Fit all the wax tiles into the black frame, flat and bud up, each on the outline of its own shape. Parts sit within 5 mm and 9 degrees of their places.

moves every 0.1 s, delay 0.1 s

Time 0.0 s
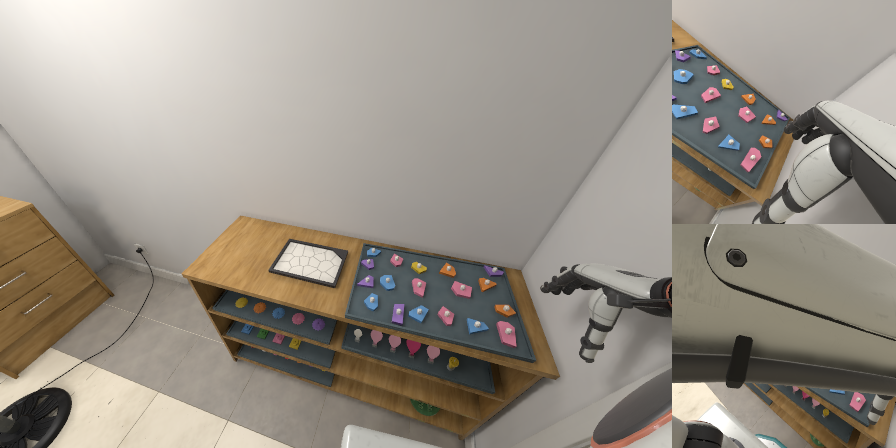C538 R632628329500600500519500598137t521485675i530648677m506649678r482650673l460647646e544534249

hold
B501504500
B502515500
B504529500
B506542500
B507551500
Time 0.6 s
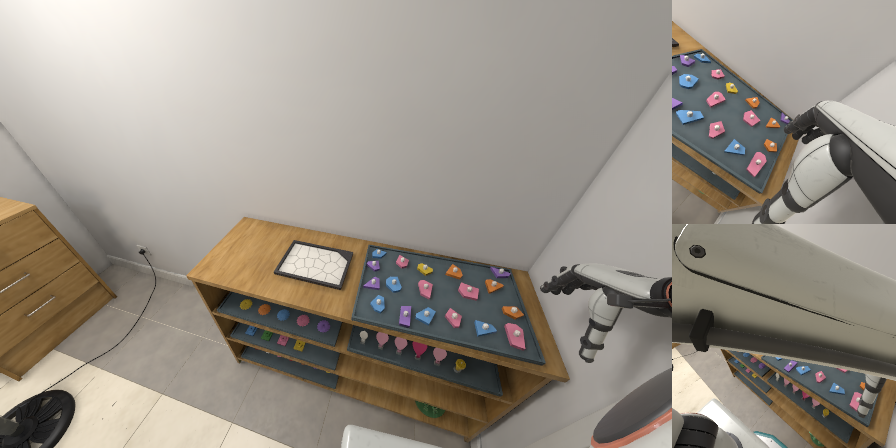C538 R632628329500600500519500598137t521485675i530648677m506649678r482650673l460647646e545534248

B508557499
B508559499
B508555500
B507549500
B506540500
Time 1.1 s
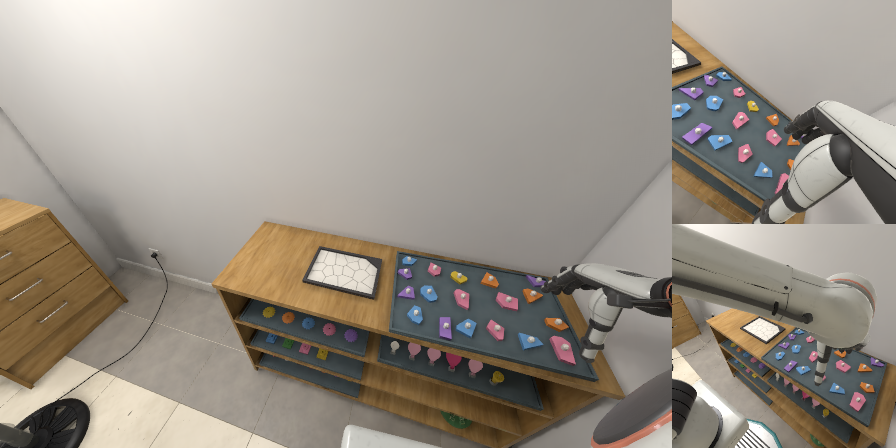C538 R633628329500600500519500598137t521485675i530648677m506649678r482650673l460647646e547534247

R501500499 B504528500
B502513500
hold
hold
hold
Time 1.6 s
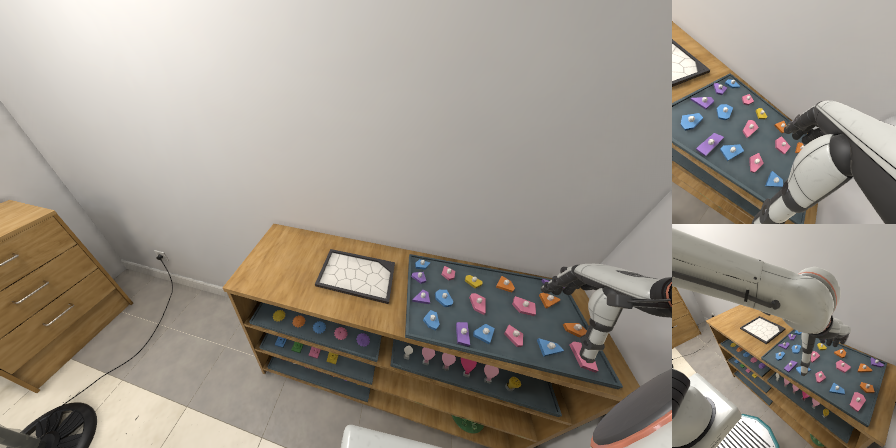C538 R632628329500600500519500598137t521484675i530648677m506649678r482650673l460647646e544534249

hold
hold
R500502500
R500509500e500509500
R499517500e499518500
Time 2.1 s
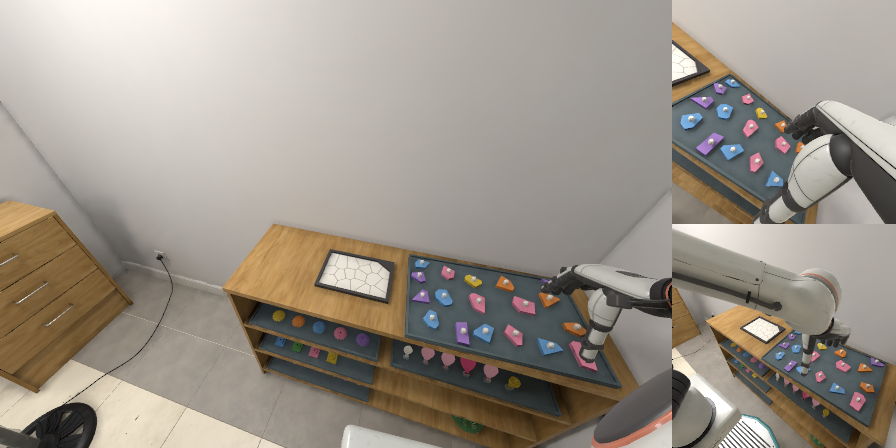C538 R633628329500600500519500598137t521484675i530648677m506649678r482650673l460647646e544534249

R499523500e500522500
R500524500e501521501
R500524499e501521500
R500522499e500521500
R500519500e499521500
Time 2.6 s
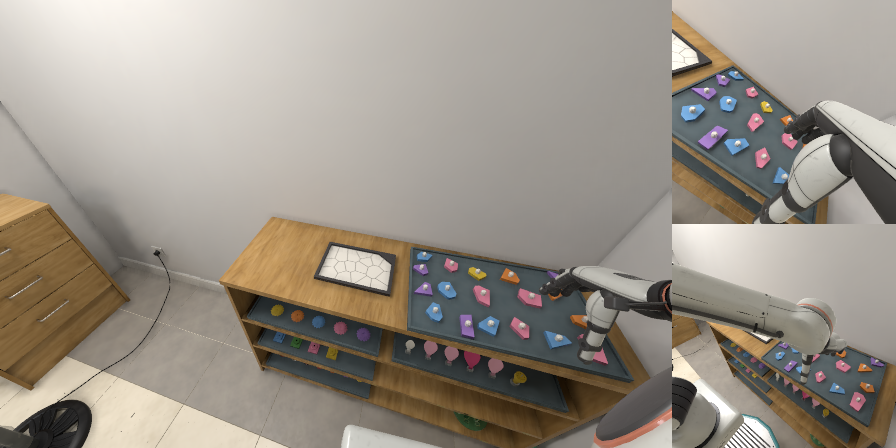C538 R632630329500600500519500598137t521484675i530648677m506649678r482650673l460647646e544533249

R500519500e499521500
R499520500e499521500
R499518500e499521499
R500513500e498520499
hold
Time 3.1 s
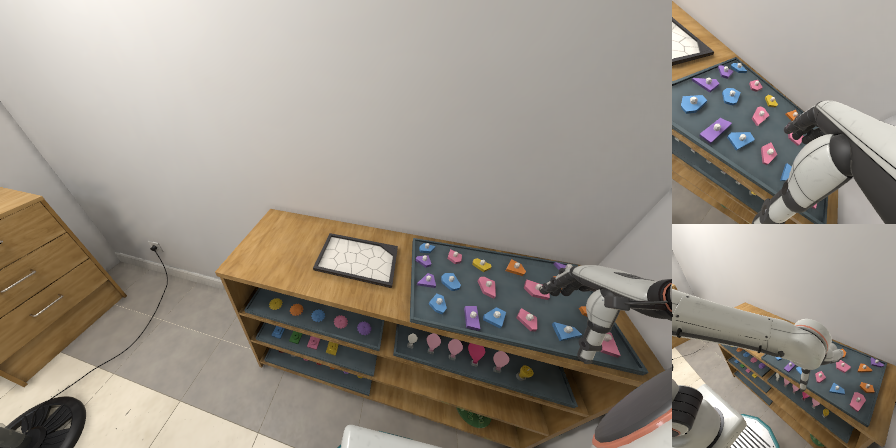C538 R632629329500600500519500598137t521484675i530648677m506649678r482650673l460647646e544533249

hold
hold
hold
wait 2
Rr500498500
Ri502500500m501500500r500472500l501489505
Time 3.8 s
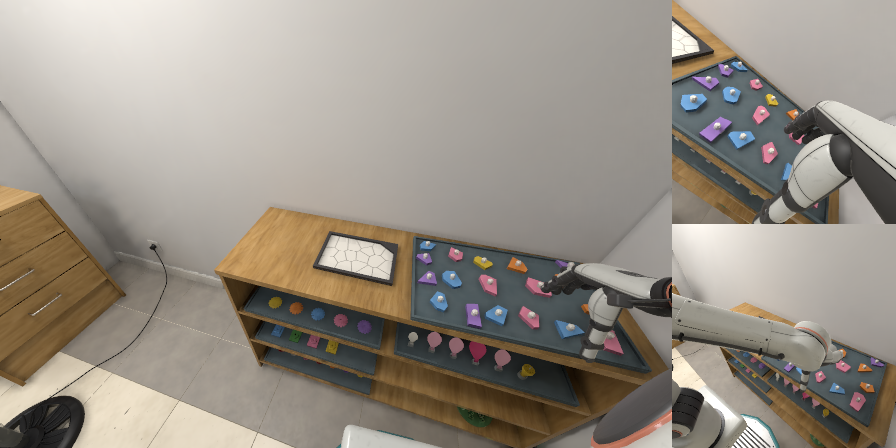C538 R632628329500600500519500598137t521485675i530648677m506649678r482649673l460647646e544534249

Ri503500500m502500500r501427480l505450508
Ri503500500m503500500r503415438l510415480
Rr503446427l509426439
Rr502484453l506467436
Rl501496466
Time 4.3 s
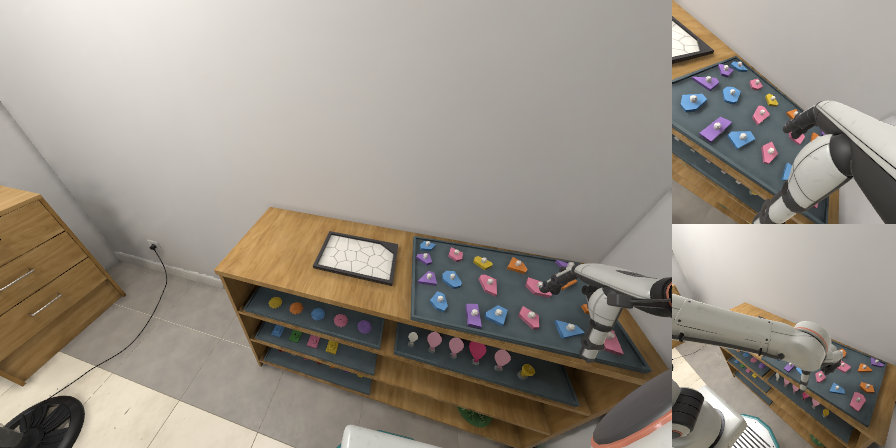C538 R632628329500600500519500598137t521484675i533648677m509649678r485557605l471553607e544534249

Rr501500497l500502489
Rt500502501i500494501m500497500r500501494l500501495
R500500500t500508501i500489501m500492500
R501501500500499500500t500513501i500486500m500488500
R504503501500498500500t500513501i500489500m500488500
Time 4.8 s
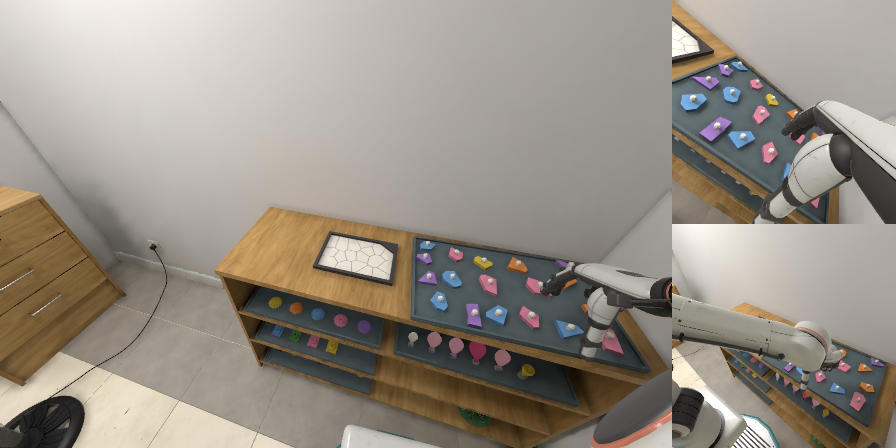C538 R633628329500600500519500598126t521491676i533636678m509641678r486557594l470556584e544534249

R507504502500496500500i500489500m500488500
R509505503500495500500i500488500m500488500
R511507504500494500500i500488500m500488500
R513509504500493500500t500502498i501488500m500488500
R513509504500492500500t500508499i501488500m500488500
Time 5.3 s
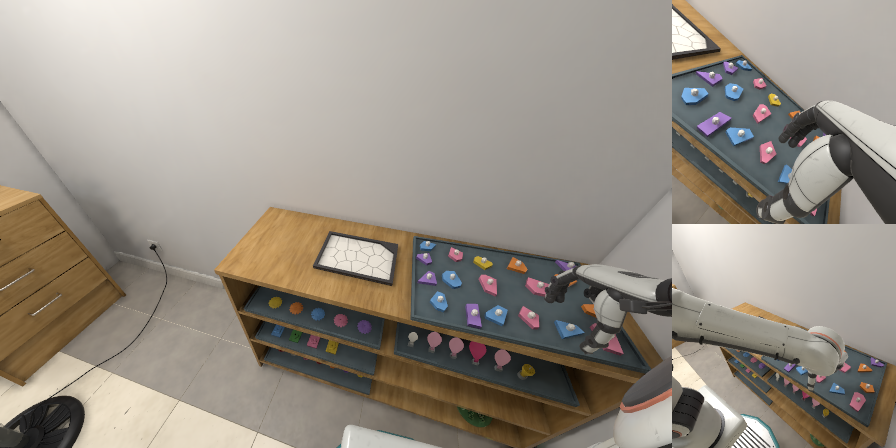C538 R638632331500600500509500600097t522501677i533617678m509621678r486557594l470556584e553535253

R513509504501492500500t500511500i500488500m500488500
R513509504500493500500t500512500i500488500m500488500
R513509504500493500500t500512500i500488500m500488500
R513508504500493500500t500512500i500488500m500488500
R513508504500493500500t500512500i500488500m500488500
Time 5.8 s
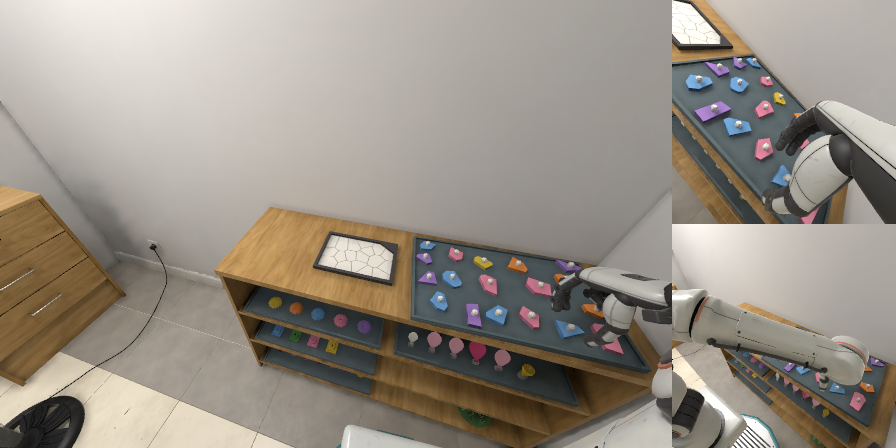C538 R644636333500600500495500600062t522518677i534599678m509603678r486557594l470556584e563536258

R513509505501493500500t500511500i500494500m500488500
R513509505501493499500t500511500i500496500m500495500
R513508504500493499500t500512500m500496500
R513508504500492500500t500512500
R513509504500492500500t500503499i500498499m500497499
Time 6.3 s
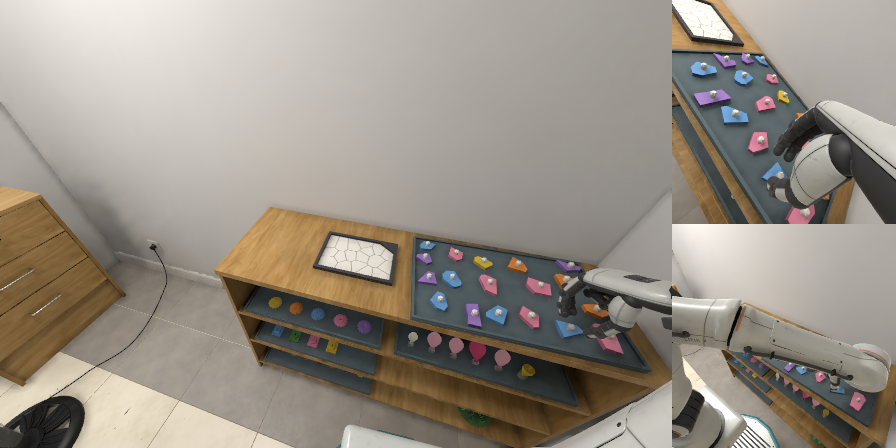C538 R652641335500600500481500598033t522536677i534589678m509590678r486557594l470556584e574540263

R512509504500493500500t501513497i499493498m500492497r500500497l501500498
R511508504500494500500t499504500i500501500m501500500r501500500l501500500
R510506503500494500500t500509498i499497499m500497499r500500499l500500499
R508505502500495500500t499496501i500504501m500504501r500500501l500500501
R504502501t500498501m500503501l500500501
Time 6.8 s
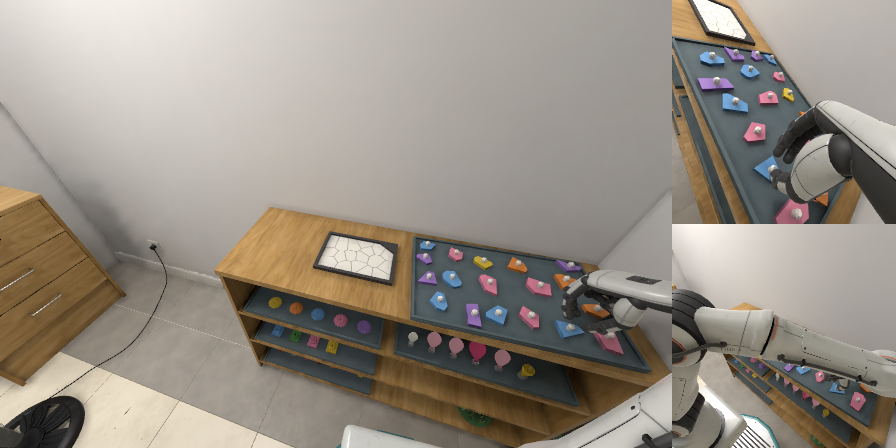C538 R659646338499600499468500595018t522547675i533586677m509586677r486557593l470556583e586546268

R501500501r500500501
R500499500501500499500
hold
hold
hold
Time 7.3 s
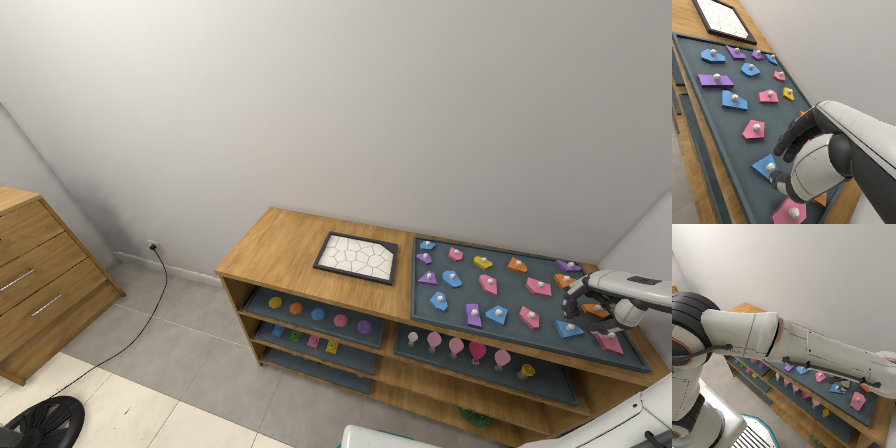C538 R659646338500600500468500595024t521544676i533589678m509589678r486557594l470556584e587546268

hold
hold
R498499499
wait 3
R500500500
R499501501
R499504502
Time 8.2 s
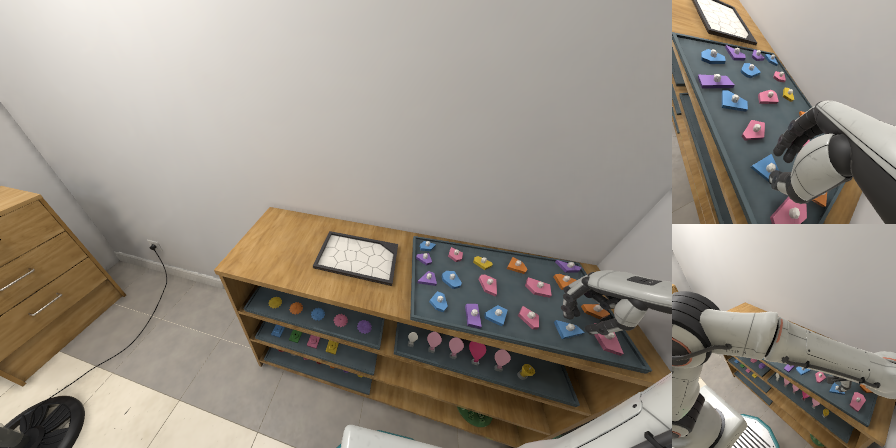C538 R659646338500600500468500595024t521544676i533589678m509589678r486557594l470556584e587546268

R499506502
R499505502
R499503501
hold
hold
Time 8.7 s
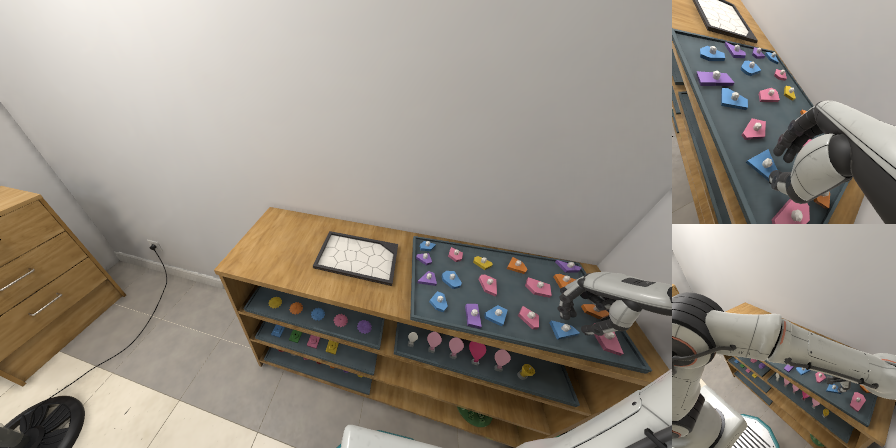C538 R659649339500600500468500595024t521544676i533589678m509589678r486557594l470556584e588547269

hold
R498499500
R496499500
R493499499
R491499499
R492499499
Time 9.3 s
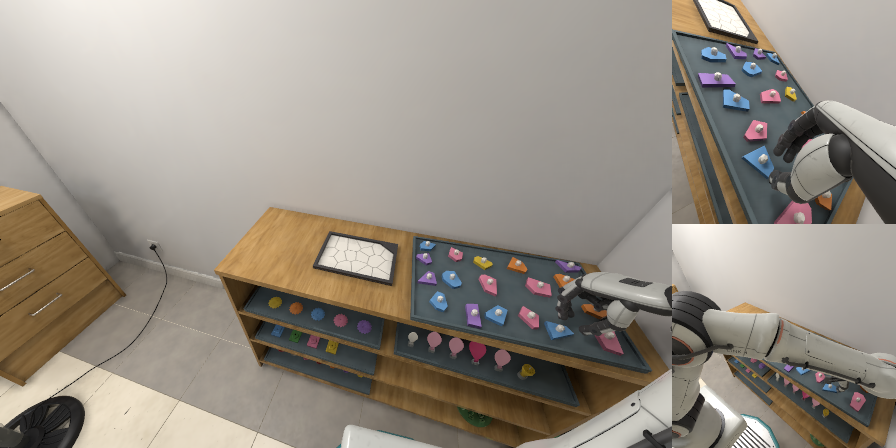C538 R657649339500600500468500595024t521544676i533589678m509589678r486557594l470556584e586546268

R495499499
hold
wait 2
R498499499
R496499499
R492499499
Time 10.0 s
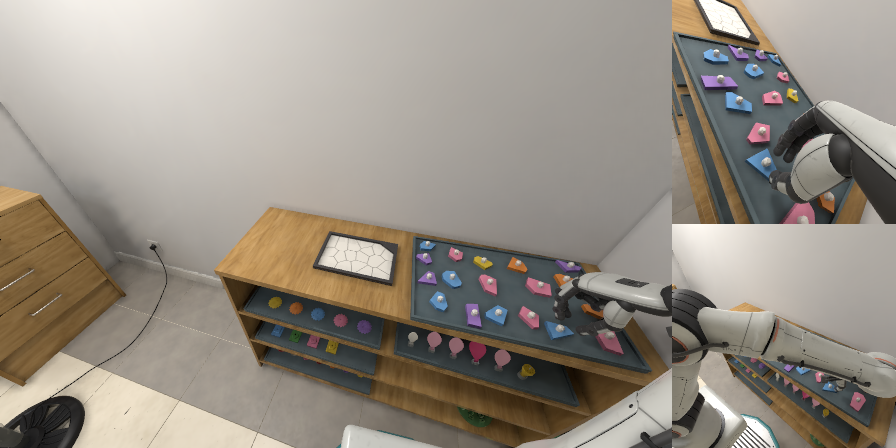C538 R655649339500600500468500595024t521544676i533589678m509589678r486557594l470556584e585545268

R489499499
R491499499
R495499499
hold
hold
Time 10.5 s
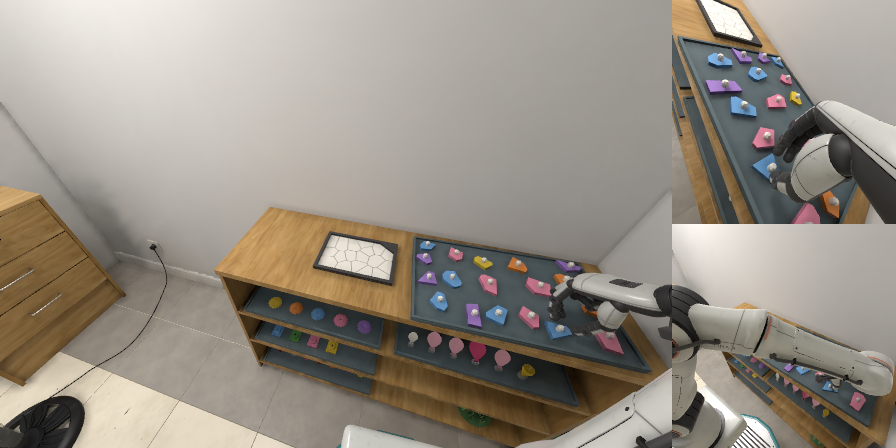C538 R652649338500600500468500595024t521544676i533589678m509589678r486557594l470556584e582544267

R498505500t500503500i500498500m500497500
R498510500t500505500i500495500m500495500
R498512499m500495500
R499511499t500504500i500495500m500495500
R499509499t500504500i500495500m500495500
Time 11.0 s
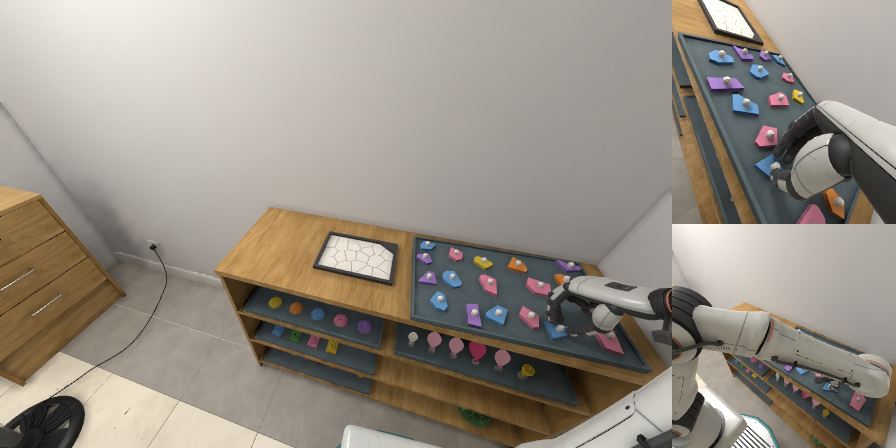C538 R651653338500600500468500595016t522548676i533585678m509585678r486557594l470556584e583544268

R500505500i500495500m500495500
R500504499t500499500i500495500m500495500
Ri500494500m500495500
Ri500494500m500495500
Rt500503499i500499499m500499499
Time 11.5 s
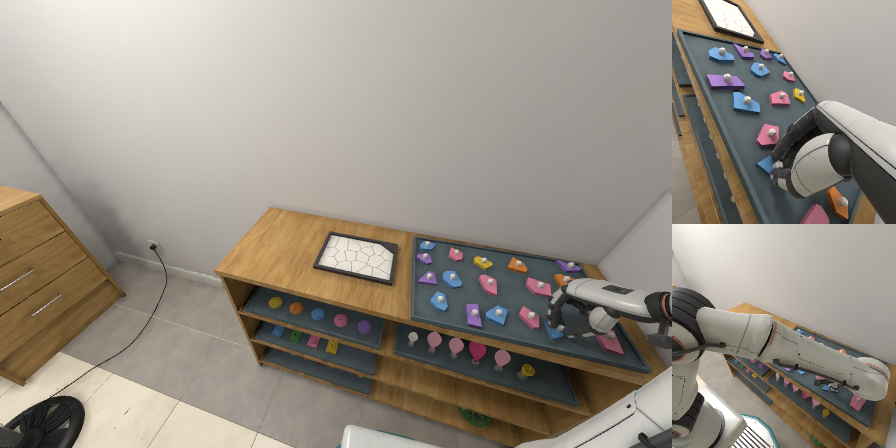C538 R652654339500600501468499595008t522548677i534578678m509577678r486557594l470556584e584545268

Rt500506499r500500498l500500498
Rr500500496l501501497
Rt500505499r500500496l501501496
R499504499t500504499m500499500r500501496
Rt500503499l500500498
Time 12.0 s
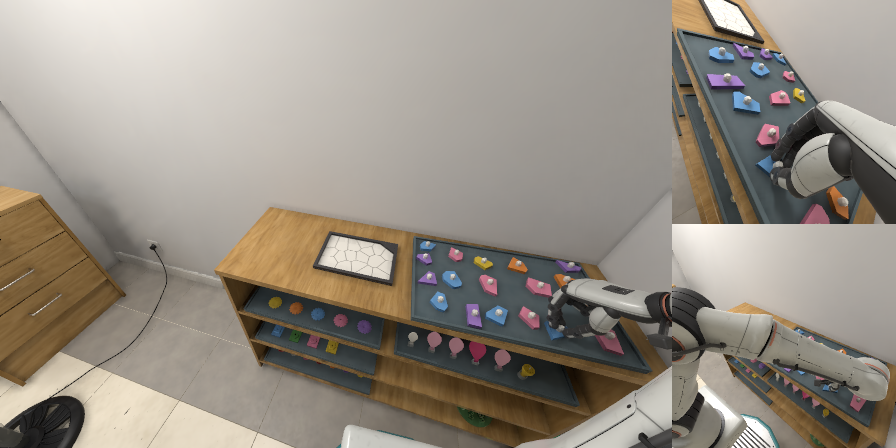C538 R652654339500600501468499595007t522549677i534577677m509577677r486557590l470556581e584545268

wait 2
R499503499
R499501499
R499497499
R499490499
R499483500
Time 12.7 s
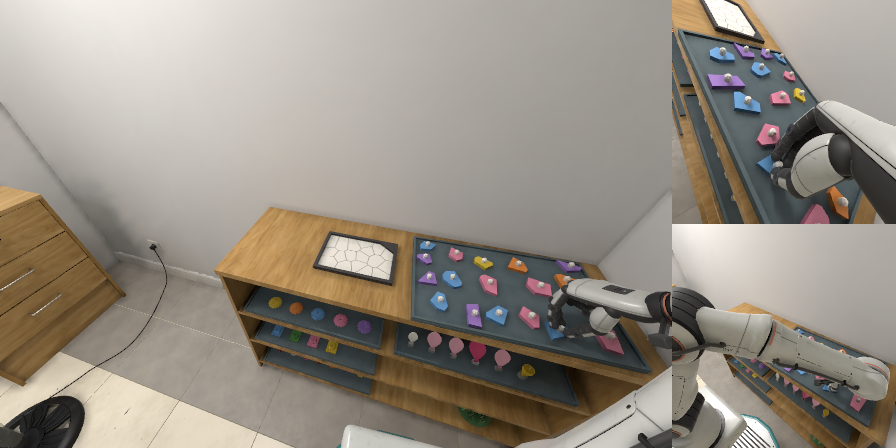C538 R651654338500600500468500595007t522549677i534578678m509577678r486558588l470557579e584545268

R499481500
R499483500
R499489500
hold
hold
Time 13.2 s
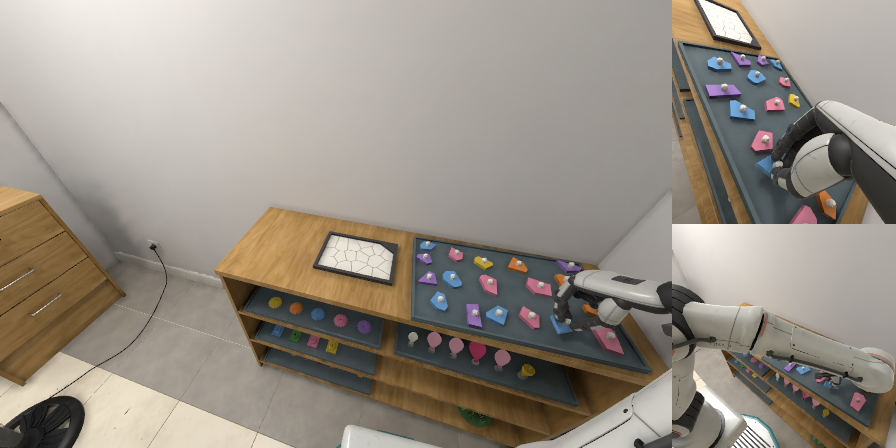C538 R651646338500600500468500595007t522549677i534578678m509577678r486558588l470557579e581543267

hold
R497499501500499500500
R493499503500498500500
R482498509500495500500
R469498517500491500500
R456498524499487500500
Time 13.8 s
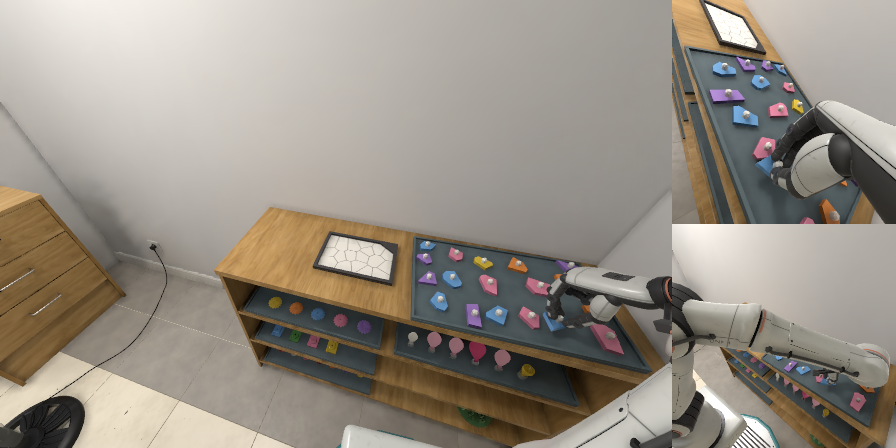C538 R646646341500600500462500593007t522549677i534578678m509577678r486558588l470557579e580543267

R447498529500484500500
R443497532500483500500
R441497533500483501500
R441497533500483501500
R440498533501483501500
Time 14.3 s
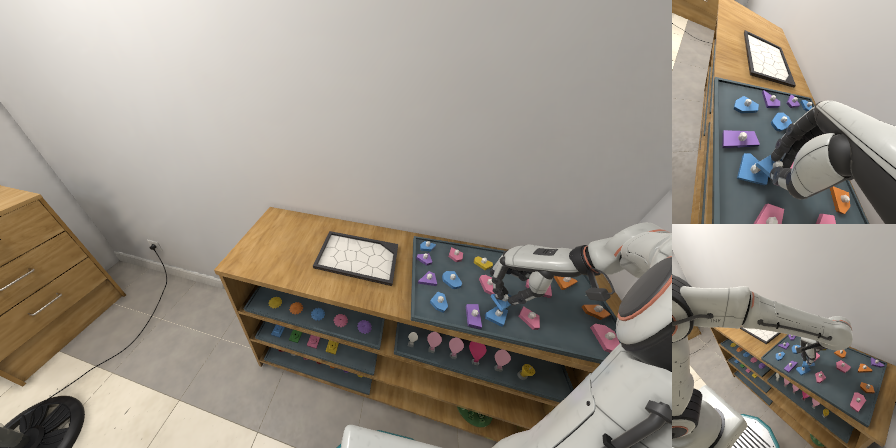C538 R614645359501600499434502575007t522549677i534578678m509577678r486558588l470557579e570541273

R440498533501483501500
R441498532501483502500
R441499533501482502500
R441499533501482501500
R441500533501483501500
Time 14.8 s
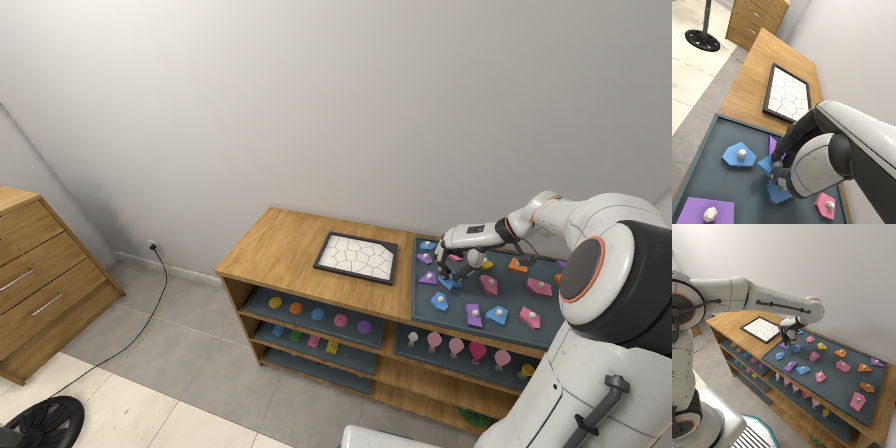C538 R584645376501600499414501552007t522549677i534578678m509577678r486558588l470557579e566542280

R441500532501483502500
R442501532500483502500
R444503531501484501500
R453506526501487501500
R464508520501490501500
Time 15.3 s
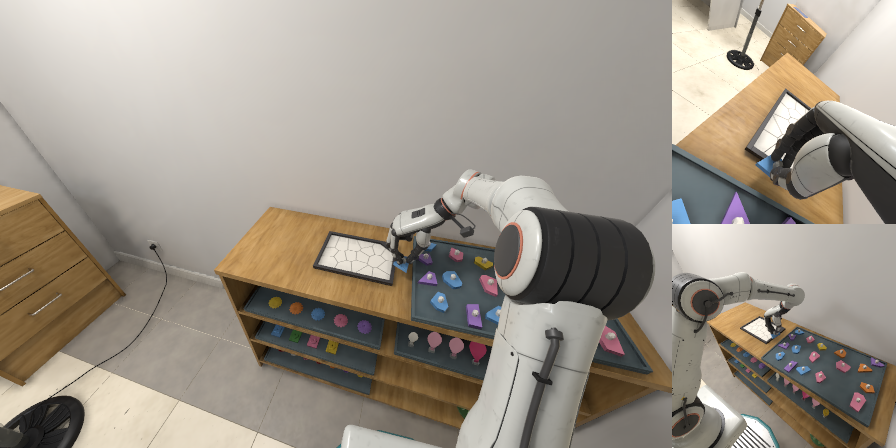C538 R551646394501600499402502520007t522550677i534578678m509577678r486558588l470557579e559549298

R479509512501494502500
R489510506501497502500
R497508502
R500505500
hold
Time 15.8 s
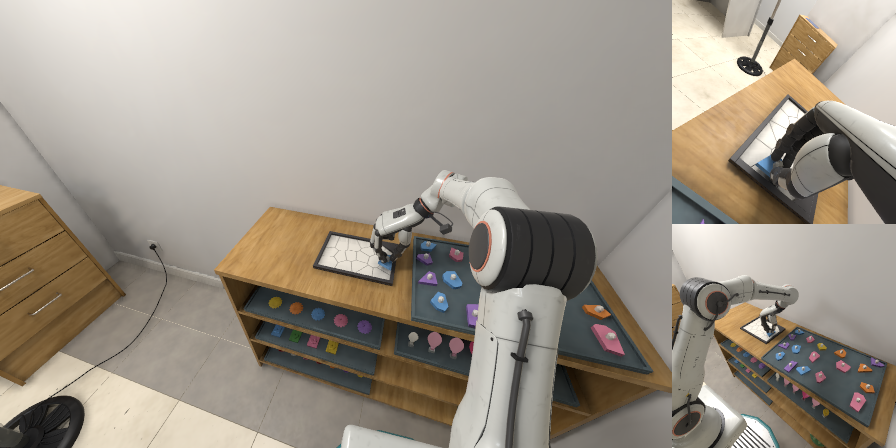C538 R545651397500600499401500514007t522550677i534578678m509577678r486558588l470557579e558553303

R501501499501500500500
hold
hold
Rm500498499r500501499
hold
R501499499
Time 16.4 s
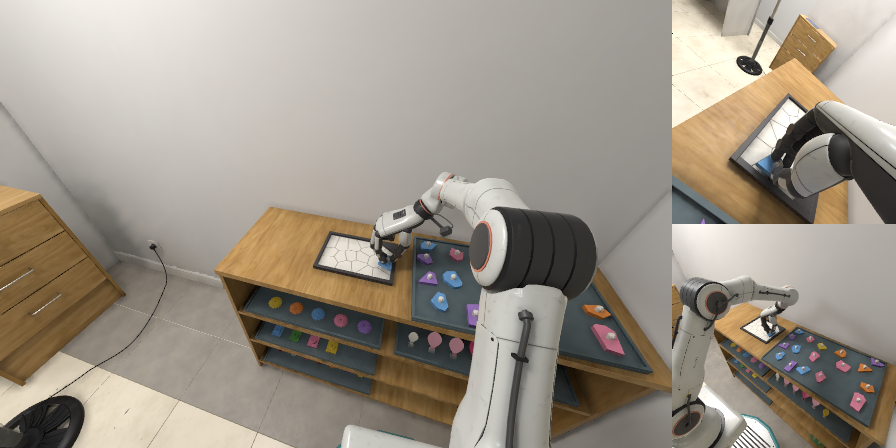C538 R545651397500600500401500514007t522550677i534578678m509577678r486558588l470556579e558553303

R502498499
hold
R501499499
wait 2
R499499498
R498500498
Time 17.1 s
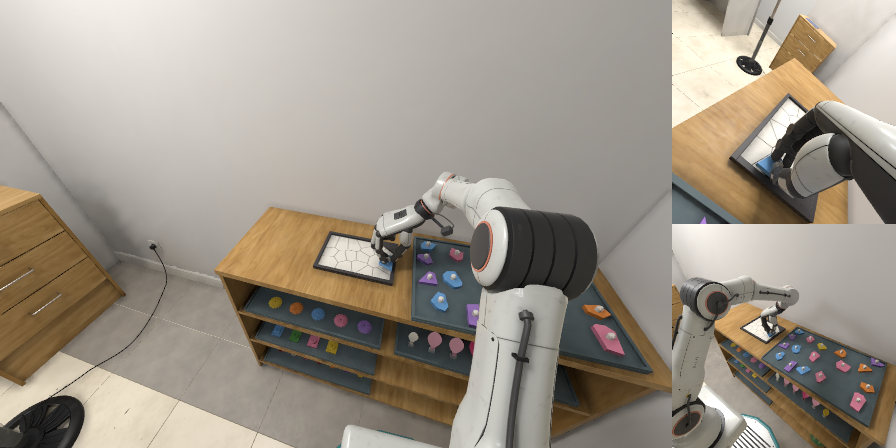C538 R545651397500600500401500514007t522550677i534578678m509577678r486559587l470556579e558553303

R498500498
R499501499
R500503499
R501505499
R501506499
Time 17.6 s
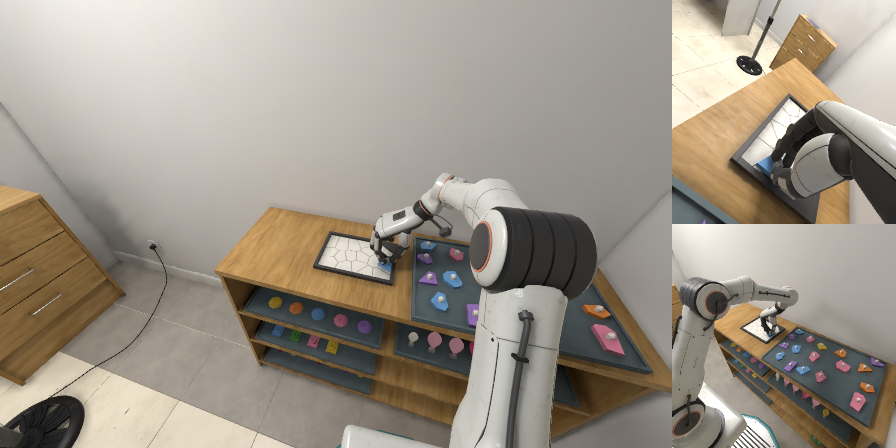C538 R544652397500600500401500514007t522550677i534578678m509577678r486559587l470556579e558553303

R502506498
R501504498
R501502499
R501501499
hold
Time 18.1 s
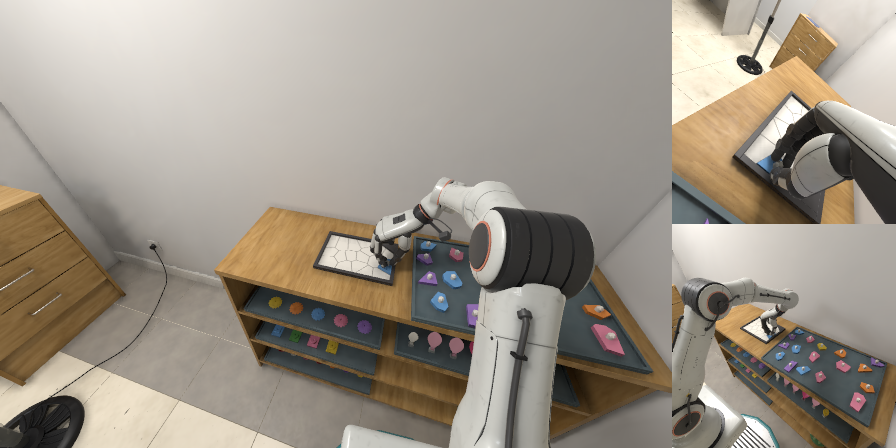C538 R545655397500600500401500514007t522549677i534578678m509576678r486559587l470556579e558553303

hold
R500500499t500502499m500499499
R500499499t500499500i500501500m500499500
Rm500501500
R501497499t500498500i500502500m500502500
R501495499t500498500i500503500m500503500
R500492499t500497500i500503500m500503500
R500488499t500494500i500508500m500511500r500499502l500500502
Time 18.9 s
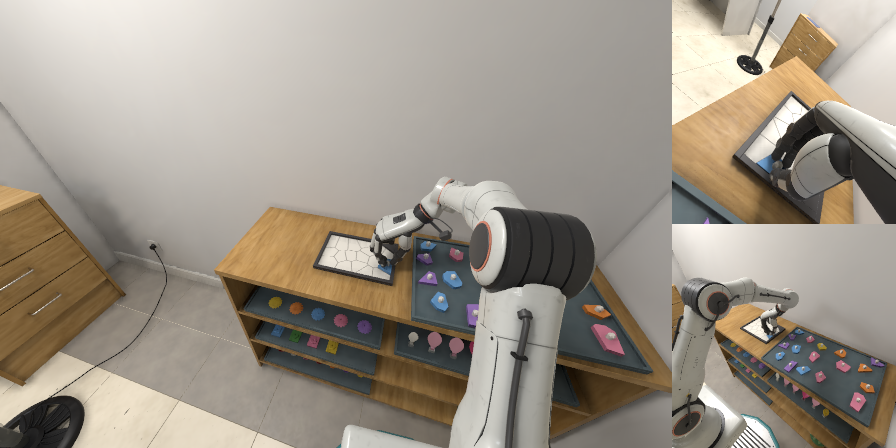C538 R545654397500600500401500514011t522547676i534580677m509578678r486559587l470556579e558553303

R501485500t500497500i500508500r500500503
R504485501500502500500t500499500r500500503l500500502
R509487504500506500500r499500503l500500502
R518491509500514500500l500500502
R527495514500521500500r500499502l501500502
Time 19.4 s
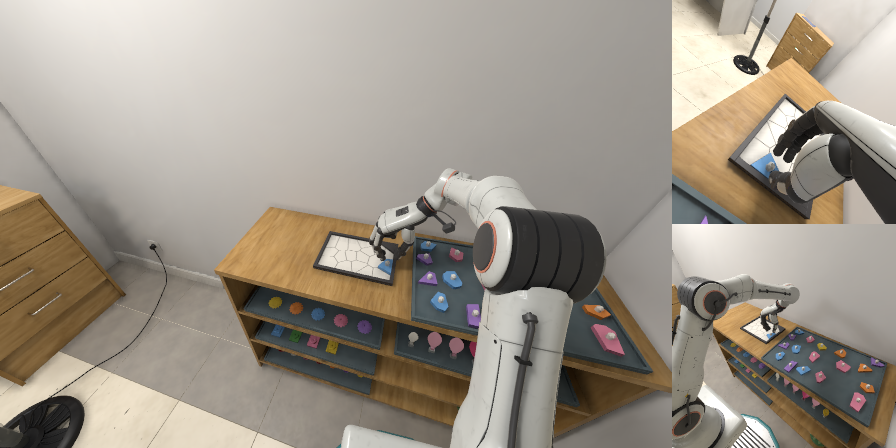C538 R548647399500600500402500521024t522543677i534589677m509589678r486558591l469556582e559551301

R535497518500526500500r500499502
R540498521501530500500l501499501
R542500522501532500500
R542501522501532499500
R542502521501531499500
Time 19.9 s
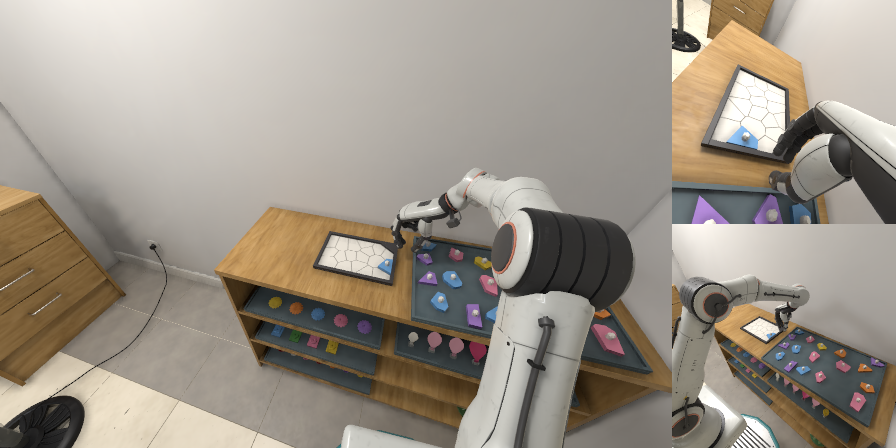C538 R568647410499600498426500568024t522543677i534589677m509589678r486557594l470555584e564551299

R539503520502530499500
R533503518502525498500
R526502514502520498500
R516501508501513498500
R508500503501506499500
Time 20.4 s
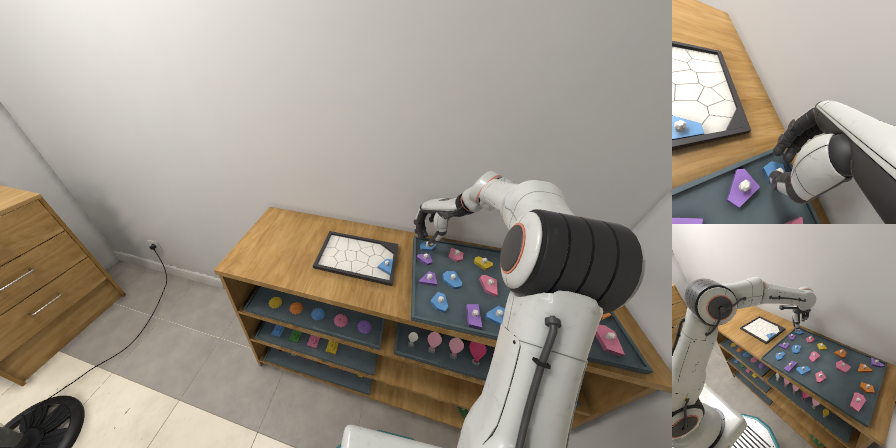C538 R584648419499600499462501593024t522544677i534589677m509589678r486557594l470555584e566552299

R502500501
hold
hold
R500499499
R500500499t500503500i500499500m500498500
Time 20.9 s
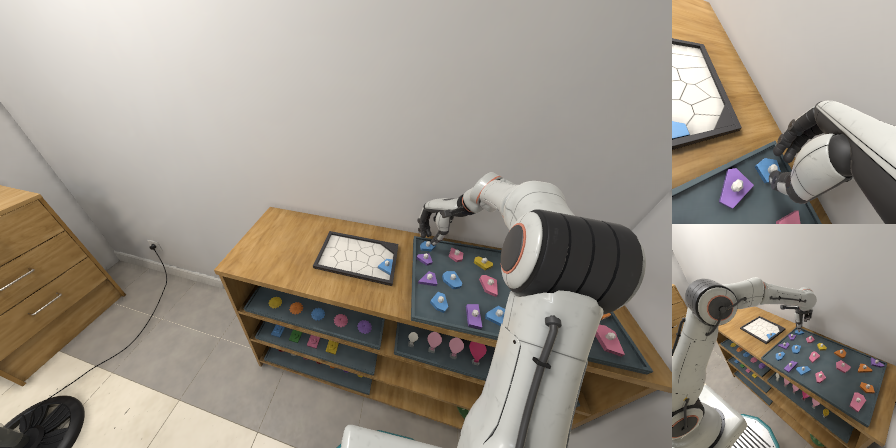C538 R586649420500600500467500594024t521544677i534589677m509589678r486557594l470555584e566552299

R501504499t500505500i500497500m500495500
R501509498
R501512498t500504500i500497500m500495500
R500511499t500504500i500497500m500495500
R500508499t500504500i500497500m500495500
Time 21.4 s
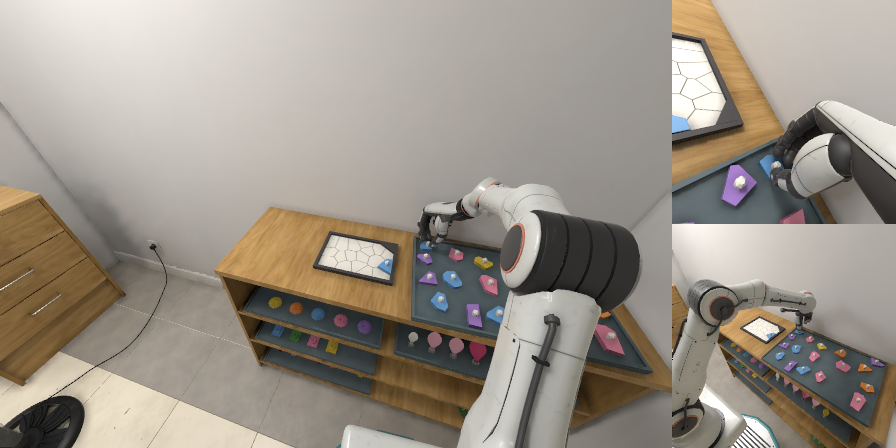C538 R587653420500600500467500594014t522549677i534585678m509583678r486557594l470555584e567553300

R500505499t500504500i500497500m500495500
Rt500504500i500497500m500495500
Rt499499500i500496501m499500500
hold
Ri500495500
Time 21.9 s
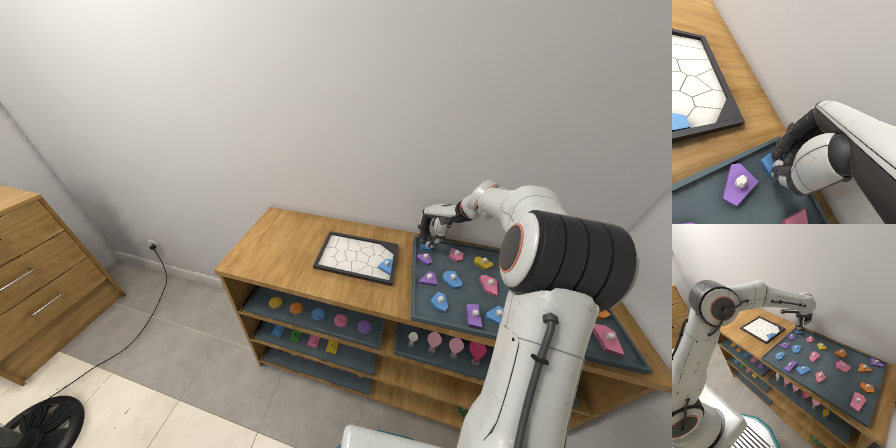C538 R587654420500600500467500594007t522551677i534580678m509579678r486557594l470555584e567553301

Rt500505499i500499499m500498499
Rt500507498m500497499r500501497l500500498
Rt500506499r500500496l500501497
Rr500500496l501501496
Rr500501497l501501497
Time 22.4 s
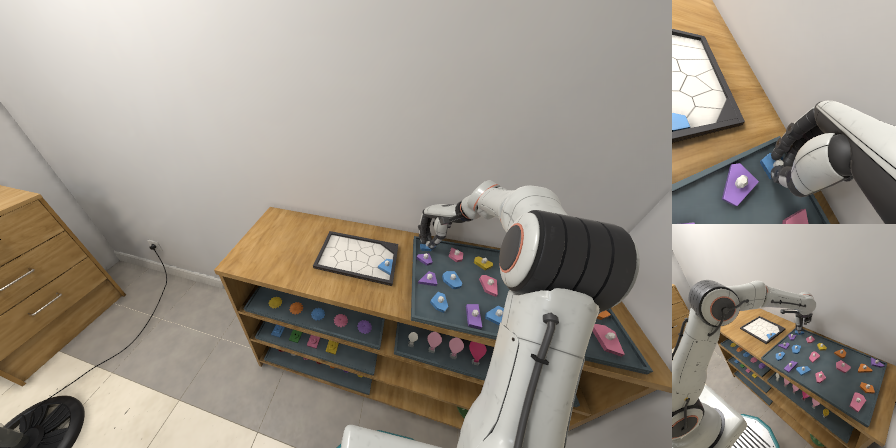C538 R587654420500600500467500594006t521552677i534580678m509579678r486557590l469556582e567553301

hold
R499499499
R499496499
R500489499
R500482499
R500480499
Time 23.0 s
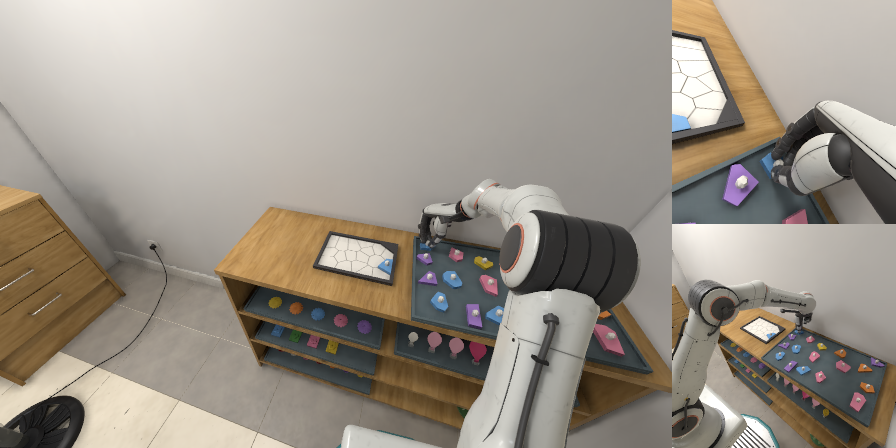C538 R587652420500600500467500594006t521553677i534580678m509579678r486558588l470557580e567553300

R500483499
R500489499
hold
R500499500
hold
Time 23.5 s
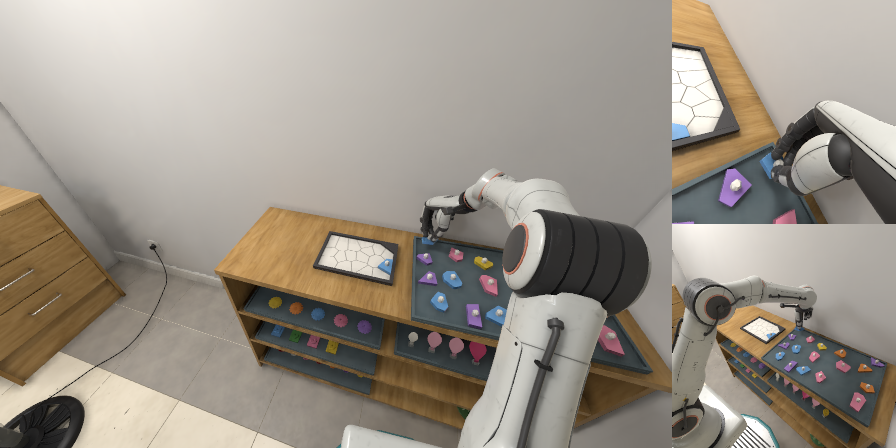C538 R587646420500600500467500594006t521553677i534580678m509579678r486558588l470557580e566551298

hold
R499499499500499500500
R497498498500497500500
R491498497500491500500
R485497496500485500500
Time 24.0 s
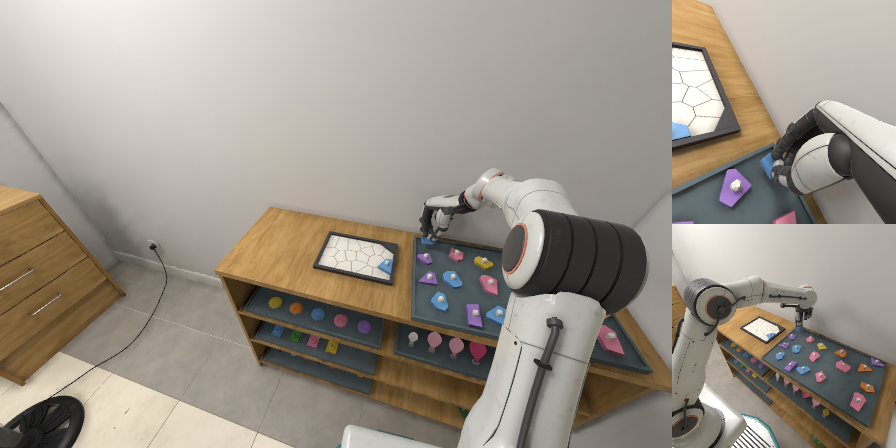C538 R586646420500600500465500594006t521553677i534580678m509579678r486558588l470557580e566552299

R480498495500478500500
R476497494500472500500
R473498493500470501500t501503499i499498500r500500499l500500499
R472498493500469501500
R472499493499469501500
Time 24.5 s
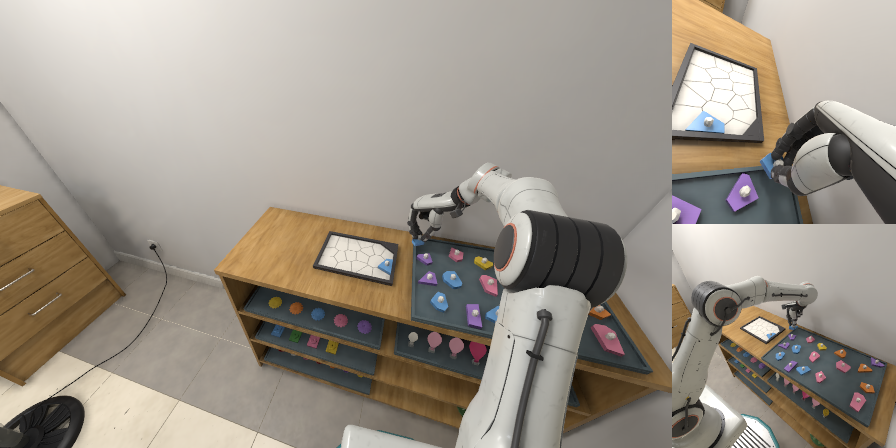C538 R573645417501600501425500566006t522552677i534580678m509579678r486558588l470557579e566557305

R472499493499469501500
R472499493499469501500
R472500493498470501500
R473502493498470501500
R474504494498471501500
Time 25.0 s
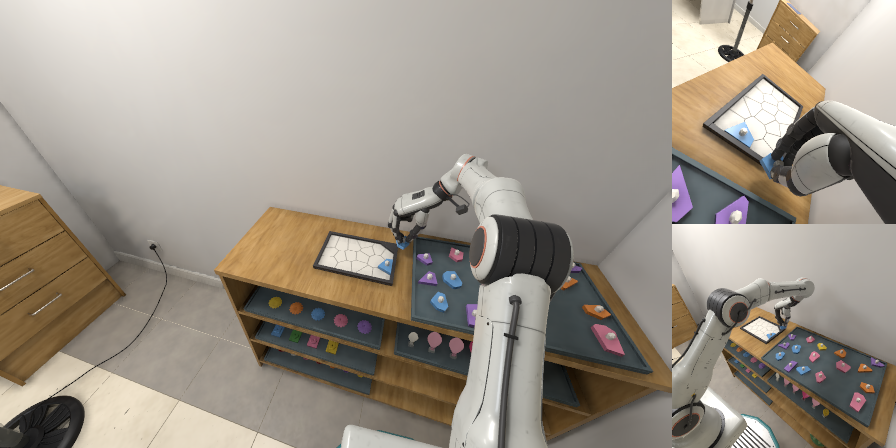C538 R560644414501600501402500520006t522552677i534580678m509578678r486558587l469557579e565564314

R478506494499476500500
R483509495499482500500
R489510496498488500500
R495511498498494500500
R498509498
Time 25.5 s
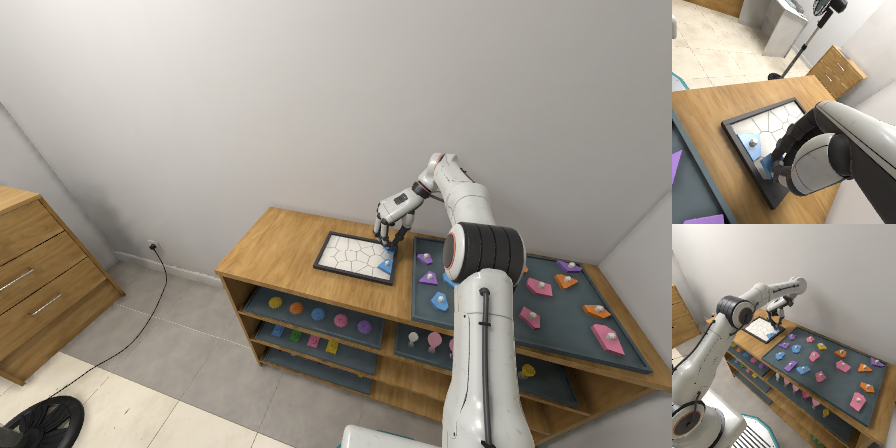C538 R549648412500600501402501479006t522552677i534580678m509578678r486558587l469557579e561574322

R500506498
hold
hold
hold
R499499499500497500500
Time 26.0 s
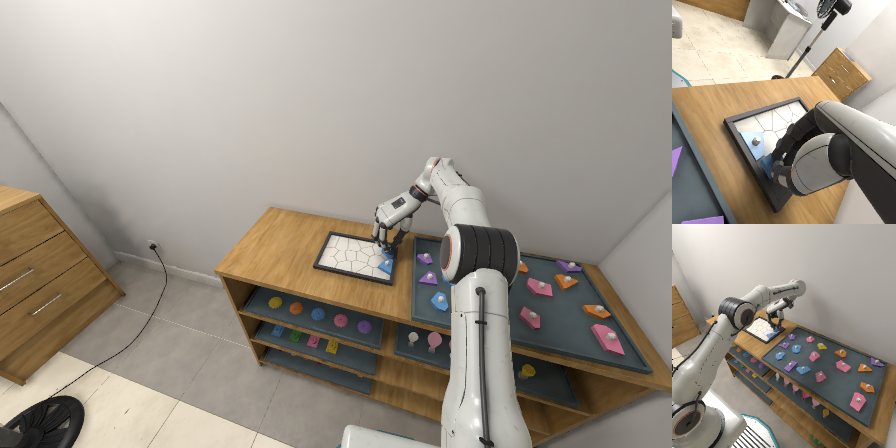C538 R549651411500600500402500478006t522552677i534580678m509578678r486558587l469557579e561575323

R498500499500494500500
R499501499500495500500
R500501499
R501503499
R501505499
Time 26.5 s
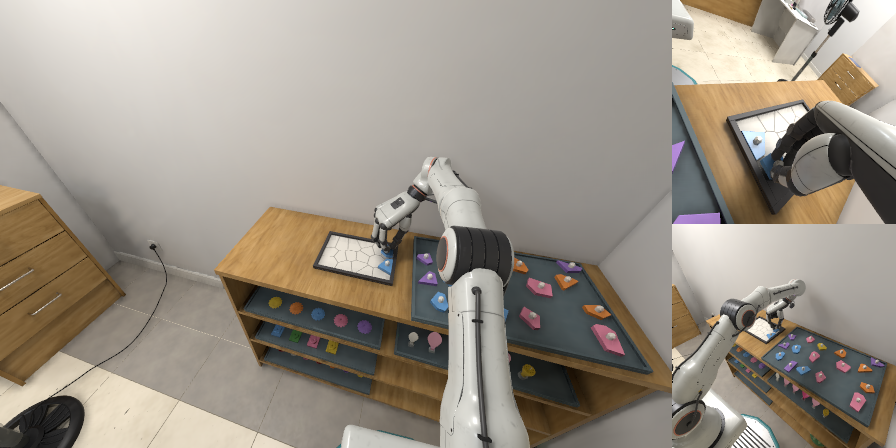C538 R548652411500600500404500472006t522552677i534580678m509578678r486558587l469557579e560578325

R502506498
R502505498
R502504498
R502503499
hold
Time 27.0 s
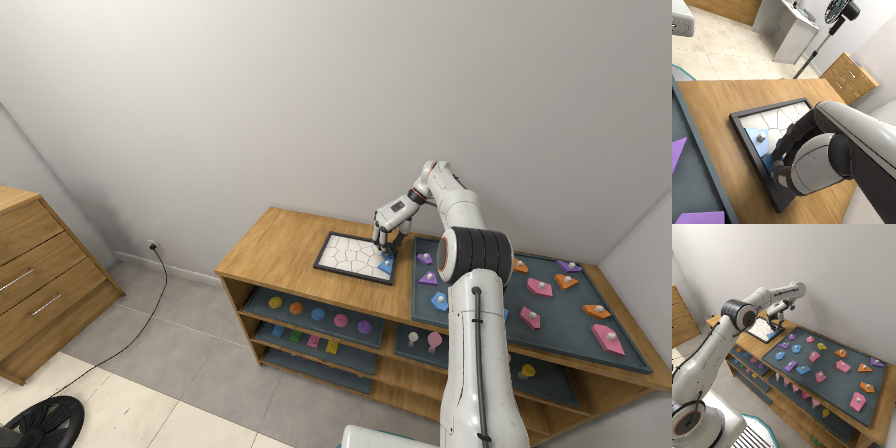C538 R549655411500600499404500472006t522552677i534580678m509578678r486558587l469557579e561578325

hold
R501500499t499502499i500499499
Rt500501500i500499500m500499500
R501499499t500499500i500501500m500501500
R501497499t500498500m500502500
R501495499t500498500i500502500m500502500
R500492499t500497500i500503500m500503500
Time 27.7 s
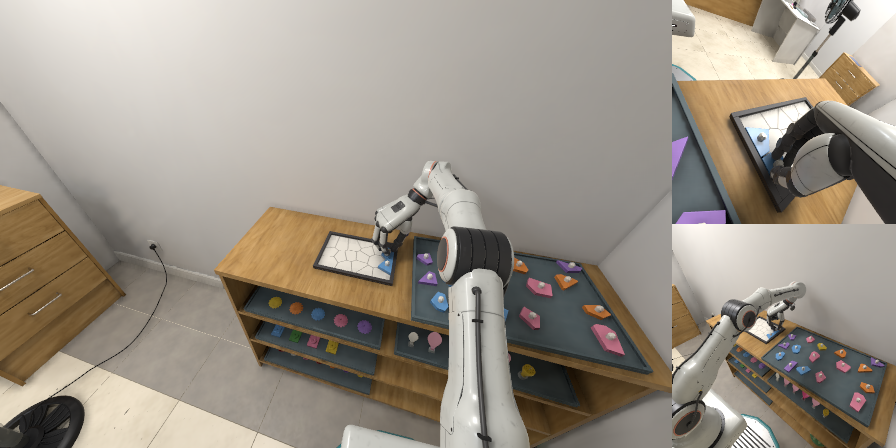C538 R549655411500600499404500472009t522551677i534581678m509580678r486558587l469557579e561578325

R500488499t500495500i500506500m500506500r500500501l500500501
R500485498t500494500i500507500m500508500r500500503l500500502
R504485495500502500500l501498504
R509487491500504500500r500500503
R519491482500508500500t500499500r500500503l500500502
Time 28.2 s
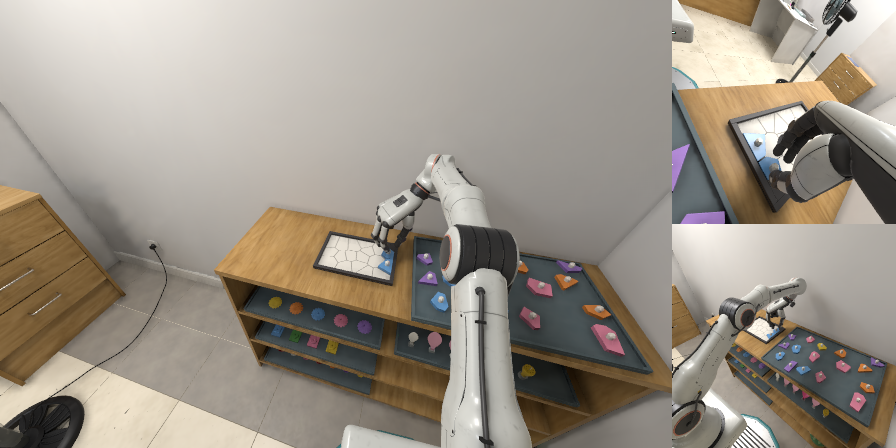C538 R551648409500600500403500475024t522544677i534589678m509589678r486558591l470555583e561574322

R528495473500513500500r500500503l500500502
R539496464501518501500
R544497458500520501500
R548497455500522500500
R548498455500522500500
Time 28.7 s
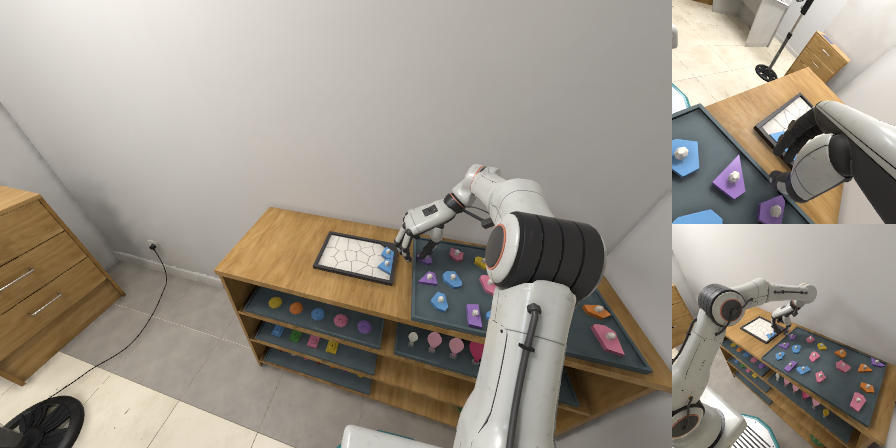C538 R572646391500600500400500508024t522544677i534589678m509589678r486557594l470555584e568554301

R547499455499522500500
R546500455499521500500
R547501455499521499500
R547502455499521499500
R547502456499521499500
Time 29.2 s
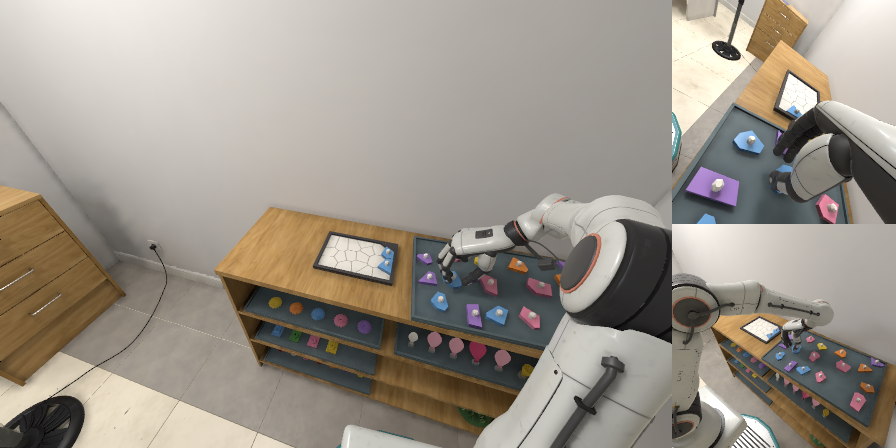C538 R598647367499600501412499548024t522544677i534589678m509589678r486558594l470555584e571543280

R544502458499520499500
R537502464499517499500
R528502473499513499500
R518501484499508499500
R508500493499503499500
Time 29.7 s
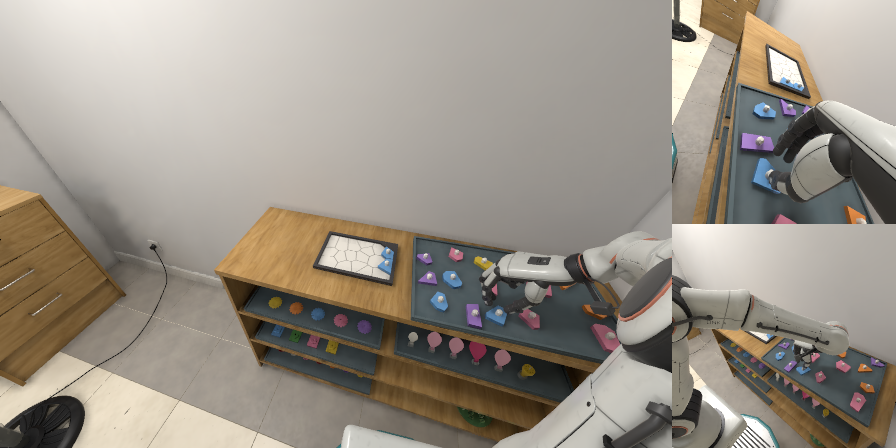C538 R615648351499600501429499571024t522544677i534589678m509589678r486558594l470555584e571541271

R502499498499501499500
hold
hold
hold
hold
hold
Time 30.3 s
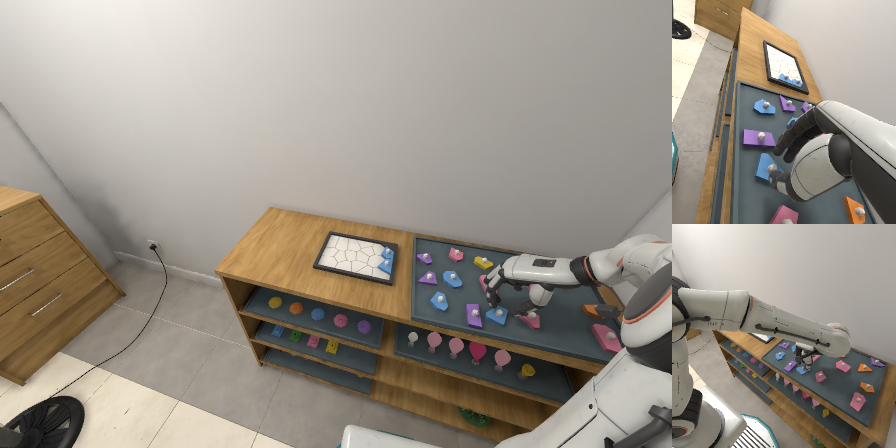C538 R617648350500600500431500572024t522544677i534589678m509589678r486558594l470555584e571540270

R499500500
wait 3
R500505500t500506500i500494500m500495500
R500510500
R499512499t500505500i500493500m500495500
R499511499t500505500i500493500m500495500
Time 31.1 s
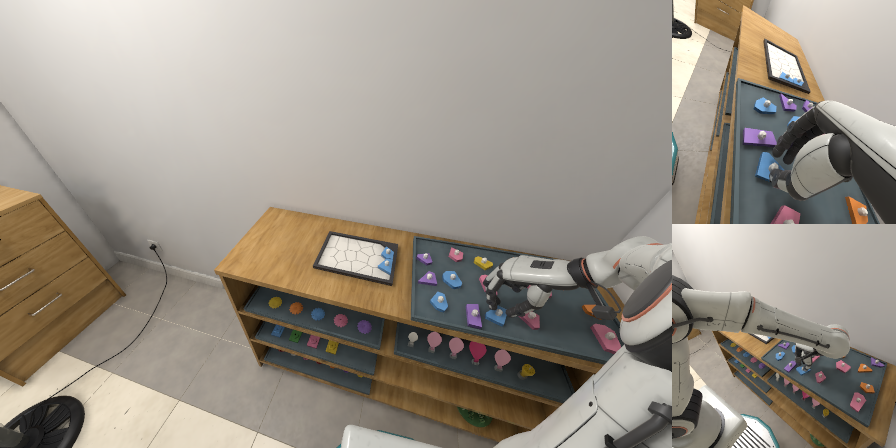C538 R617651350500600500431500572016t522548677i534585679m509585678r486558594l470555584e572541271

R500509499t499505500i500493500m500495500
R500506500t499505500i500493500m500495500
Rt500500499i500498499m500495499
Rt500500499m500495500
Rt500506499i499495499m500499500
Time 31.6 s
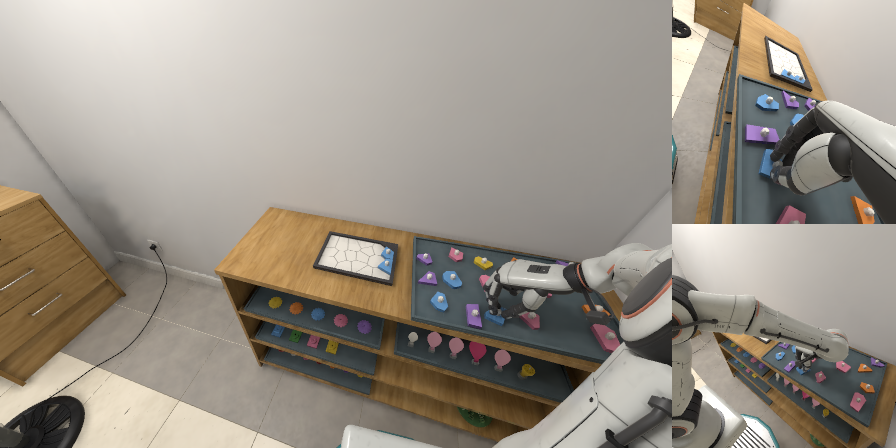C538 R617654350499600500431500572006t521551678i534577679m509578678r486558594l470555584e574542272

R500503498t500508498i499494499r500500498l501501498
Rr500500496l501501497
Rt500507498m500500499r500500496l501501496
Rr500501496
hold
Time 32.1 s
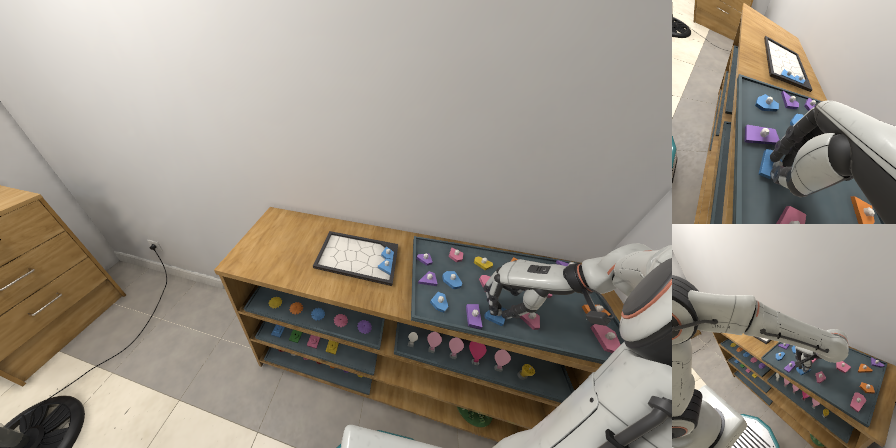C538 R617654350499600500431499572005t521551677i535576679m509577678r486558590l470556581e574541272

hold
hold
R500501499
R500497499
R499490499
R499483499
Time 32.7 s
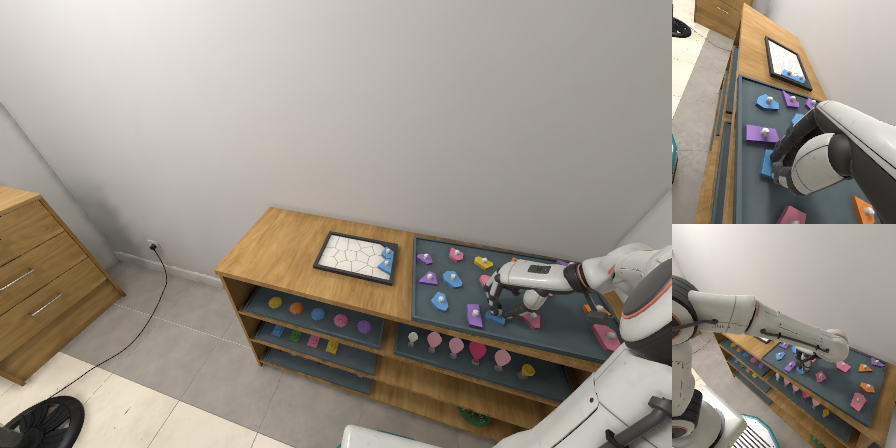C538 R617654350499600500431500572004t520551677i535576679m509577678r486558588l470557580e573541272

R499481500
R500483500t502506499l500500499
R500489499
hold
R499499500500500500500
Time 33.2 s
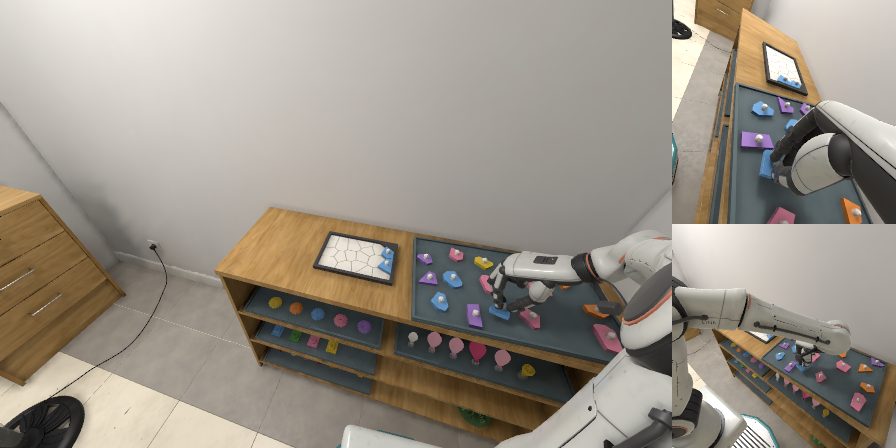C538 R617646350500600500431500572004t521551677i535576679m509578678r486558588l470557579e571540270

R499500500
hold
R497499500500501500500
R493499503500503500500
R482499509500508500500
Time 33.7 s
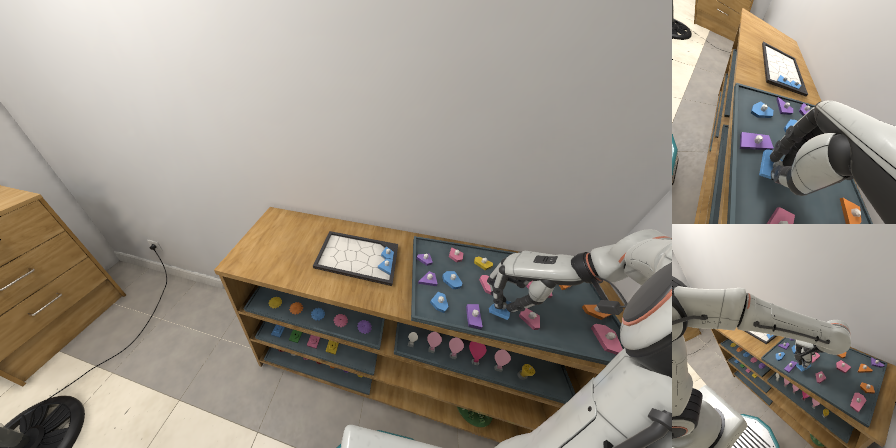C538 R616646350500600500431500573004t521551677i535576679m509578678r486558588l470557579e570540269

R470498514500514500500
R456497520501519499500
R447497525501523499500
R445497525501524499500
R447497524501523500500
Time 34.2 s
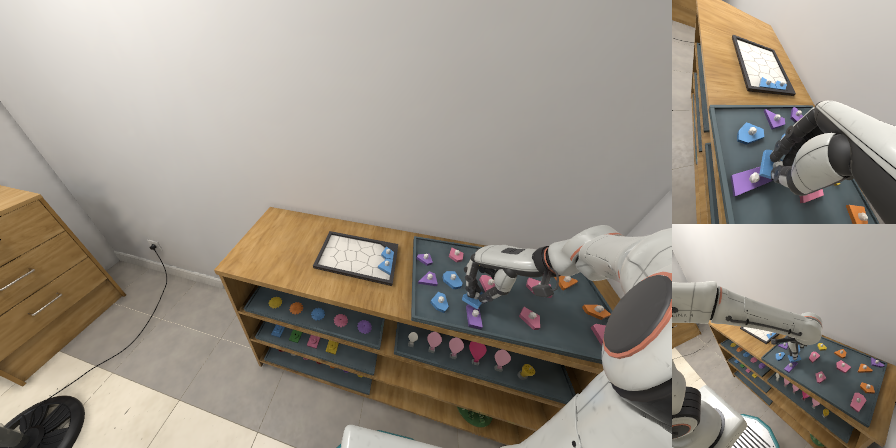C538 R598645359500600499454501589004t521551677i535576679m509578678r486558588l470557579e558536263

R454496521502520500500
R461497519502518500500
R466498516502516500500
R469499514501514500500
R472498513501512500500
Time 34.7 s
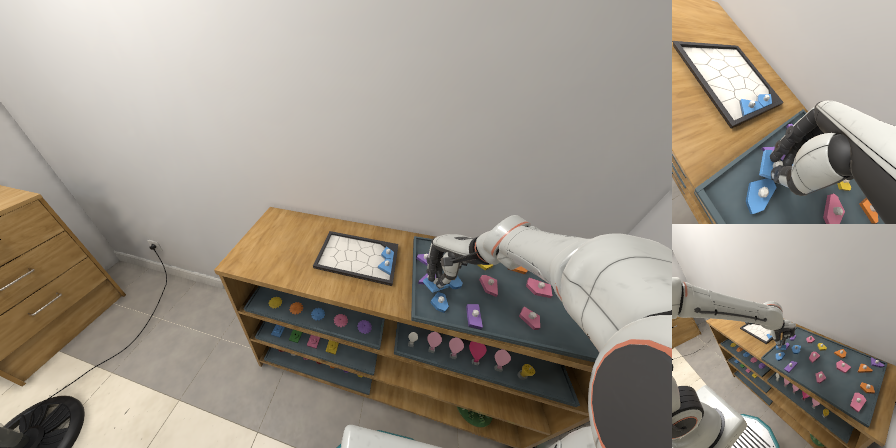C538 R575645370500600499490501599004t521551677i535576679m509578678r486558588l470557579e548534253

R474498512501511500500
R476499511501510500500
R477499511501510500500
R478499511501510500500
R478499511501510500500
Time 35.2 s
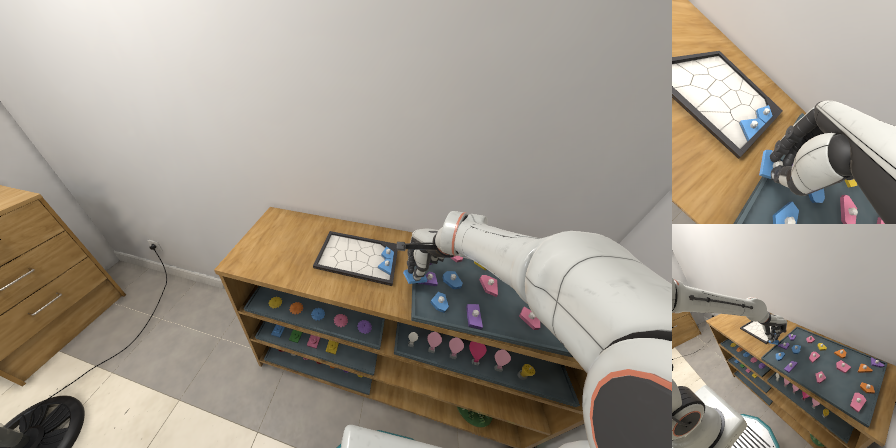C538 R560644378500600499513501599004t521551677i535576679m509578678r486558588l470557579e547534253

R476500511500510500500
R475500512500510500500
R474501513501512500500
R472503514501513500500
R473505514501512500500
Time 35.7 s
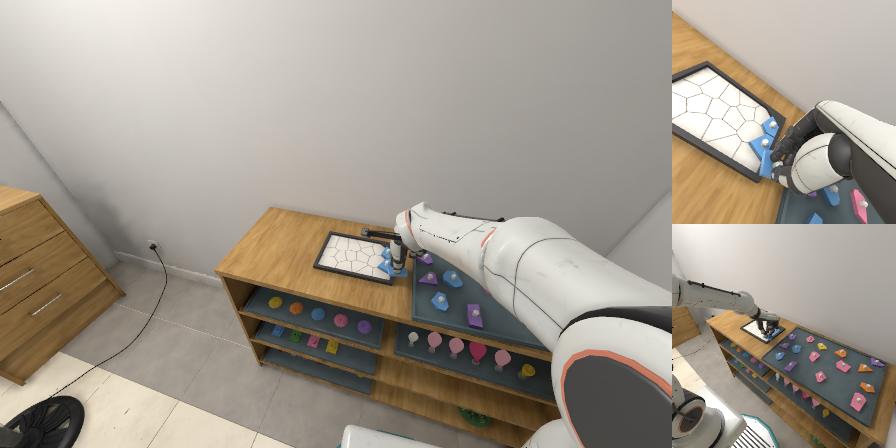C538 R548645383500600499530500595004t521551677i535576679m509578678r486558588l470557579e546535258

R477507511501511500500
R484510507500507501500
R492510503500504501500
R498509500
R500505499
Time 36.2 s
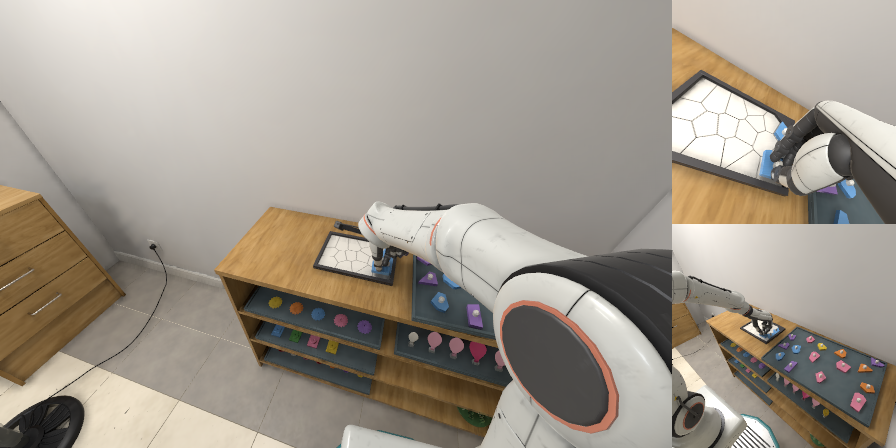C538 R537650389500600500546500589004t521551677i535576679m509578678r486558588l470557579e543536268

R501502499
hold
hold
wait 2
R502499499
hold
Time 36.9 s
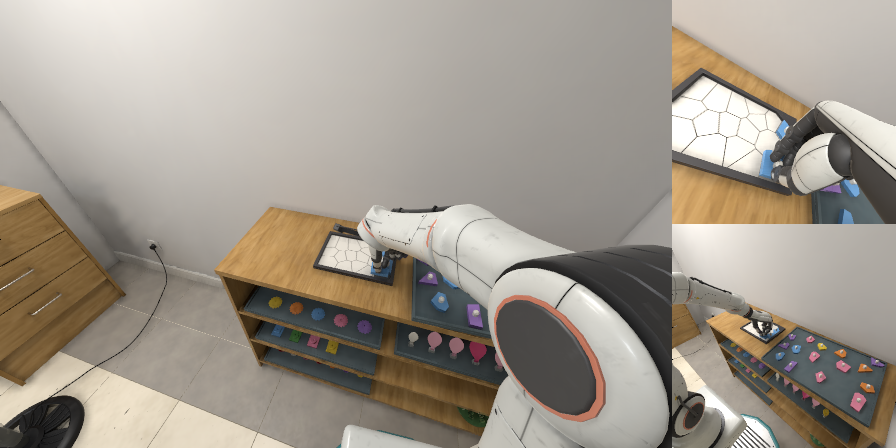C538 R537651389500600500546500589004t521551677i535576679m509578678r486558588l470557579e543536268

hold
hold
R501500498
R502502498500501500500
R502504499
R502505499
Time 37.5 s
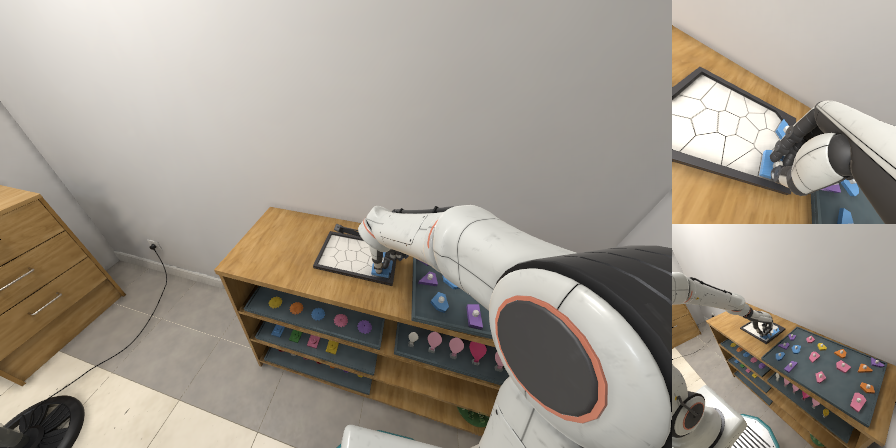C538 R538651388500600500547500588004t521551677i535576679m509578678r486558588l470557579e543536268

R503506498
R503505497
R503504497
R502502498
R501501499
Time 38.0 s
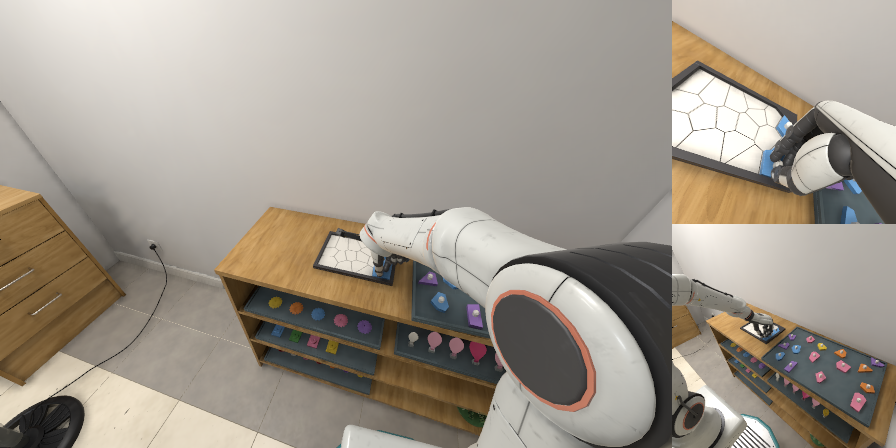C538 R539655388500600500547500588004t521552677i535576679m509578678r486558588l470557579e543536269

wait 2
Rt501503499i499498499
R501499499t500501500i500500501m500499500
R501498499t500499500i500501500m500501500
R501497499t500498500i500502500m500502500
R501495499t500498500i500503499m500503500
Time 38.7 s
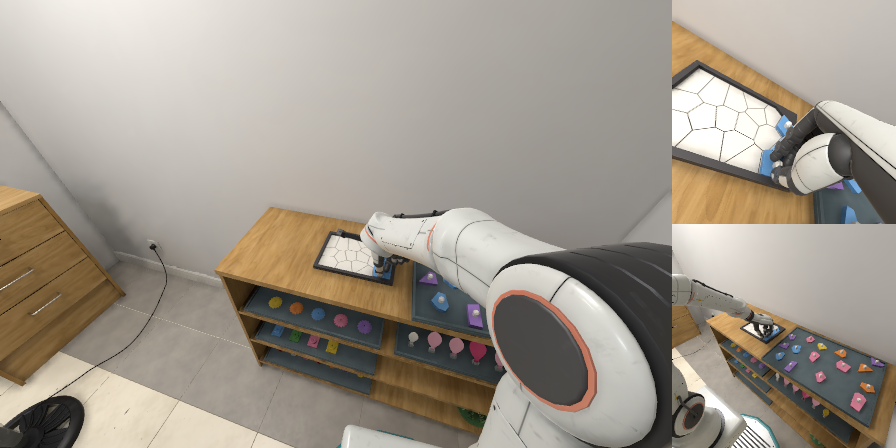C538 R539655388500600500547500588007t520550678i535578679m509579678r486558588l470557579e543536269

R500493499t500497500m500504500
R500489499t501493500i500511500m500508500r500499502l500499502
R501485499t501494499i499510499m500508500r500500503
R502484499500498500500t501497499r499500503l500500502
R505487497500495500500r499500503l500500503
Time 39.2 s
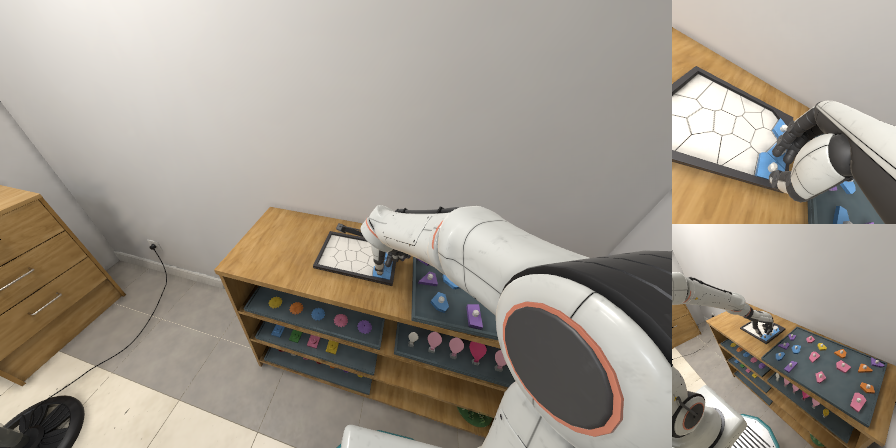C538 R539649388500600500546500589024t521543677i534589678m509588678r486558590l469556581e544536266

R508493494500490500500r500500503
R512497491500487500500r500499502
R513498490500485500500r500499502l501500501
R513497491500485501500
R513498491500486501500
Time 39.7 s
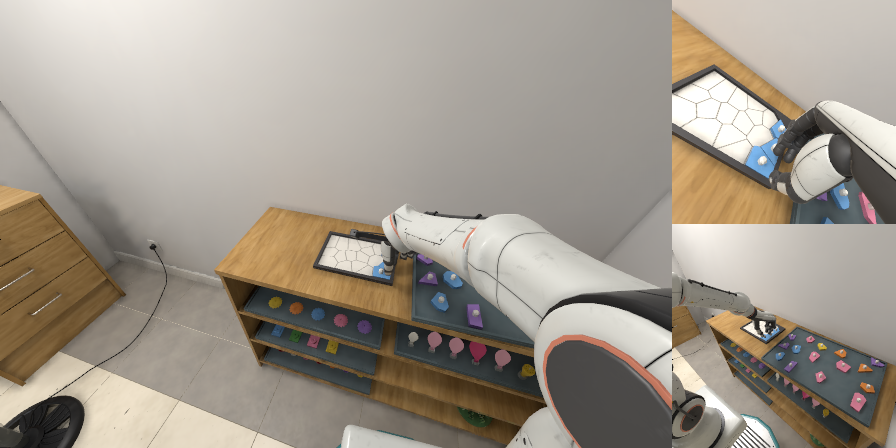C538 R544647384501600500526500597025t521543677i534590678m509589678r486557594l470556584e546535260

R512498492500487500500
R511499492500488500500
R511499493500488500500
R511498493500488500500
R511499492500488500500
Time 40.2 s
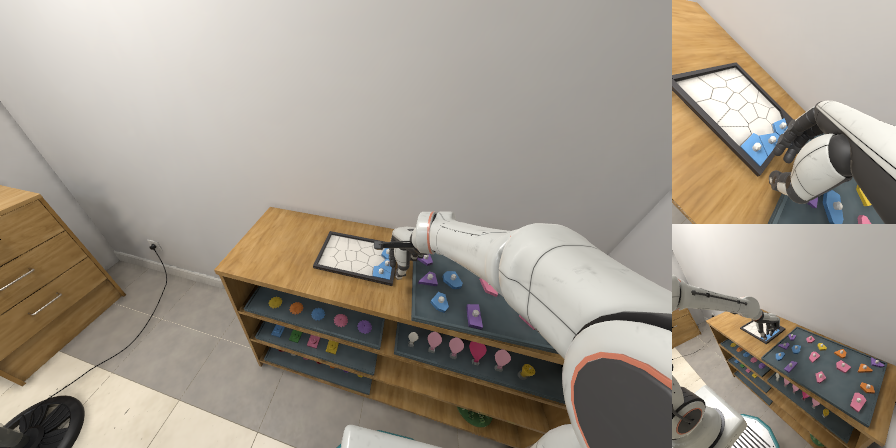C538 R551646380501600500500500600025t521543677i534590678m509589678r486557594l470556584e547534255

R511500492500488501500
R511500492500487501500
R512500492499486500500
R513500491499485500500
R514501490500482500500
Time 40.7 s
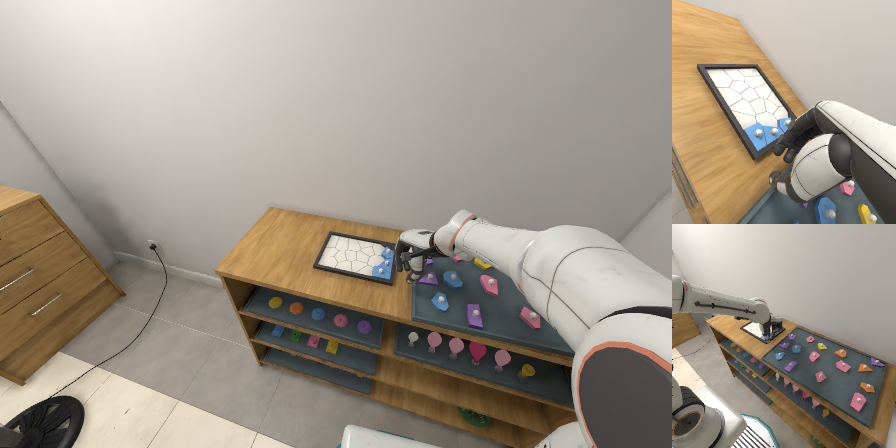C538 R556646376500600500478500598025t521543677i534590678m509589678r486557594l470556584e548534256

R516501489500480500500
R519501487500478500500
R522502485500475501500
R524502484499473501500
R524503483498471500500
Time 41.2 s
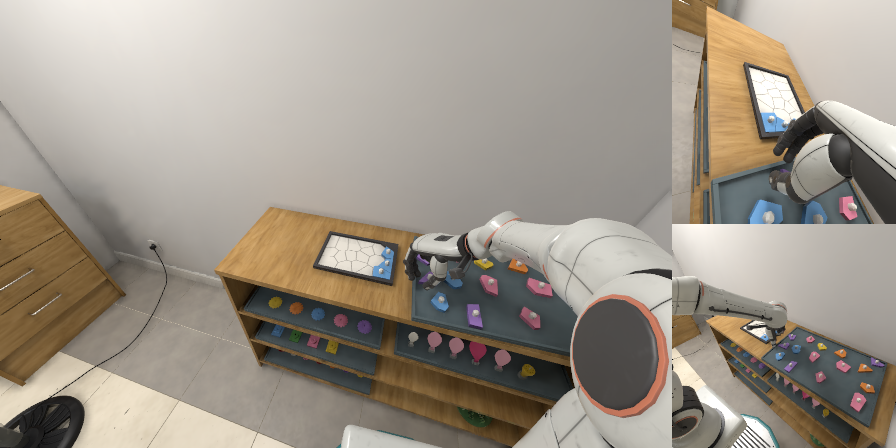C538 R567647369500600501436499577025t521543677i534590678m509589678r486557594l470556584e553535263

R524503483498471500500
R523503484498473500500
R521503486498477500500
R516503489498482500500
R509502492498489499500
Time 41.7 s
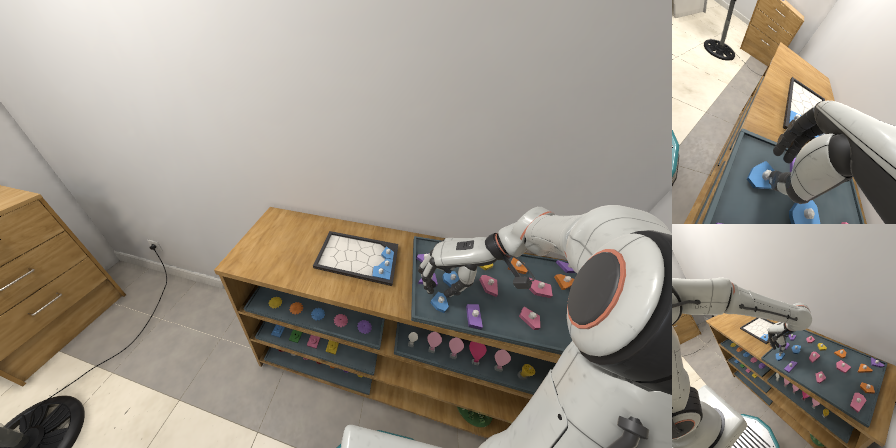C538 R577648362499600501410499543025t521543677i534590678m509589678r486557594l470556584e560538272

R505501495498494499500
hold
hold
hold
hold
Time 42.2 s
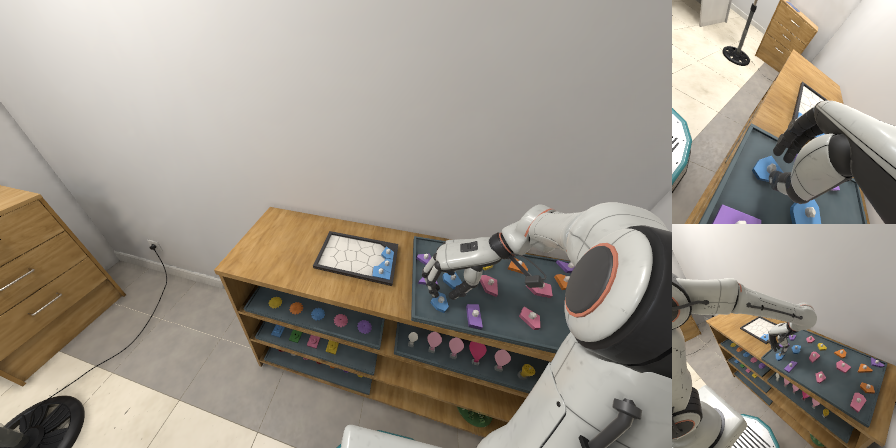C538 R579648361500600500407500536025t521543677i534590678m509589678r486557594l470556584e563539275

hold
hold
R499500499
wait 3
R500505499t500505500i500495500m500495500
R501510499
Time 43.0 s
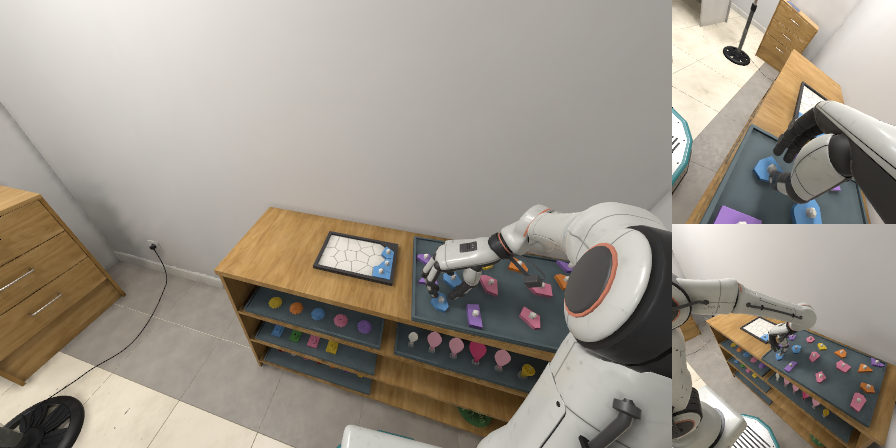C538 R579649361500600500407500536024t522544677i534589678m509589678r486557594l470556584e563540276

R500512499t500505500i500495500m500495500
R500511499t500504500i500495500m500495500
R500508499t500504500i500495500m500495500
R500505499t500504500i500495500m500495500
Rt500499500i500495500m500495500
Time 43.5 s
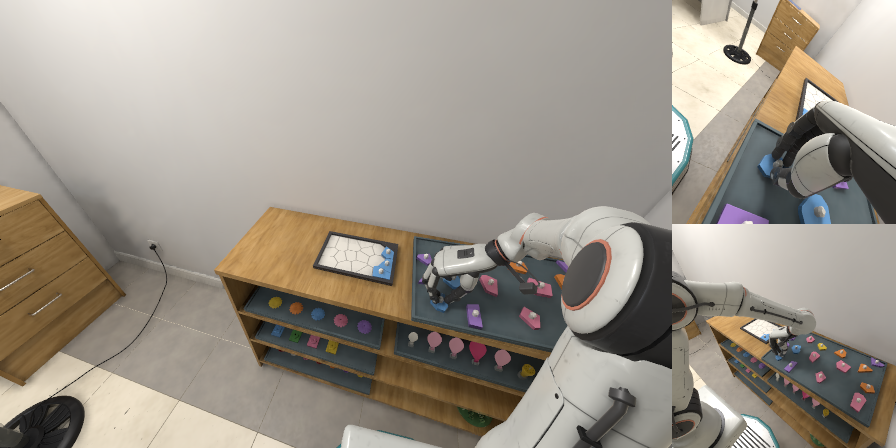C538 R579654361500600499407500536009t522550677i534581678m509580678r486557594l470556584e564540277

Ri500495500m500495500
Rt500503499i499499499m500500499
Rt500506499m500501499r500501497l500500498
Rt500507499r500500496l500501497
Rt500505499i500499500r500500496l500501497
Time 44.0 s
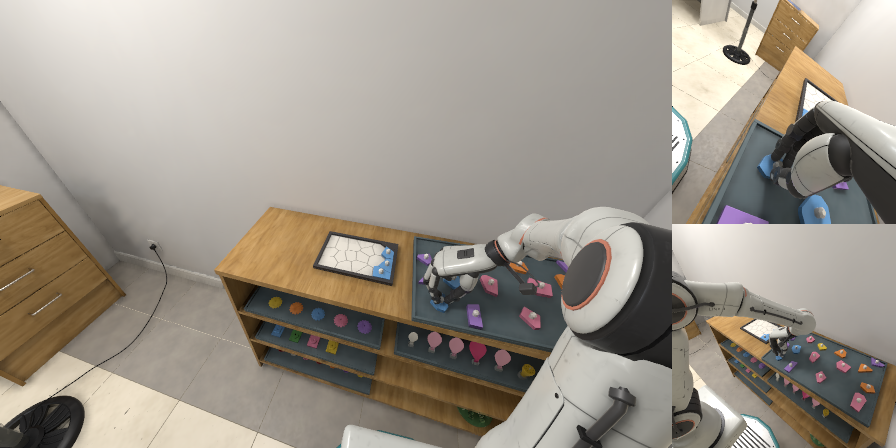C538 R579654361500600500407500536006t521551677i533579678m509577677r486557592l470556583e564540277

R500502499m500499500r500501496l501501497
hold
hold
R500502499
R500500499
R500496499
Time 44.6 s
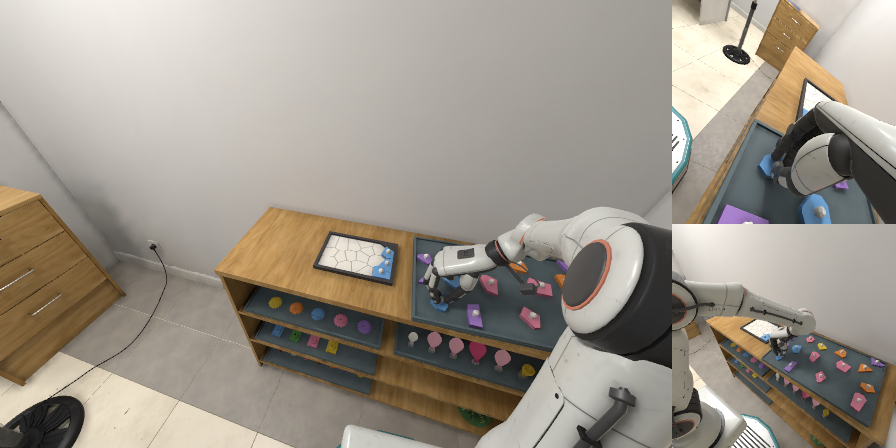C538 R579654360500600500407500536006t521551677i534579678m509577678r486558588l470557579e564540277

R500489499
R500482500
R500481500
R500483499
R500490499
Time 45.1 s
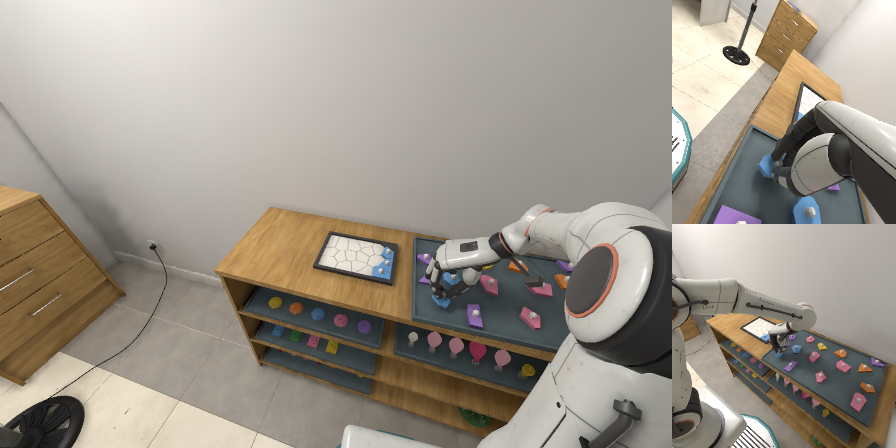C538 R579647360500600500407500536006t521551677i534579678m509577678r486558588l470557579e562539275

hold
hold
hold
R499499500500501500500
R498499502500504500500
R496499506501509500500
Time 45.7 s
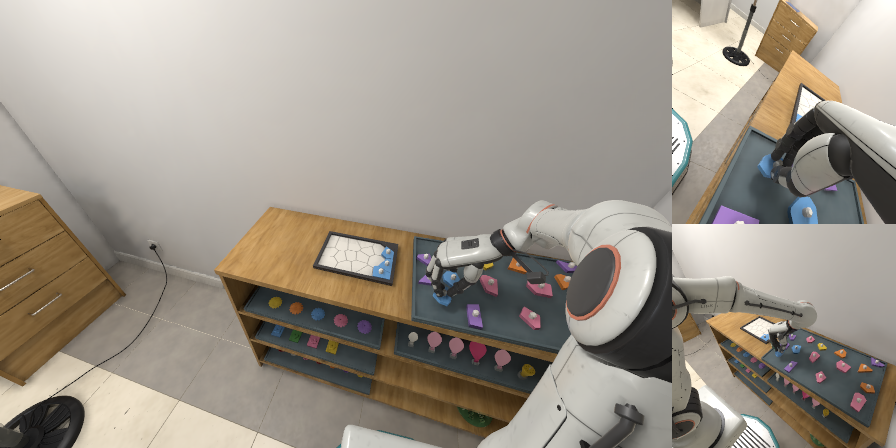C538 R579646361500600499407500536006t521551677i534579678m509577678r486558588l470557579e562539274

R493498510501515500500
R490498514500521500500
R487498517500526500500
R486498519501529499500
R486498519502530499500
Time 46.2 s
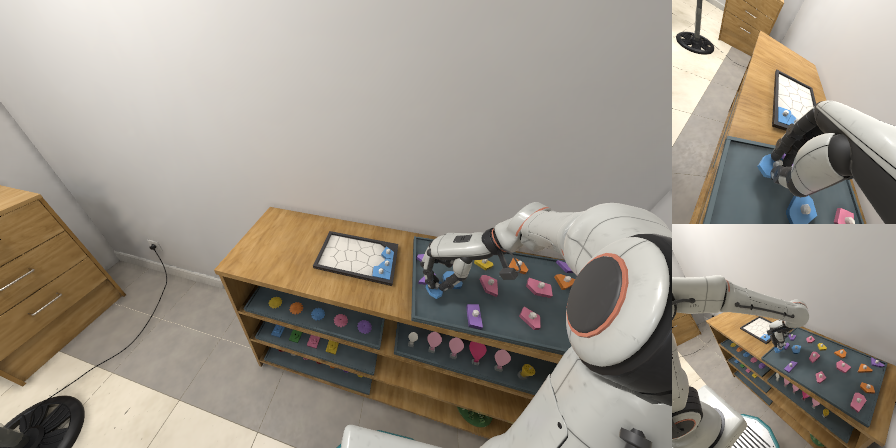C538 R575646367500600498423501564006t521551677i534579678m509577678r486558588l470557579e558537270

R487498518502528499500
R487498518502527499500
R488497517502525499500
R489498515502523499500
R491498513501520499500
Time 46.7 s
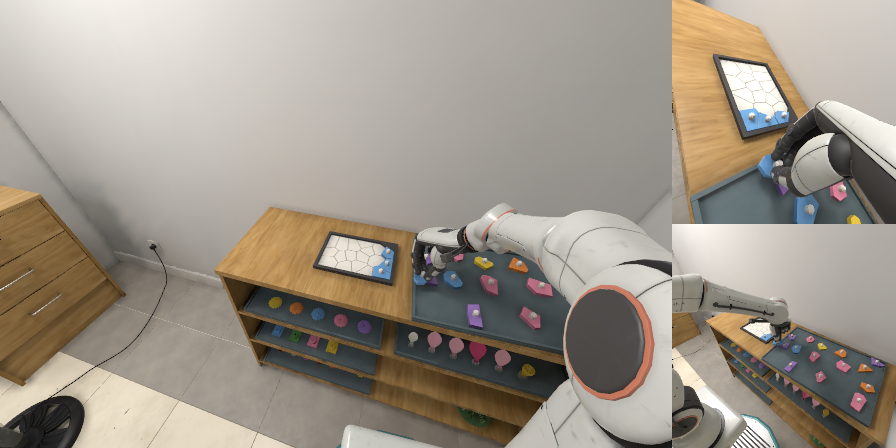C538 R568645377500600499465501594006t521551677i534579678m509577678r486558588l470557579e551535263

R492498512501518500500
R492498511502517500500
R492498510501516499500
R492498510501514499500
R492499511501514499500
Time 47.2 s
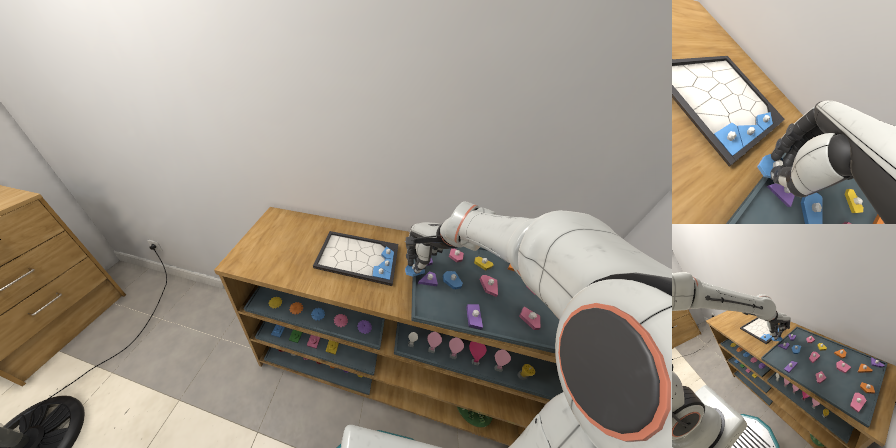C538 R564645384500600499499501600006t521551677i534579678m509577678r486558588l470557579e549535261

R493499510500515499500
R493499510500515500500
R493499510501515500500
R493500510501516499500
R492499511500517499500
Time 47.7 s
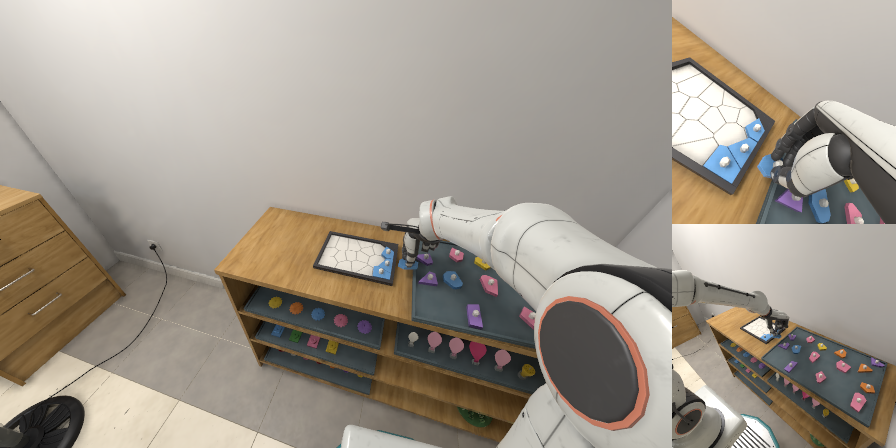C538 R560645390500600499527501596006t521551677i534579678m509577678r486558588l470557579e548535264

R491499513500519500500
R491499515500521500500
R490499516500523499500
R488500517500526499500
R487500519500528499500t501504499i499497499
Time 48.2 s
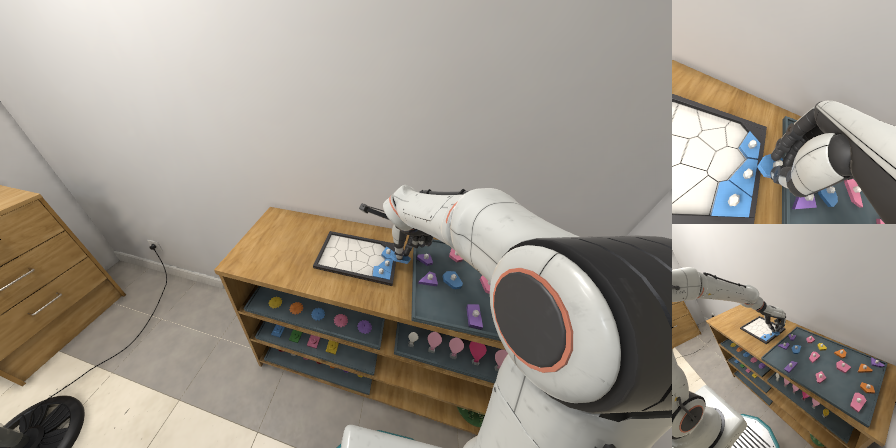C538 R555644398500600500560500580006t521551677i534579678m509577678r486558588l470557579e545538274

R486500520500529500500
R486501520500530500500
R486501520500530500500
R487501521499530500500
R487502520499530500500
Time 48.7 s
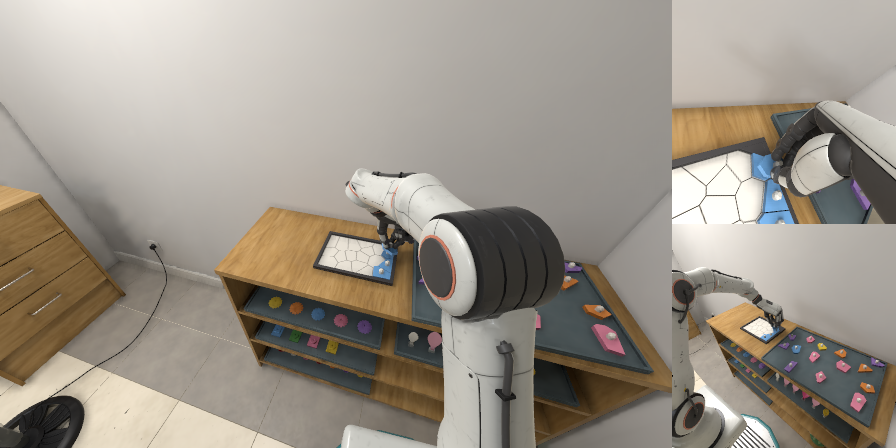C538 R547645409500600501593500536006t522551677i534579678m509577678r486558588l470557579e538547295

R487504519499528500500
R489506515499524500500
R492509511499518501500
R495511506500511501500
R498511503500505501500
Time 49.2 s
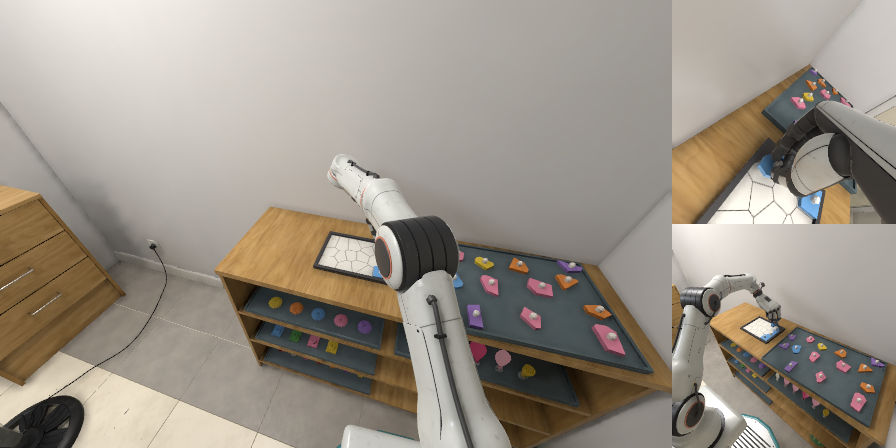C538 R541647418501600500599499489006t522551677i534579678m509577678r486558588l470557579e531568317

R500509500
R501506499
hold
hold
hold
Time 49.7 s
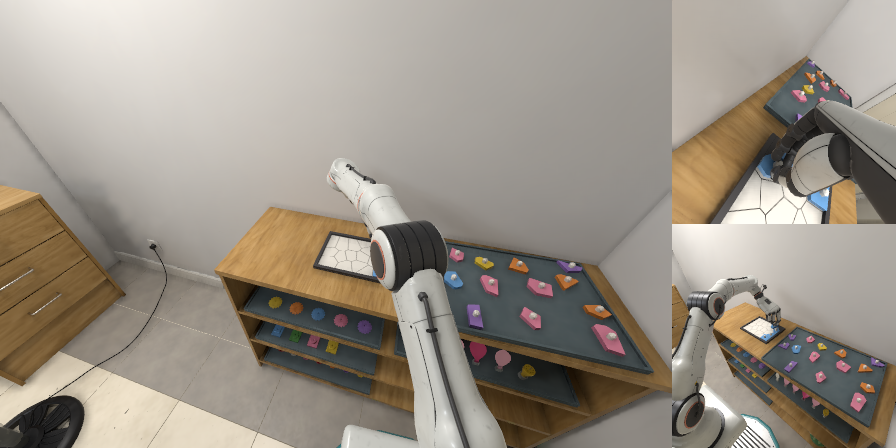C538 R540652419500600500599500485006t522551677i534579678m509577678r486558588l470557579e530571320

hold
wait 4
R501499497
R501499496500501500500
R500499497
R500500498
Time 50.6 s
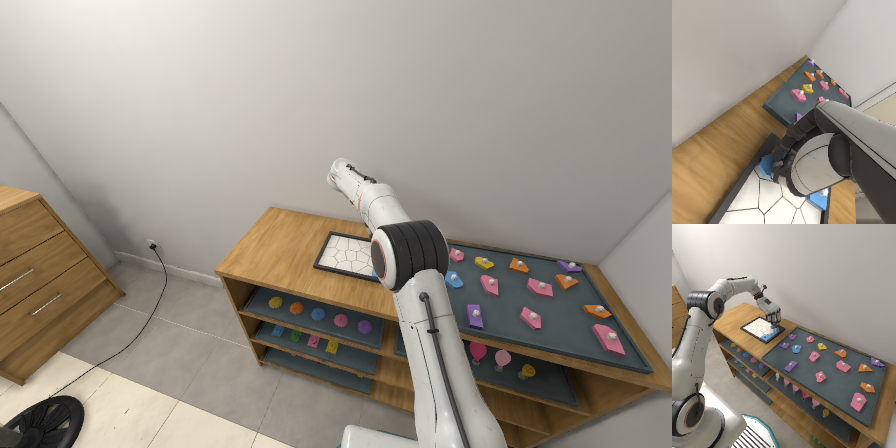C538 R540651418500600500599500484006t522551677i534579678m509577678r486558588l470557579e530571319

R501503499
R501505499
R502506499
R503505499
R503504499
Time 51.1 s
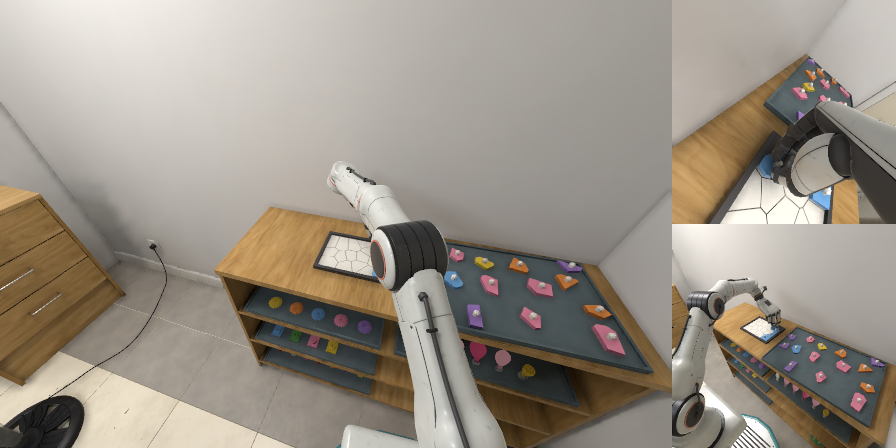C538 R541654418500600500599500484006t522551677i534579678m509577678r486558588l470557579e530571320

R502502499
R501500499
R501500499
hold
hold
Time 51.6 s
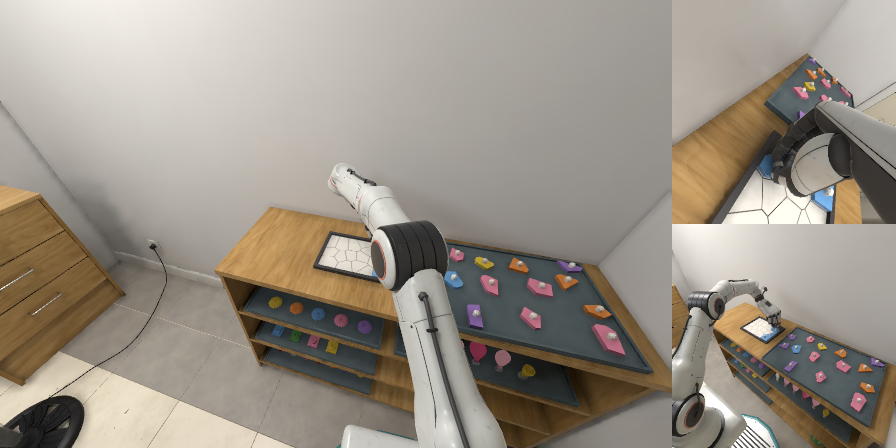C538 R541655419500600500599500484006t522551677i534579678m509577678r486558588l470557579e530571320

R501499499t500502500i500499500
Rt500501500i500501500m500501500
R501498499t500499500
R500497499t500498500i500502500m500502500
R500494499t500497500i500502500m500503500
R501492499t500497500i500503500m500503500
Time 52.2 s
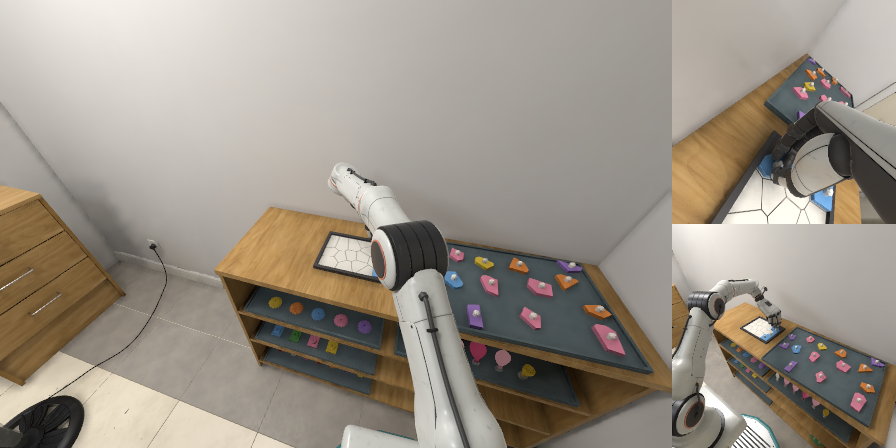C538 R541654418500600500599500484010t521549677i534581678m509579678r486558588l470557579e530571320

R501488499t500496500i500506500m500508500r500500502l500499502
R502485498r500500503
R504485495t500499499l500499503
R509487489r500500503l500500503
R518491478
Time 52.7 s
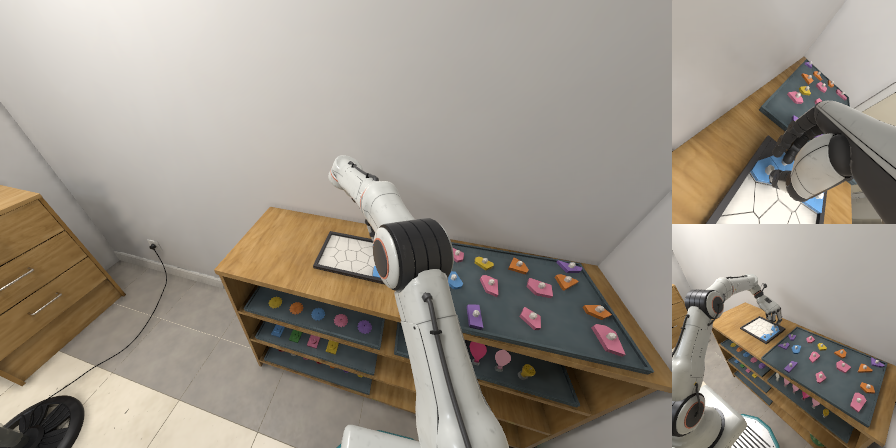C538 R543648416500600500599500484020t521546676i534587678m509587678r486558591l469556583e532567317

R527495467r500499502l501500502
R534497458
R538497453500501500500
R540497451
R541498450
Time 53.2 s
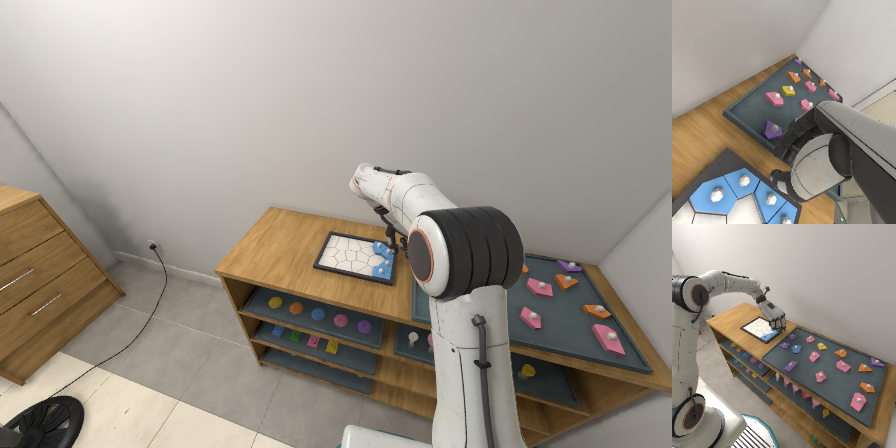C538 R559646398499600501599501484020t521546676i534587678m509587678r486557593l470556585e538552302

R541499451499501499500
R541499451
R541500450499502499500
R540501450
R540502451
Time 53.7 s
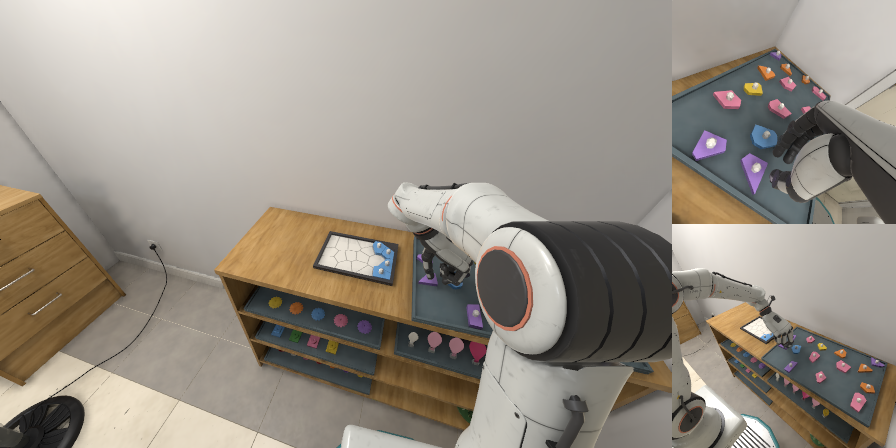C538 R581647371499600501598501482020t521546676i534587678m509587678r486557593l470556585e546539280

R539502454
R533502461499501499500
R525501470
R515500482
R508500491
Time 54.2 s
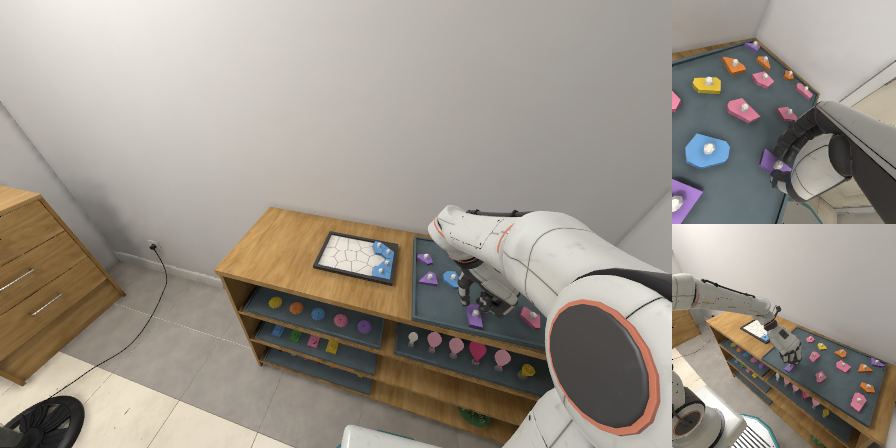C538 R598648351499600501598501481020t521546676i534587678m509587678r486557593l470556585e549535263

hold
hold
hold
hold
hold
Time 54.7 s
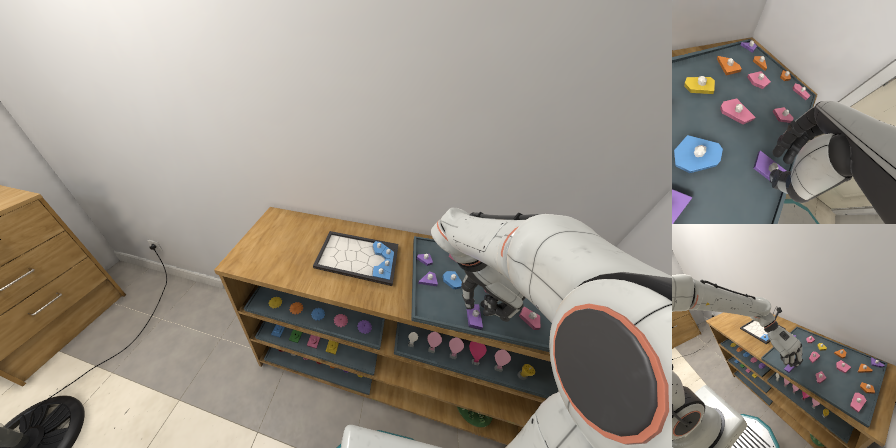C538 R599648350500600500598500481020t521546676i534587678m509587678r486557593l470556585e549535262

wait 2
R502502498
R502505497
R502509498
R501510499
R500510499
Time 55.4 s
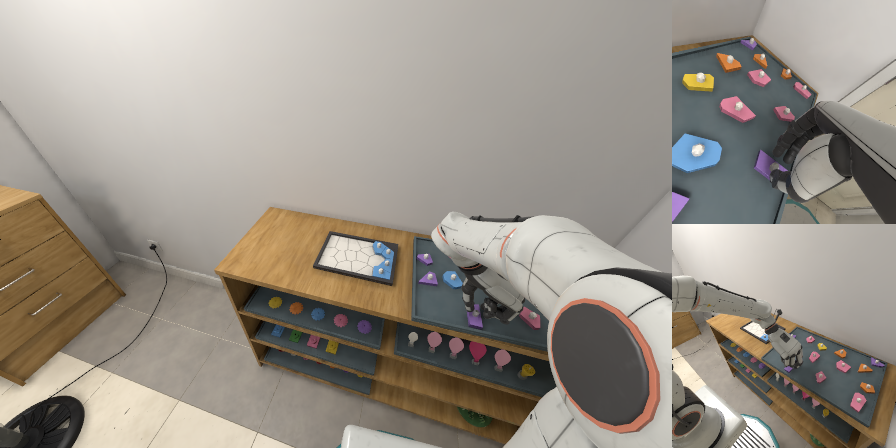C538 R600651349500600500598500481020t521546676i534587678m509587678r486557593l470556585e549535262

R500508499
R500505499
R500502500
R500500500
hold
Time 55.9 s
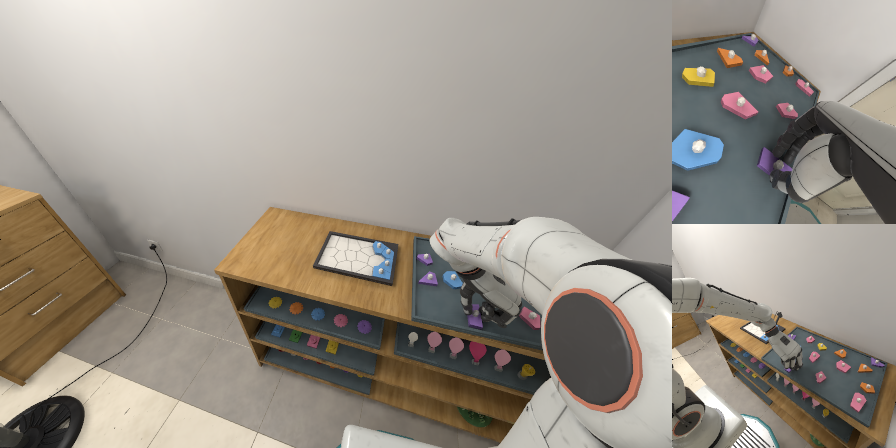C538 R600655349500600500598500481020t521546676i534587678m509587678r486557593l470556585e549535265

hold
R500501499t500504500i500495500m500495500
hold
R500501499i500494500m500495500
Rt500499501i500494500m500501500
Rt500501499i500498499m500499499
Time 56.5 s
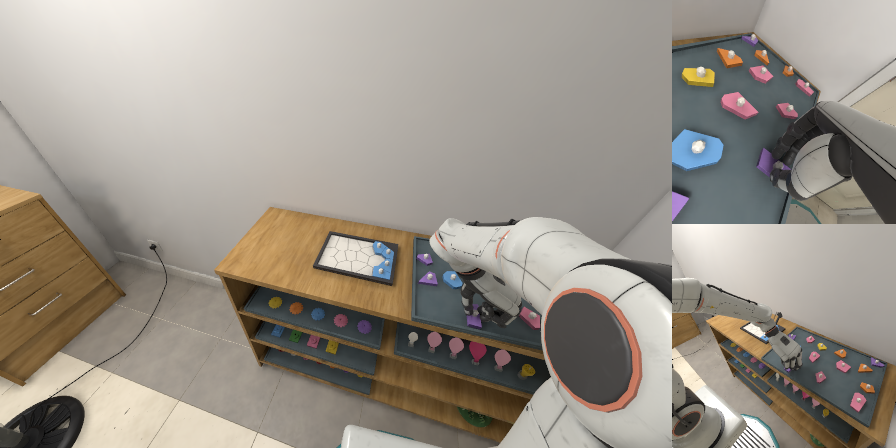C538 R600655349500600500598500481015t521547677i534582679m509584678r486557593l470556585e549535265

Rt500504499i499498499m500498499r500501498l500500498
Rt500505499i499498499m500497500r500501496l500500496
hold
Rt501504499m500497499r500500497l500501497
hold
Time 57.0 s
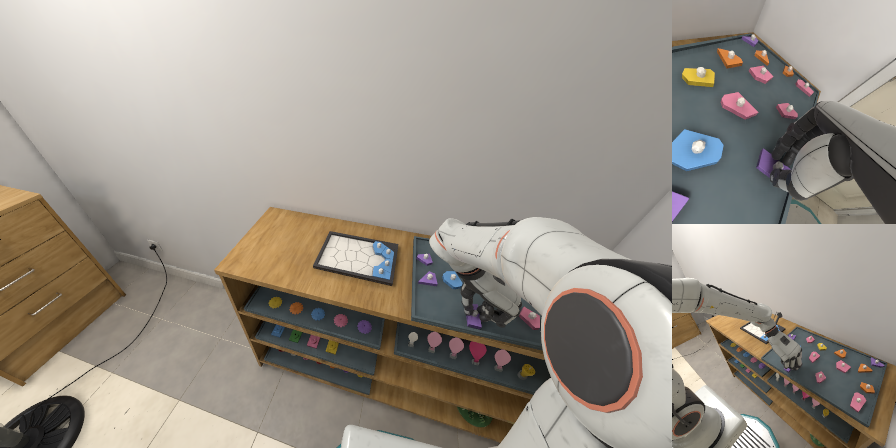C538 R600655349500600500598500481014t521547677i534582679m509583679r486558589l470556581e549535265

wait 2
Rr499501499
hold
R500498500
R500494500
R500488499
R500483499l501500499
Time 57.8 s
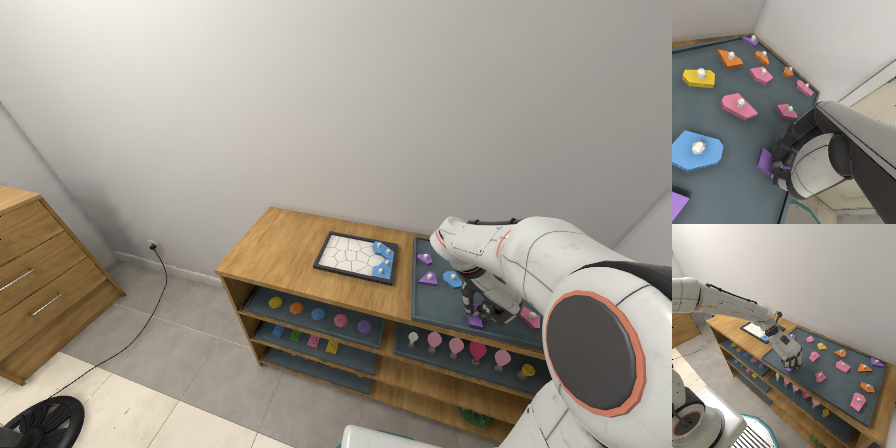C538 R600653349500600500598500481009t522550676i533580678m509581677r486558588l469557580e549535264

R500482500t500501500
R500484500t500499501i500498500m500499501r500499506l501498505
R500490499t500502501i500495500m500496501
Rt500503500m500496500
Rt500505500i500496500m500494500
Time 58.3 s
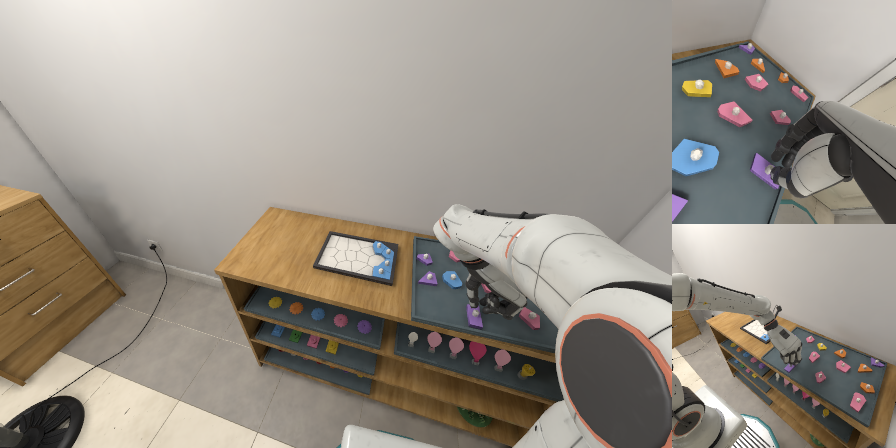C538 R600646349500600500598500481003t522552677i533575678m509577678r486557593l470555584e548535260

Rt499505500
Rm500497500
Rt500504500
Rt500502499i500498499m500498499r500500499l500501499
Rt500500499i500500499m500500499
R500501500t500494500i500507501m500507500r501500500
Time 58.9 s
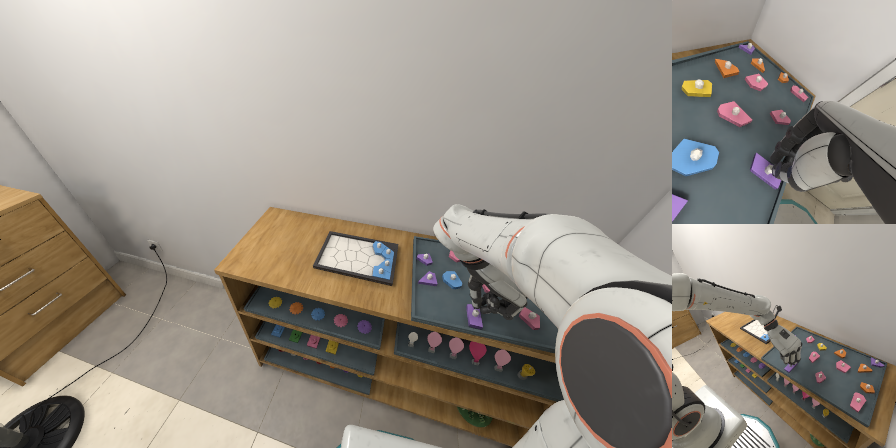C538 R600646349500600500598500481000t521558677i533573678m509573678r486557593l470555584e548535260

R500503500t500488500i501515501m500514500r500500501l501500501
R500506500t500488500i500514500m500514500
R501506500t500492500m500509500
R501504500
hold
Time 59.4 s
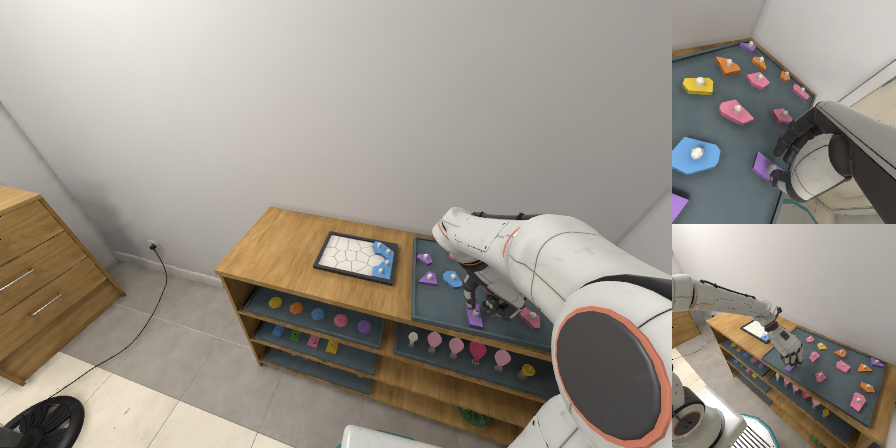C538 R600648349500600500598500481023t521544676i534588678m509589678r486557594l470556585e549535262

hold
hold
R500505499t500503500i500498500m500497500
R499510499t500505500i500496500m500495500
R499512499
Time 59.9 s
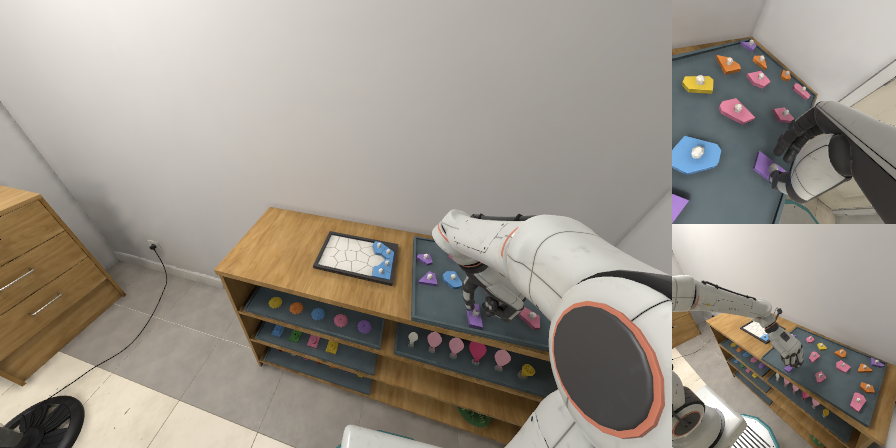C538 R600650349500600500598500481021t521545676i533588678m509588678r486557594l470556585e549535262

R500511499t500504500i500496500m500495500
R500509499t500503500i500496500m500495500
R500506499t500503500i500496500m500495500
Rt500504500i500496500m500495500
Rt500499500i500496500m500495500
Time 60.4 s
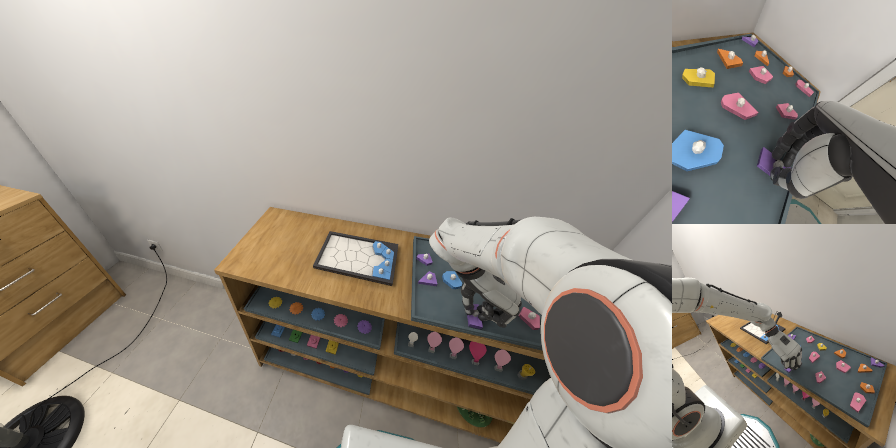C538 R600654349500600500598500481008t521550677i533581678m509579678r486557594l470556585e549535265

Ri500496500m500495500
Ri500496500m500501500
Rt500504499i500501500m500500499
Rt500506499i500501500r500500497l500500498
Rm500498500r500500496l500500496
Rr500500496
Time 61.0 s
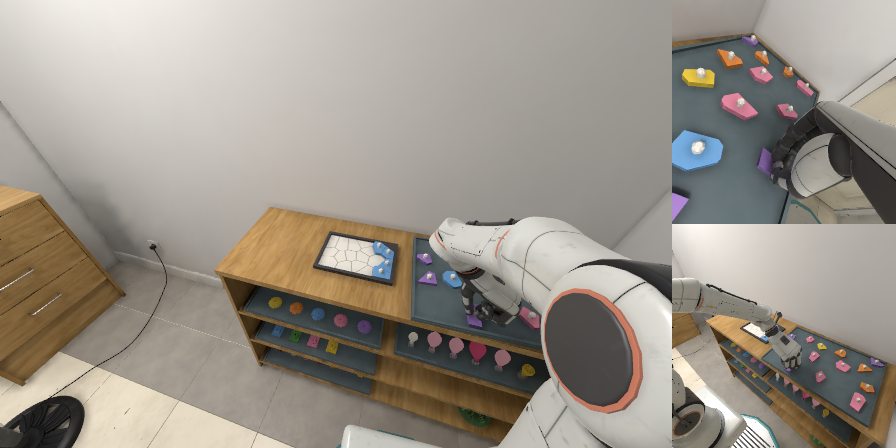C538 R600654349501600501598500481007t521550677i534578678m509577677r486557593l470556584e549535265

Rr500501497l500501497
Rm500499499r500501498
hold
hold
R500500499
R500496499
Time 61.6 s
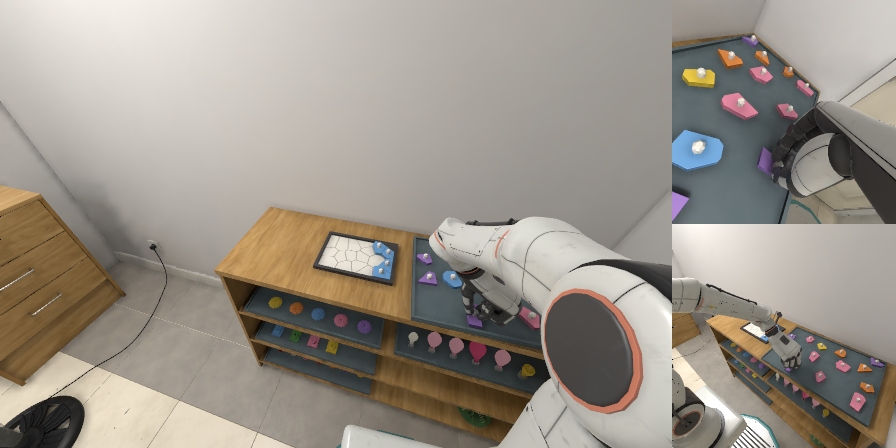C538 R600654349501600501598500481006t521551677i534579678m509577678r486558588l469557579e549535265

R501489499
R501483499t500502499i499498499r500500499
R500482499
R500483500
R500489500
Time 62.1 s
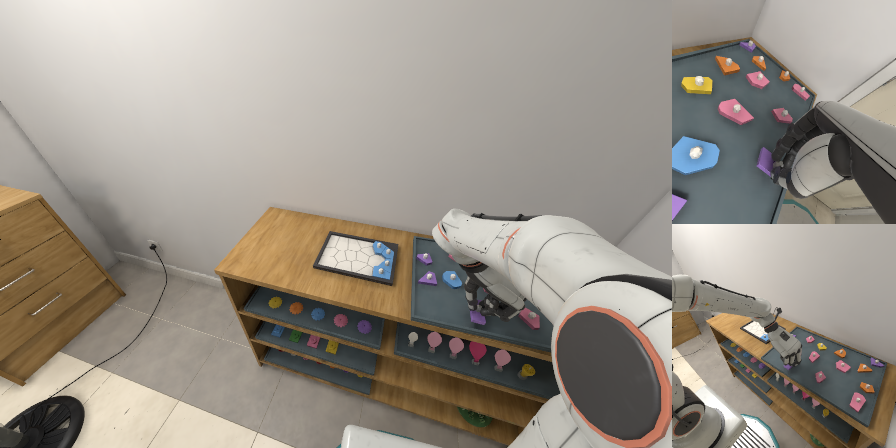C538 R600648349500600500598500481006t521551676i533579678m509577678r486558588l469557579e549535261

hold
hold
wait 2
R499499501500499500500
R497499503500497500500
R491499507500492500500
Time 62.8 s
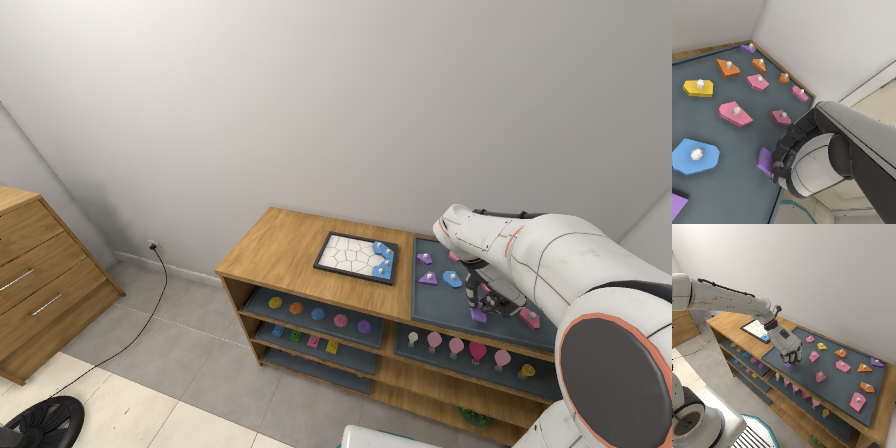C538 R599646350500600500599500483006t521551676i533579678m509577678r486558587l469557579e548535260

R484499512500486500500
R476499518500479500500
R471498522500474501500
R469498524500472501500
R469498524501472501500
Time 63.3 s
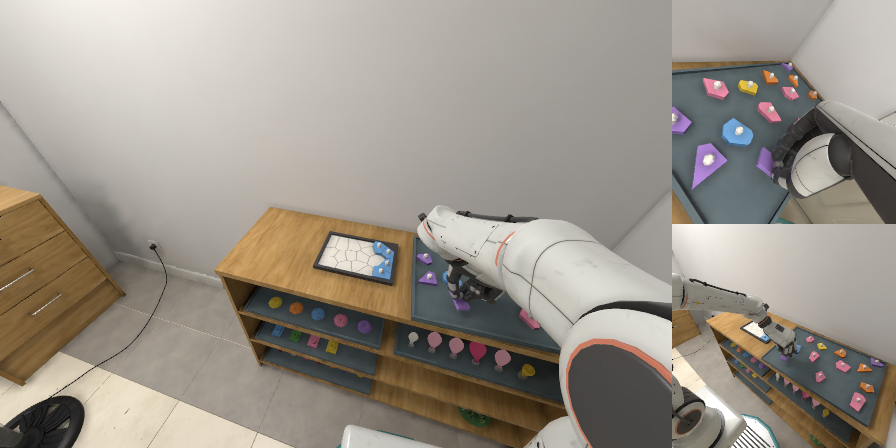C538 R588645359500600499598500518006t521551676i533579678m509577678r486558587l469557579e547534257

R469498524501472501500
R468498525501471501500
R469498525501471501500
R469498525502471501500
R470498525502472502500
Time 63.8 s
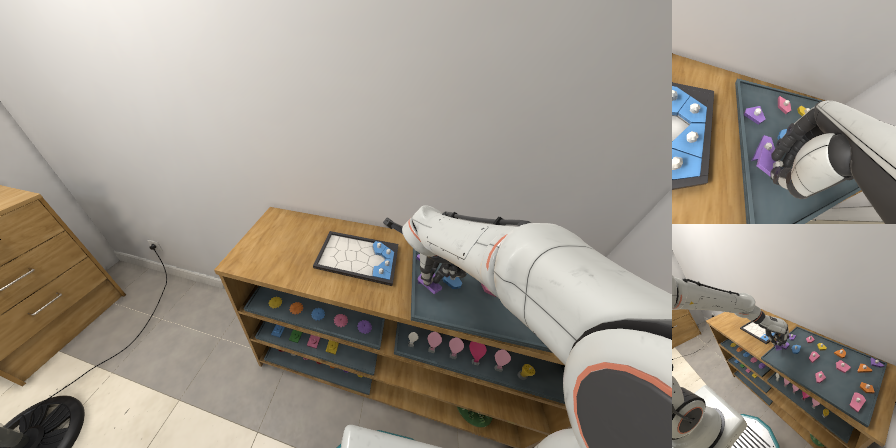C538 R571645372501600498575500566006t521551676i533579678m509577678r486558587l469557579e547534255

R469498525501472502500
R471498523501474501500
R473498522502475501500
R475498521502477502500
R477498519501478502500
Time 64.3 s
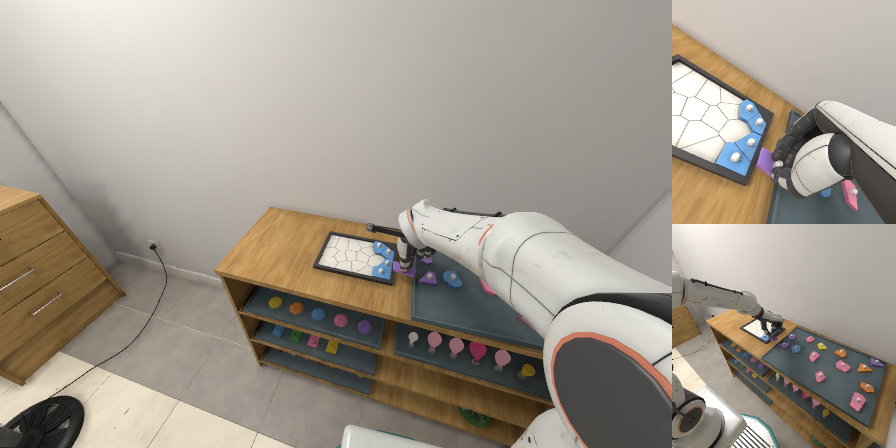C538 R554645385501600499534501594006t521551676i533579678m509577678r486558587l469557579e547535259

R478498519501479502500
R478499518501479502500
R478499518501480501500
R478499518501480501500
R477499518501479502500
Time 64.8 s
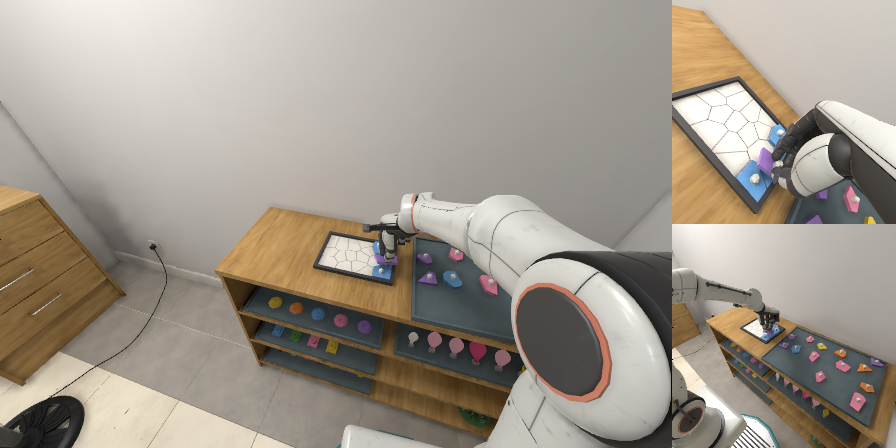C538 R542644395502600499496501600006t521551676i533579678m509577678r486558587l469557579e547536268

R477499518501479502500
R476499520501478502500
R474499521501477502500
R472499522500475502500
R471499523500474502500
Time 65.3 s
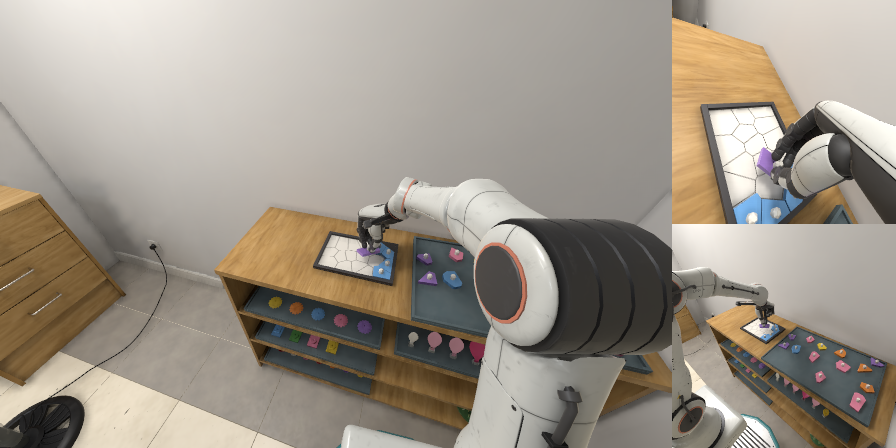C538 R526645407501600499450501587006t521551676i533579678m509577678r486558587l469557579e547542285

R470500524501473502500
R470499524501472502500
R470499525500472502500
R470500525500473502500
R472501522500475502500
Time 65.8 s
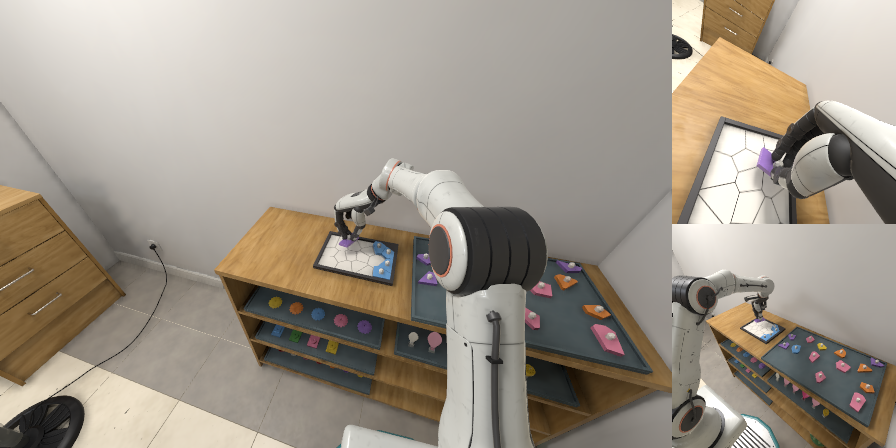C538 R511645419501600500416501555006t521551676i533579678m509577678r486558587l469557579e545552303

R474502520500476502500
R479504517500481501500
R484508513500485501500
R491509507500491501500
R496510503500496501500
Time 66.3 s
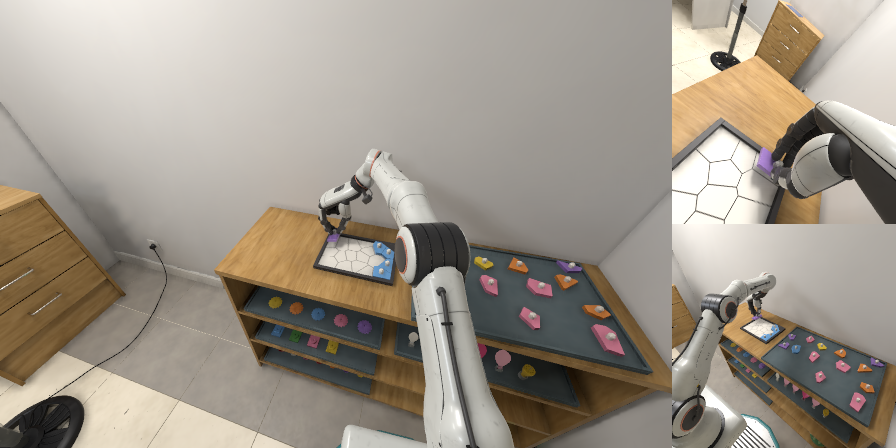C538 R499648428501600500402501520006t521551676i533579678m509577678r486558587l469557579e541574323

R499507500
R500506499
hold
hold
R501499499
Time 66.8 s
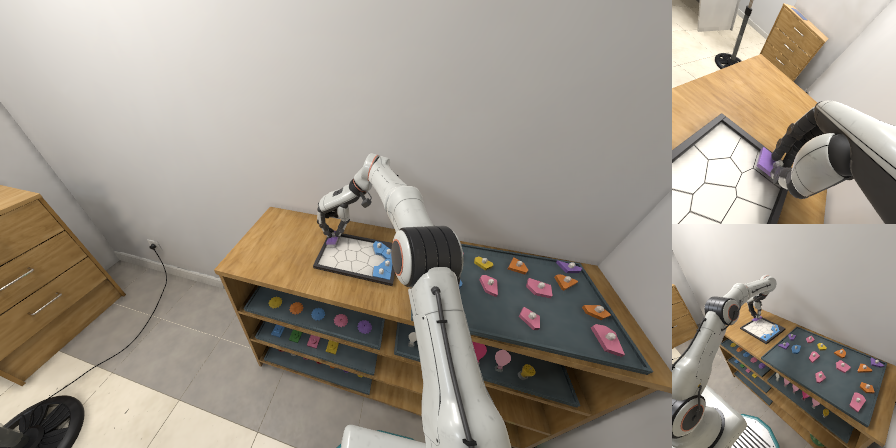C538 R499651429500600500402500518006t521551676i533579678m509577678r486558587l469557579e541578326

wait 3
R500500498
R500502499
R500504499
R500506500
R500505500
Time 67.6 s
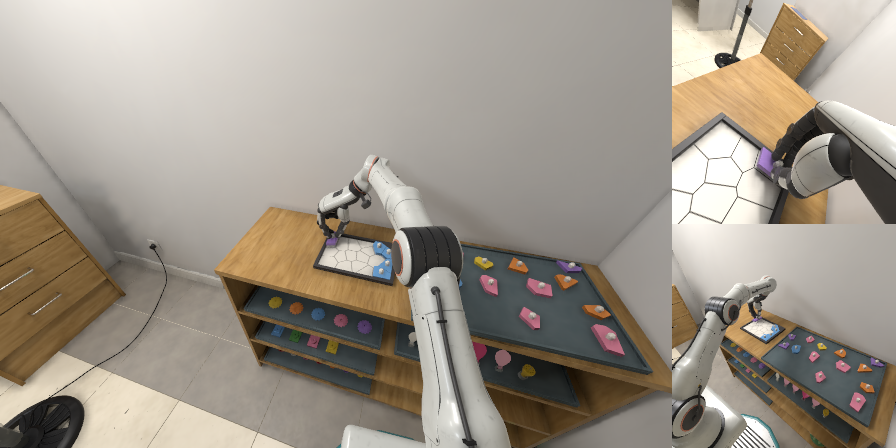C538 R498653429500600499402500518006t521551676i533579678m509577678r486558587l469557579e540578326

R500504500
R500502500
hold
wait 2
R501499499t500501500i500499500
R501498499t500499500i500501500m500501500
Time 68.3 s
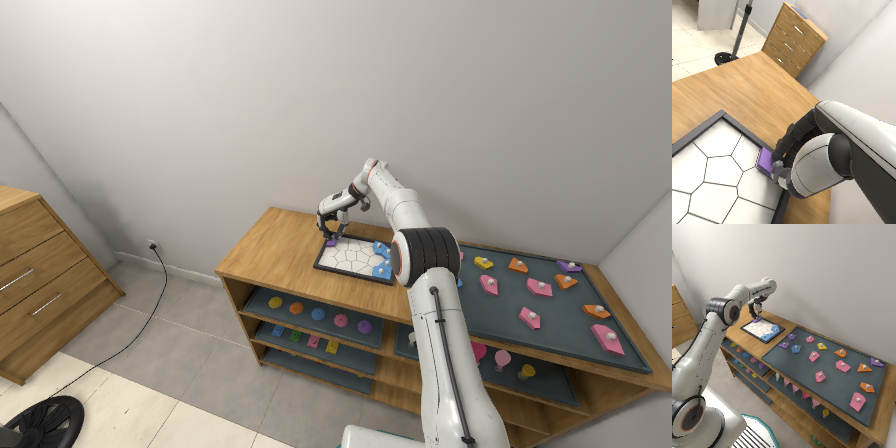C538 R498655430500600500402500518006t521550676i533579678m509577677r486558587l469557579e540579327

R501497499t500499500
R501494499t500498500i500503500m500502500
R501491499t500497500i500503500m500503500
R500487499t500495500i500506500m500507500r500500501l500500501
R501485499t500495500i500507500m500510500r500500503l500500502
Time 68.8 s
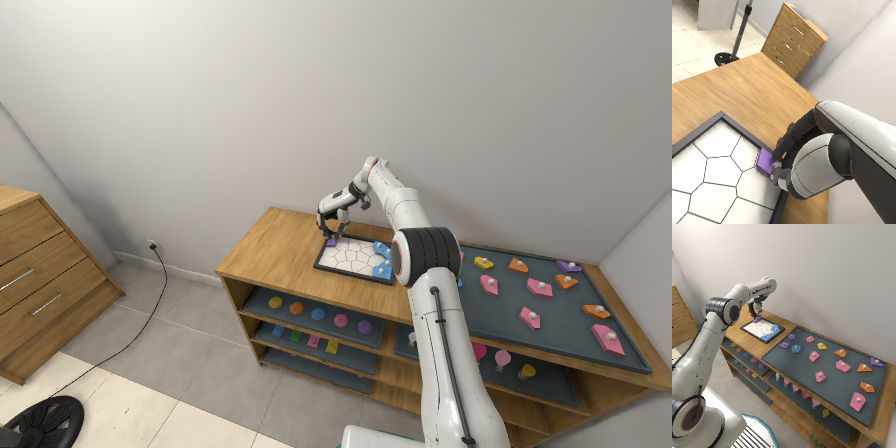C538 R498653430500600500402500518011t521548677i533581678m509579677r486558587l469557579e540579326

R505485496500501500500t500498500l500500502
R512487493500503500500t500499500r500500503l500500502
R525491487500506500500r500500503l501500502
R538495481500509500500i500501500
R550497474500513501500r500499502l501499501
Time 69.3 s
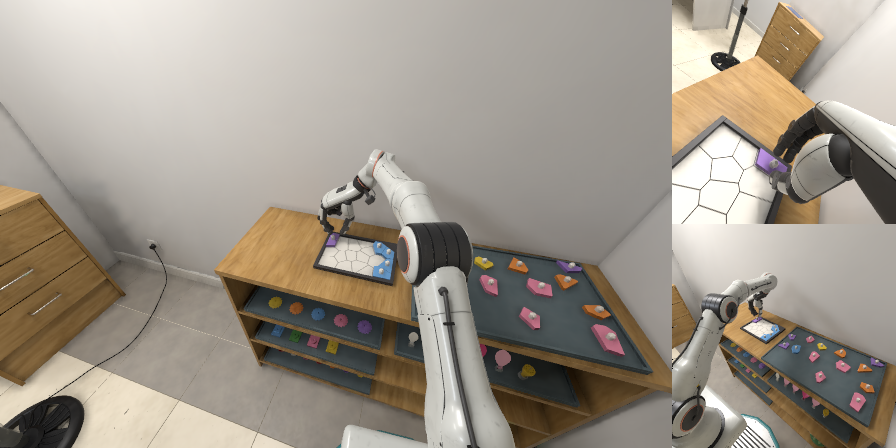C538 R506647426500600500403500525024t521544676i533588678m509589677r486558592l469557583e545567319

R556497471500515500500l500499501
R559498469500515500500l500499501
R559498469500515500500
R559499469499515499500
R560500469499515499500
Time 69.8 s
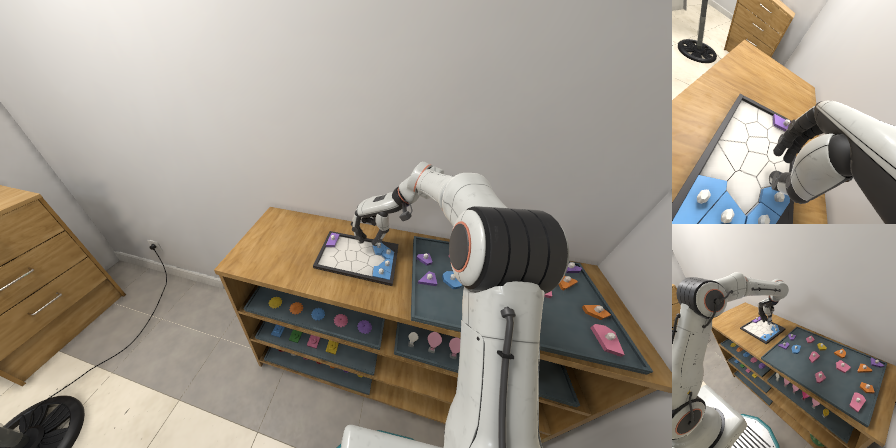C538 R533646413499600501412498548024t521544677i533589678m509589677r486557594l469555584e553552303

R560501469499515499500
R559501469499515499500
R559501469498515499500
R560501470498515499500
R558502471499514499500
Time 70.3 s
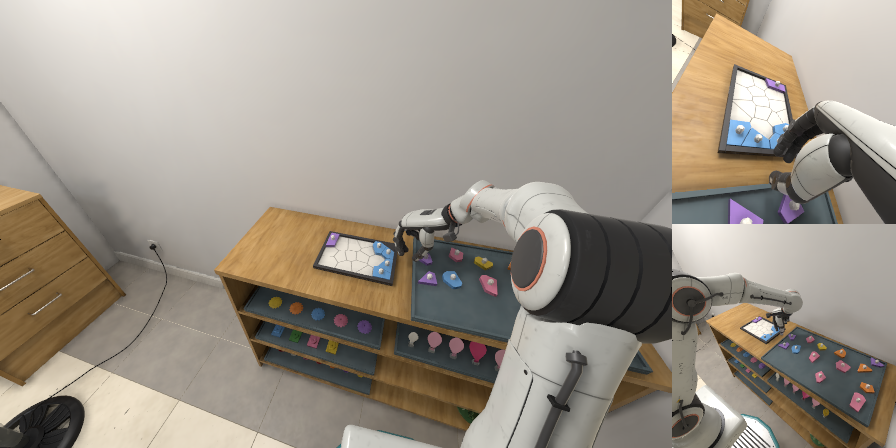C538 R566647396499600501430499572024t521544677i533589678m509589677r486557594l469555584e560543286

R555503472499514499500
R547502475499512499500
R537502481499509499500
R523501489499505498500
R510500495499502499500
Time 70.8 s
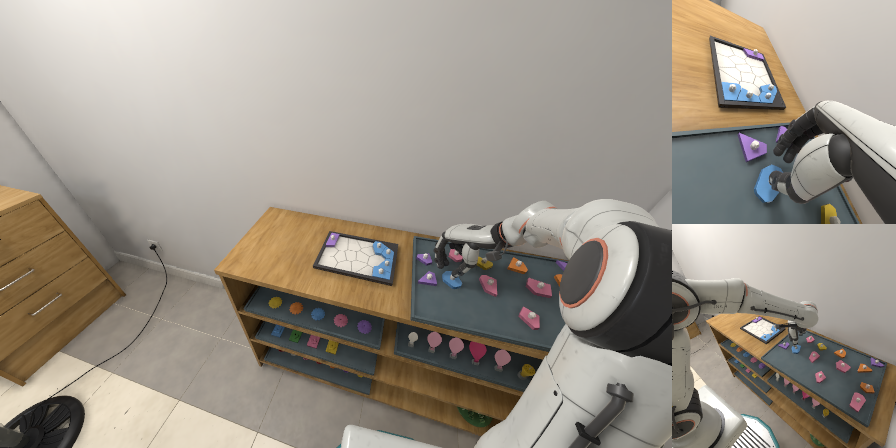C538 R593648383499600501450499586024t521544677i533589678m509589677r486557594l469555584e564541278

R503499498499501499500
hold
hold
hold
hold
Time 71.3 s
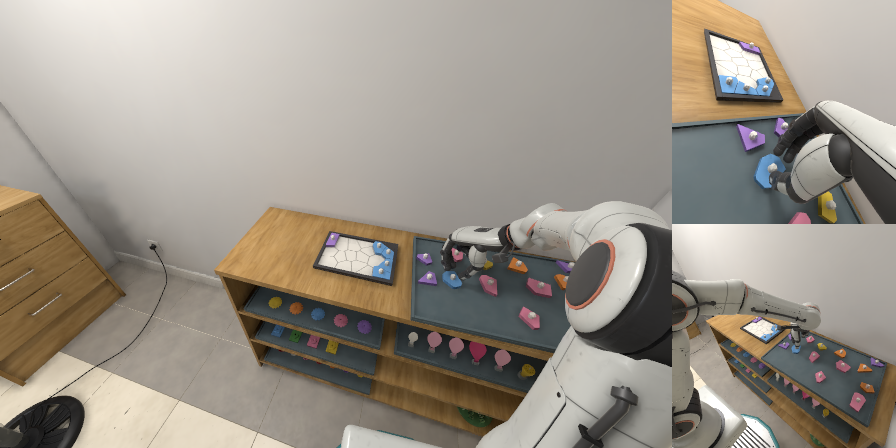C538 R596649382500600500452500588024t521544677i533589678m509589677r486557594l469555584e565541277

hold
R499499500
hold
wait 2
R500504499t500505500i500496500m500496500
R500509498
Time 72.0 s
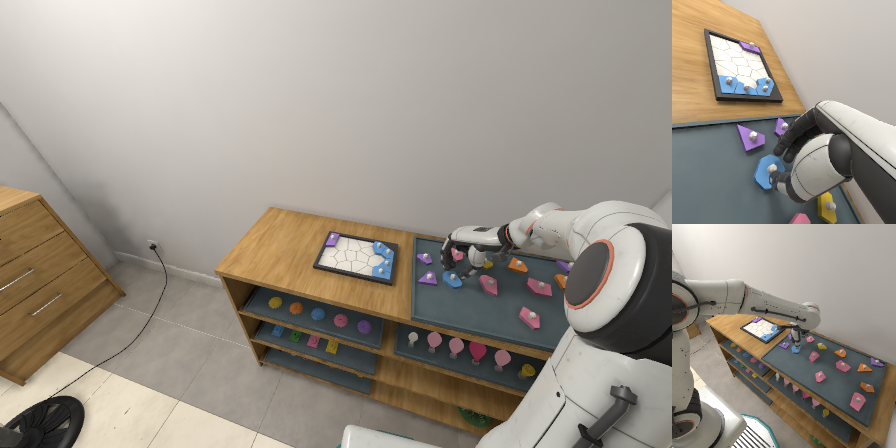C538 R595649382500600500452500588024t521544677i533589678m509589677r486557594l469555584e565541277

R500512498t500505500i500496500m500496500
R500511499t500504500i500496500m500496500
R500508499t500504500i500496500m500496500
R500505499t500504500i500496500m500496500
Rt500504500i500495500m500496500
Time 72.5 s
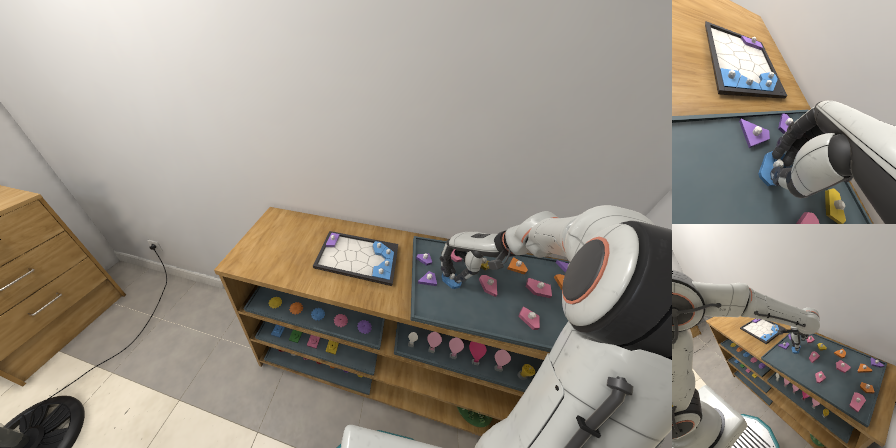C538 R596654382500600500452500588010t521551677i533582678m509581678r486557594l469555584e566542279

R499502499t500505500i500495500m500496500
Rt500502500i500499500m500500499
Rt500503498m500500499r500501498l501500499
Ri500500499r500501496l501501497
hold
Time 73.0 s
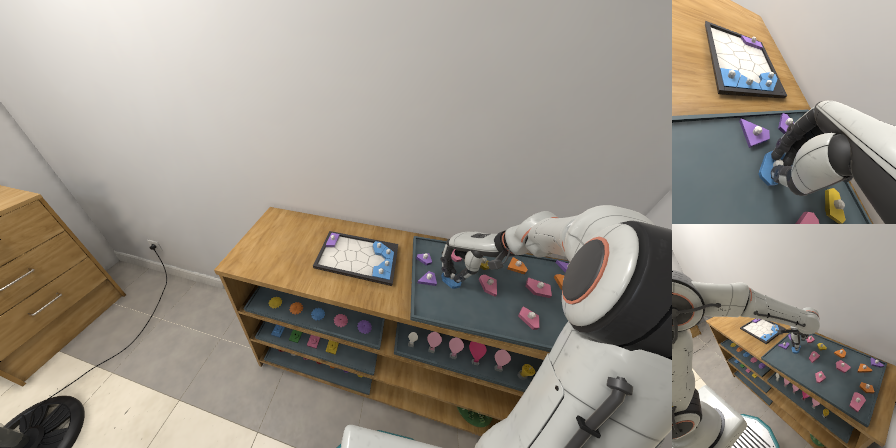C538 R596654382500600500452500588007t521552677i534580678m509580677r486557593l470556584e566542279

Rr500501496l500501497
hold
hold
hold
R500499499
R500495499
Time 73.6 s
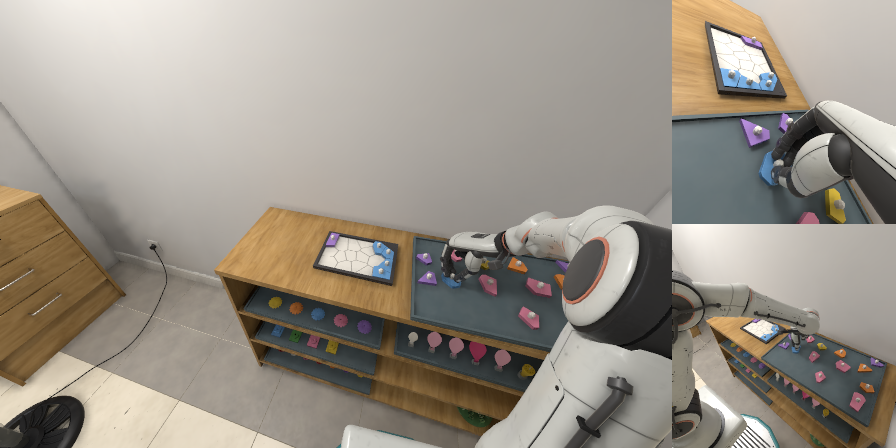C538 R596654382500600500452500588007t521552676i534580678m509580677r486558588l470557580e566542279

R499488499t501503500i499498500l500500499
R499482499
R500481499
R500483499
R500489500i500498499
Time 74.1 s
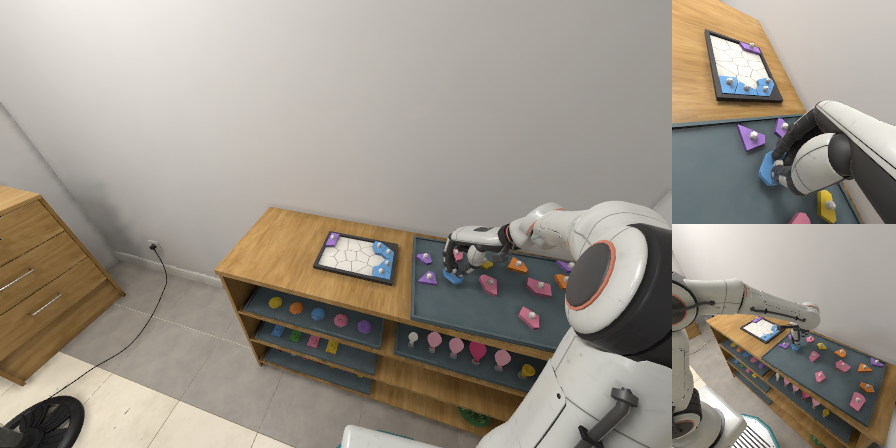C538 R596646382500600500452500588006t522553677i533581678m509580677r486558588l469557579e564540276

hold
hold
R497499500500501500500
R493498502500503500500
R483498505500507500500
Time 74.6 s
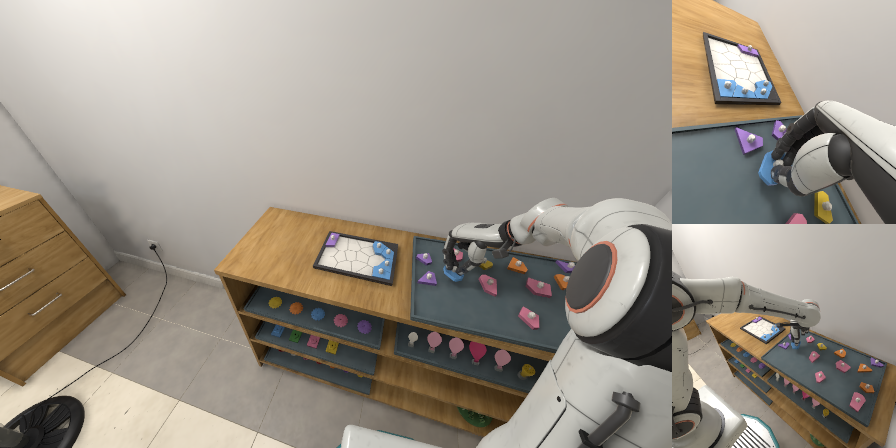C538 R595646382500600499453500588006t522553677i534580678m509580677r486558588l469557579e564540276

R473498509501512500500
R464497512501516499500
R459496514500517499500
R460496514501517499500
R464497512501516500500
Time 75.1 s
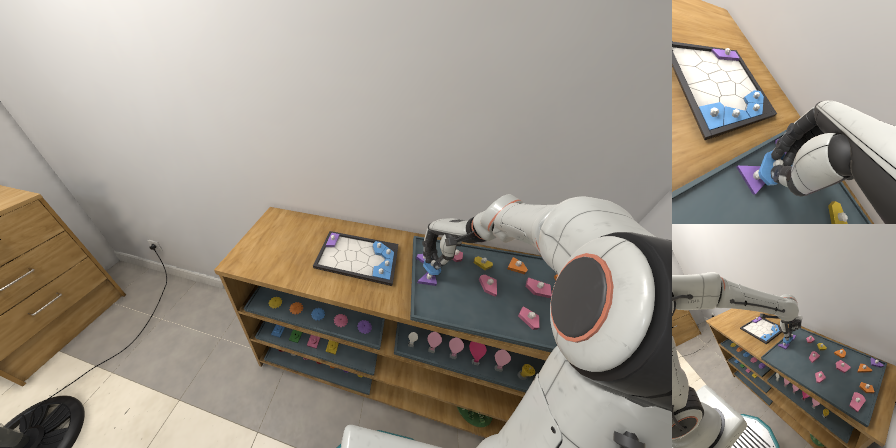C538 R578645388500600499477501597006t522553677i534580678m509580677r486558588l469557579e556537271

R467497511501514500500
R471497510501512500500
R473497509501511500500
R475498508500511500500
R476499508500510500500
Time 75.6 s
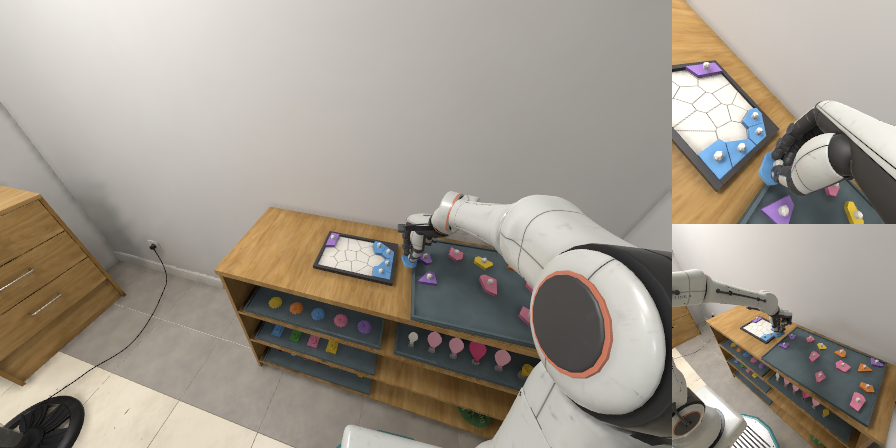C538 R561644394500600499502501600006t522553677i534580678m509580677r486558588l469557579e550536269

R476499508501510500500
R475500508501511500500
R474500509500512500500
R472501510500512500500
R472502511501512500500
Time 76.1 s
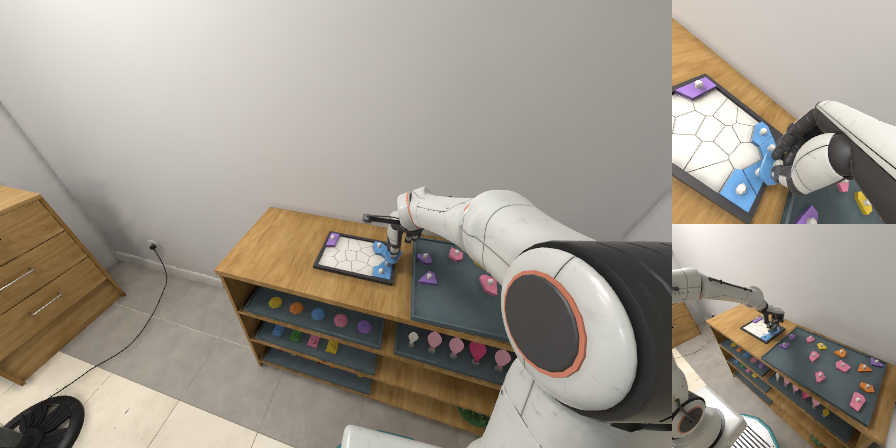C538 R548644399500600499523501597006t522553677i534580678m509580677r486558588l469557579e547537271

R474505509501512500500
R477506508501511500500
R485509505500507500500
R492510502500503500500
R498509499
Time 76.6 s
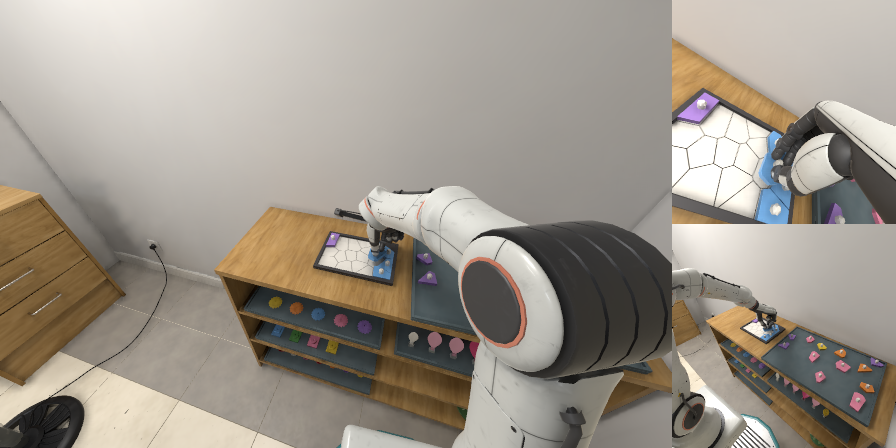C538 R536648403500600500540500592006t522553677i534580678m509580677r486558588l469557579e542539278

R500505499
R501502499
hold
hold
hold
hold
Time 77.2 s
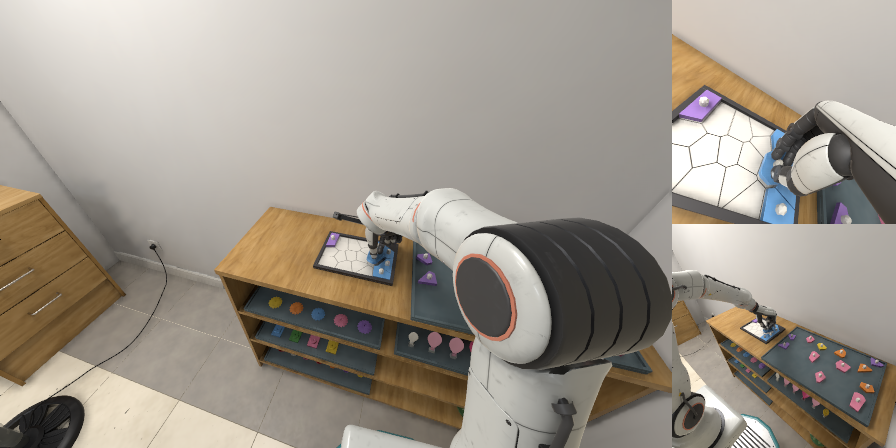C538 R535651403500600500540500592006t522553677i534580678m509580677r486558588l469557579e542540280

hold
R501499498
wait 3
R502499499500501500500
R503499498
R503500498
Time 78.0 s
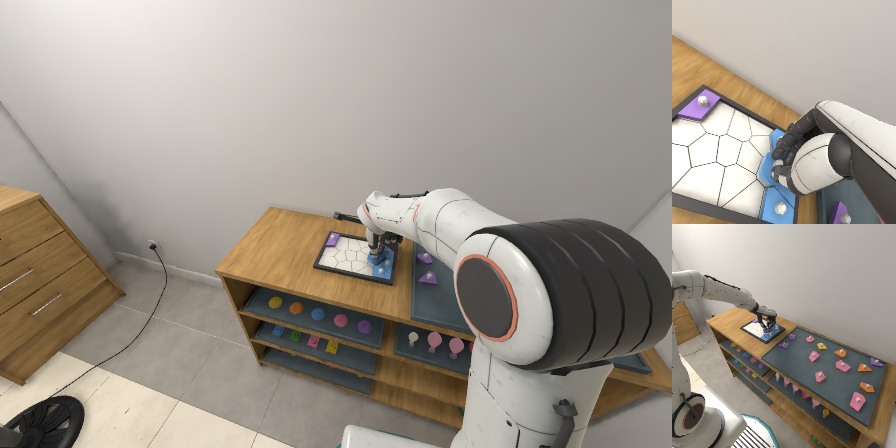C538 R536651403500600500541500591006t522553677i534580678m509580677r486558588l469557579e542540280

R501501499
R501503499
R501505499
R502505499
R503505499
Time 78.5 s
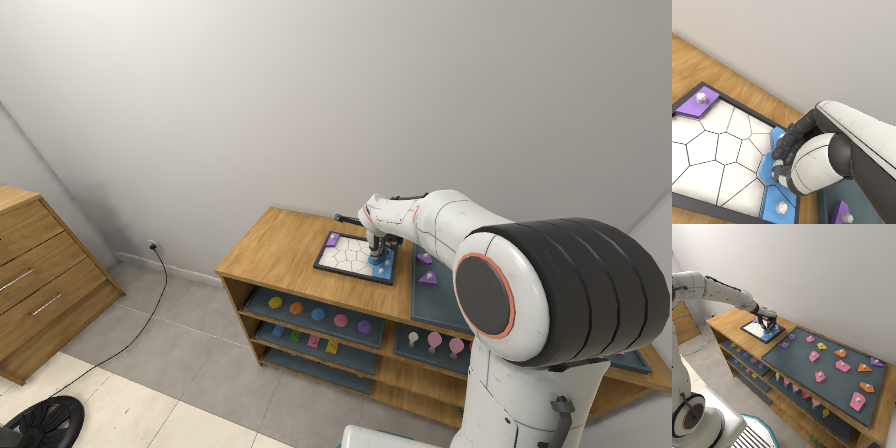C538 R536653403500600500541500591006t522553677i534580678m509580677r486558588l469557579e542540281

R503504499
R502503499
hold
hold
hold
Rt500501499i500499499
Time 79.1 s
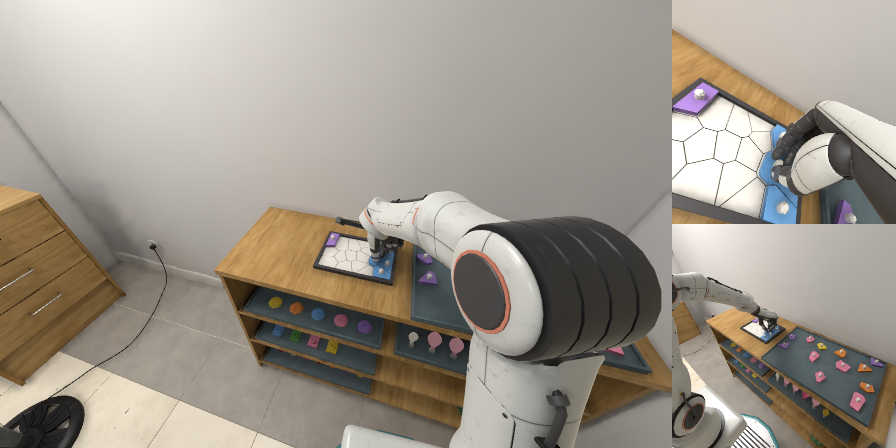C538 R537655403500600500541500591006t522553677i534580678m509580677r486558588l469557579e542540281

R500498498t501500500i500499500
R500497499t500499500i500501500m500501500
R501496499t500498500i500502500m500502500
R501495499t500498500i500503500m500503500
R501492499t500496500i500504500m500504500
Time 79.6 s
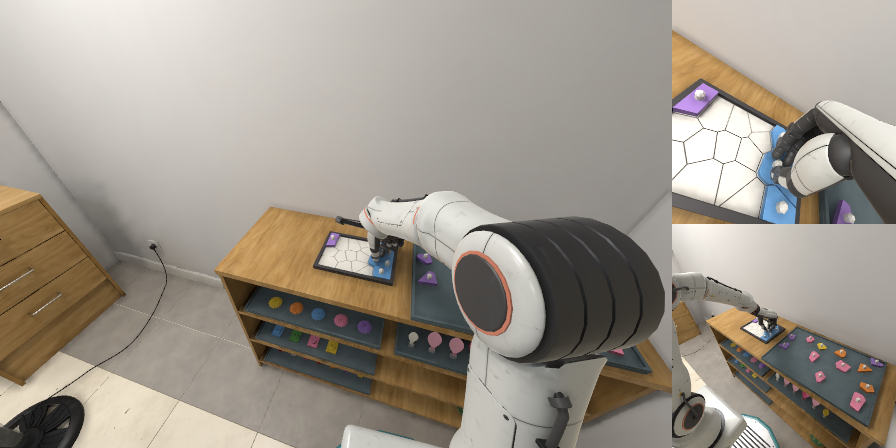C538 R537654403500600500541500591011t522551677i534583678m509582677r486558588l469557579e542540281

R500488499t500493500i500507500m500507500r500500503l500500502
R501485499l501499503
R507485496500501500500m500504501l501498504
R516487491500503500500r499500503l500500502
R531492482500505501500l500500502
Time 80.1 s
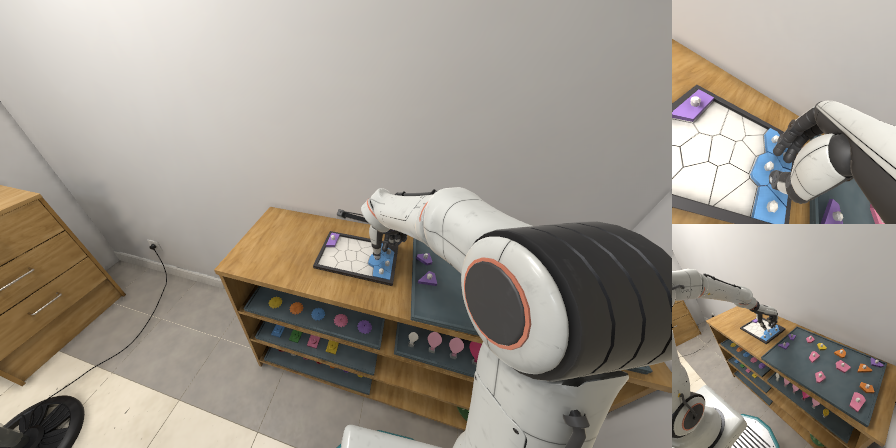C538 R539648402500600500542500591024t522544676i534589678m509589678r486558591l470555583e543539278

R546497474500507501500r500499502
R558501468500508500500
R563502465500509499500r500499501
R556503468499509499500
R543503476499507500500
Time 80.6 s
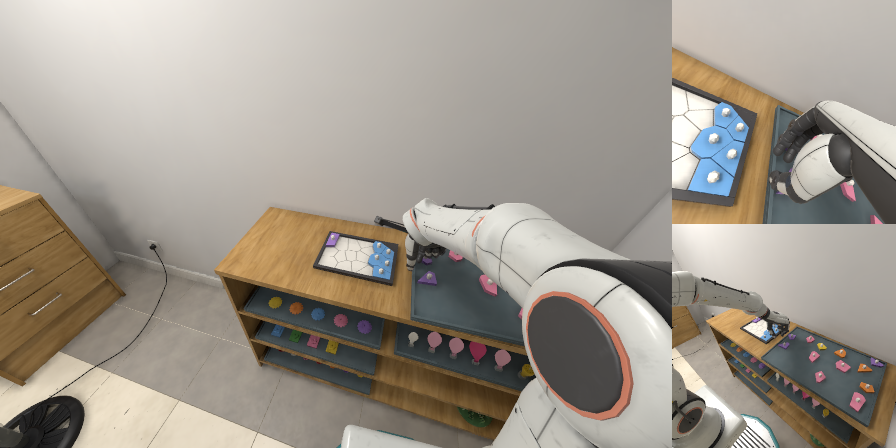C538 R569647386499600500555500583025t522544676i534589678m509589678r486557594l470556584e548535264

R527503485499504499500
R514502492
R505500497500501499500
R501499499
hold
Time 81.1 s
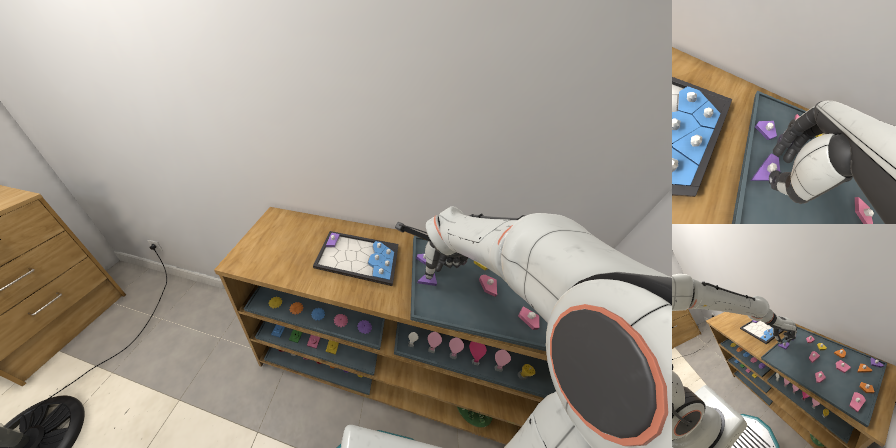C538 R577648382499600500559500581025t522544676i534589678m509589678r486557594l470556584e548535262

hold
hold
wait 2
R500500500
hold
hold
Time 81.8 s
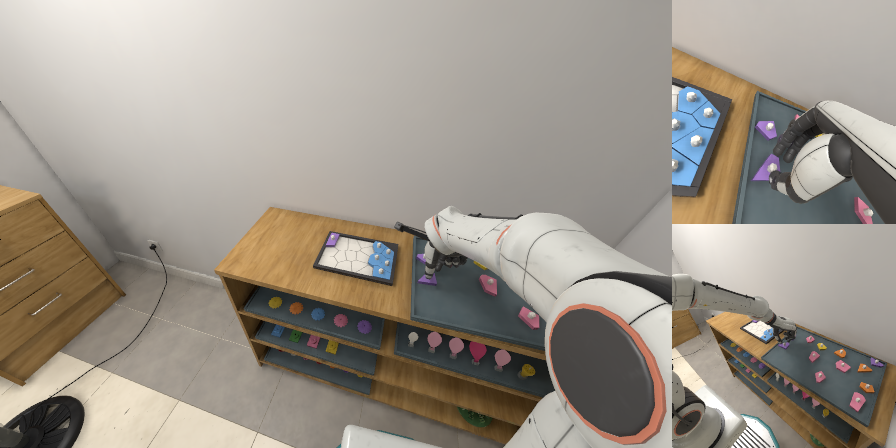C538 R577649382500600500559500581025t522544676i534589678m509589678r486557594l470556584e548535262

hold
R500504499t500505500i500495500m500494500
R501510499
R501513499i500495500m500494500
R500512499t500504500i500495500m500494500
R500508500t500504500i500495500m500494500
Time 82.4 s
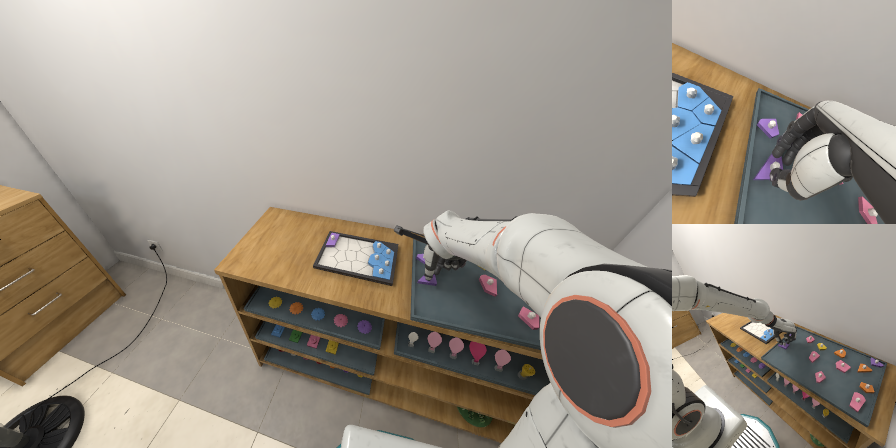C538 R577652382500600500559500581015t522548676i534585678m509583678r486557594l470556584e549535264

R500505500t499504500i500495500m500494500
Rt499500500i500495500m500494500
Rt500499500i499495500m500499500
Rt500502500i499499500m500498499
Rt500506499i499500499r500500498l501500499
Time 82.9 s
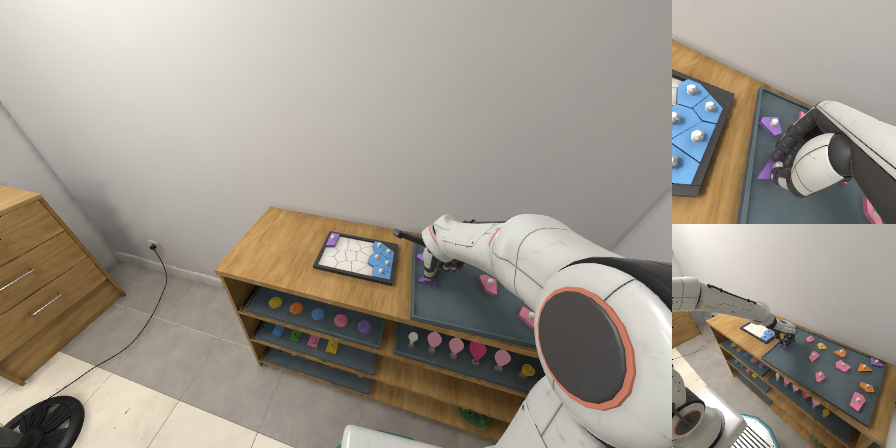C538 R577654382500600500559500581006t521549677i534577678m509577679r486557594l470556584e549536265

Rm500498499r500501496l501500497
Rr500500496
Rt500504499i500498500m500497499r500501496l500501497
hold
hold
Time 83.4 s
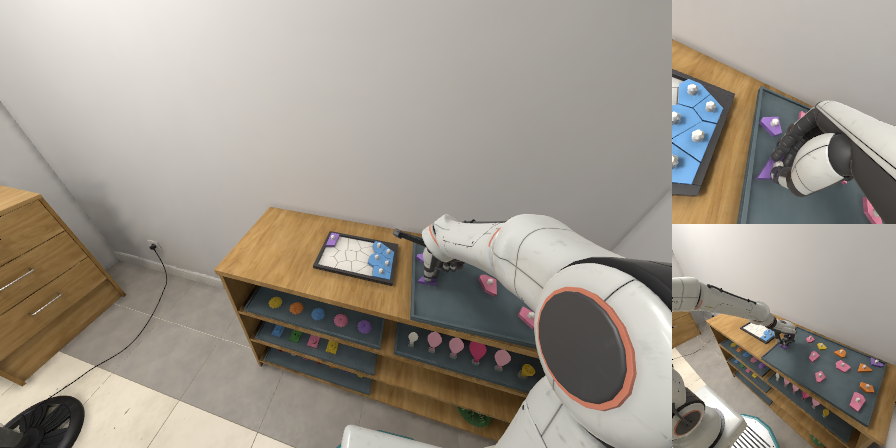C538 R577654382500600500559500581006t521551677i534578678m509577679r486558589l470556580e549536265

hold
R501500498
R501497498
R501490499
R500483500
R500480500
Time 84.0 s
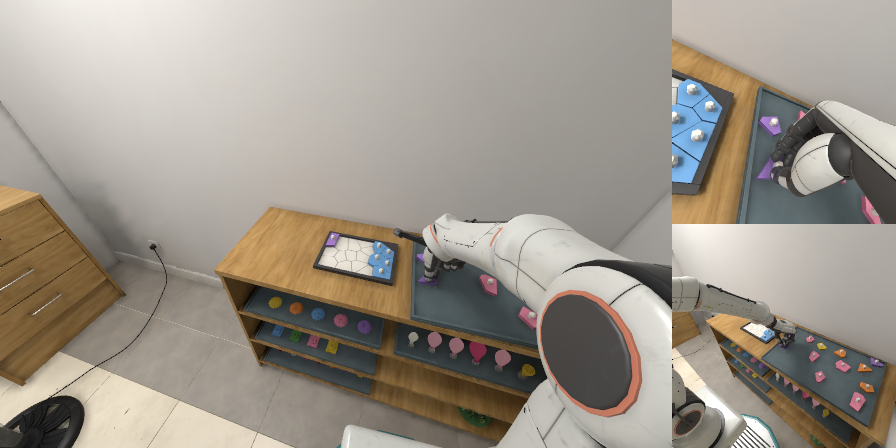C538 R577651382500600500559500581006t521551677i534578678m509578679r486558588l470557580e549535263

R500483499
R500489499
hold
hold
hold
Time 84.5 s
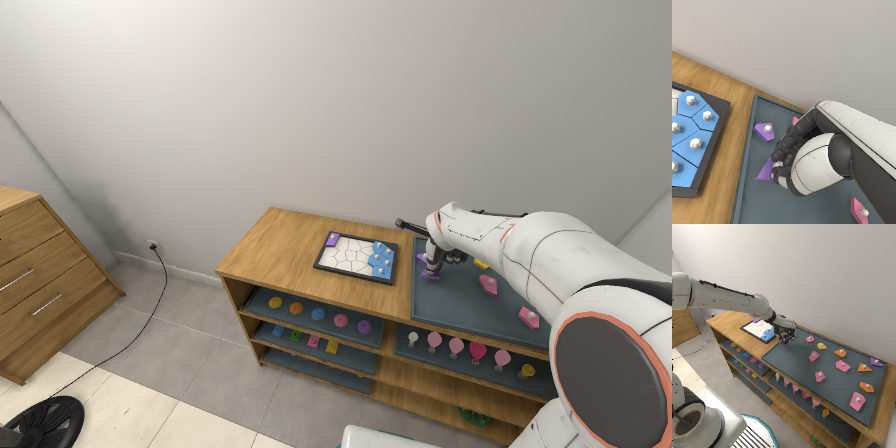C538 R577646382500600500559500581006t521551677i534578678m509578679r486558588l470557580e548535261

R498499500
R492499501
R479498504500501500500
R464497507500502500500
R448497510500503499500
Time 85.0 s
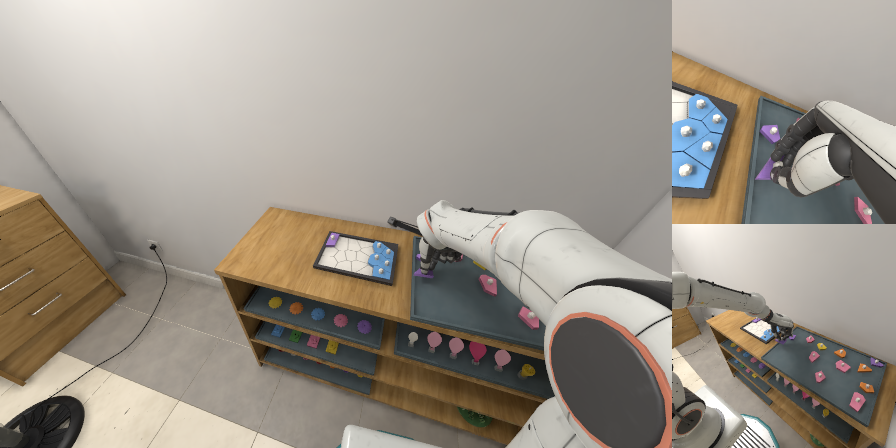C538 R570645383499600500560500580006t521551677i534578678m509578679r486558588l470557580e548535261

R437498512499503500500
R431499514499503500500
R433502514500503501500
R443506511500502501500
R457509508500502501500
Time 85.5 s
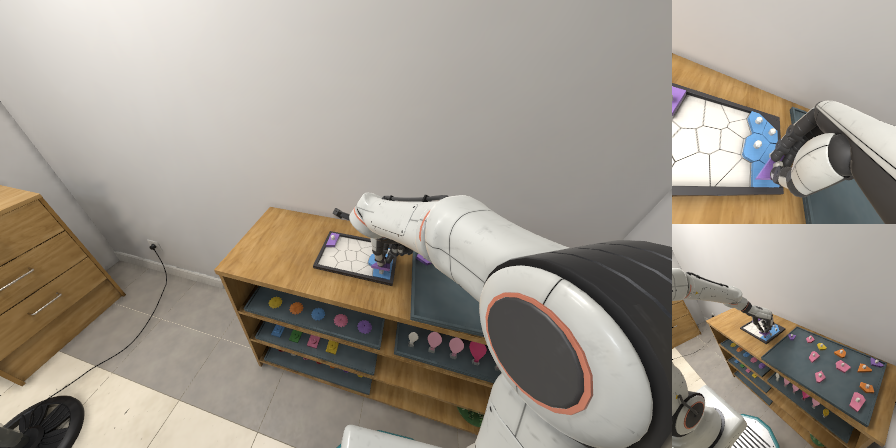C538 R534646390501600500565499576006t521551677i534578678m509577679r486558588l470557580e541537272

R474510505
R488510502
R497508500
R501506499
hold
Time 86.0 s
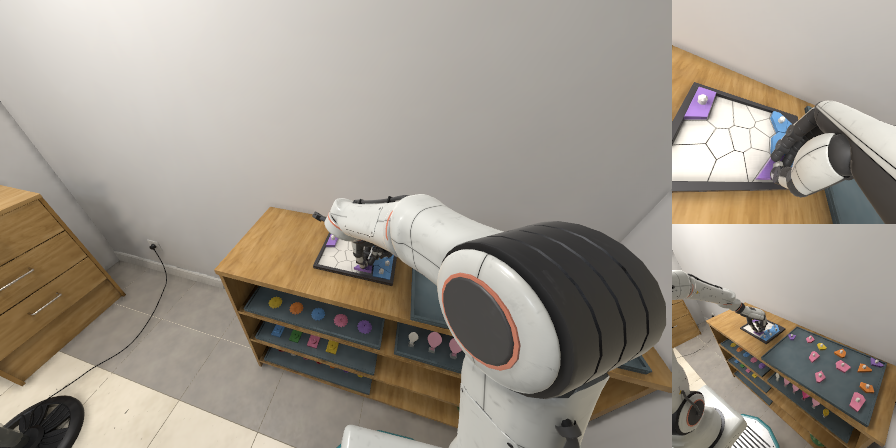C538 R526651392501600500566500575006t521551677i534578678m509577679r486558588l470557580e537539277

R501500499
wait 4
R501498499
R502498499
hold
hold
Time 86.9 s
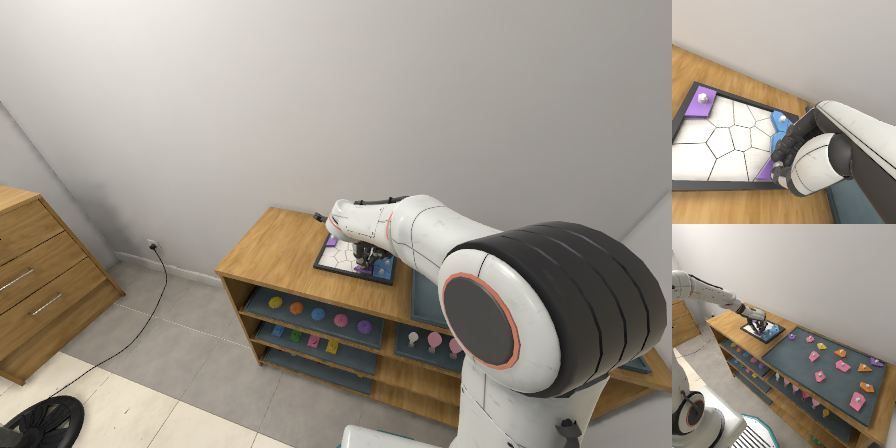C538 R526651392500600500566500575006t521551677i534578678m509577679r486558588l470557580e538539277

hold
R501500499
R501502499
R501504499
R501505498
R502505497
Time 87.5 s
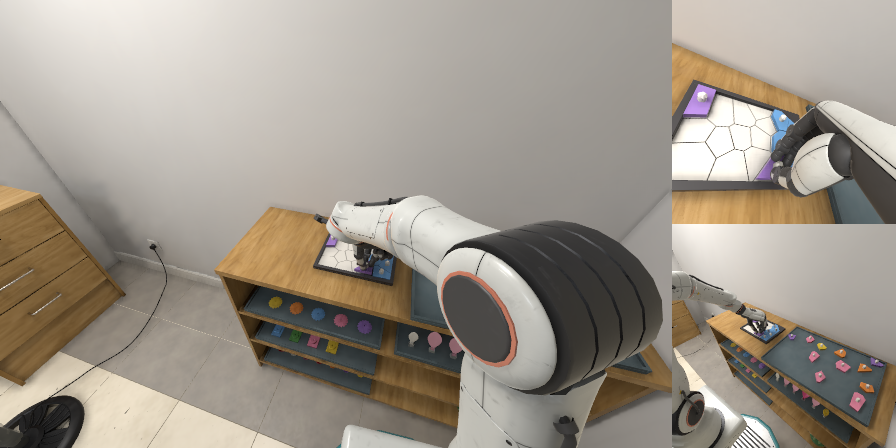C538 R526653392500600500566500575006t521551677i534578678m509577679r486558588l470557580e537539277

R503505497
R503504498
R502503498
hold
R501500499
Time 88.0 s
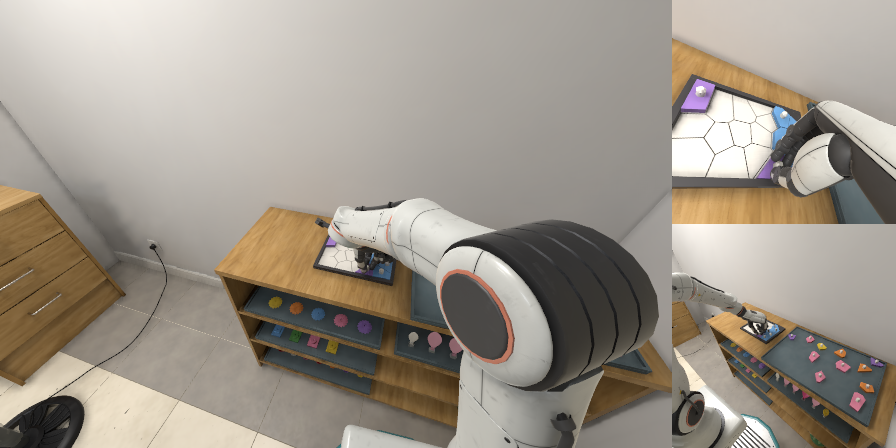C538 R527655391500600500566500575006t522551677i534578678m509577679r486558588l470557580e537539278

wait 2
Rt500502499i500500499m500498499
R501499499t500501500i500501500m500500501
R501498499t500499500m500501500
R501497499t500498500i500502500m500502500
R501495499t500498500i500502500m500503499
R500492499t500497500i500503500m500503500
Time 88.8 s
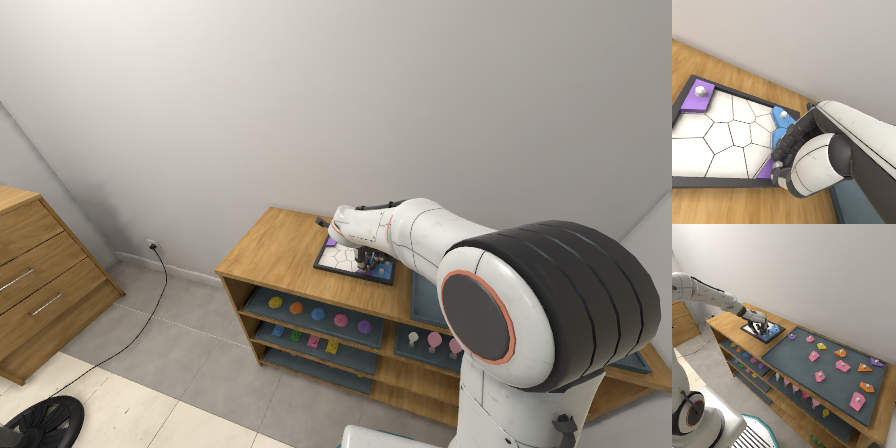C538 R527654391500600500566500575009t522549677i534579678m509579679r486558588l470557580e538539277

R500488499t500493500i500509500m500510500r500500502l500499502
R502485499t500495500i500509500r500500503l500500502
R507485499500501500500t500498499i500506500m500506499l500500502
R514488497500503500500r500500503l501500502
R528492495500506500500
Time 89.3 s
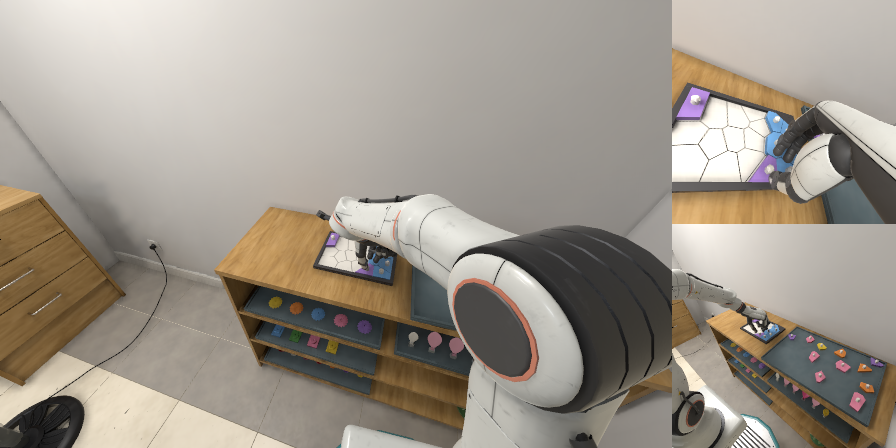C538 R530648391500600500567500574024t522543676i534589678m509589678r486558591l469556582e539538274

R541496494500508500500r500499502l501499502
R554498492500511500500
R561498491500512500500
R564498490500513500500
R565499490500514499500
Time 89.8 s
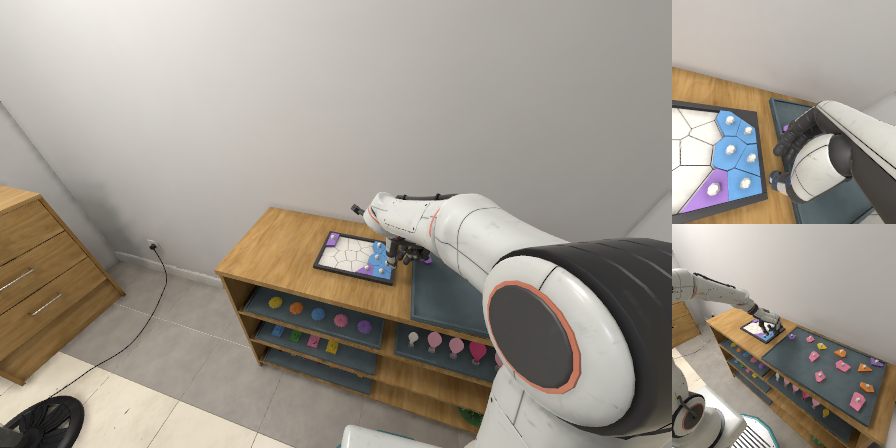C538 R559646387499600500581501559024t522544676i534589678m509589678r486557593l470555584e545537271

R564498491500513499500
R565499491500513499500
R565499491500514498500
R564500490499514498500
R564500491500513498500
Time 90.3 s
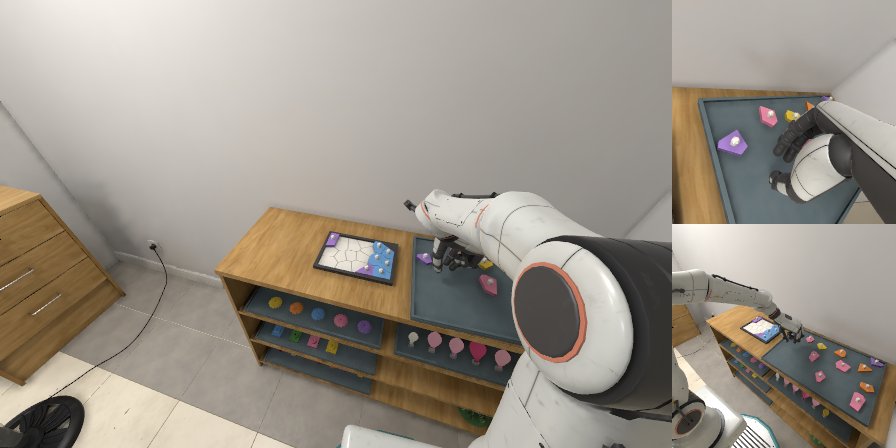C538 R590646383499600500592501539024t522544676i534589678m509589678r486557593l470555584e549537272

R564501491500513498500
R565501491500514498500
R565501491500514499500
R564501491500513499500
R564502491500513498500
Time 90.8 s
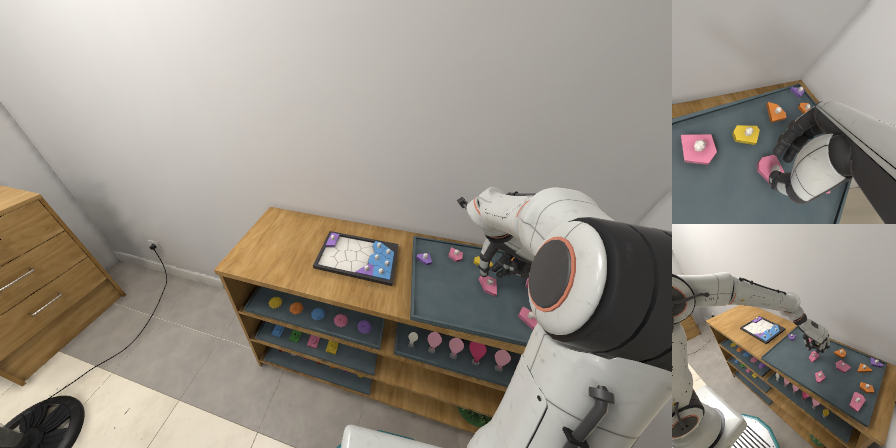C538 R625647378498600500599502515024t522544676i534589678m509589678r486557593l470555584e558540280

R563502491500513498500
R561502491500513498500
R550502493500511498500
R538501494500508498500
R523500496500505498500
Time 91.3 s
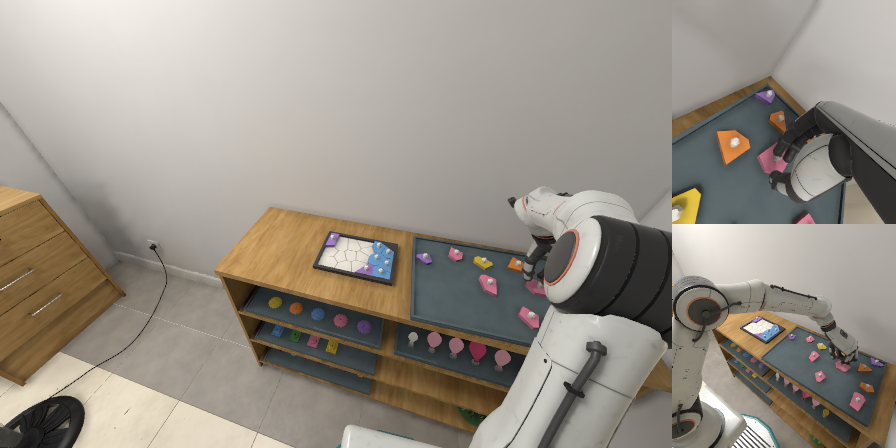C538 R656648374498600500600502493024t522544676i534589678m509589678r486557593l470555584e571547289

R511499498
R503499500
hold
hold
hold
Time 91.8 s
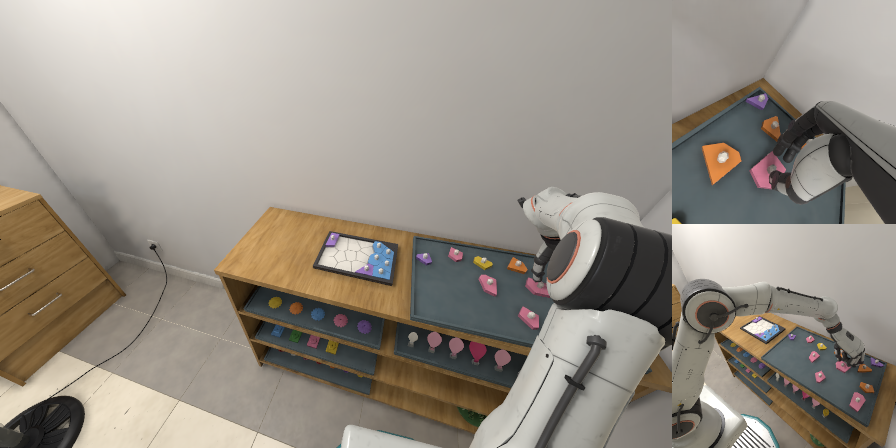C538 R661649374500600500599500490024t522544676i534589678m509589678r486557593l470555584e574549291

hold
hold
R498499500
hold
hold
hold
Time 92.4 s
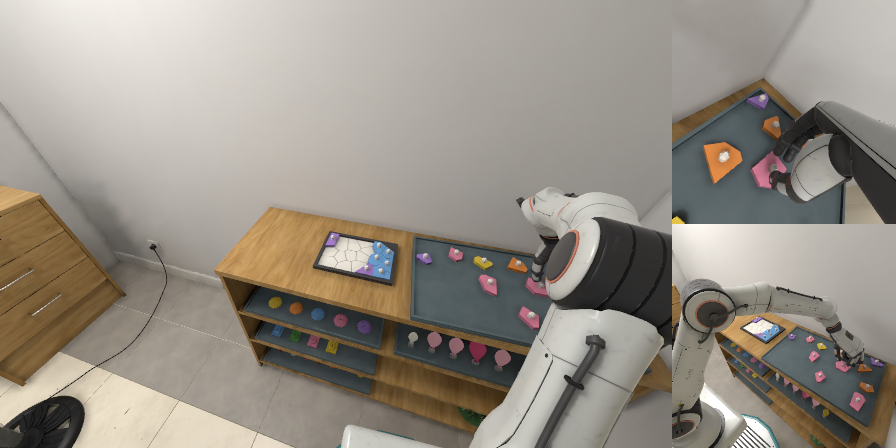C538 R661649374500600500600500490024t522544676i534589678m509589678r486557593l470555584e573549291

R499504498t500503500i500494500m499495500
R498510498
R499512499t500503501i500494500m500495500
R499510499t500503501i500494500m500495500
R499507499t500504500i500494500m500495500
R499505499t500506500i500494500m500495500
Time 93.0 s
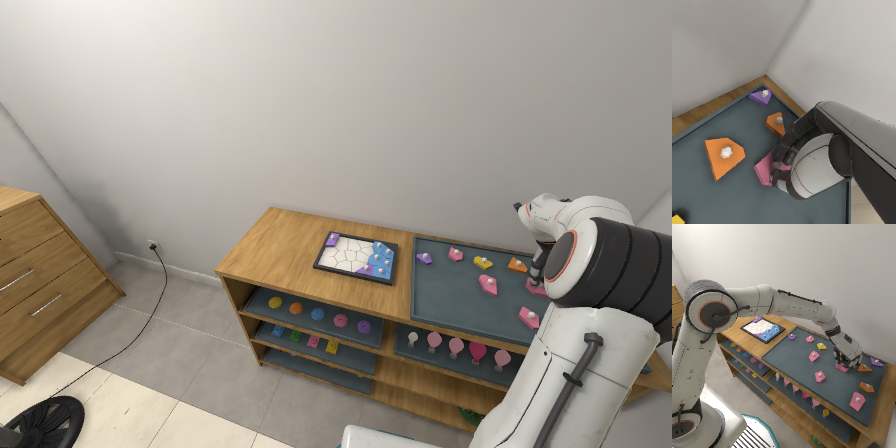C538 R660653374500600500600500490014t522547677i534582678m509583678r486557593l470555584e574550292

Rt500506500i500494500m500495500
Rt500506500i500499500m500495500
Rt500503499i499497499m500499499
Rt500504498m500499498r500501497l500501498
R500503499r500500496l500501497
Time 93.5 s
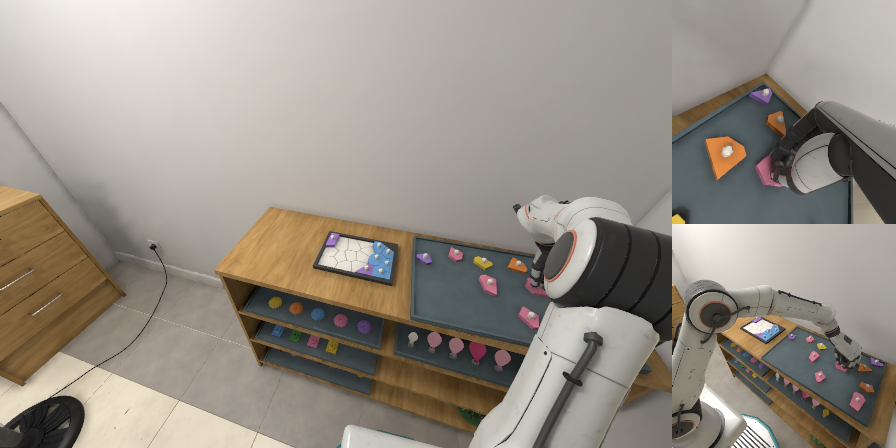C538 R660654374500600500600500490005t521551677i534577679m509579678r486557593l470556584e574550292

Rr500500496l500500497
Rr500501497l500500497
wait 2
R499502499
R499500499
R499496499
R499489499
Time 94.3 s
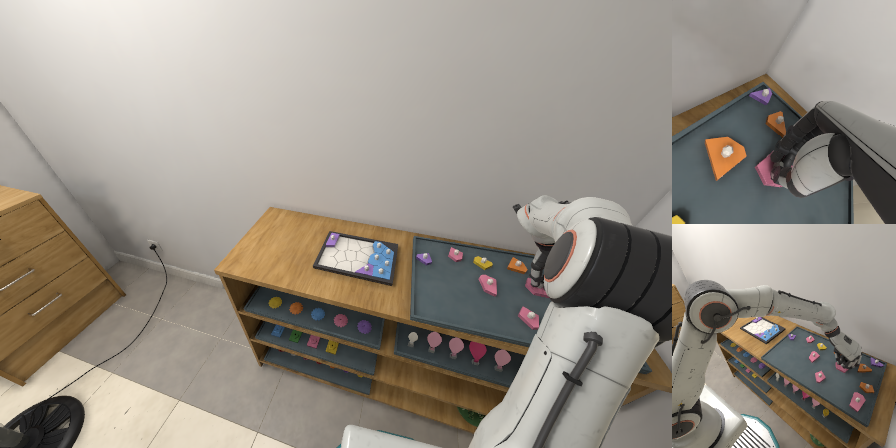C538 R661654374500600500599500490005t521551677i534576679m509579678r486558588l469556580e574550292

R500482499
R500480499
R500482499
R499489499
R499496499
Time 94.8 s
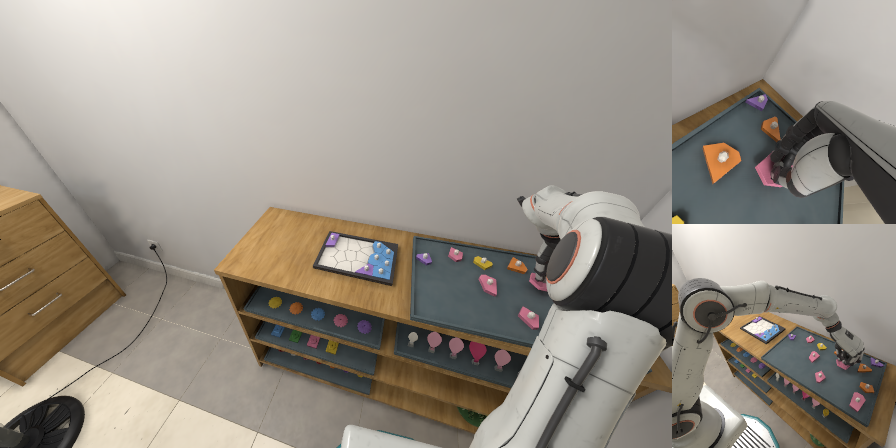C538 R660646374500600500599500490005t521551677i534576679m509579678r486558588l469556580e573548290

hold
hold
R498499500500499500500
R494498500500497500500
R484498502500492500500
R474498503500486500500
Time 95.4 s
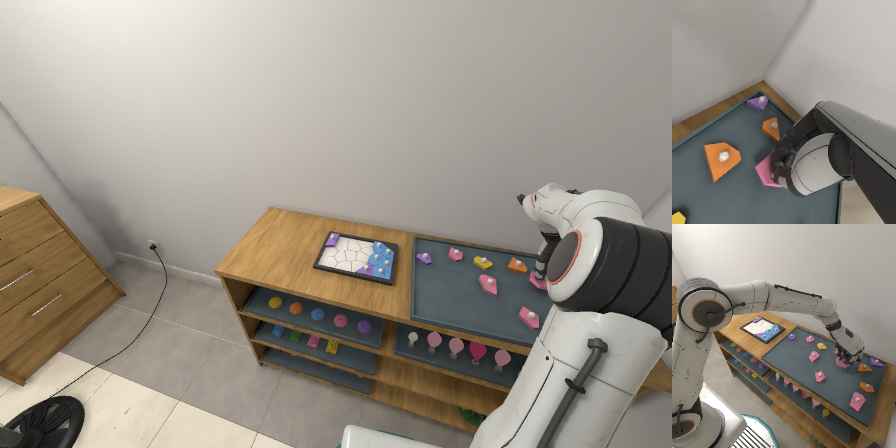C538 R659645374500600500600500494005t521551677i534576679m509579678r486558588l469556580e571547288

R463498506500479500500
R456498507501475500500
R452498507501473501500
R451498507500472501500
R451498508500471501500
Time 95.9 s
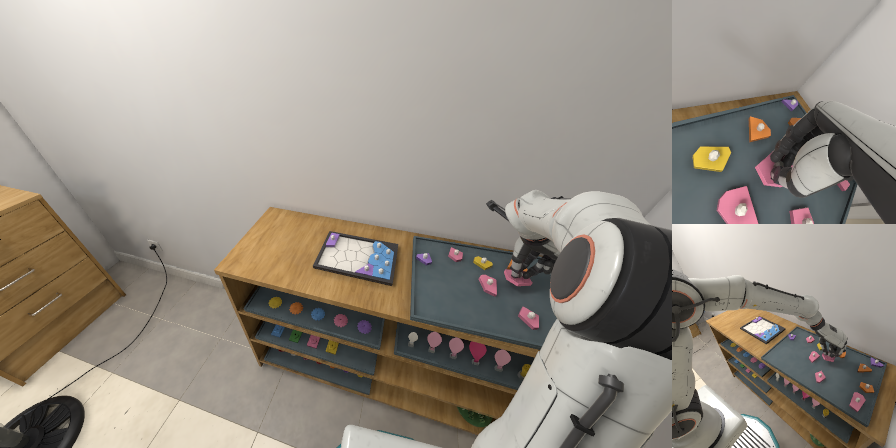C538 R640645377500600500595500531005t521551677i534576679m509579678r486558588l469556580e563541279

R452498508501472501500
R453498507501473501500
R454498507501474502500
R456498507501474502500
R458498507501475501500
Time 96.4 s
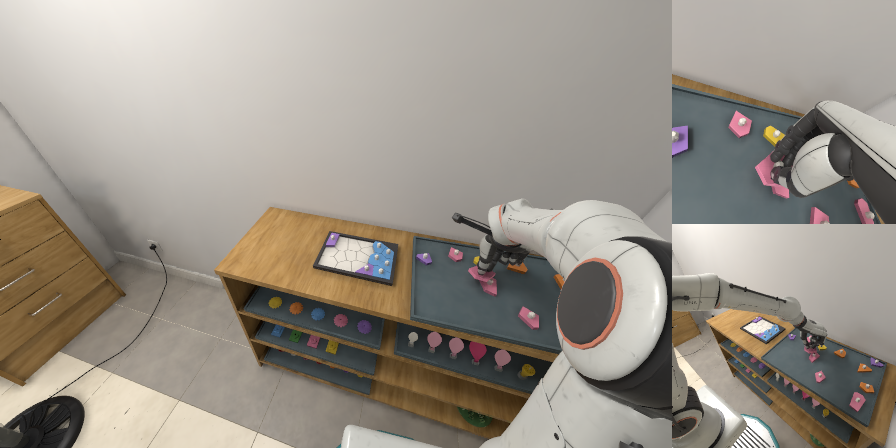C538 R611645382501600500563500578005t521551677i534576679m509579678r486558588l469556580e555536268

R459498507500476502500
R460499507500477502500
R460499507501477502500
R459499507501476502500
R458498507500475502500t502504499m500499500r499500499
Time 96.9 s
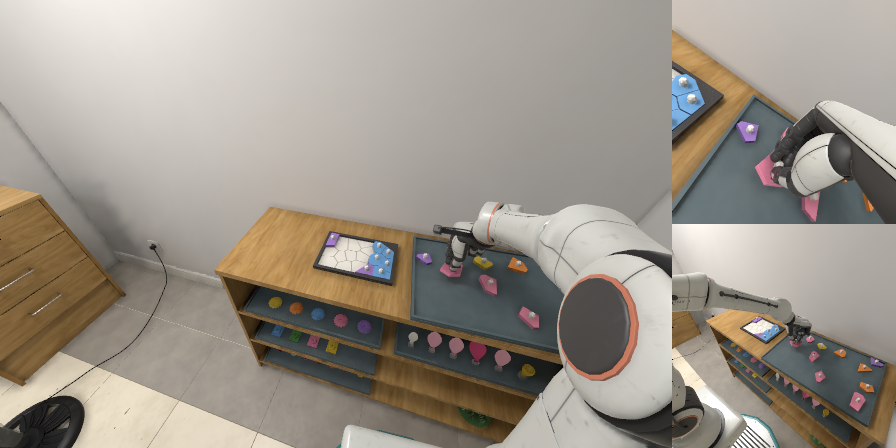C538 R591645386501600500527500596005t521551677i534576679m509579678r486558588l469556580e553536265

R456498508500474502500
R455499508500474502500
R454499508500473502500t501504499
R452499508500473502500i499497499
R451499509501472503500t500504499
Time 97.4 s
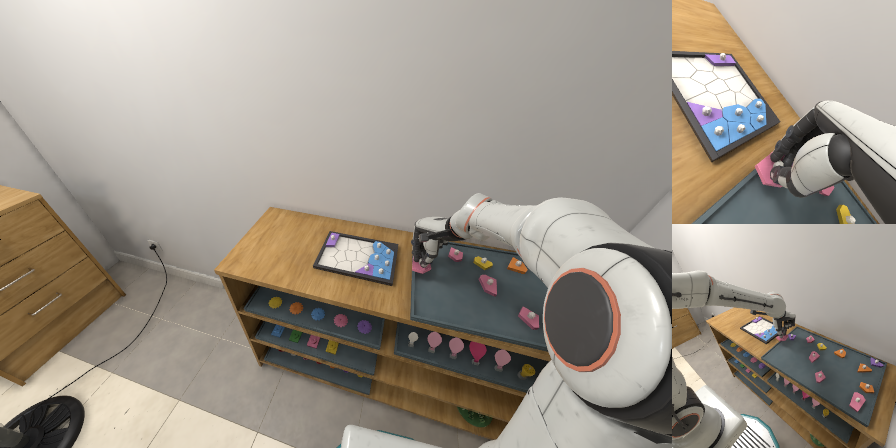C538 R565644390502600499474501596005t522551677i534576679m509579678r485558587l469556579e552537270

R451499509500471503500
R451499509500471502500
R450500509500471502500
R450500508500471502500
R451499508500471502500
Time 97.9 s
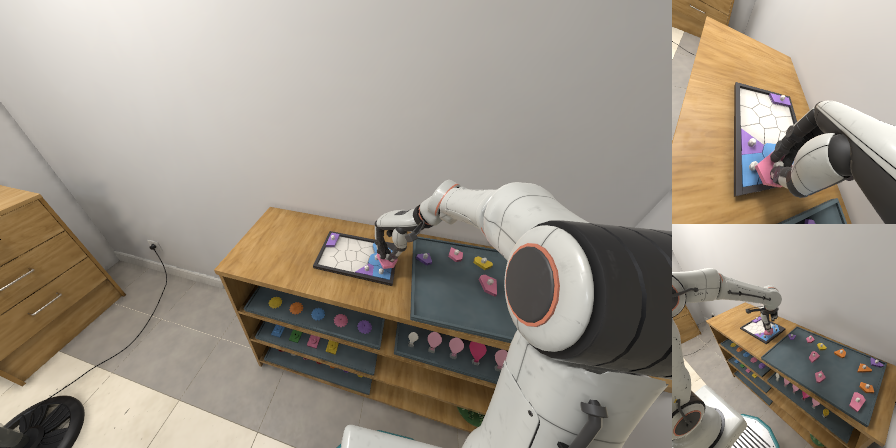C538 R538644395502600500427501569005t522551677i534576679m509579678r485558587l469556579e551541283

R451499508500472502500
R451500509499472502500
R450500509499471502500
R451501508500472502500
R454503507500474502500
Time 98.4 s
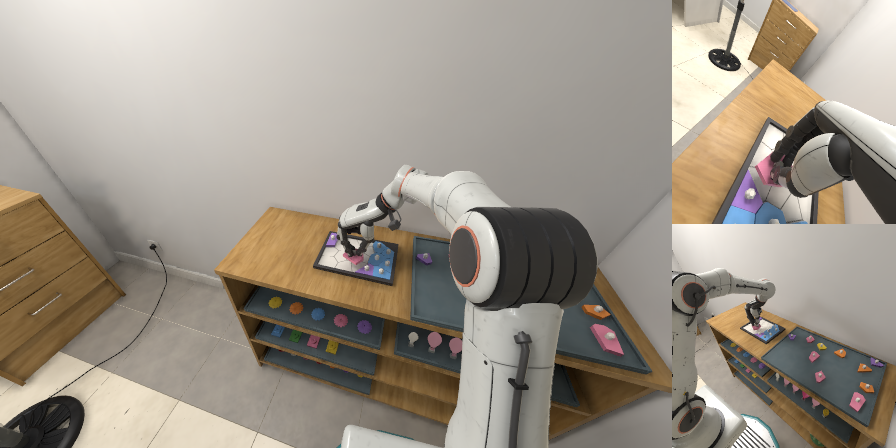C538 R514645399501600500404501527005t522551677i534576679m509579678r485558587l469556579e547548297

R462505506499477502500
R471507505499482501500
R483509502500490501500
R491510501500495501500
R498508500
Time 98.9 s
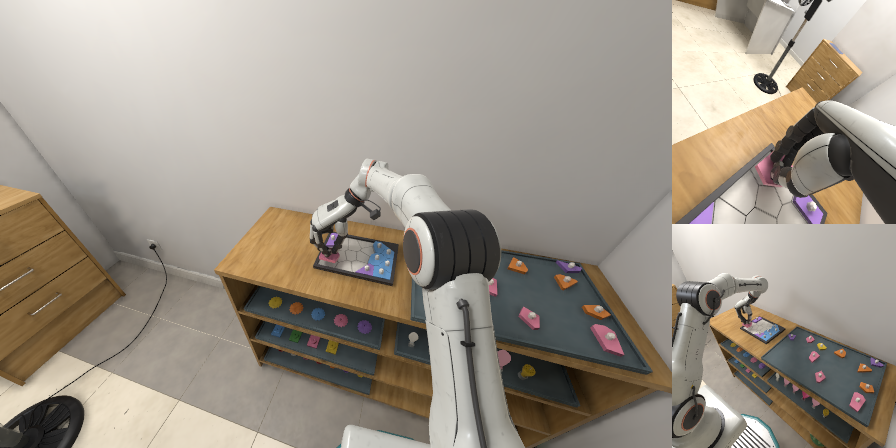C538 R495649402501600500401501489005t522551677i534576679m509579678r485558587l469556579e539560312

R500505499
R501502499
hold
hold
hold
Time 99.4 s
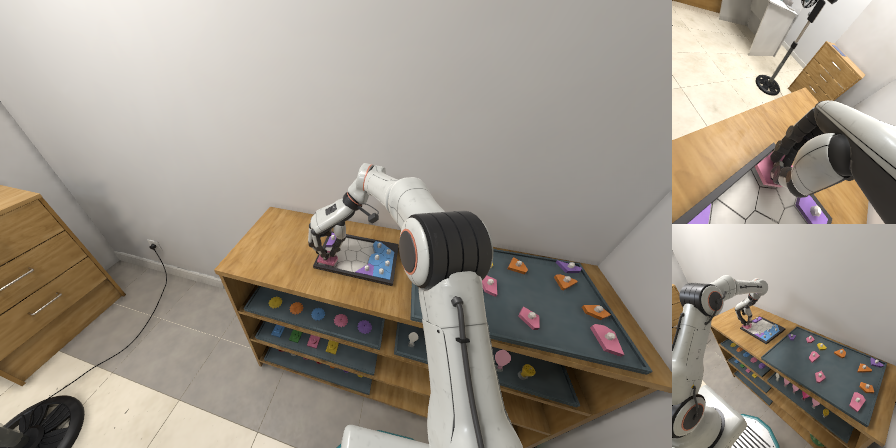C538 R494651402500600500401500488005t522551677i534576679m509579678r485558587l469556579e539561312

hold
hold
R502498498
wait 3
R500500499500499500500
R500501499500498500500
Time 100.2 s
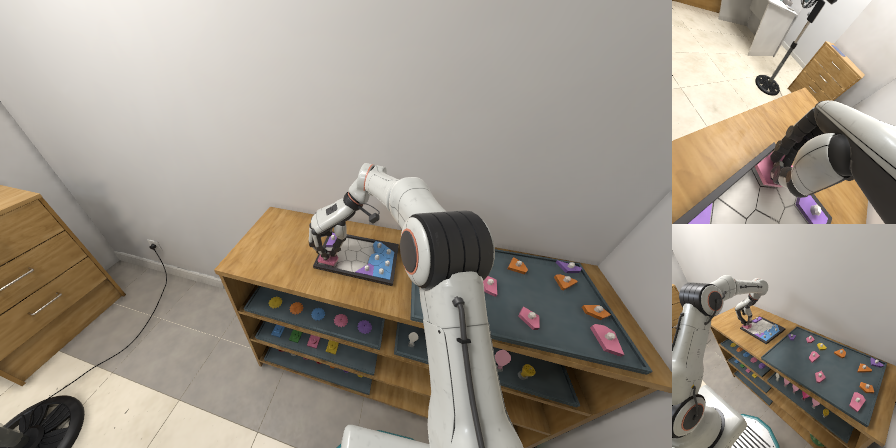C538 R495651402500600500401500488005t522551677i534576679m509579678r485558587l469556579e539561312

R501503499
R501505499
R500506499
R499505498
R499503498
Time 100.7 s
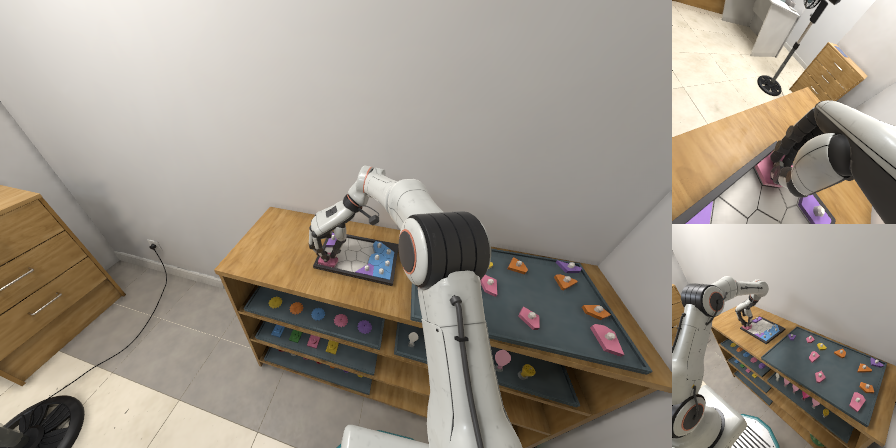C538 R495654402500600499401500486005t522551677i534576679m509579678r485558587l469556579e539562313

R500502498
R500501499
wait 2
Rt500503499i500499499
R501499499t500501500i500499500
R501498499t500499500i500501500m500501500
R501497499i500501500m500502500
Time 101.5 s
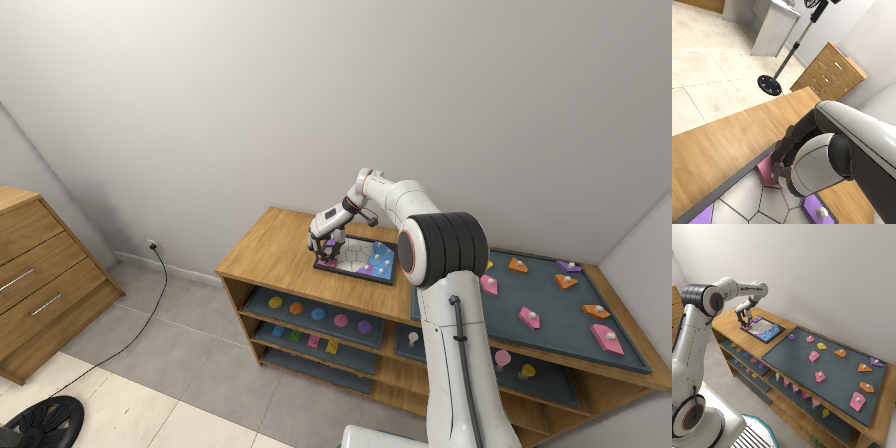C538 R494655402500600499401500486006t521551677i534576678m509578678r485558587l469556579e539562313

R501494499t500498500i500502500m500503500
R501491499t500497500i500503500m500503500
R501488499t500494500i500507500m500505500r500500501l500500501
R502485499t500493500i500512500m500508500r500500503l500500502
R507484499500502500500t500497500i500509500r500499504l501500502
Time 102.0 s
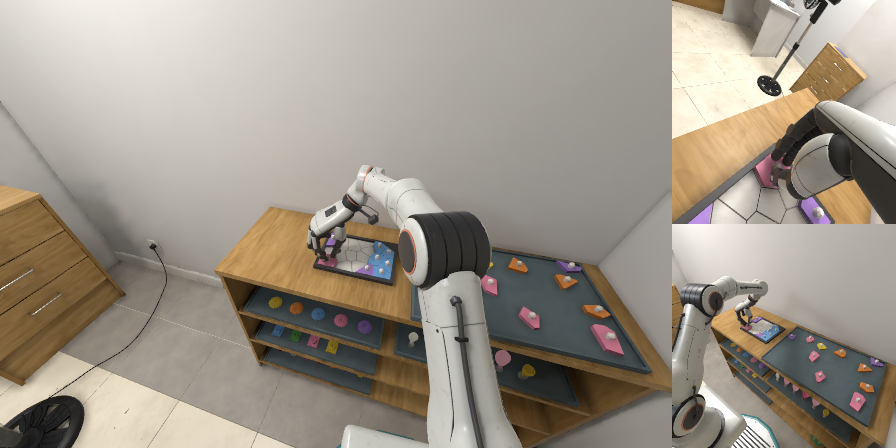C538 R494652402500600500401500486014t521546677i534580678m509583678r485558588l469556580e539561313

R515487499500506500500r500500503l501500502
R530492499500513500500r500500503l501500502
R546495500500520500500l501500502
R560497500500525500500r500499502l501500502
R568497500501529500500
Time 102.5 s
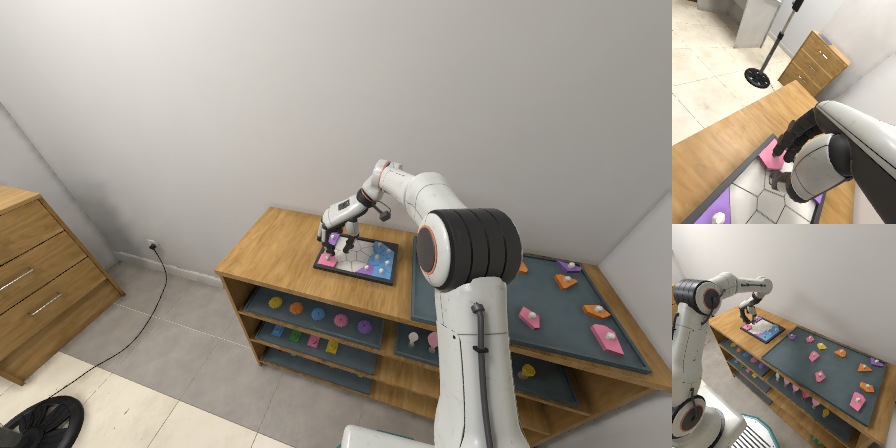C538 R510647402500600499400500510025t521543677i534589679m509590678r486558593l470556583e547553304

R571498500501530500500
R571499500500530500500
R571501500500530499500
R571501500500530498500
R570502501500530498500
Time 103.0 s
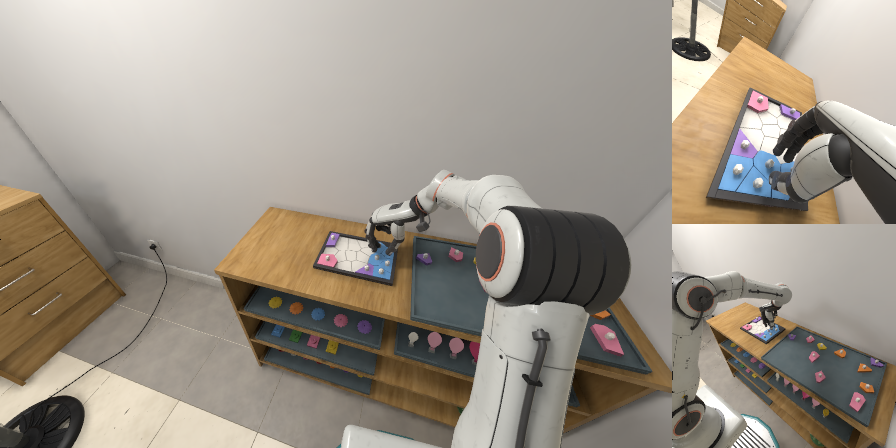C538 R544647403498600499418499558025t521543677i534589679m509590678r486557594l470556584e556547294

R567502501501529499500
R557503500501524498500
R543502500501518498500
R526501500500511498500
R513500500500506498500
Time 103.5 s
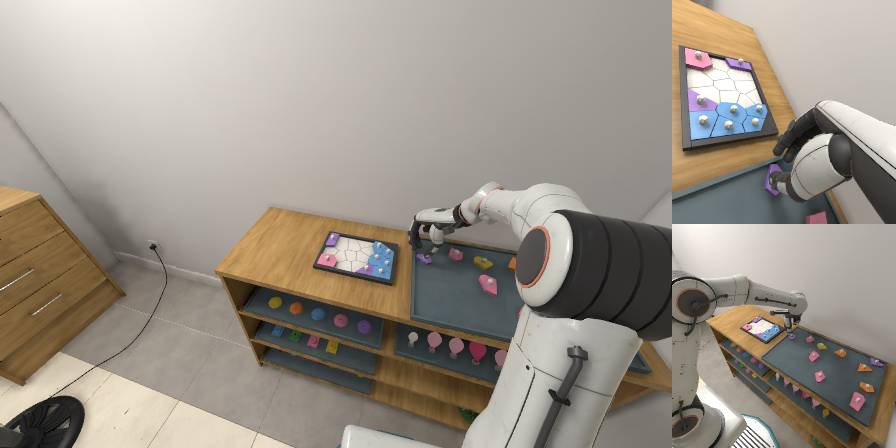C538 R576648404498600500454499589025t521543677i534589679m509590678r486557594l470556584e562545288

R504499500
hold
hold
hold
hold
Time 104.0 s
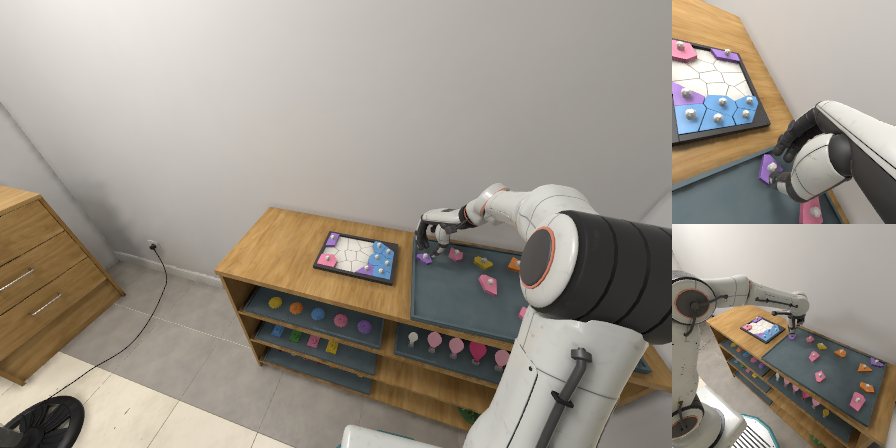C538 R580648404500600500459500591025t521543677i534589679m509590678r486557594l470556584e562544288

hold
R499499500
R499500500
hold
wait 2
R500504499t500506500i500493500m500495500
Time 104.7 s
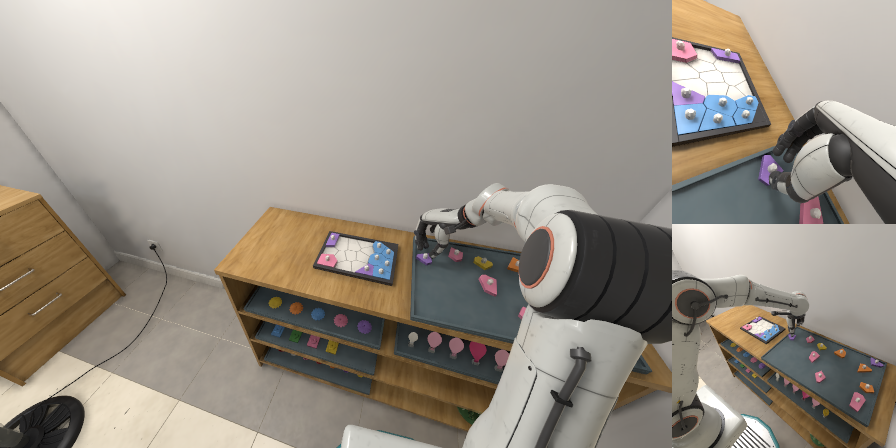C538 R580649404500600500459500591025t521543677i534589679m509590678r486557594l470556584e562545288

R500509499
R500512499t500506500i500493500m500495500
R499511499t500506500i500493500m500495500
R499509499t500505500i500493500m500495500
R500506499t500506500i499493499m500495500
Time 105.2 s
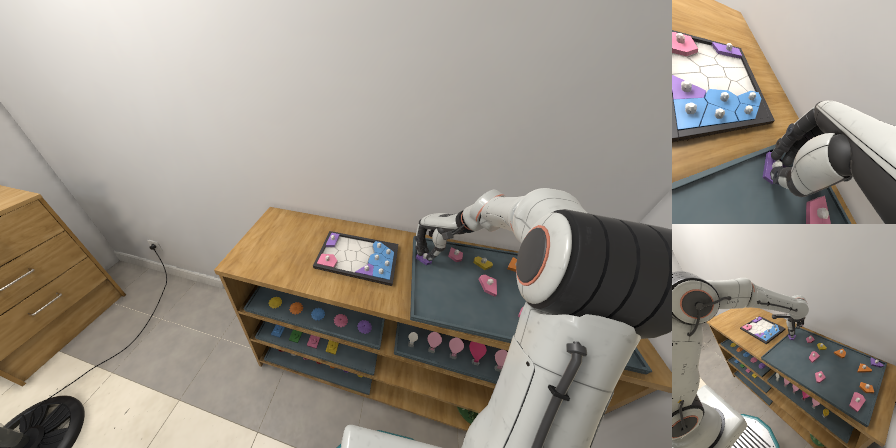C538 R580654404500600500459500591008t521552677i534579679m509582678r486557594l470556584e563545290

Rt500501499i499497499m500495500
Rt500504498i499496498m500499499
Rt500505498m500499498r500501497l500500498
Rm500500499r500500496l500500496
Rr500500496
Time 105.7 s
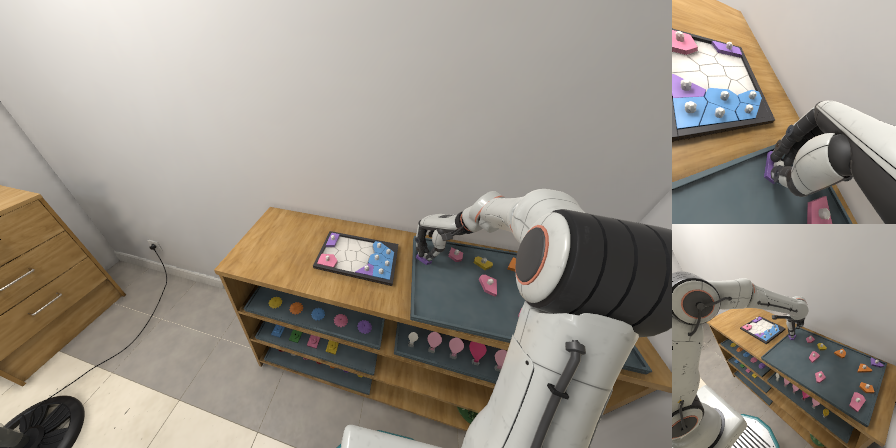C538 R580654405500600500459500591005t521552677i534576678m509580678r486557592l470556583e563546290

Rm500498500r500501497l501500497
hold
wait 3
R500500498
R500496498
R500489499
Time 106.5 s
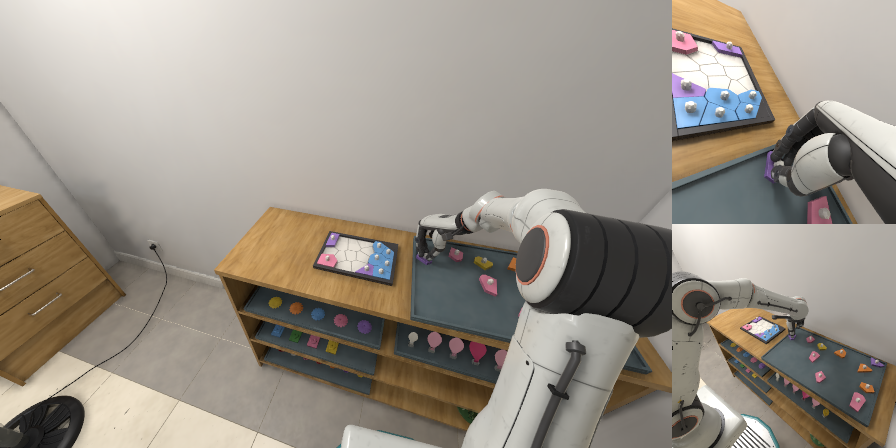C538 R580654404500600500459500591005t521552677i534576678m509580678r486558588l470556579e563546290

R500482499i499497500m500498499r500500499
R500480499
R500483499
R500489500l500501500
hold
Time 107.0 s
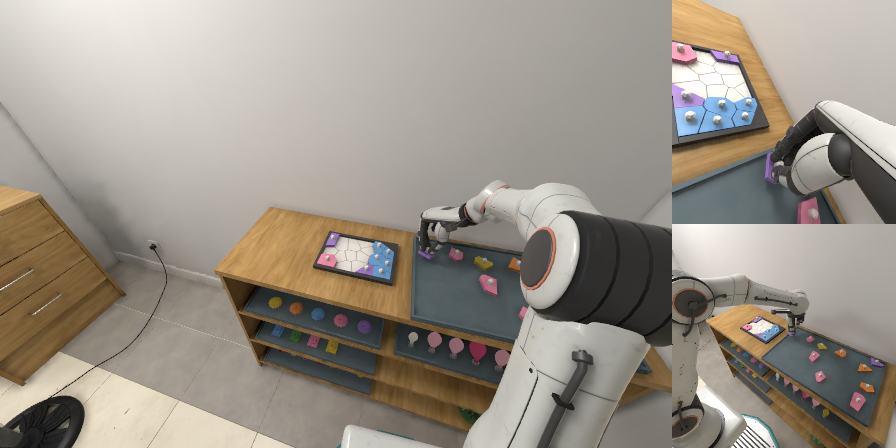C538 R580646404500600500459500591005t521552677i534576679m509580678r486558588l470556579e562544287

hold
hold
R497498499
R492498501
R479498504500499500500
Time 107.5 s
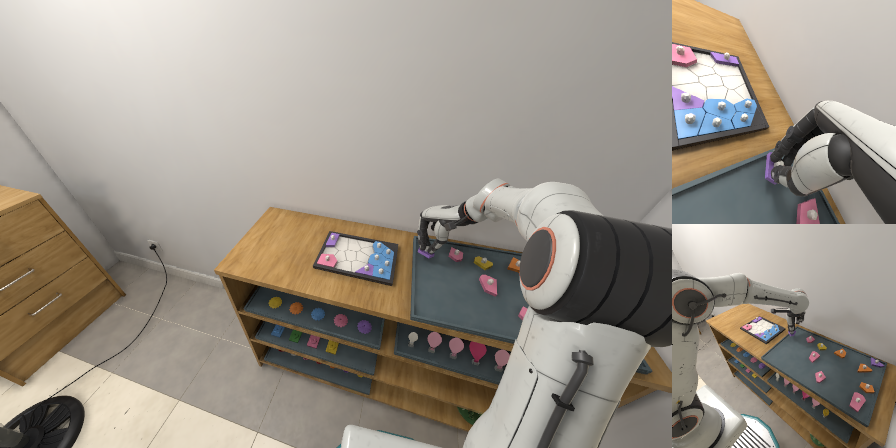C538 R579646405500600500459500591005t521552677i534576679m509580678r486558588l470557579e562544287

R465498507
R449497511500498500500
R439497514501497500500
R434498515501497500500
R436501514501497500500
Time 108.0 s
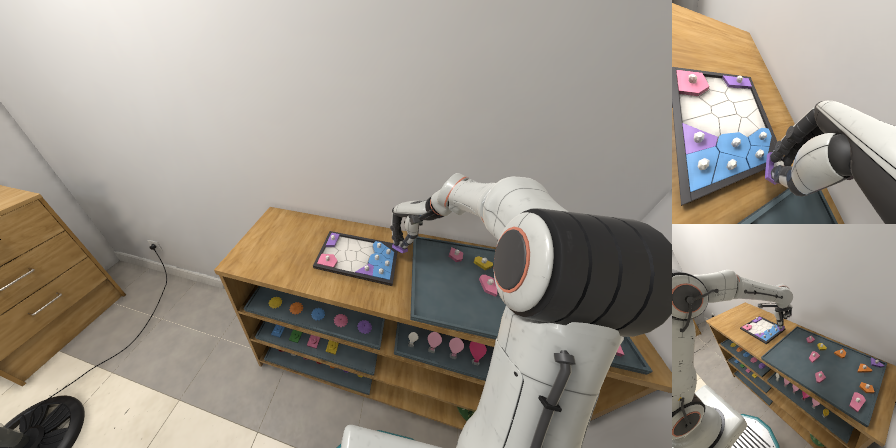C538 R554645410500600500456500590005t521552677i534576679m509580678r486558588l470557579e555544288

R445505512
R459508509500498501500
R475509505
R488510502
R497508499
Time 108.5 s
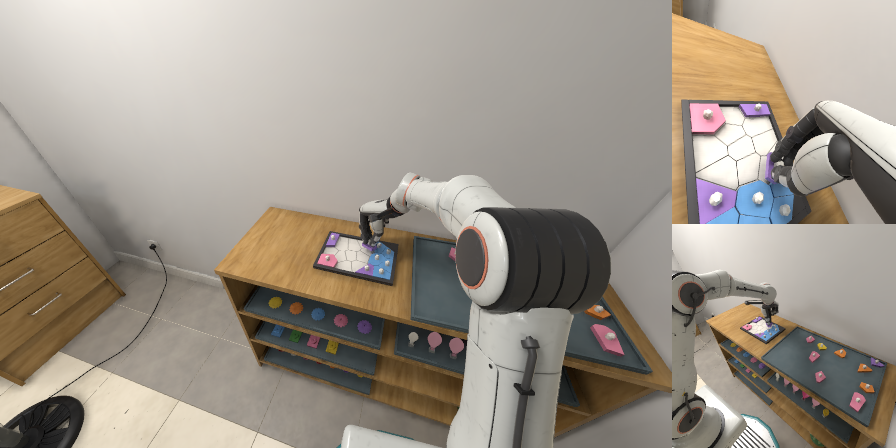C538 R531649415500600499453501588005t521552677i534576679m509580678r486558588l470557579e548546293

R500505499
R501502499501500500500
hold
hold
hold
hold
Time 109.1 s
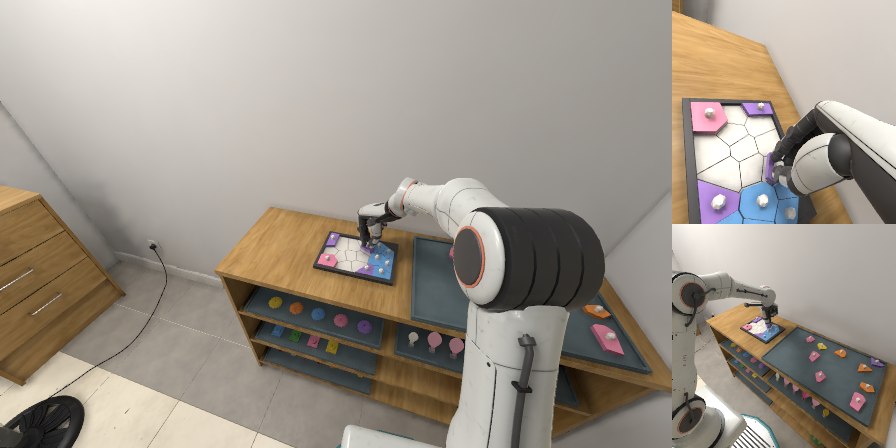C538 R531651416500600500453500588005t521552677i534576679m509580678r486558588l470557579e548546294

hold
R501499499
R502499499
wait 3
R500500499
hold
R500503499
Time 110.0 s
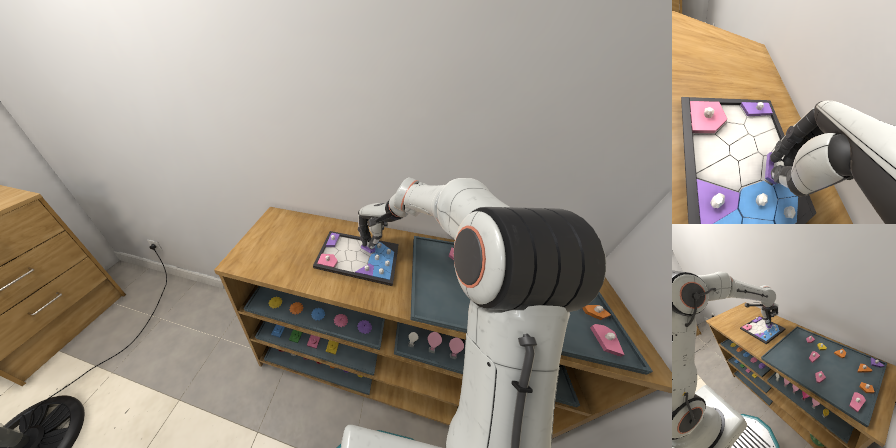C538 R531651416500600500453500588005t521552677i534576679m509580678r486558588l470557579e548546294

R501505499
R501506499
R502505499
R501504499
R501503499
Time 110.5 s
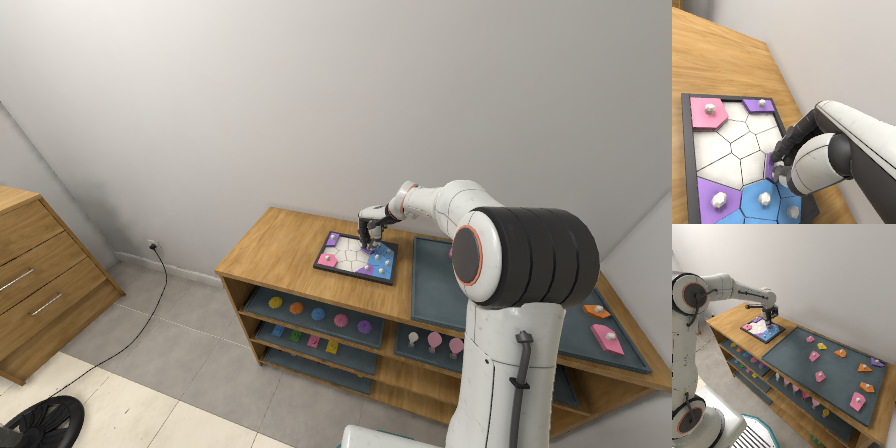C538 R531655416500600500453500588005t521552677i534576679m509580678r486558588l470557579e548547295

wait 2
R501500499t501502499i500499499m500499499
R501499499t500499500i500499500m500499500
R501498499i500501500m500501500
R500497499t500499500i500502500m500502500
R500495499t500498500i500503500m500503500
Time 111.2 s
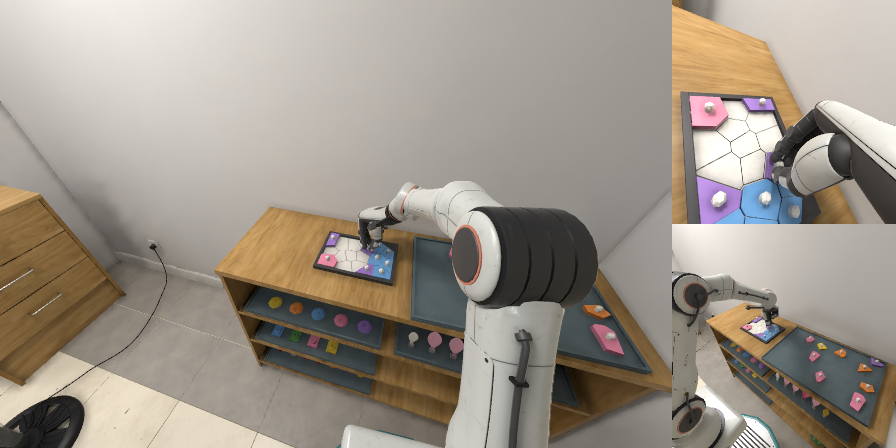C538 R531655416500600500453500588006t521551677i534576679m509580678r486558588l470557579e548547295

R500492499t500497500i500503500m500503500
R501488499t500493500i499512500m500508500r500500502l500499502
R502485499500501500500t501494500r500500503l500499503
R507485498500502500500m500504500l501499504
R514486497500504500500t501499500r500500503
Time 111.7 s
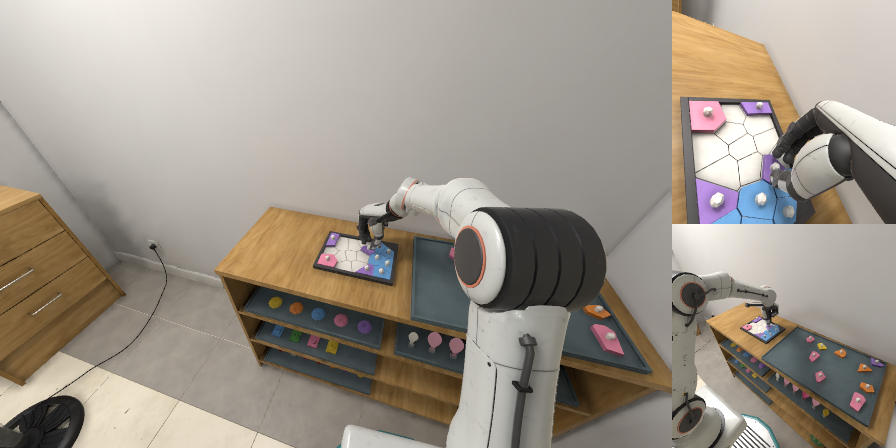C538 R532650416500600500453500588023t521544677i533587679m509589678r486558590l469556581e548546294

R528491495500508500500r500500503l501500502
R543496494500513500500r500499502
R556498492500516500500l500500501
R564498491500518500500
R566499490500519500500
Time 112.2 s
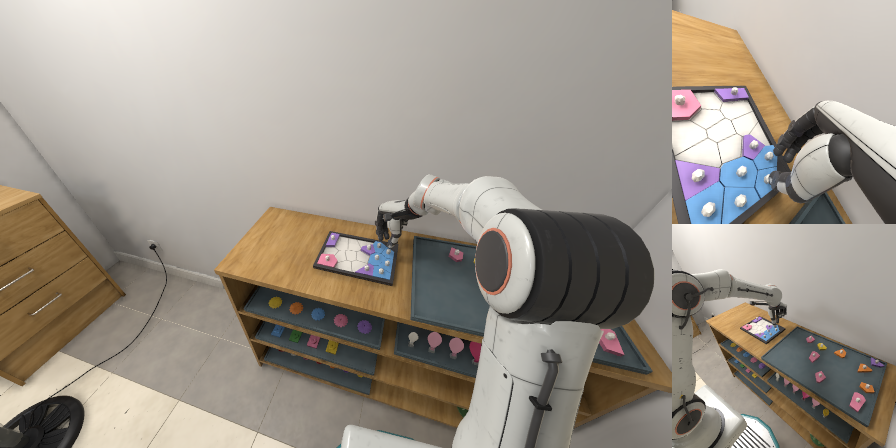C538 R550646414500600500471500596025t521543677i533590679m509589678r486557593l470556584e552543288

R567498490500520499500
R567499490500520499500
R567499490500520499500
R567499490499519498500
R568499491499520498500
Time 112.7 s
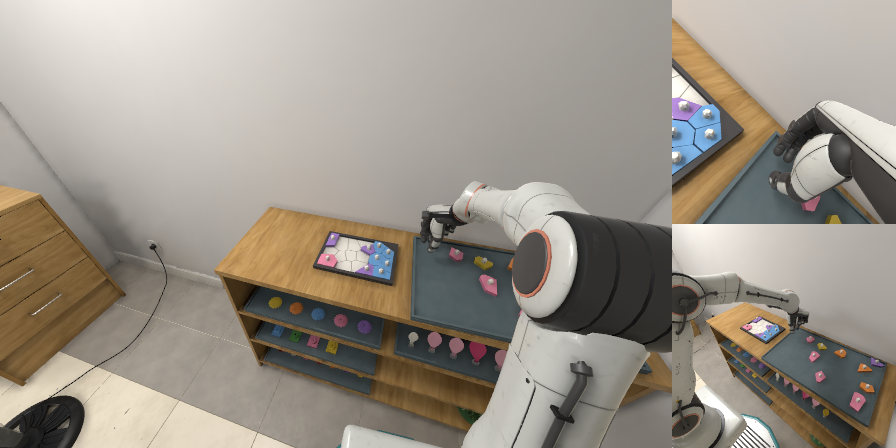C538 R585646409498600500507500600025t521543677i533590679m509589678r486557593l470556585e559542285

R567500491500520498500
R567499491500519498500
R566499490500519498500
R567500490500520499500
R566501491500520499500
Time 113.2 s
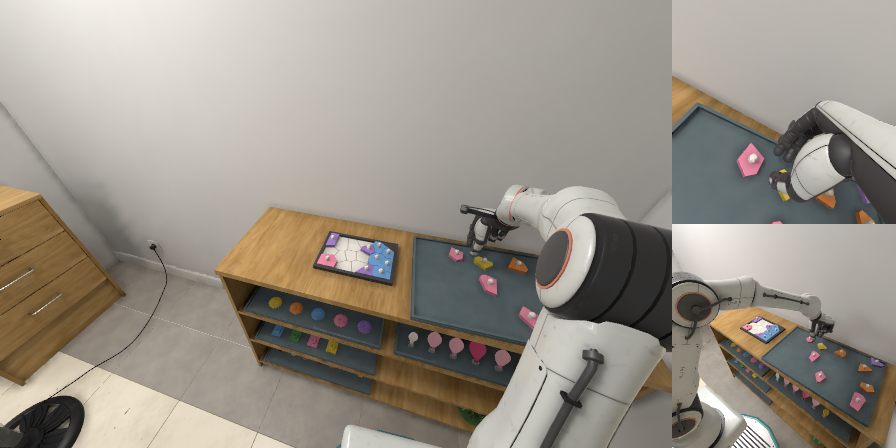C538 R626646404498600500546500589025t521543677i533590679m509589678r486557593l470556585e569546288

R567501491499520498500
R567501491499520498500
R567501491500520498500
R567501491500520498500
R567501491499520498500
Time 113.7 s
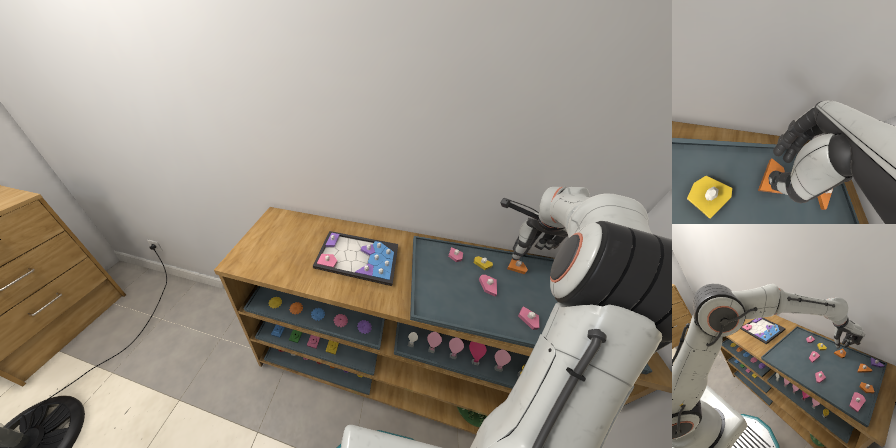C538 R662647399498600500576501565025t521543677i533590679m509589678r486557593l470556585e582556295

R565501491499519498500
R562502492500518498500
R553501493500516498500
R540501494500512498500
R525500497500508497500i501499499
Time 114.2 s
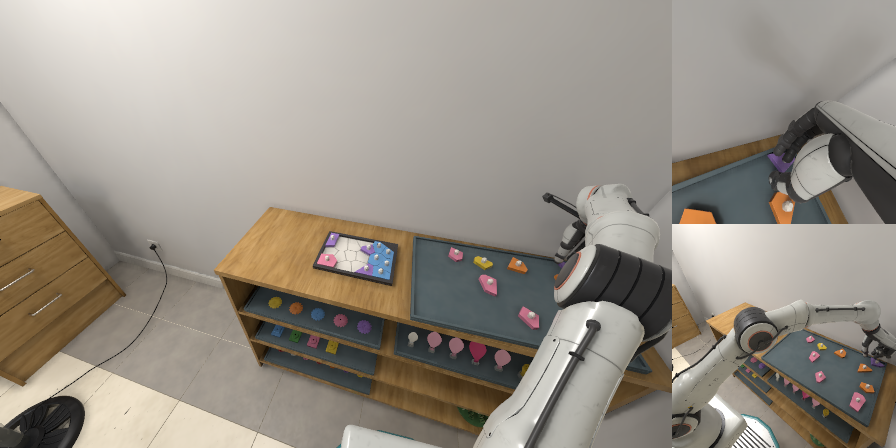C538 R692648396498600500592502540025t521543677i533590679m509589678r486557593l470556585e595571302

R511500499500504498500
R503499501
R500498500
hold
hold
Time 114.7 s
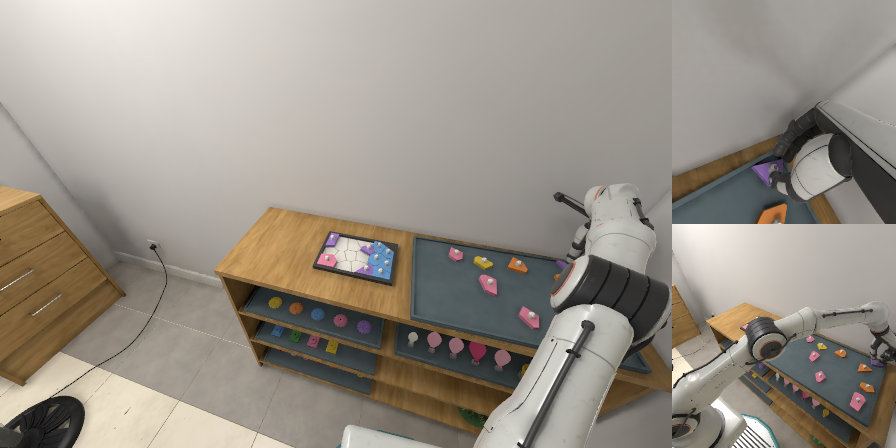C538 R700649395499600500595501532025t521543677i534589678m509589678r486557593l470556585e599577304

hold
hold
R498498500
hold
R498498500
hold
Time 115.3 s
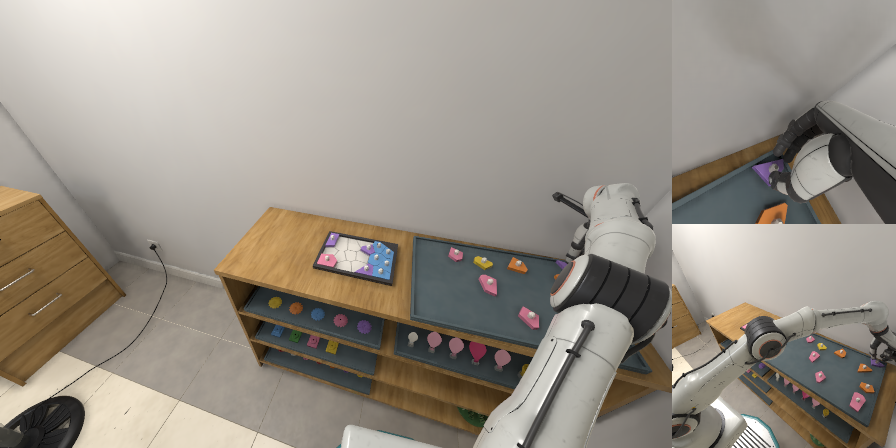C538 R699649395500600500595500532025t521543677i534589678m509589678r486557593l470556585e598577304

hold
R499499499
R499502498t500506500i500496500m500494500
R500506497
R501509498t500506499i500495500m500494499
R500511498t500505499i500495500m500494499
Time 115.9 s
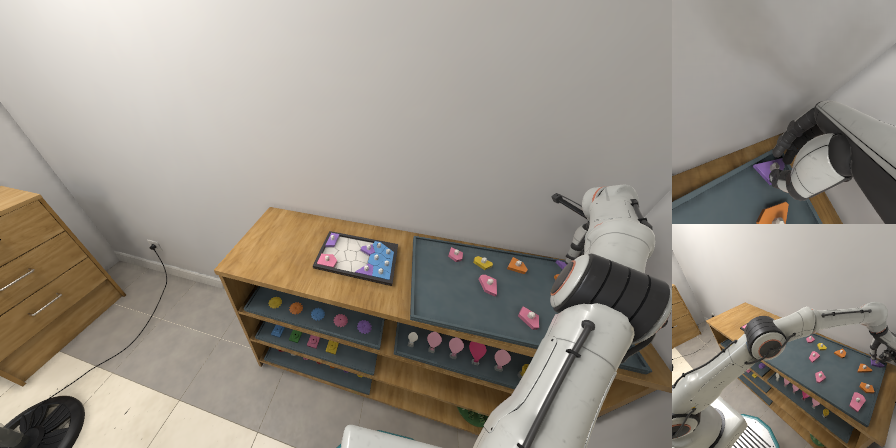C538 R699650395500600500595500533016t522548677i534586678m509585678r486557593l470556585e598577304

R499510499t500504500i500495500m500495500
R499506499i500495500m500495500
R499503500t500498500i500495500m499500500
Rt500501500i499499500m500499500
Rt500503499i499500499m500499499r500501498l500500498
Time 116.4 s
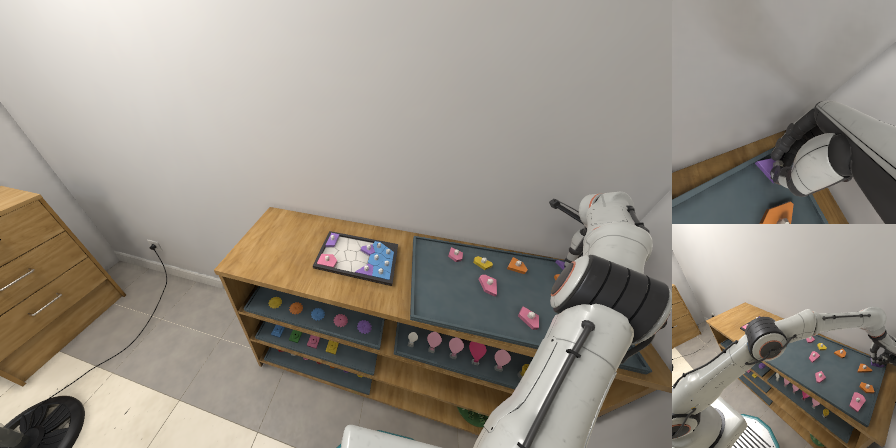C538 R700654395500600500595500533007t522551677i534579678m509579678r486557593l470556585e599577305

Rr500501496l501500496
hold
Rr500500497l501501497
hold
hold
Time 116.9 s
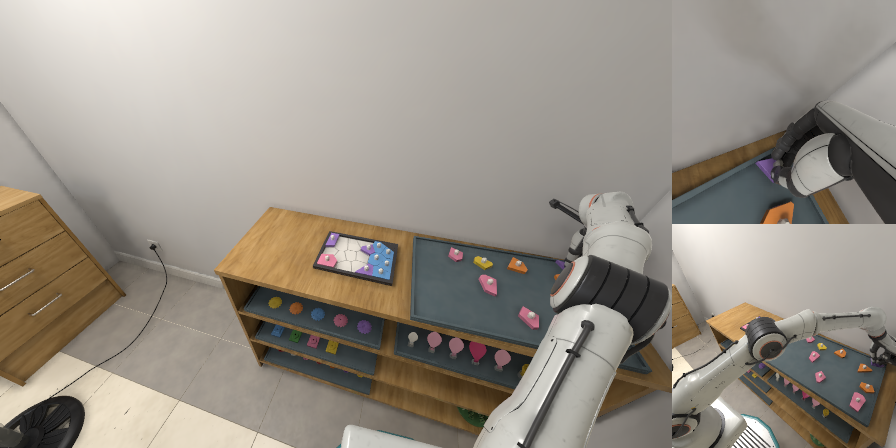C538 R700654395500600500595500533007t521552676i534580678m509579678r486558589l470557580e599577305

hold
Rr499501499
R499500499
R499497499
R499492499
R499484499
R499479499
R499480499
R499486499
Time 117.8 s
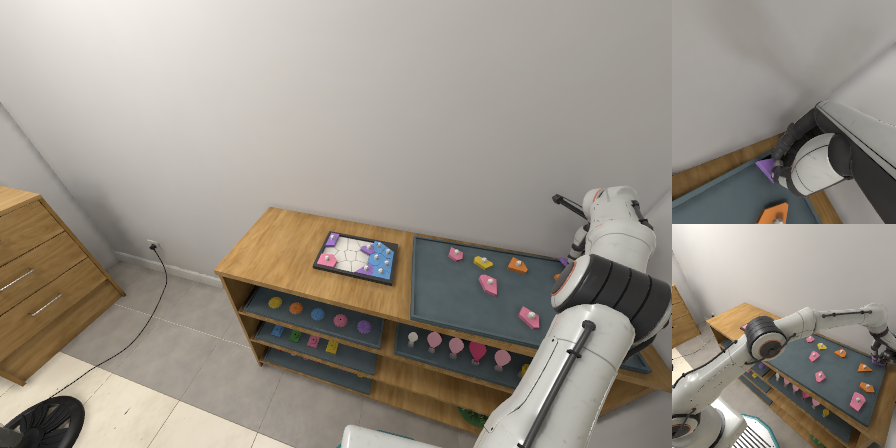C538 R699649394500600500595500532007t521552676i534580678m509579678r486558588l470557580e598576304

R499493500
hold
hold
R499498499
hold
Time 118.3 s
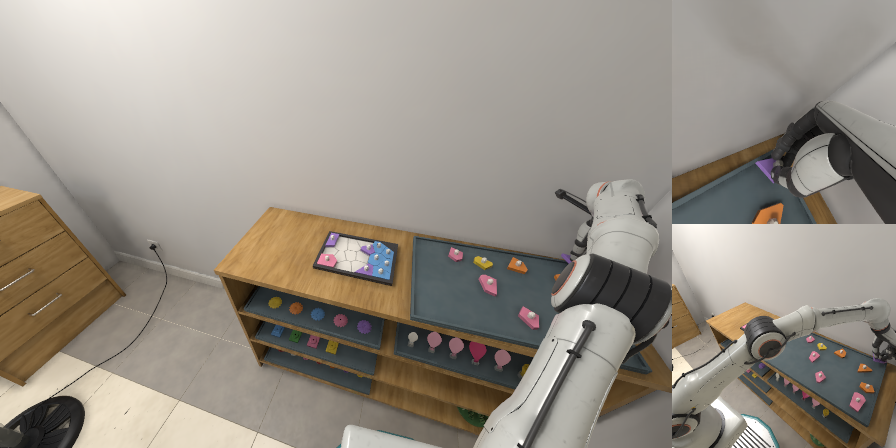C538 R699646395500600500595500532007t521552676i534580678m509579678r486558588l470557580e598576304

hold
R499498499
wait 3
R496499499
R491499500
R480498503500499500500
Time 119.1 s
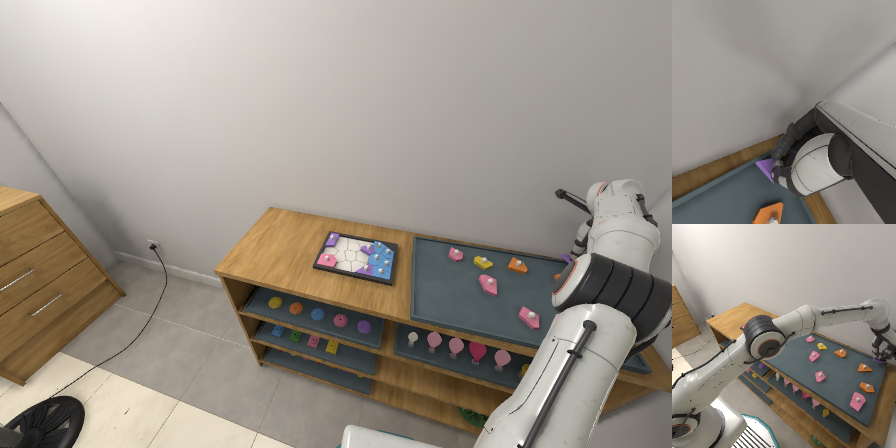C538 R698646395500600500595500533007t521552676i534580678m509579678r486558588l470557580e597575304

R467497506500498500500
R452497508500498499500
R442497509499498500500
R436497511499497500500
R435497511500497500500
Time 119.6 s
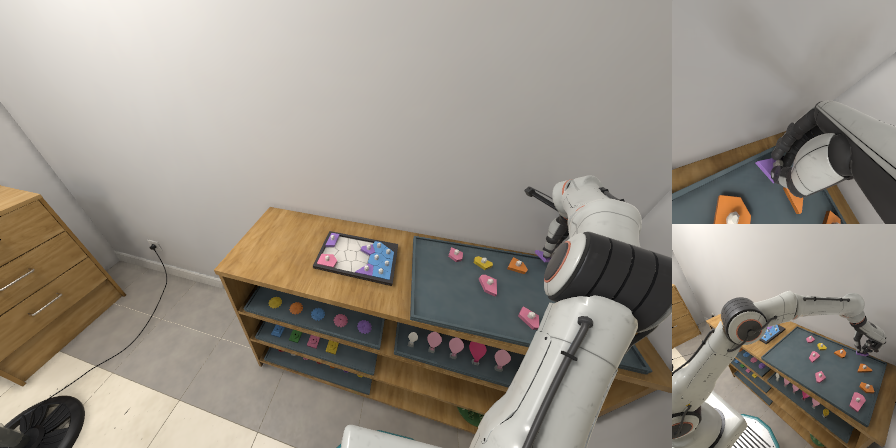C538 R676645399500600500593500536007t521552676i534580678m509579678r486558588l470557580e587563301

R434498511500497501500
R436498511499497501500
R435498512499497501500
R436498511
R435499511499498502500
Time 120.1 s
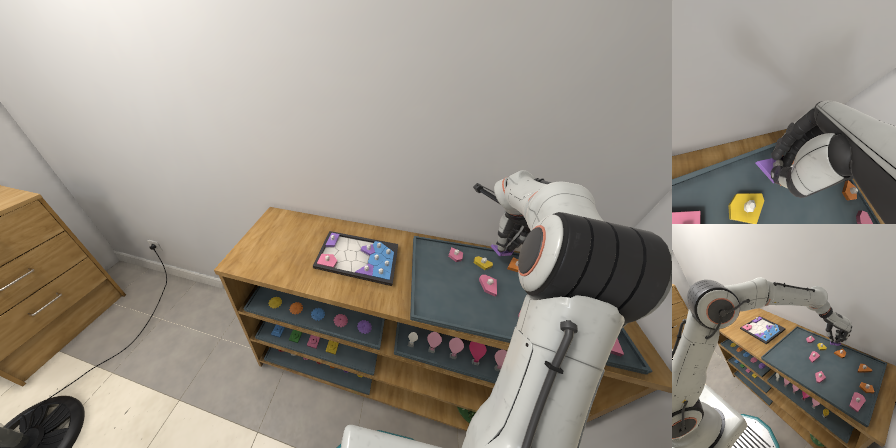C538 R637644406501600500591499541007t521552676i534580678m509579678r486558588l470557580e567551296

R436499511499497501500
R435499512500497501500
R436499512500497501500
R436499511499497501500
R435499512499497502500
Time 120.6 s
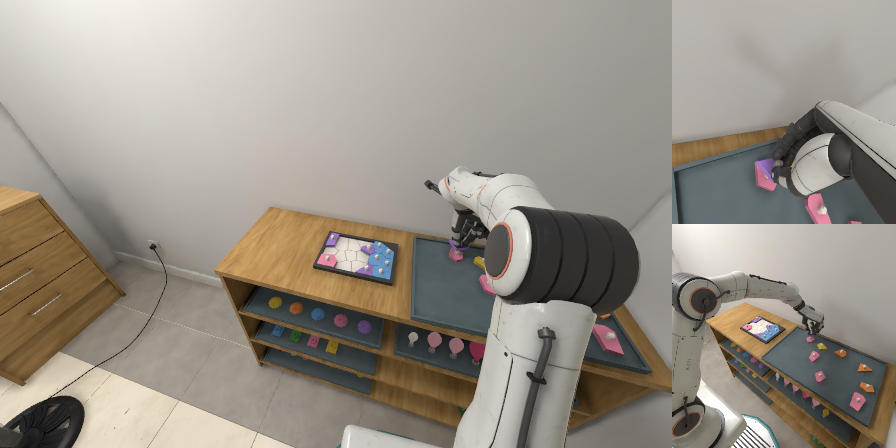C538 R602644412501600500589499545007t521552676i534580678m509579678r486558588l470557580e555548295

R436499512500497501500
R437499511500497501500
R436500511500497501500
R436500512500497501500
R436500512499497501500
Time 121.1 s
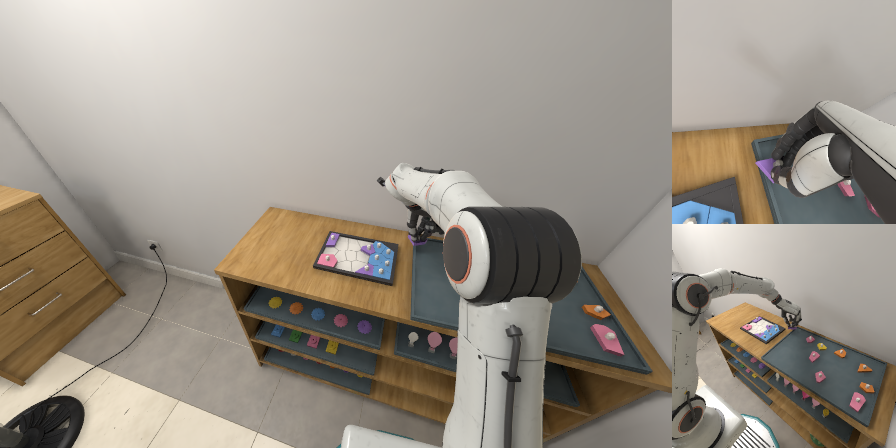C538 R567644418501600500587499550007t521552676i534580678m509579678r486558588l470557580e544549298

R436500512499497501500
R438502511500497501500
R441503510500497502500
R450505509500497502500
R462507507
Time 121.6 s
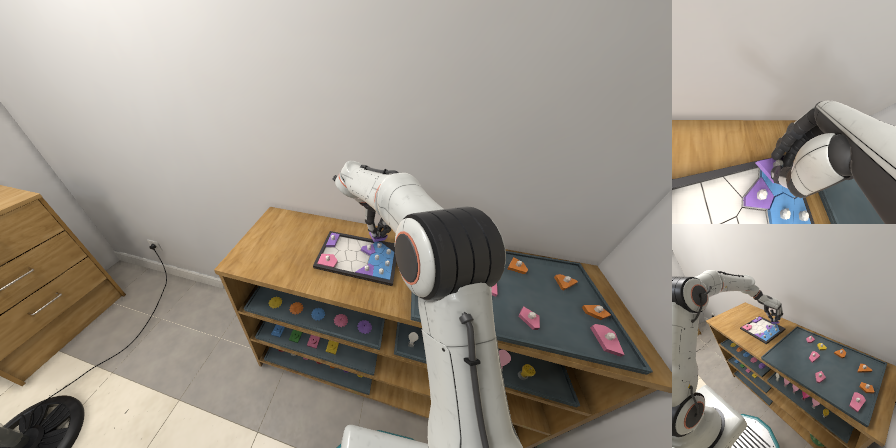C538 R534646424501600499584500554007t521552676i534580678m509579678r486558588l470557580e533555305

R478509503500499501500
R490509501501499501500
R497508500
R500505500
R501502499
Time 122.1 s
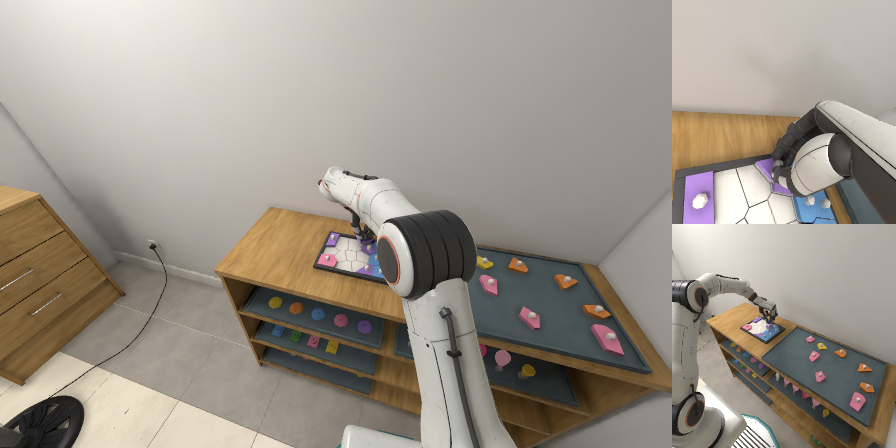C538 R527650425500600500583500555007t521552676i534580678m509579678r486558588l470557580e530557307

hold
hold
R501499499
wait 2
R502499499
R503499499
hold
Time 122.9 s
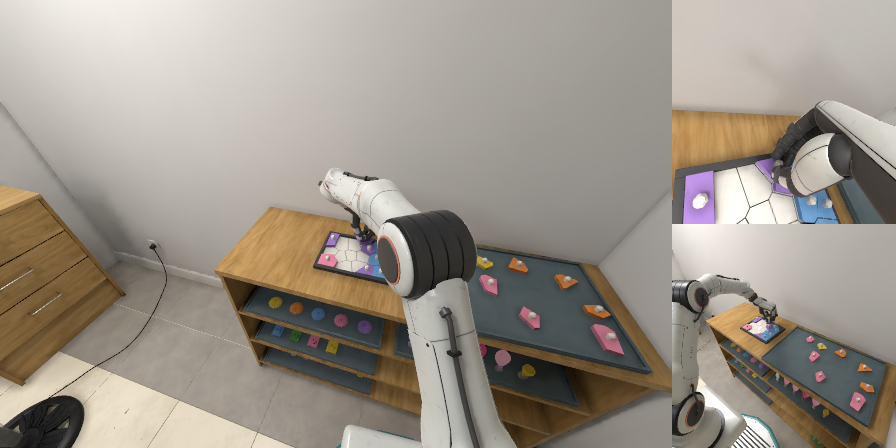C538 R527651425500600500583500555007t521552676i534580678m509579678r486558588l470557580e530557307

R501499499
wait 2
R500500499
R500501499
R500503499
R501504499
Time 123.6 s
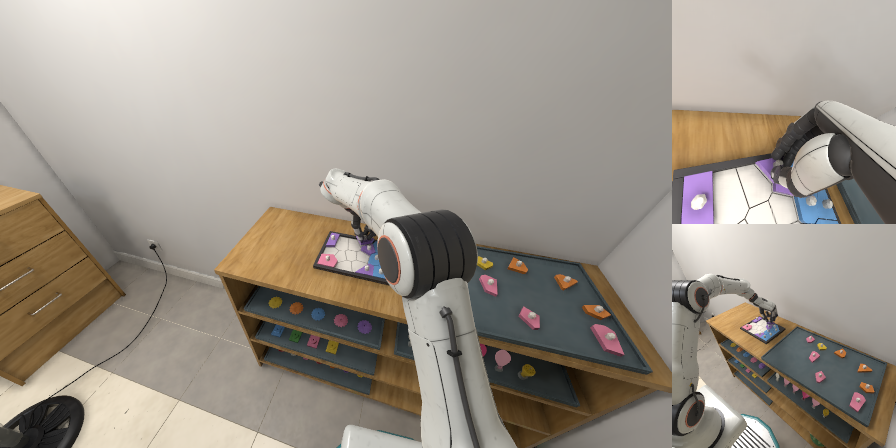C538 R528652425500600500583500555007t521552676i534580678m509579678r486558588l470557580e530557307

R503505499
R505505499
R504504499
R502503499
hold
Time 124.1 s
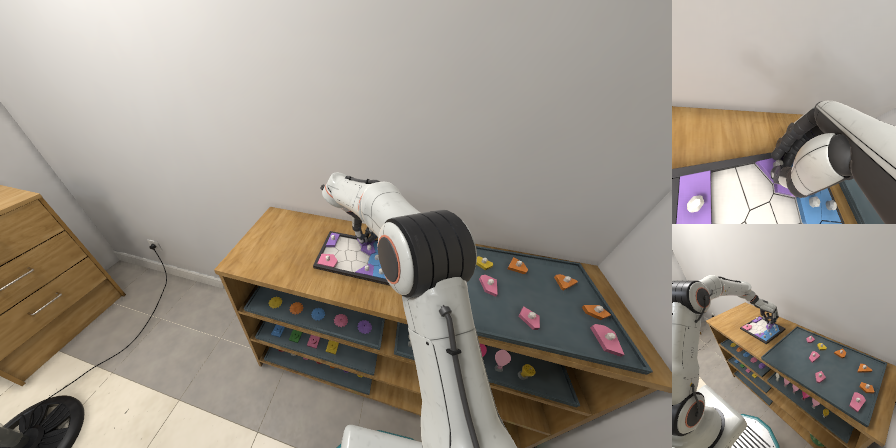C538 R529655425500600500583500555007t521552676i534580678m509579678r486558588l470557580e531558308

R501500499
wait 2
Rt500501500m500499500
R501499499t500501500i500501500m500499500
R501498499t500499500m500501500
R501497499t500498500i500502500m500502500
R501495499t500497500i500503500m500503500
R501492499t500497500i500503500m500503500
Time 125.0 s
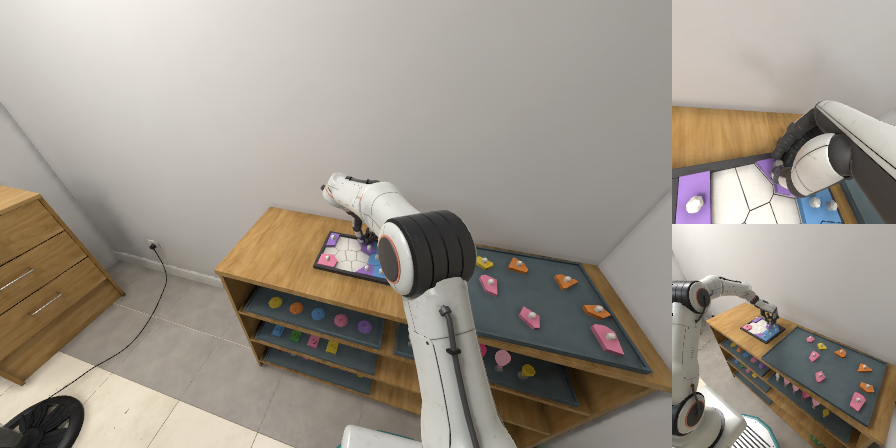C538 R529655425500600500583500555009t521551677i534582678m509580678r486558588l470557580e531558308

R500487499t500494500i500506500m500508500r500499502l500499502
R501484499i500505500r500500503
R506484498r500500503l500500502
R515487496r500500503l500500503
R529491493r500500503
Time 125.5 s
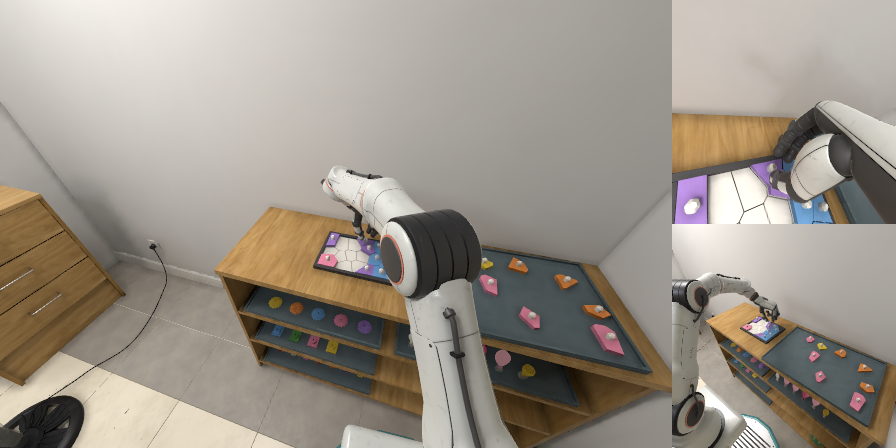C538 R531648425500600500583500555023t521544677i534588678m509589678r486558591l469556582e532555305

R543495490r500499502
R555497487l501500501
R562498486500500500500
R566498485
R566499484
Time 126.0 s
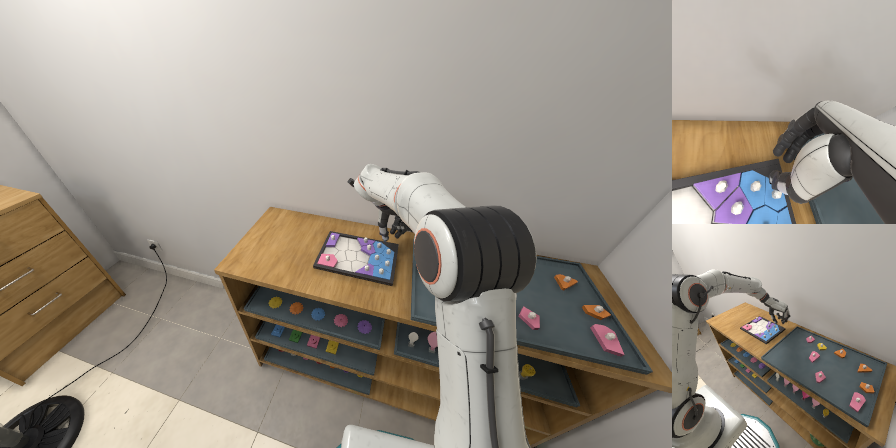C538 R558646420499600500583501556024t521544677i534589678m509589678r486557593l470556584e543549298

R566500484
R566501485
R565502485500500499500
R562502486
R551503488
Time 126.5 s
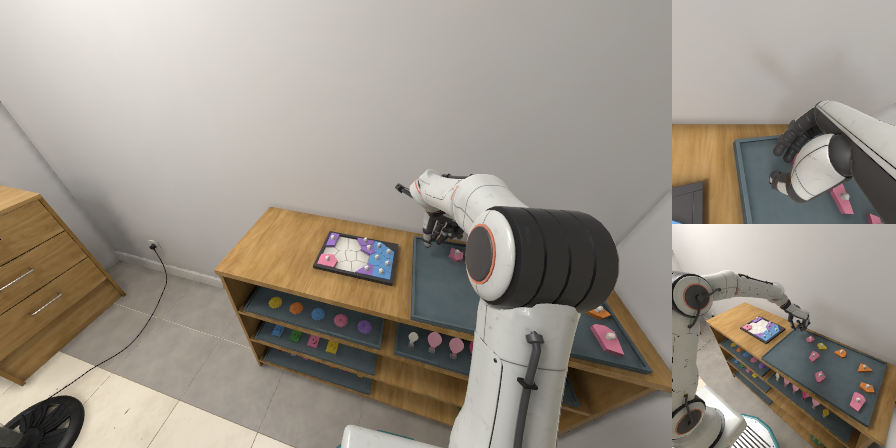C538 R590647413499600500583501556024t521544677i534589678m509589678r486557594l470556584e553546294

R539502490
R524501494
R512500497
hold
hold
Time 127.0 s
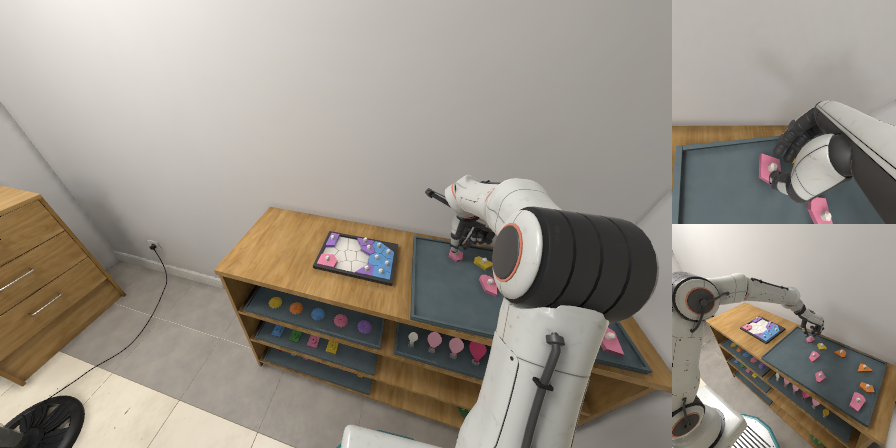C538 R609649409499600500583501556024t521544677i534589678m509589678r486557594l470556584e559547293

hold
hold
hold
R499499499
hold
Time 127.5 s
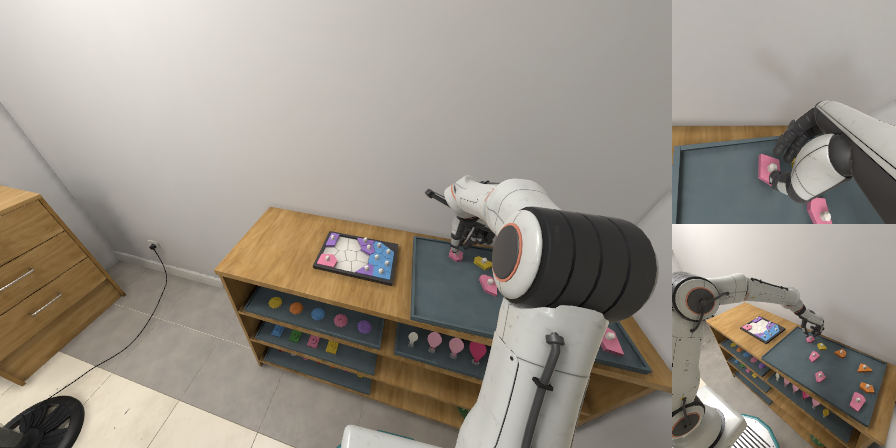C538 R609649409500600500583500556024t521544677i534589678m509589678r486557594l470556584e558547293

hold
hold
R500504500t500505500i500496500m500495500
R501509500
R501512500t500505500i500496500m500495500
R500510500t500504500i500496500m500495500
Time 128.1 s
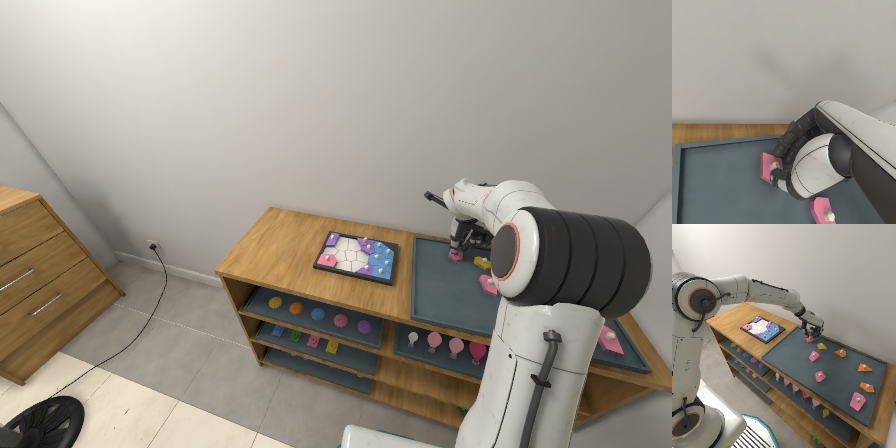C538 R609652409500600500583500556015t521549677i534585678m509584678r486557594l470556584e559548295

R500508499t500504500i500496500m500495500
R500505499t500504500i500495500m500495500
R500502499t500502500i500495500m500498500
Rt500499500i500495500m500500499
Ri500495500
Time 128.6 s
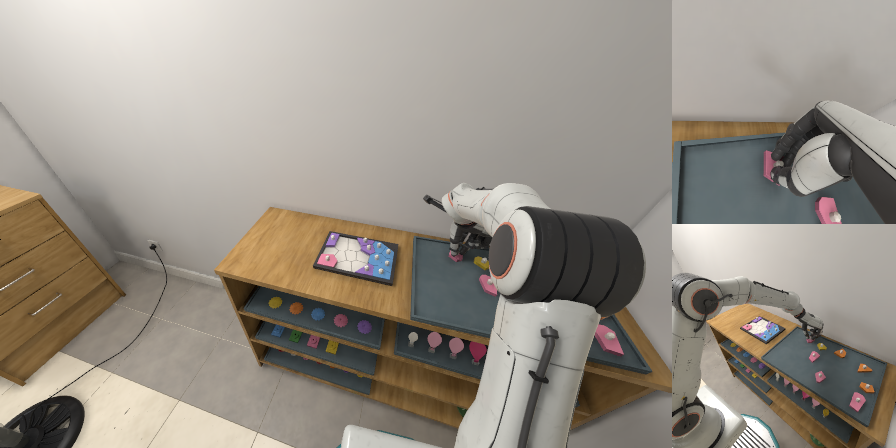C538 R609654410500600500583500556007t521551677i534579678m509580679r486557594l470556584e559548296

Rt500505499i499499500m500497499r500500499l500500499
Ri499501500r500501497l500500497
Ri499500499r500501496l501500496
Rm499497499r500501496
hold
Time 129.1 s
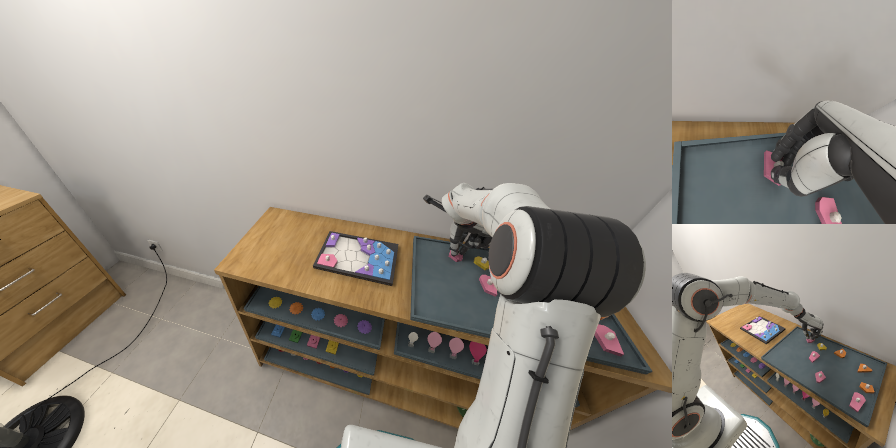C538 R609654410500600500583500556006t521552677i533578678m509580678r486558589l470556581e559548296

Rr500501498l500501499
hold
R500500498
R500496498
R500489499
R500482499
R500480499
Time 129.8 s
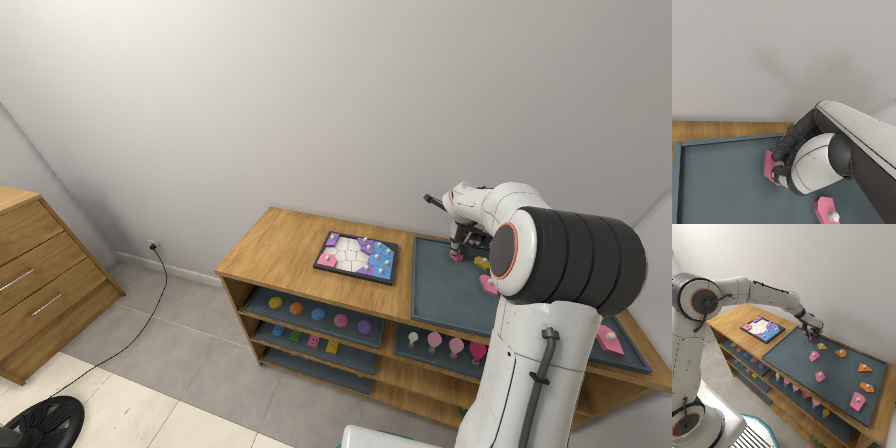C538 R609652409500600500583500556005t521552677i533578678m508579678r486558588l470557580e559548295

R500482499
R500489499
hold
hold
R498499500500498500500
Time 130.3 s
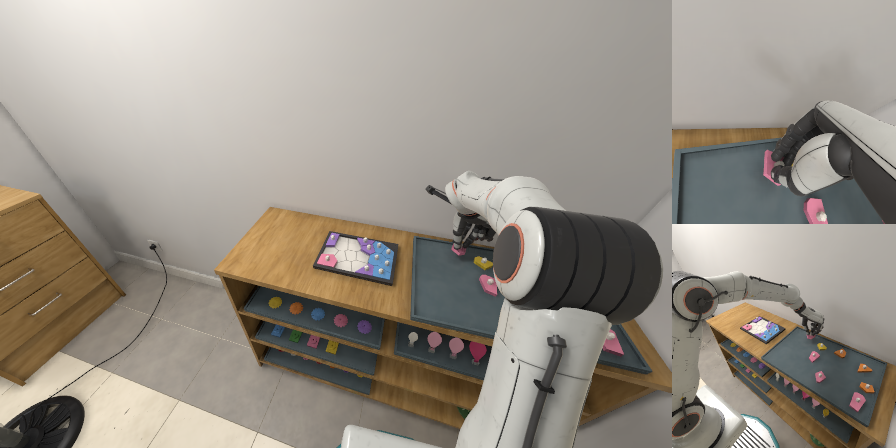C538 R609646409500600500583500556005t521552677i533578678m508579678r486558588l470557580e558546293

R493499500500496500500
R483498500500491500500
R471498500500485500500
R458497501501478500500
R449498502501473501500
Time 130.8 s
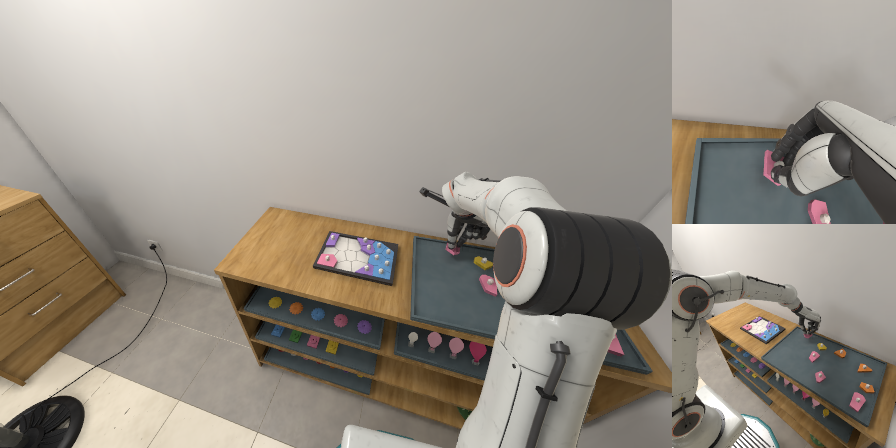C538 R599645410501600499571500570005t521552677i533578678m508579678r486558588l470557580e555544288

R445497502500471501500
R445497502500470501500
R445497502500471501500
R447497502500472502500
R448498502500472502500t499503499m500496499l501500499
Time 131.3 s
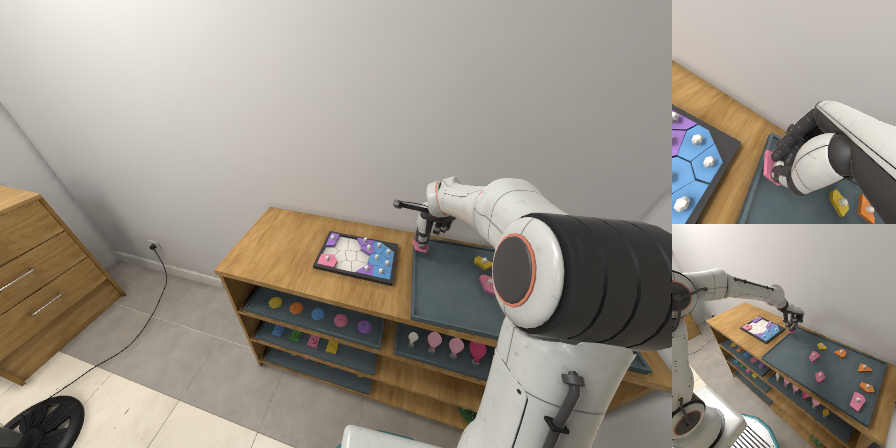C538 R573644411502600499530500595005t521552677i533578678m508579678r486558588l470557580e552541284

R449498502501472502500
R447498502501472502500
R446498502500471503500
R444499502500470503500
R443499503500469502500
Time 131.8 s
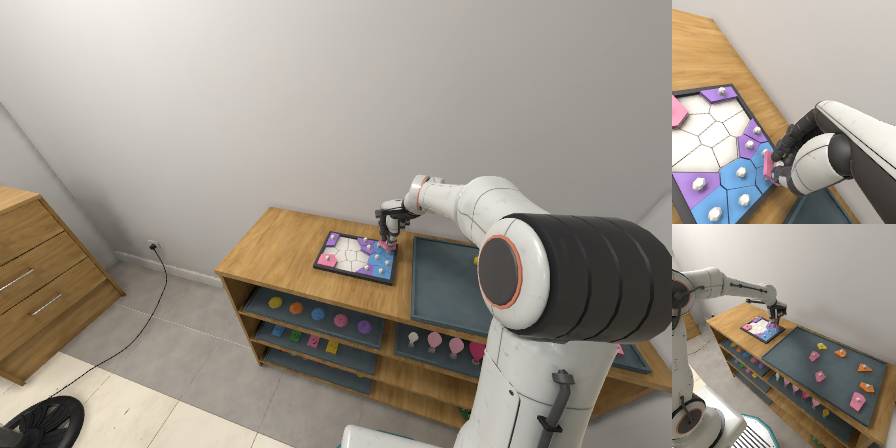C538 R544644412502600500478501597005t521551677i533578678m509578678r486558588l470557579e549542285

R443499502500469502500
R443500502500470502500
R443501502500470503500
R446502502499471503500
R454505502499475502500
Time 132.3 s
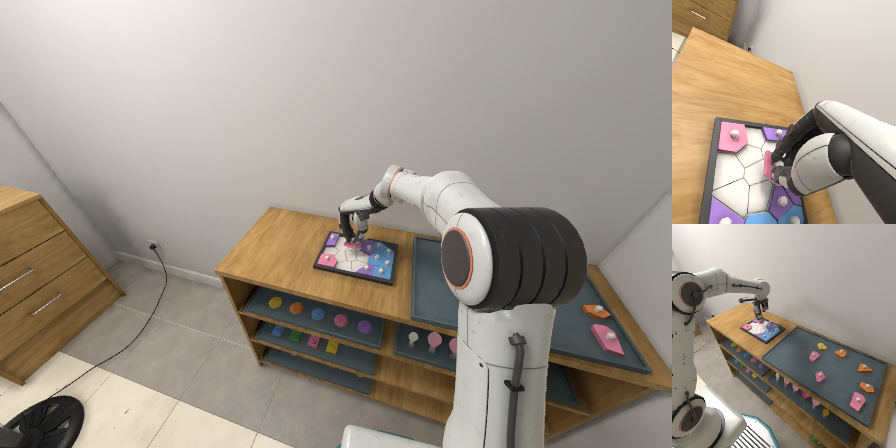C538 R513644414502600500428501570005t521551677i533578678m509578678r486558588l470557579e544547296

R464508501500481502500
R478509500500488502500
R490509500500494502500
R497508499
R500506499
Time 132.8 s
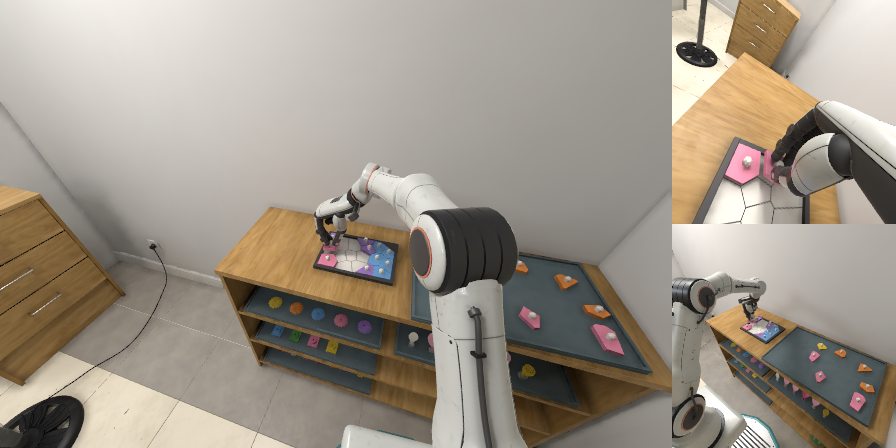C538 R497649414501600500410501544005t521551677i533578678m509578678r486558588l470557579e540555306

R501502499
hold
hold
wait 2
R502499499
hold
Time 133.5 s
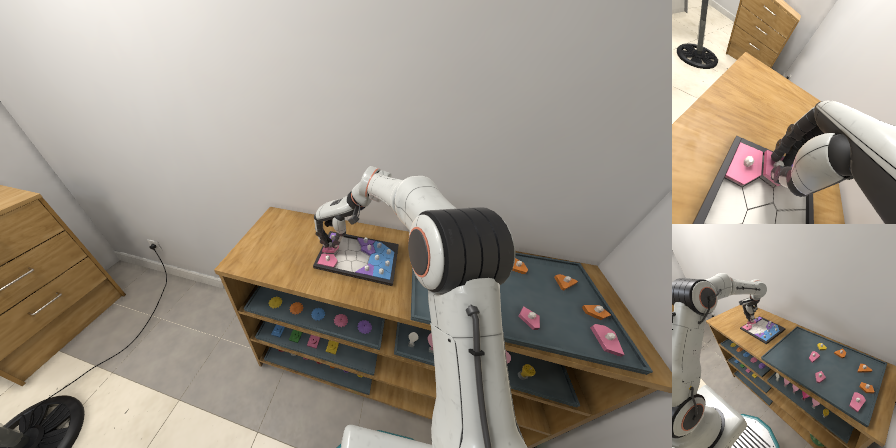C538 R496651414500600500410500544005t521551677i533578678m509578678r486558588l470557579e540555307

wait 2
R500499499
R500501499500499500500
R500503499
R500505499
R499505499
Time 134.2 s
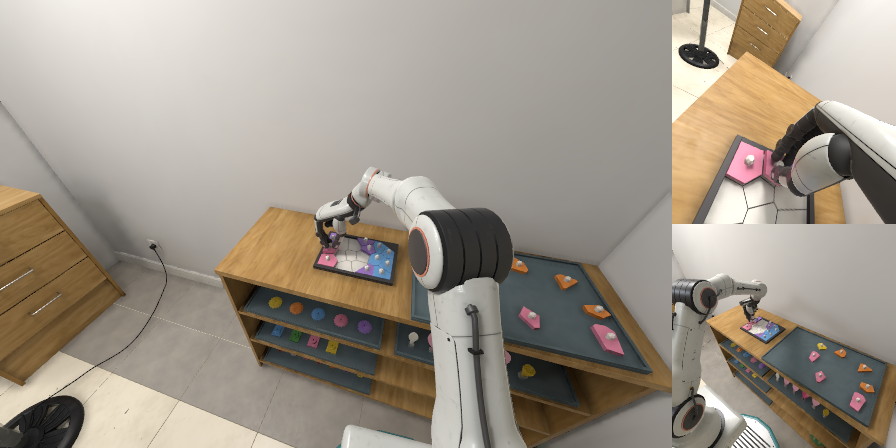C538 R496652414500600500410500543005t521551677i533578678m509578678r486558588l470557579e540556307

R499506498
R500504498
R501503499
hold
hold
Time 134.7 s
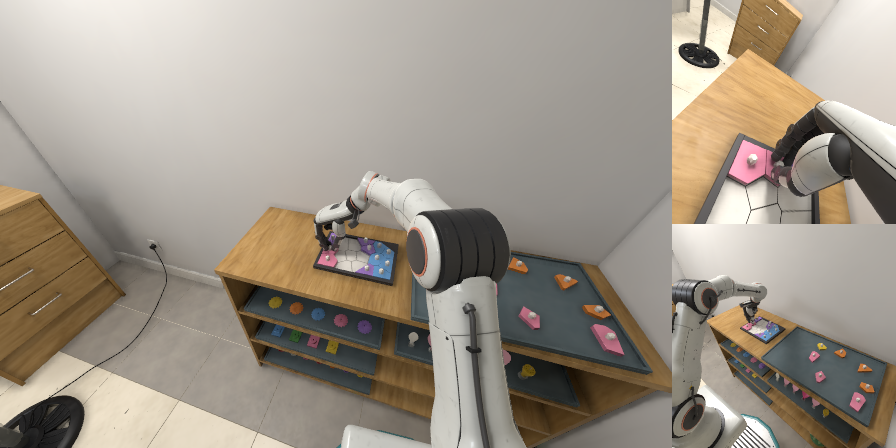C538 R496655414500600500410500543005t521551677i533578678m509578678r486558588l470557579e540556308

R500499499
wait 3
Rt500502499m500499499
R501498499t500501500i500501500m500499500
R501497499t500499500m500501500
R501496499t500498500i500502500m500502500
R501494499t500498500i500502500m500503500
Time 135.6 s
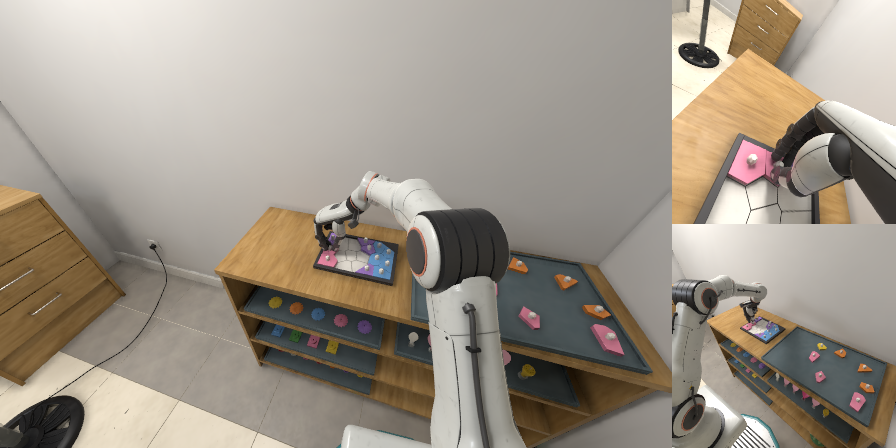C538 R496654414500600500410500543008t521550677i533579678m509580679r486558588l470557579e540556308

R501492499t500497500i500503500m500503500
R501488499t500493500i500509500m500509500r500499502l500499502
R501485498t500495499r500500503
R506485496500503500500i500506500r500499504l500500502
R513487494500506500500l500500502
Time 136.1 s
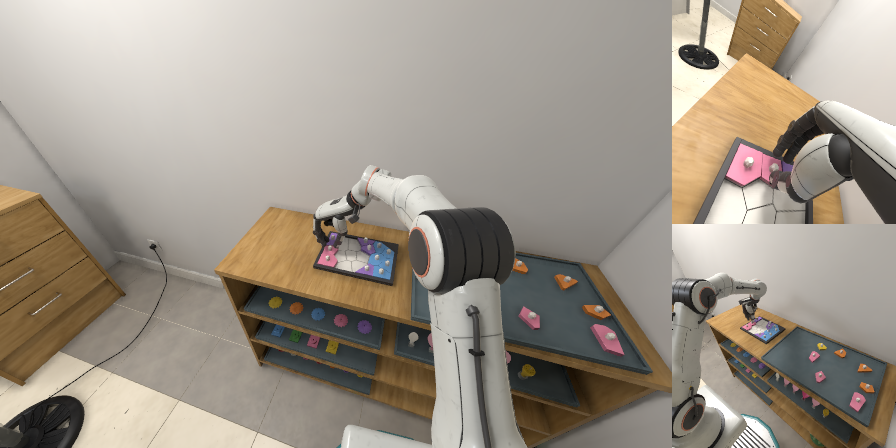C538 R496649414500600500410500544023t521544676i533588678m509589678r486558590l470556581e540555306

R526492488500512500500r500500503l500500503
R538495482500519500500m500500499r500500502
R550497477500524500500
R556498474500527499500l501499501
R558499473500528499500
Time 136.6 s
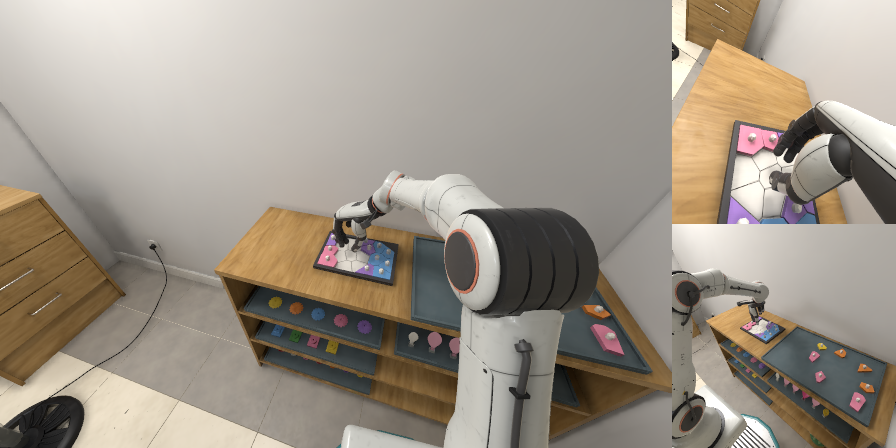C538 R515646406499600500429499570024t521544676i533589678m509589678r486557593l469556584e545545293

R560498472500529499500
R559498472499528499500
R559498472499528499500
R559499473499528498500
R558499474499528498500
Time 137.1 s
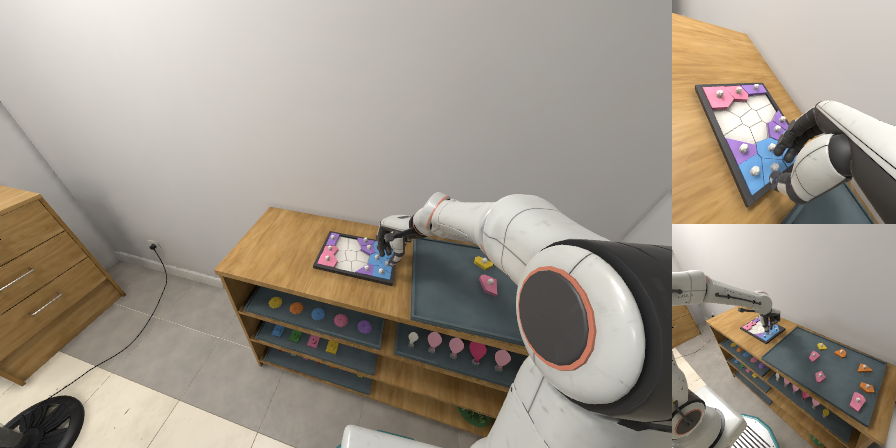C538 R547646392498600500476499597025t521544676i533589678m509590678r486557594l470555585e549537271

R557499474499528498500
R556499474499527498500
R555500475499526498500
R556500475499526498500
R555500476498526498500
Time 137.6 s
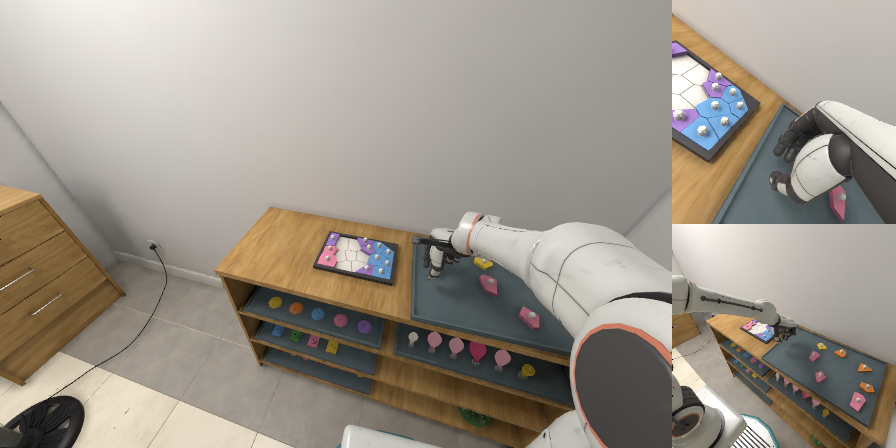C538 R581646377497600501532500595025t521544676i533589678m509590678r486557594l470555585e549534256

R556500475498527497500
R557500475498528497500
R558500475499528498500
R560500474499529498500
R561500473498529498500
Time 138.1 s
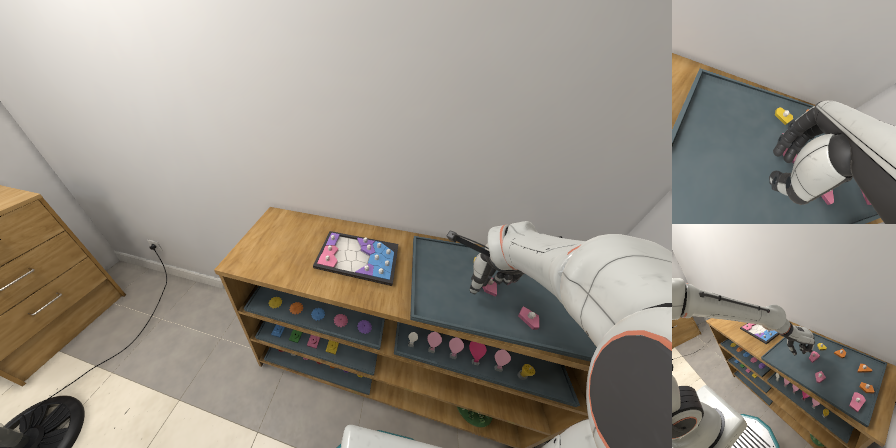C538 R611647364498600501575501566025t521544676i533589678m509590678r486557594l470555585e549534256

R561500473498529498500
R560500474498529498500
R560501474498529497500
R560501474498529497500
R560501473498530498500
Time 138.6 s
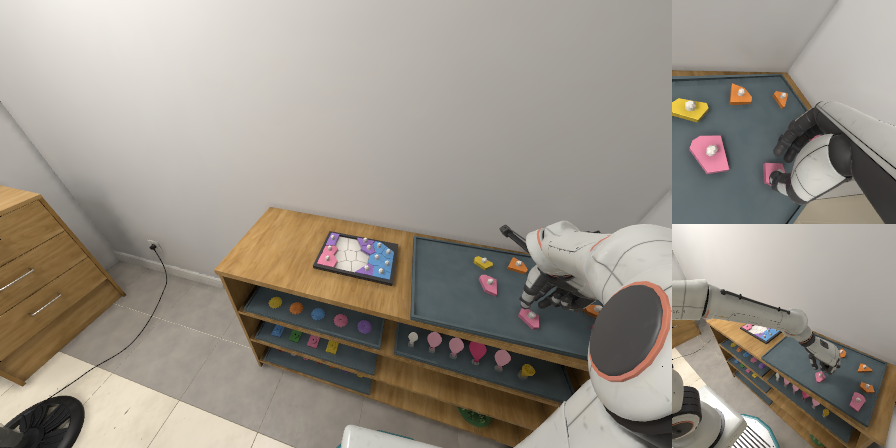C538 R641647351498600501597502522025t521544676i533589678m509590678r486557594l470555585e555535262

R560501474499529498500
R560501474499529498500
R557501475498528498500
R547501479498523498500
R536501484499518499500
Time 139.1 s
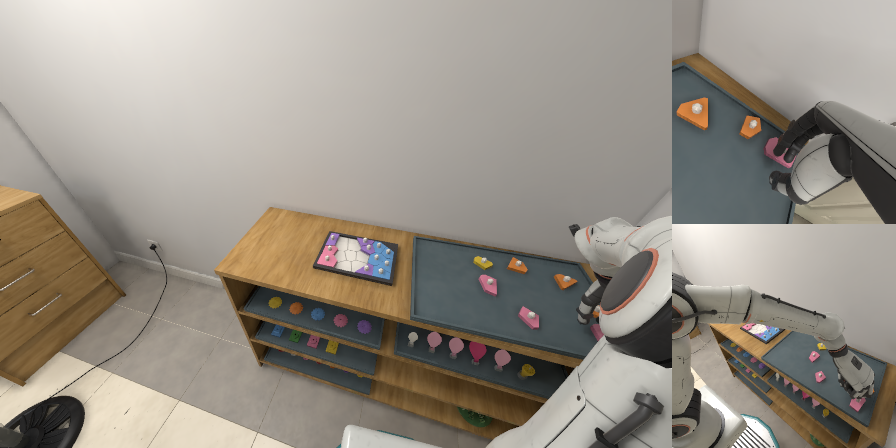C538 R671648337499600501595502470025t521544676i533589678m509590678r486557594l470555585e570541274

R523500490499512499500
R512500495
R504499499499501498500
hold
hold
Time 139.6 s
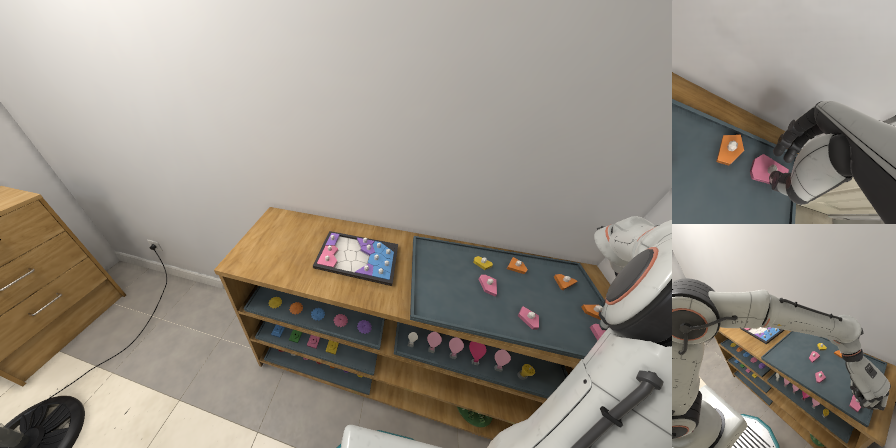C538 R680648333500600500590501457025t521544676i533589678m509590678r486557594l470555585e578545278

hold
hold
hold
R498500500
hold
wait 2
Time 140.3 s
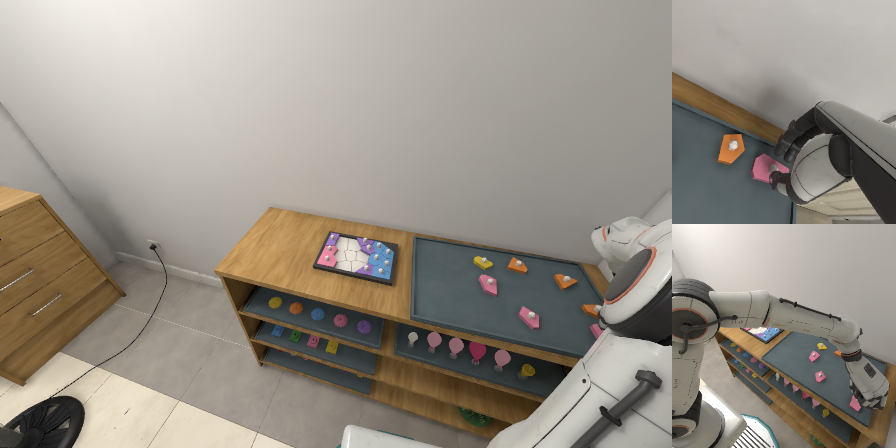C538 R680649334500600500590500457025t521544676i533589678m509590678r486557594l470555585e578545279

R498504499t500503500i500496500m500496500
R498509498
R498512499t500503500i500496500m500496500
R499510499t500503500i500496500m500496500
R499507500i500496500m500496500
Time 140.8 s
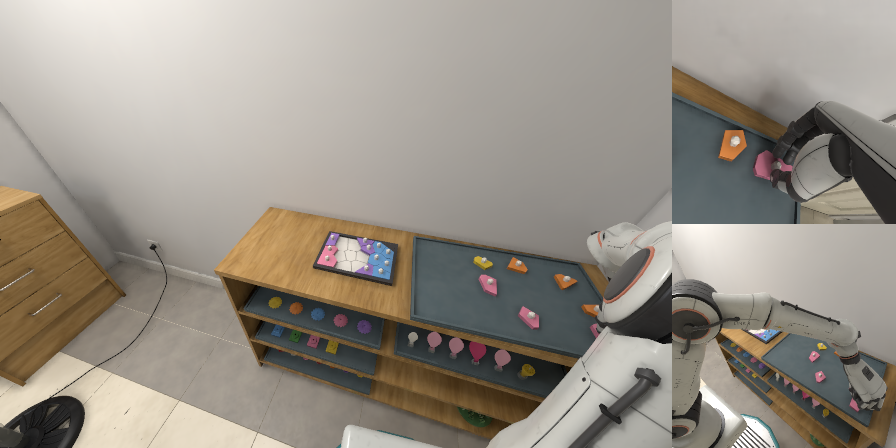C538 R680653333500600500590500457017t521547676i533585678m509585678r486557594l470555585e578546279

R499504499500501500500t500503500i500495500m500496500
R499502499t500503500i500495500m500496500
Rt500503500i500495500m500496500
Rt500498500i500494500m500496500
Ri500500499m500496500
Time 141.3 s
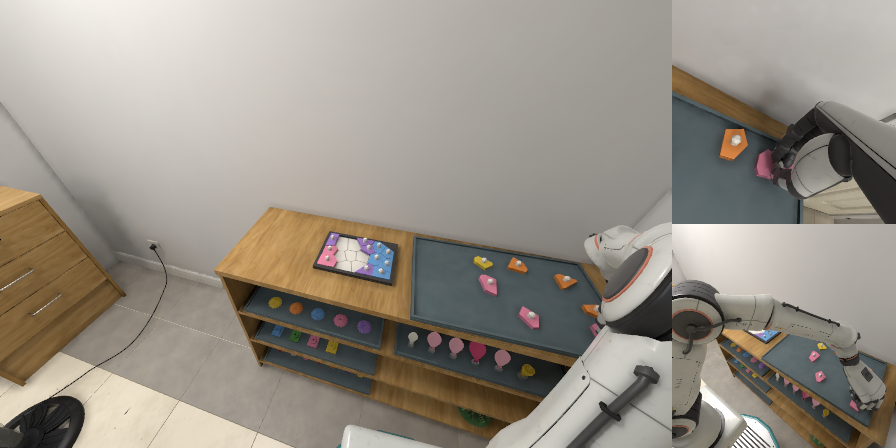C538 R680654333500600500590500456008t521550676i534578679m509578678r486557594l470555585e579546280

Ri500501499m500495500
Rt501504499i499497499m500500499r500500499l500501499
Rr500500497l500501497
Rr500500496
Rt500503500r500500496l500501497
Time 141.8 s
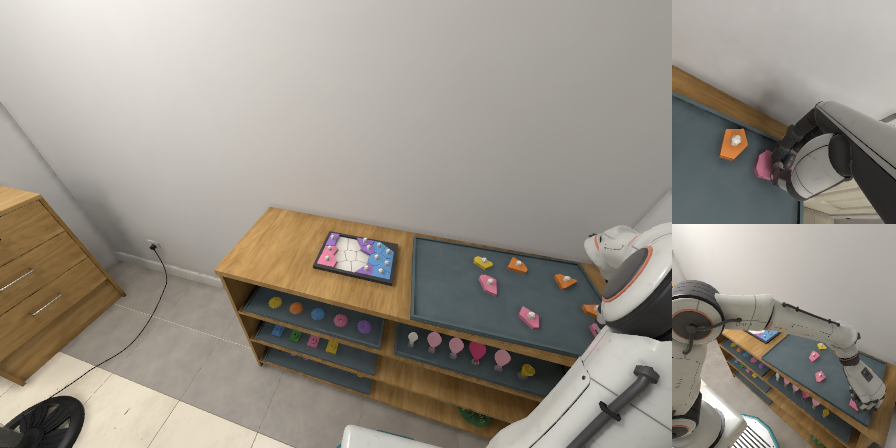C538 R680654333500600500590500456007t521549676i533577678m509577677r486557592l470556582e579546280

Rr499501497
Rl501500498
hold
R499499500
R499496500
R499489499r500501499
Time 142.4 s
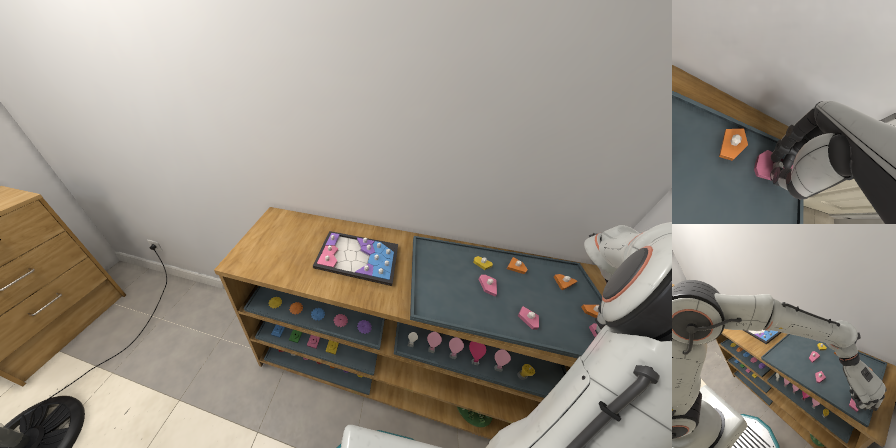C538 R680654333500600500590500456007t521549677i533576678m509577677r486558588l470557579e579546280

R499482499
R499480500
R500482500
R500489499
hold
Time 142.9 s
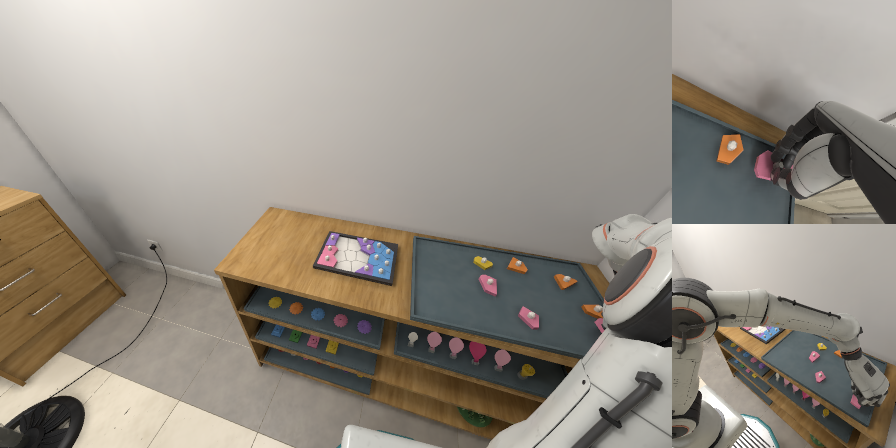C538 R680646333500600500590500456007t521549677i533576678m509577677r486558587l470556579e577545278

hold
hold
R497499501500498500500
R493499503500496500500
R483498508500492500500
R472498514500486500500
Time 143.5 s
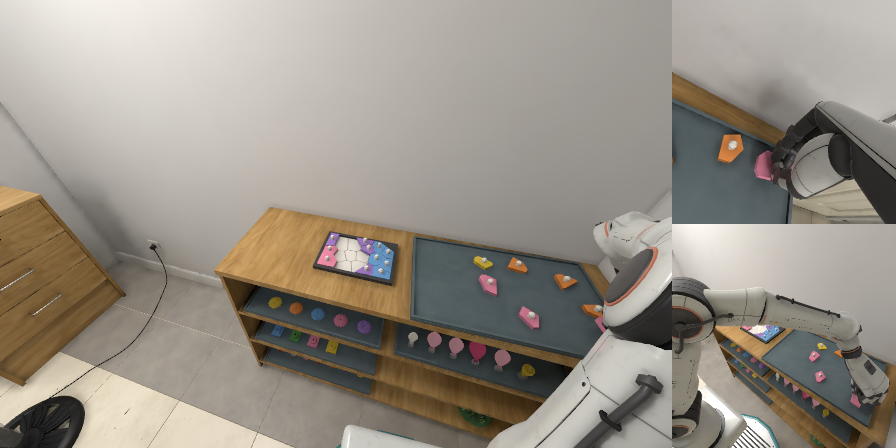C538 R678646334500600500592500460007t521549677i533576678m509577677r486558587l470556579e574543277

R461498520500479500500
R453498524501475500500
R449498526501473500500
R447498527501472501500
R446498528501471501500
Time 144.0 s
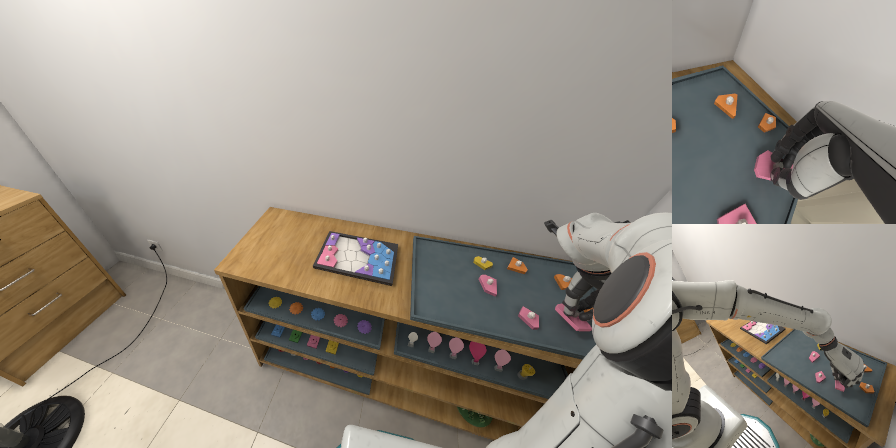C538 R658645345501600499600499497007t521549677i533576678m509577677r486558587l470556579e563538270

R447498528501471501500
R447498528501471501500
R447498528501471502500
R448498528501472502500
R448499528501472502500
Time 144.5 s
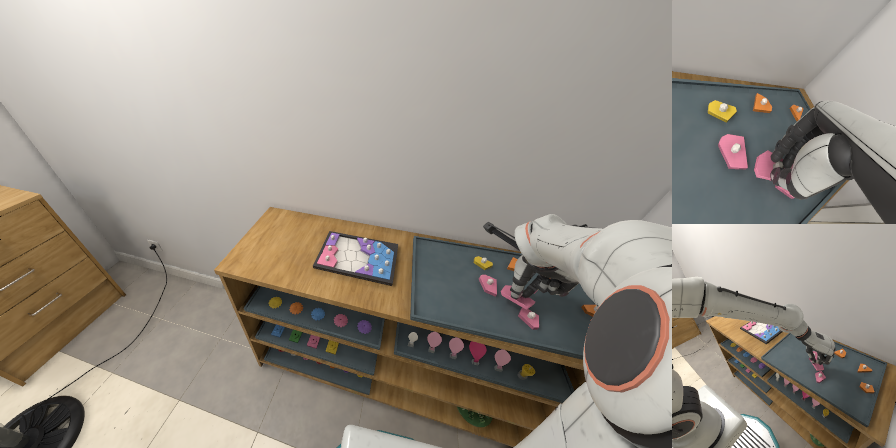C538 R628644361501600499587499549007t521549677i533576678m509577677r486558587l470556579e553535261

R449499528501472502500
R451499527501472502500
R451499526501473502500
R451499526501474502500
R452499526501474502500
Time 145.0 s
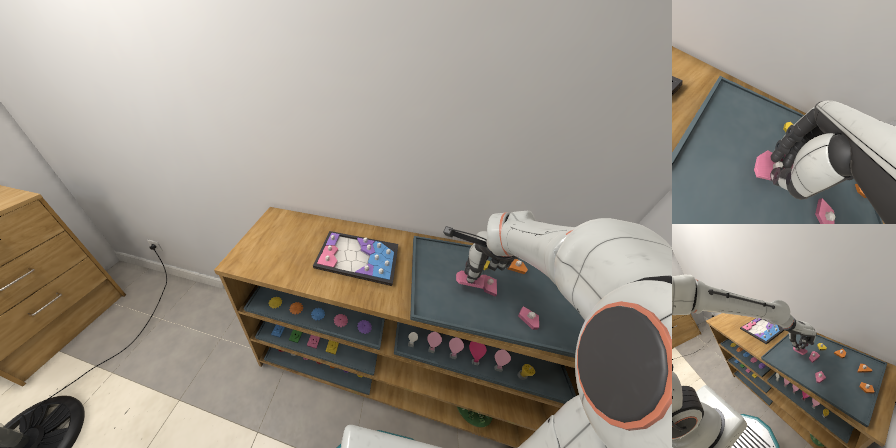C538 R601644375501600499551500586007t521549677i533576678m509577677r486558587l470556579e551535260

R452499527501473502500
R452499527501473502500
R451499527501474502500
R449499528501473503500
R449499528501472503500
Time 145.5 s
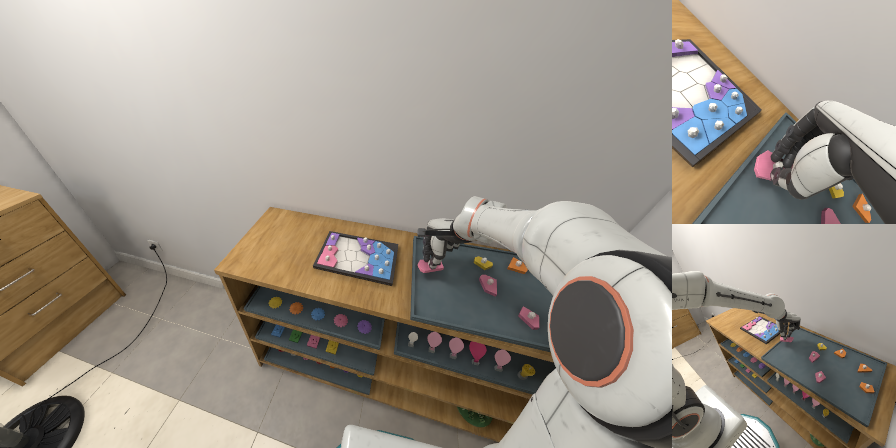C538 R575644390502600499503501600007t521549677i533576678m509577677r486558587l470556579e552536267

R448499529501471503500
R447499529501471502500
R448499528501472502500
R447499529501471503500
R447499529501471503500
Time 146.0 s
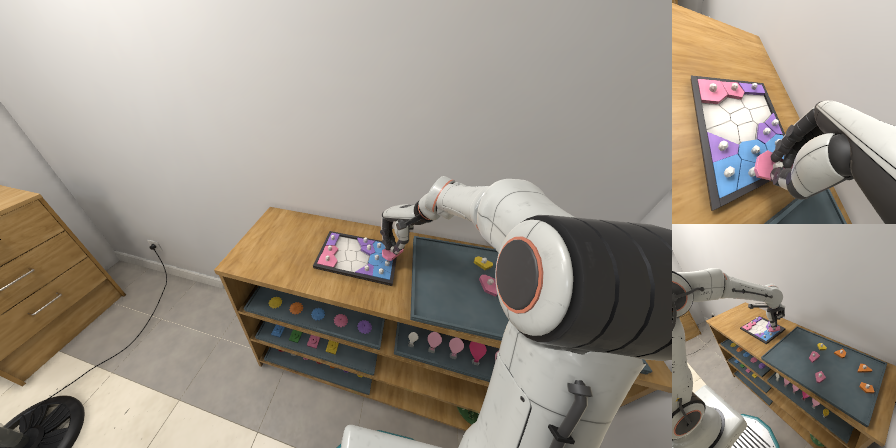C538 R546644405502600499451502587007t521549677i533576678m509577677r486558587l470556579e552541284

R447500529501472502500
R448501528501472502500
R451503526500473502500
R458505523500477502500
R468508518500483502500
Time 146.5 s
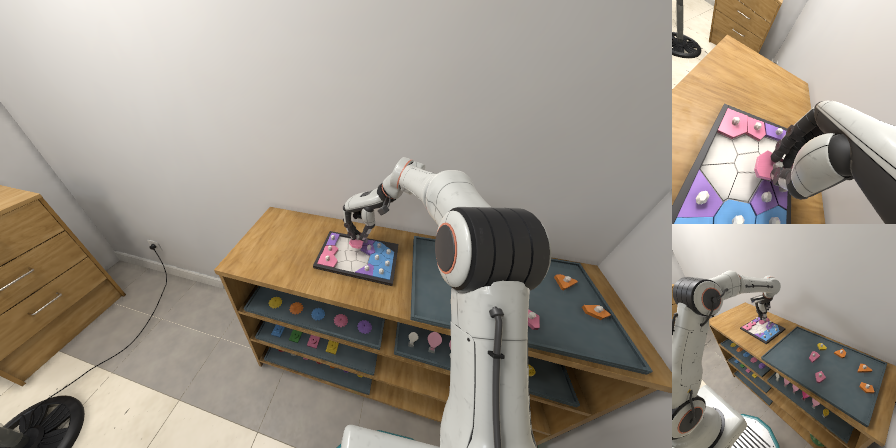C538 R518645420502600500413502550007t521549677i533576678m509577677r486558587l470556579e547556307

R481509510501490502500
R491510504501495502500
R498507501
R500506500
hold
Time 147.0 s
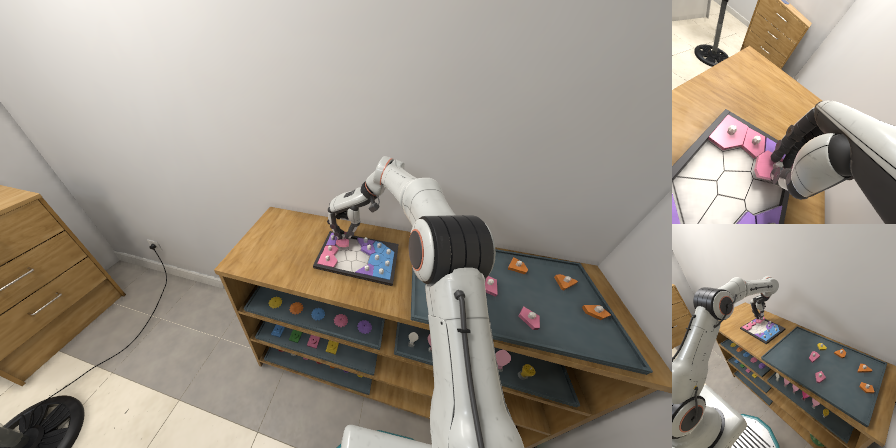C538 R508650425500600500406500533007t521549677i533576678m509577677r486558587l470556579e544566317

R501500499
hold
hold
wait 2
R502499499
R502499498
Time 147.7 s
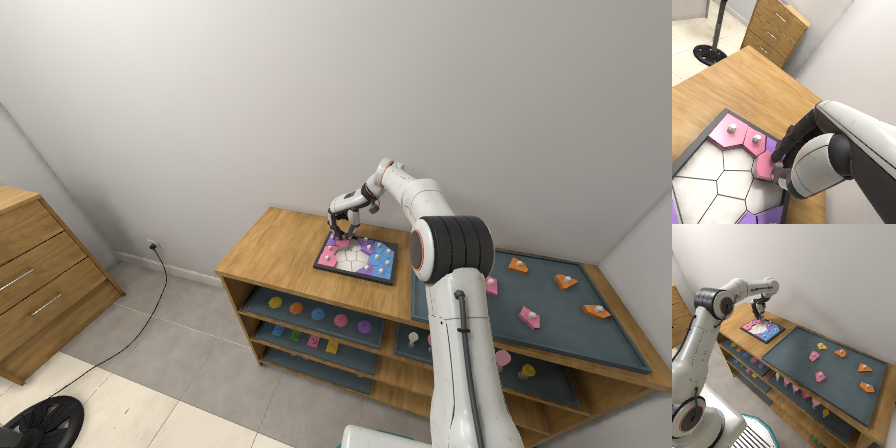C538 R508651425500600500406500534007t521549677i533576678m509577677r486558587l470556579e545566318

hold
R501498499
hold
hold
R500500499500499500500
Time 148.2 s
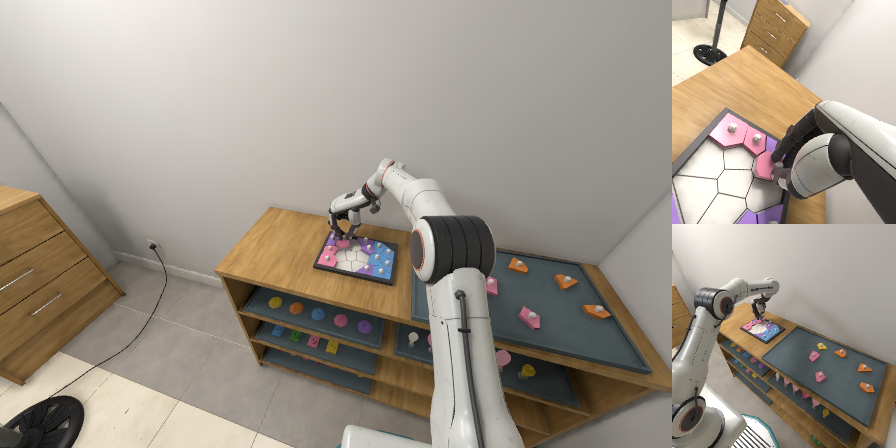C538 R508651425500600500406500534007t521549677i533576678m509577677r486558587l470556579e545566317

R500501499
R500503499
R500504499
R499505500
R498505501
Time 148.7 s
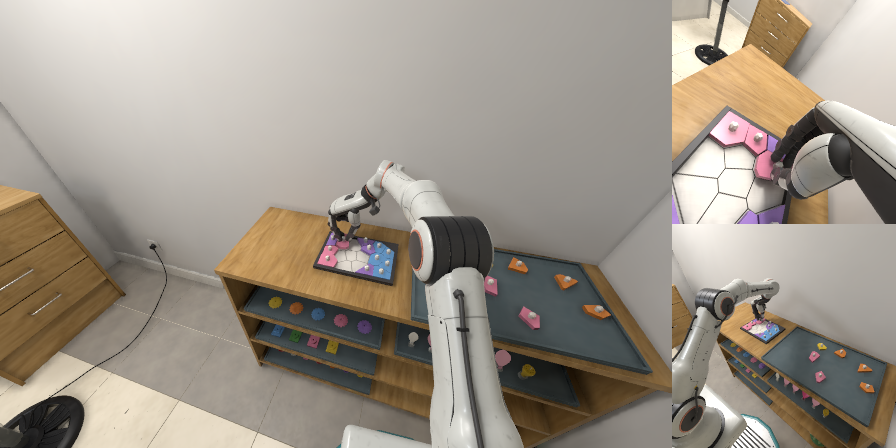C538 R508653425500600500406500533007t521549677i533576678m509577677r486558587l470556579e545567318

R498503501
R499502500
hold
hold
hold
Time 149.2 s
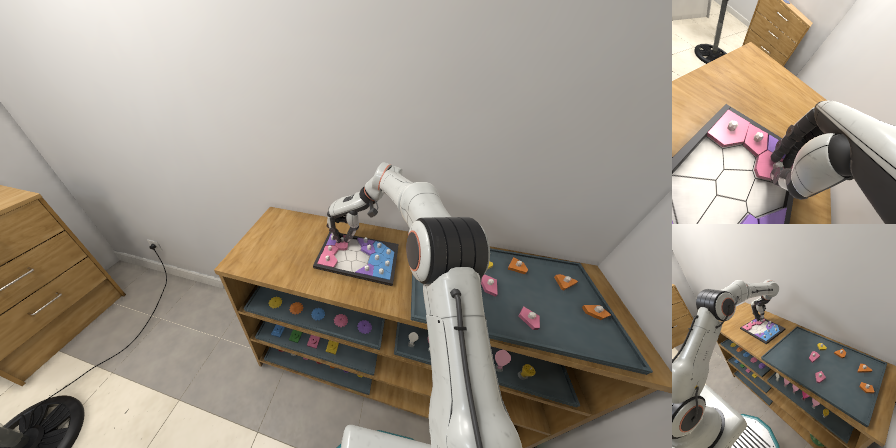C538 R507655426500600500406500533007t521549677i533576678m509577677r486558587l470556579e544568319

Rt501502499
R501498499t500501500i500499500
R501497499t500499500i500501500m500501500
R501496499t500499500i500502500m500502500
R501494499t500498500i500502500m500503500
R501492499t500497500i500503500m500503500
R501488499t500494500i500508500m500507500r500500502l500500501
R502484499i500510500m500508501r500500503l500500502
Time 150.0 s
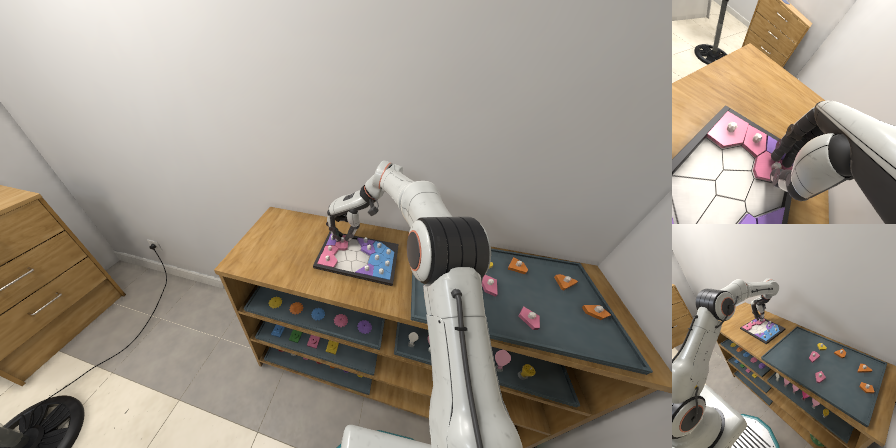C538 R507653426500600500406500533012t521547677i534579678m509580677r486558587l470556579e544567319

R506484497500501500500t501498500m500507501r500498504l500500502
R513487494500503500500t501501500r500500503l500500502
R527493488500506500500r500500503l500500502
R540496483500510500500r500500502l501500502
R551498478500512500500
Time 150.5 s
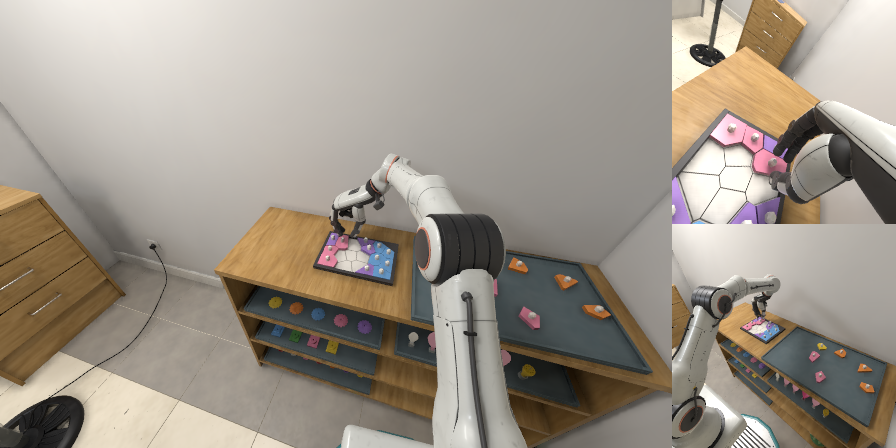C538 R516647423500600500408500539024t521544677i534589678m509589678r486558593l469556583e548560312

R558498475500514500500l501499501
R561498474499514500500l500499501
R562498473499514500500
R561498474499514499500
R562498474499515499500
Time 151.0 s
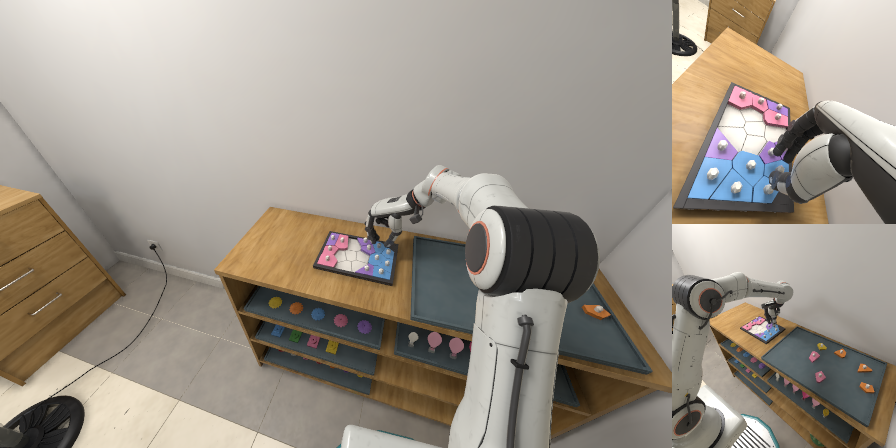C538 R544646411499600501420499560024t521544677i534589678m509589678r486557593l469555584e556550299

R561499474499514499500
R561499474499514499500
R562499474499515499500
R562499474499515499500
R560499475499514499500
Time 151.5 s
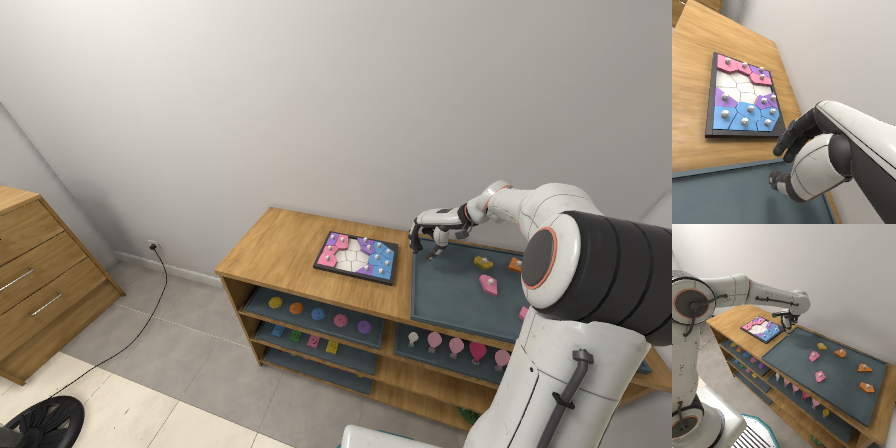C538 R578646398499600500440499580024t521544677i534589678m509589678r486557593l469555584e563544286

R560500475499514499500
R561500475499514499500
R562500474499514498500
R561500475499514498500
R562500475500515499500
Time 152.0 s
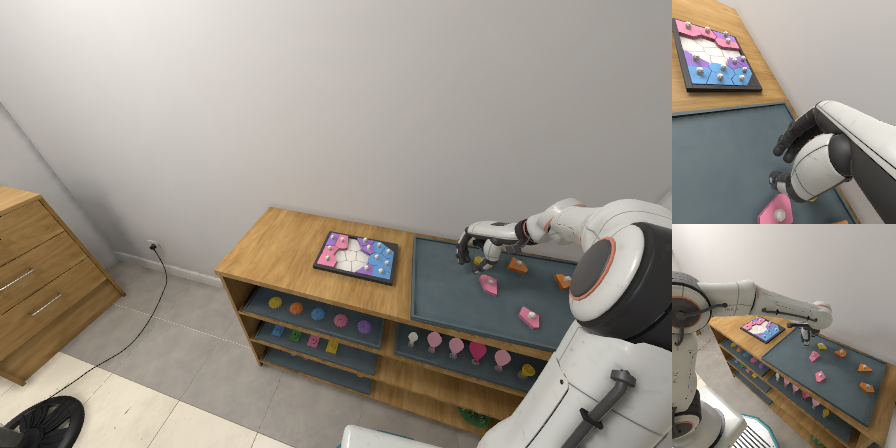C538 R611646384499600500464499593024t521544677i534589678m509589678r486557593l469555584e570543280

R560501475500515499500
R560501475499514499500
R560501475499514499500
R562501475500514498500
R561501475500514498500
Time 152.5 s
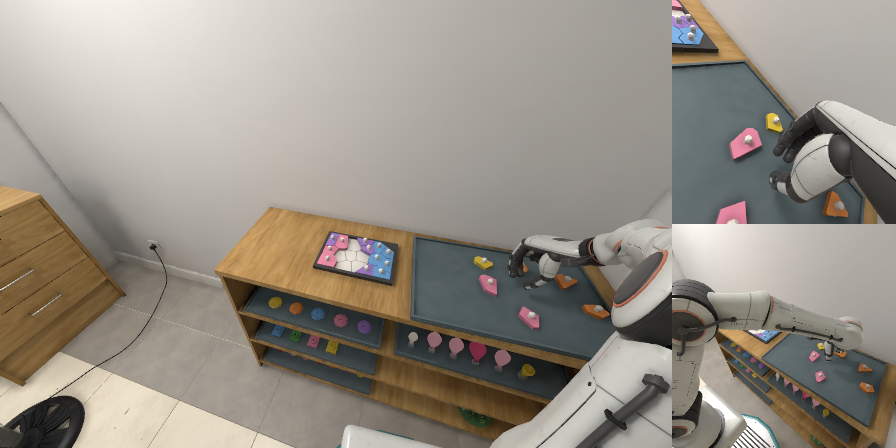C538 R645647371498600500491500600024t521544677i534589678m509589678r486557593l469555584e580545277

R561501475499515499500
R559501476499515499500
R557501477500514498500
R548501481500511498500
R537500485500509498500
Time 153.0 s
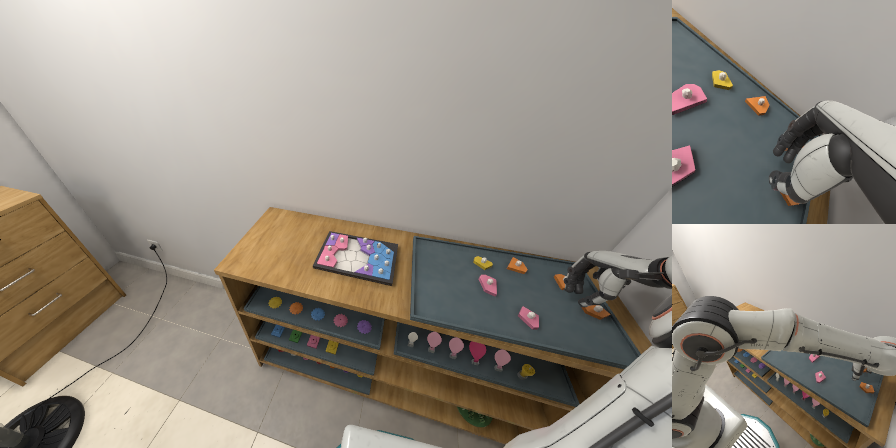C538 R677648357498600500518500598024t521544677i534589678m509589678r486557593l469555584e592552276

R522499492500505498500
R510499496500502498500
R502499500499501499500
hold
hold
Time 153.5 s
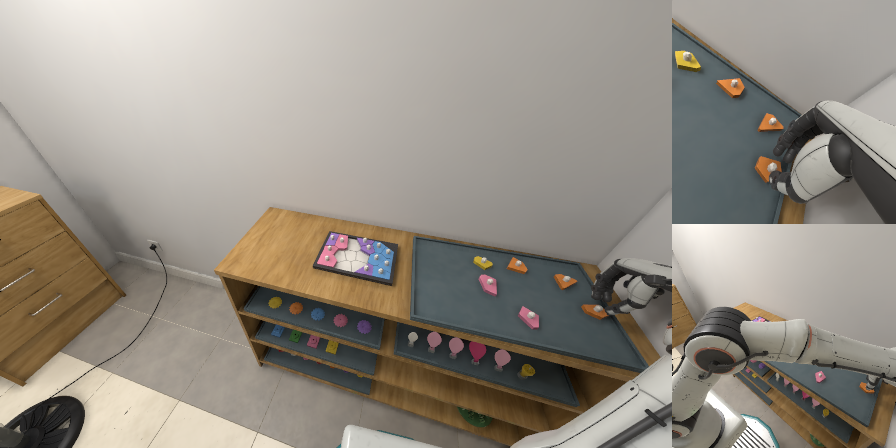C538 R689649353499600500528500596024t521544677i534589678m509589678r486557593l469555584e597555275

hold
hold
hold
R498499500
R497499500
hold
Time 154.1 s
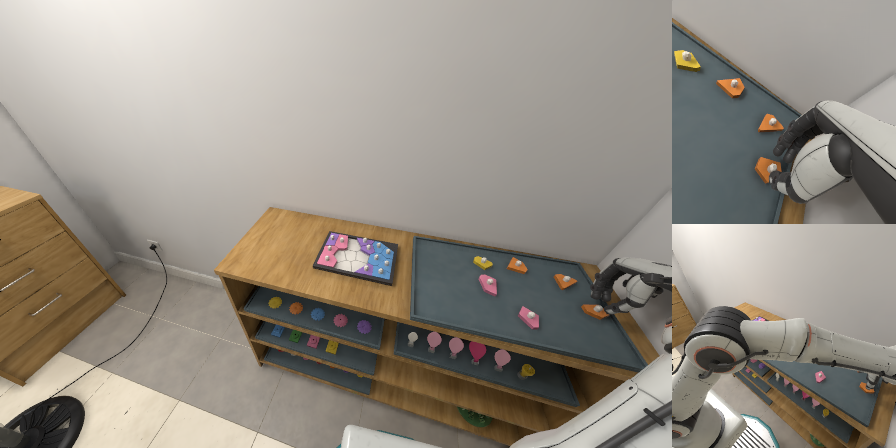C538 R689649353500600500528500596024t521544677i534589678m509589678r486557593l469555584e596555275

hold
hold
R499504499t500505500i500494500m500495500
R499509499
R499512499t500505500i500494500m500495500
R500510499t500504500i500493500m500495500
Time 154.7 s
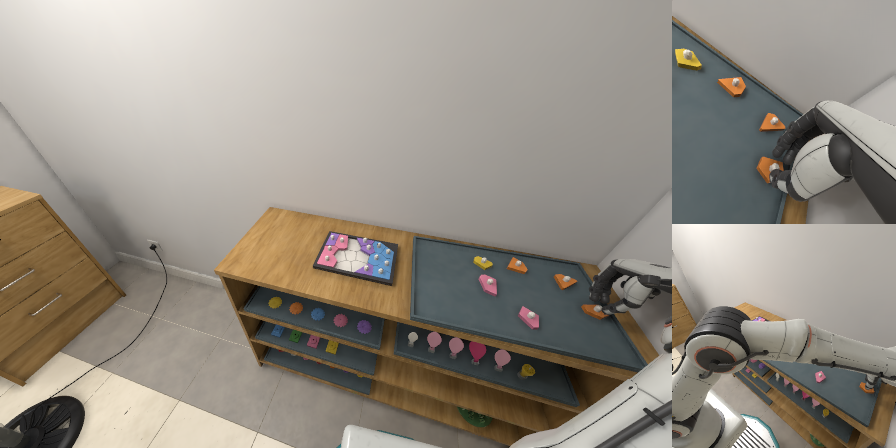C538 R689651353500600500528501596016t522547677i534584679m509585678r486557593l469555584e597555276

R499507499t500504500i500494500m500495500
R499504499t500504500i500493499m500495500
R499502499t499500500i500494499m500495500
Rt500502499i500498499m500499499
Rt500505499i499498499r500500498l501501498
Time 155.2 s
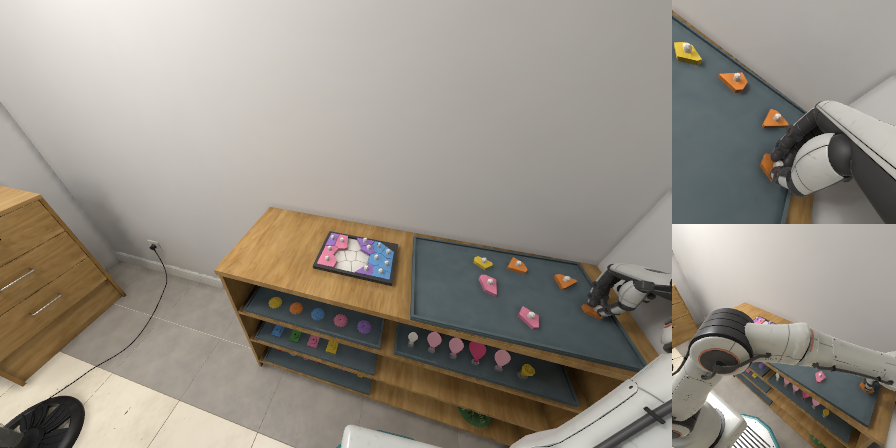C538 R689654353500600500528500596006t522550677i534577679m509578679r486557593l469555584e598556276

Rm500500499r500500496l501501497
R499502499t500504499l501501497
Rr500501497l500500497
hold
hold
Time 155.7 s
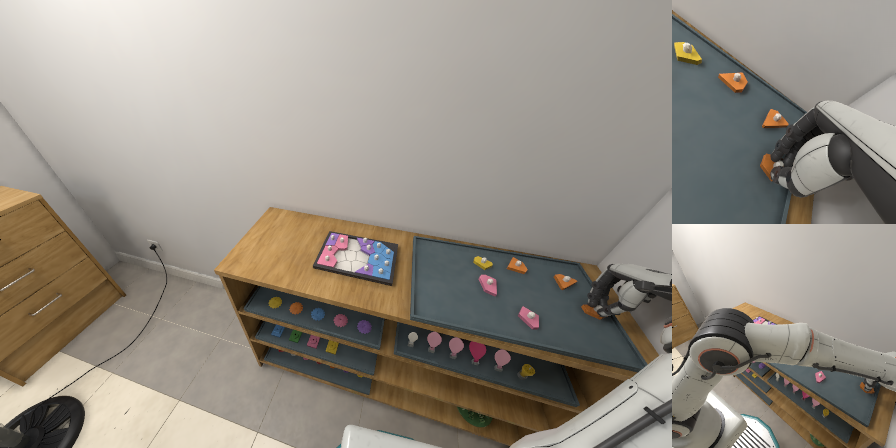C538 R689654353500600500528500596006t521551677i534577678m509579678r486558588l470556580e598556276

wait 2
R499499499
R499495499
R499488500
R499482500
R499480500
R499482499t501504499r500500499
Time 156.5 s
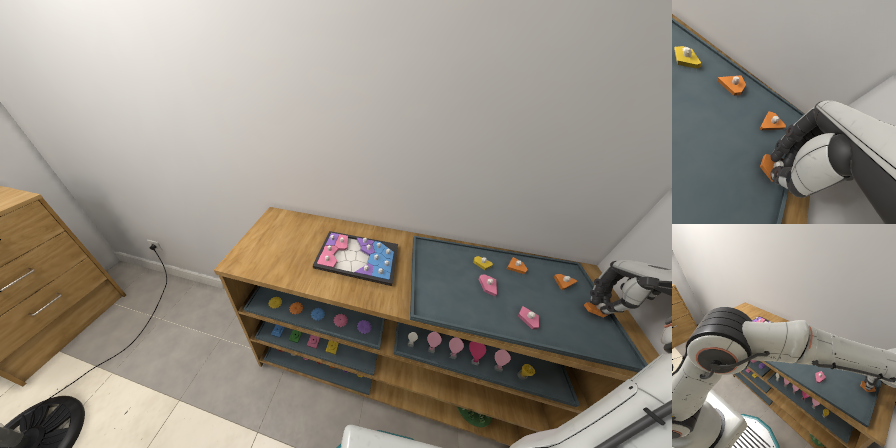C538 R689650353500600500528500596006t521551677i534577678m509579678r486558588l470556580e597555275

R499489499
hold
hold
R496499500
R491499502500502500500
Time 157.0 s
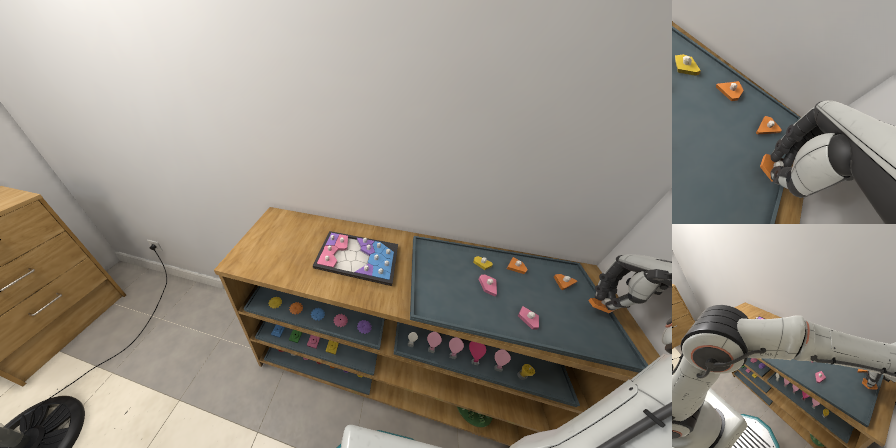C538 R688646353500600500528501596006t521551677i534577678m509579678r486558588l470556579e596554275

R480498506500505500500
R468498509500507500500
R454497513500510499500
R446497516500512499500
R445497517500512500500
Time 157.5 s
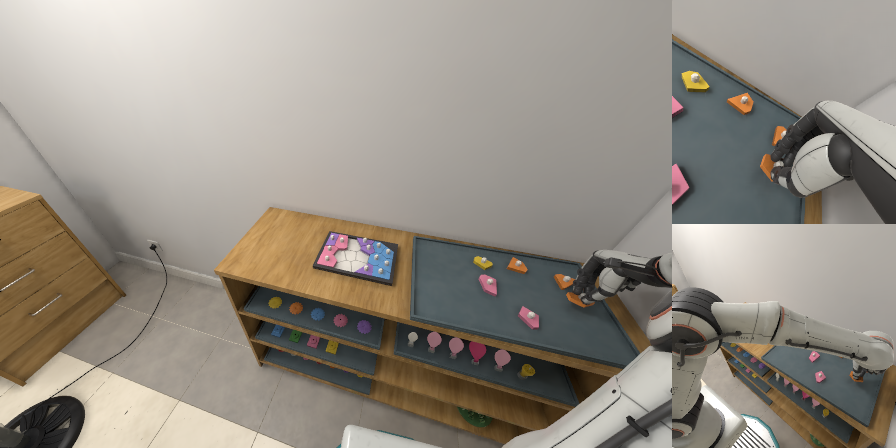C538 R672645358500600500540500592006t521551677i534577678m509579678r486558588l470556579e585547274

R447498516500512500500
R450498515500511500500
R453498514500510500500
R456498513499509501500
R458498513499509501500
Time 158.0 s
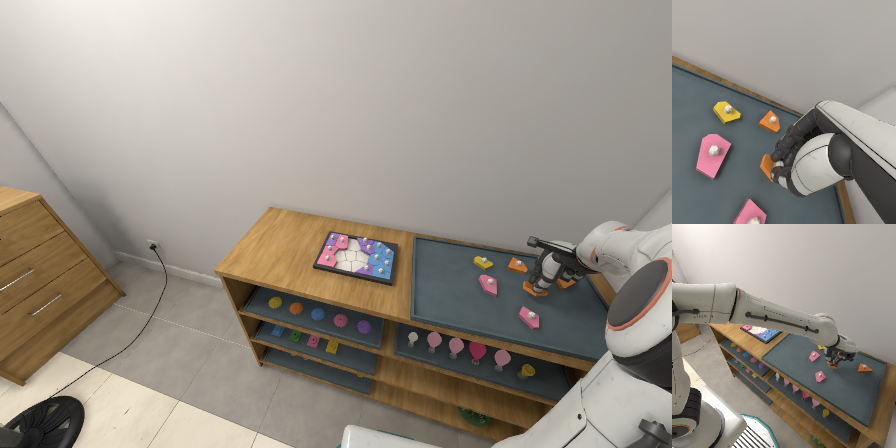C538 R643645367500600500560500580006t521551677i534577678m509579678r486558588l470556579e563538268

R460498513500510501500
R460499512500510500500
R458499512500509500500
R456499513500510501500
R454499514500511501500
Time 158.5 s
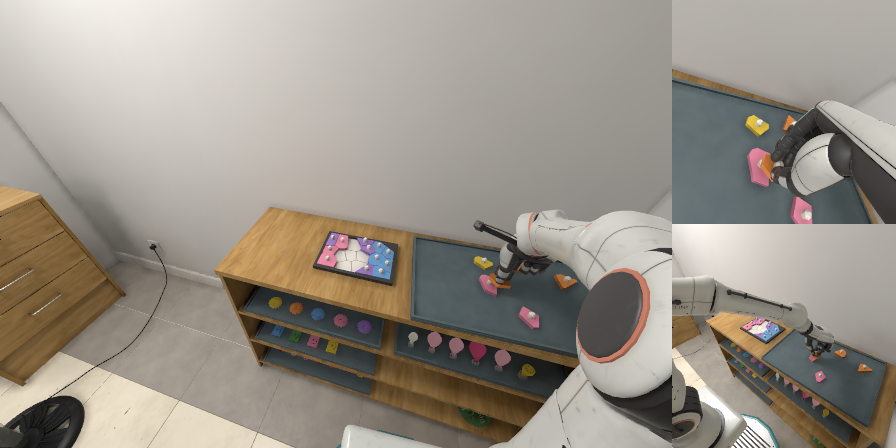C538 R621644374500600500574500568006t521551677i534577678m509579678r486558588l470556579e555536266

R451499515500511501500
R448499516499512500500
R443499518499513501500
R441500519500513501500
R439500519500514501500
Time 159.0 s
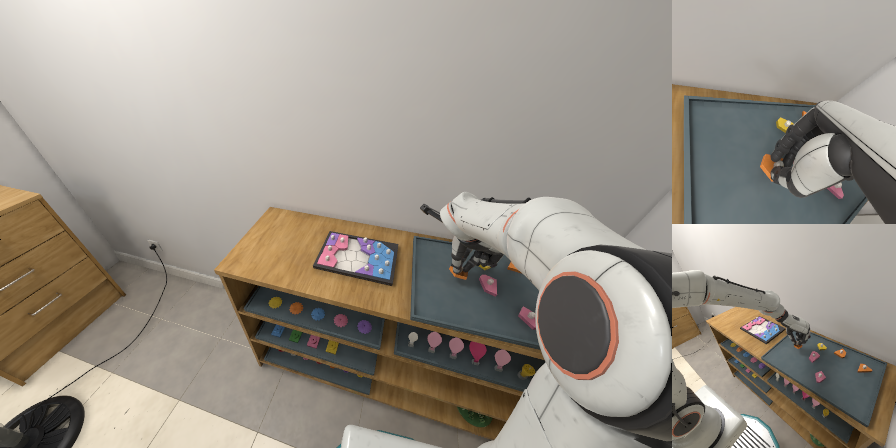C538 R594644382501600500586499551006t521551677i534577678m509579678r486558588l470556579e551536268

R438501519499514501500
R437501520499515501500
R438501520499515501500
R437501519499514502500
R437501519499514502500
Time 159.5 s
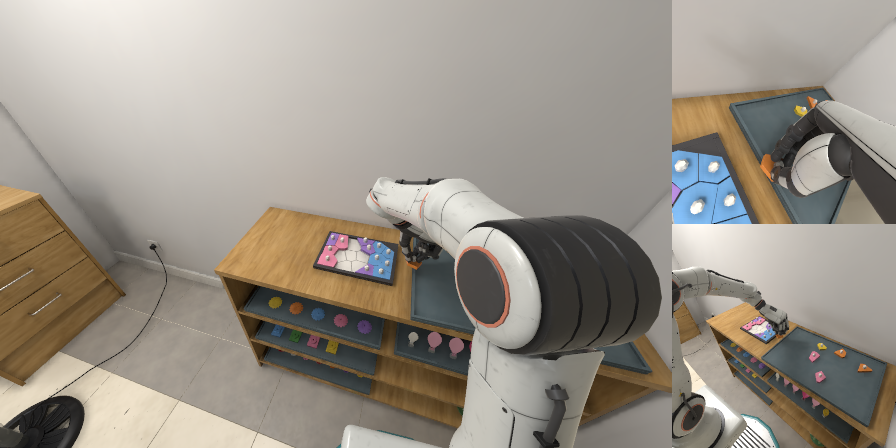C538 R561644393502600500597498525006t521551677i534577678m509579678r486558588l470556579e543540282

R437501520500514502500
R437501520500514502500
R437502519499514502500
R441503518499514502500
R445504517499513502500
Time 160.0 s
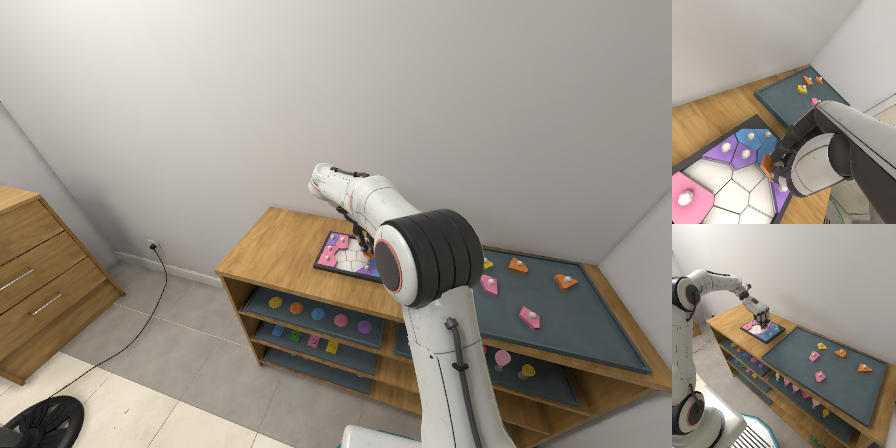C538 R526644403501600500600499498006t521551677i534577678m509579678r486558588l470556579e528554302

R453506515500510502500
R462509512500508502500
R477511507500505502500
R489512503500503502500
R497509501
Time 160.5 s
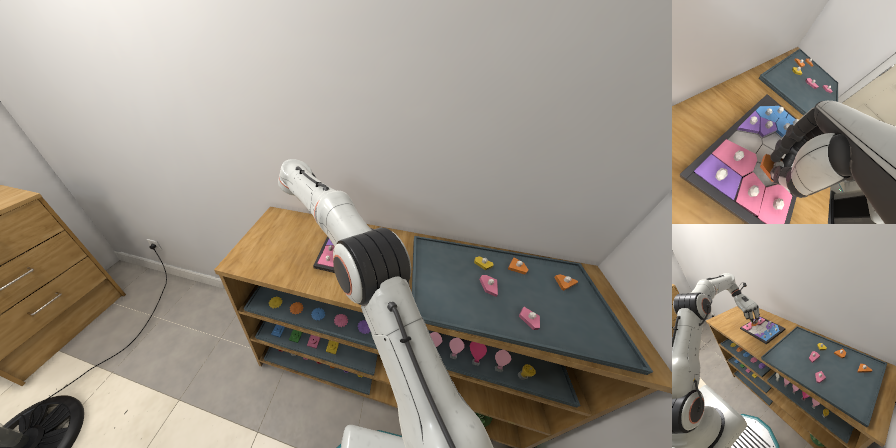C538 R506648409501600500598499482006t521551677i534577678m509579678r486558588l470556579e516573316

R500506500
hold
R502501499
hold
hold
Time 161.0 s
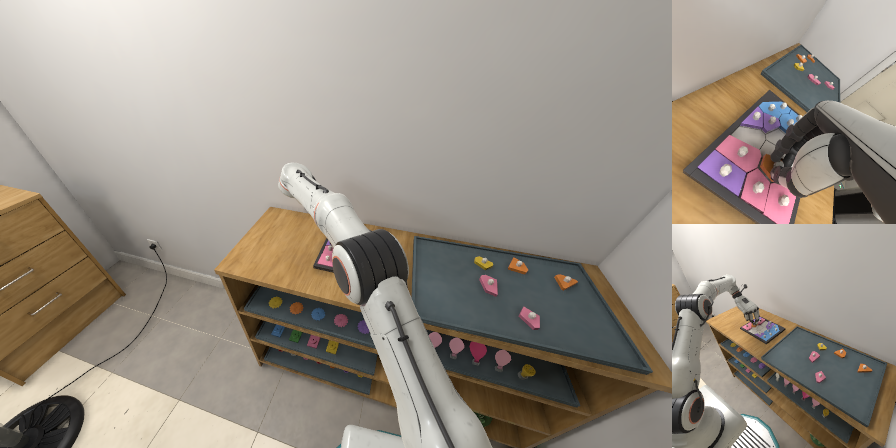C538 R506651409500600500598500481006t521551677i534577678m509579678r486558588l470556579e515575317

hold
hold
hold
R502499498
hold
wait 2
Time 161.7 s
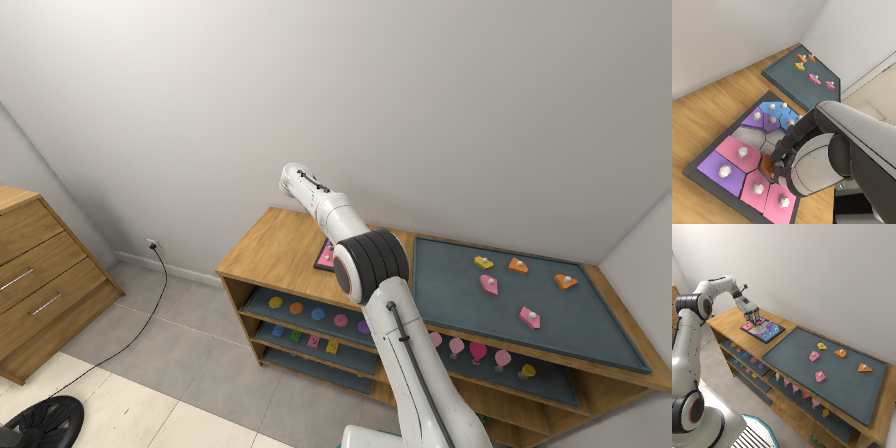C538 R506651409500600500598500481006t521551677i534577678m509579678r486558588l470556579e516574317

hold
R501500498
R501503498
R500505499
R500506499
R499505499
R499504499
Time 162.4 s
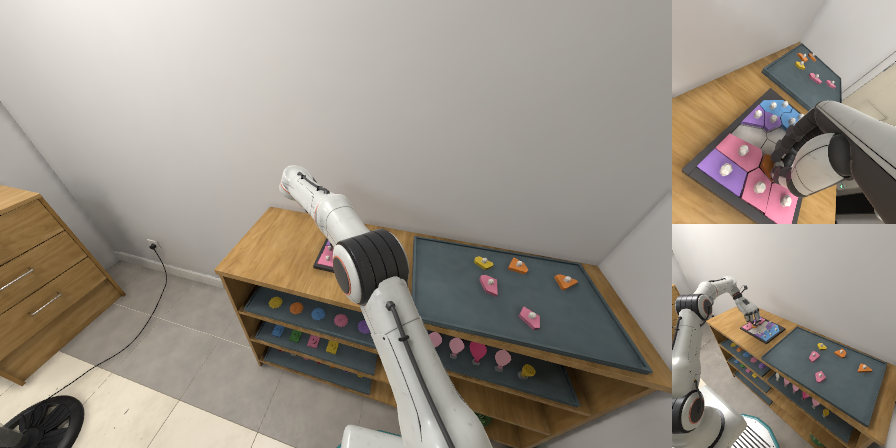C538 R506654409500600500598500481006t521551677i534577678m509579678r486558588l470556579e515575317

R500502499
R501501499
hold
hold
R501499499t501502500i500499500
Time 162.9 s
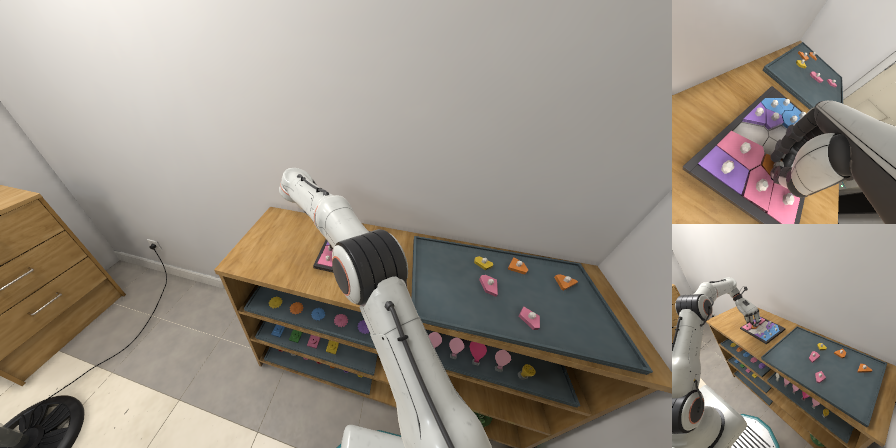C538 R505655409500600500598500481006t521551677i534577678m509579678r486558588l470556579e515575317

R501498499t501500500i500499500m500499500
Rt500499500i500501500m500501500
R501497499t500498500i500502500m500502500
R500494499t500498500i500503500m500503500
R500491499t500497500i500503500m500503500
R501488499t500493500i500511500m500508500r500500502l500500502
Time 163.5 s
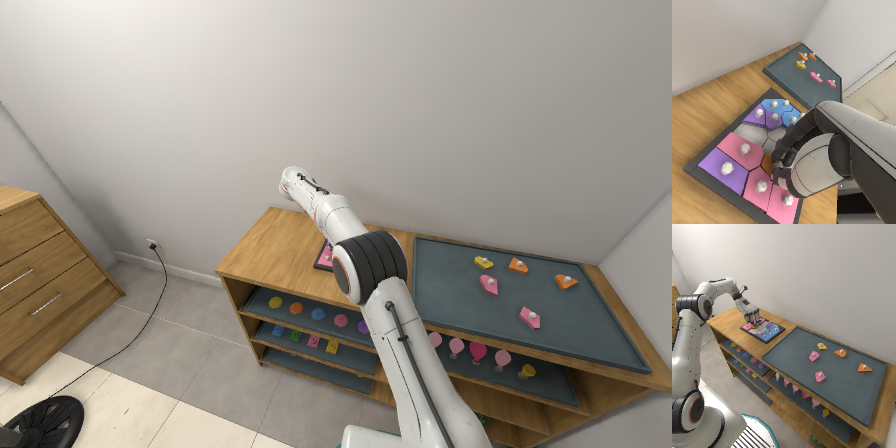C538 R505653409500600500598500481011t521548677i534580679m509582678r486558588l470556579e515575317

R502486499t500495500i500509500r500500503
R507485498500499500500t500498500l500500502
R514487498500498500500r500500503l501500502
R529491496500496500500l501500502
R543496495500494500500r500499502l501500502
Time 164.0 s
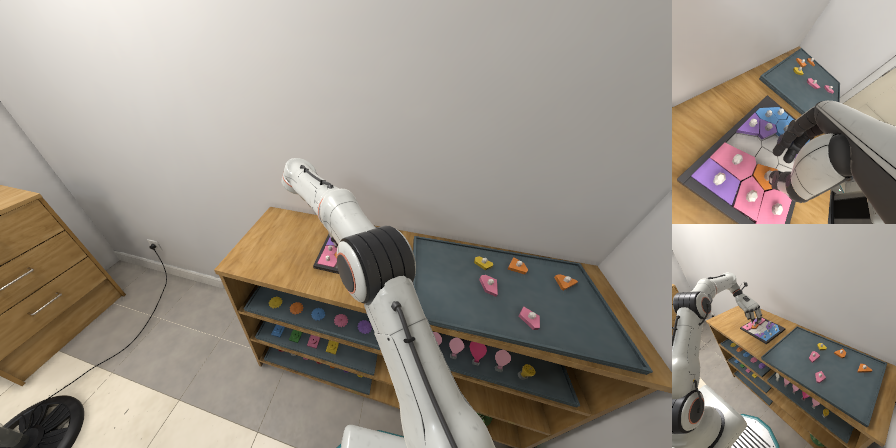C538 R512647409500600500599500485024t521544677i534589679m509589678r486558592l470556583e519569314

R556497494500492500500r500499502
R562497493500491500500l500500501
R566497492500490500500
R566497492500490500500
R566498492500491499500
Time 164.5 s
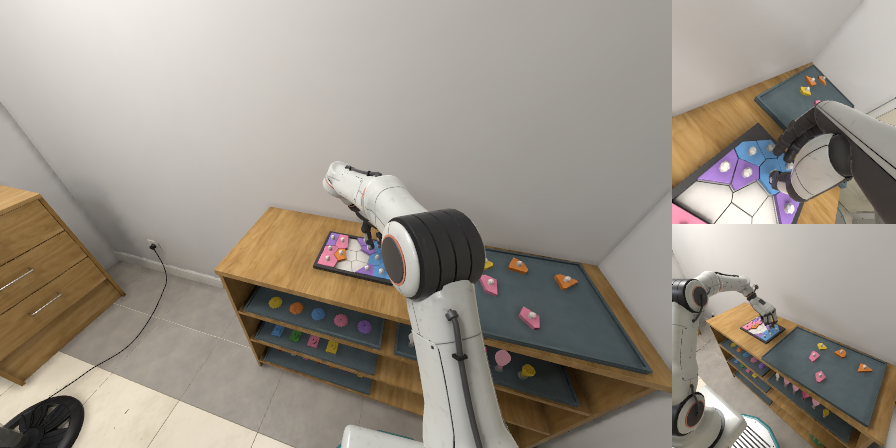C538 R545646406499600500600501502024t521544677i534589679m509589678r486557594l470556584e534553303

R566498492501491499500
R566498493501491499500
R566498493500491499500
R567499493500490499500
R567499493501490499500
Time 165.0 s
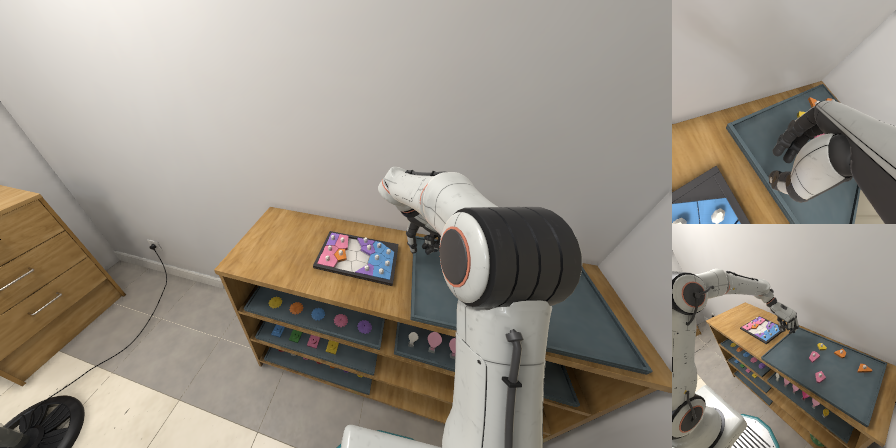C538 R577646403499600499598501518024t521544677i534589679m509589678r486557594l470556584e545547296

R567499493501491499500
R567500493501491499500
R566501493501490499500
R567501493501490499500
R566500493501491499500
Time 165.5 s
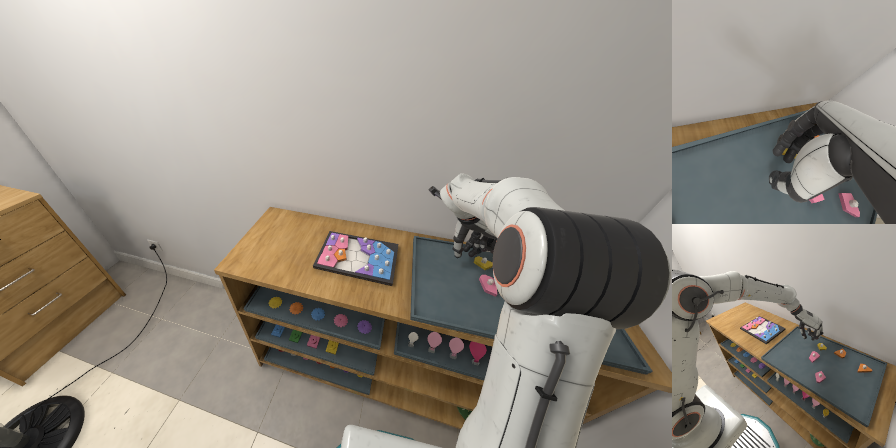C538 R616647400498600499592502538024t521544677i534589679m509589678r486557594l470556584e559545291

R567501493501491498500
R566501493501491498500
R563501494501491499500
R553501495501493499500
R542500496501495499500
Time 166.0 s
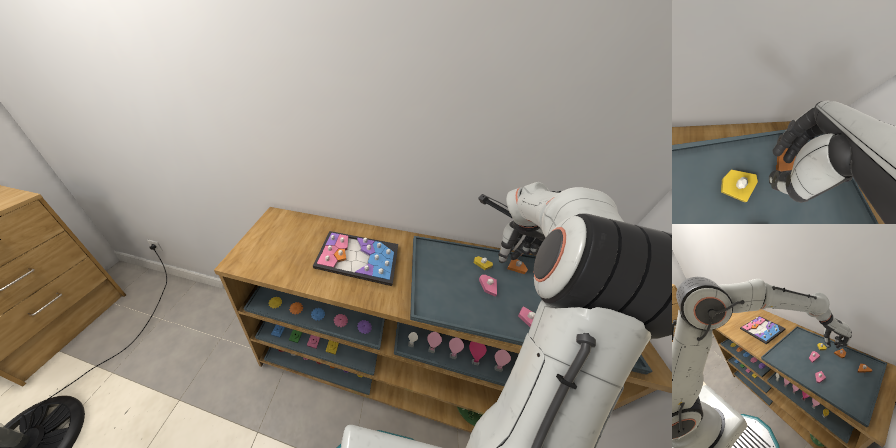C538 R647648397499600499585502552024t521544677i534589679m509589678r486557594l470556584e570549292

R525499497502497499500
R513499498501498498500
hold
hold
hold
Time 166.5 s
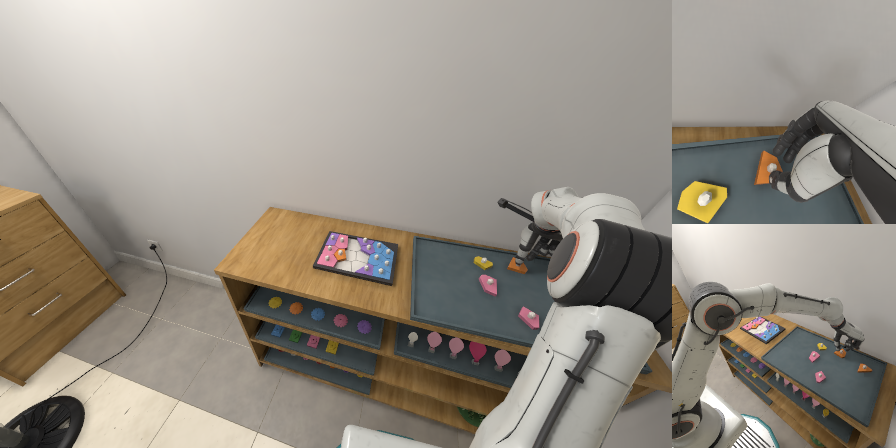C538 R656648396500600499583500556024t521544677i534589679m509589678r486557594l470556584e576551293

hold
hold
hold
R498499500
hold
R499499500
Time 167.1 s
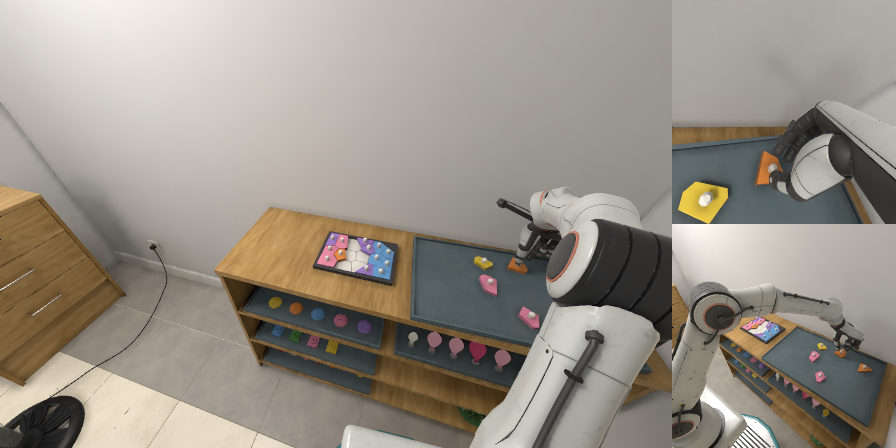C538 R656648396500600500583500556024t521544677i534589679m509589678r486557594l470556584e576551293

hold
hold
R500504499t500504500i500495500m500497500
R501509499t500506500i500493500m500495500
R500512499t500506500i499493500m500495500
R500511499t500506500i499493500m500495500
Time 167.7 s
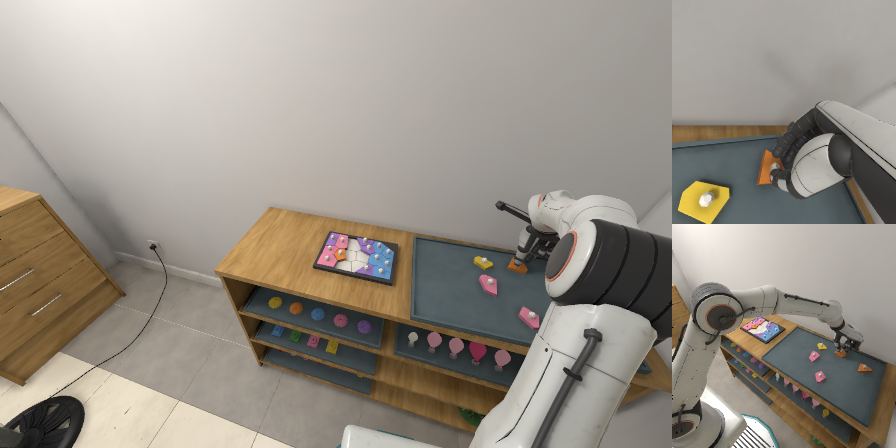C538 R656651396500600499583500556015t521548677i534584679m509585678r486557594l470556584e576552293

R499508499t500506500i500493500m500495500
R500505499t500506499i500493499m500495500
Rt500501499i500498499m500495500
Rt500505498i499497499m500499499r499500499
Rr499501497l500500498
Rt501506499r500500496l500500496
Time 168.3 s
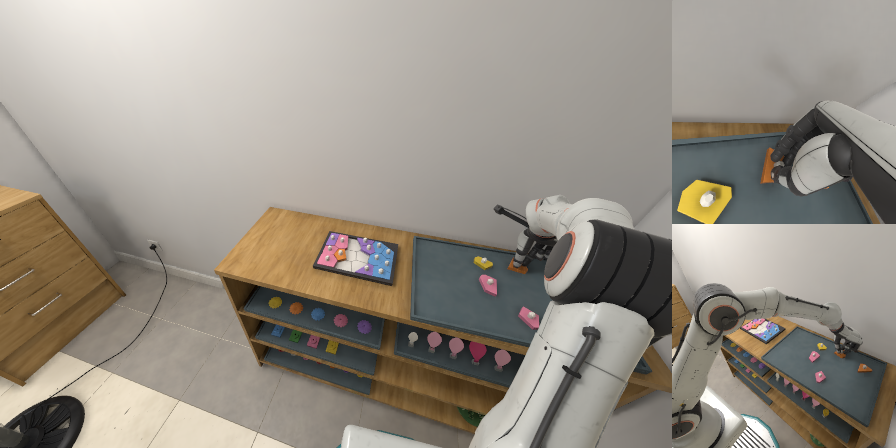C538 R657654397500600500583500556005t521552677i534576678m509580678r486557593l470556584e577553294

Rm500499499r500500496
Rr500501497l501500497
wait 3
R499502499
R499500499
R500496499
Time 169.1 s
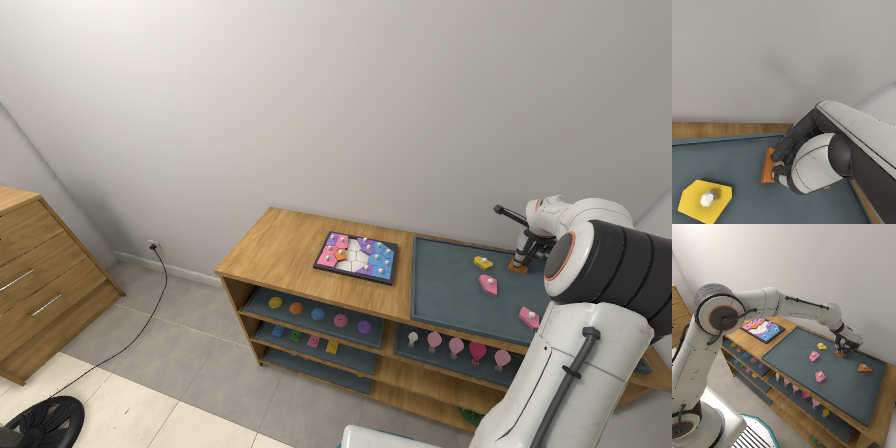C538 R656654397500600500583500556005t521553677i534577679m509581678r486558588l470556579e577553294

R500489499
R500482499
R499480499
R499482499
R499489500
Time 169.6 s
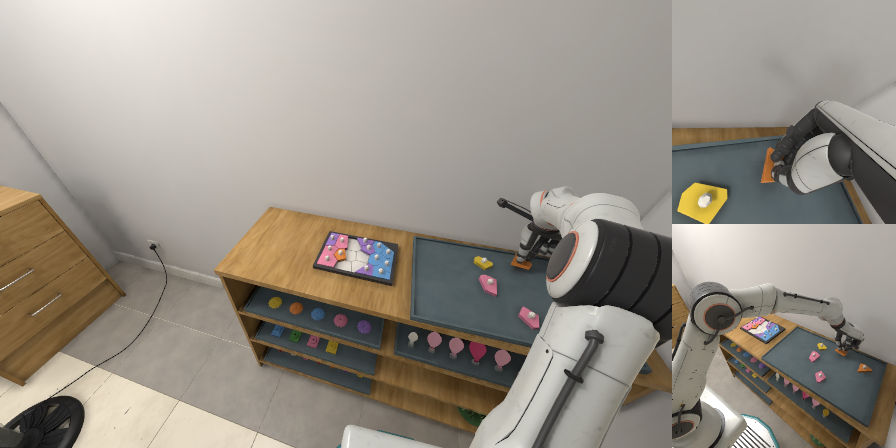C538 R656646396500600500583500556005t521553677i534577679m509581678r486558588l470556579e576551292

hold
R500499499
hold
R499499499
R497499499500499500500
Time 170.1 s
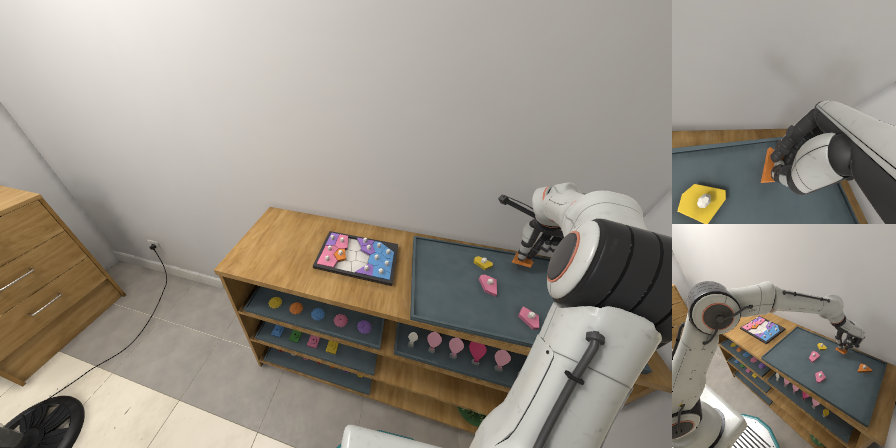C538 R656646396500600500583500556005t521553677i534577679m509581678r486558588l470556579e576551292

R492499499500497500500
R480498499501492500500
R466497500501487500500
R452497500500481500500
R442498500500477501500
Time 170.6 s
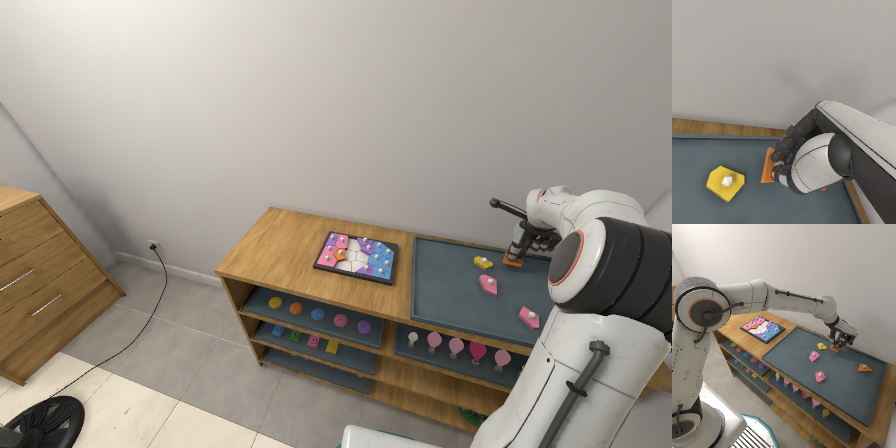C538 R646645396501600500573499568005t521553677i534577679m509581678r486558588l470556579e572548289

R435498499500475501500
R434497499500474501500
R433498500500473502500
R433498500500473502500
R435498500500474502500
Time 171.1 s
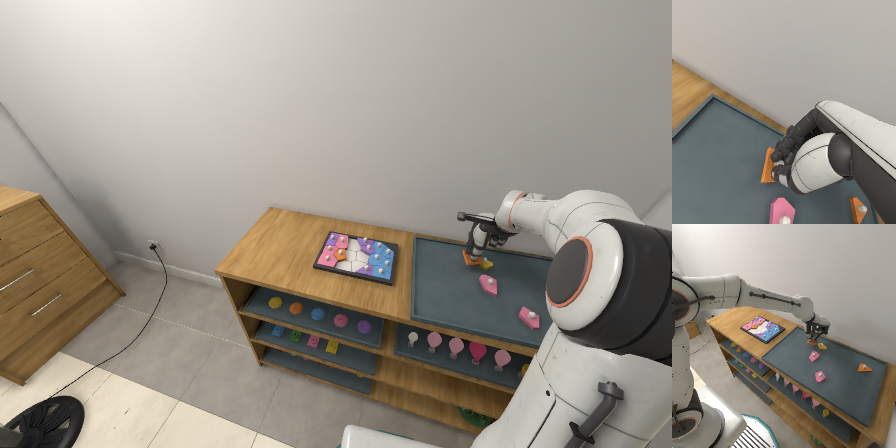C538 R611645397502600500533500594005t521553677i534577679m509581678r486558588l470556579e562541279

R435498500500474502500
R433499500500474502500
R434499500500474503500
R433499500500473503500
R433499500500473502500
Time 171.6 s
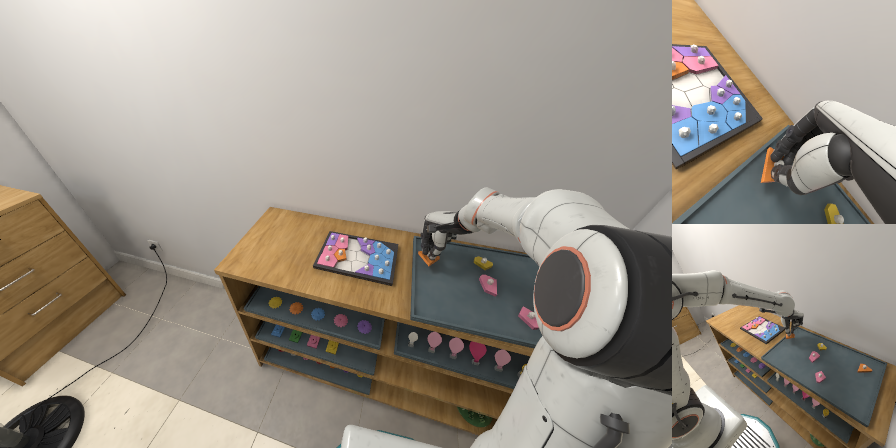C538 R571644397502600500479500598005t521553677i534577679m509581678r486558588l470556579e554538275

R434499500500474502500
R433499500499474502500
R433500500499473502500
R434500500500473503500
R436501499500474503500
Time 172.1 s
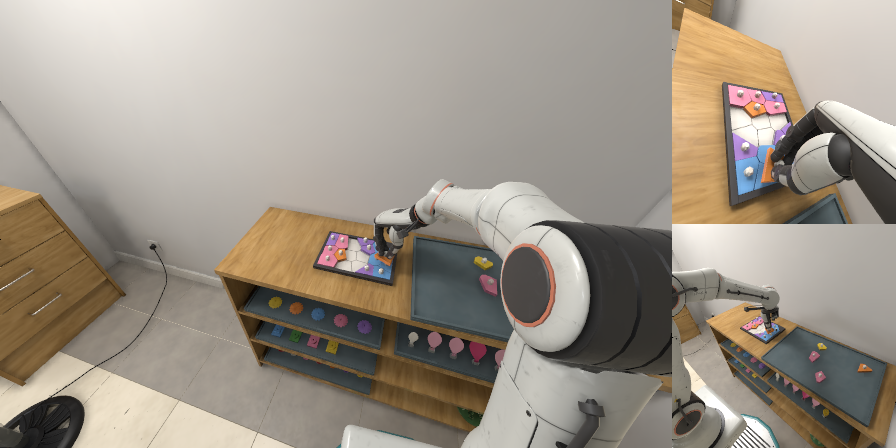C538 R536644397502600500435501576005t521553677i534577679m509581678r486558588l470556579e550540280

R438503500500476502500
R447506500500479502500
R459508499500484502500
R475509499500490502500
R488509499499495502500
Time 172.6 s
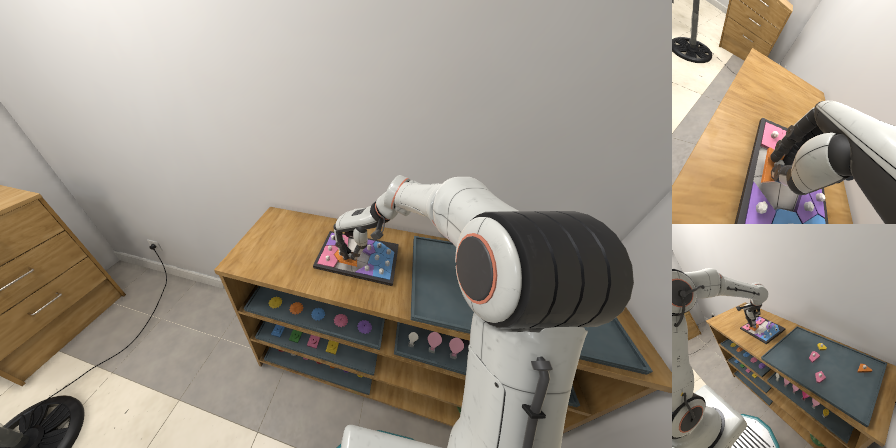C538 R511648397501600500413501550005t521553677i534577679m509581678r486558588l470556579e545543289

R497508500
R500506499
R501502499501500501500
hold
hold
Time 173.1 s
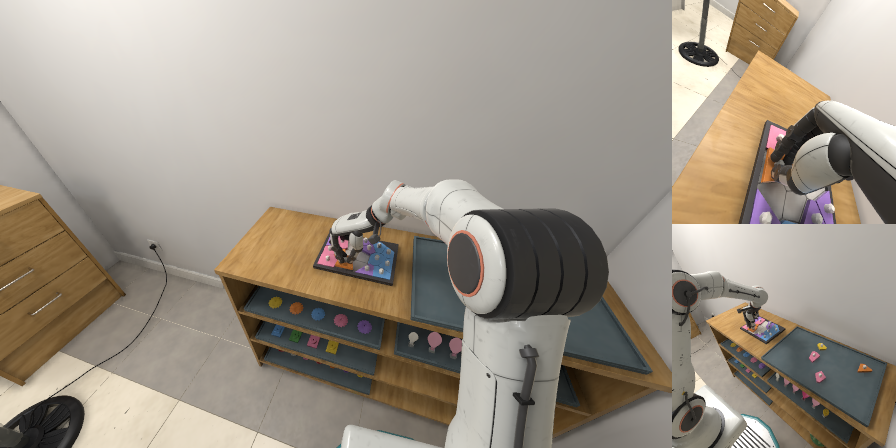C538 R510651397500600500413500549005t521553677i534577679m509581678r486558588l470556579e545544291

R500499499
hold
hold
R502499498
hold
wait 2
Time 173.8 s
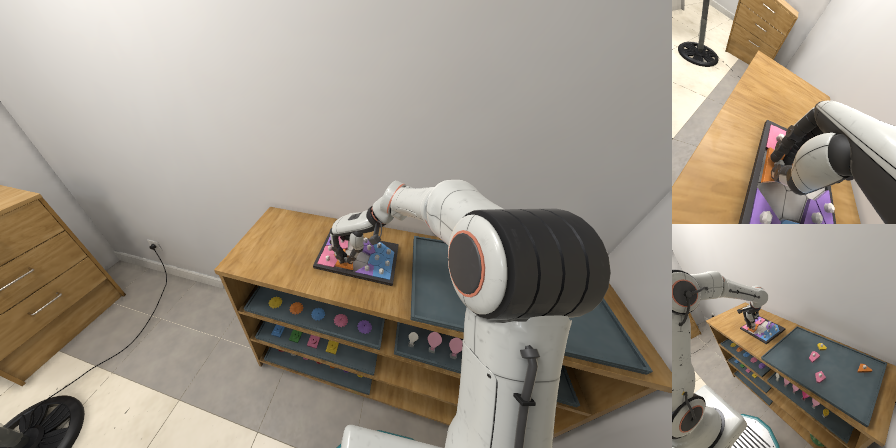C538 R510651397500600500413500549005t521553677i534577679m509581678r486558588l470556579e545544291

R501499498
R501500498
R501502499
R500505499
R499506498
R497505498
R498504498
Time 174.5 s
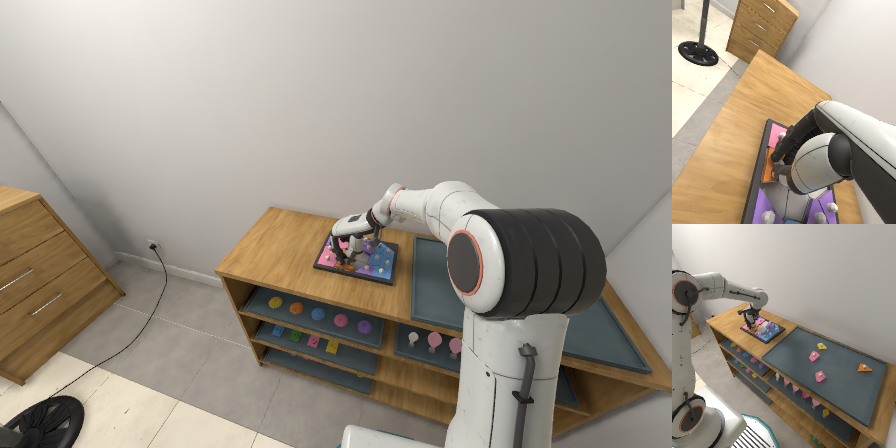C538 R510654396500600500413500549005t521553677i534577679m509581678r486558588l470556579e545545292

R499503499
R500501499
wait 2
Rt500502500i500499500
R500499499t500499500i500499500m500499500
R500498499i500501500m500501500
R500497499t500498500i500502500m500502500
R500494499t500498500i500503500m500503500
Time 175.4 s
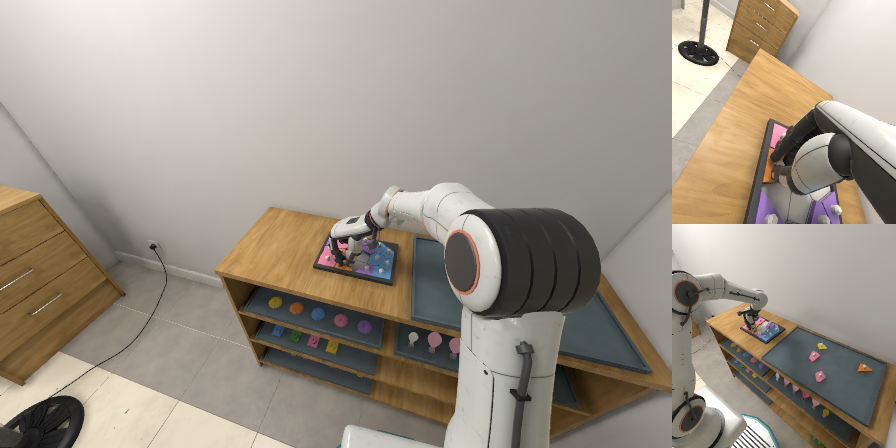C538 R509655396500600500413500549006t521552677i534577679m509581678r486558588l470556579e545545292

R501492499t500497500i500503500m500503500
R501488499t500493500i500511500m500508500r500500502l500500502
R502485498i500510499r500500503
R507484497500499500500t501496499m500503500r500500503l500500502
R515487497500498500500r500500503l500500502
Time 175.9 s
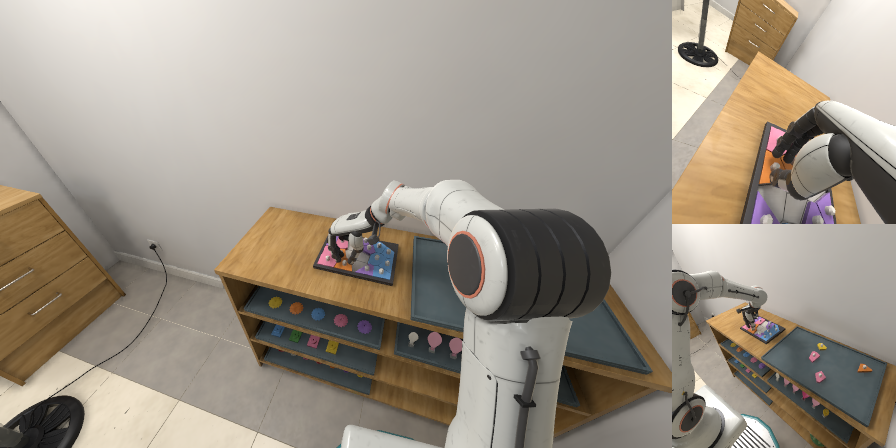C538 R509649396500600500412500548024t521545677i534588678m509590678r486558591l469556581e545544290

R530491495500498500500l500500502
R545495491499497500500r500499502l501500502
R559497488499495500500
R567498487500495500500
R569499487499495500500
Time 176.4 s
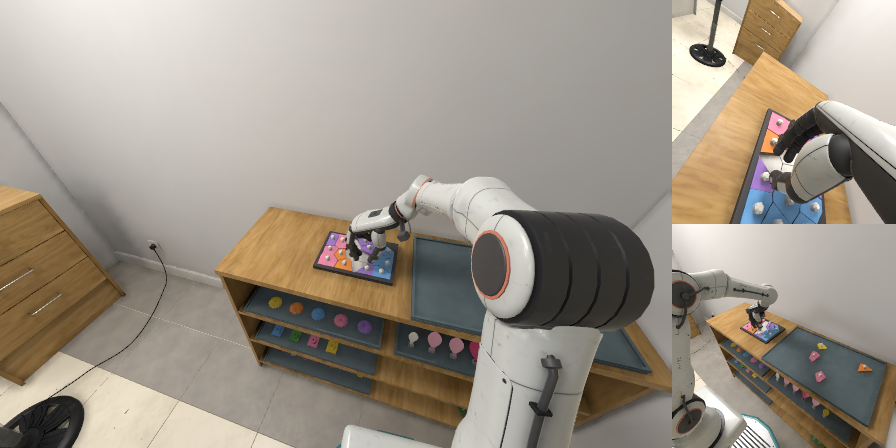C538 R528646393500600500410500543024t522544676i534589678m509589678r486557594l470556584e551543288

R571499487499494499500
R571500487499494499500
R571500486499495499500l500499501
R570501486498495499500
R570502487498494499500
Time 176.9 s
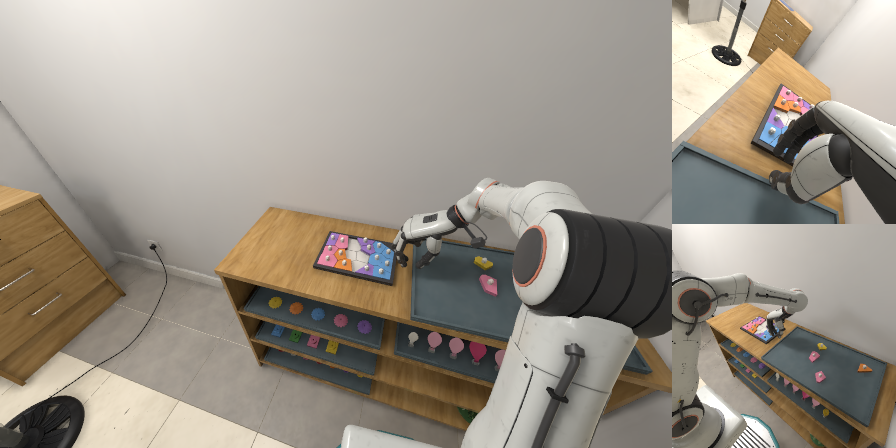C538 R566646387499600502406499534024t522544676i534589678m509589678r486557594l470556584e563545290

R570503487499494499500
R570503487499495499500
R569503487499495499500
R565504488499495499500
R555503489499496499500
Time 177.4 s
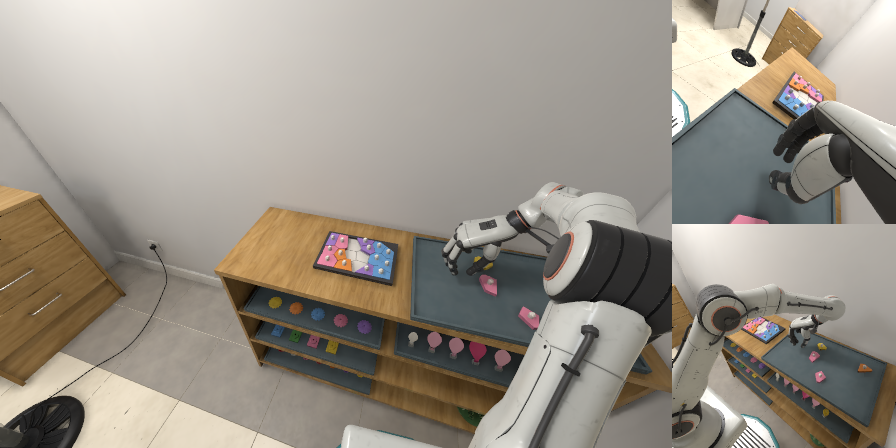C538 R603647380499600501403499524024t522544676i534589678m509589678r486557594l470555585e580555296

R542503491499497499500
R526502495499497498500
R513501498
hold
R500499499
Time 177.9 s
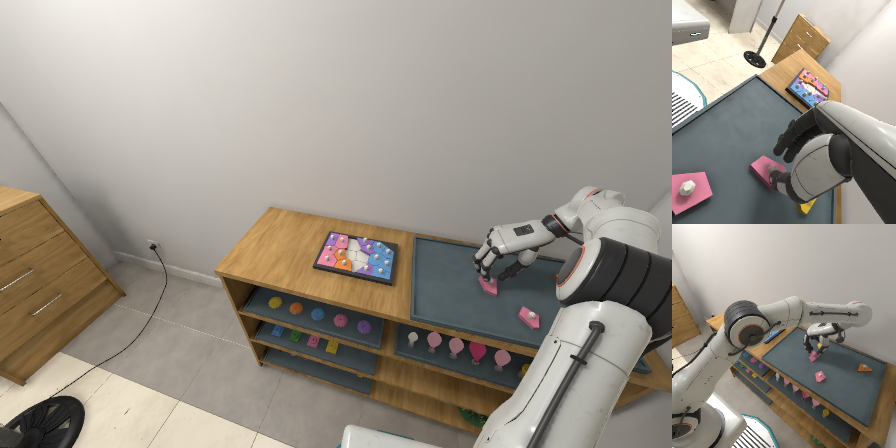C538 R623648376499600501402499519024t522544676i534589678m509589678r486557594l470555585e590564299

hold
hold
hold
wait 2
R499500500
hold
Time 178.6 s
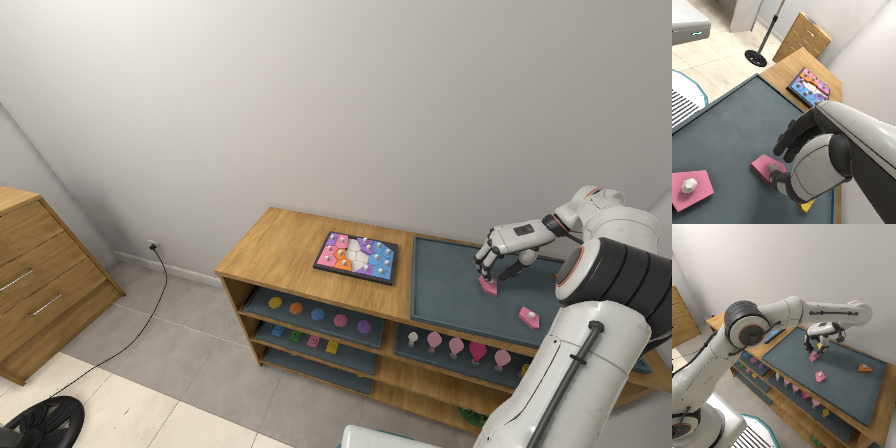C538 R623649376500600500402500519024t522544676i534589678m509589678r486557594l470555585e590564299

hold
hold
R499504500t500504500i500495500m500495500
R499509500
R499512500i500495500m500495500
R499511499t500503500i500495500m500495500
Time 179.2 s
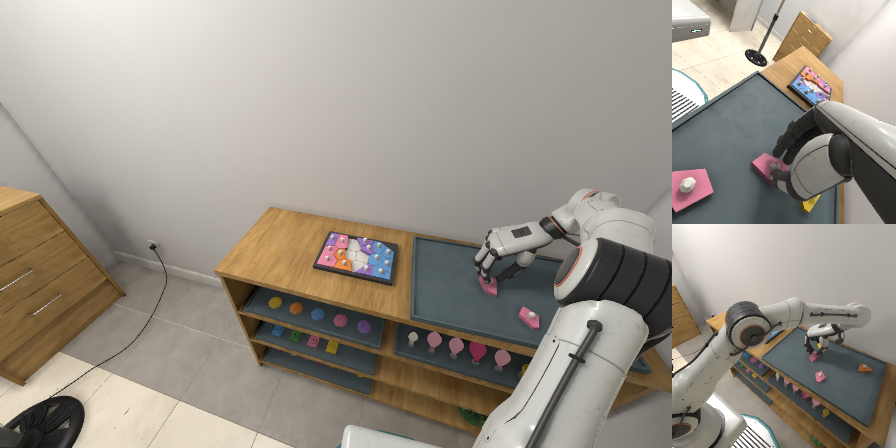C538 R623652377500600500402500519016t522547676i534585678m509585678r486557594l470555585e590565300

R499508499t500503500i500495500m500495500
R499504499t500503500i500495500m500495500
R500502499500500500500t499499500i500495500m500495500
Ri500494500m500495500
Ri499494500m500495500
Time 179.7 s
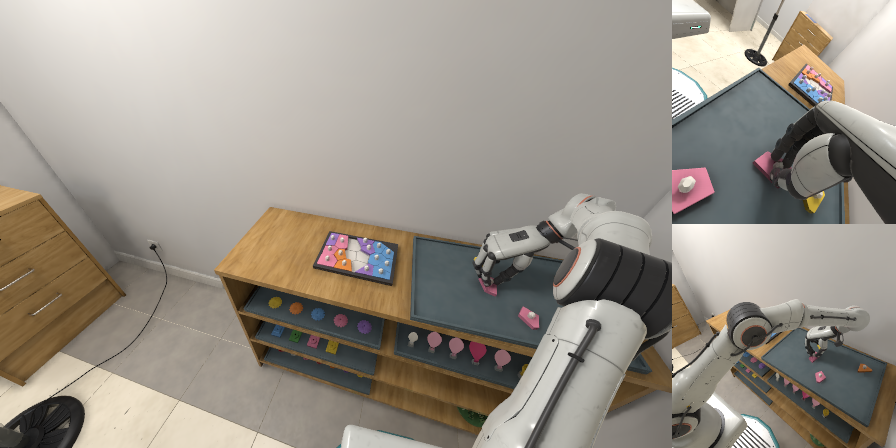C538 R623654377499600500402499519008t522548677i534578678m509577678r486557594l470555585e591565301

Rt500504499i499499499m500500499r500501498l501501499
Rt500505499i499501499r500501496l501501497
Rr500500496l501500496
Rr500500496l500500497
Rm500499500r500501497l500501498
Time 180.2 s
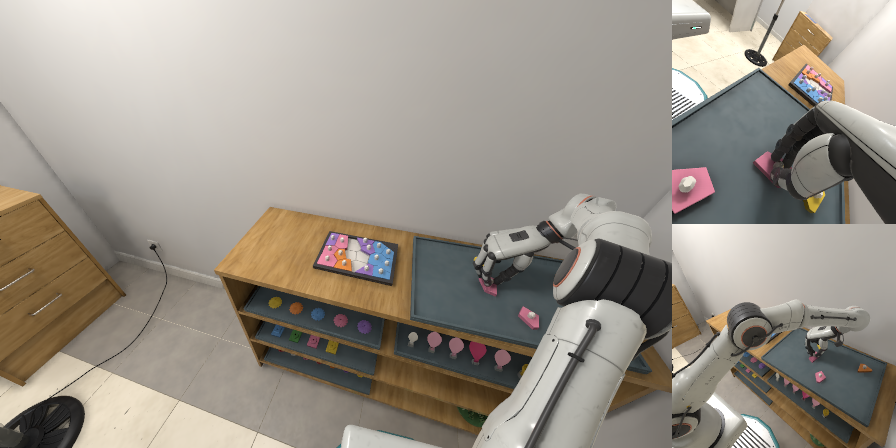C538 R623654377499600500402499519007t521549676i534578678m509577678r486557590l470556581e591566301

Rt501502500l500501498
hold
R500499499
R500495499
R499488499
R499482499t500502499i500498499m500498499
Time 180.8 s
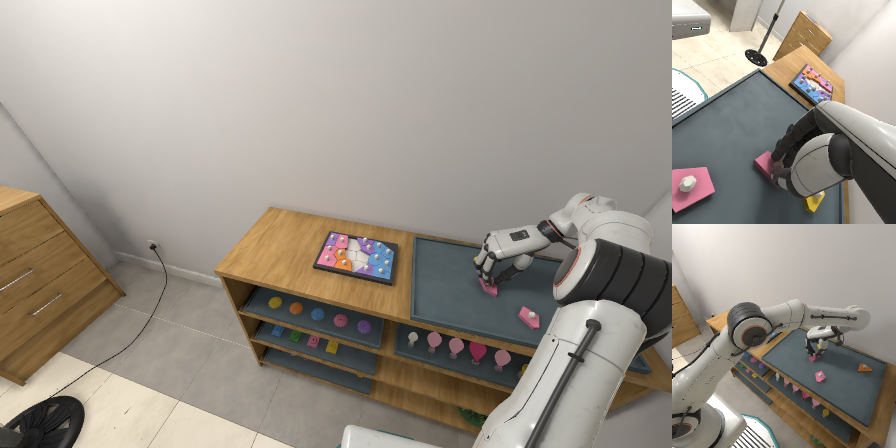C538 R623653377500600500402500519007t522550677i533578678m509577678r486558588l470557579e591565300

R500480500
R500483499
R499490499i500499500m500499499
hold
hold
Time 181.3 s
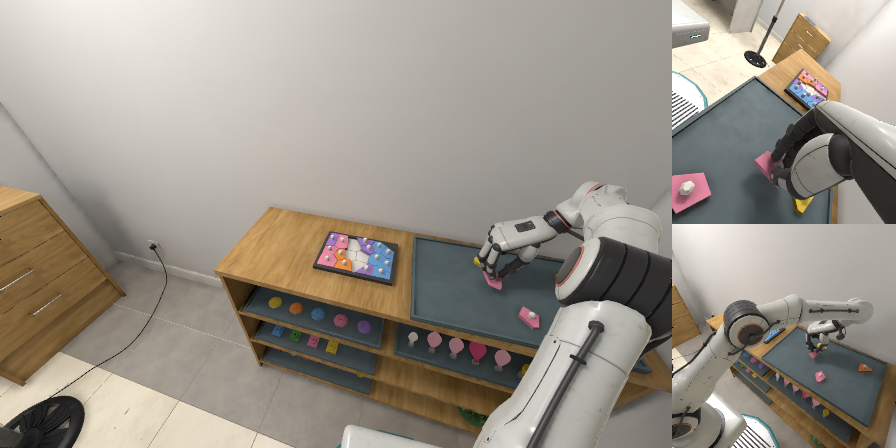C538 R623646377500600500402500519007t522549676i534578678m509577678r486558588l470557579e590564299

hold
R498499500500501500500
R495499501500504500500
R488498504500509500500
R480498508500514500500
R471498512500521500500
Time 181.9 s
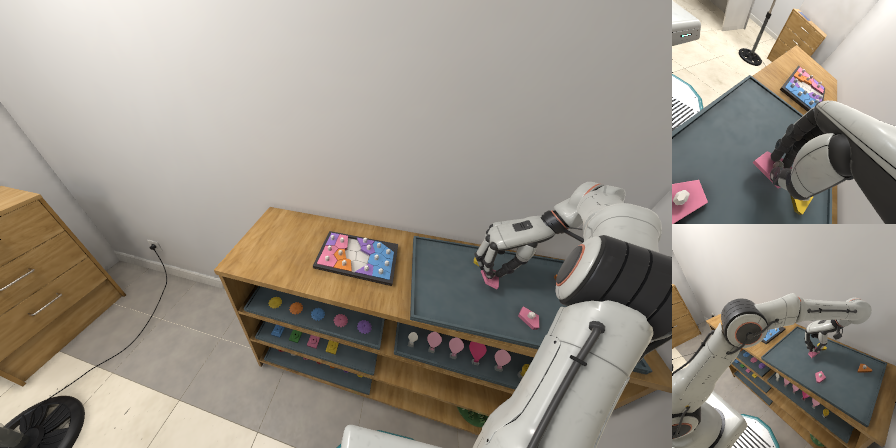C538 R621646378500600499403500526007t522549676i534578678m509577678r486558588l470557579e588562298

R465498514501526499500
R461497516501528499500
R461497516502528499500
R461497516502529500500
R462497515502528500500
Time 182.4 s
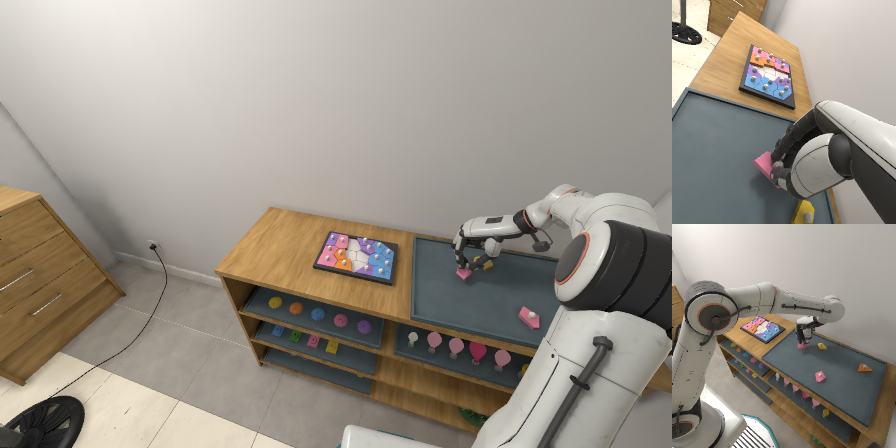C538 R601645387500600498429501570007t522549676i534578678m509577678r486558588l470557579e571546287

R463497515502527499500
R465497514502526499500
R468497513502524500500
R470498512501522500500
R474498511501519499500
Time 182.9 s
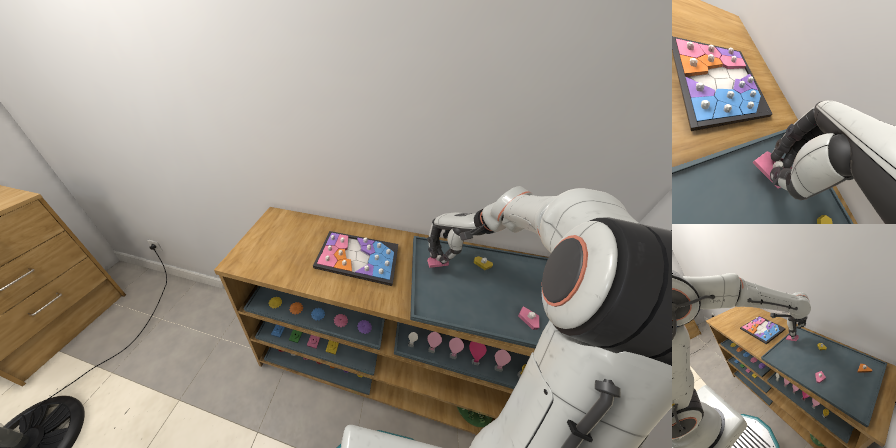C538 R582645395499600499470501596007t522550676i534578678m509577678r486558588l470557579e558540278

R477498509501517499500
R478498509501516499500
R479498508501515499500
R480498508501514500500
R481499508501513500500
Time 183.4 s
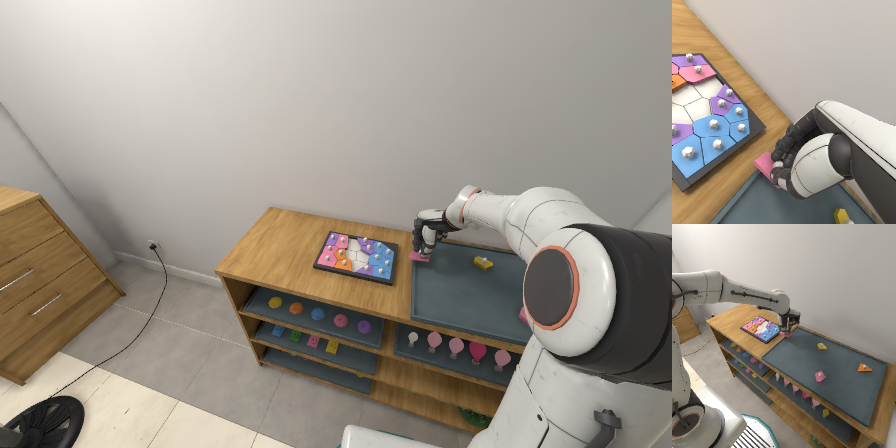C538 R570644400500600499502501600007t522550676i534578678m509577678r486558588l470557579e552538276

R481499508500513500500
R481499507500514500500
R481499508500514499500
R480499508500515499500
R479499509500516500500
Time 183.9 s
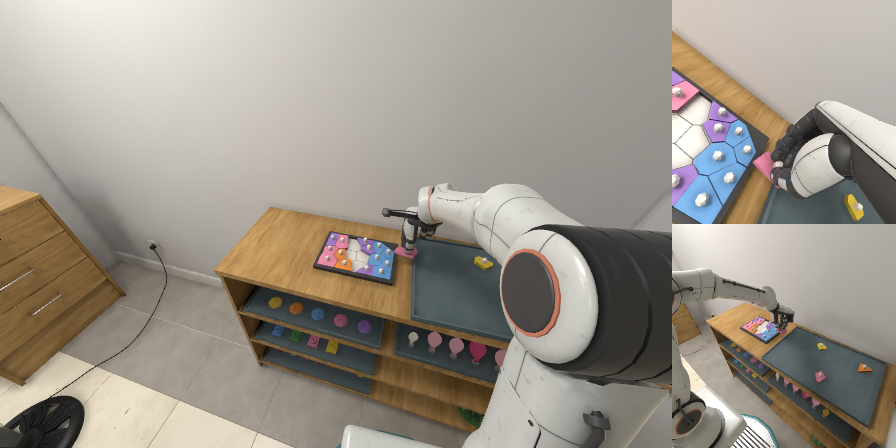C538 R560644405500600499527501596007t522550676i534578678m509577678r486558588l470557579e548539278

R478499509500517500500
R476500510500519500500
R474500512501520499500
R470499514501523499500
R466499515500526500500
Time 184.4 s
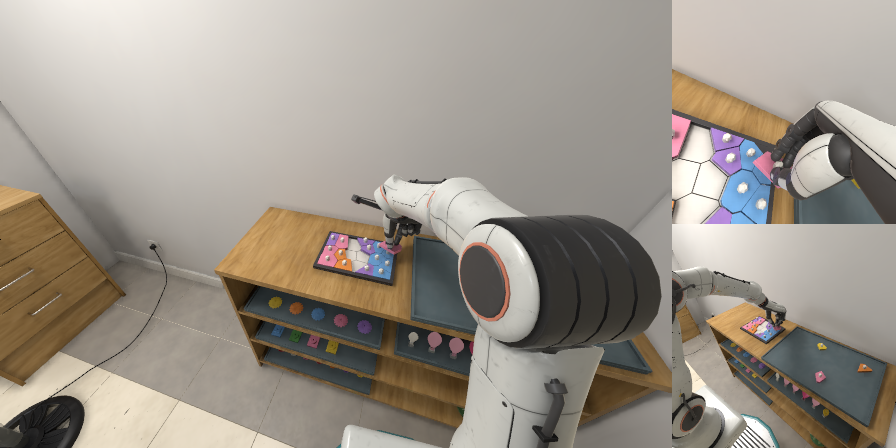C538 R548645410500600500556500583007t522550676i534578678m509577678r486558588l470557579e543541284

R463500516499527500500
R463501516499528499500
R463502516499528500500
R465503515500526500500
R471506512500522500500
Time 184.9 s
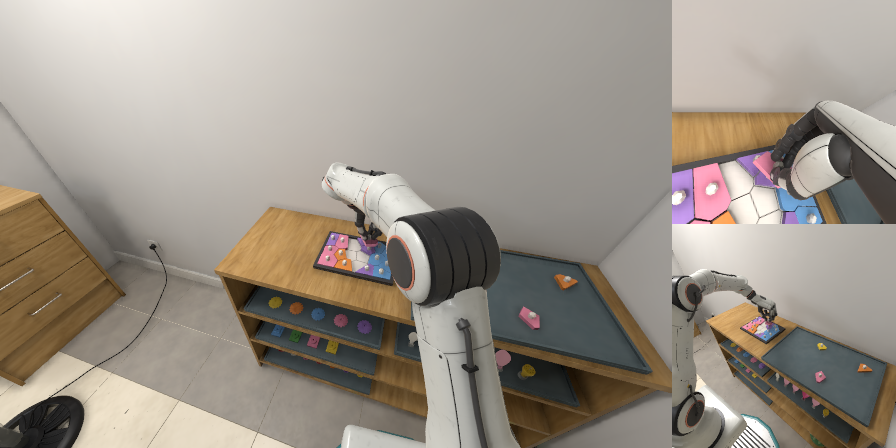C538 R529645419500600500589500545007t522550676i534578678m509577678r486558588l470557579e530554303

R477509509499517501500
R486511505499510501500
R494511502499504501500
R499508499
R501505499500500501500
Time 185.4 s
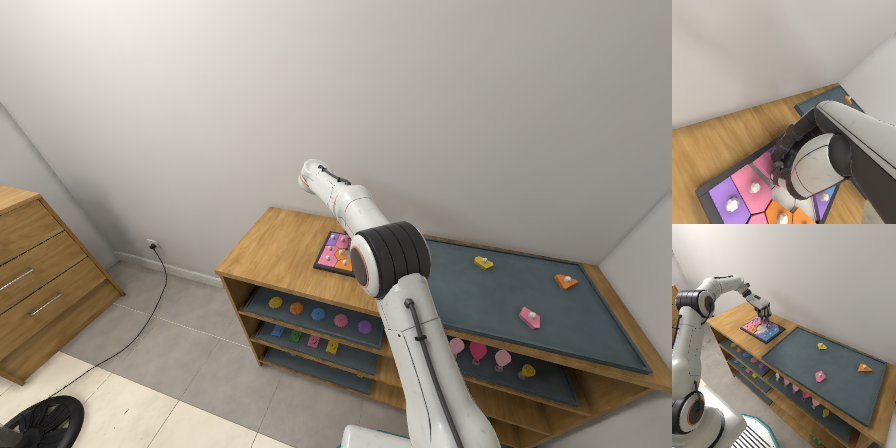C538 R518649424500600500598500519007t522549676i534578678m509577678r486558588l470557579e522570316

R501502499
hold
hold
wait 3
R502498499
hold
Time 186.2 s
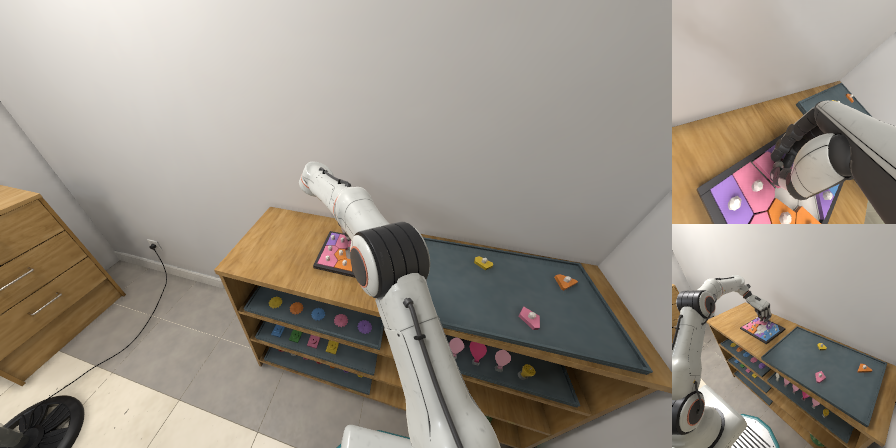C538 R518651424500600500598500519007t522549676i534578678m509577678r486558588l470557579e522570316

hold
R501499498
hold
hold
R501500499500501500500
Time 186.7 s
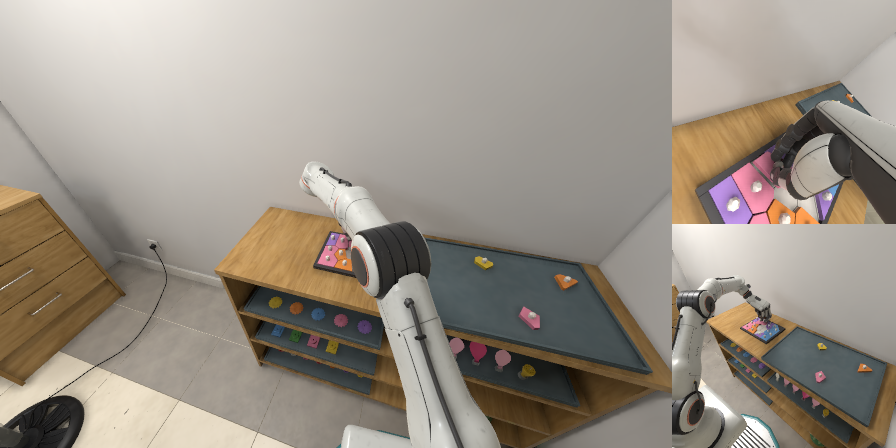C538 R518651424500600500598500519007t522550676i534578678m509577678r486558588l470557579e522570316

R501501499500502500500
R501504499
R500505500
R500506500
R500505500
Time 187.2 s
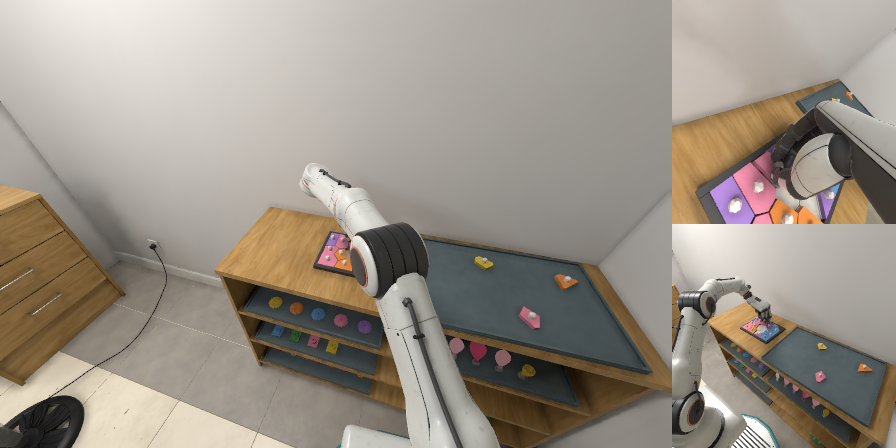C538 R518653424500600500598500517007t522550676i534578678m509577678r486558588l470557579e522571317

R501504500
R501502500
R501500499
hold
R500500499
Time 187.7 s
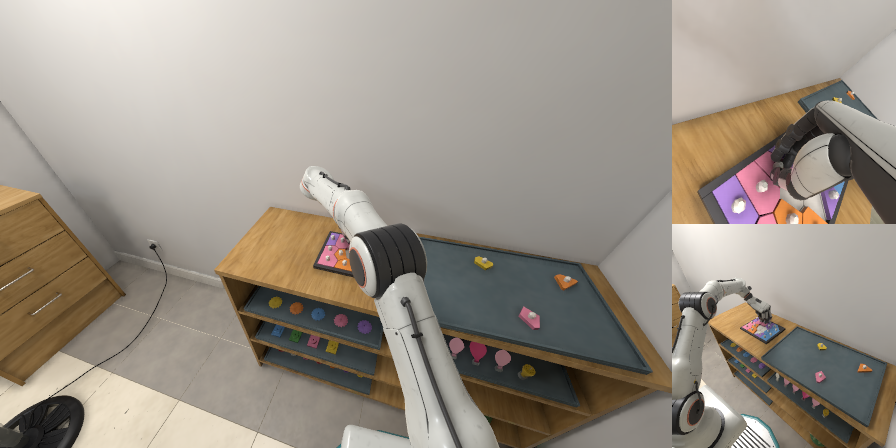C538 R518655424500600500598500518007t522549676i534577678m509577677r486558588l470557579e522572318

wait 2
Rt500501500m500499500
R501499499t500499500i500501500m500501500
R501498499t500499500i500502500m500502500
R501497499t500498500i500503500m500503500
R500495499t500497500i500503500m500503500
R500492499t500494500i500508500m500508500r500500501l500500501
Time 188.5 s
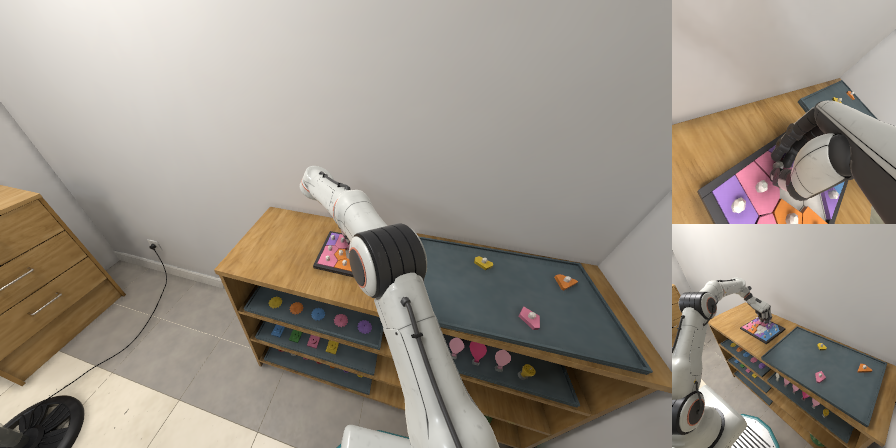C538 R518655424500600500598500518010t521548676i534579678m509579678r486558588l470557579e522572318

R501487499i500509500m500509500r500500503l500500502
R502484498t500498500l501499503
R507485497t500501500r500500503l501499504
R514488495500498500500r499500503l500500502
R527492492500495500500r499499502l500500502
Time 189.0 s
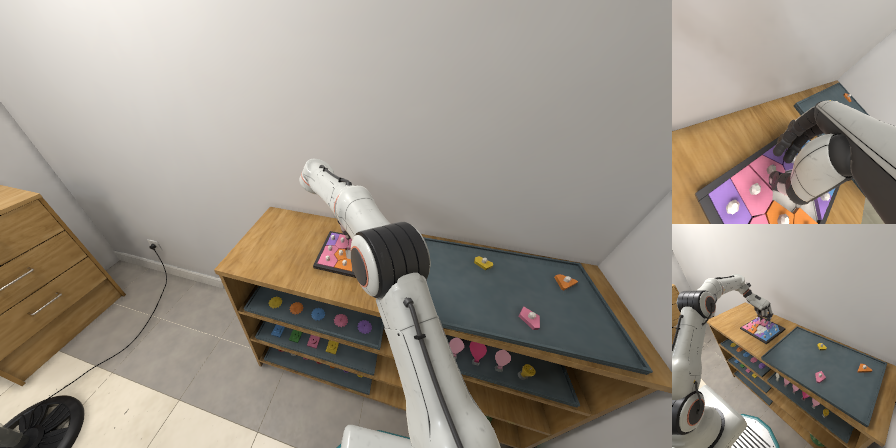C538 R520648424500600500598500518024t521543676i534589678m509589678r486558591l470556583e524568315

R540495488500493500500r500499502
R553498485500492500500
R560497482500491500500
R562497481500491500500
R563497481501490500500
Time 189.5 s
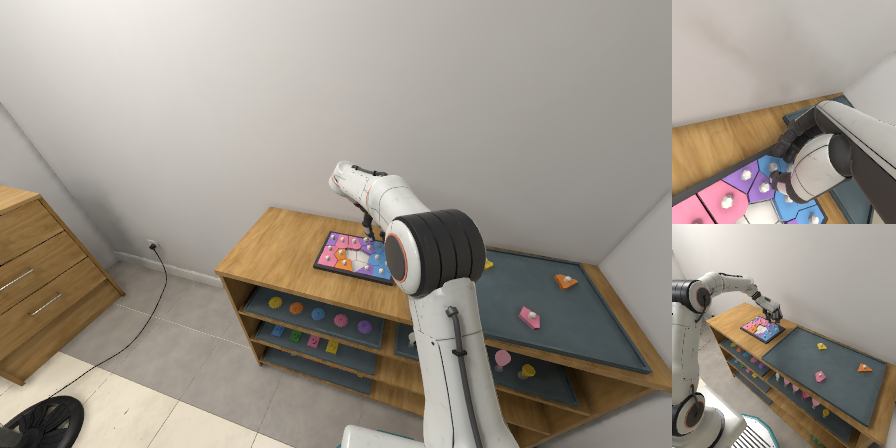C538 R542647418500600499595501531024t521544676i534589678m509589678r486557594l470556584e534555305

R563498482501490500500
R564498481500490499500
R563498482500491499500
R562498482501491499500
R563498482501490500500
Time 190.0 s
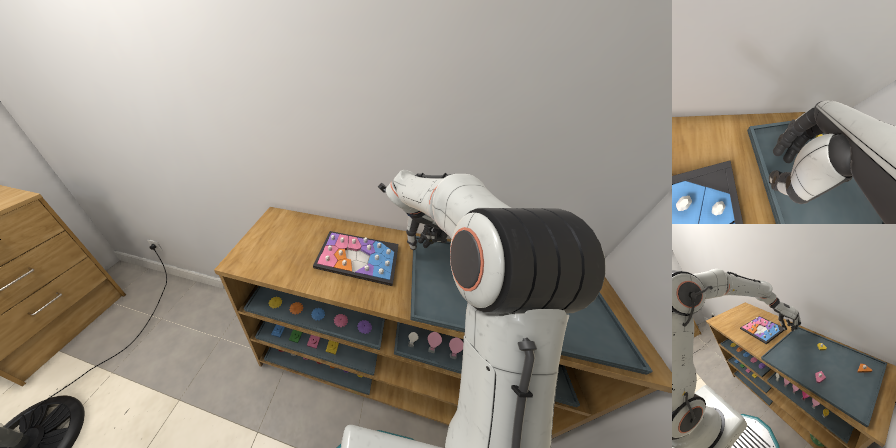C538 R580646408499600500587501550024t521544676i534589678m509589678r486557594l470556584e550544290

R563499482500490500500
R563499482500491499500
R563499482501491499500
R562499482501490499500
R562499483501490499500
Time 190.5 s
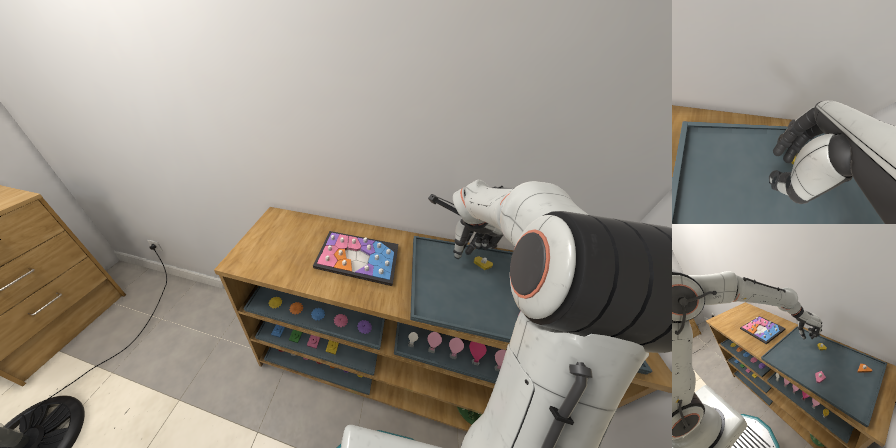C538 R610647400499600499577501564024t521544676i534589678m509589678r486557594l470556584e558542284

R560500483501491499500
R558500483501492499500
R557500483501492499500
R556500484500491499500
R556501484500491500500
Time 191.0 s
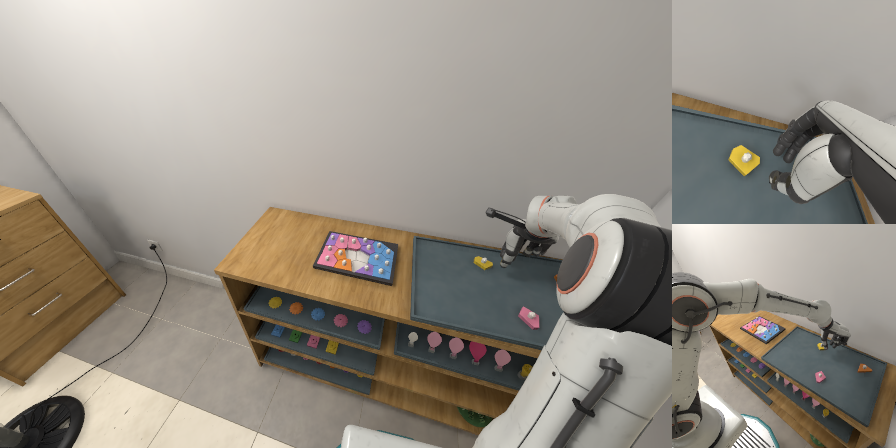C538 R646647390499600500563501578024t521544676i534589678m509589678r486557594l470556584e574546284

R558501483501491500500
R557501483501491499500
R557501483501491499500
R548501486501492499500
R537500489500494499500
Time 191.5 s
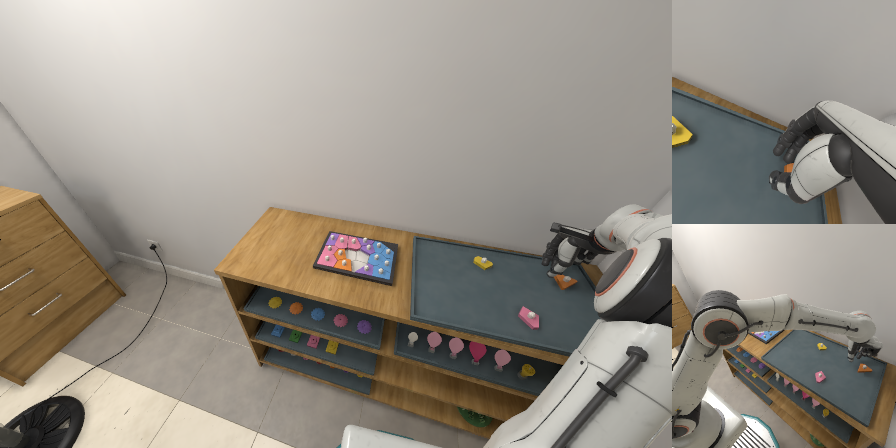C538 R674648383499600500549501587024t521544676i534589678m509589678r486557594l470556584e588554286

R522499493500497499500
R510499496501499499500
hold
hold
hold
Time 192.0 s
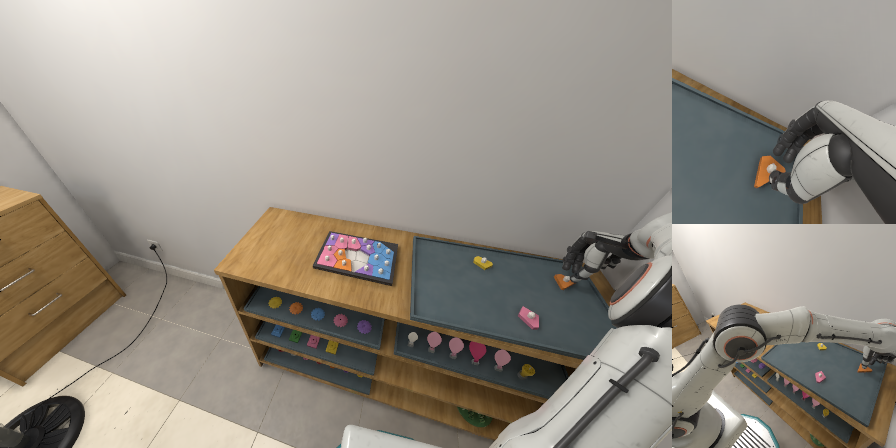C538 R686649380500600500544500590024t521544676i534589678m509589678r486557594l470556584e596560287

hold
hold
R498498500
R497498500
hold
hold
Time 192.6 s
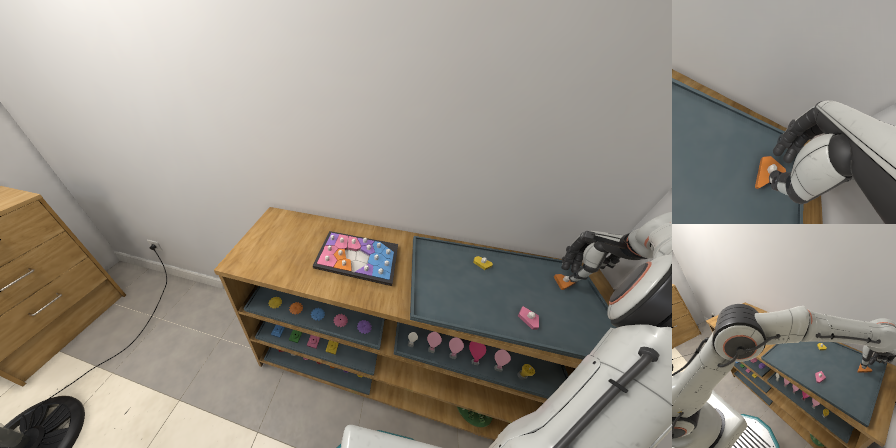C538 R685648380500600500544500590024t521544676i534589678m509589678r486557594l470556584e595559287

hold
R499504498t500504500i500496500m500496500
R500509498
R500512498t500504500i500495500m500496500
R499511499t500504500i500495500m500495500
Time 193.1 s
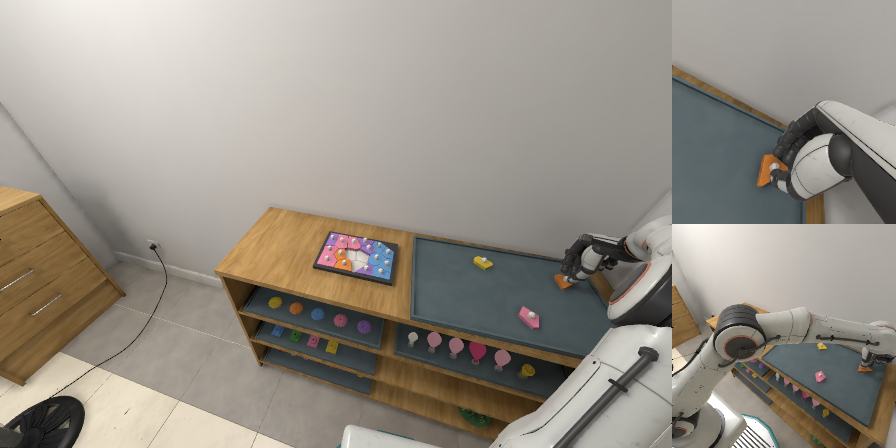C538 R686651380500600500544500590017t521547676i534586678m509585678r486557594l470556584e596560287

R498508499i500495500
R499505499t500504500i500495500m500495500
Rt500504500i500495500m500495500
Rt500504500i500495500m500495500
Rt500501500i499499500m500499500
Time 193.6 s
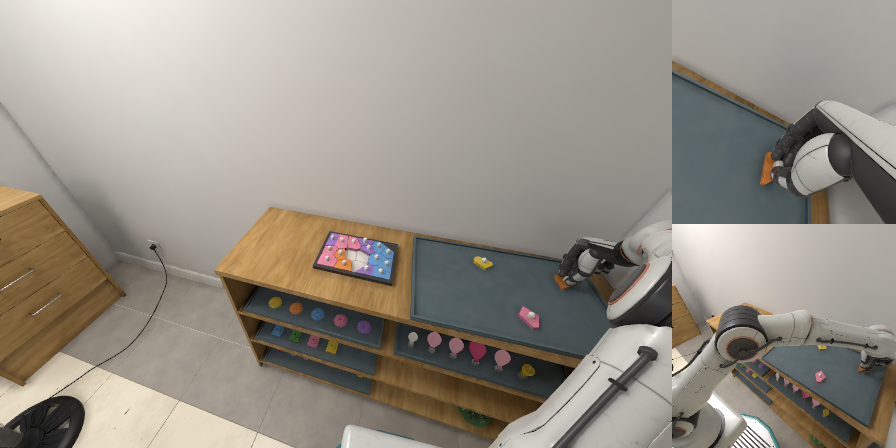C538 R686654380500600500544500590006t522551677i534578679m509578678r486557594l470556584e597561288

Rt500503499i499499499m500500499r500500497l500500498
Rr500500496l500500497
Rr500500496l501500496
Rm500499499r500501497l501501497
hold
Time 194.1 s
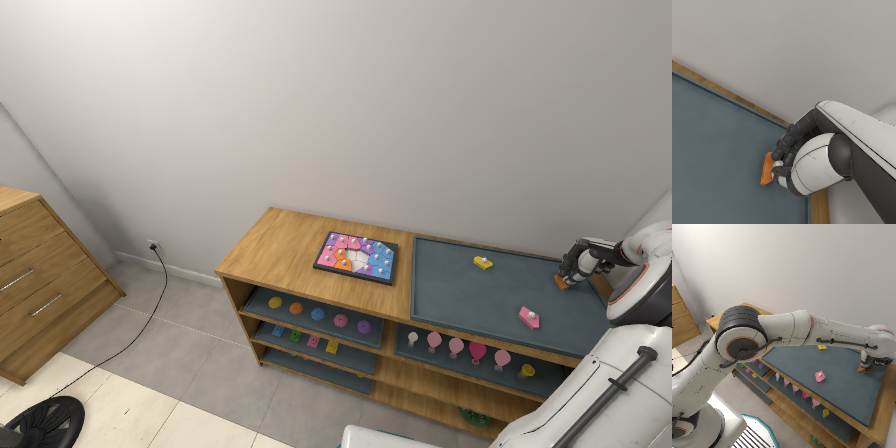C538 R686654380500600500544500590006t522552677i534579678m509579678r486557590l470556581e597561288

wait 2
R499499500
R499495500
R499488499
R499481499
R499480499
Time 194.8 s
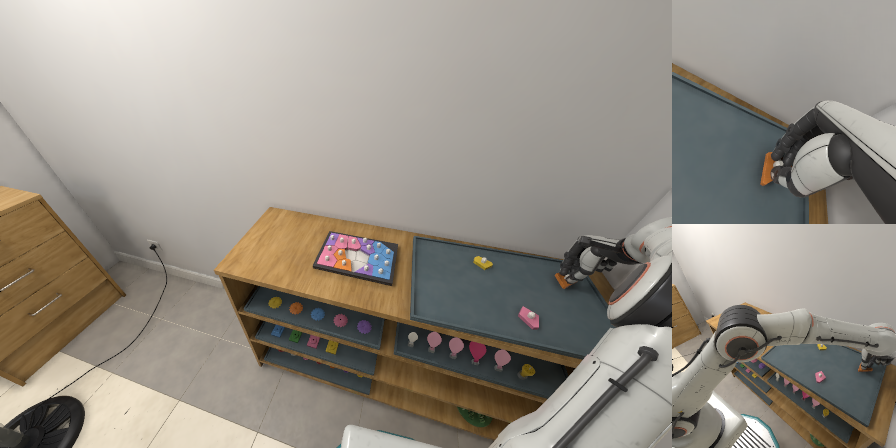C538 R685651380500600500544500590006t521552677i534579678m509579678r486558588l470557580e596560287

R499482500
R499489500
R499495499
hold
hold
R496499500
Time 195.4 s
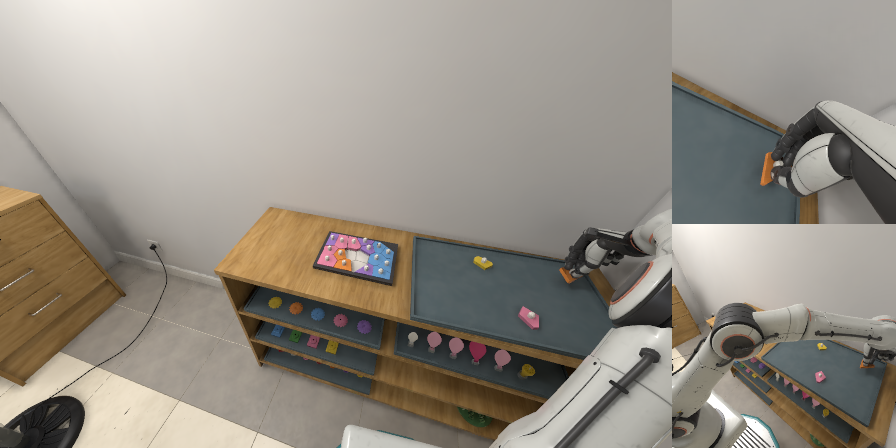C538 R685646380500600500544500590006t521552677i534579678m509579678r486558588l470557580e595559287

R491499500
R479498502500499500500
R465497503500498500500
R450497505500498500500
R440497506499498500500
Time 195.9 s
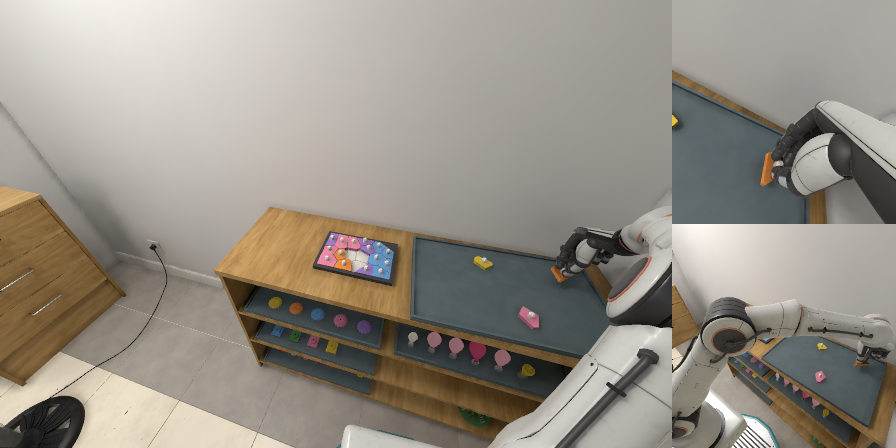C538 R677646381500600500543500590006t521552677i534579678m509579678r486558588l470557580e590554285

R433497507499497500500
R432497507
R432498507500497501500
R432498507500497501500
R433498507499497501500
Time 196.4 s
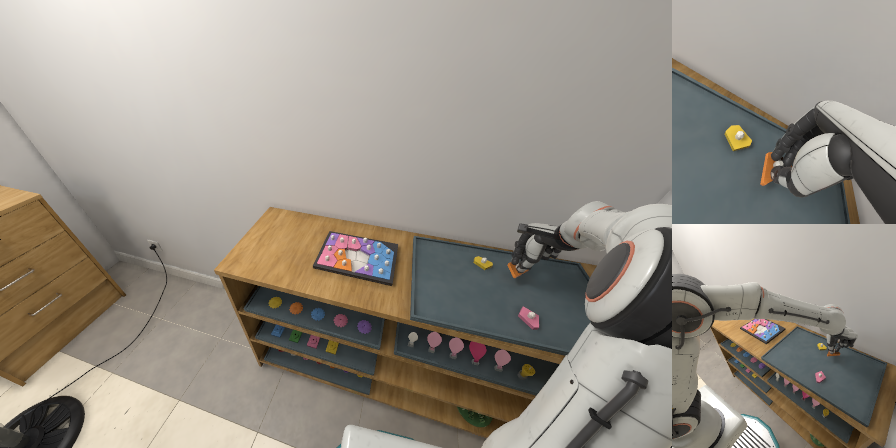C538 R639645385501600500538499592006t521552677i534579678m509579678r486558588l470557580e568541277

R432498507499497501500
R432498507500497501500
R432498507500497501500
R432499507
R433499507500498501500
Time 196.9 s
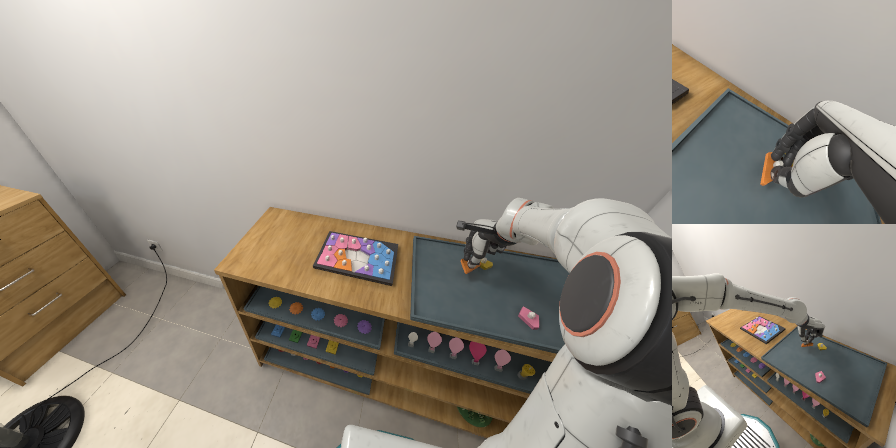C538 R605644388501600500534499594006t521552677i534579678m509579678r486558588l470557580e557537271

R433499507500497501500
R433499508500497501500
R433500508500497502500
R433500507500497502500
R433500507499497501500
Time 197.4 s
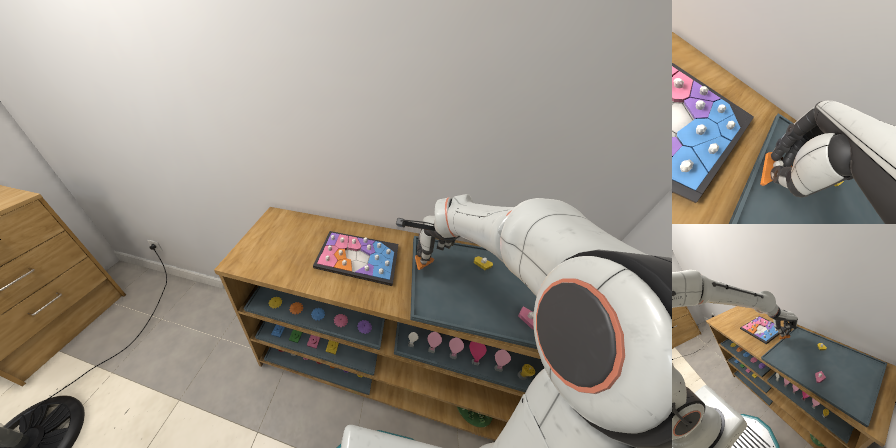C538 R565644393501600500530499596006t521552677i534579678m509579678r486558588l470557580e548536267

R434500507499497501500
R434502508
R437503507500498502500
R447506506500497501500
R460508504
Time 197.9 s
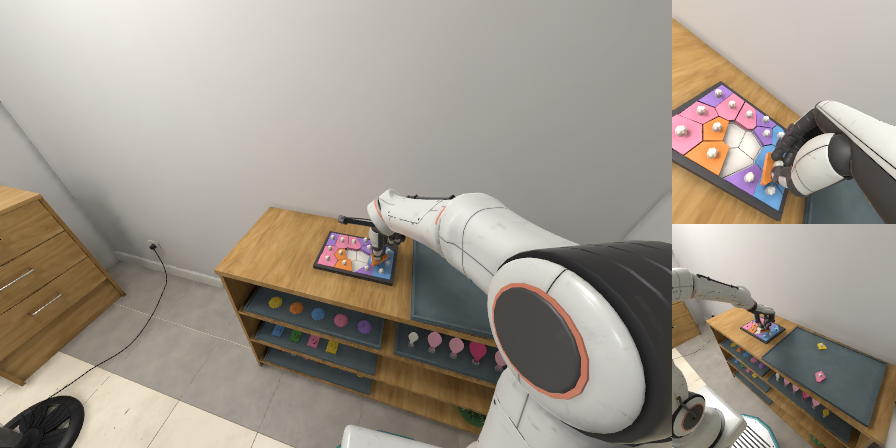C538 R533645396501600499526500597006t521552677i534579678m509579678r486558588l470557580e543537271

R476510502
R489510500501499502500
R497508499
R501505499
hold
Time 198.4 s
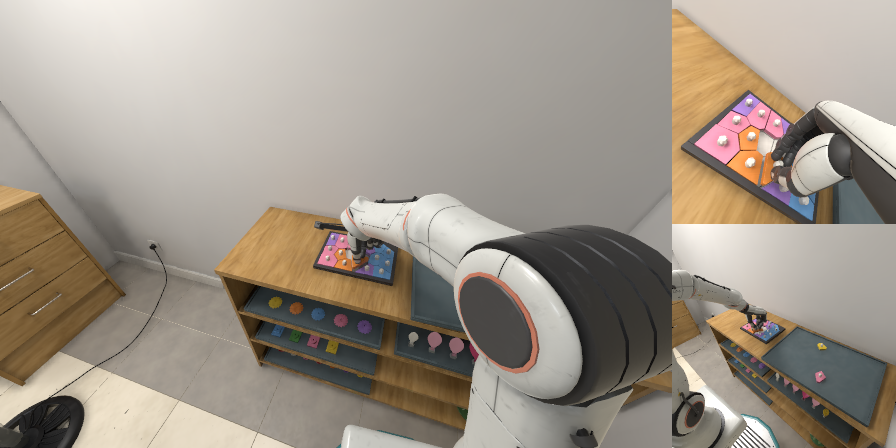C538 R520651398500600500524500597006t521552677i534579678m509579678r486558588l470557580e540538276

R501500499
hold
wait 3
R502499499
R503499499
hold
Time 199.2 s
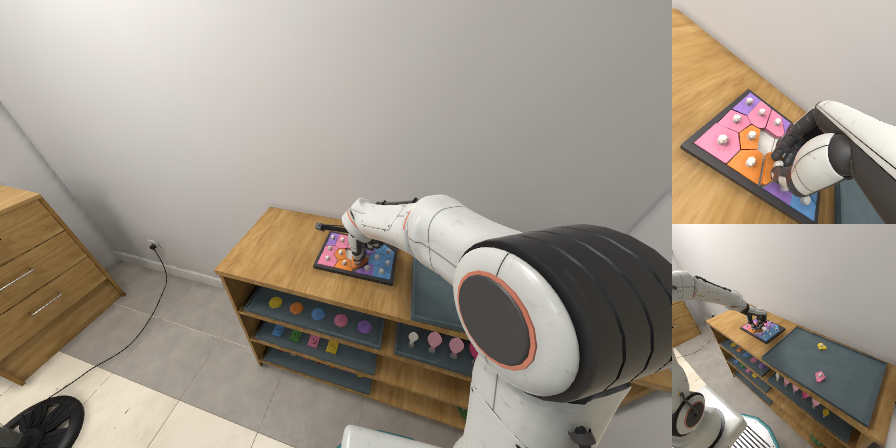C538 R521651398500600500524500597006t521552677i534579678m509579678r486558588l470557580e540538276

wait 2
R500500500
R500502500
R500504500
R500506499
R501506498
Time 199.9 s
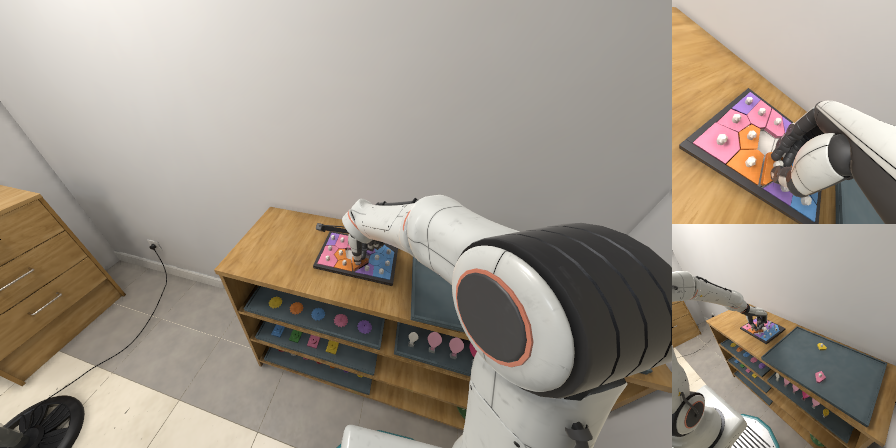C538 R521652398500600500524500597006t521552677i534579678m509579678r486558588l470557580e540538276

R501505498
R501503498
R501503498
hold
hold
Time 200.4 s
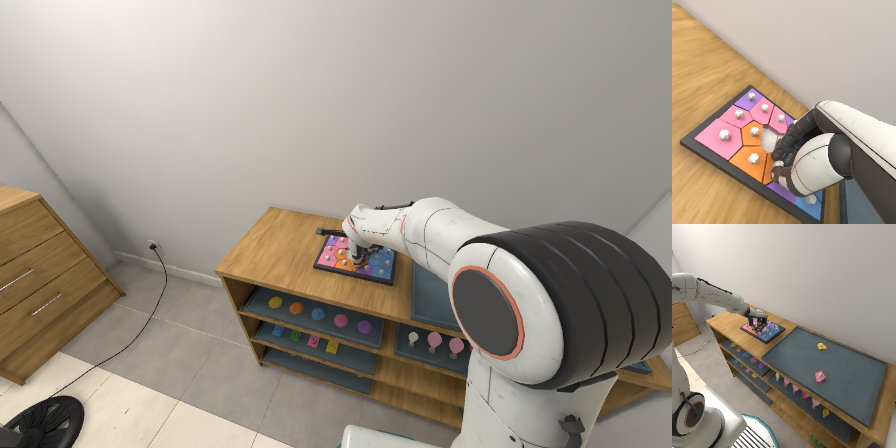C538 R521655398500600500524500597006t521552677i534579678m509579678r486558588l470557580e540539277

Rm500499500r500500499
R501499499t500501500i500499500
Rt500499500i500501500m500501500r500500501
R501498499t500498500i500502500r500500501
R500495499t500498500i500503500m500502500
R500492499t500497500i500503500m500503500
R501488499t500495500i500507500m500506500r500500501l500500501
R502485499t500494500i500507500m500507500r500500503l500500502
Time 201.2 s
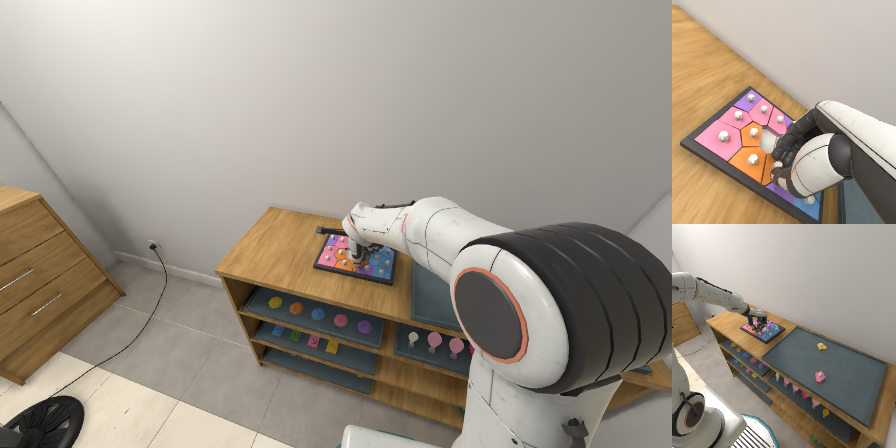C538 R520653397500600500524500597012t521549677i534582678m509582678r486558589l470557580e540539276

R505484498500499500500t500496500l500500502
R510487495500497500500m500503500r499500503l500499503
R519492491500495500500r499500502
R528496488500492500500
R533498486500490500500r500500501l501500501
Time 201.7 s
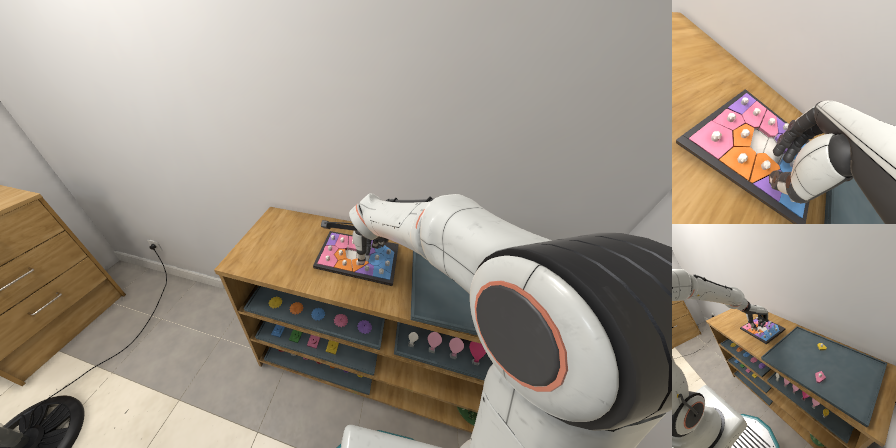C538 R525647396500600500520500598024t521544677i534589678m509589678r486557593l469556583e542537271

R534498485500490500500
R533498485500490500500
R532498485500490500500
R531498486499491500500
R531498487499491500500
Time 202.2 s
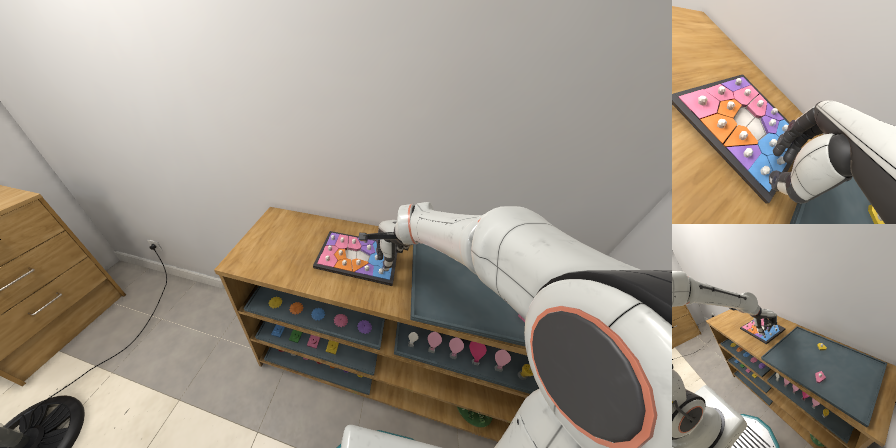C538 R544646388500600501499499600024t521544677i534589678m509589678r486557594l470556584e547535262

R531499486500491500500
R532500485500490500500
R534500484499489500500
R537500484499488500500
R542500482500487500500
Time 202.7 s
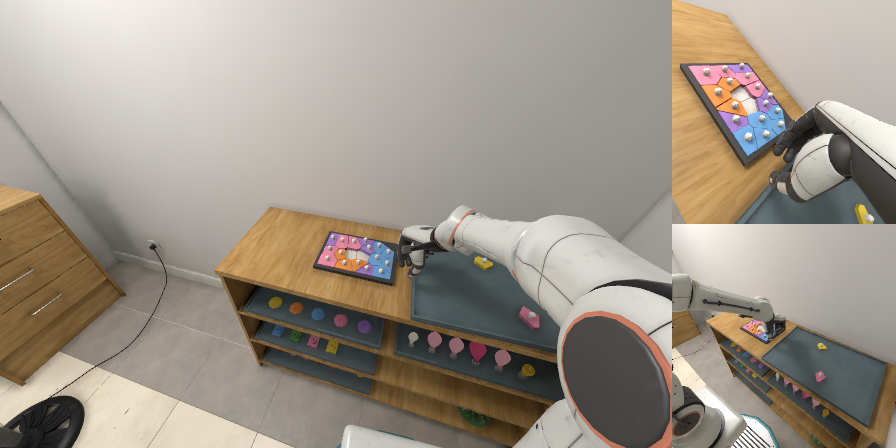C538 R560646381500600500482500598024t521544677i534589678m509589678r486557594l470556584e549535260

R547500480500486500500
R554501477499483500500
R558502475499482499500
R562502473499481499500
R563502472498480500500
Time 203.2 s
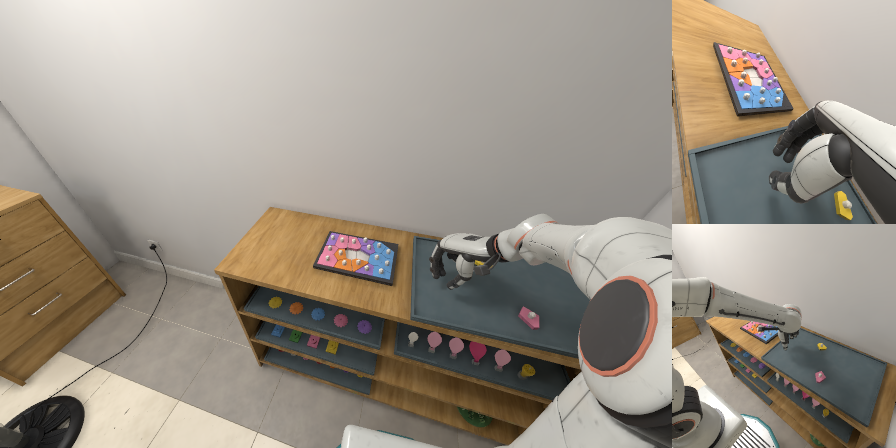C538 R586646370500600501455499589024t521544677i534589678m509589678r486557594l470556584e556536265

R563503472498480500500
R564504472498481499500
R563504473498481499500
R559503474498481499500
R551503477498484499500
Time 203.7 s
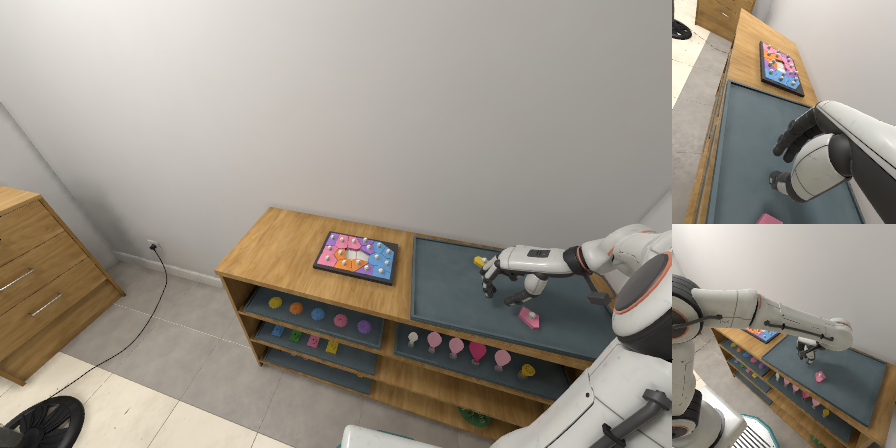C538 R620647356499600502426498567024t521544677i534589678m509589678r486557594l470556584e576543275

R539503482497488499500
R523502489497493499500
R511501494498496499500
hold
R500500499
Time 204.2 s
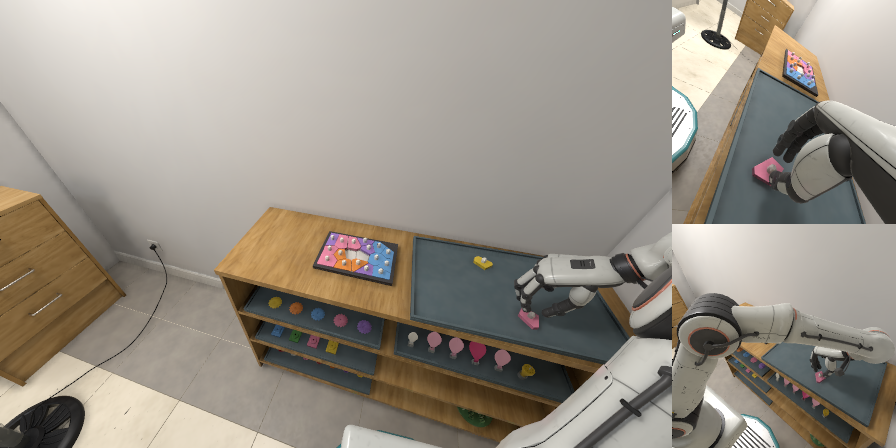C538 R639648348499600501414499552024t521544677i534589678m509589678r486557594l470556584e590551279

hold
hold
hold
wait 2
R498499500
hold
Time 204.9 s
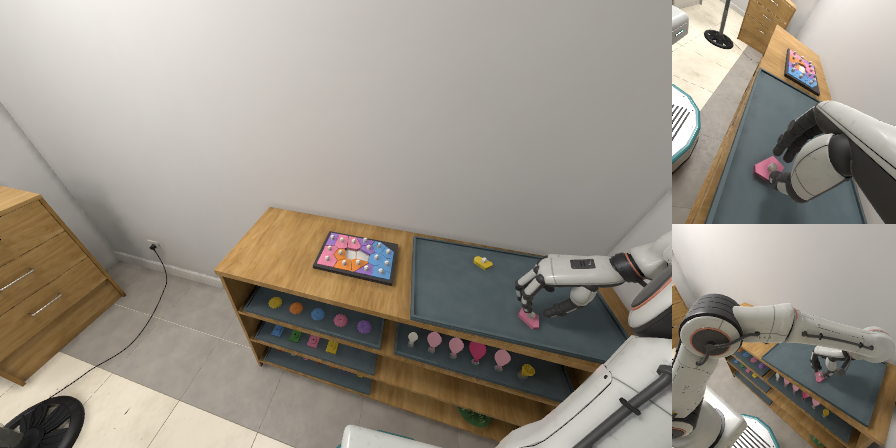C538 R639649348500600500414500552024t521544677i534589678m509589678r486557594l470556584e589551280

hold
R499500499
hold
R499502499t500505500i500494500m500495500
R499507499
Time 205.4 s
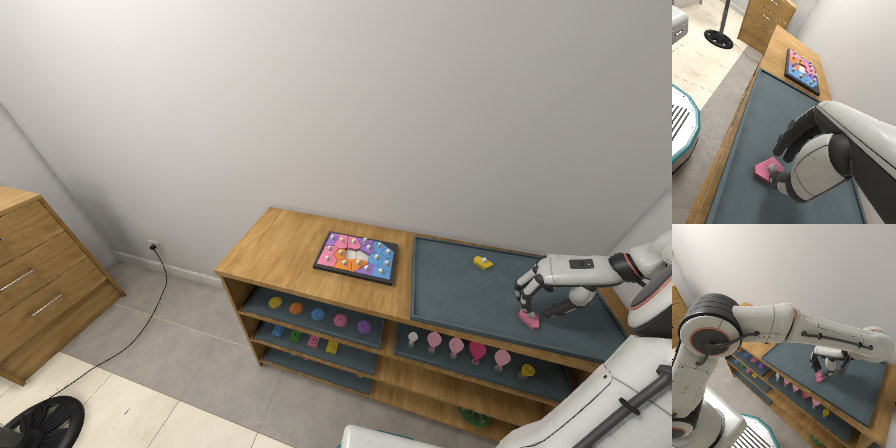C538 R638649348500600500414500552024t521544677i534589678m509589678r486557594l470556584e589551280

R499511499t500505500i500494500m500495500
R499512499t500505500i500494500m500495500
R499509499t500505500i500494500m500495500
R499506499t500505500i500493500m500495500
R499503499t500500499m500498500
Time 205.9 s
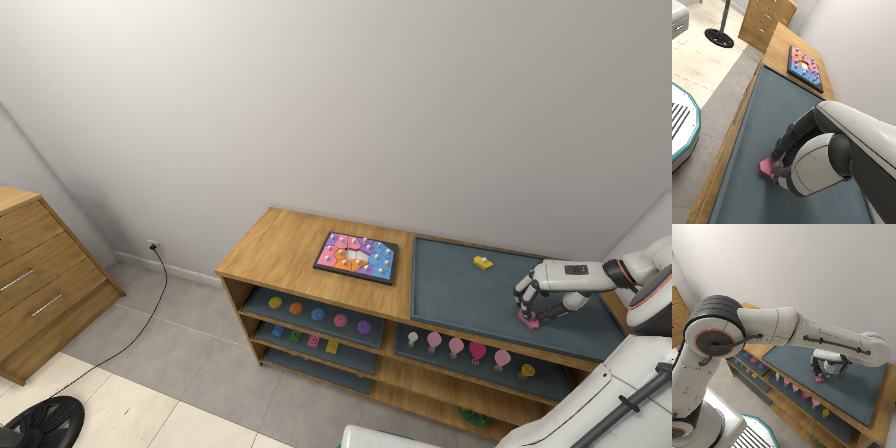C538 R638654348500600500414500552007t521551677i534579679m509580678r486557594l470556584e591552280

Rt500504498i499498498r500500499l500500499
Rr500500497l500500497
Ri499500499r500500496l500500496
Rr500500496
hold
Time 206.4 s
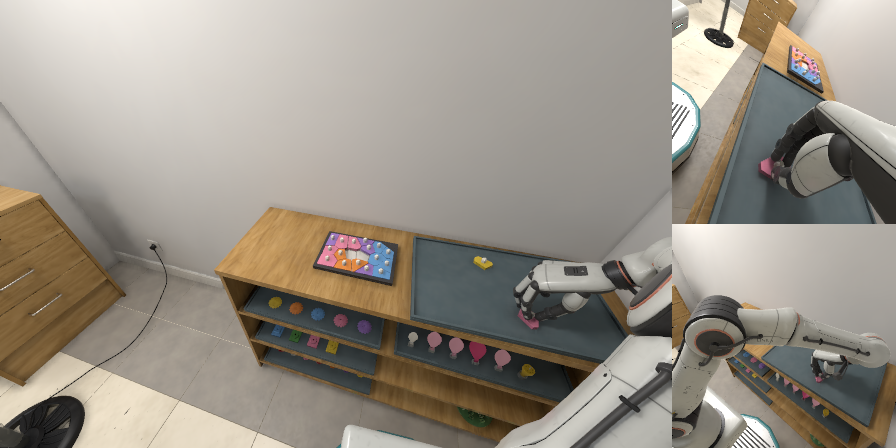C538 R638654348500600500414500552006t521551676i534578678m509580678r486557591l470556581e591552280

Rt501503500r500501498l501501499
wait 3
R500501499
R500498499
R499493500
R499485500t501503499m500499499
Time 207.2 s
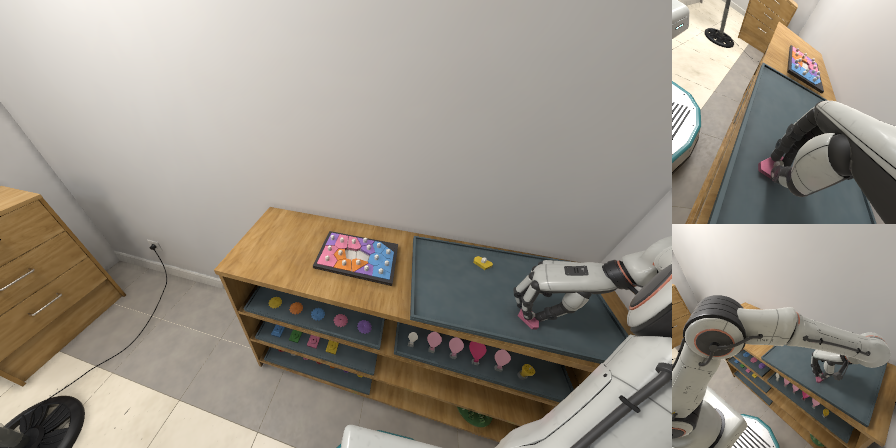C538 R638654348500600500414500552006t521552677i534578678m509580678r486558588l470557579e590552280

R499481500
R500481499
R499486499t500503499
hold
hold
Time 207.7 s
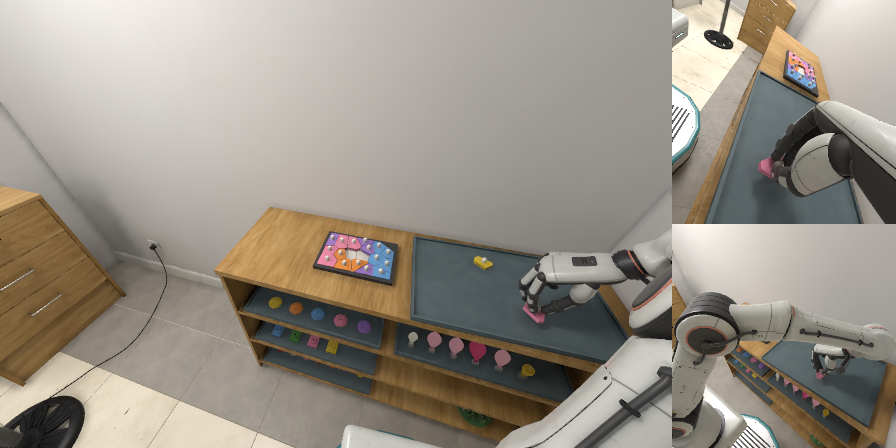C538 R638646348500600500414500552006t521552677i534578678m509580678r486558588l470557579e589551279

hold
R498499500500501500500
R494498502500503500500
R486498507500509500500
R477498512500515500500
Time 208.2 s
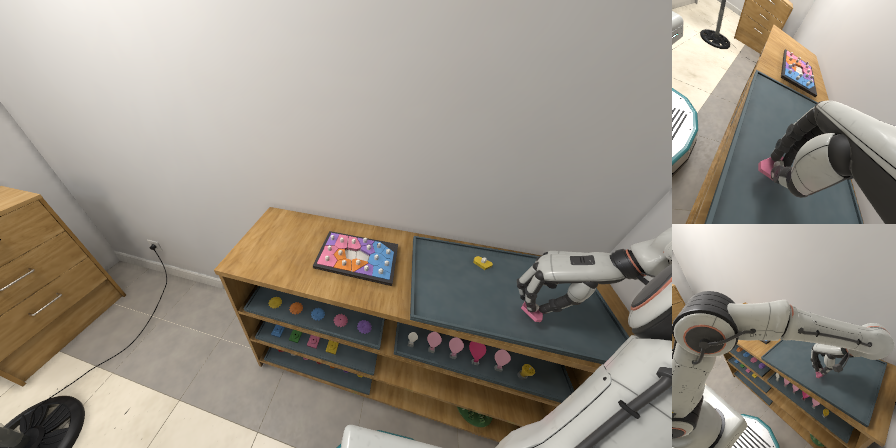C538 R636646349500600500416500555006t521552676i534578678m509580678r486558588l470557579e588550279

R466498517500522500500
R459498520500526499500
R456497522501529499500
R455497522502529499500
R457497521502528499500
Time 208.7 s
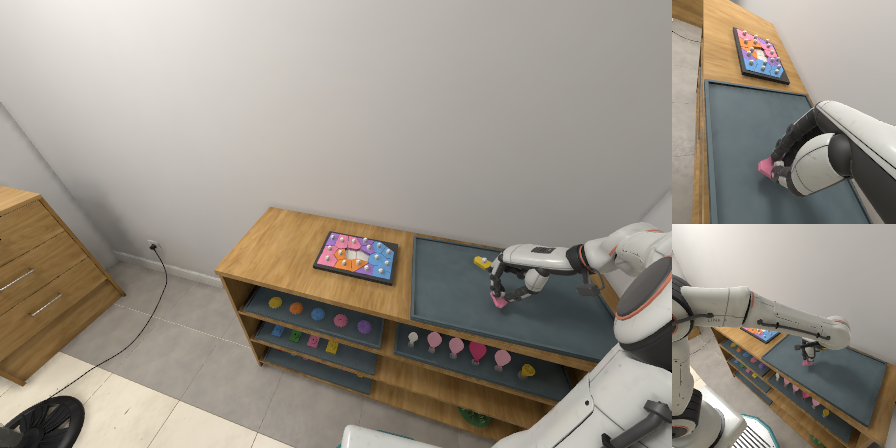C538 R617645359499600499449501586006t521552676i534578678m509580678r486558588l470557579e571541272

R460498520501527499500
R464498518501524500500
R468498516502521500500
R472498514501518499500
R474498513501516499500
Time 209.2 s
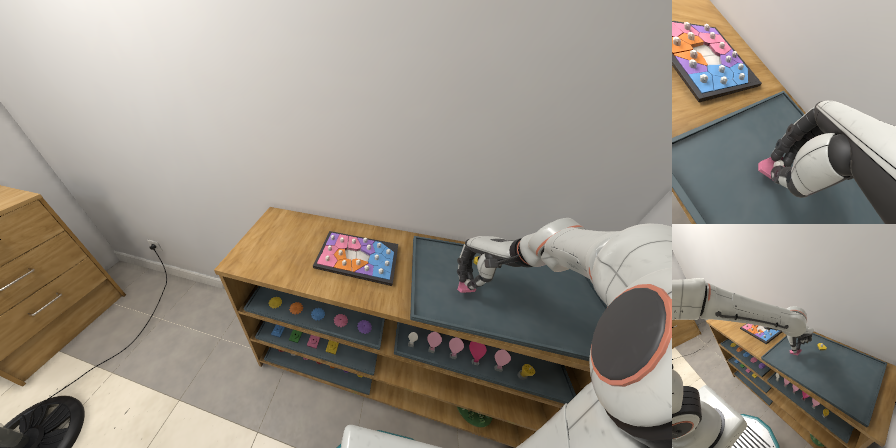C538 R597645370499600499495501600006t521552676i534578678m509580678r486558588l470557579e553535260

R477498512501515499500
R479498511501514499500
R480498510501513500500
R480499510501512500500
R481499510501512500500
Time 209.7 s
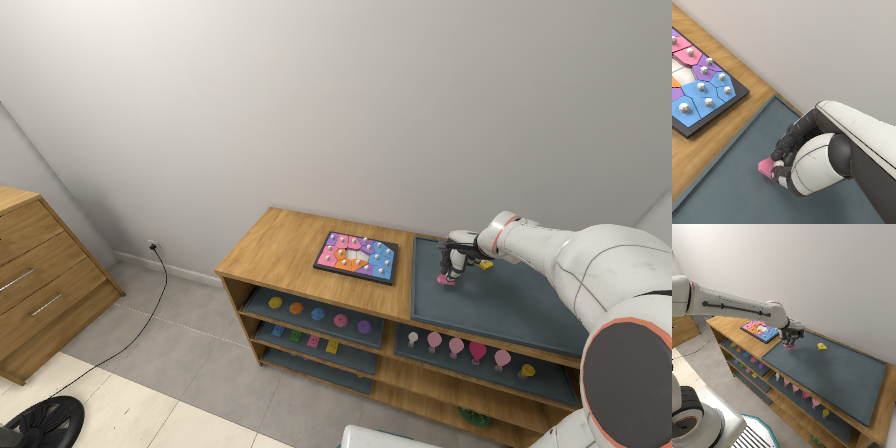C538 R585645376500600499522501598006t521552676i534578678m509580678r486558588l470557579e549534257

R482498510500512500500
R482499509500512500500
R482499509500512500500
R481500510500513500500
R480500511500514500500
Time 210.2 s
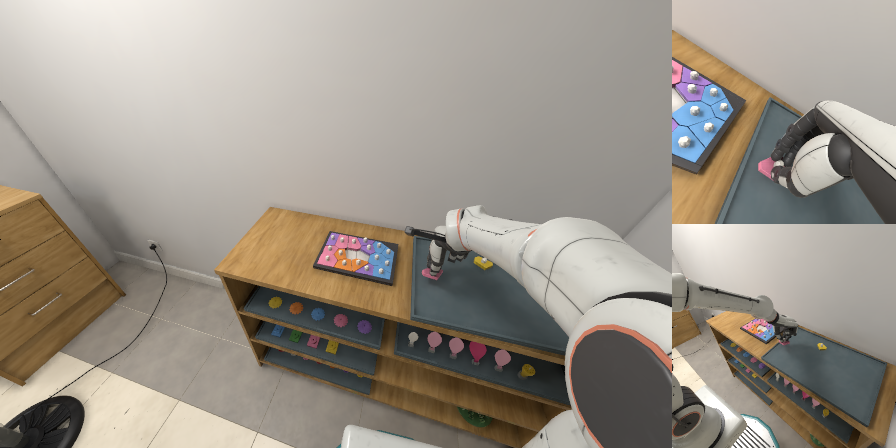C538 R575644382500600499544501590006t521552676i534578678m509580678r486558588l470557579e548535259

R478500511500515500500
R476499513501516500500
R472500515501519500500
R468499518500521500500
R464499520500524500500
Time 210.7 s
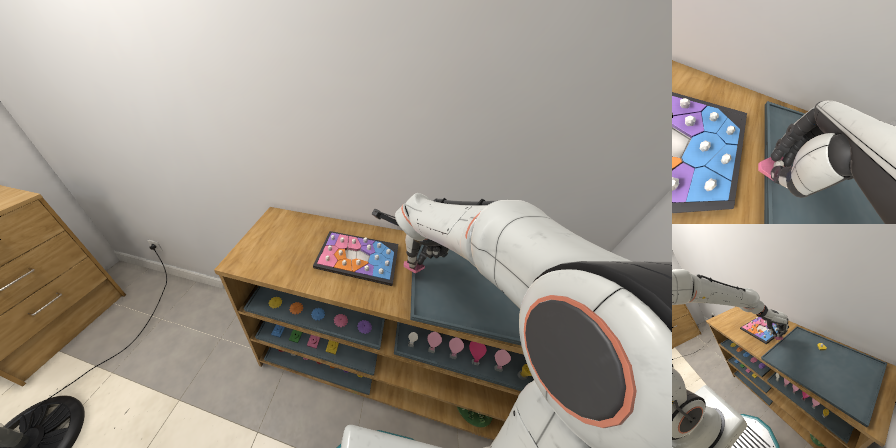C538 R562644388500600500568500573006t521552676i534578678m509580678r486558588l470557579e547536266

R461500521499527500500
R457501523499529500500
R455501524499529500500
R457502523499529500500
R458504522500528500500
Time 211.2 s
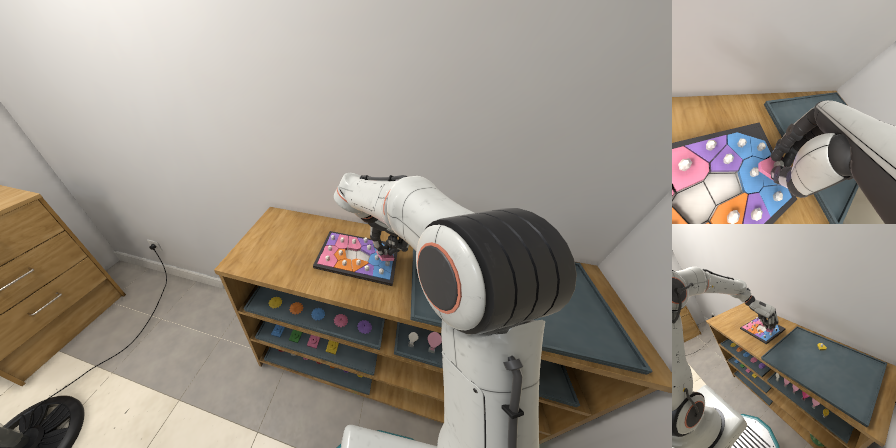C538 R538644402501600500597499523006t521552676i534578678m509580678r486558588l470557579e534548295

R465507518500523501500
R473509514499518501500
R485510508499511502500
R493511504500505502500
R499508501
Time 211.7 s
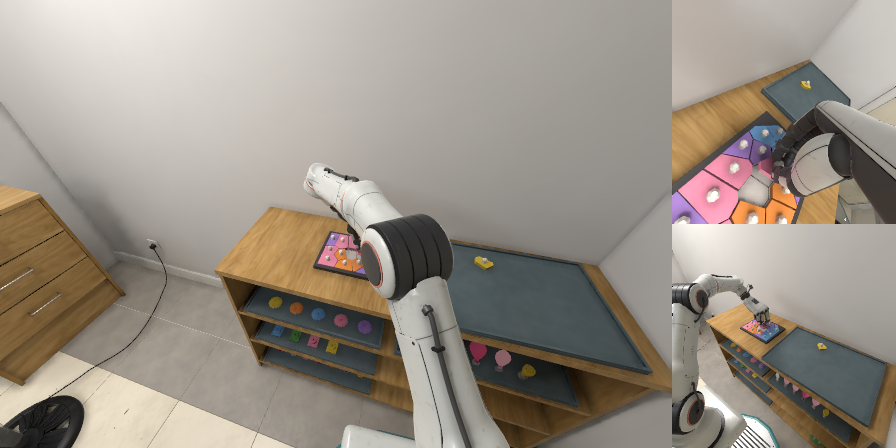C538 R525649408501600500600499494006t521552676i534578678m509580678r486558588l470557579e525561309

R500506499
hold
hold
hold
R501499499
hold
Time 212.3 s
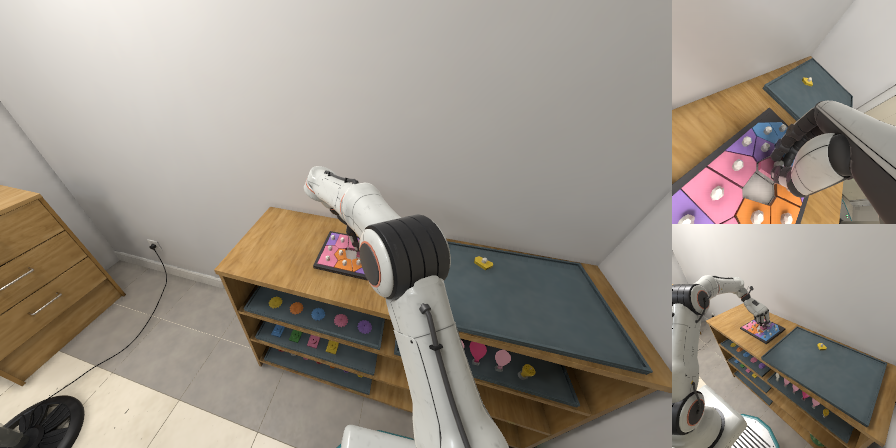C538 R524651409500600500600500494006t521552676i534578678m509580678r486558588l470557579e525562310

R502499499
hold
R502499499
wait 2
R500500499
R500501499
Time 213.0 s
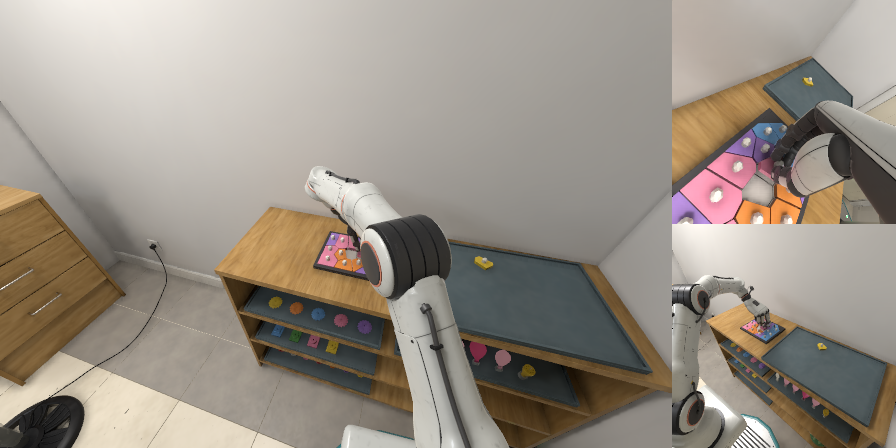C538 R525651409500600500600500494006t521552676i534578678m509580678r486558588l470557579e525562310

R500504499
R501505499
R501506499
R502505499500501500500
R502504498
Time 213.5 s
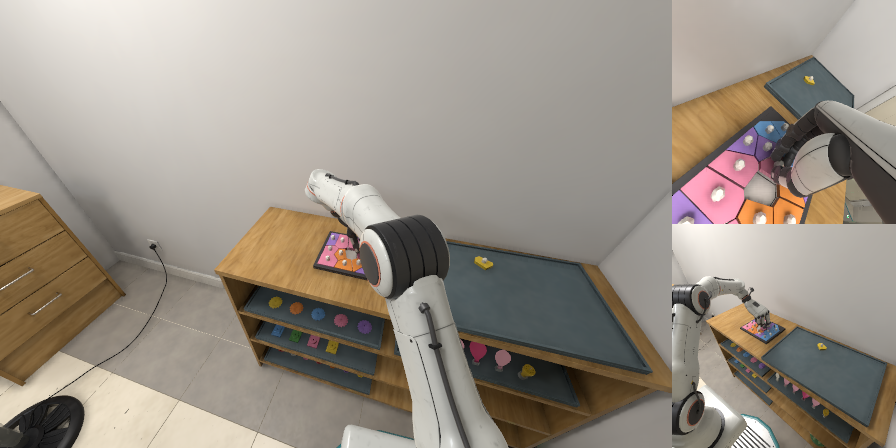C538 R525654409500600500600500494006t521552676i534578678m509580678r486558588l470557579e525563311

R501502499500500500500
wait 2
Rt500502500
R501499499t500501500i500499500
R501498499t500499500i500501500m500501500
R501497499i500502500m500502500
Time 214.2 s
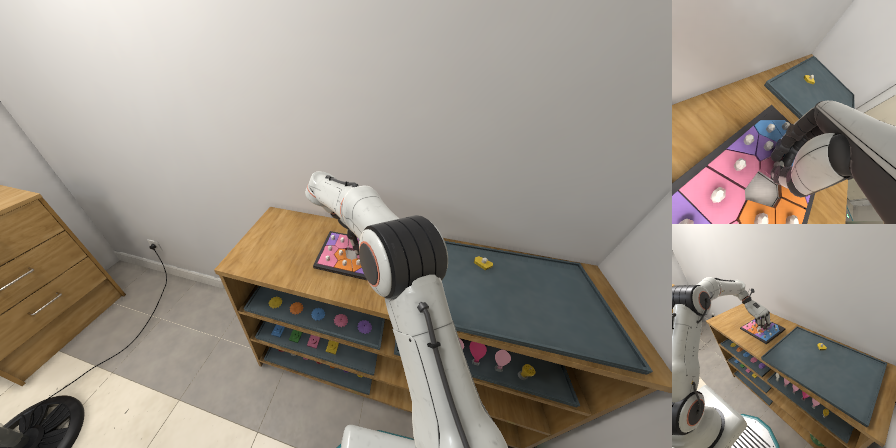C538 R525655409500600500600500494007t521551677i534578678m509580678r486558588l470557579e525563311

R500495499t500498500i500503500m500503500
R500492499t500497500i500503500m500503500
R501488499t500494500i500508500m500505500r500500501l500500501
R502485499i500508500m500506500r500500503l500500502
R507485498
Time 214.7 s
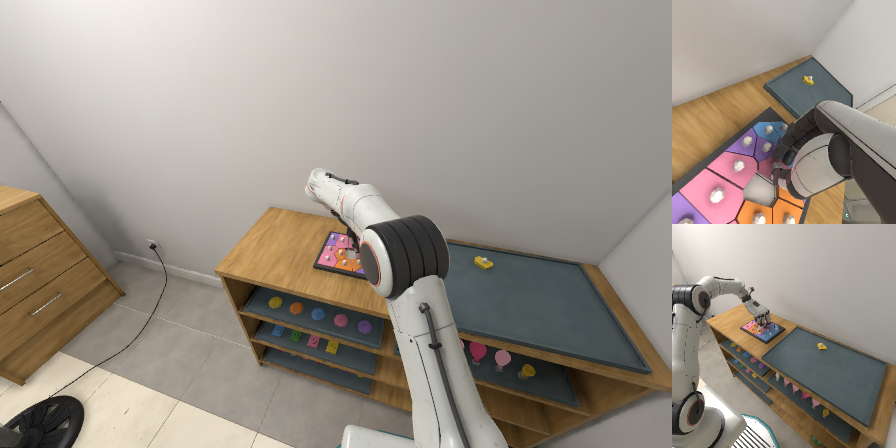C538 R525651409500600500600500494018t521546677i534585678m509586678r486558589l470557580e525562310

R514487497r500500503l500500502
R527492496r500500503l500499502
R541495496
R554498494500501500500r500499502l500499502
R560497493l501499502
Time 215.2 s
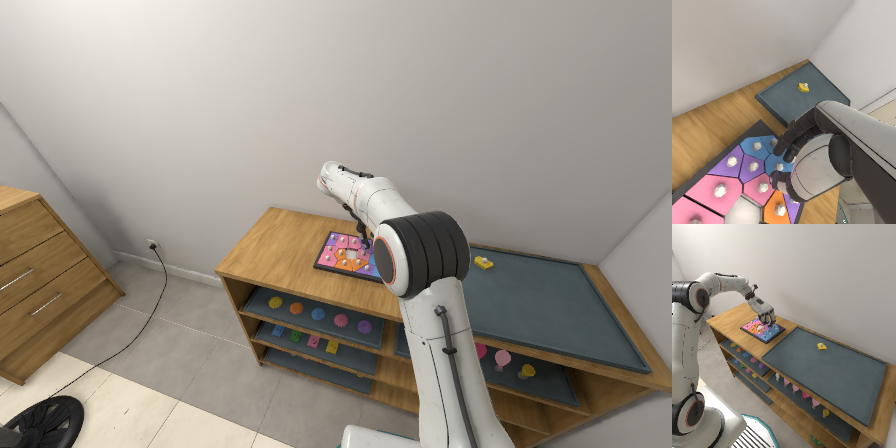C538 R537647408500600500600500494024t521544677i534589678m509589678r486558593l469556583e530558308

R562497493500501500500
R563497493
R563499493500501499500
R563499493
R563500493501501499500
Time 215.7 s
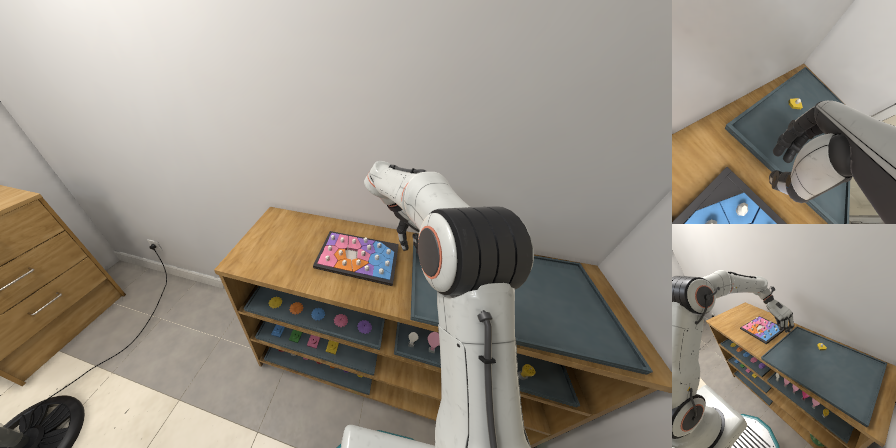C538 R573646405499600500600501492024t521544677i534589678m509589678r486557594l470555585e546552303

R563500493
R563501493500501499500
R563502493
R562502493500501499500
R558501494501501499500
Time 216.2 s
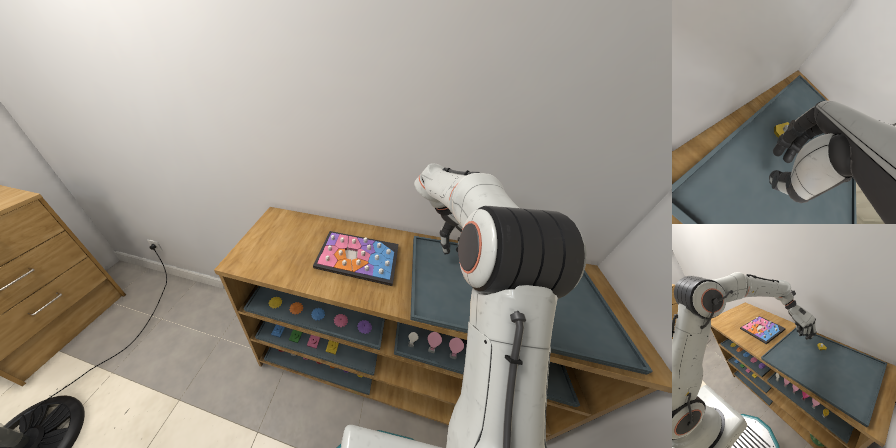C538 R604647402499600499600501491024t521544677i534589678m509589678r486557594l470555585e555552302

R549502495
R538502496
R523500498501501498500
R511500499
hold
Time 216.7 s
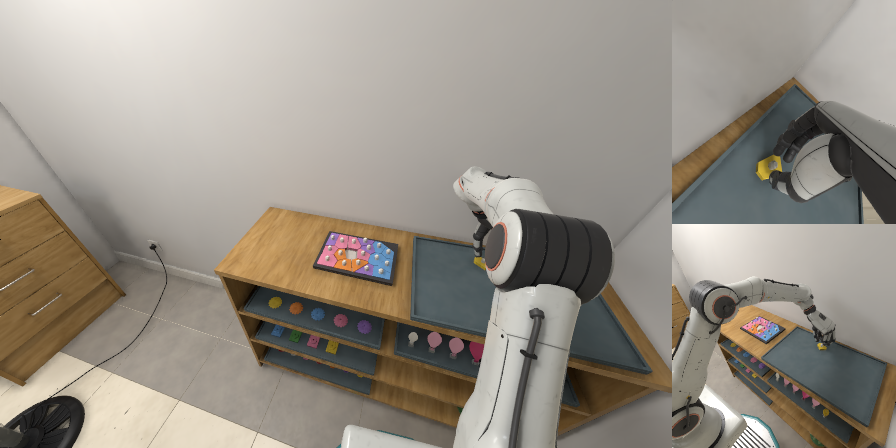C538 R628648399499600500599501490024t521544677i534589678m509589678r486557594l470555585e564555303

hold
hold
R499499499500500500500
Rt500503500i500497500m500497500
R500504500t500505500i500494500m500495500
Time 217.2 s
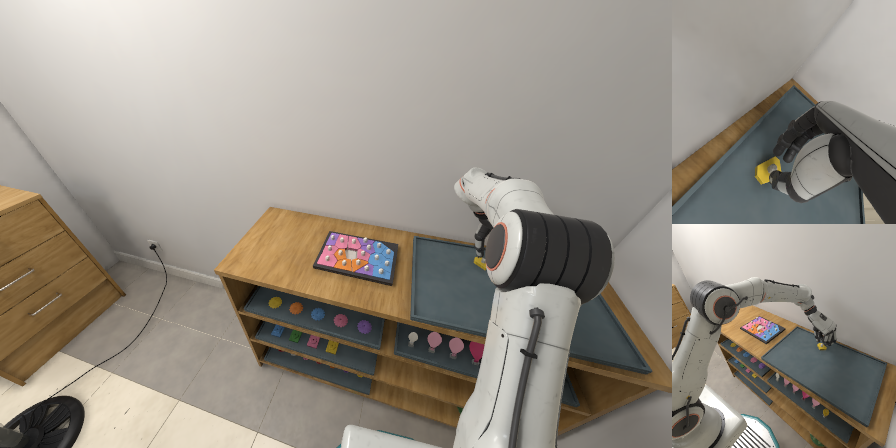C538 R629649400500600500599500490024t521544677i534589678m509589678r486557594l470555585e564555303

R499509500t500505500i500494500m500495500
R499512500t500505500i500494500m500495500
R499510499t500505500i500494500m500495500
R500508499t500505500i500494500m500495500
R500505499t500505500i500494500m500495500
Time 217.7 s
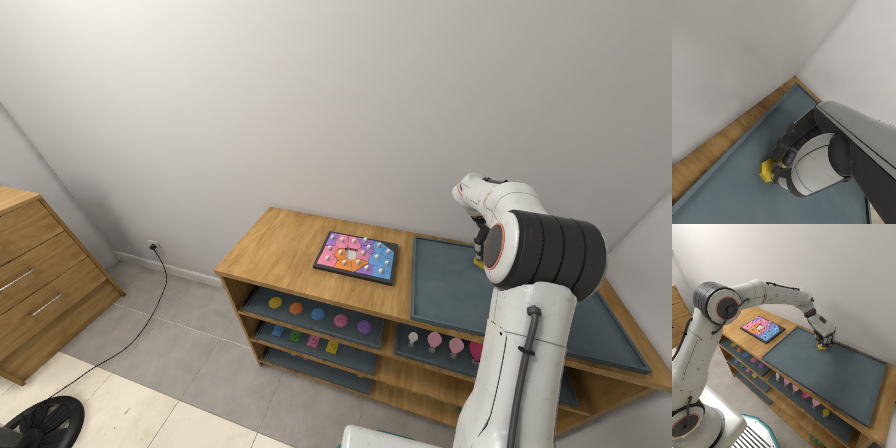C538 R629653400500600500599500490009t521551677i534580678m509582678r486557594l470555585e564556305

Rt501503499i499498499m500499499r500500499l500500499
Rr500501497l500501497
Rr500500496
Rr500500496l501501497
Rt501503499r499501497l500501497
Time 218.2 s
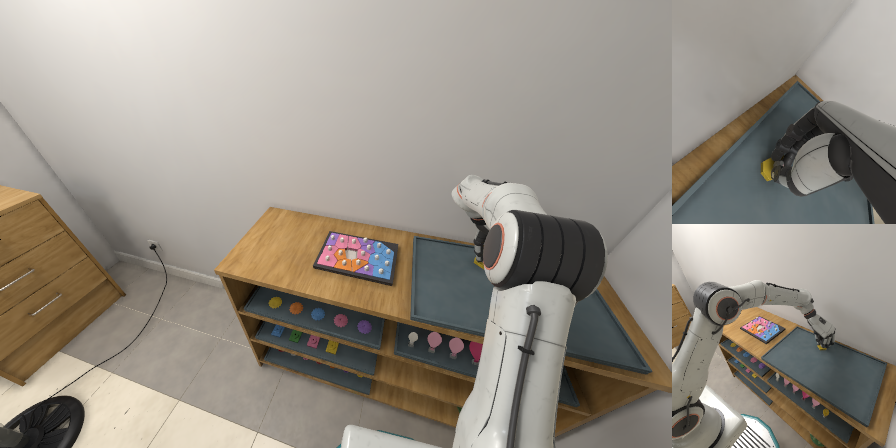C538 R629654400500600500599500490006t521552677i534578678m509580678r486557591l470556582e565556305

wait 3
Rr500500499
hold
R500499499
R500495499
R500488499
R500482499
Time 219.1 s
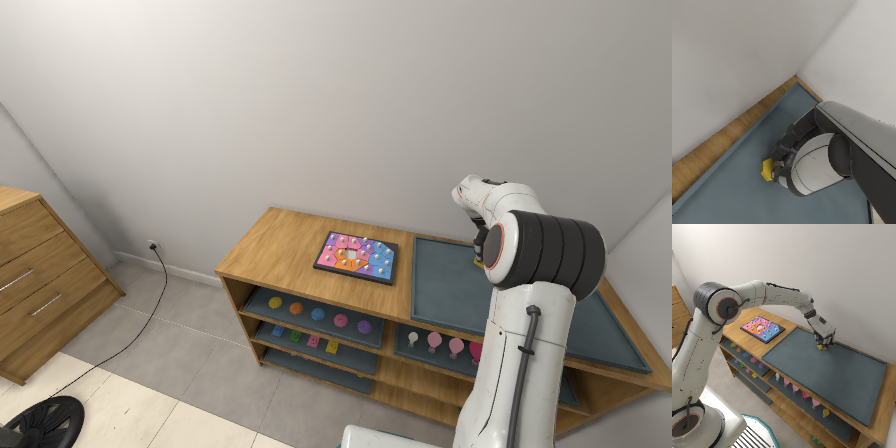C538 R629653400500600500599500490006t521552677i534579678m509580678r486558588l469557579e564556304

R500481499
R500483499
R500489499
hold
hold
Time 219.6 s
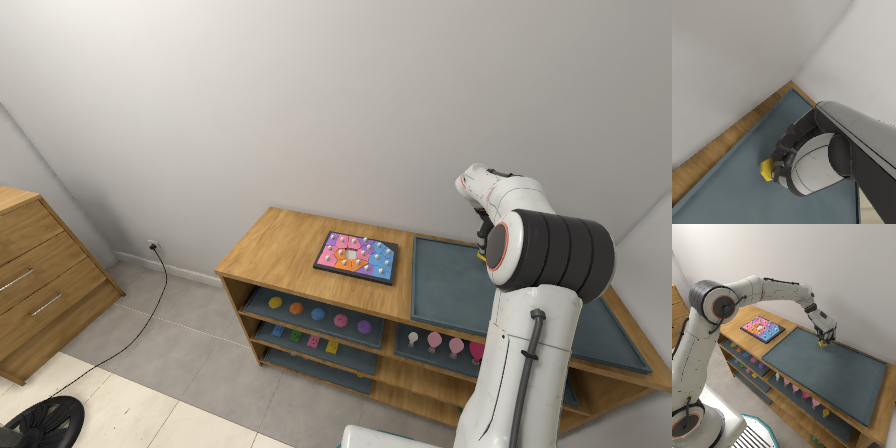C538 R629645400500600500599500490006t521552677i534579678m509580678r486558588l469557579e564554303

hold
hold
R499499499
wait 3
R497499499500499500500
R494499500500496500500
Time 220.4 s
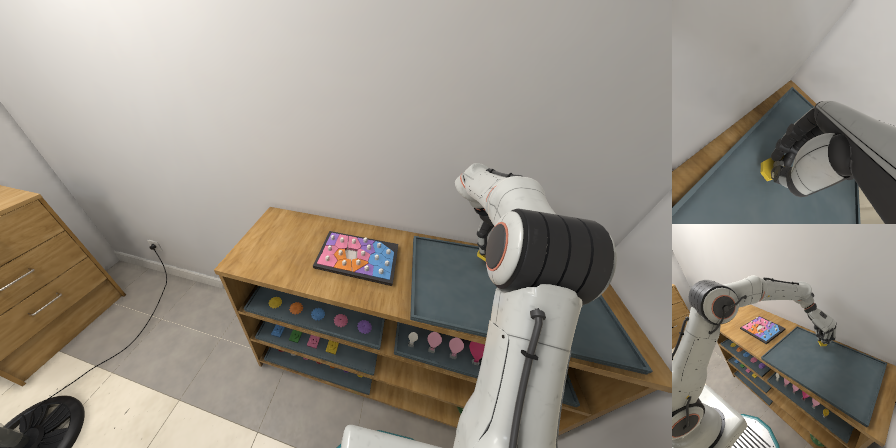C538 R628646400500600500600500490006t521552677i534579678m509580678r486558588l469557579e564554303

R485498501500491500500
R475497501500485500500
R464497502500478500500
R457498503501474500500
R453498504501472500500
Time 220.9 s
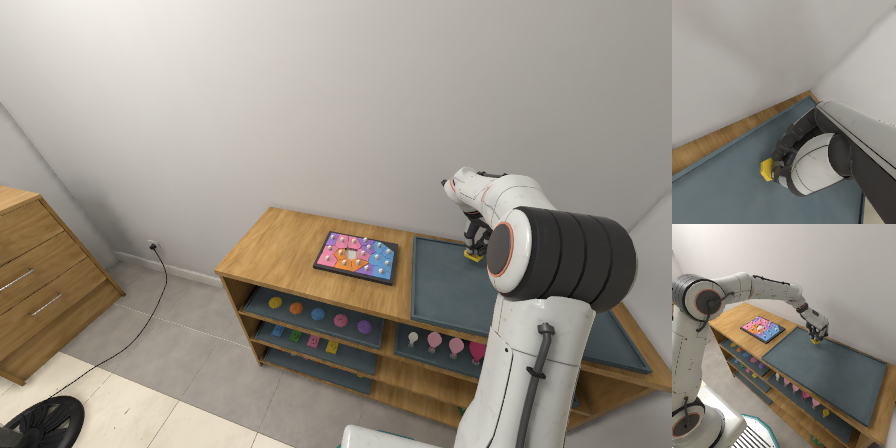C538 R616645401500600499598500517006t521552677i534579678m509581678r486558588l469557579e559549297

R451498504500470501500
R452497504500470501500
R452497504501470501500
R452498504501470501500
R452498503501470502500
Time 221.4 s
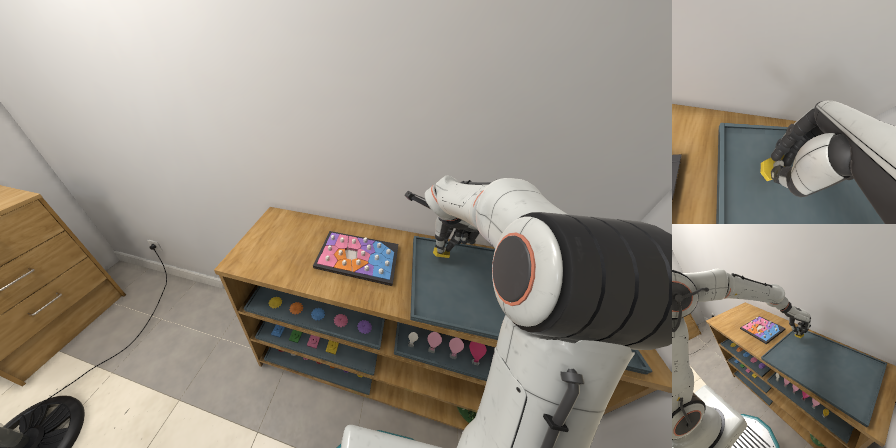C538 R589645404501600499574499567006t521552677i534579678m509581678r486558588l469557579e552541284

R453498503500471502500
R454498504500472502500
R456498504501473502500
R458498504501474502500
R459498503501474502500
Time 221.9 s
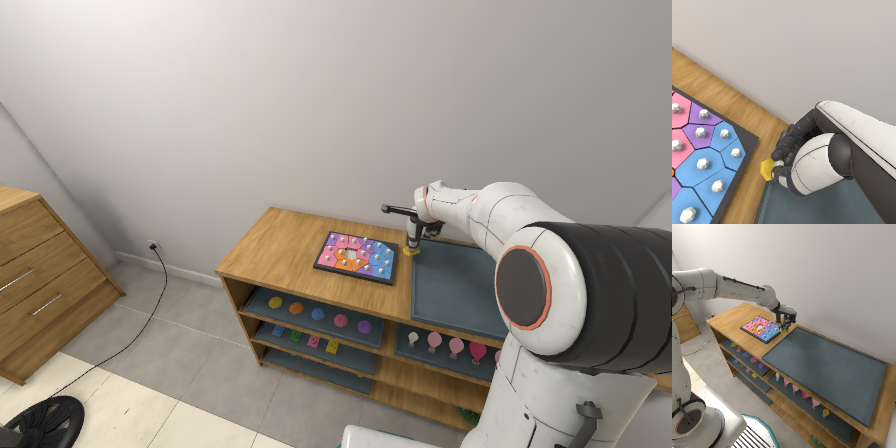C538 R562644406501600499524500597006t521552677i534579678m509580678r486558588l469557579e549539278

R460499503501475502500
R461499503500475502500
R459500504500475502500
R458500504500474502500
R457500504500473502500
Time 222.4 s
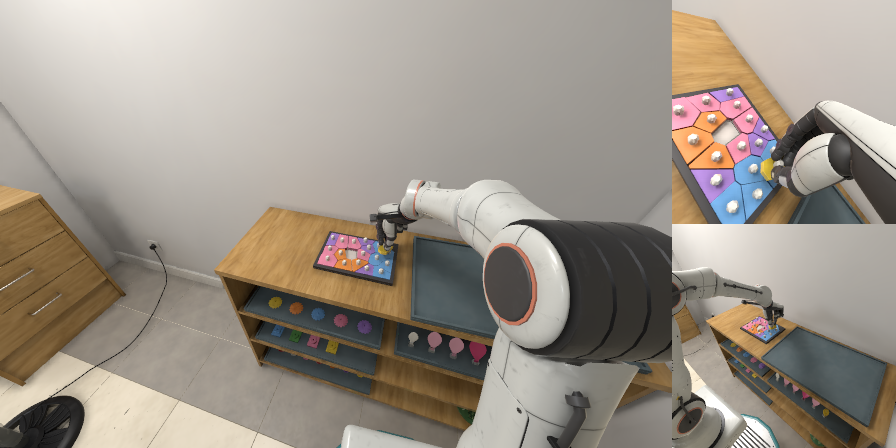C538 R542645408502600500481501598006t521552677i534579678m509581678r486558588l469557579e548540280

R455500505500472502500
R456502504500473502500
R462505503500477502500
R470507502500481502500
R482509501500488502500
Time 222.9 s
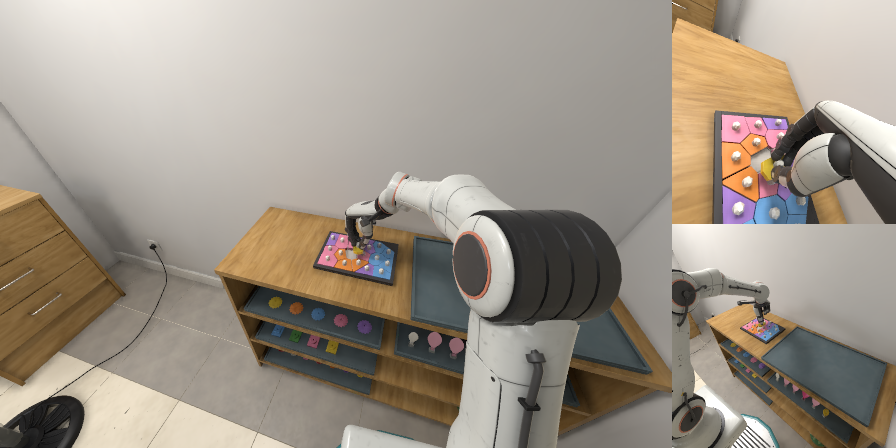C538 R519647410502600500438501578006t521552677i534579678m509581678r486558588l469557579e546544290

R491510500500495502500
R498508500
R500505500
R501502499500500501500
hold
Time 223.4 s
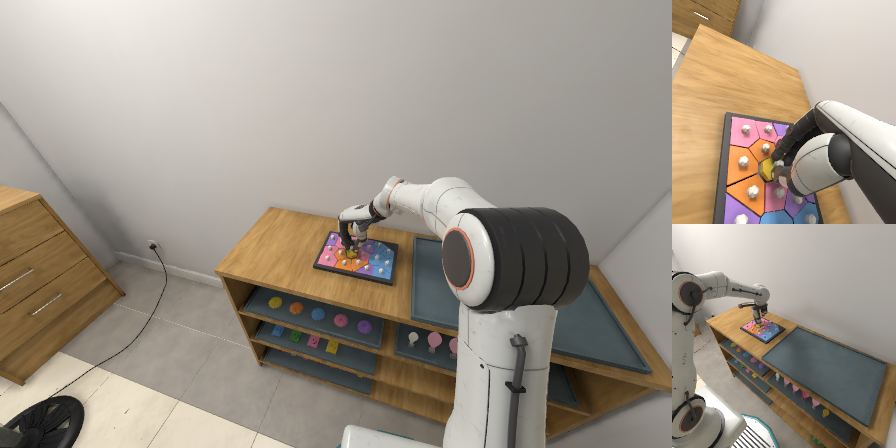C538 R515651410500600500432501573006t521552677i534579678m509580678r486558588l469557579e545546294

hold
R500500499
R500501500
R500503499
R501505499
R500506499
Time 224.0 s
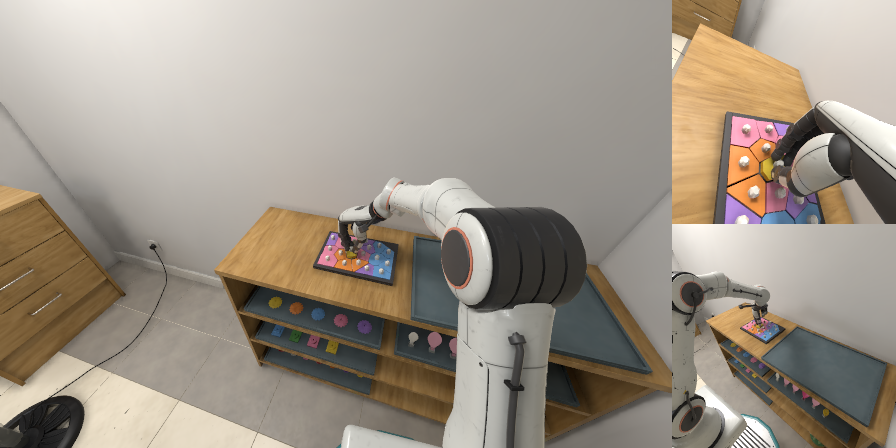C538 R515653410500600500432500573006t521552677i534579678m509580678r486558588l469557579e545547295

R500505499
R500503499501499500500
R500502499
R501501499
hold
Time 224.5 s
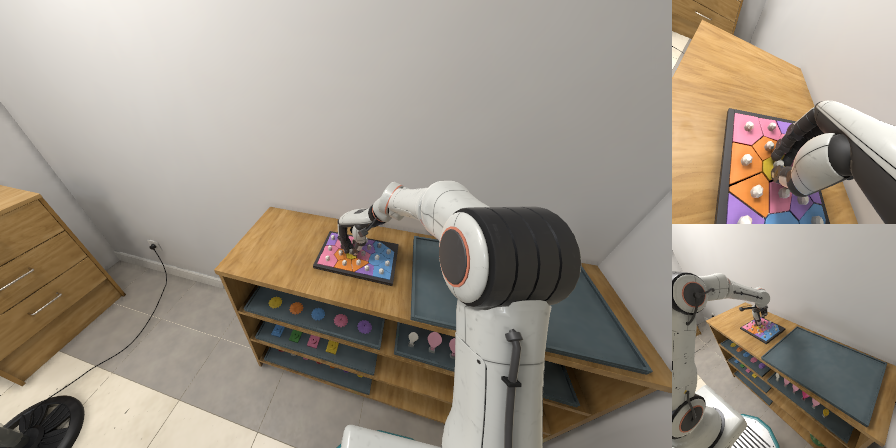C538 R515655410500600500431500572006t521552677i534579678m509580678r486558588l469557579e545547296

hold
Ri500499500
R500499499t500501500m500499500
Rt500499500i500501500m500501500
R501498499t500499500i500502500m500502500
R501495499t500498500i500503500m500503500
R501491499t500497500i500503500m500503500
R500486499t500494500i500507500m500505500r500500501l500500501
R500482498t500494500i500508500m500506500r500500503l500500502
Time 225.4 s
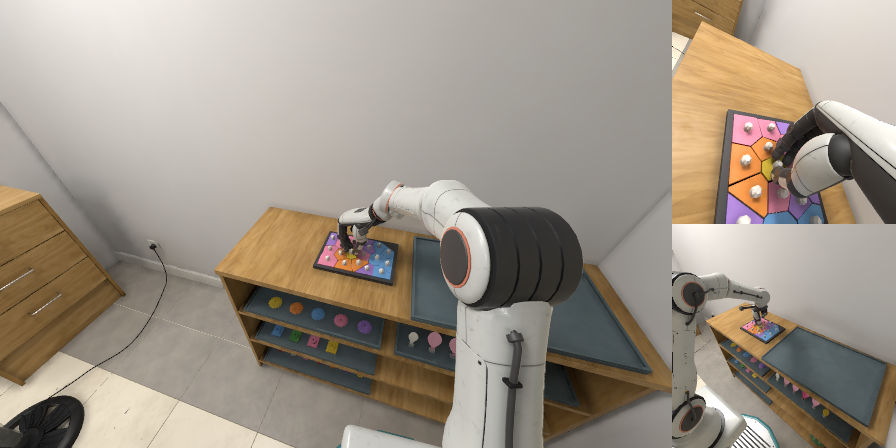C538 R515653410500600500431500573013t521549677i534582678m509584678r486558588l469557579e545547295

R499476495l500500502
R498472491r500500503l500500502
R496468483r500500503l501500502
R494468476
R493470473l501499501
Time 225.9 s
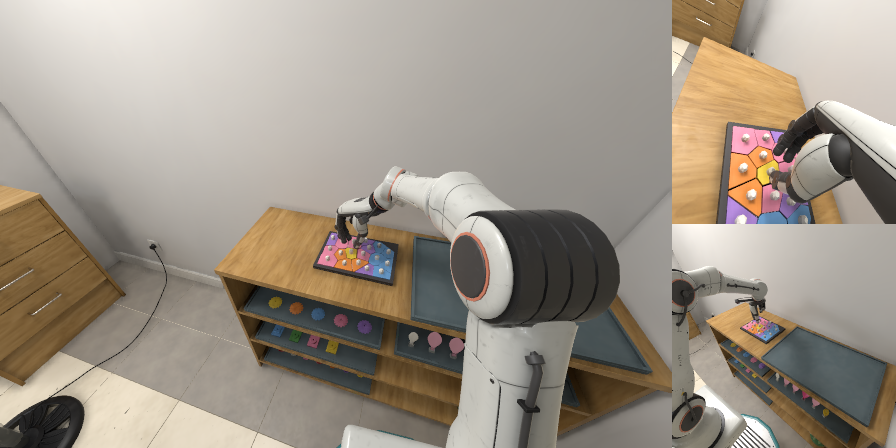C538 R514639405500600501431500573024t521544677i534589678m509589678r486558593l469557583e545541284

R492474473499500500500l500499501
R494480477
R496486482l501499501
R498493491
hold
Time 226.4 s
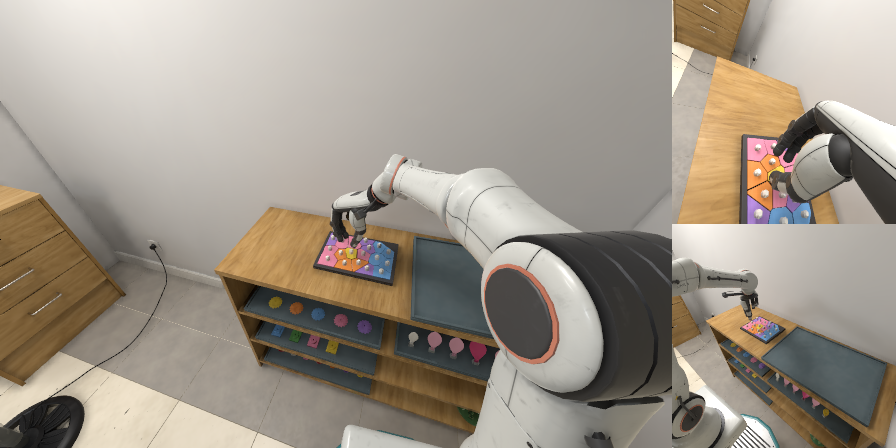C538 R511628394500600501431500573024t521544677i534589678m509589678r486558593l469556584e545537274

hold
R501500499
hold
hold
hold
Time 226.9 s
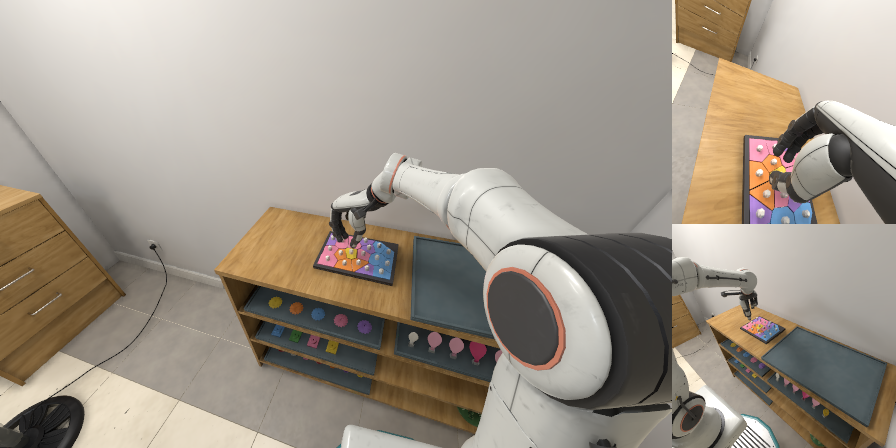C538 R510628394500600500431500573024t521544677i534589678m509589678r486557593l470555585e545537273

hold
hold
hold
hold
hold
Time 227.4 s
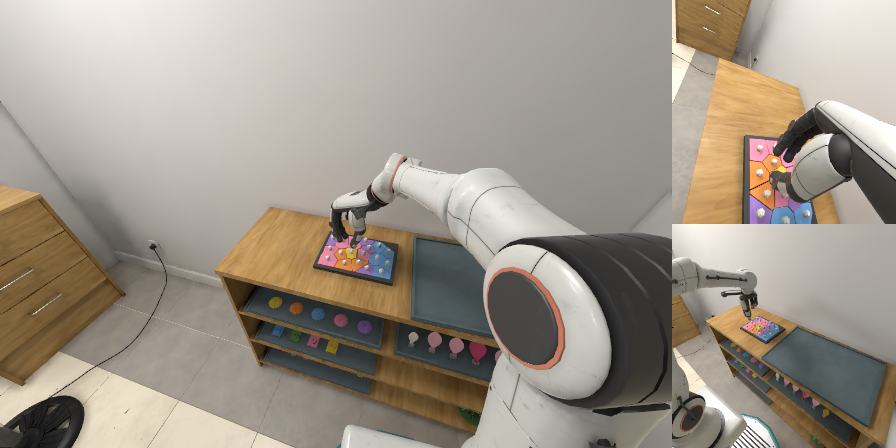C538 R510628394500600500431500573024t521544677i534589678m509589678r486557593l470555585e545537273

done
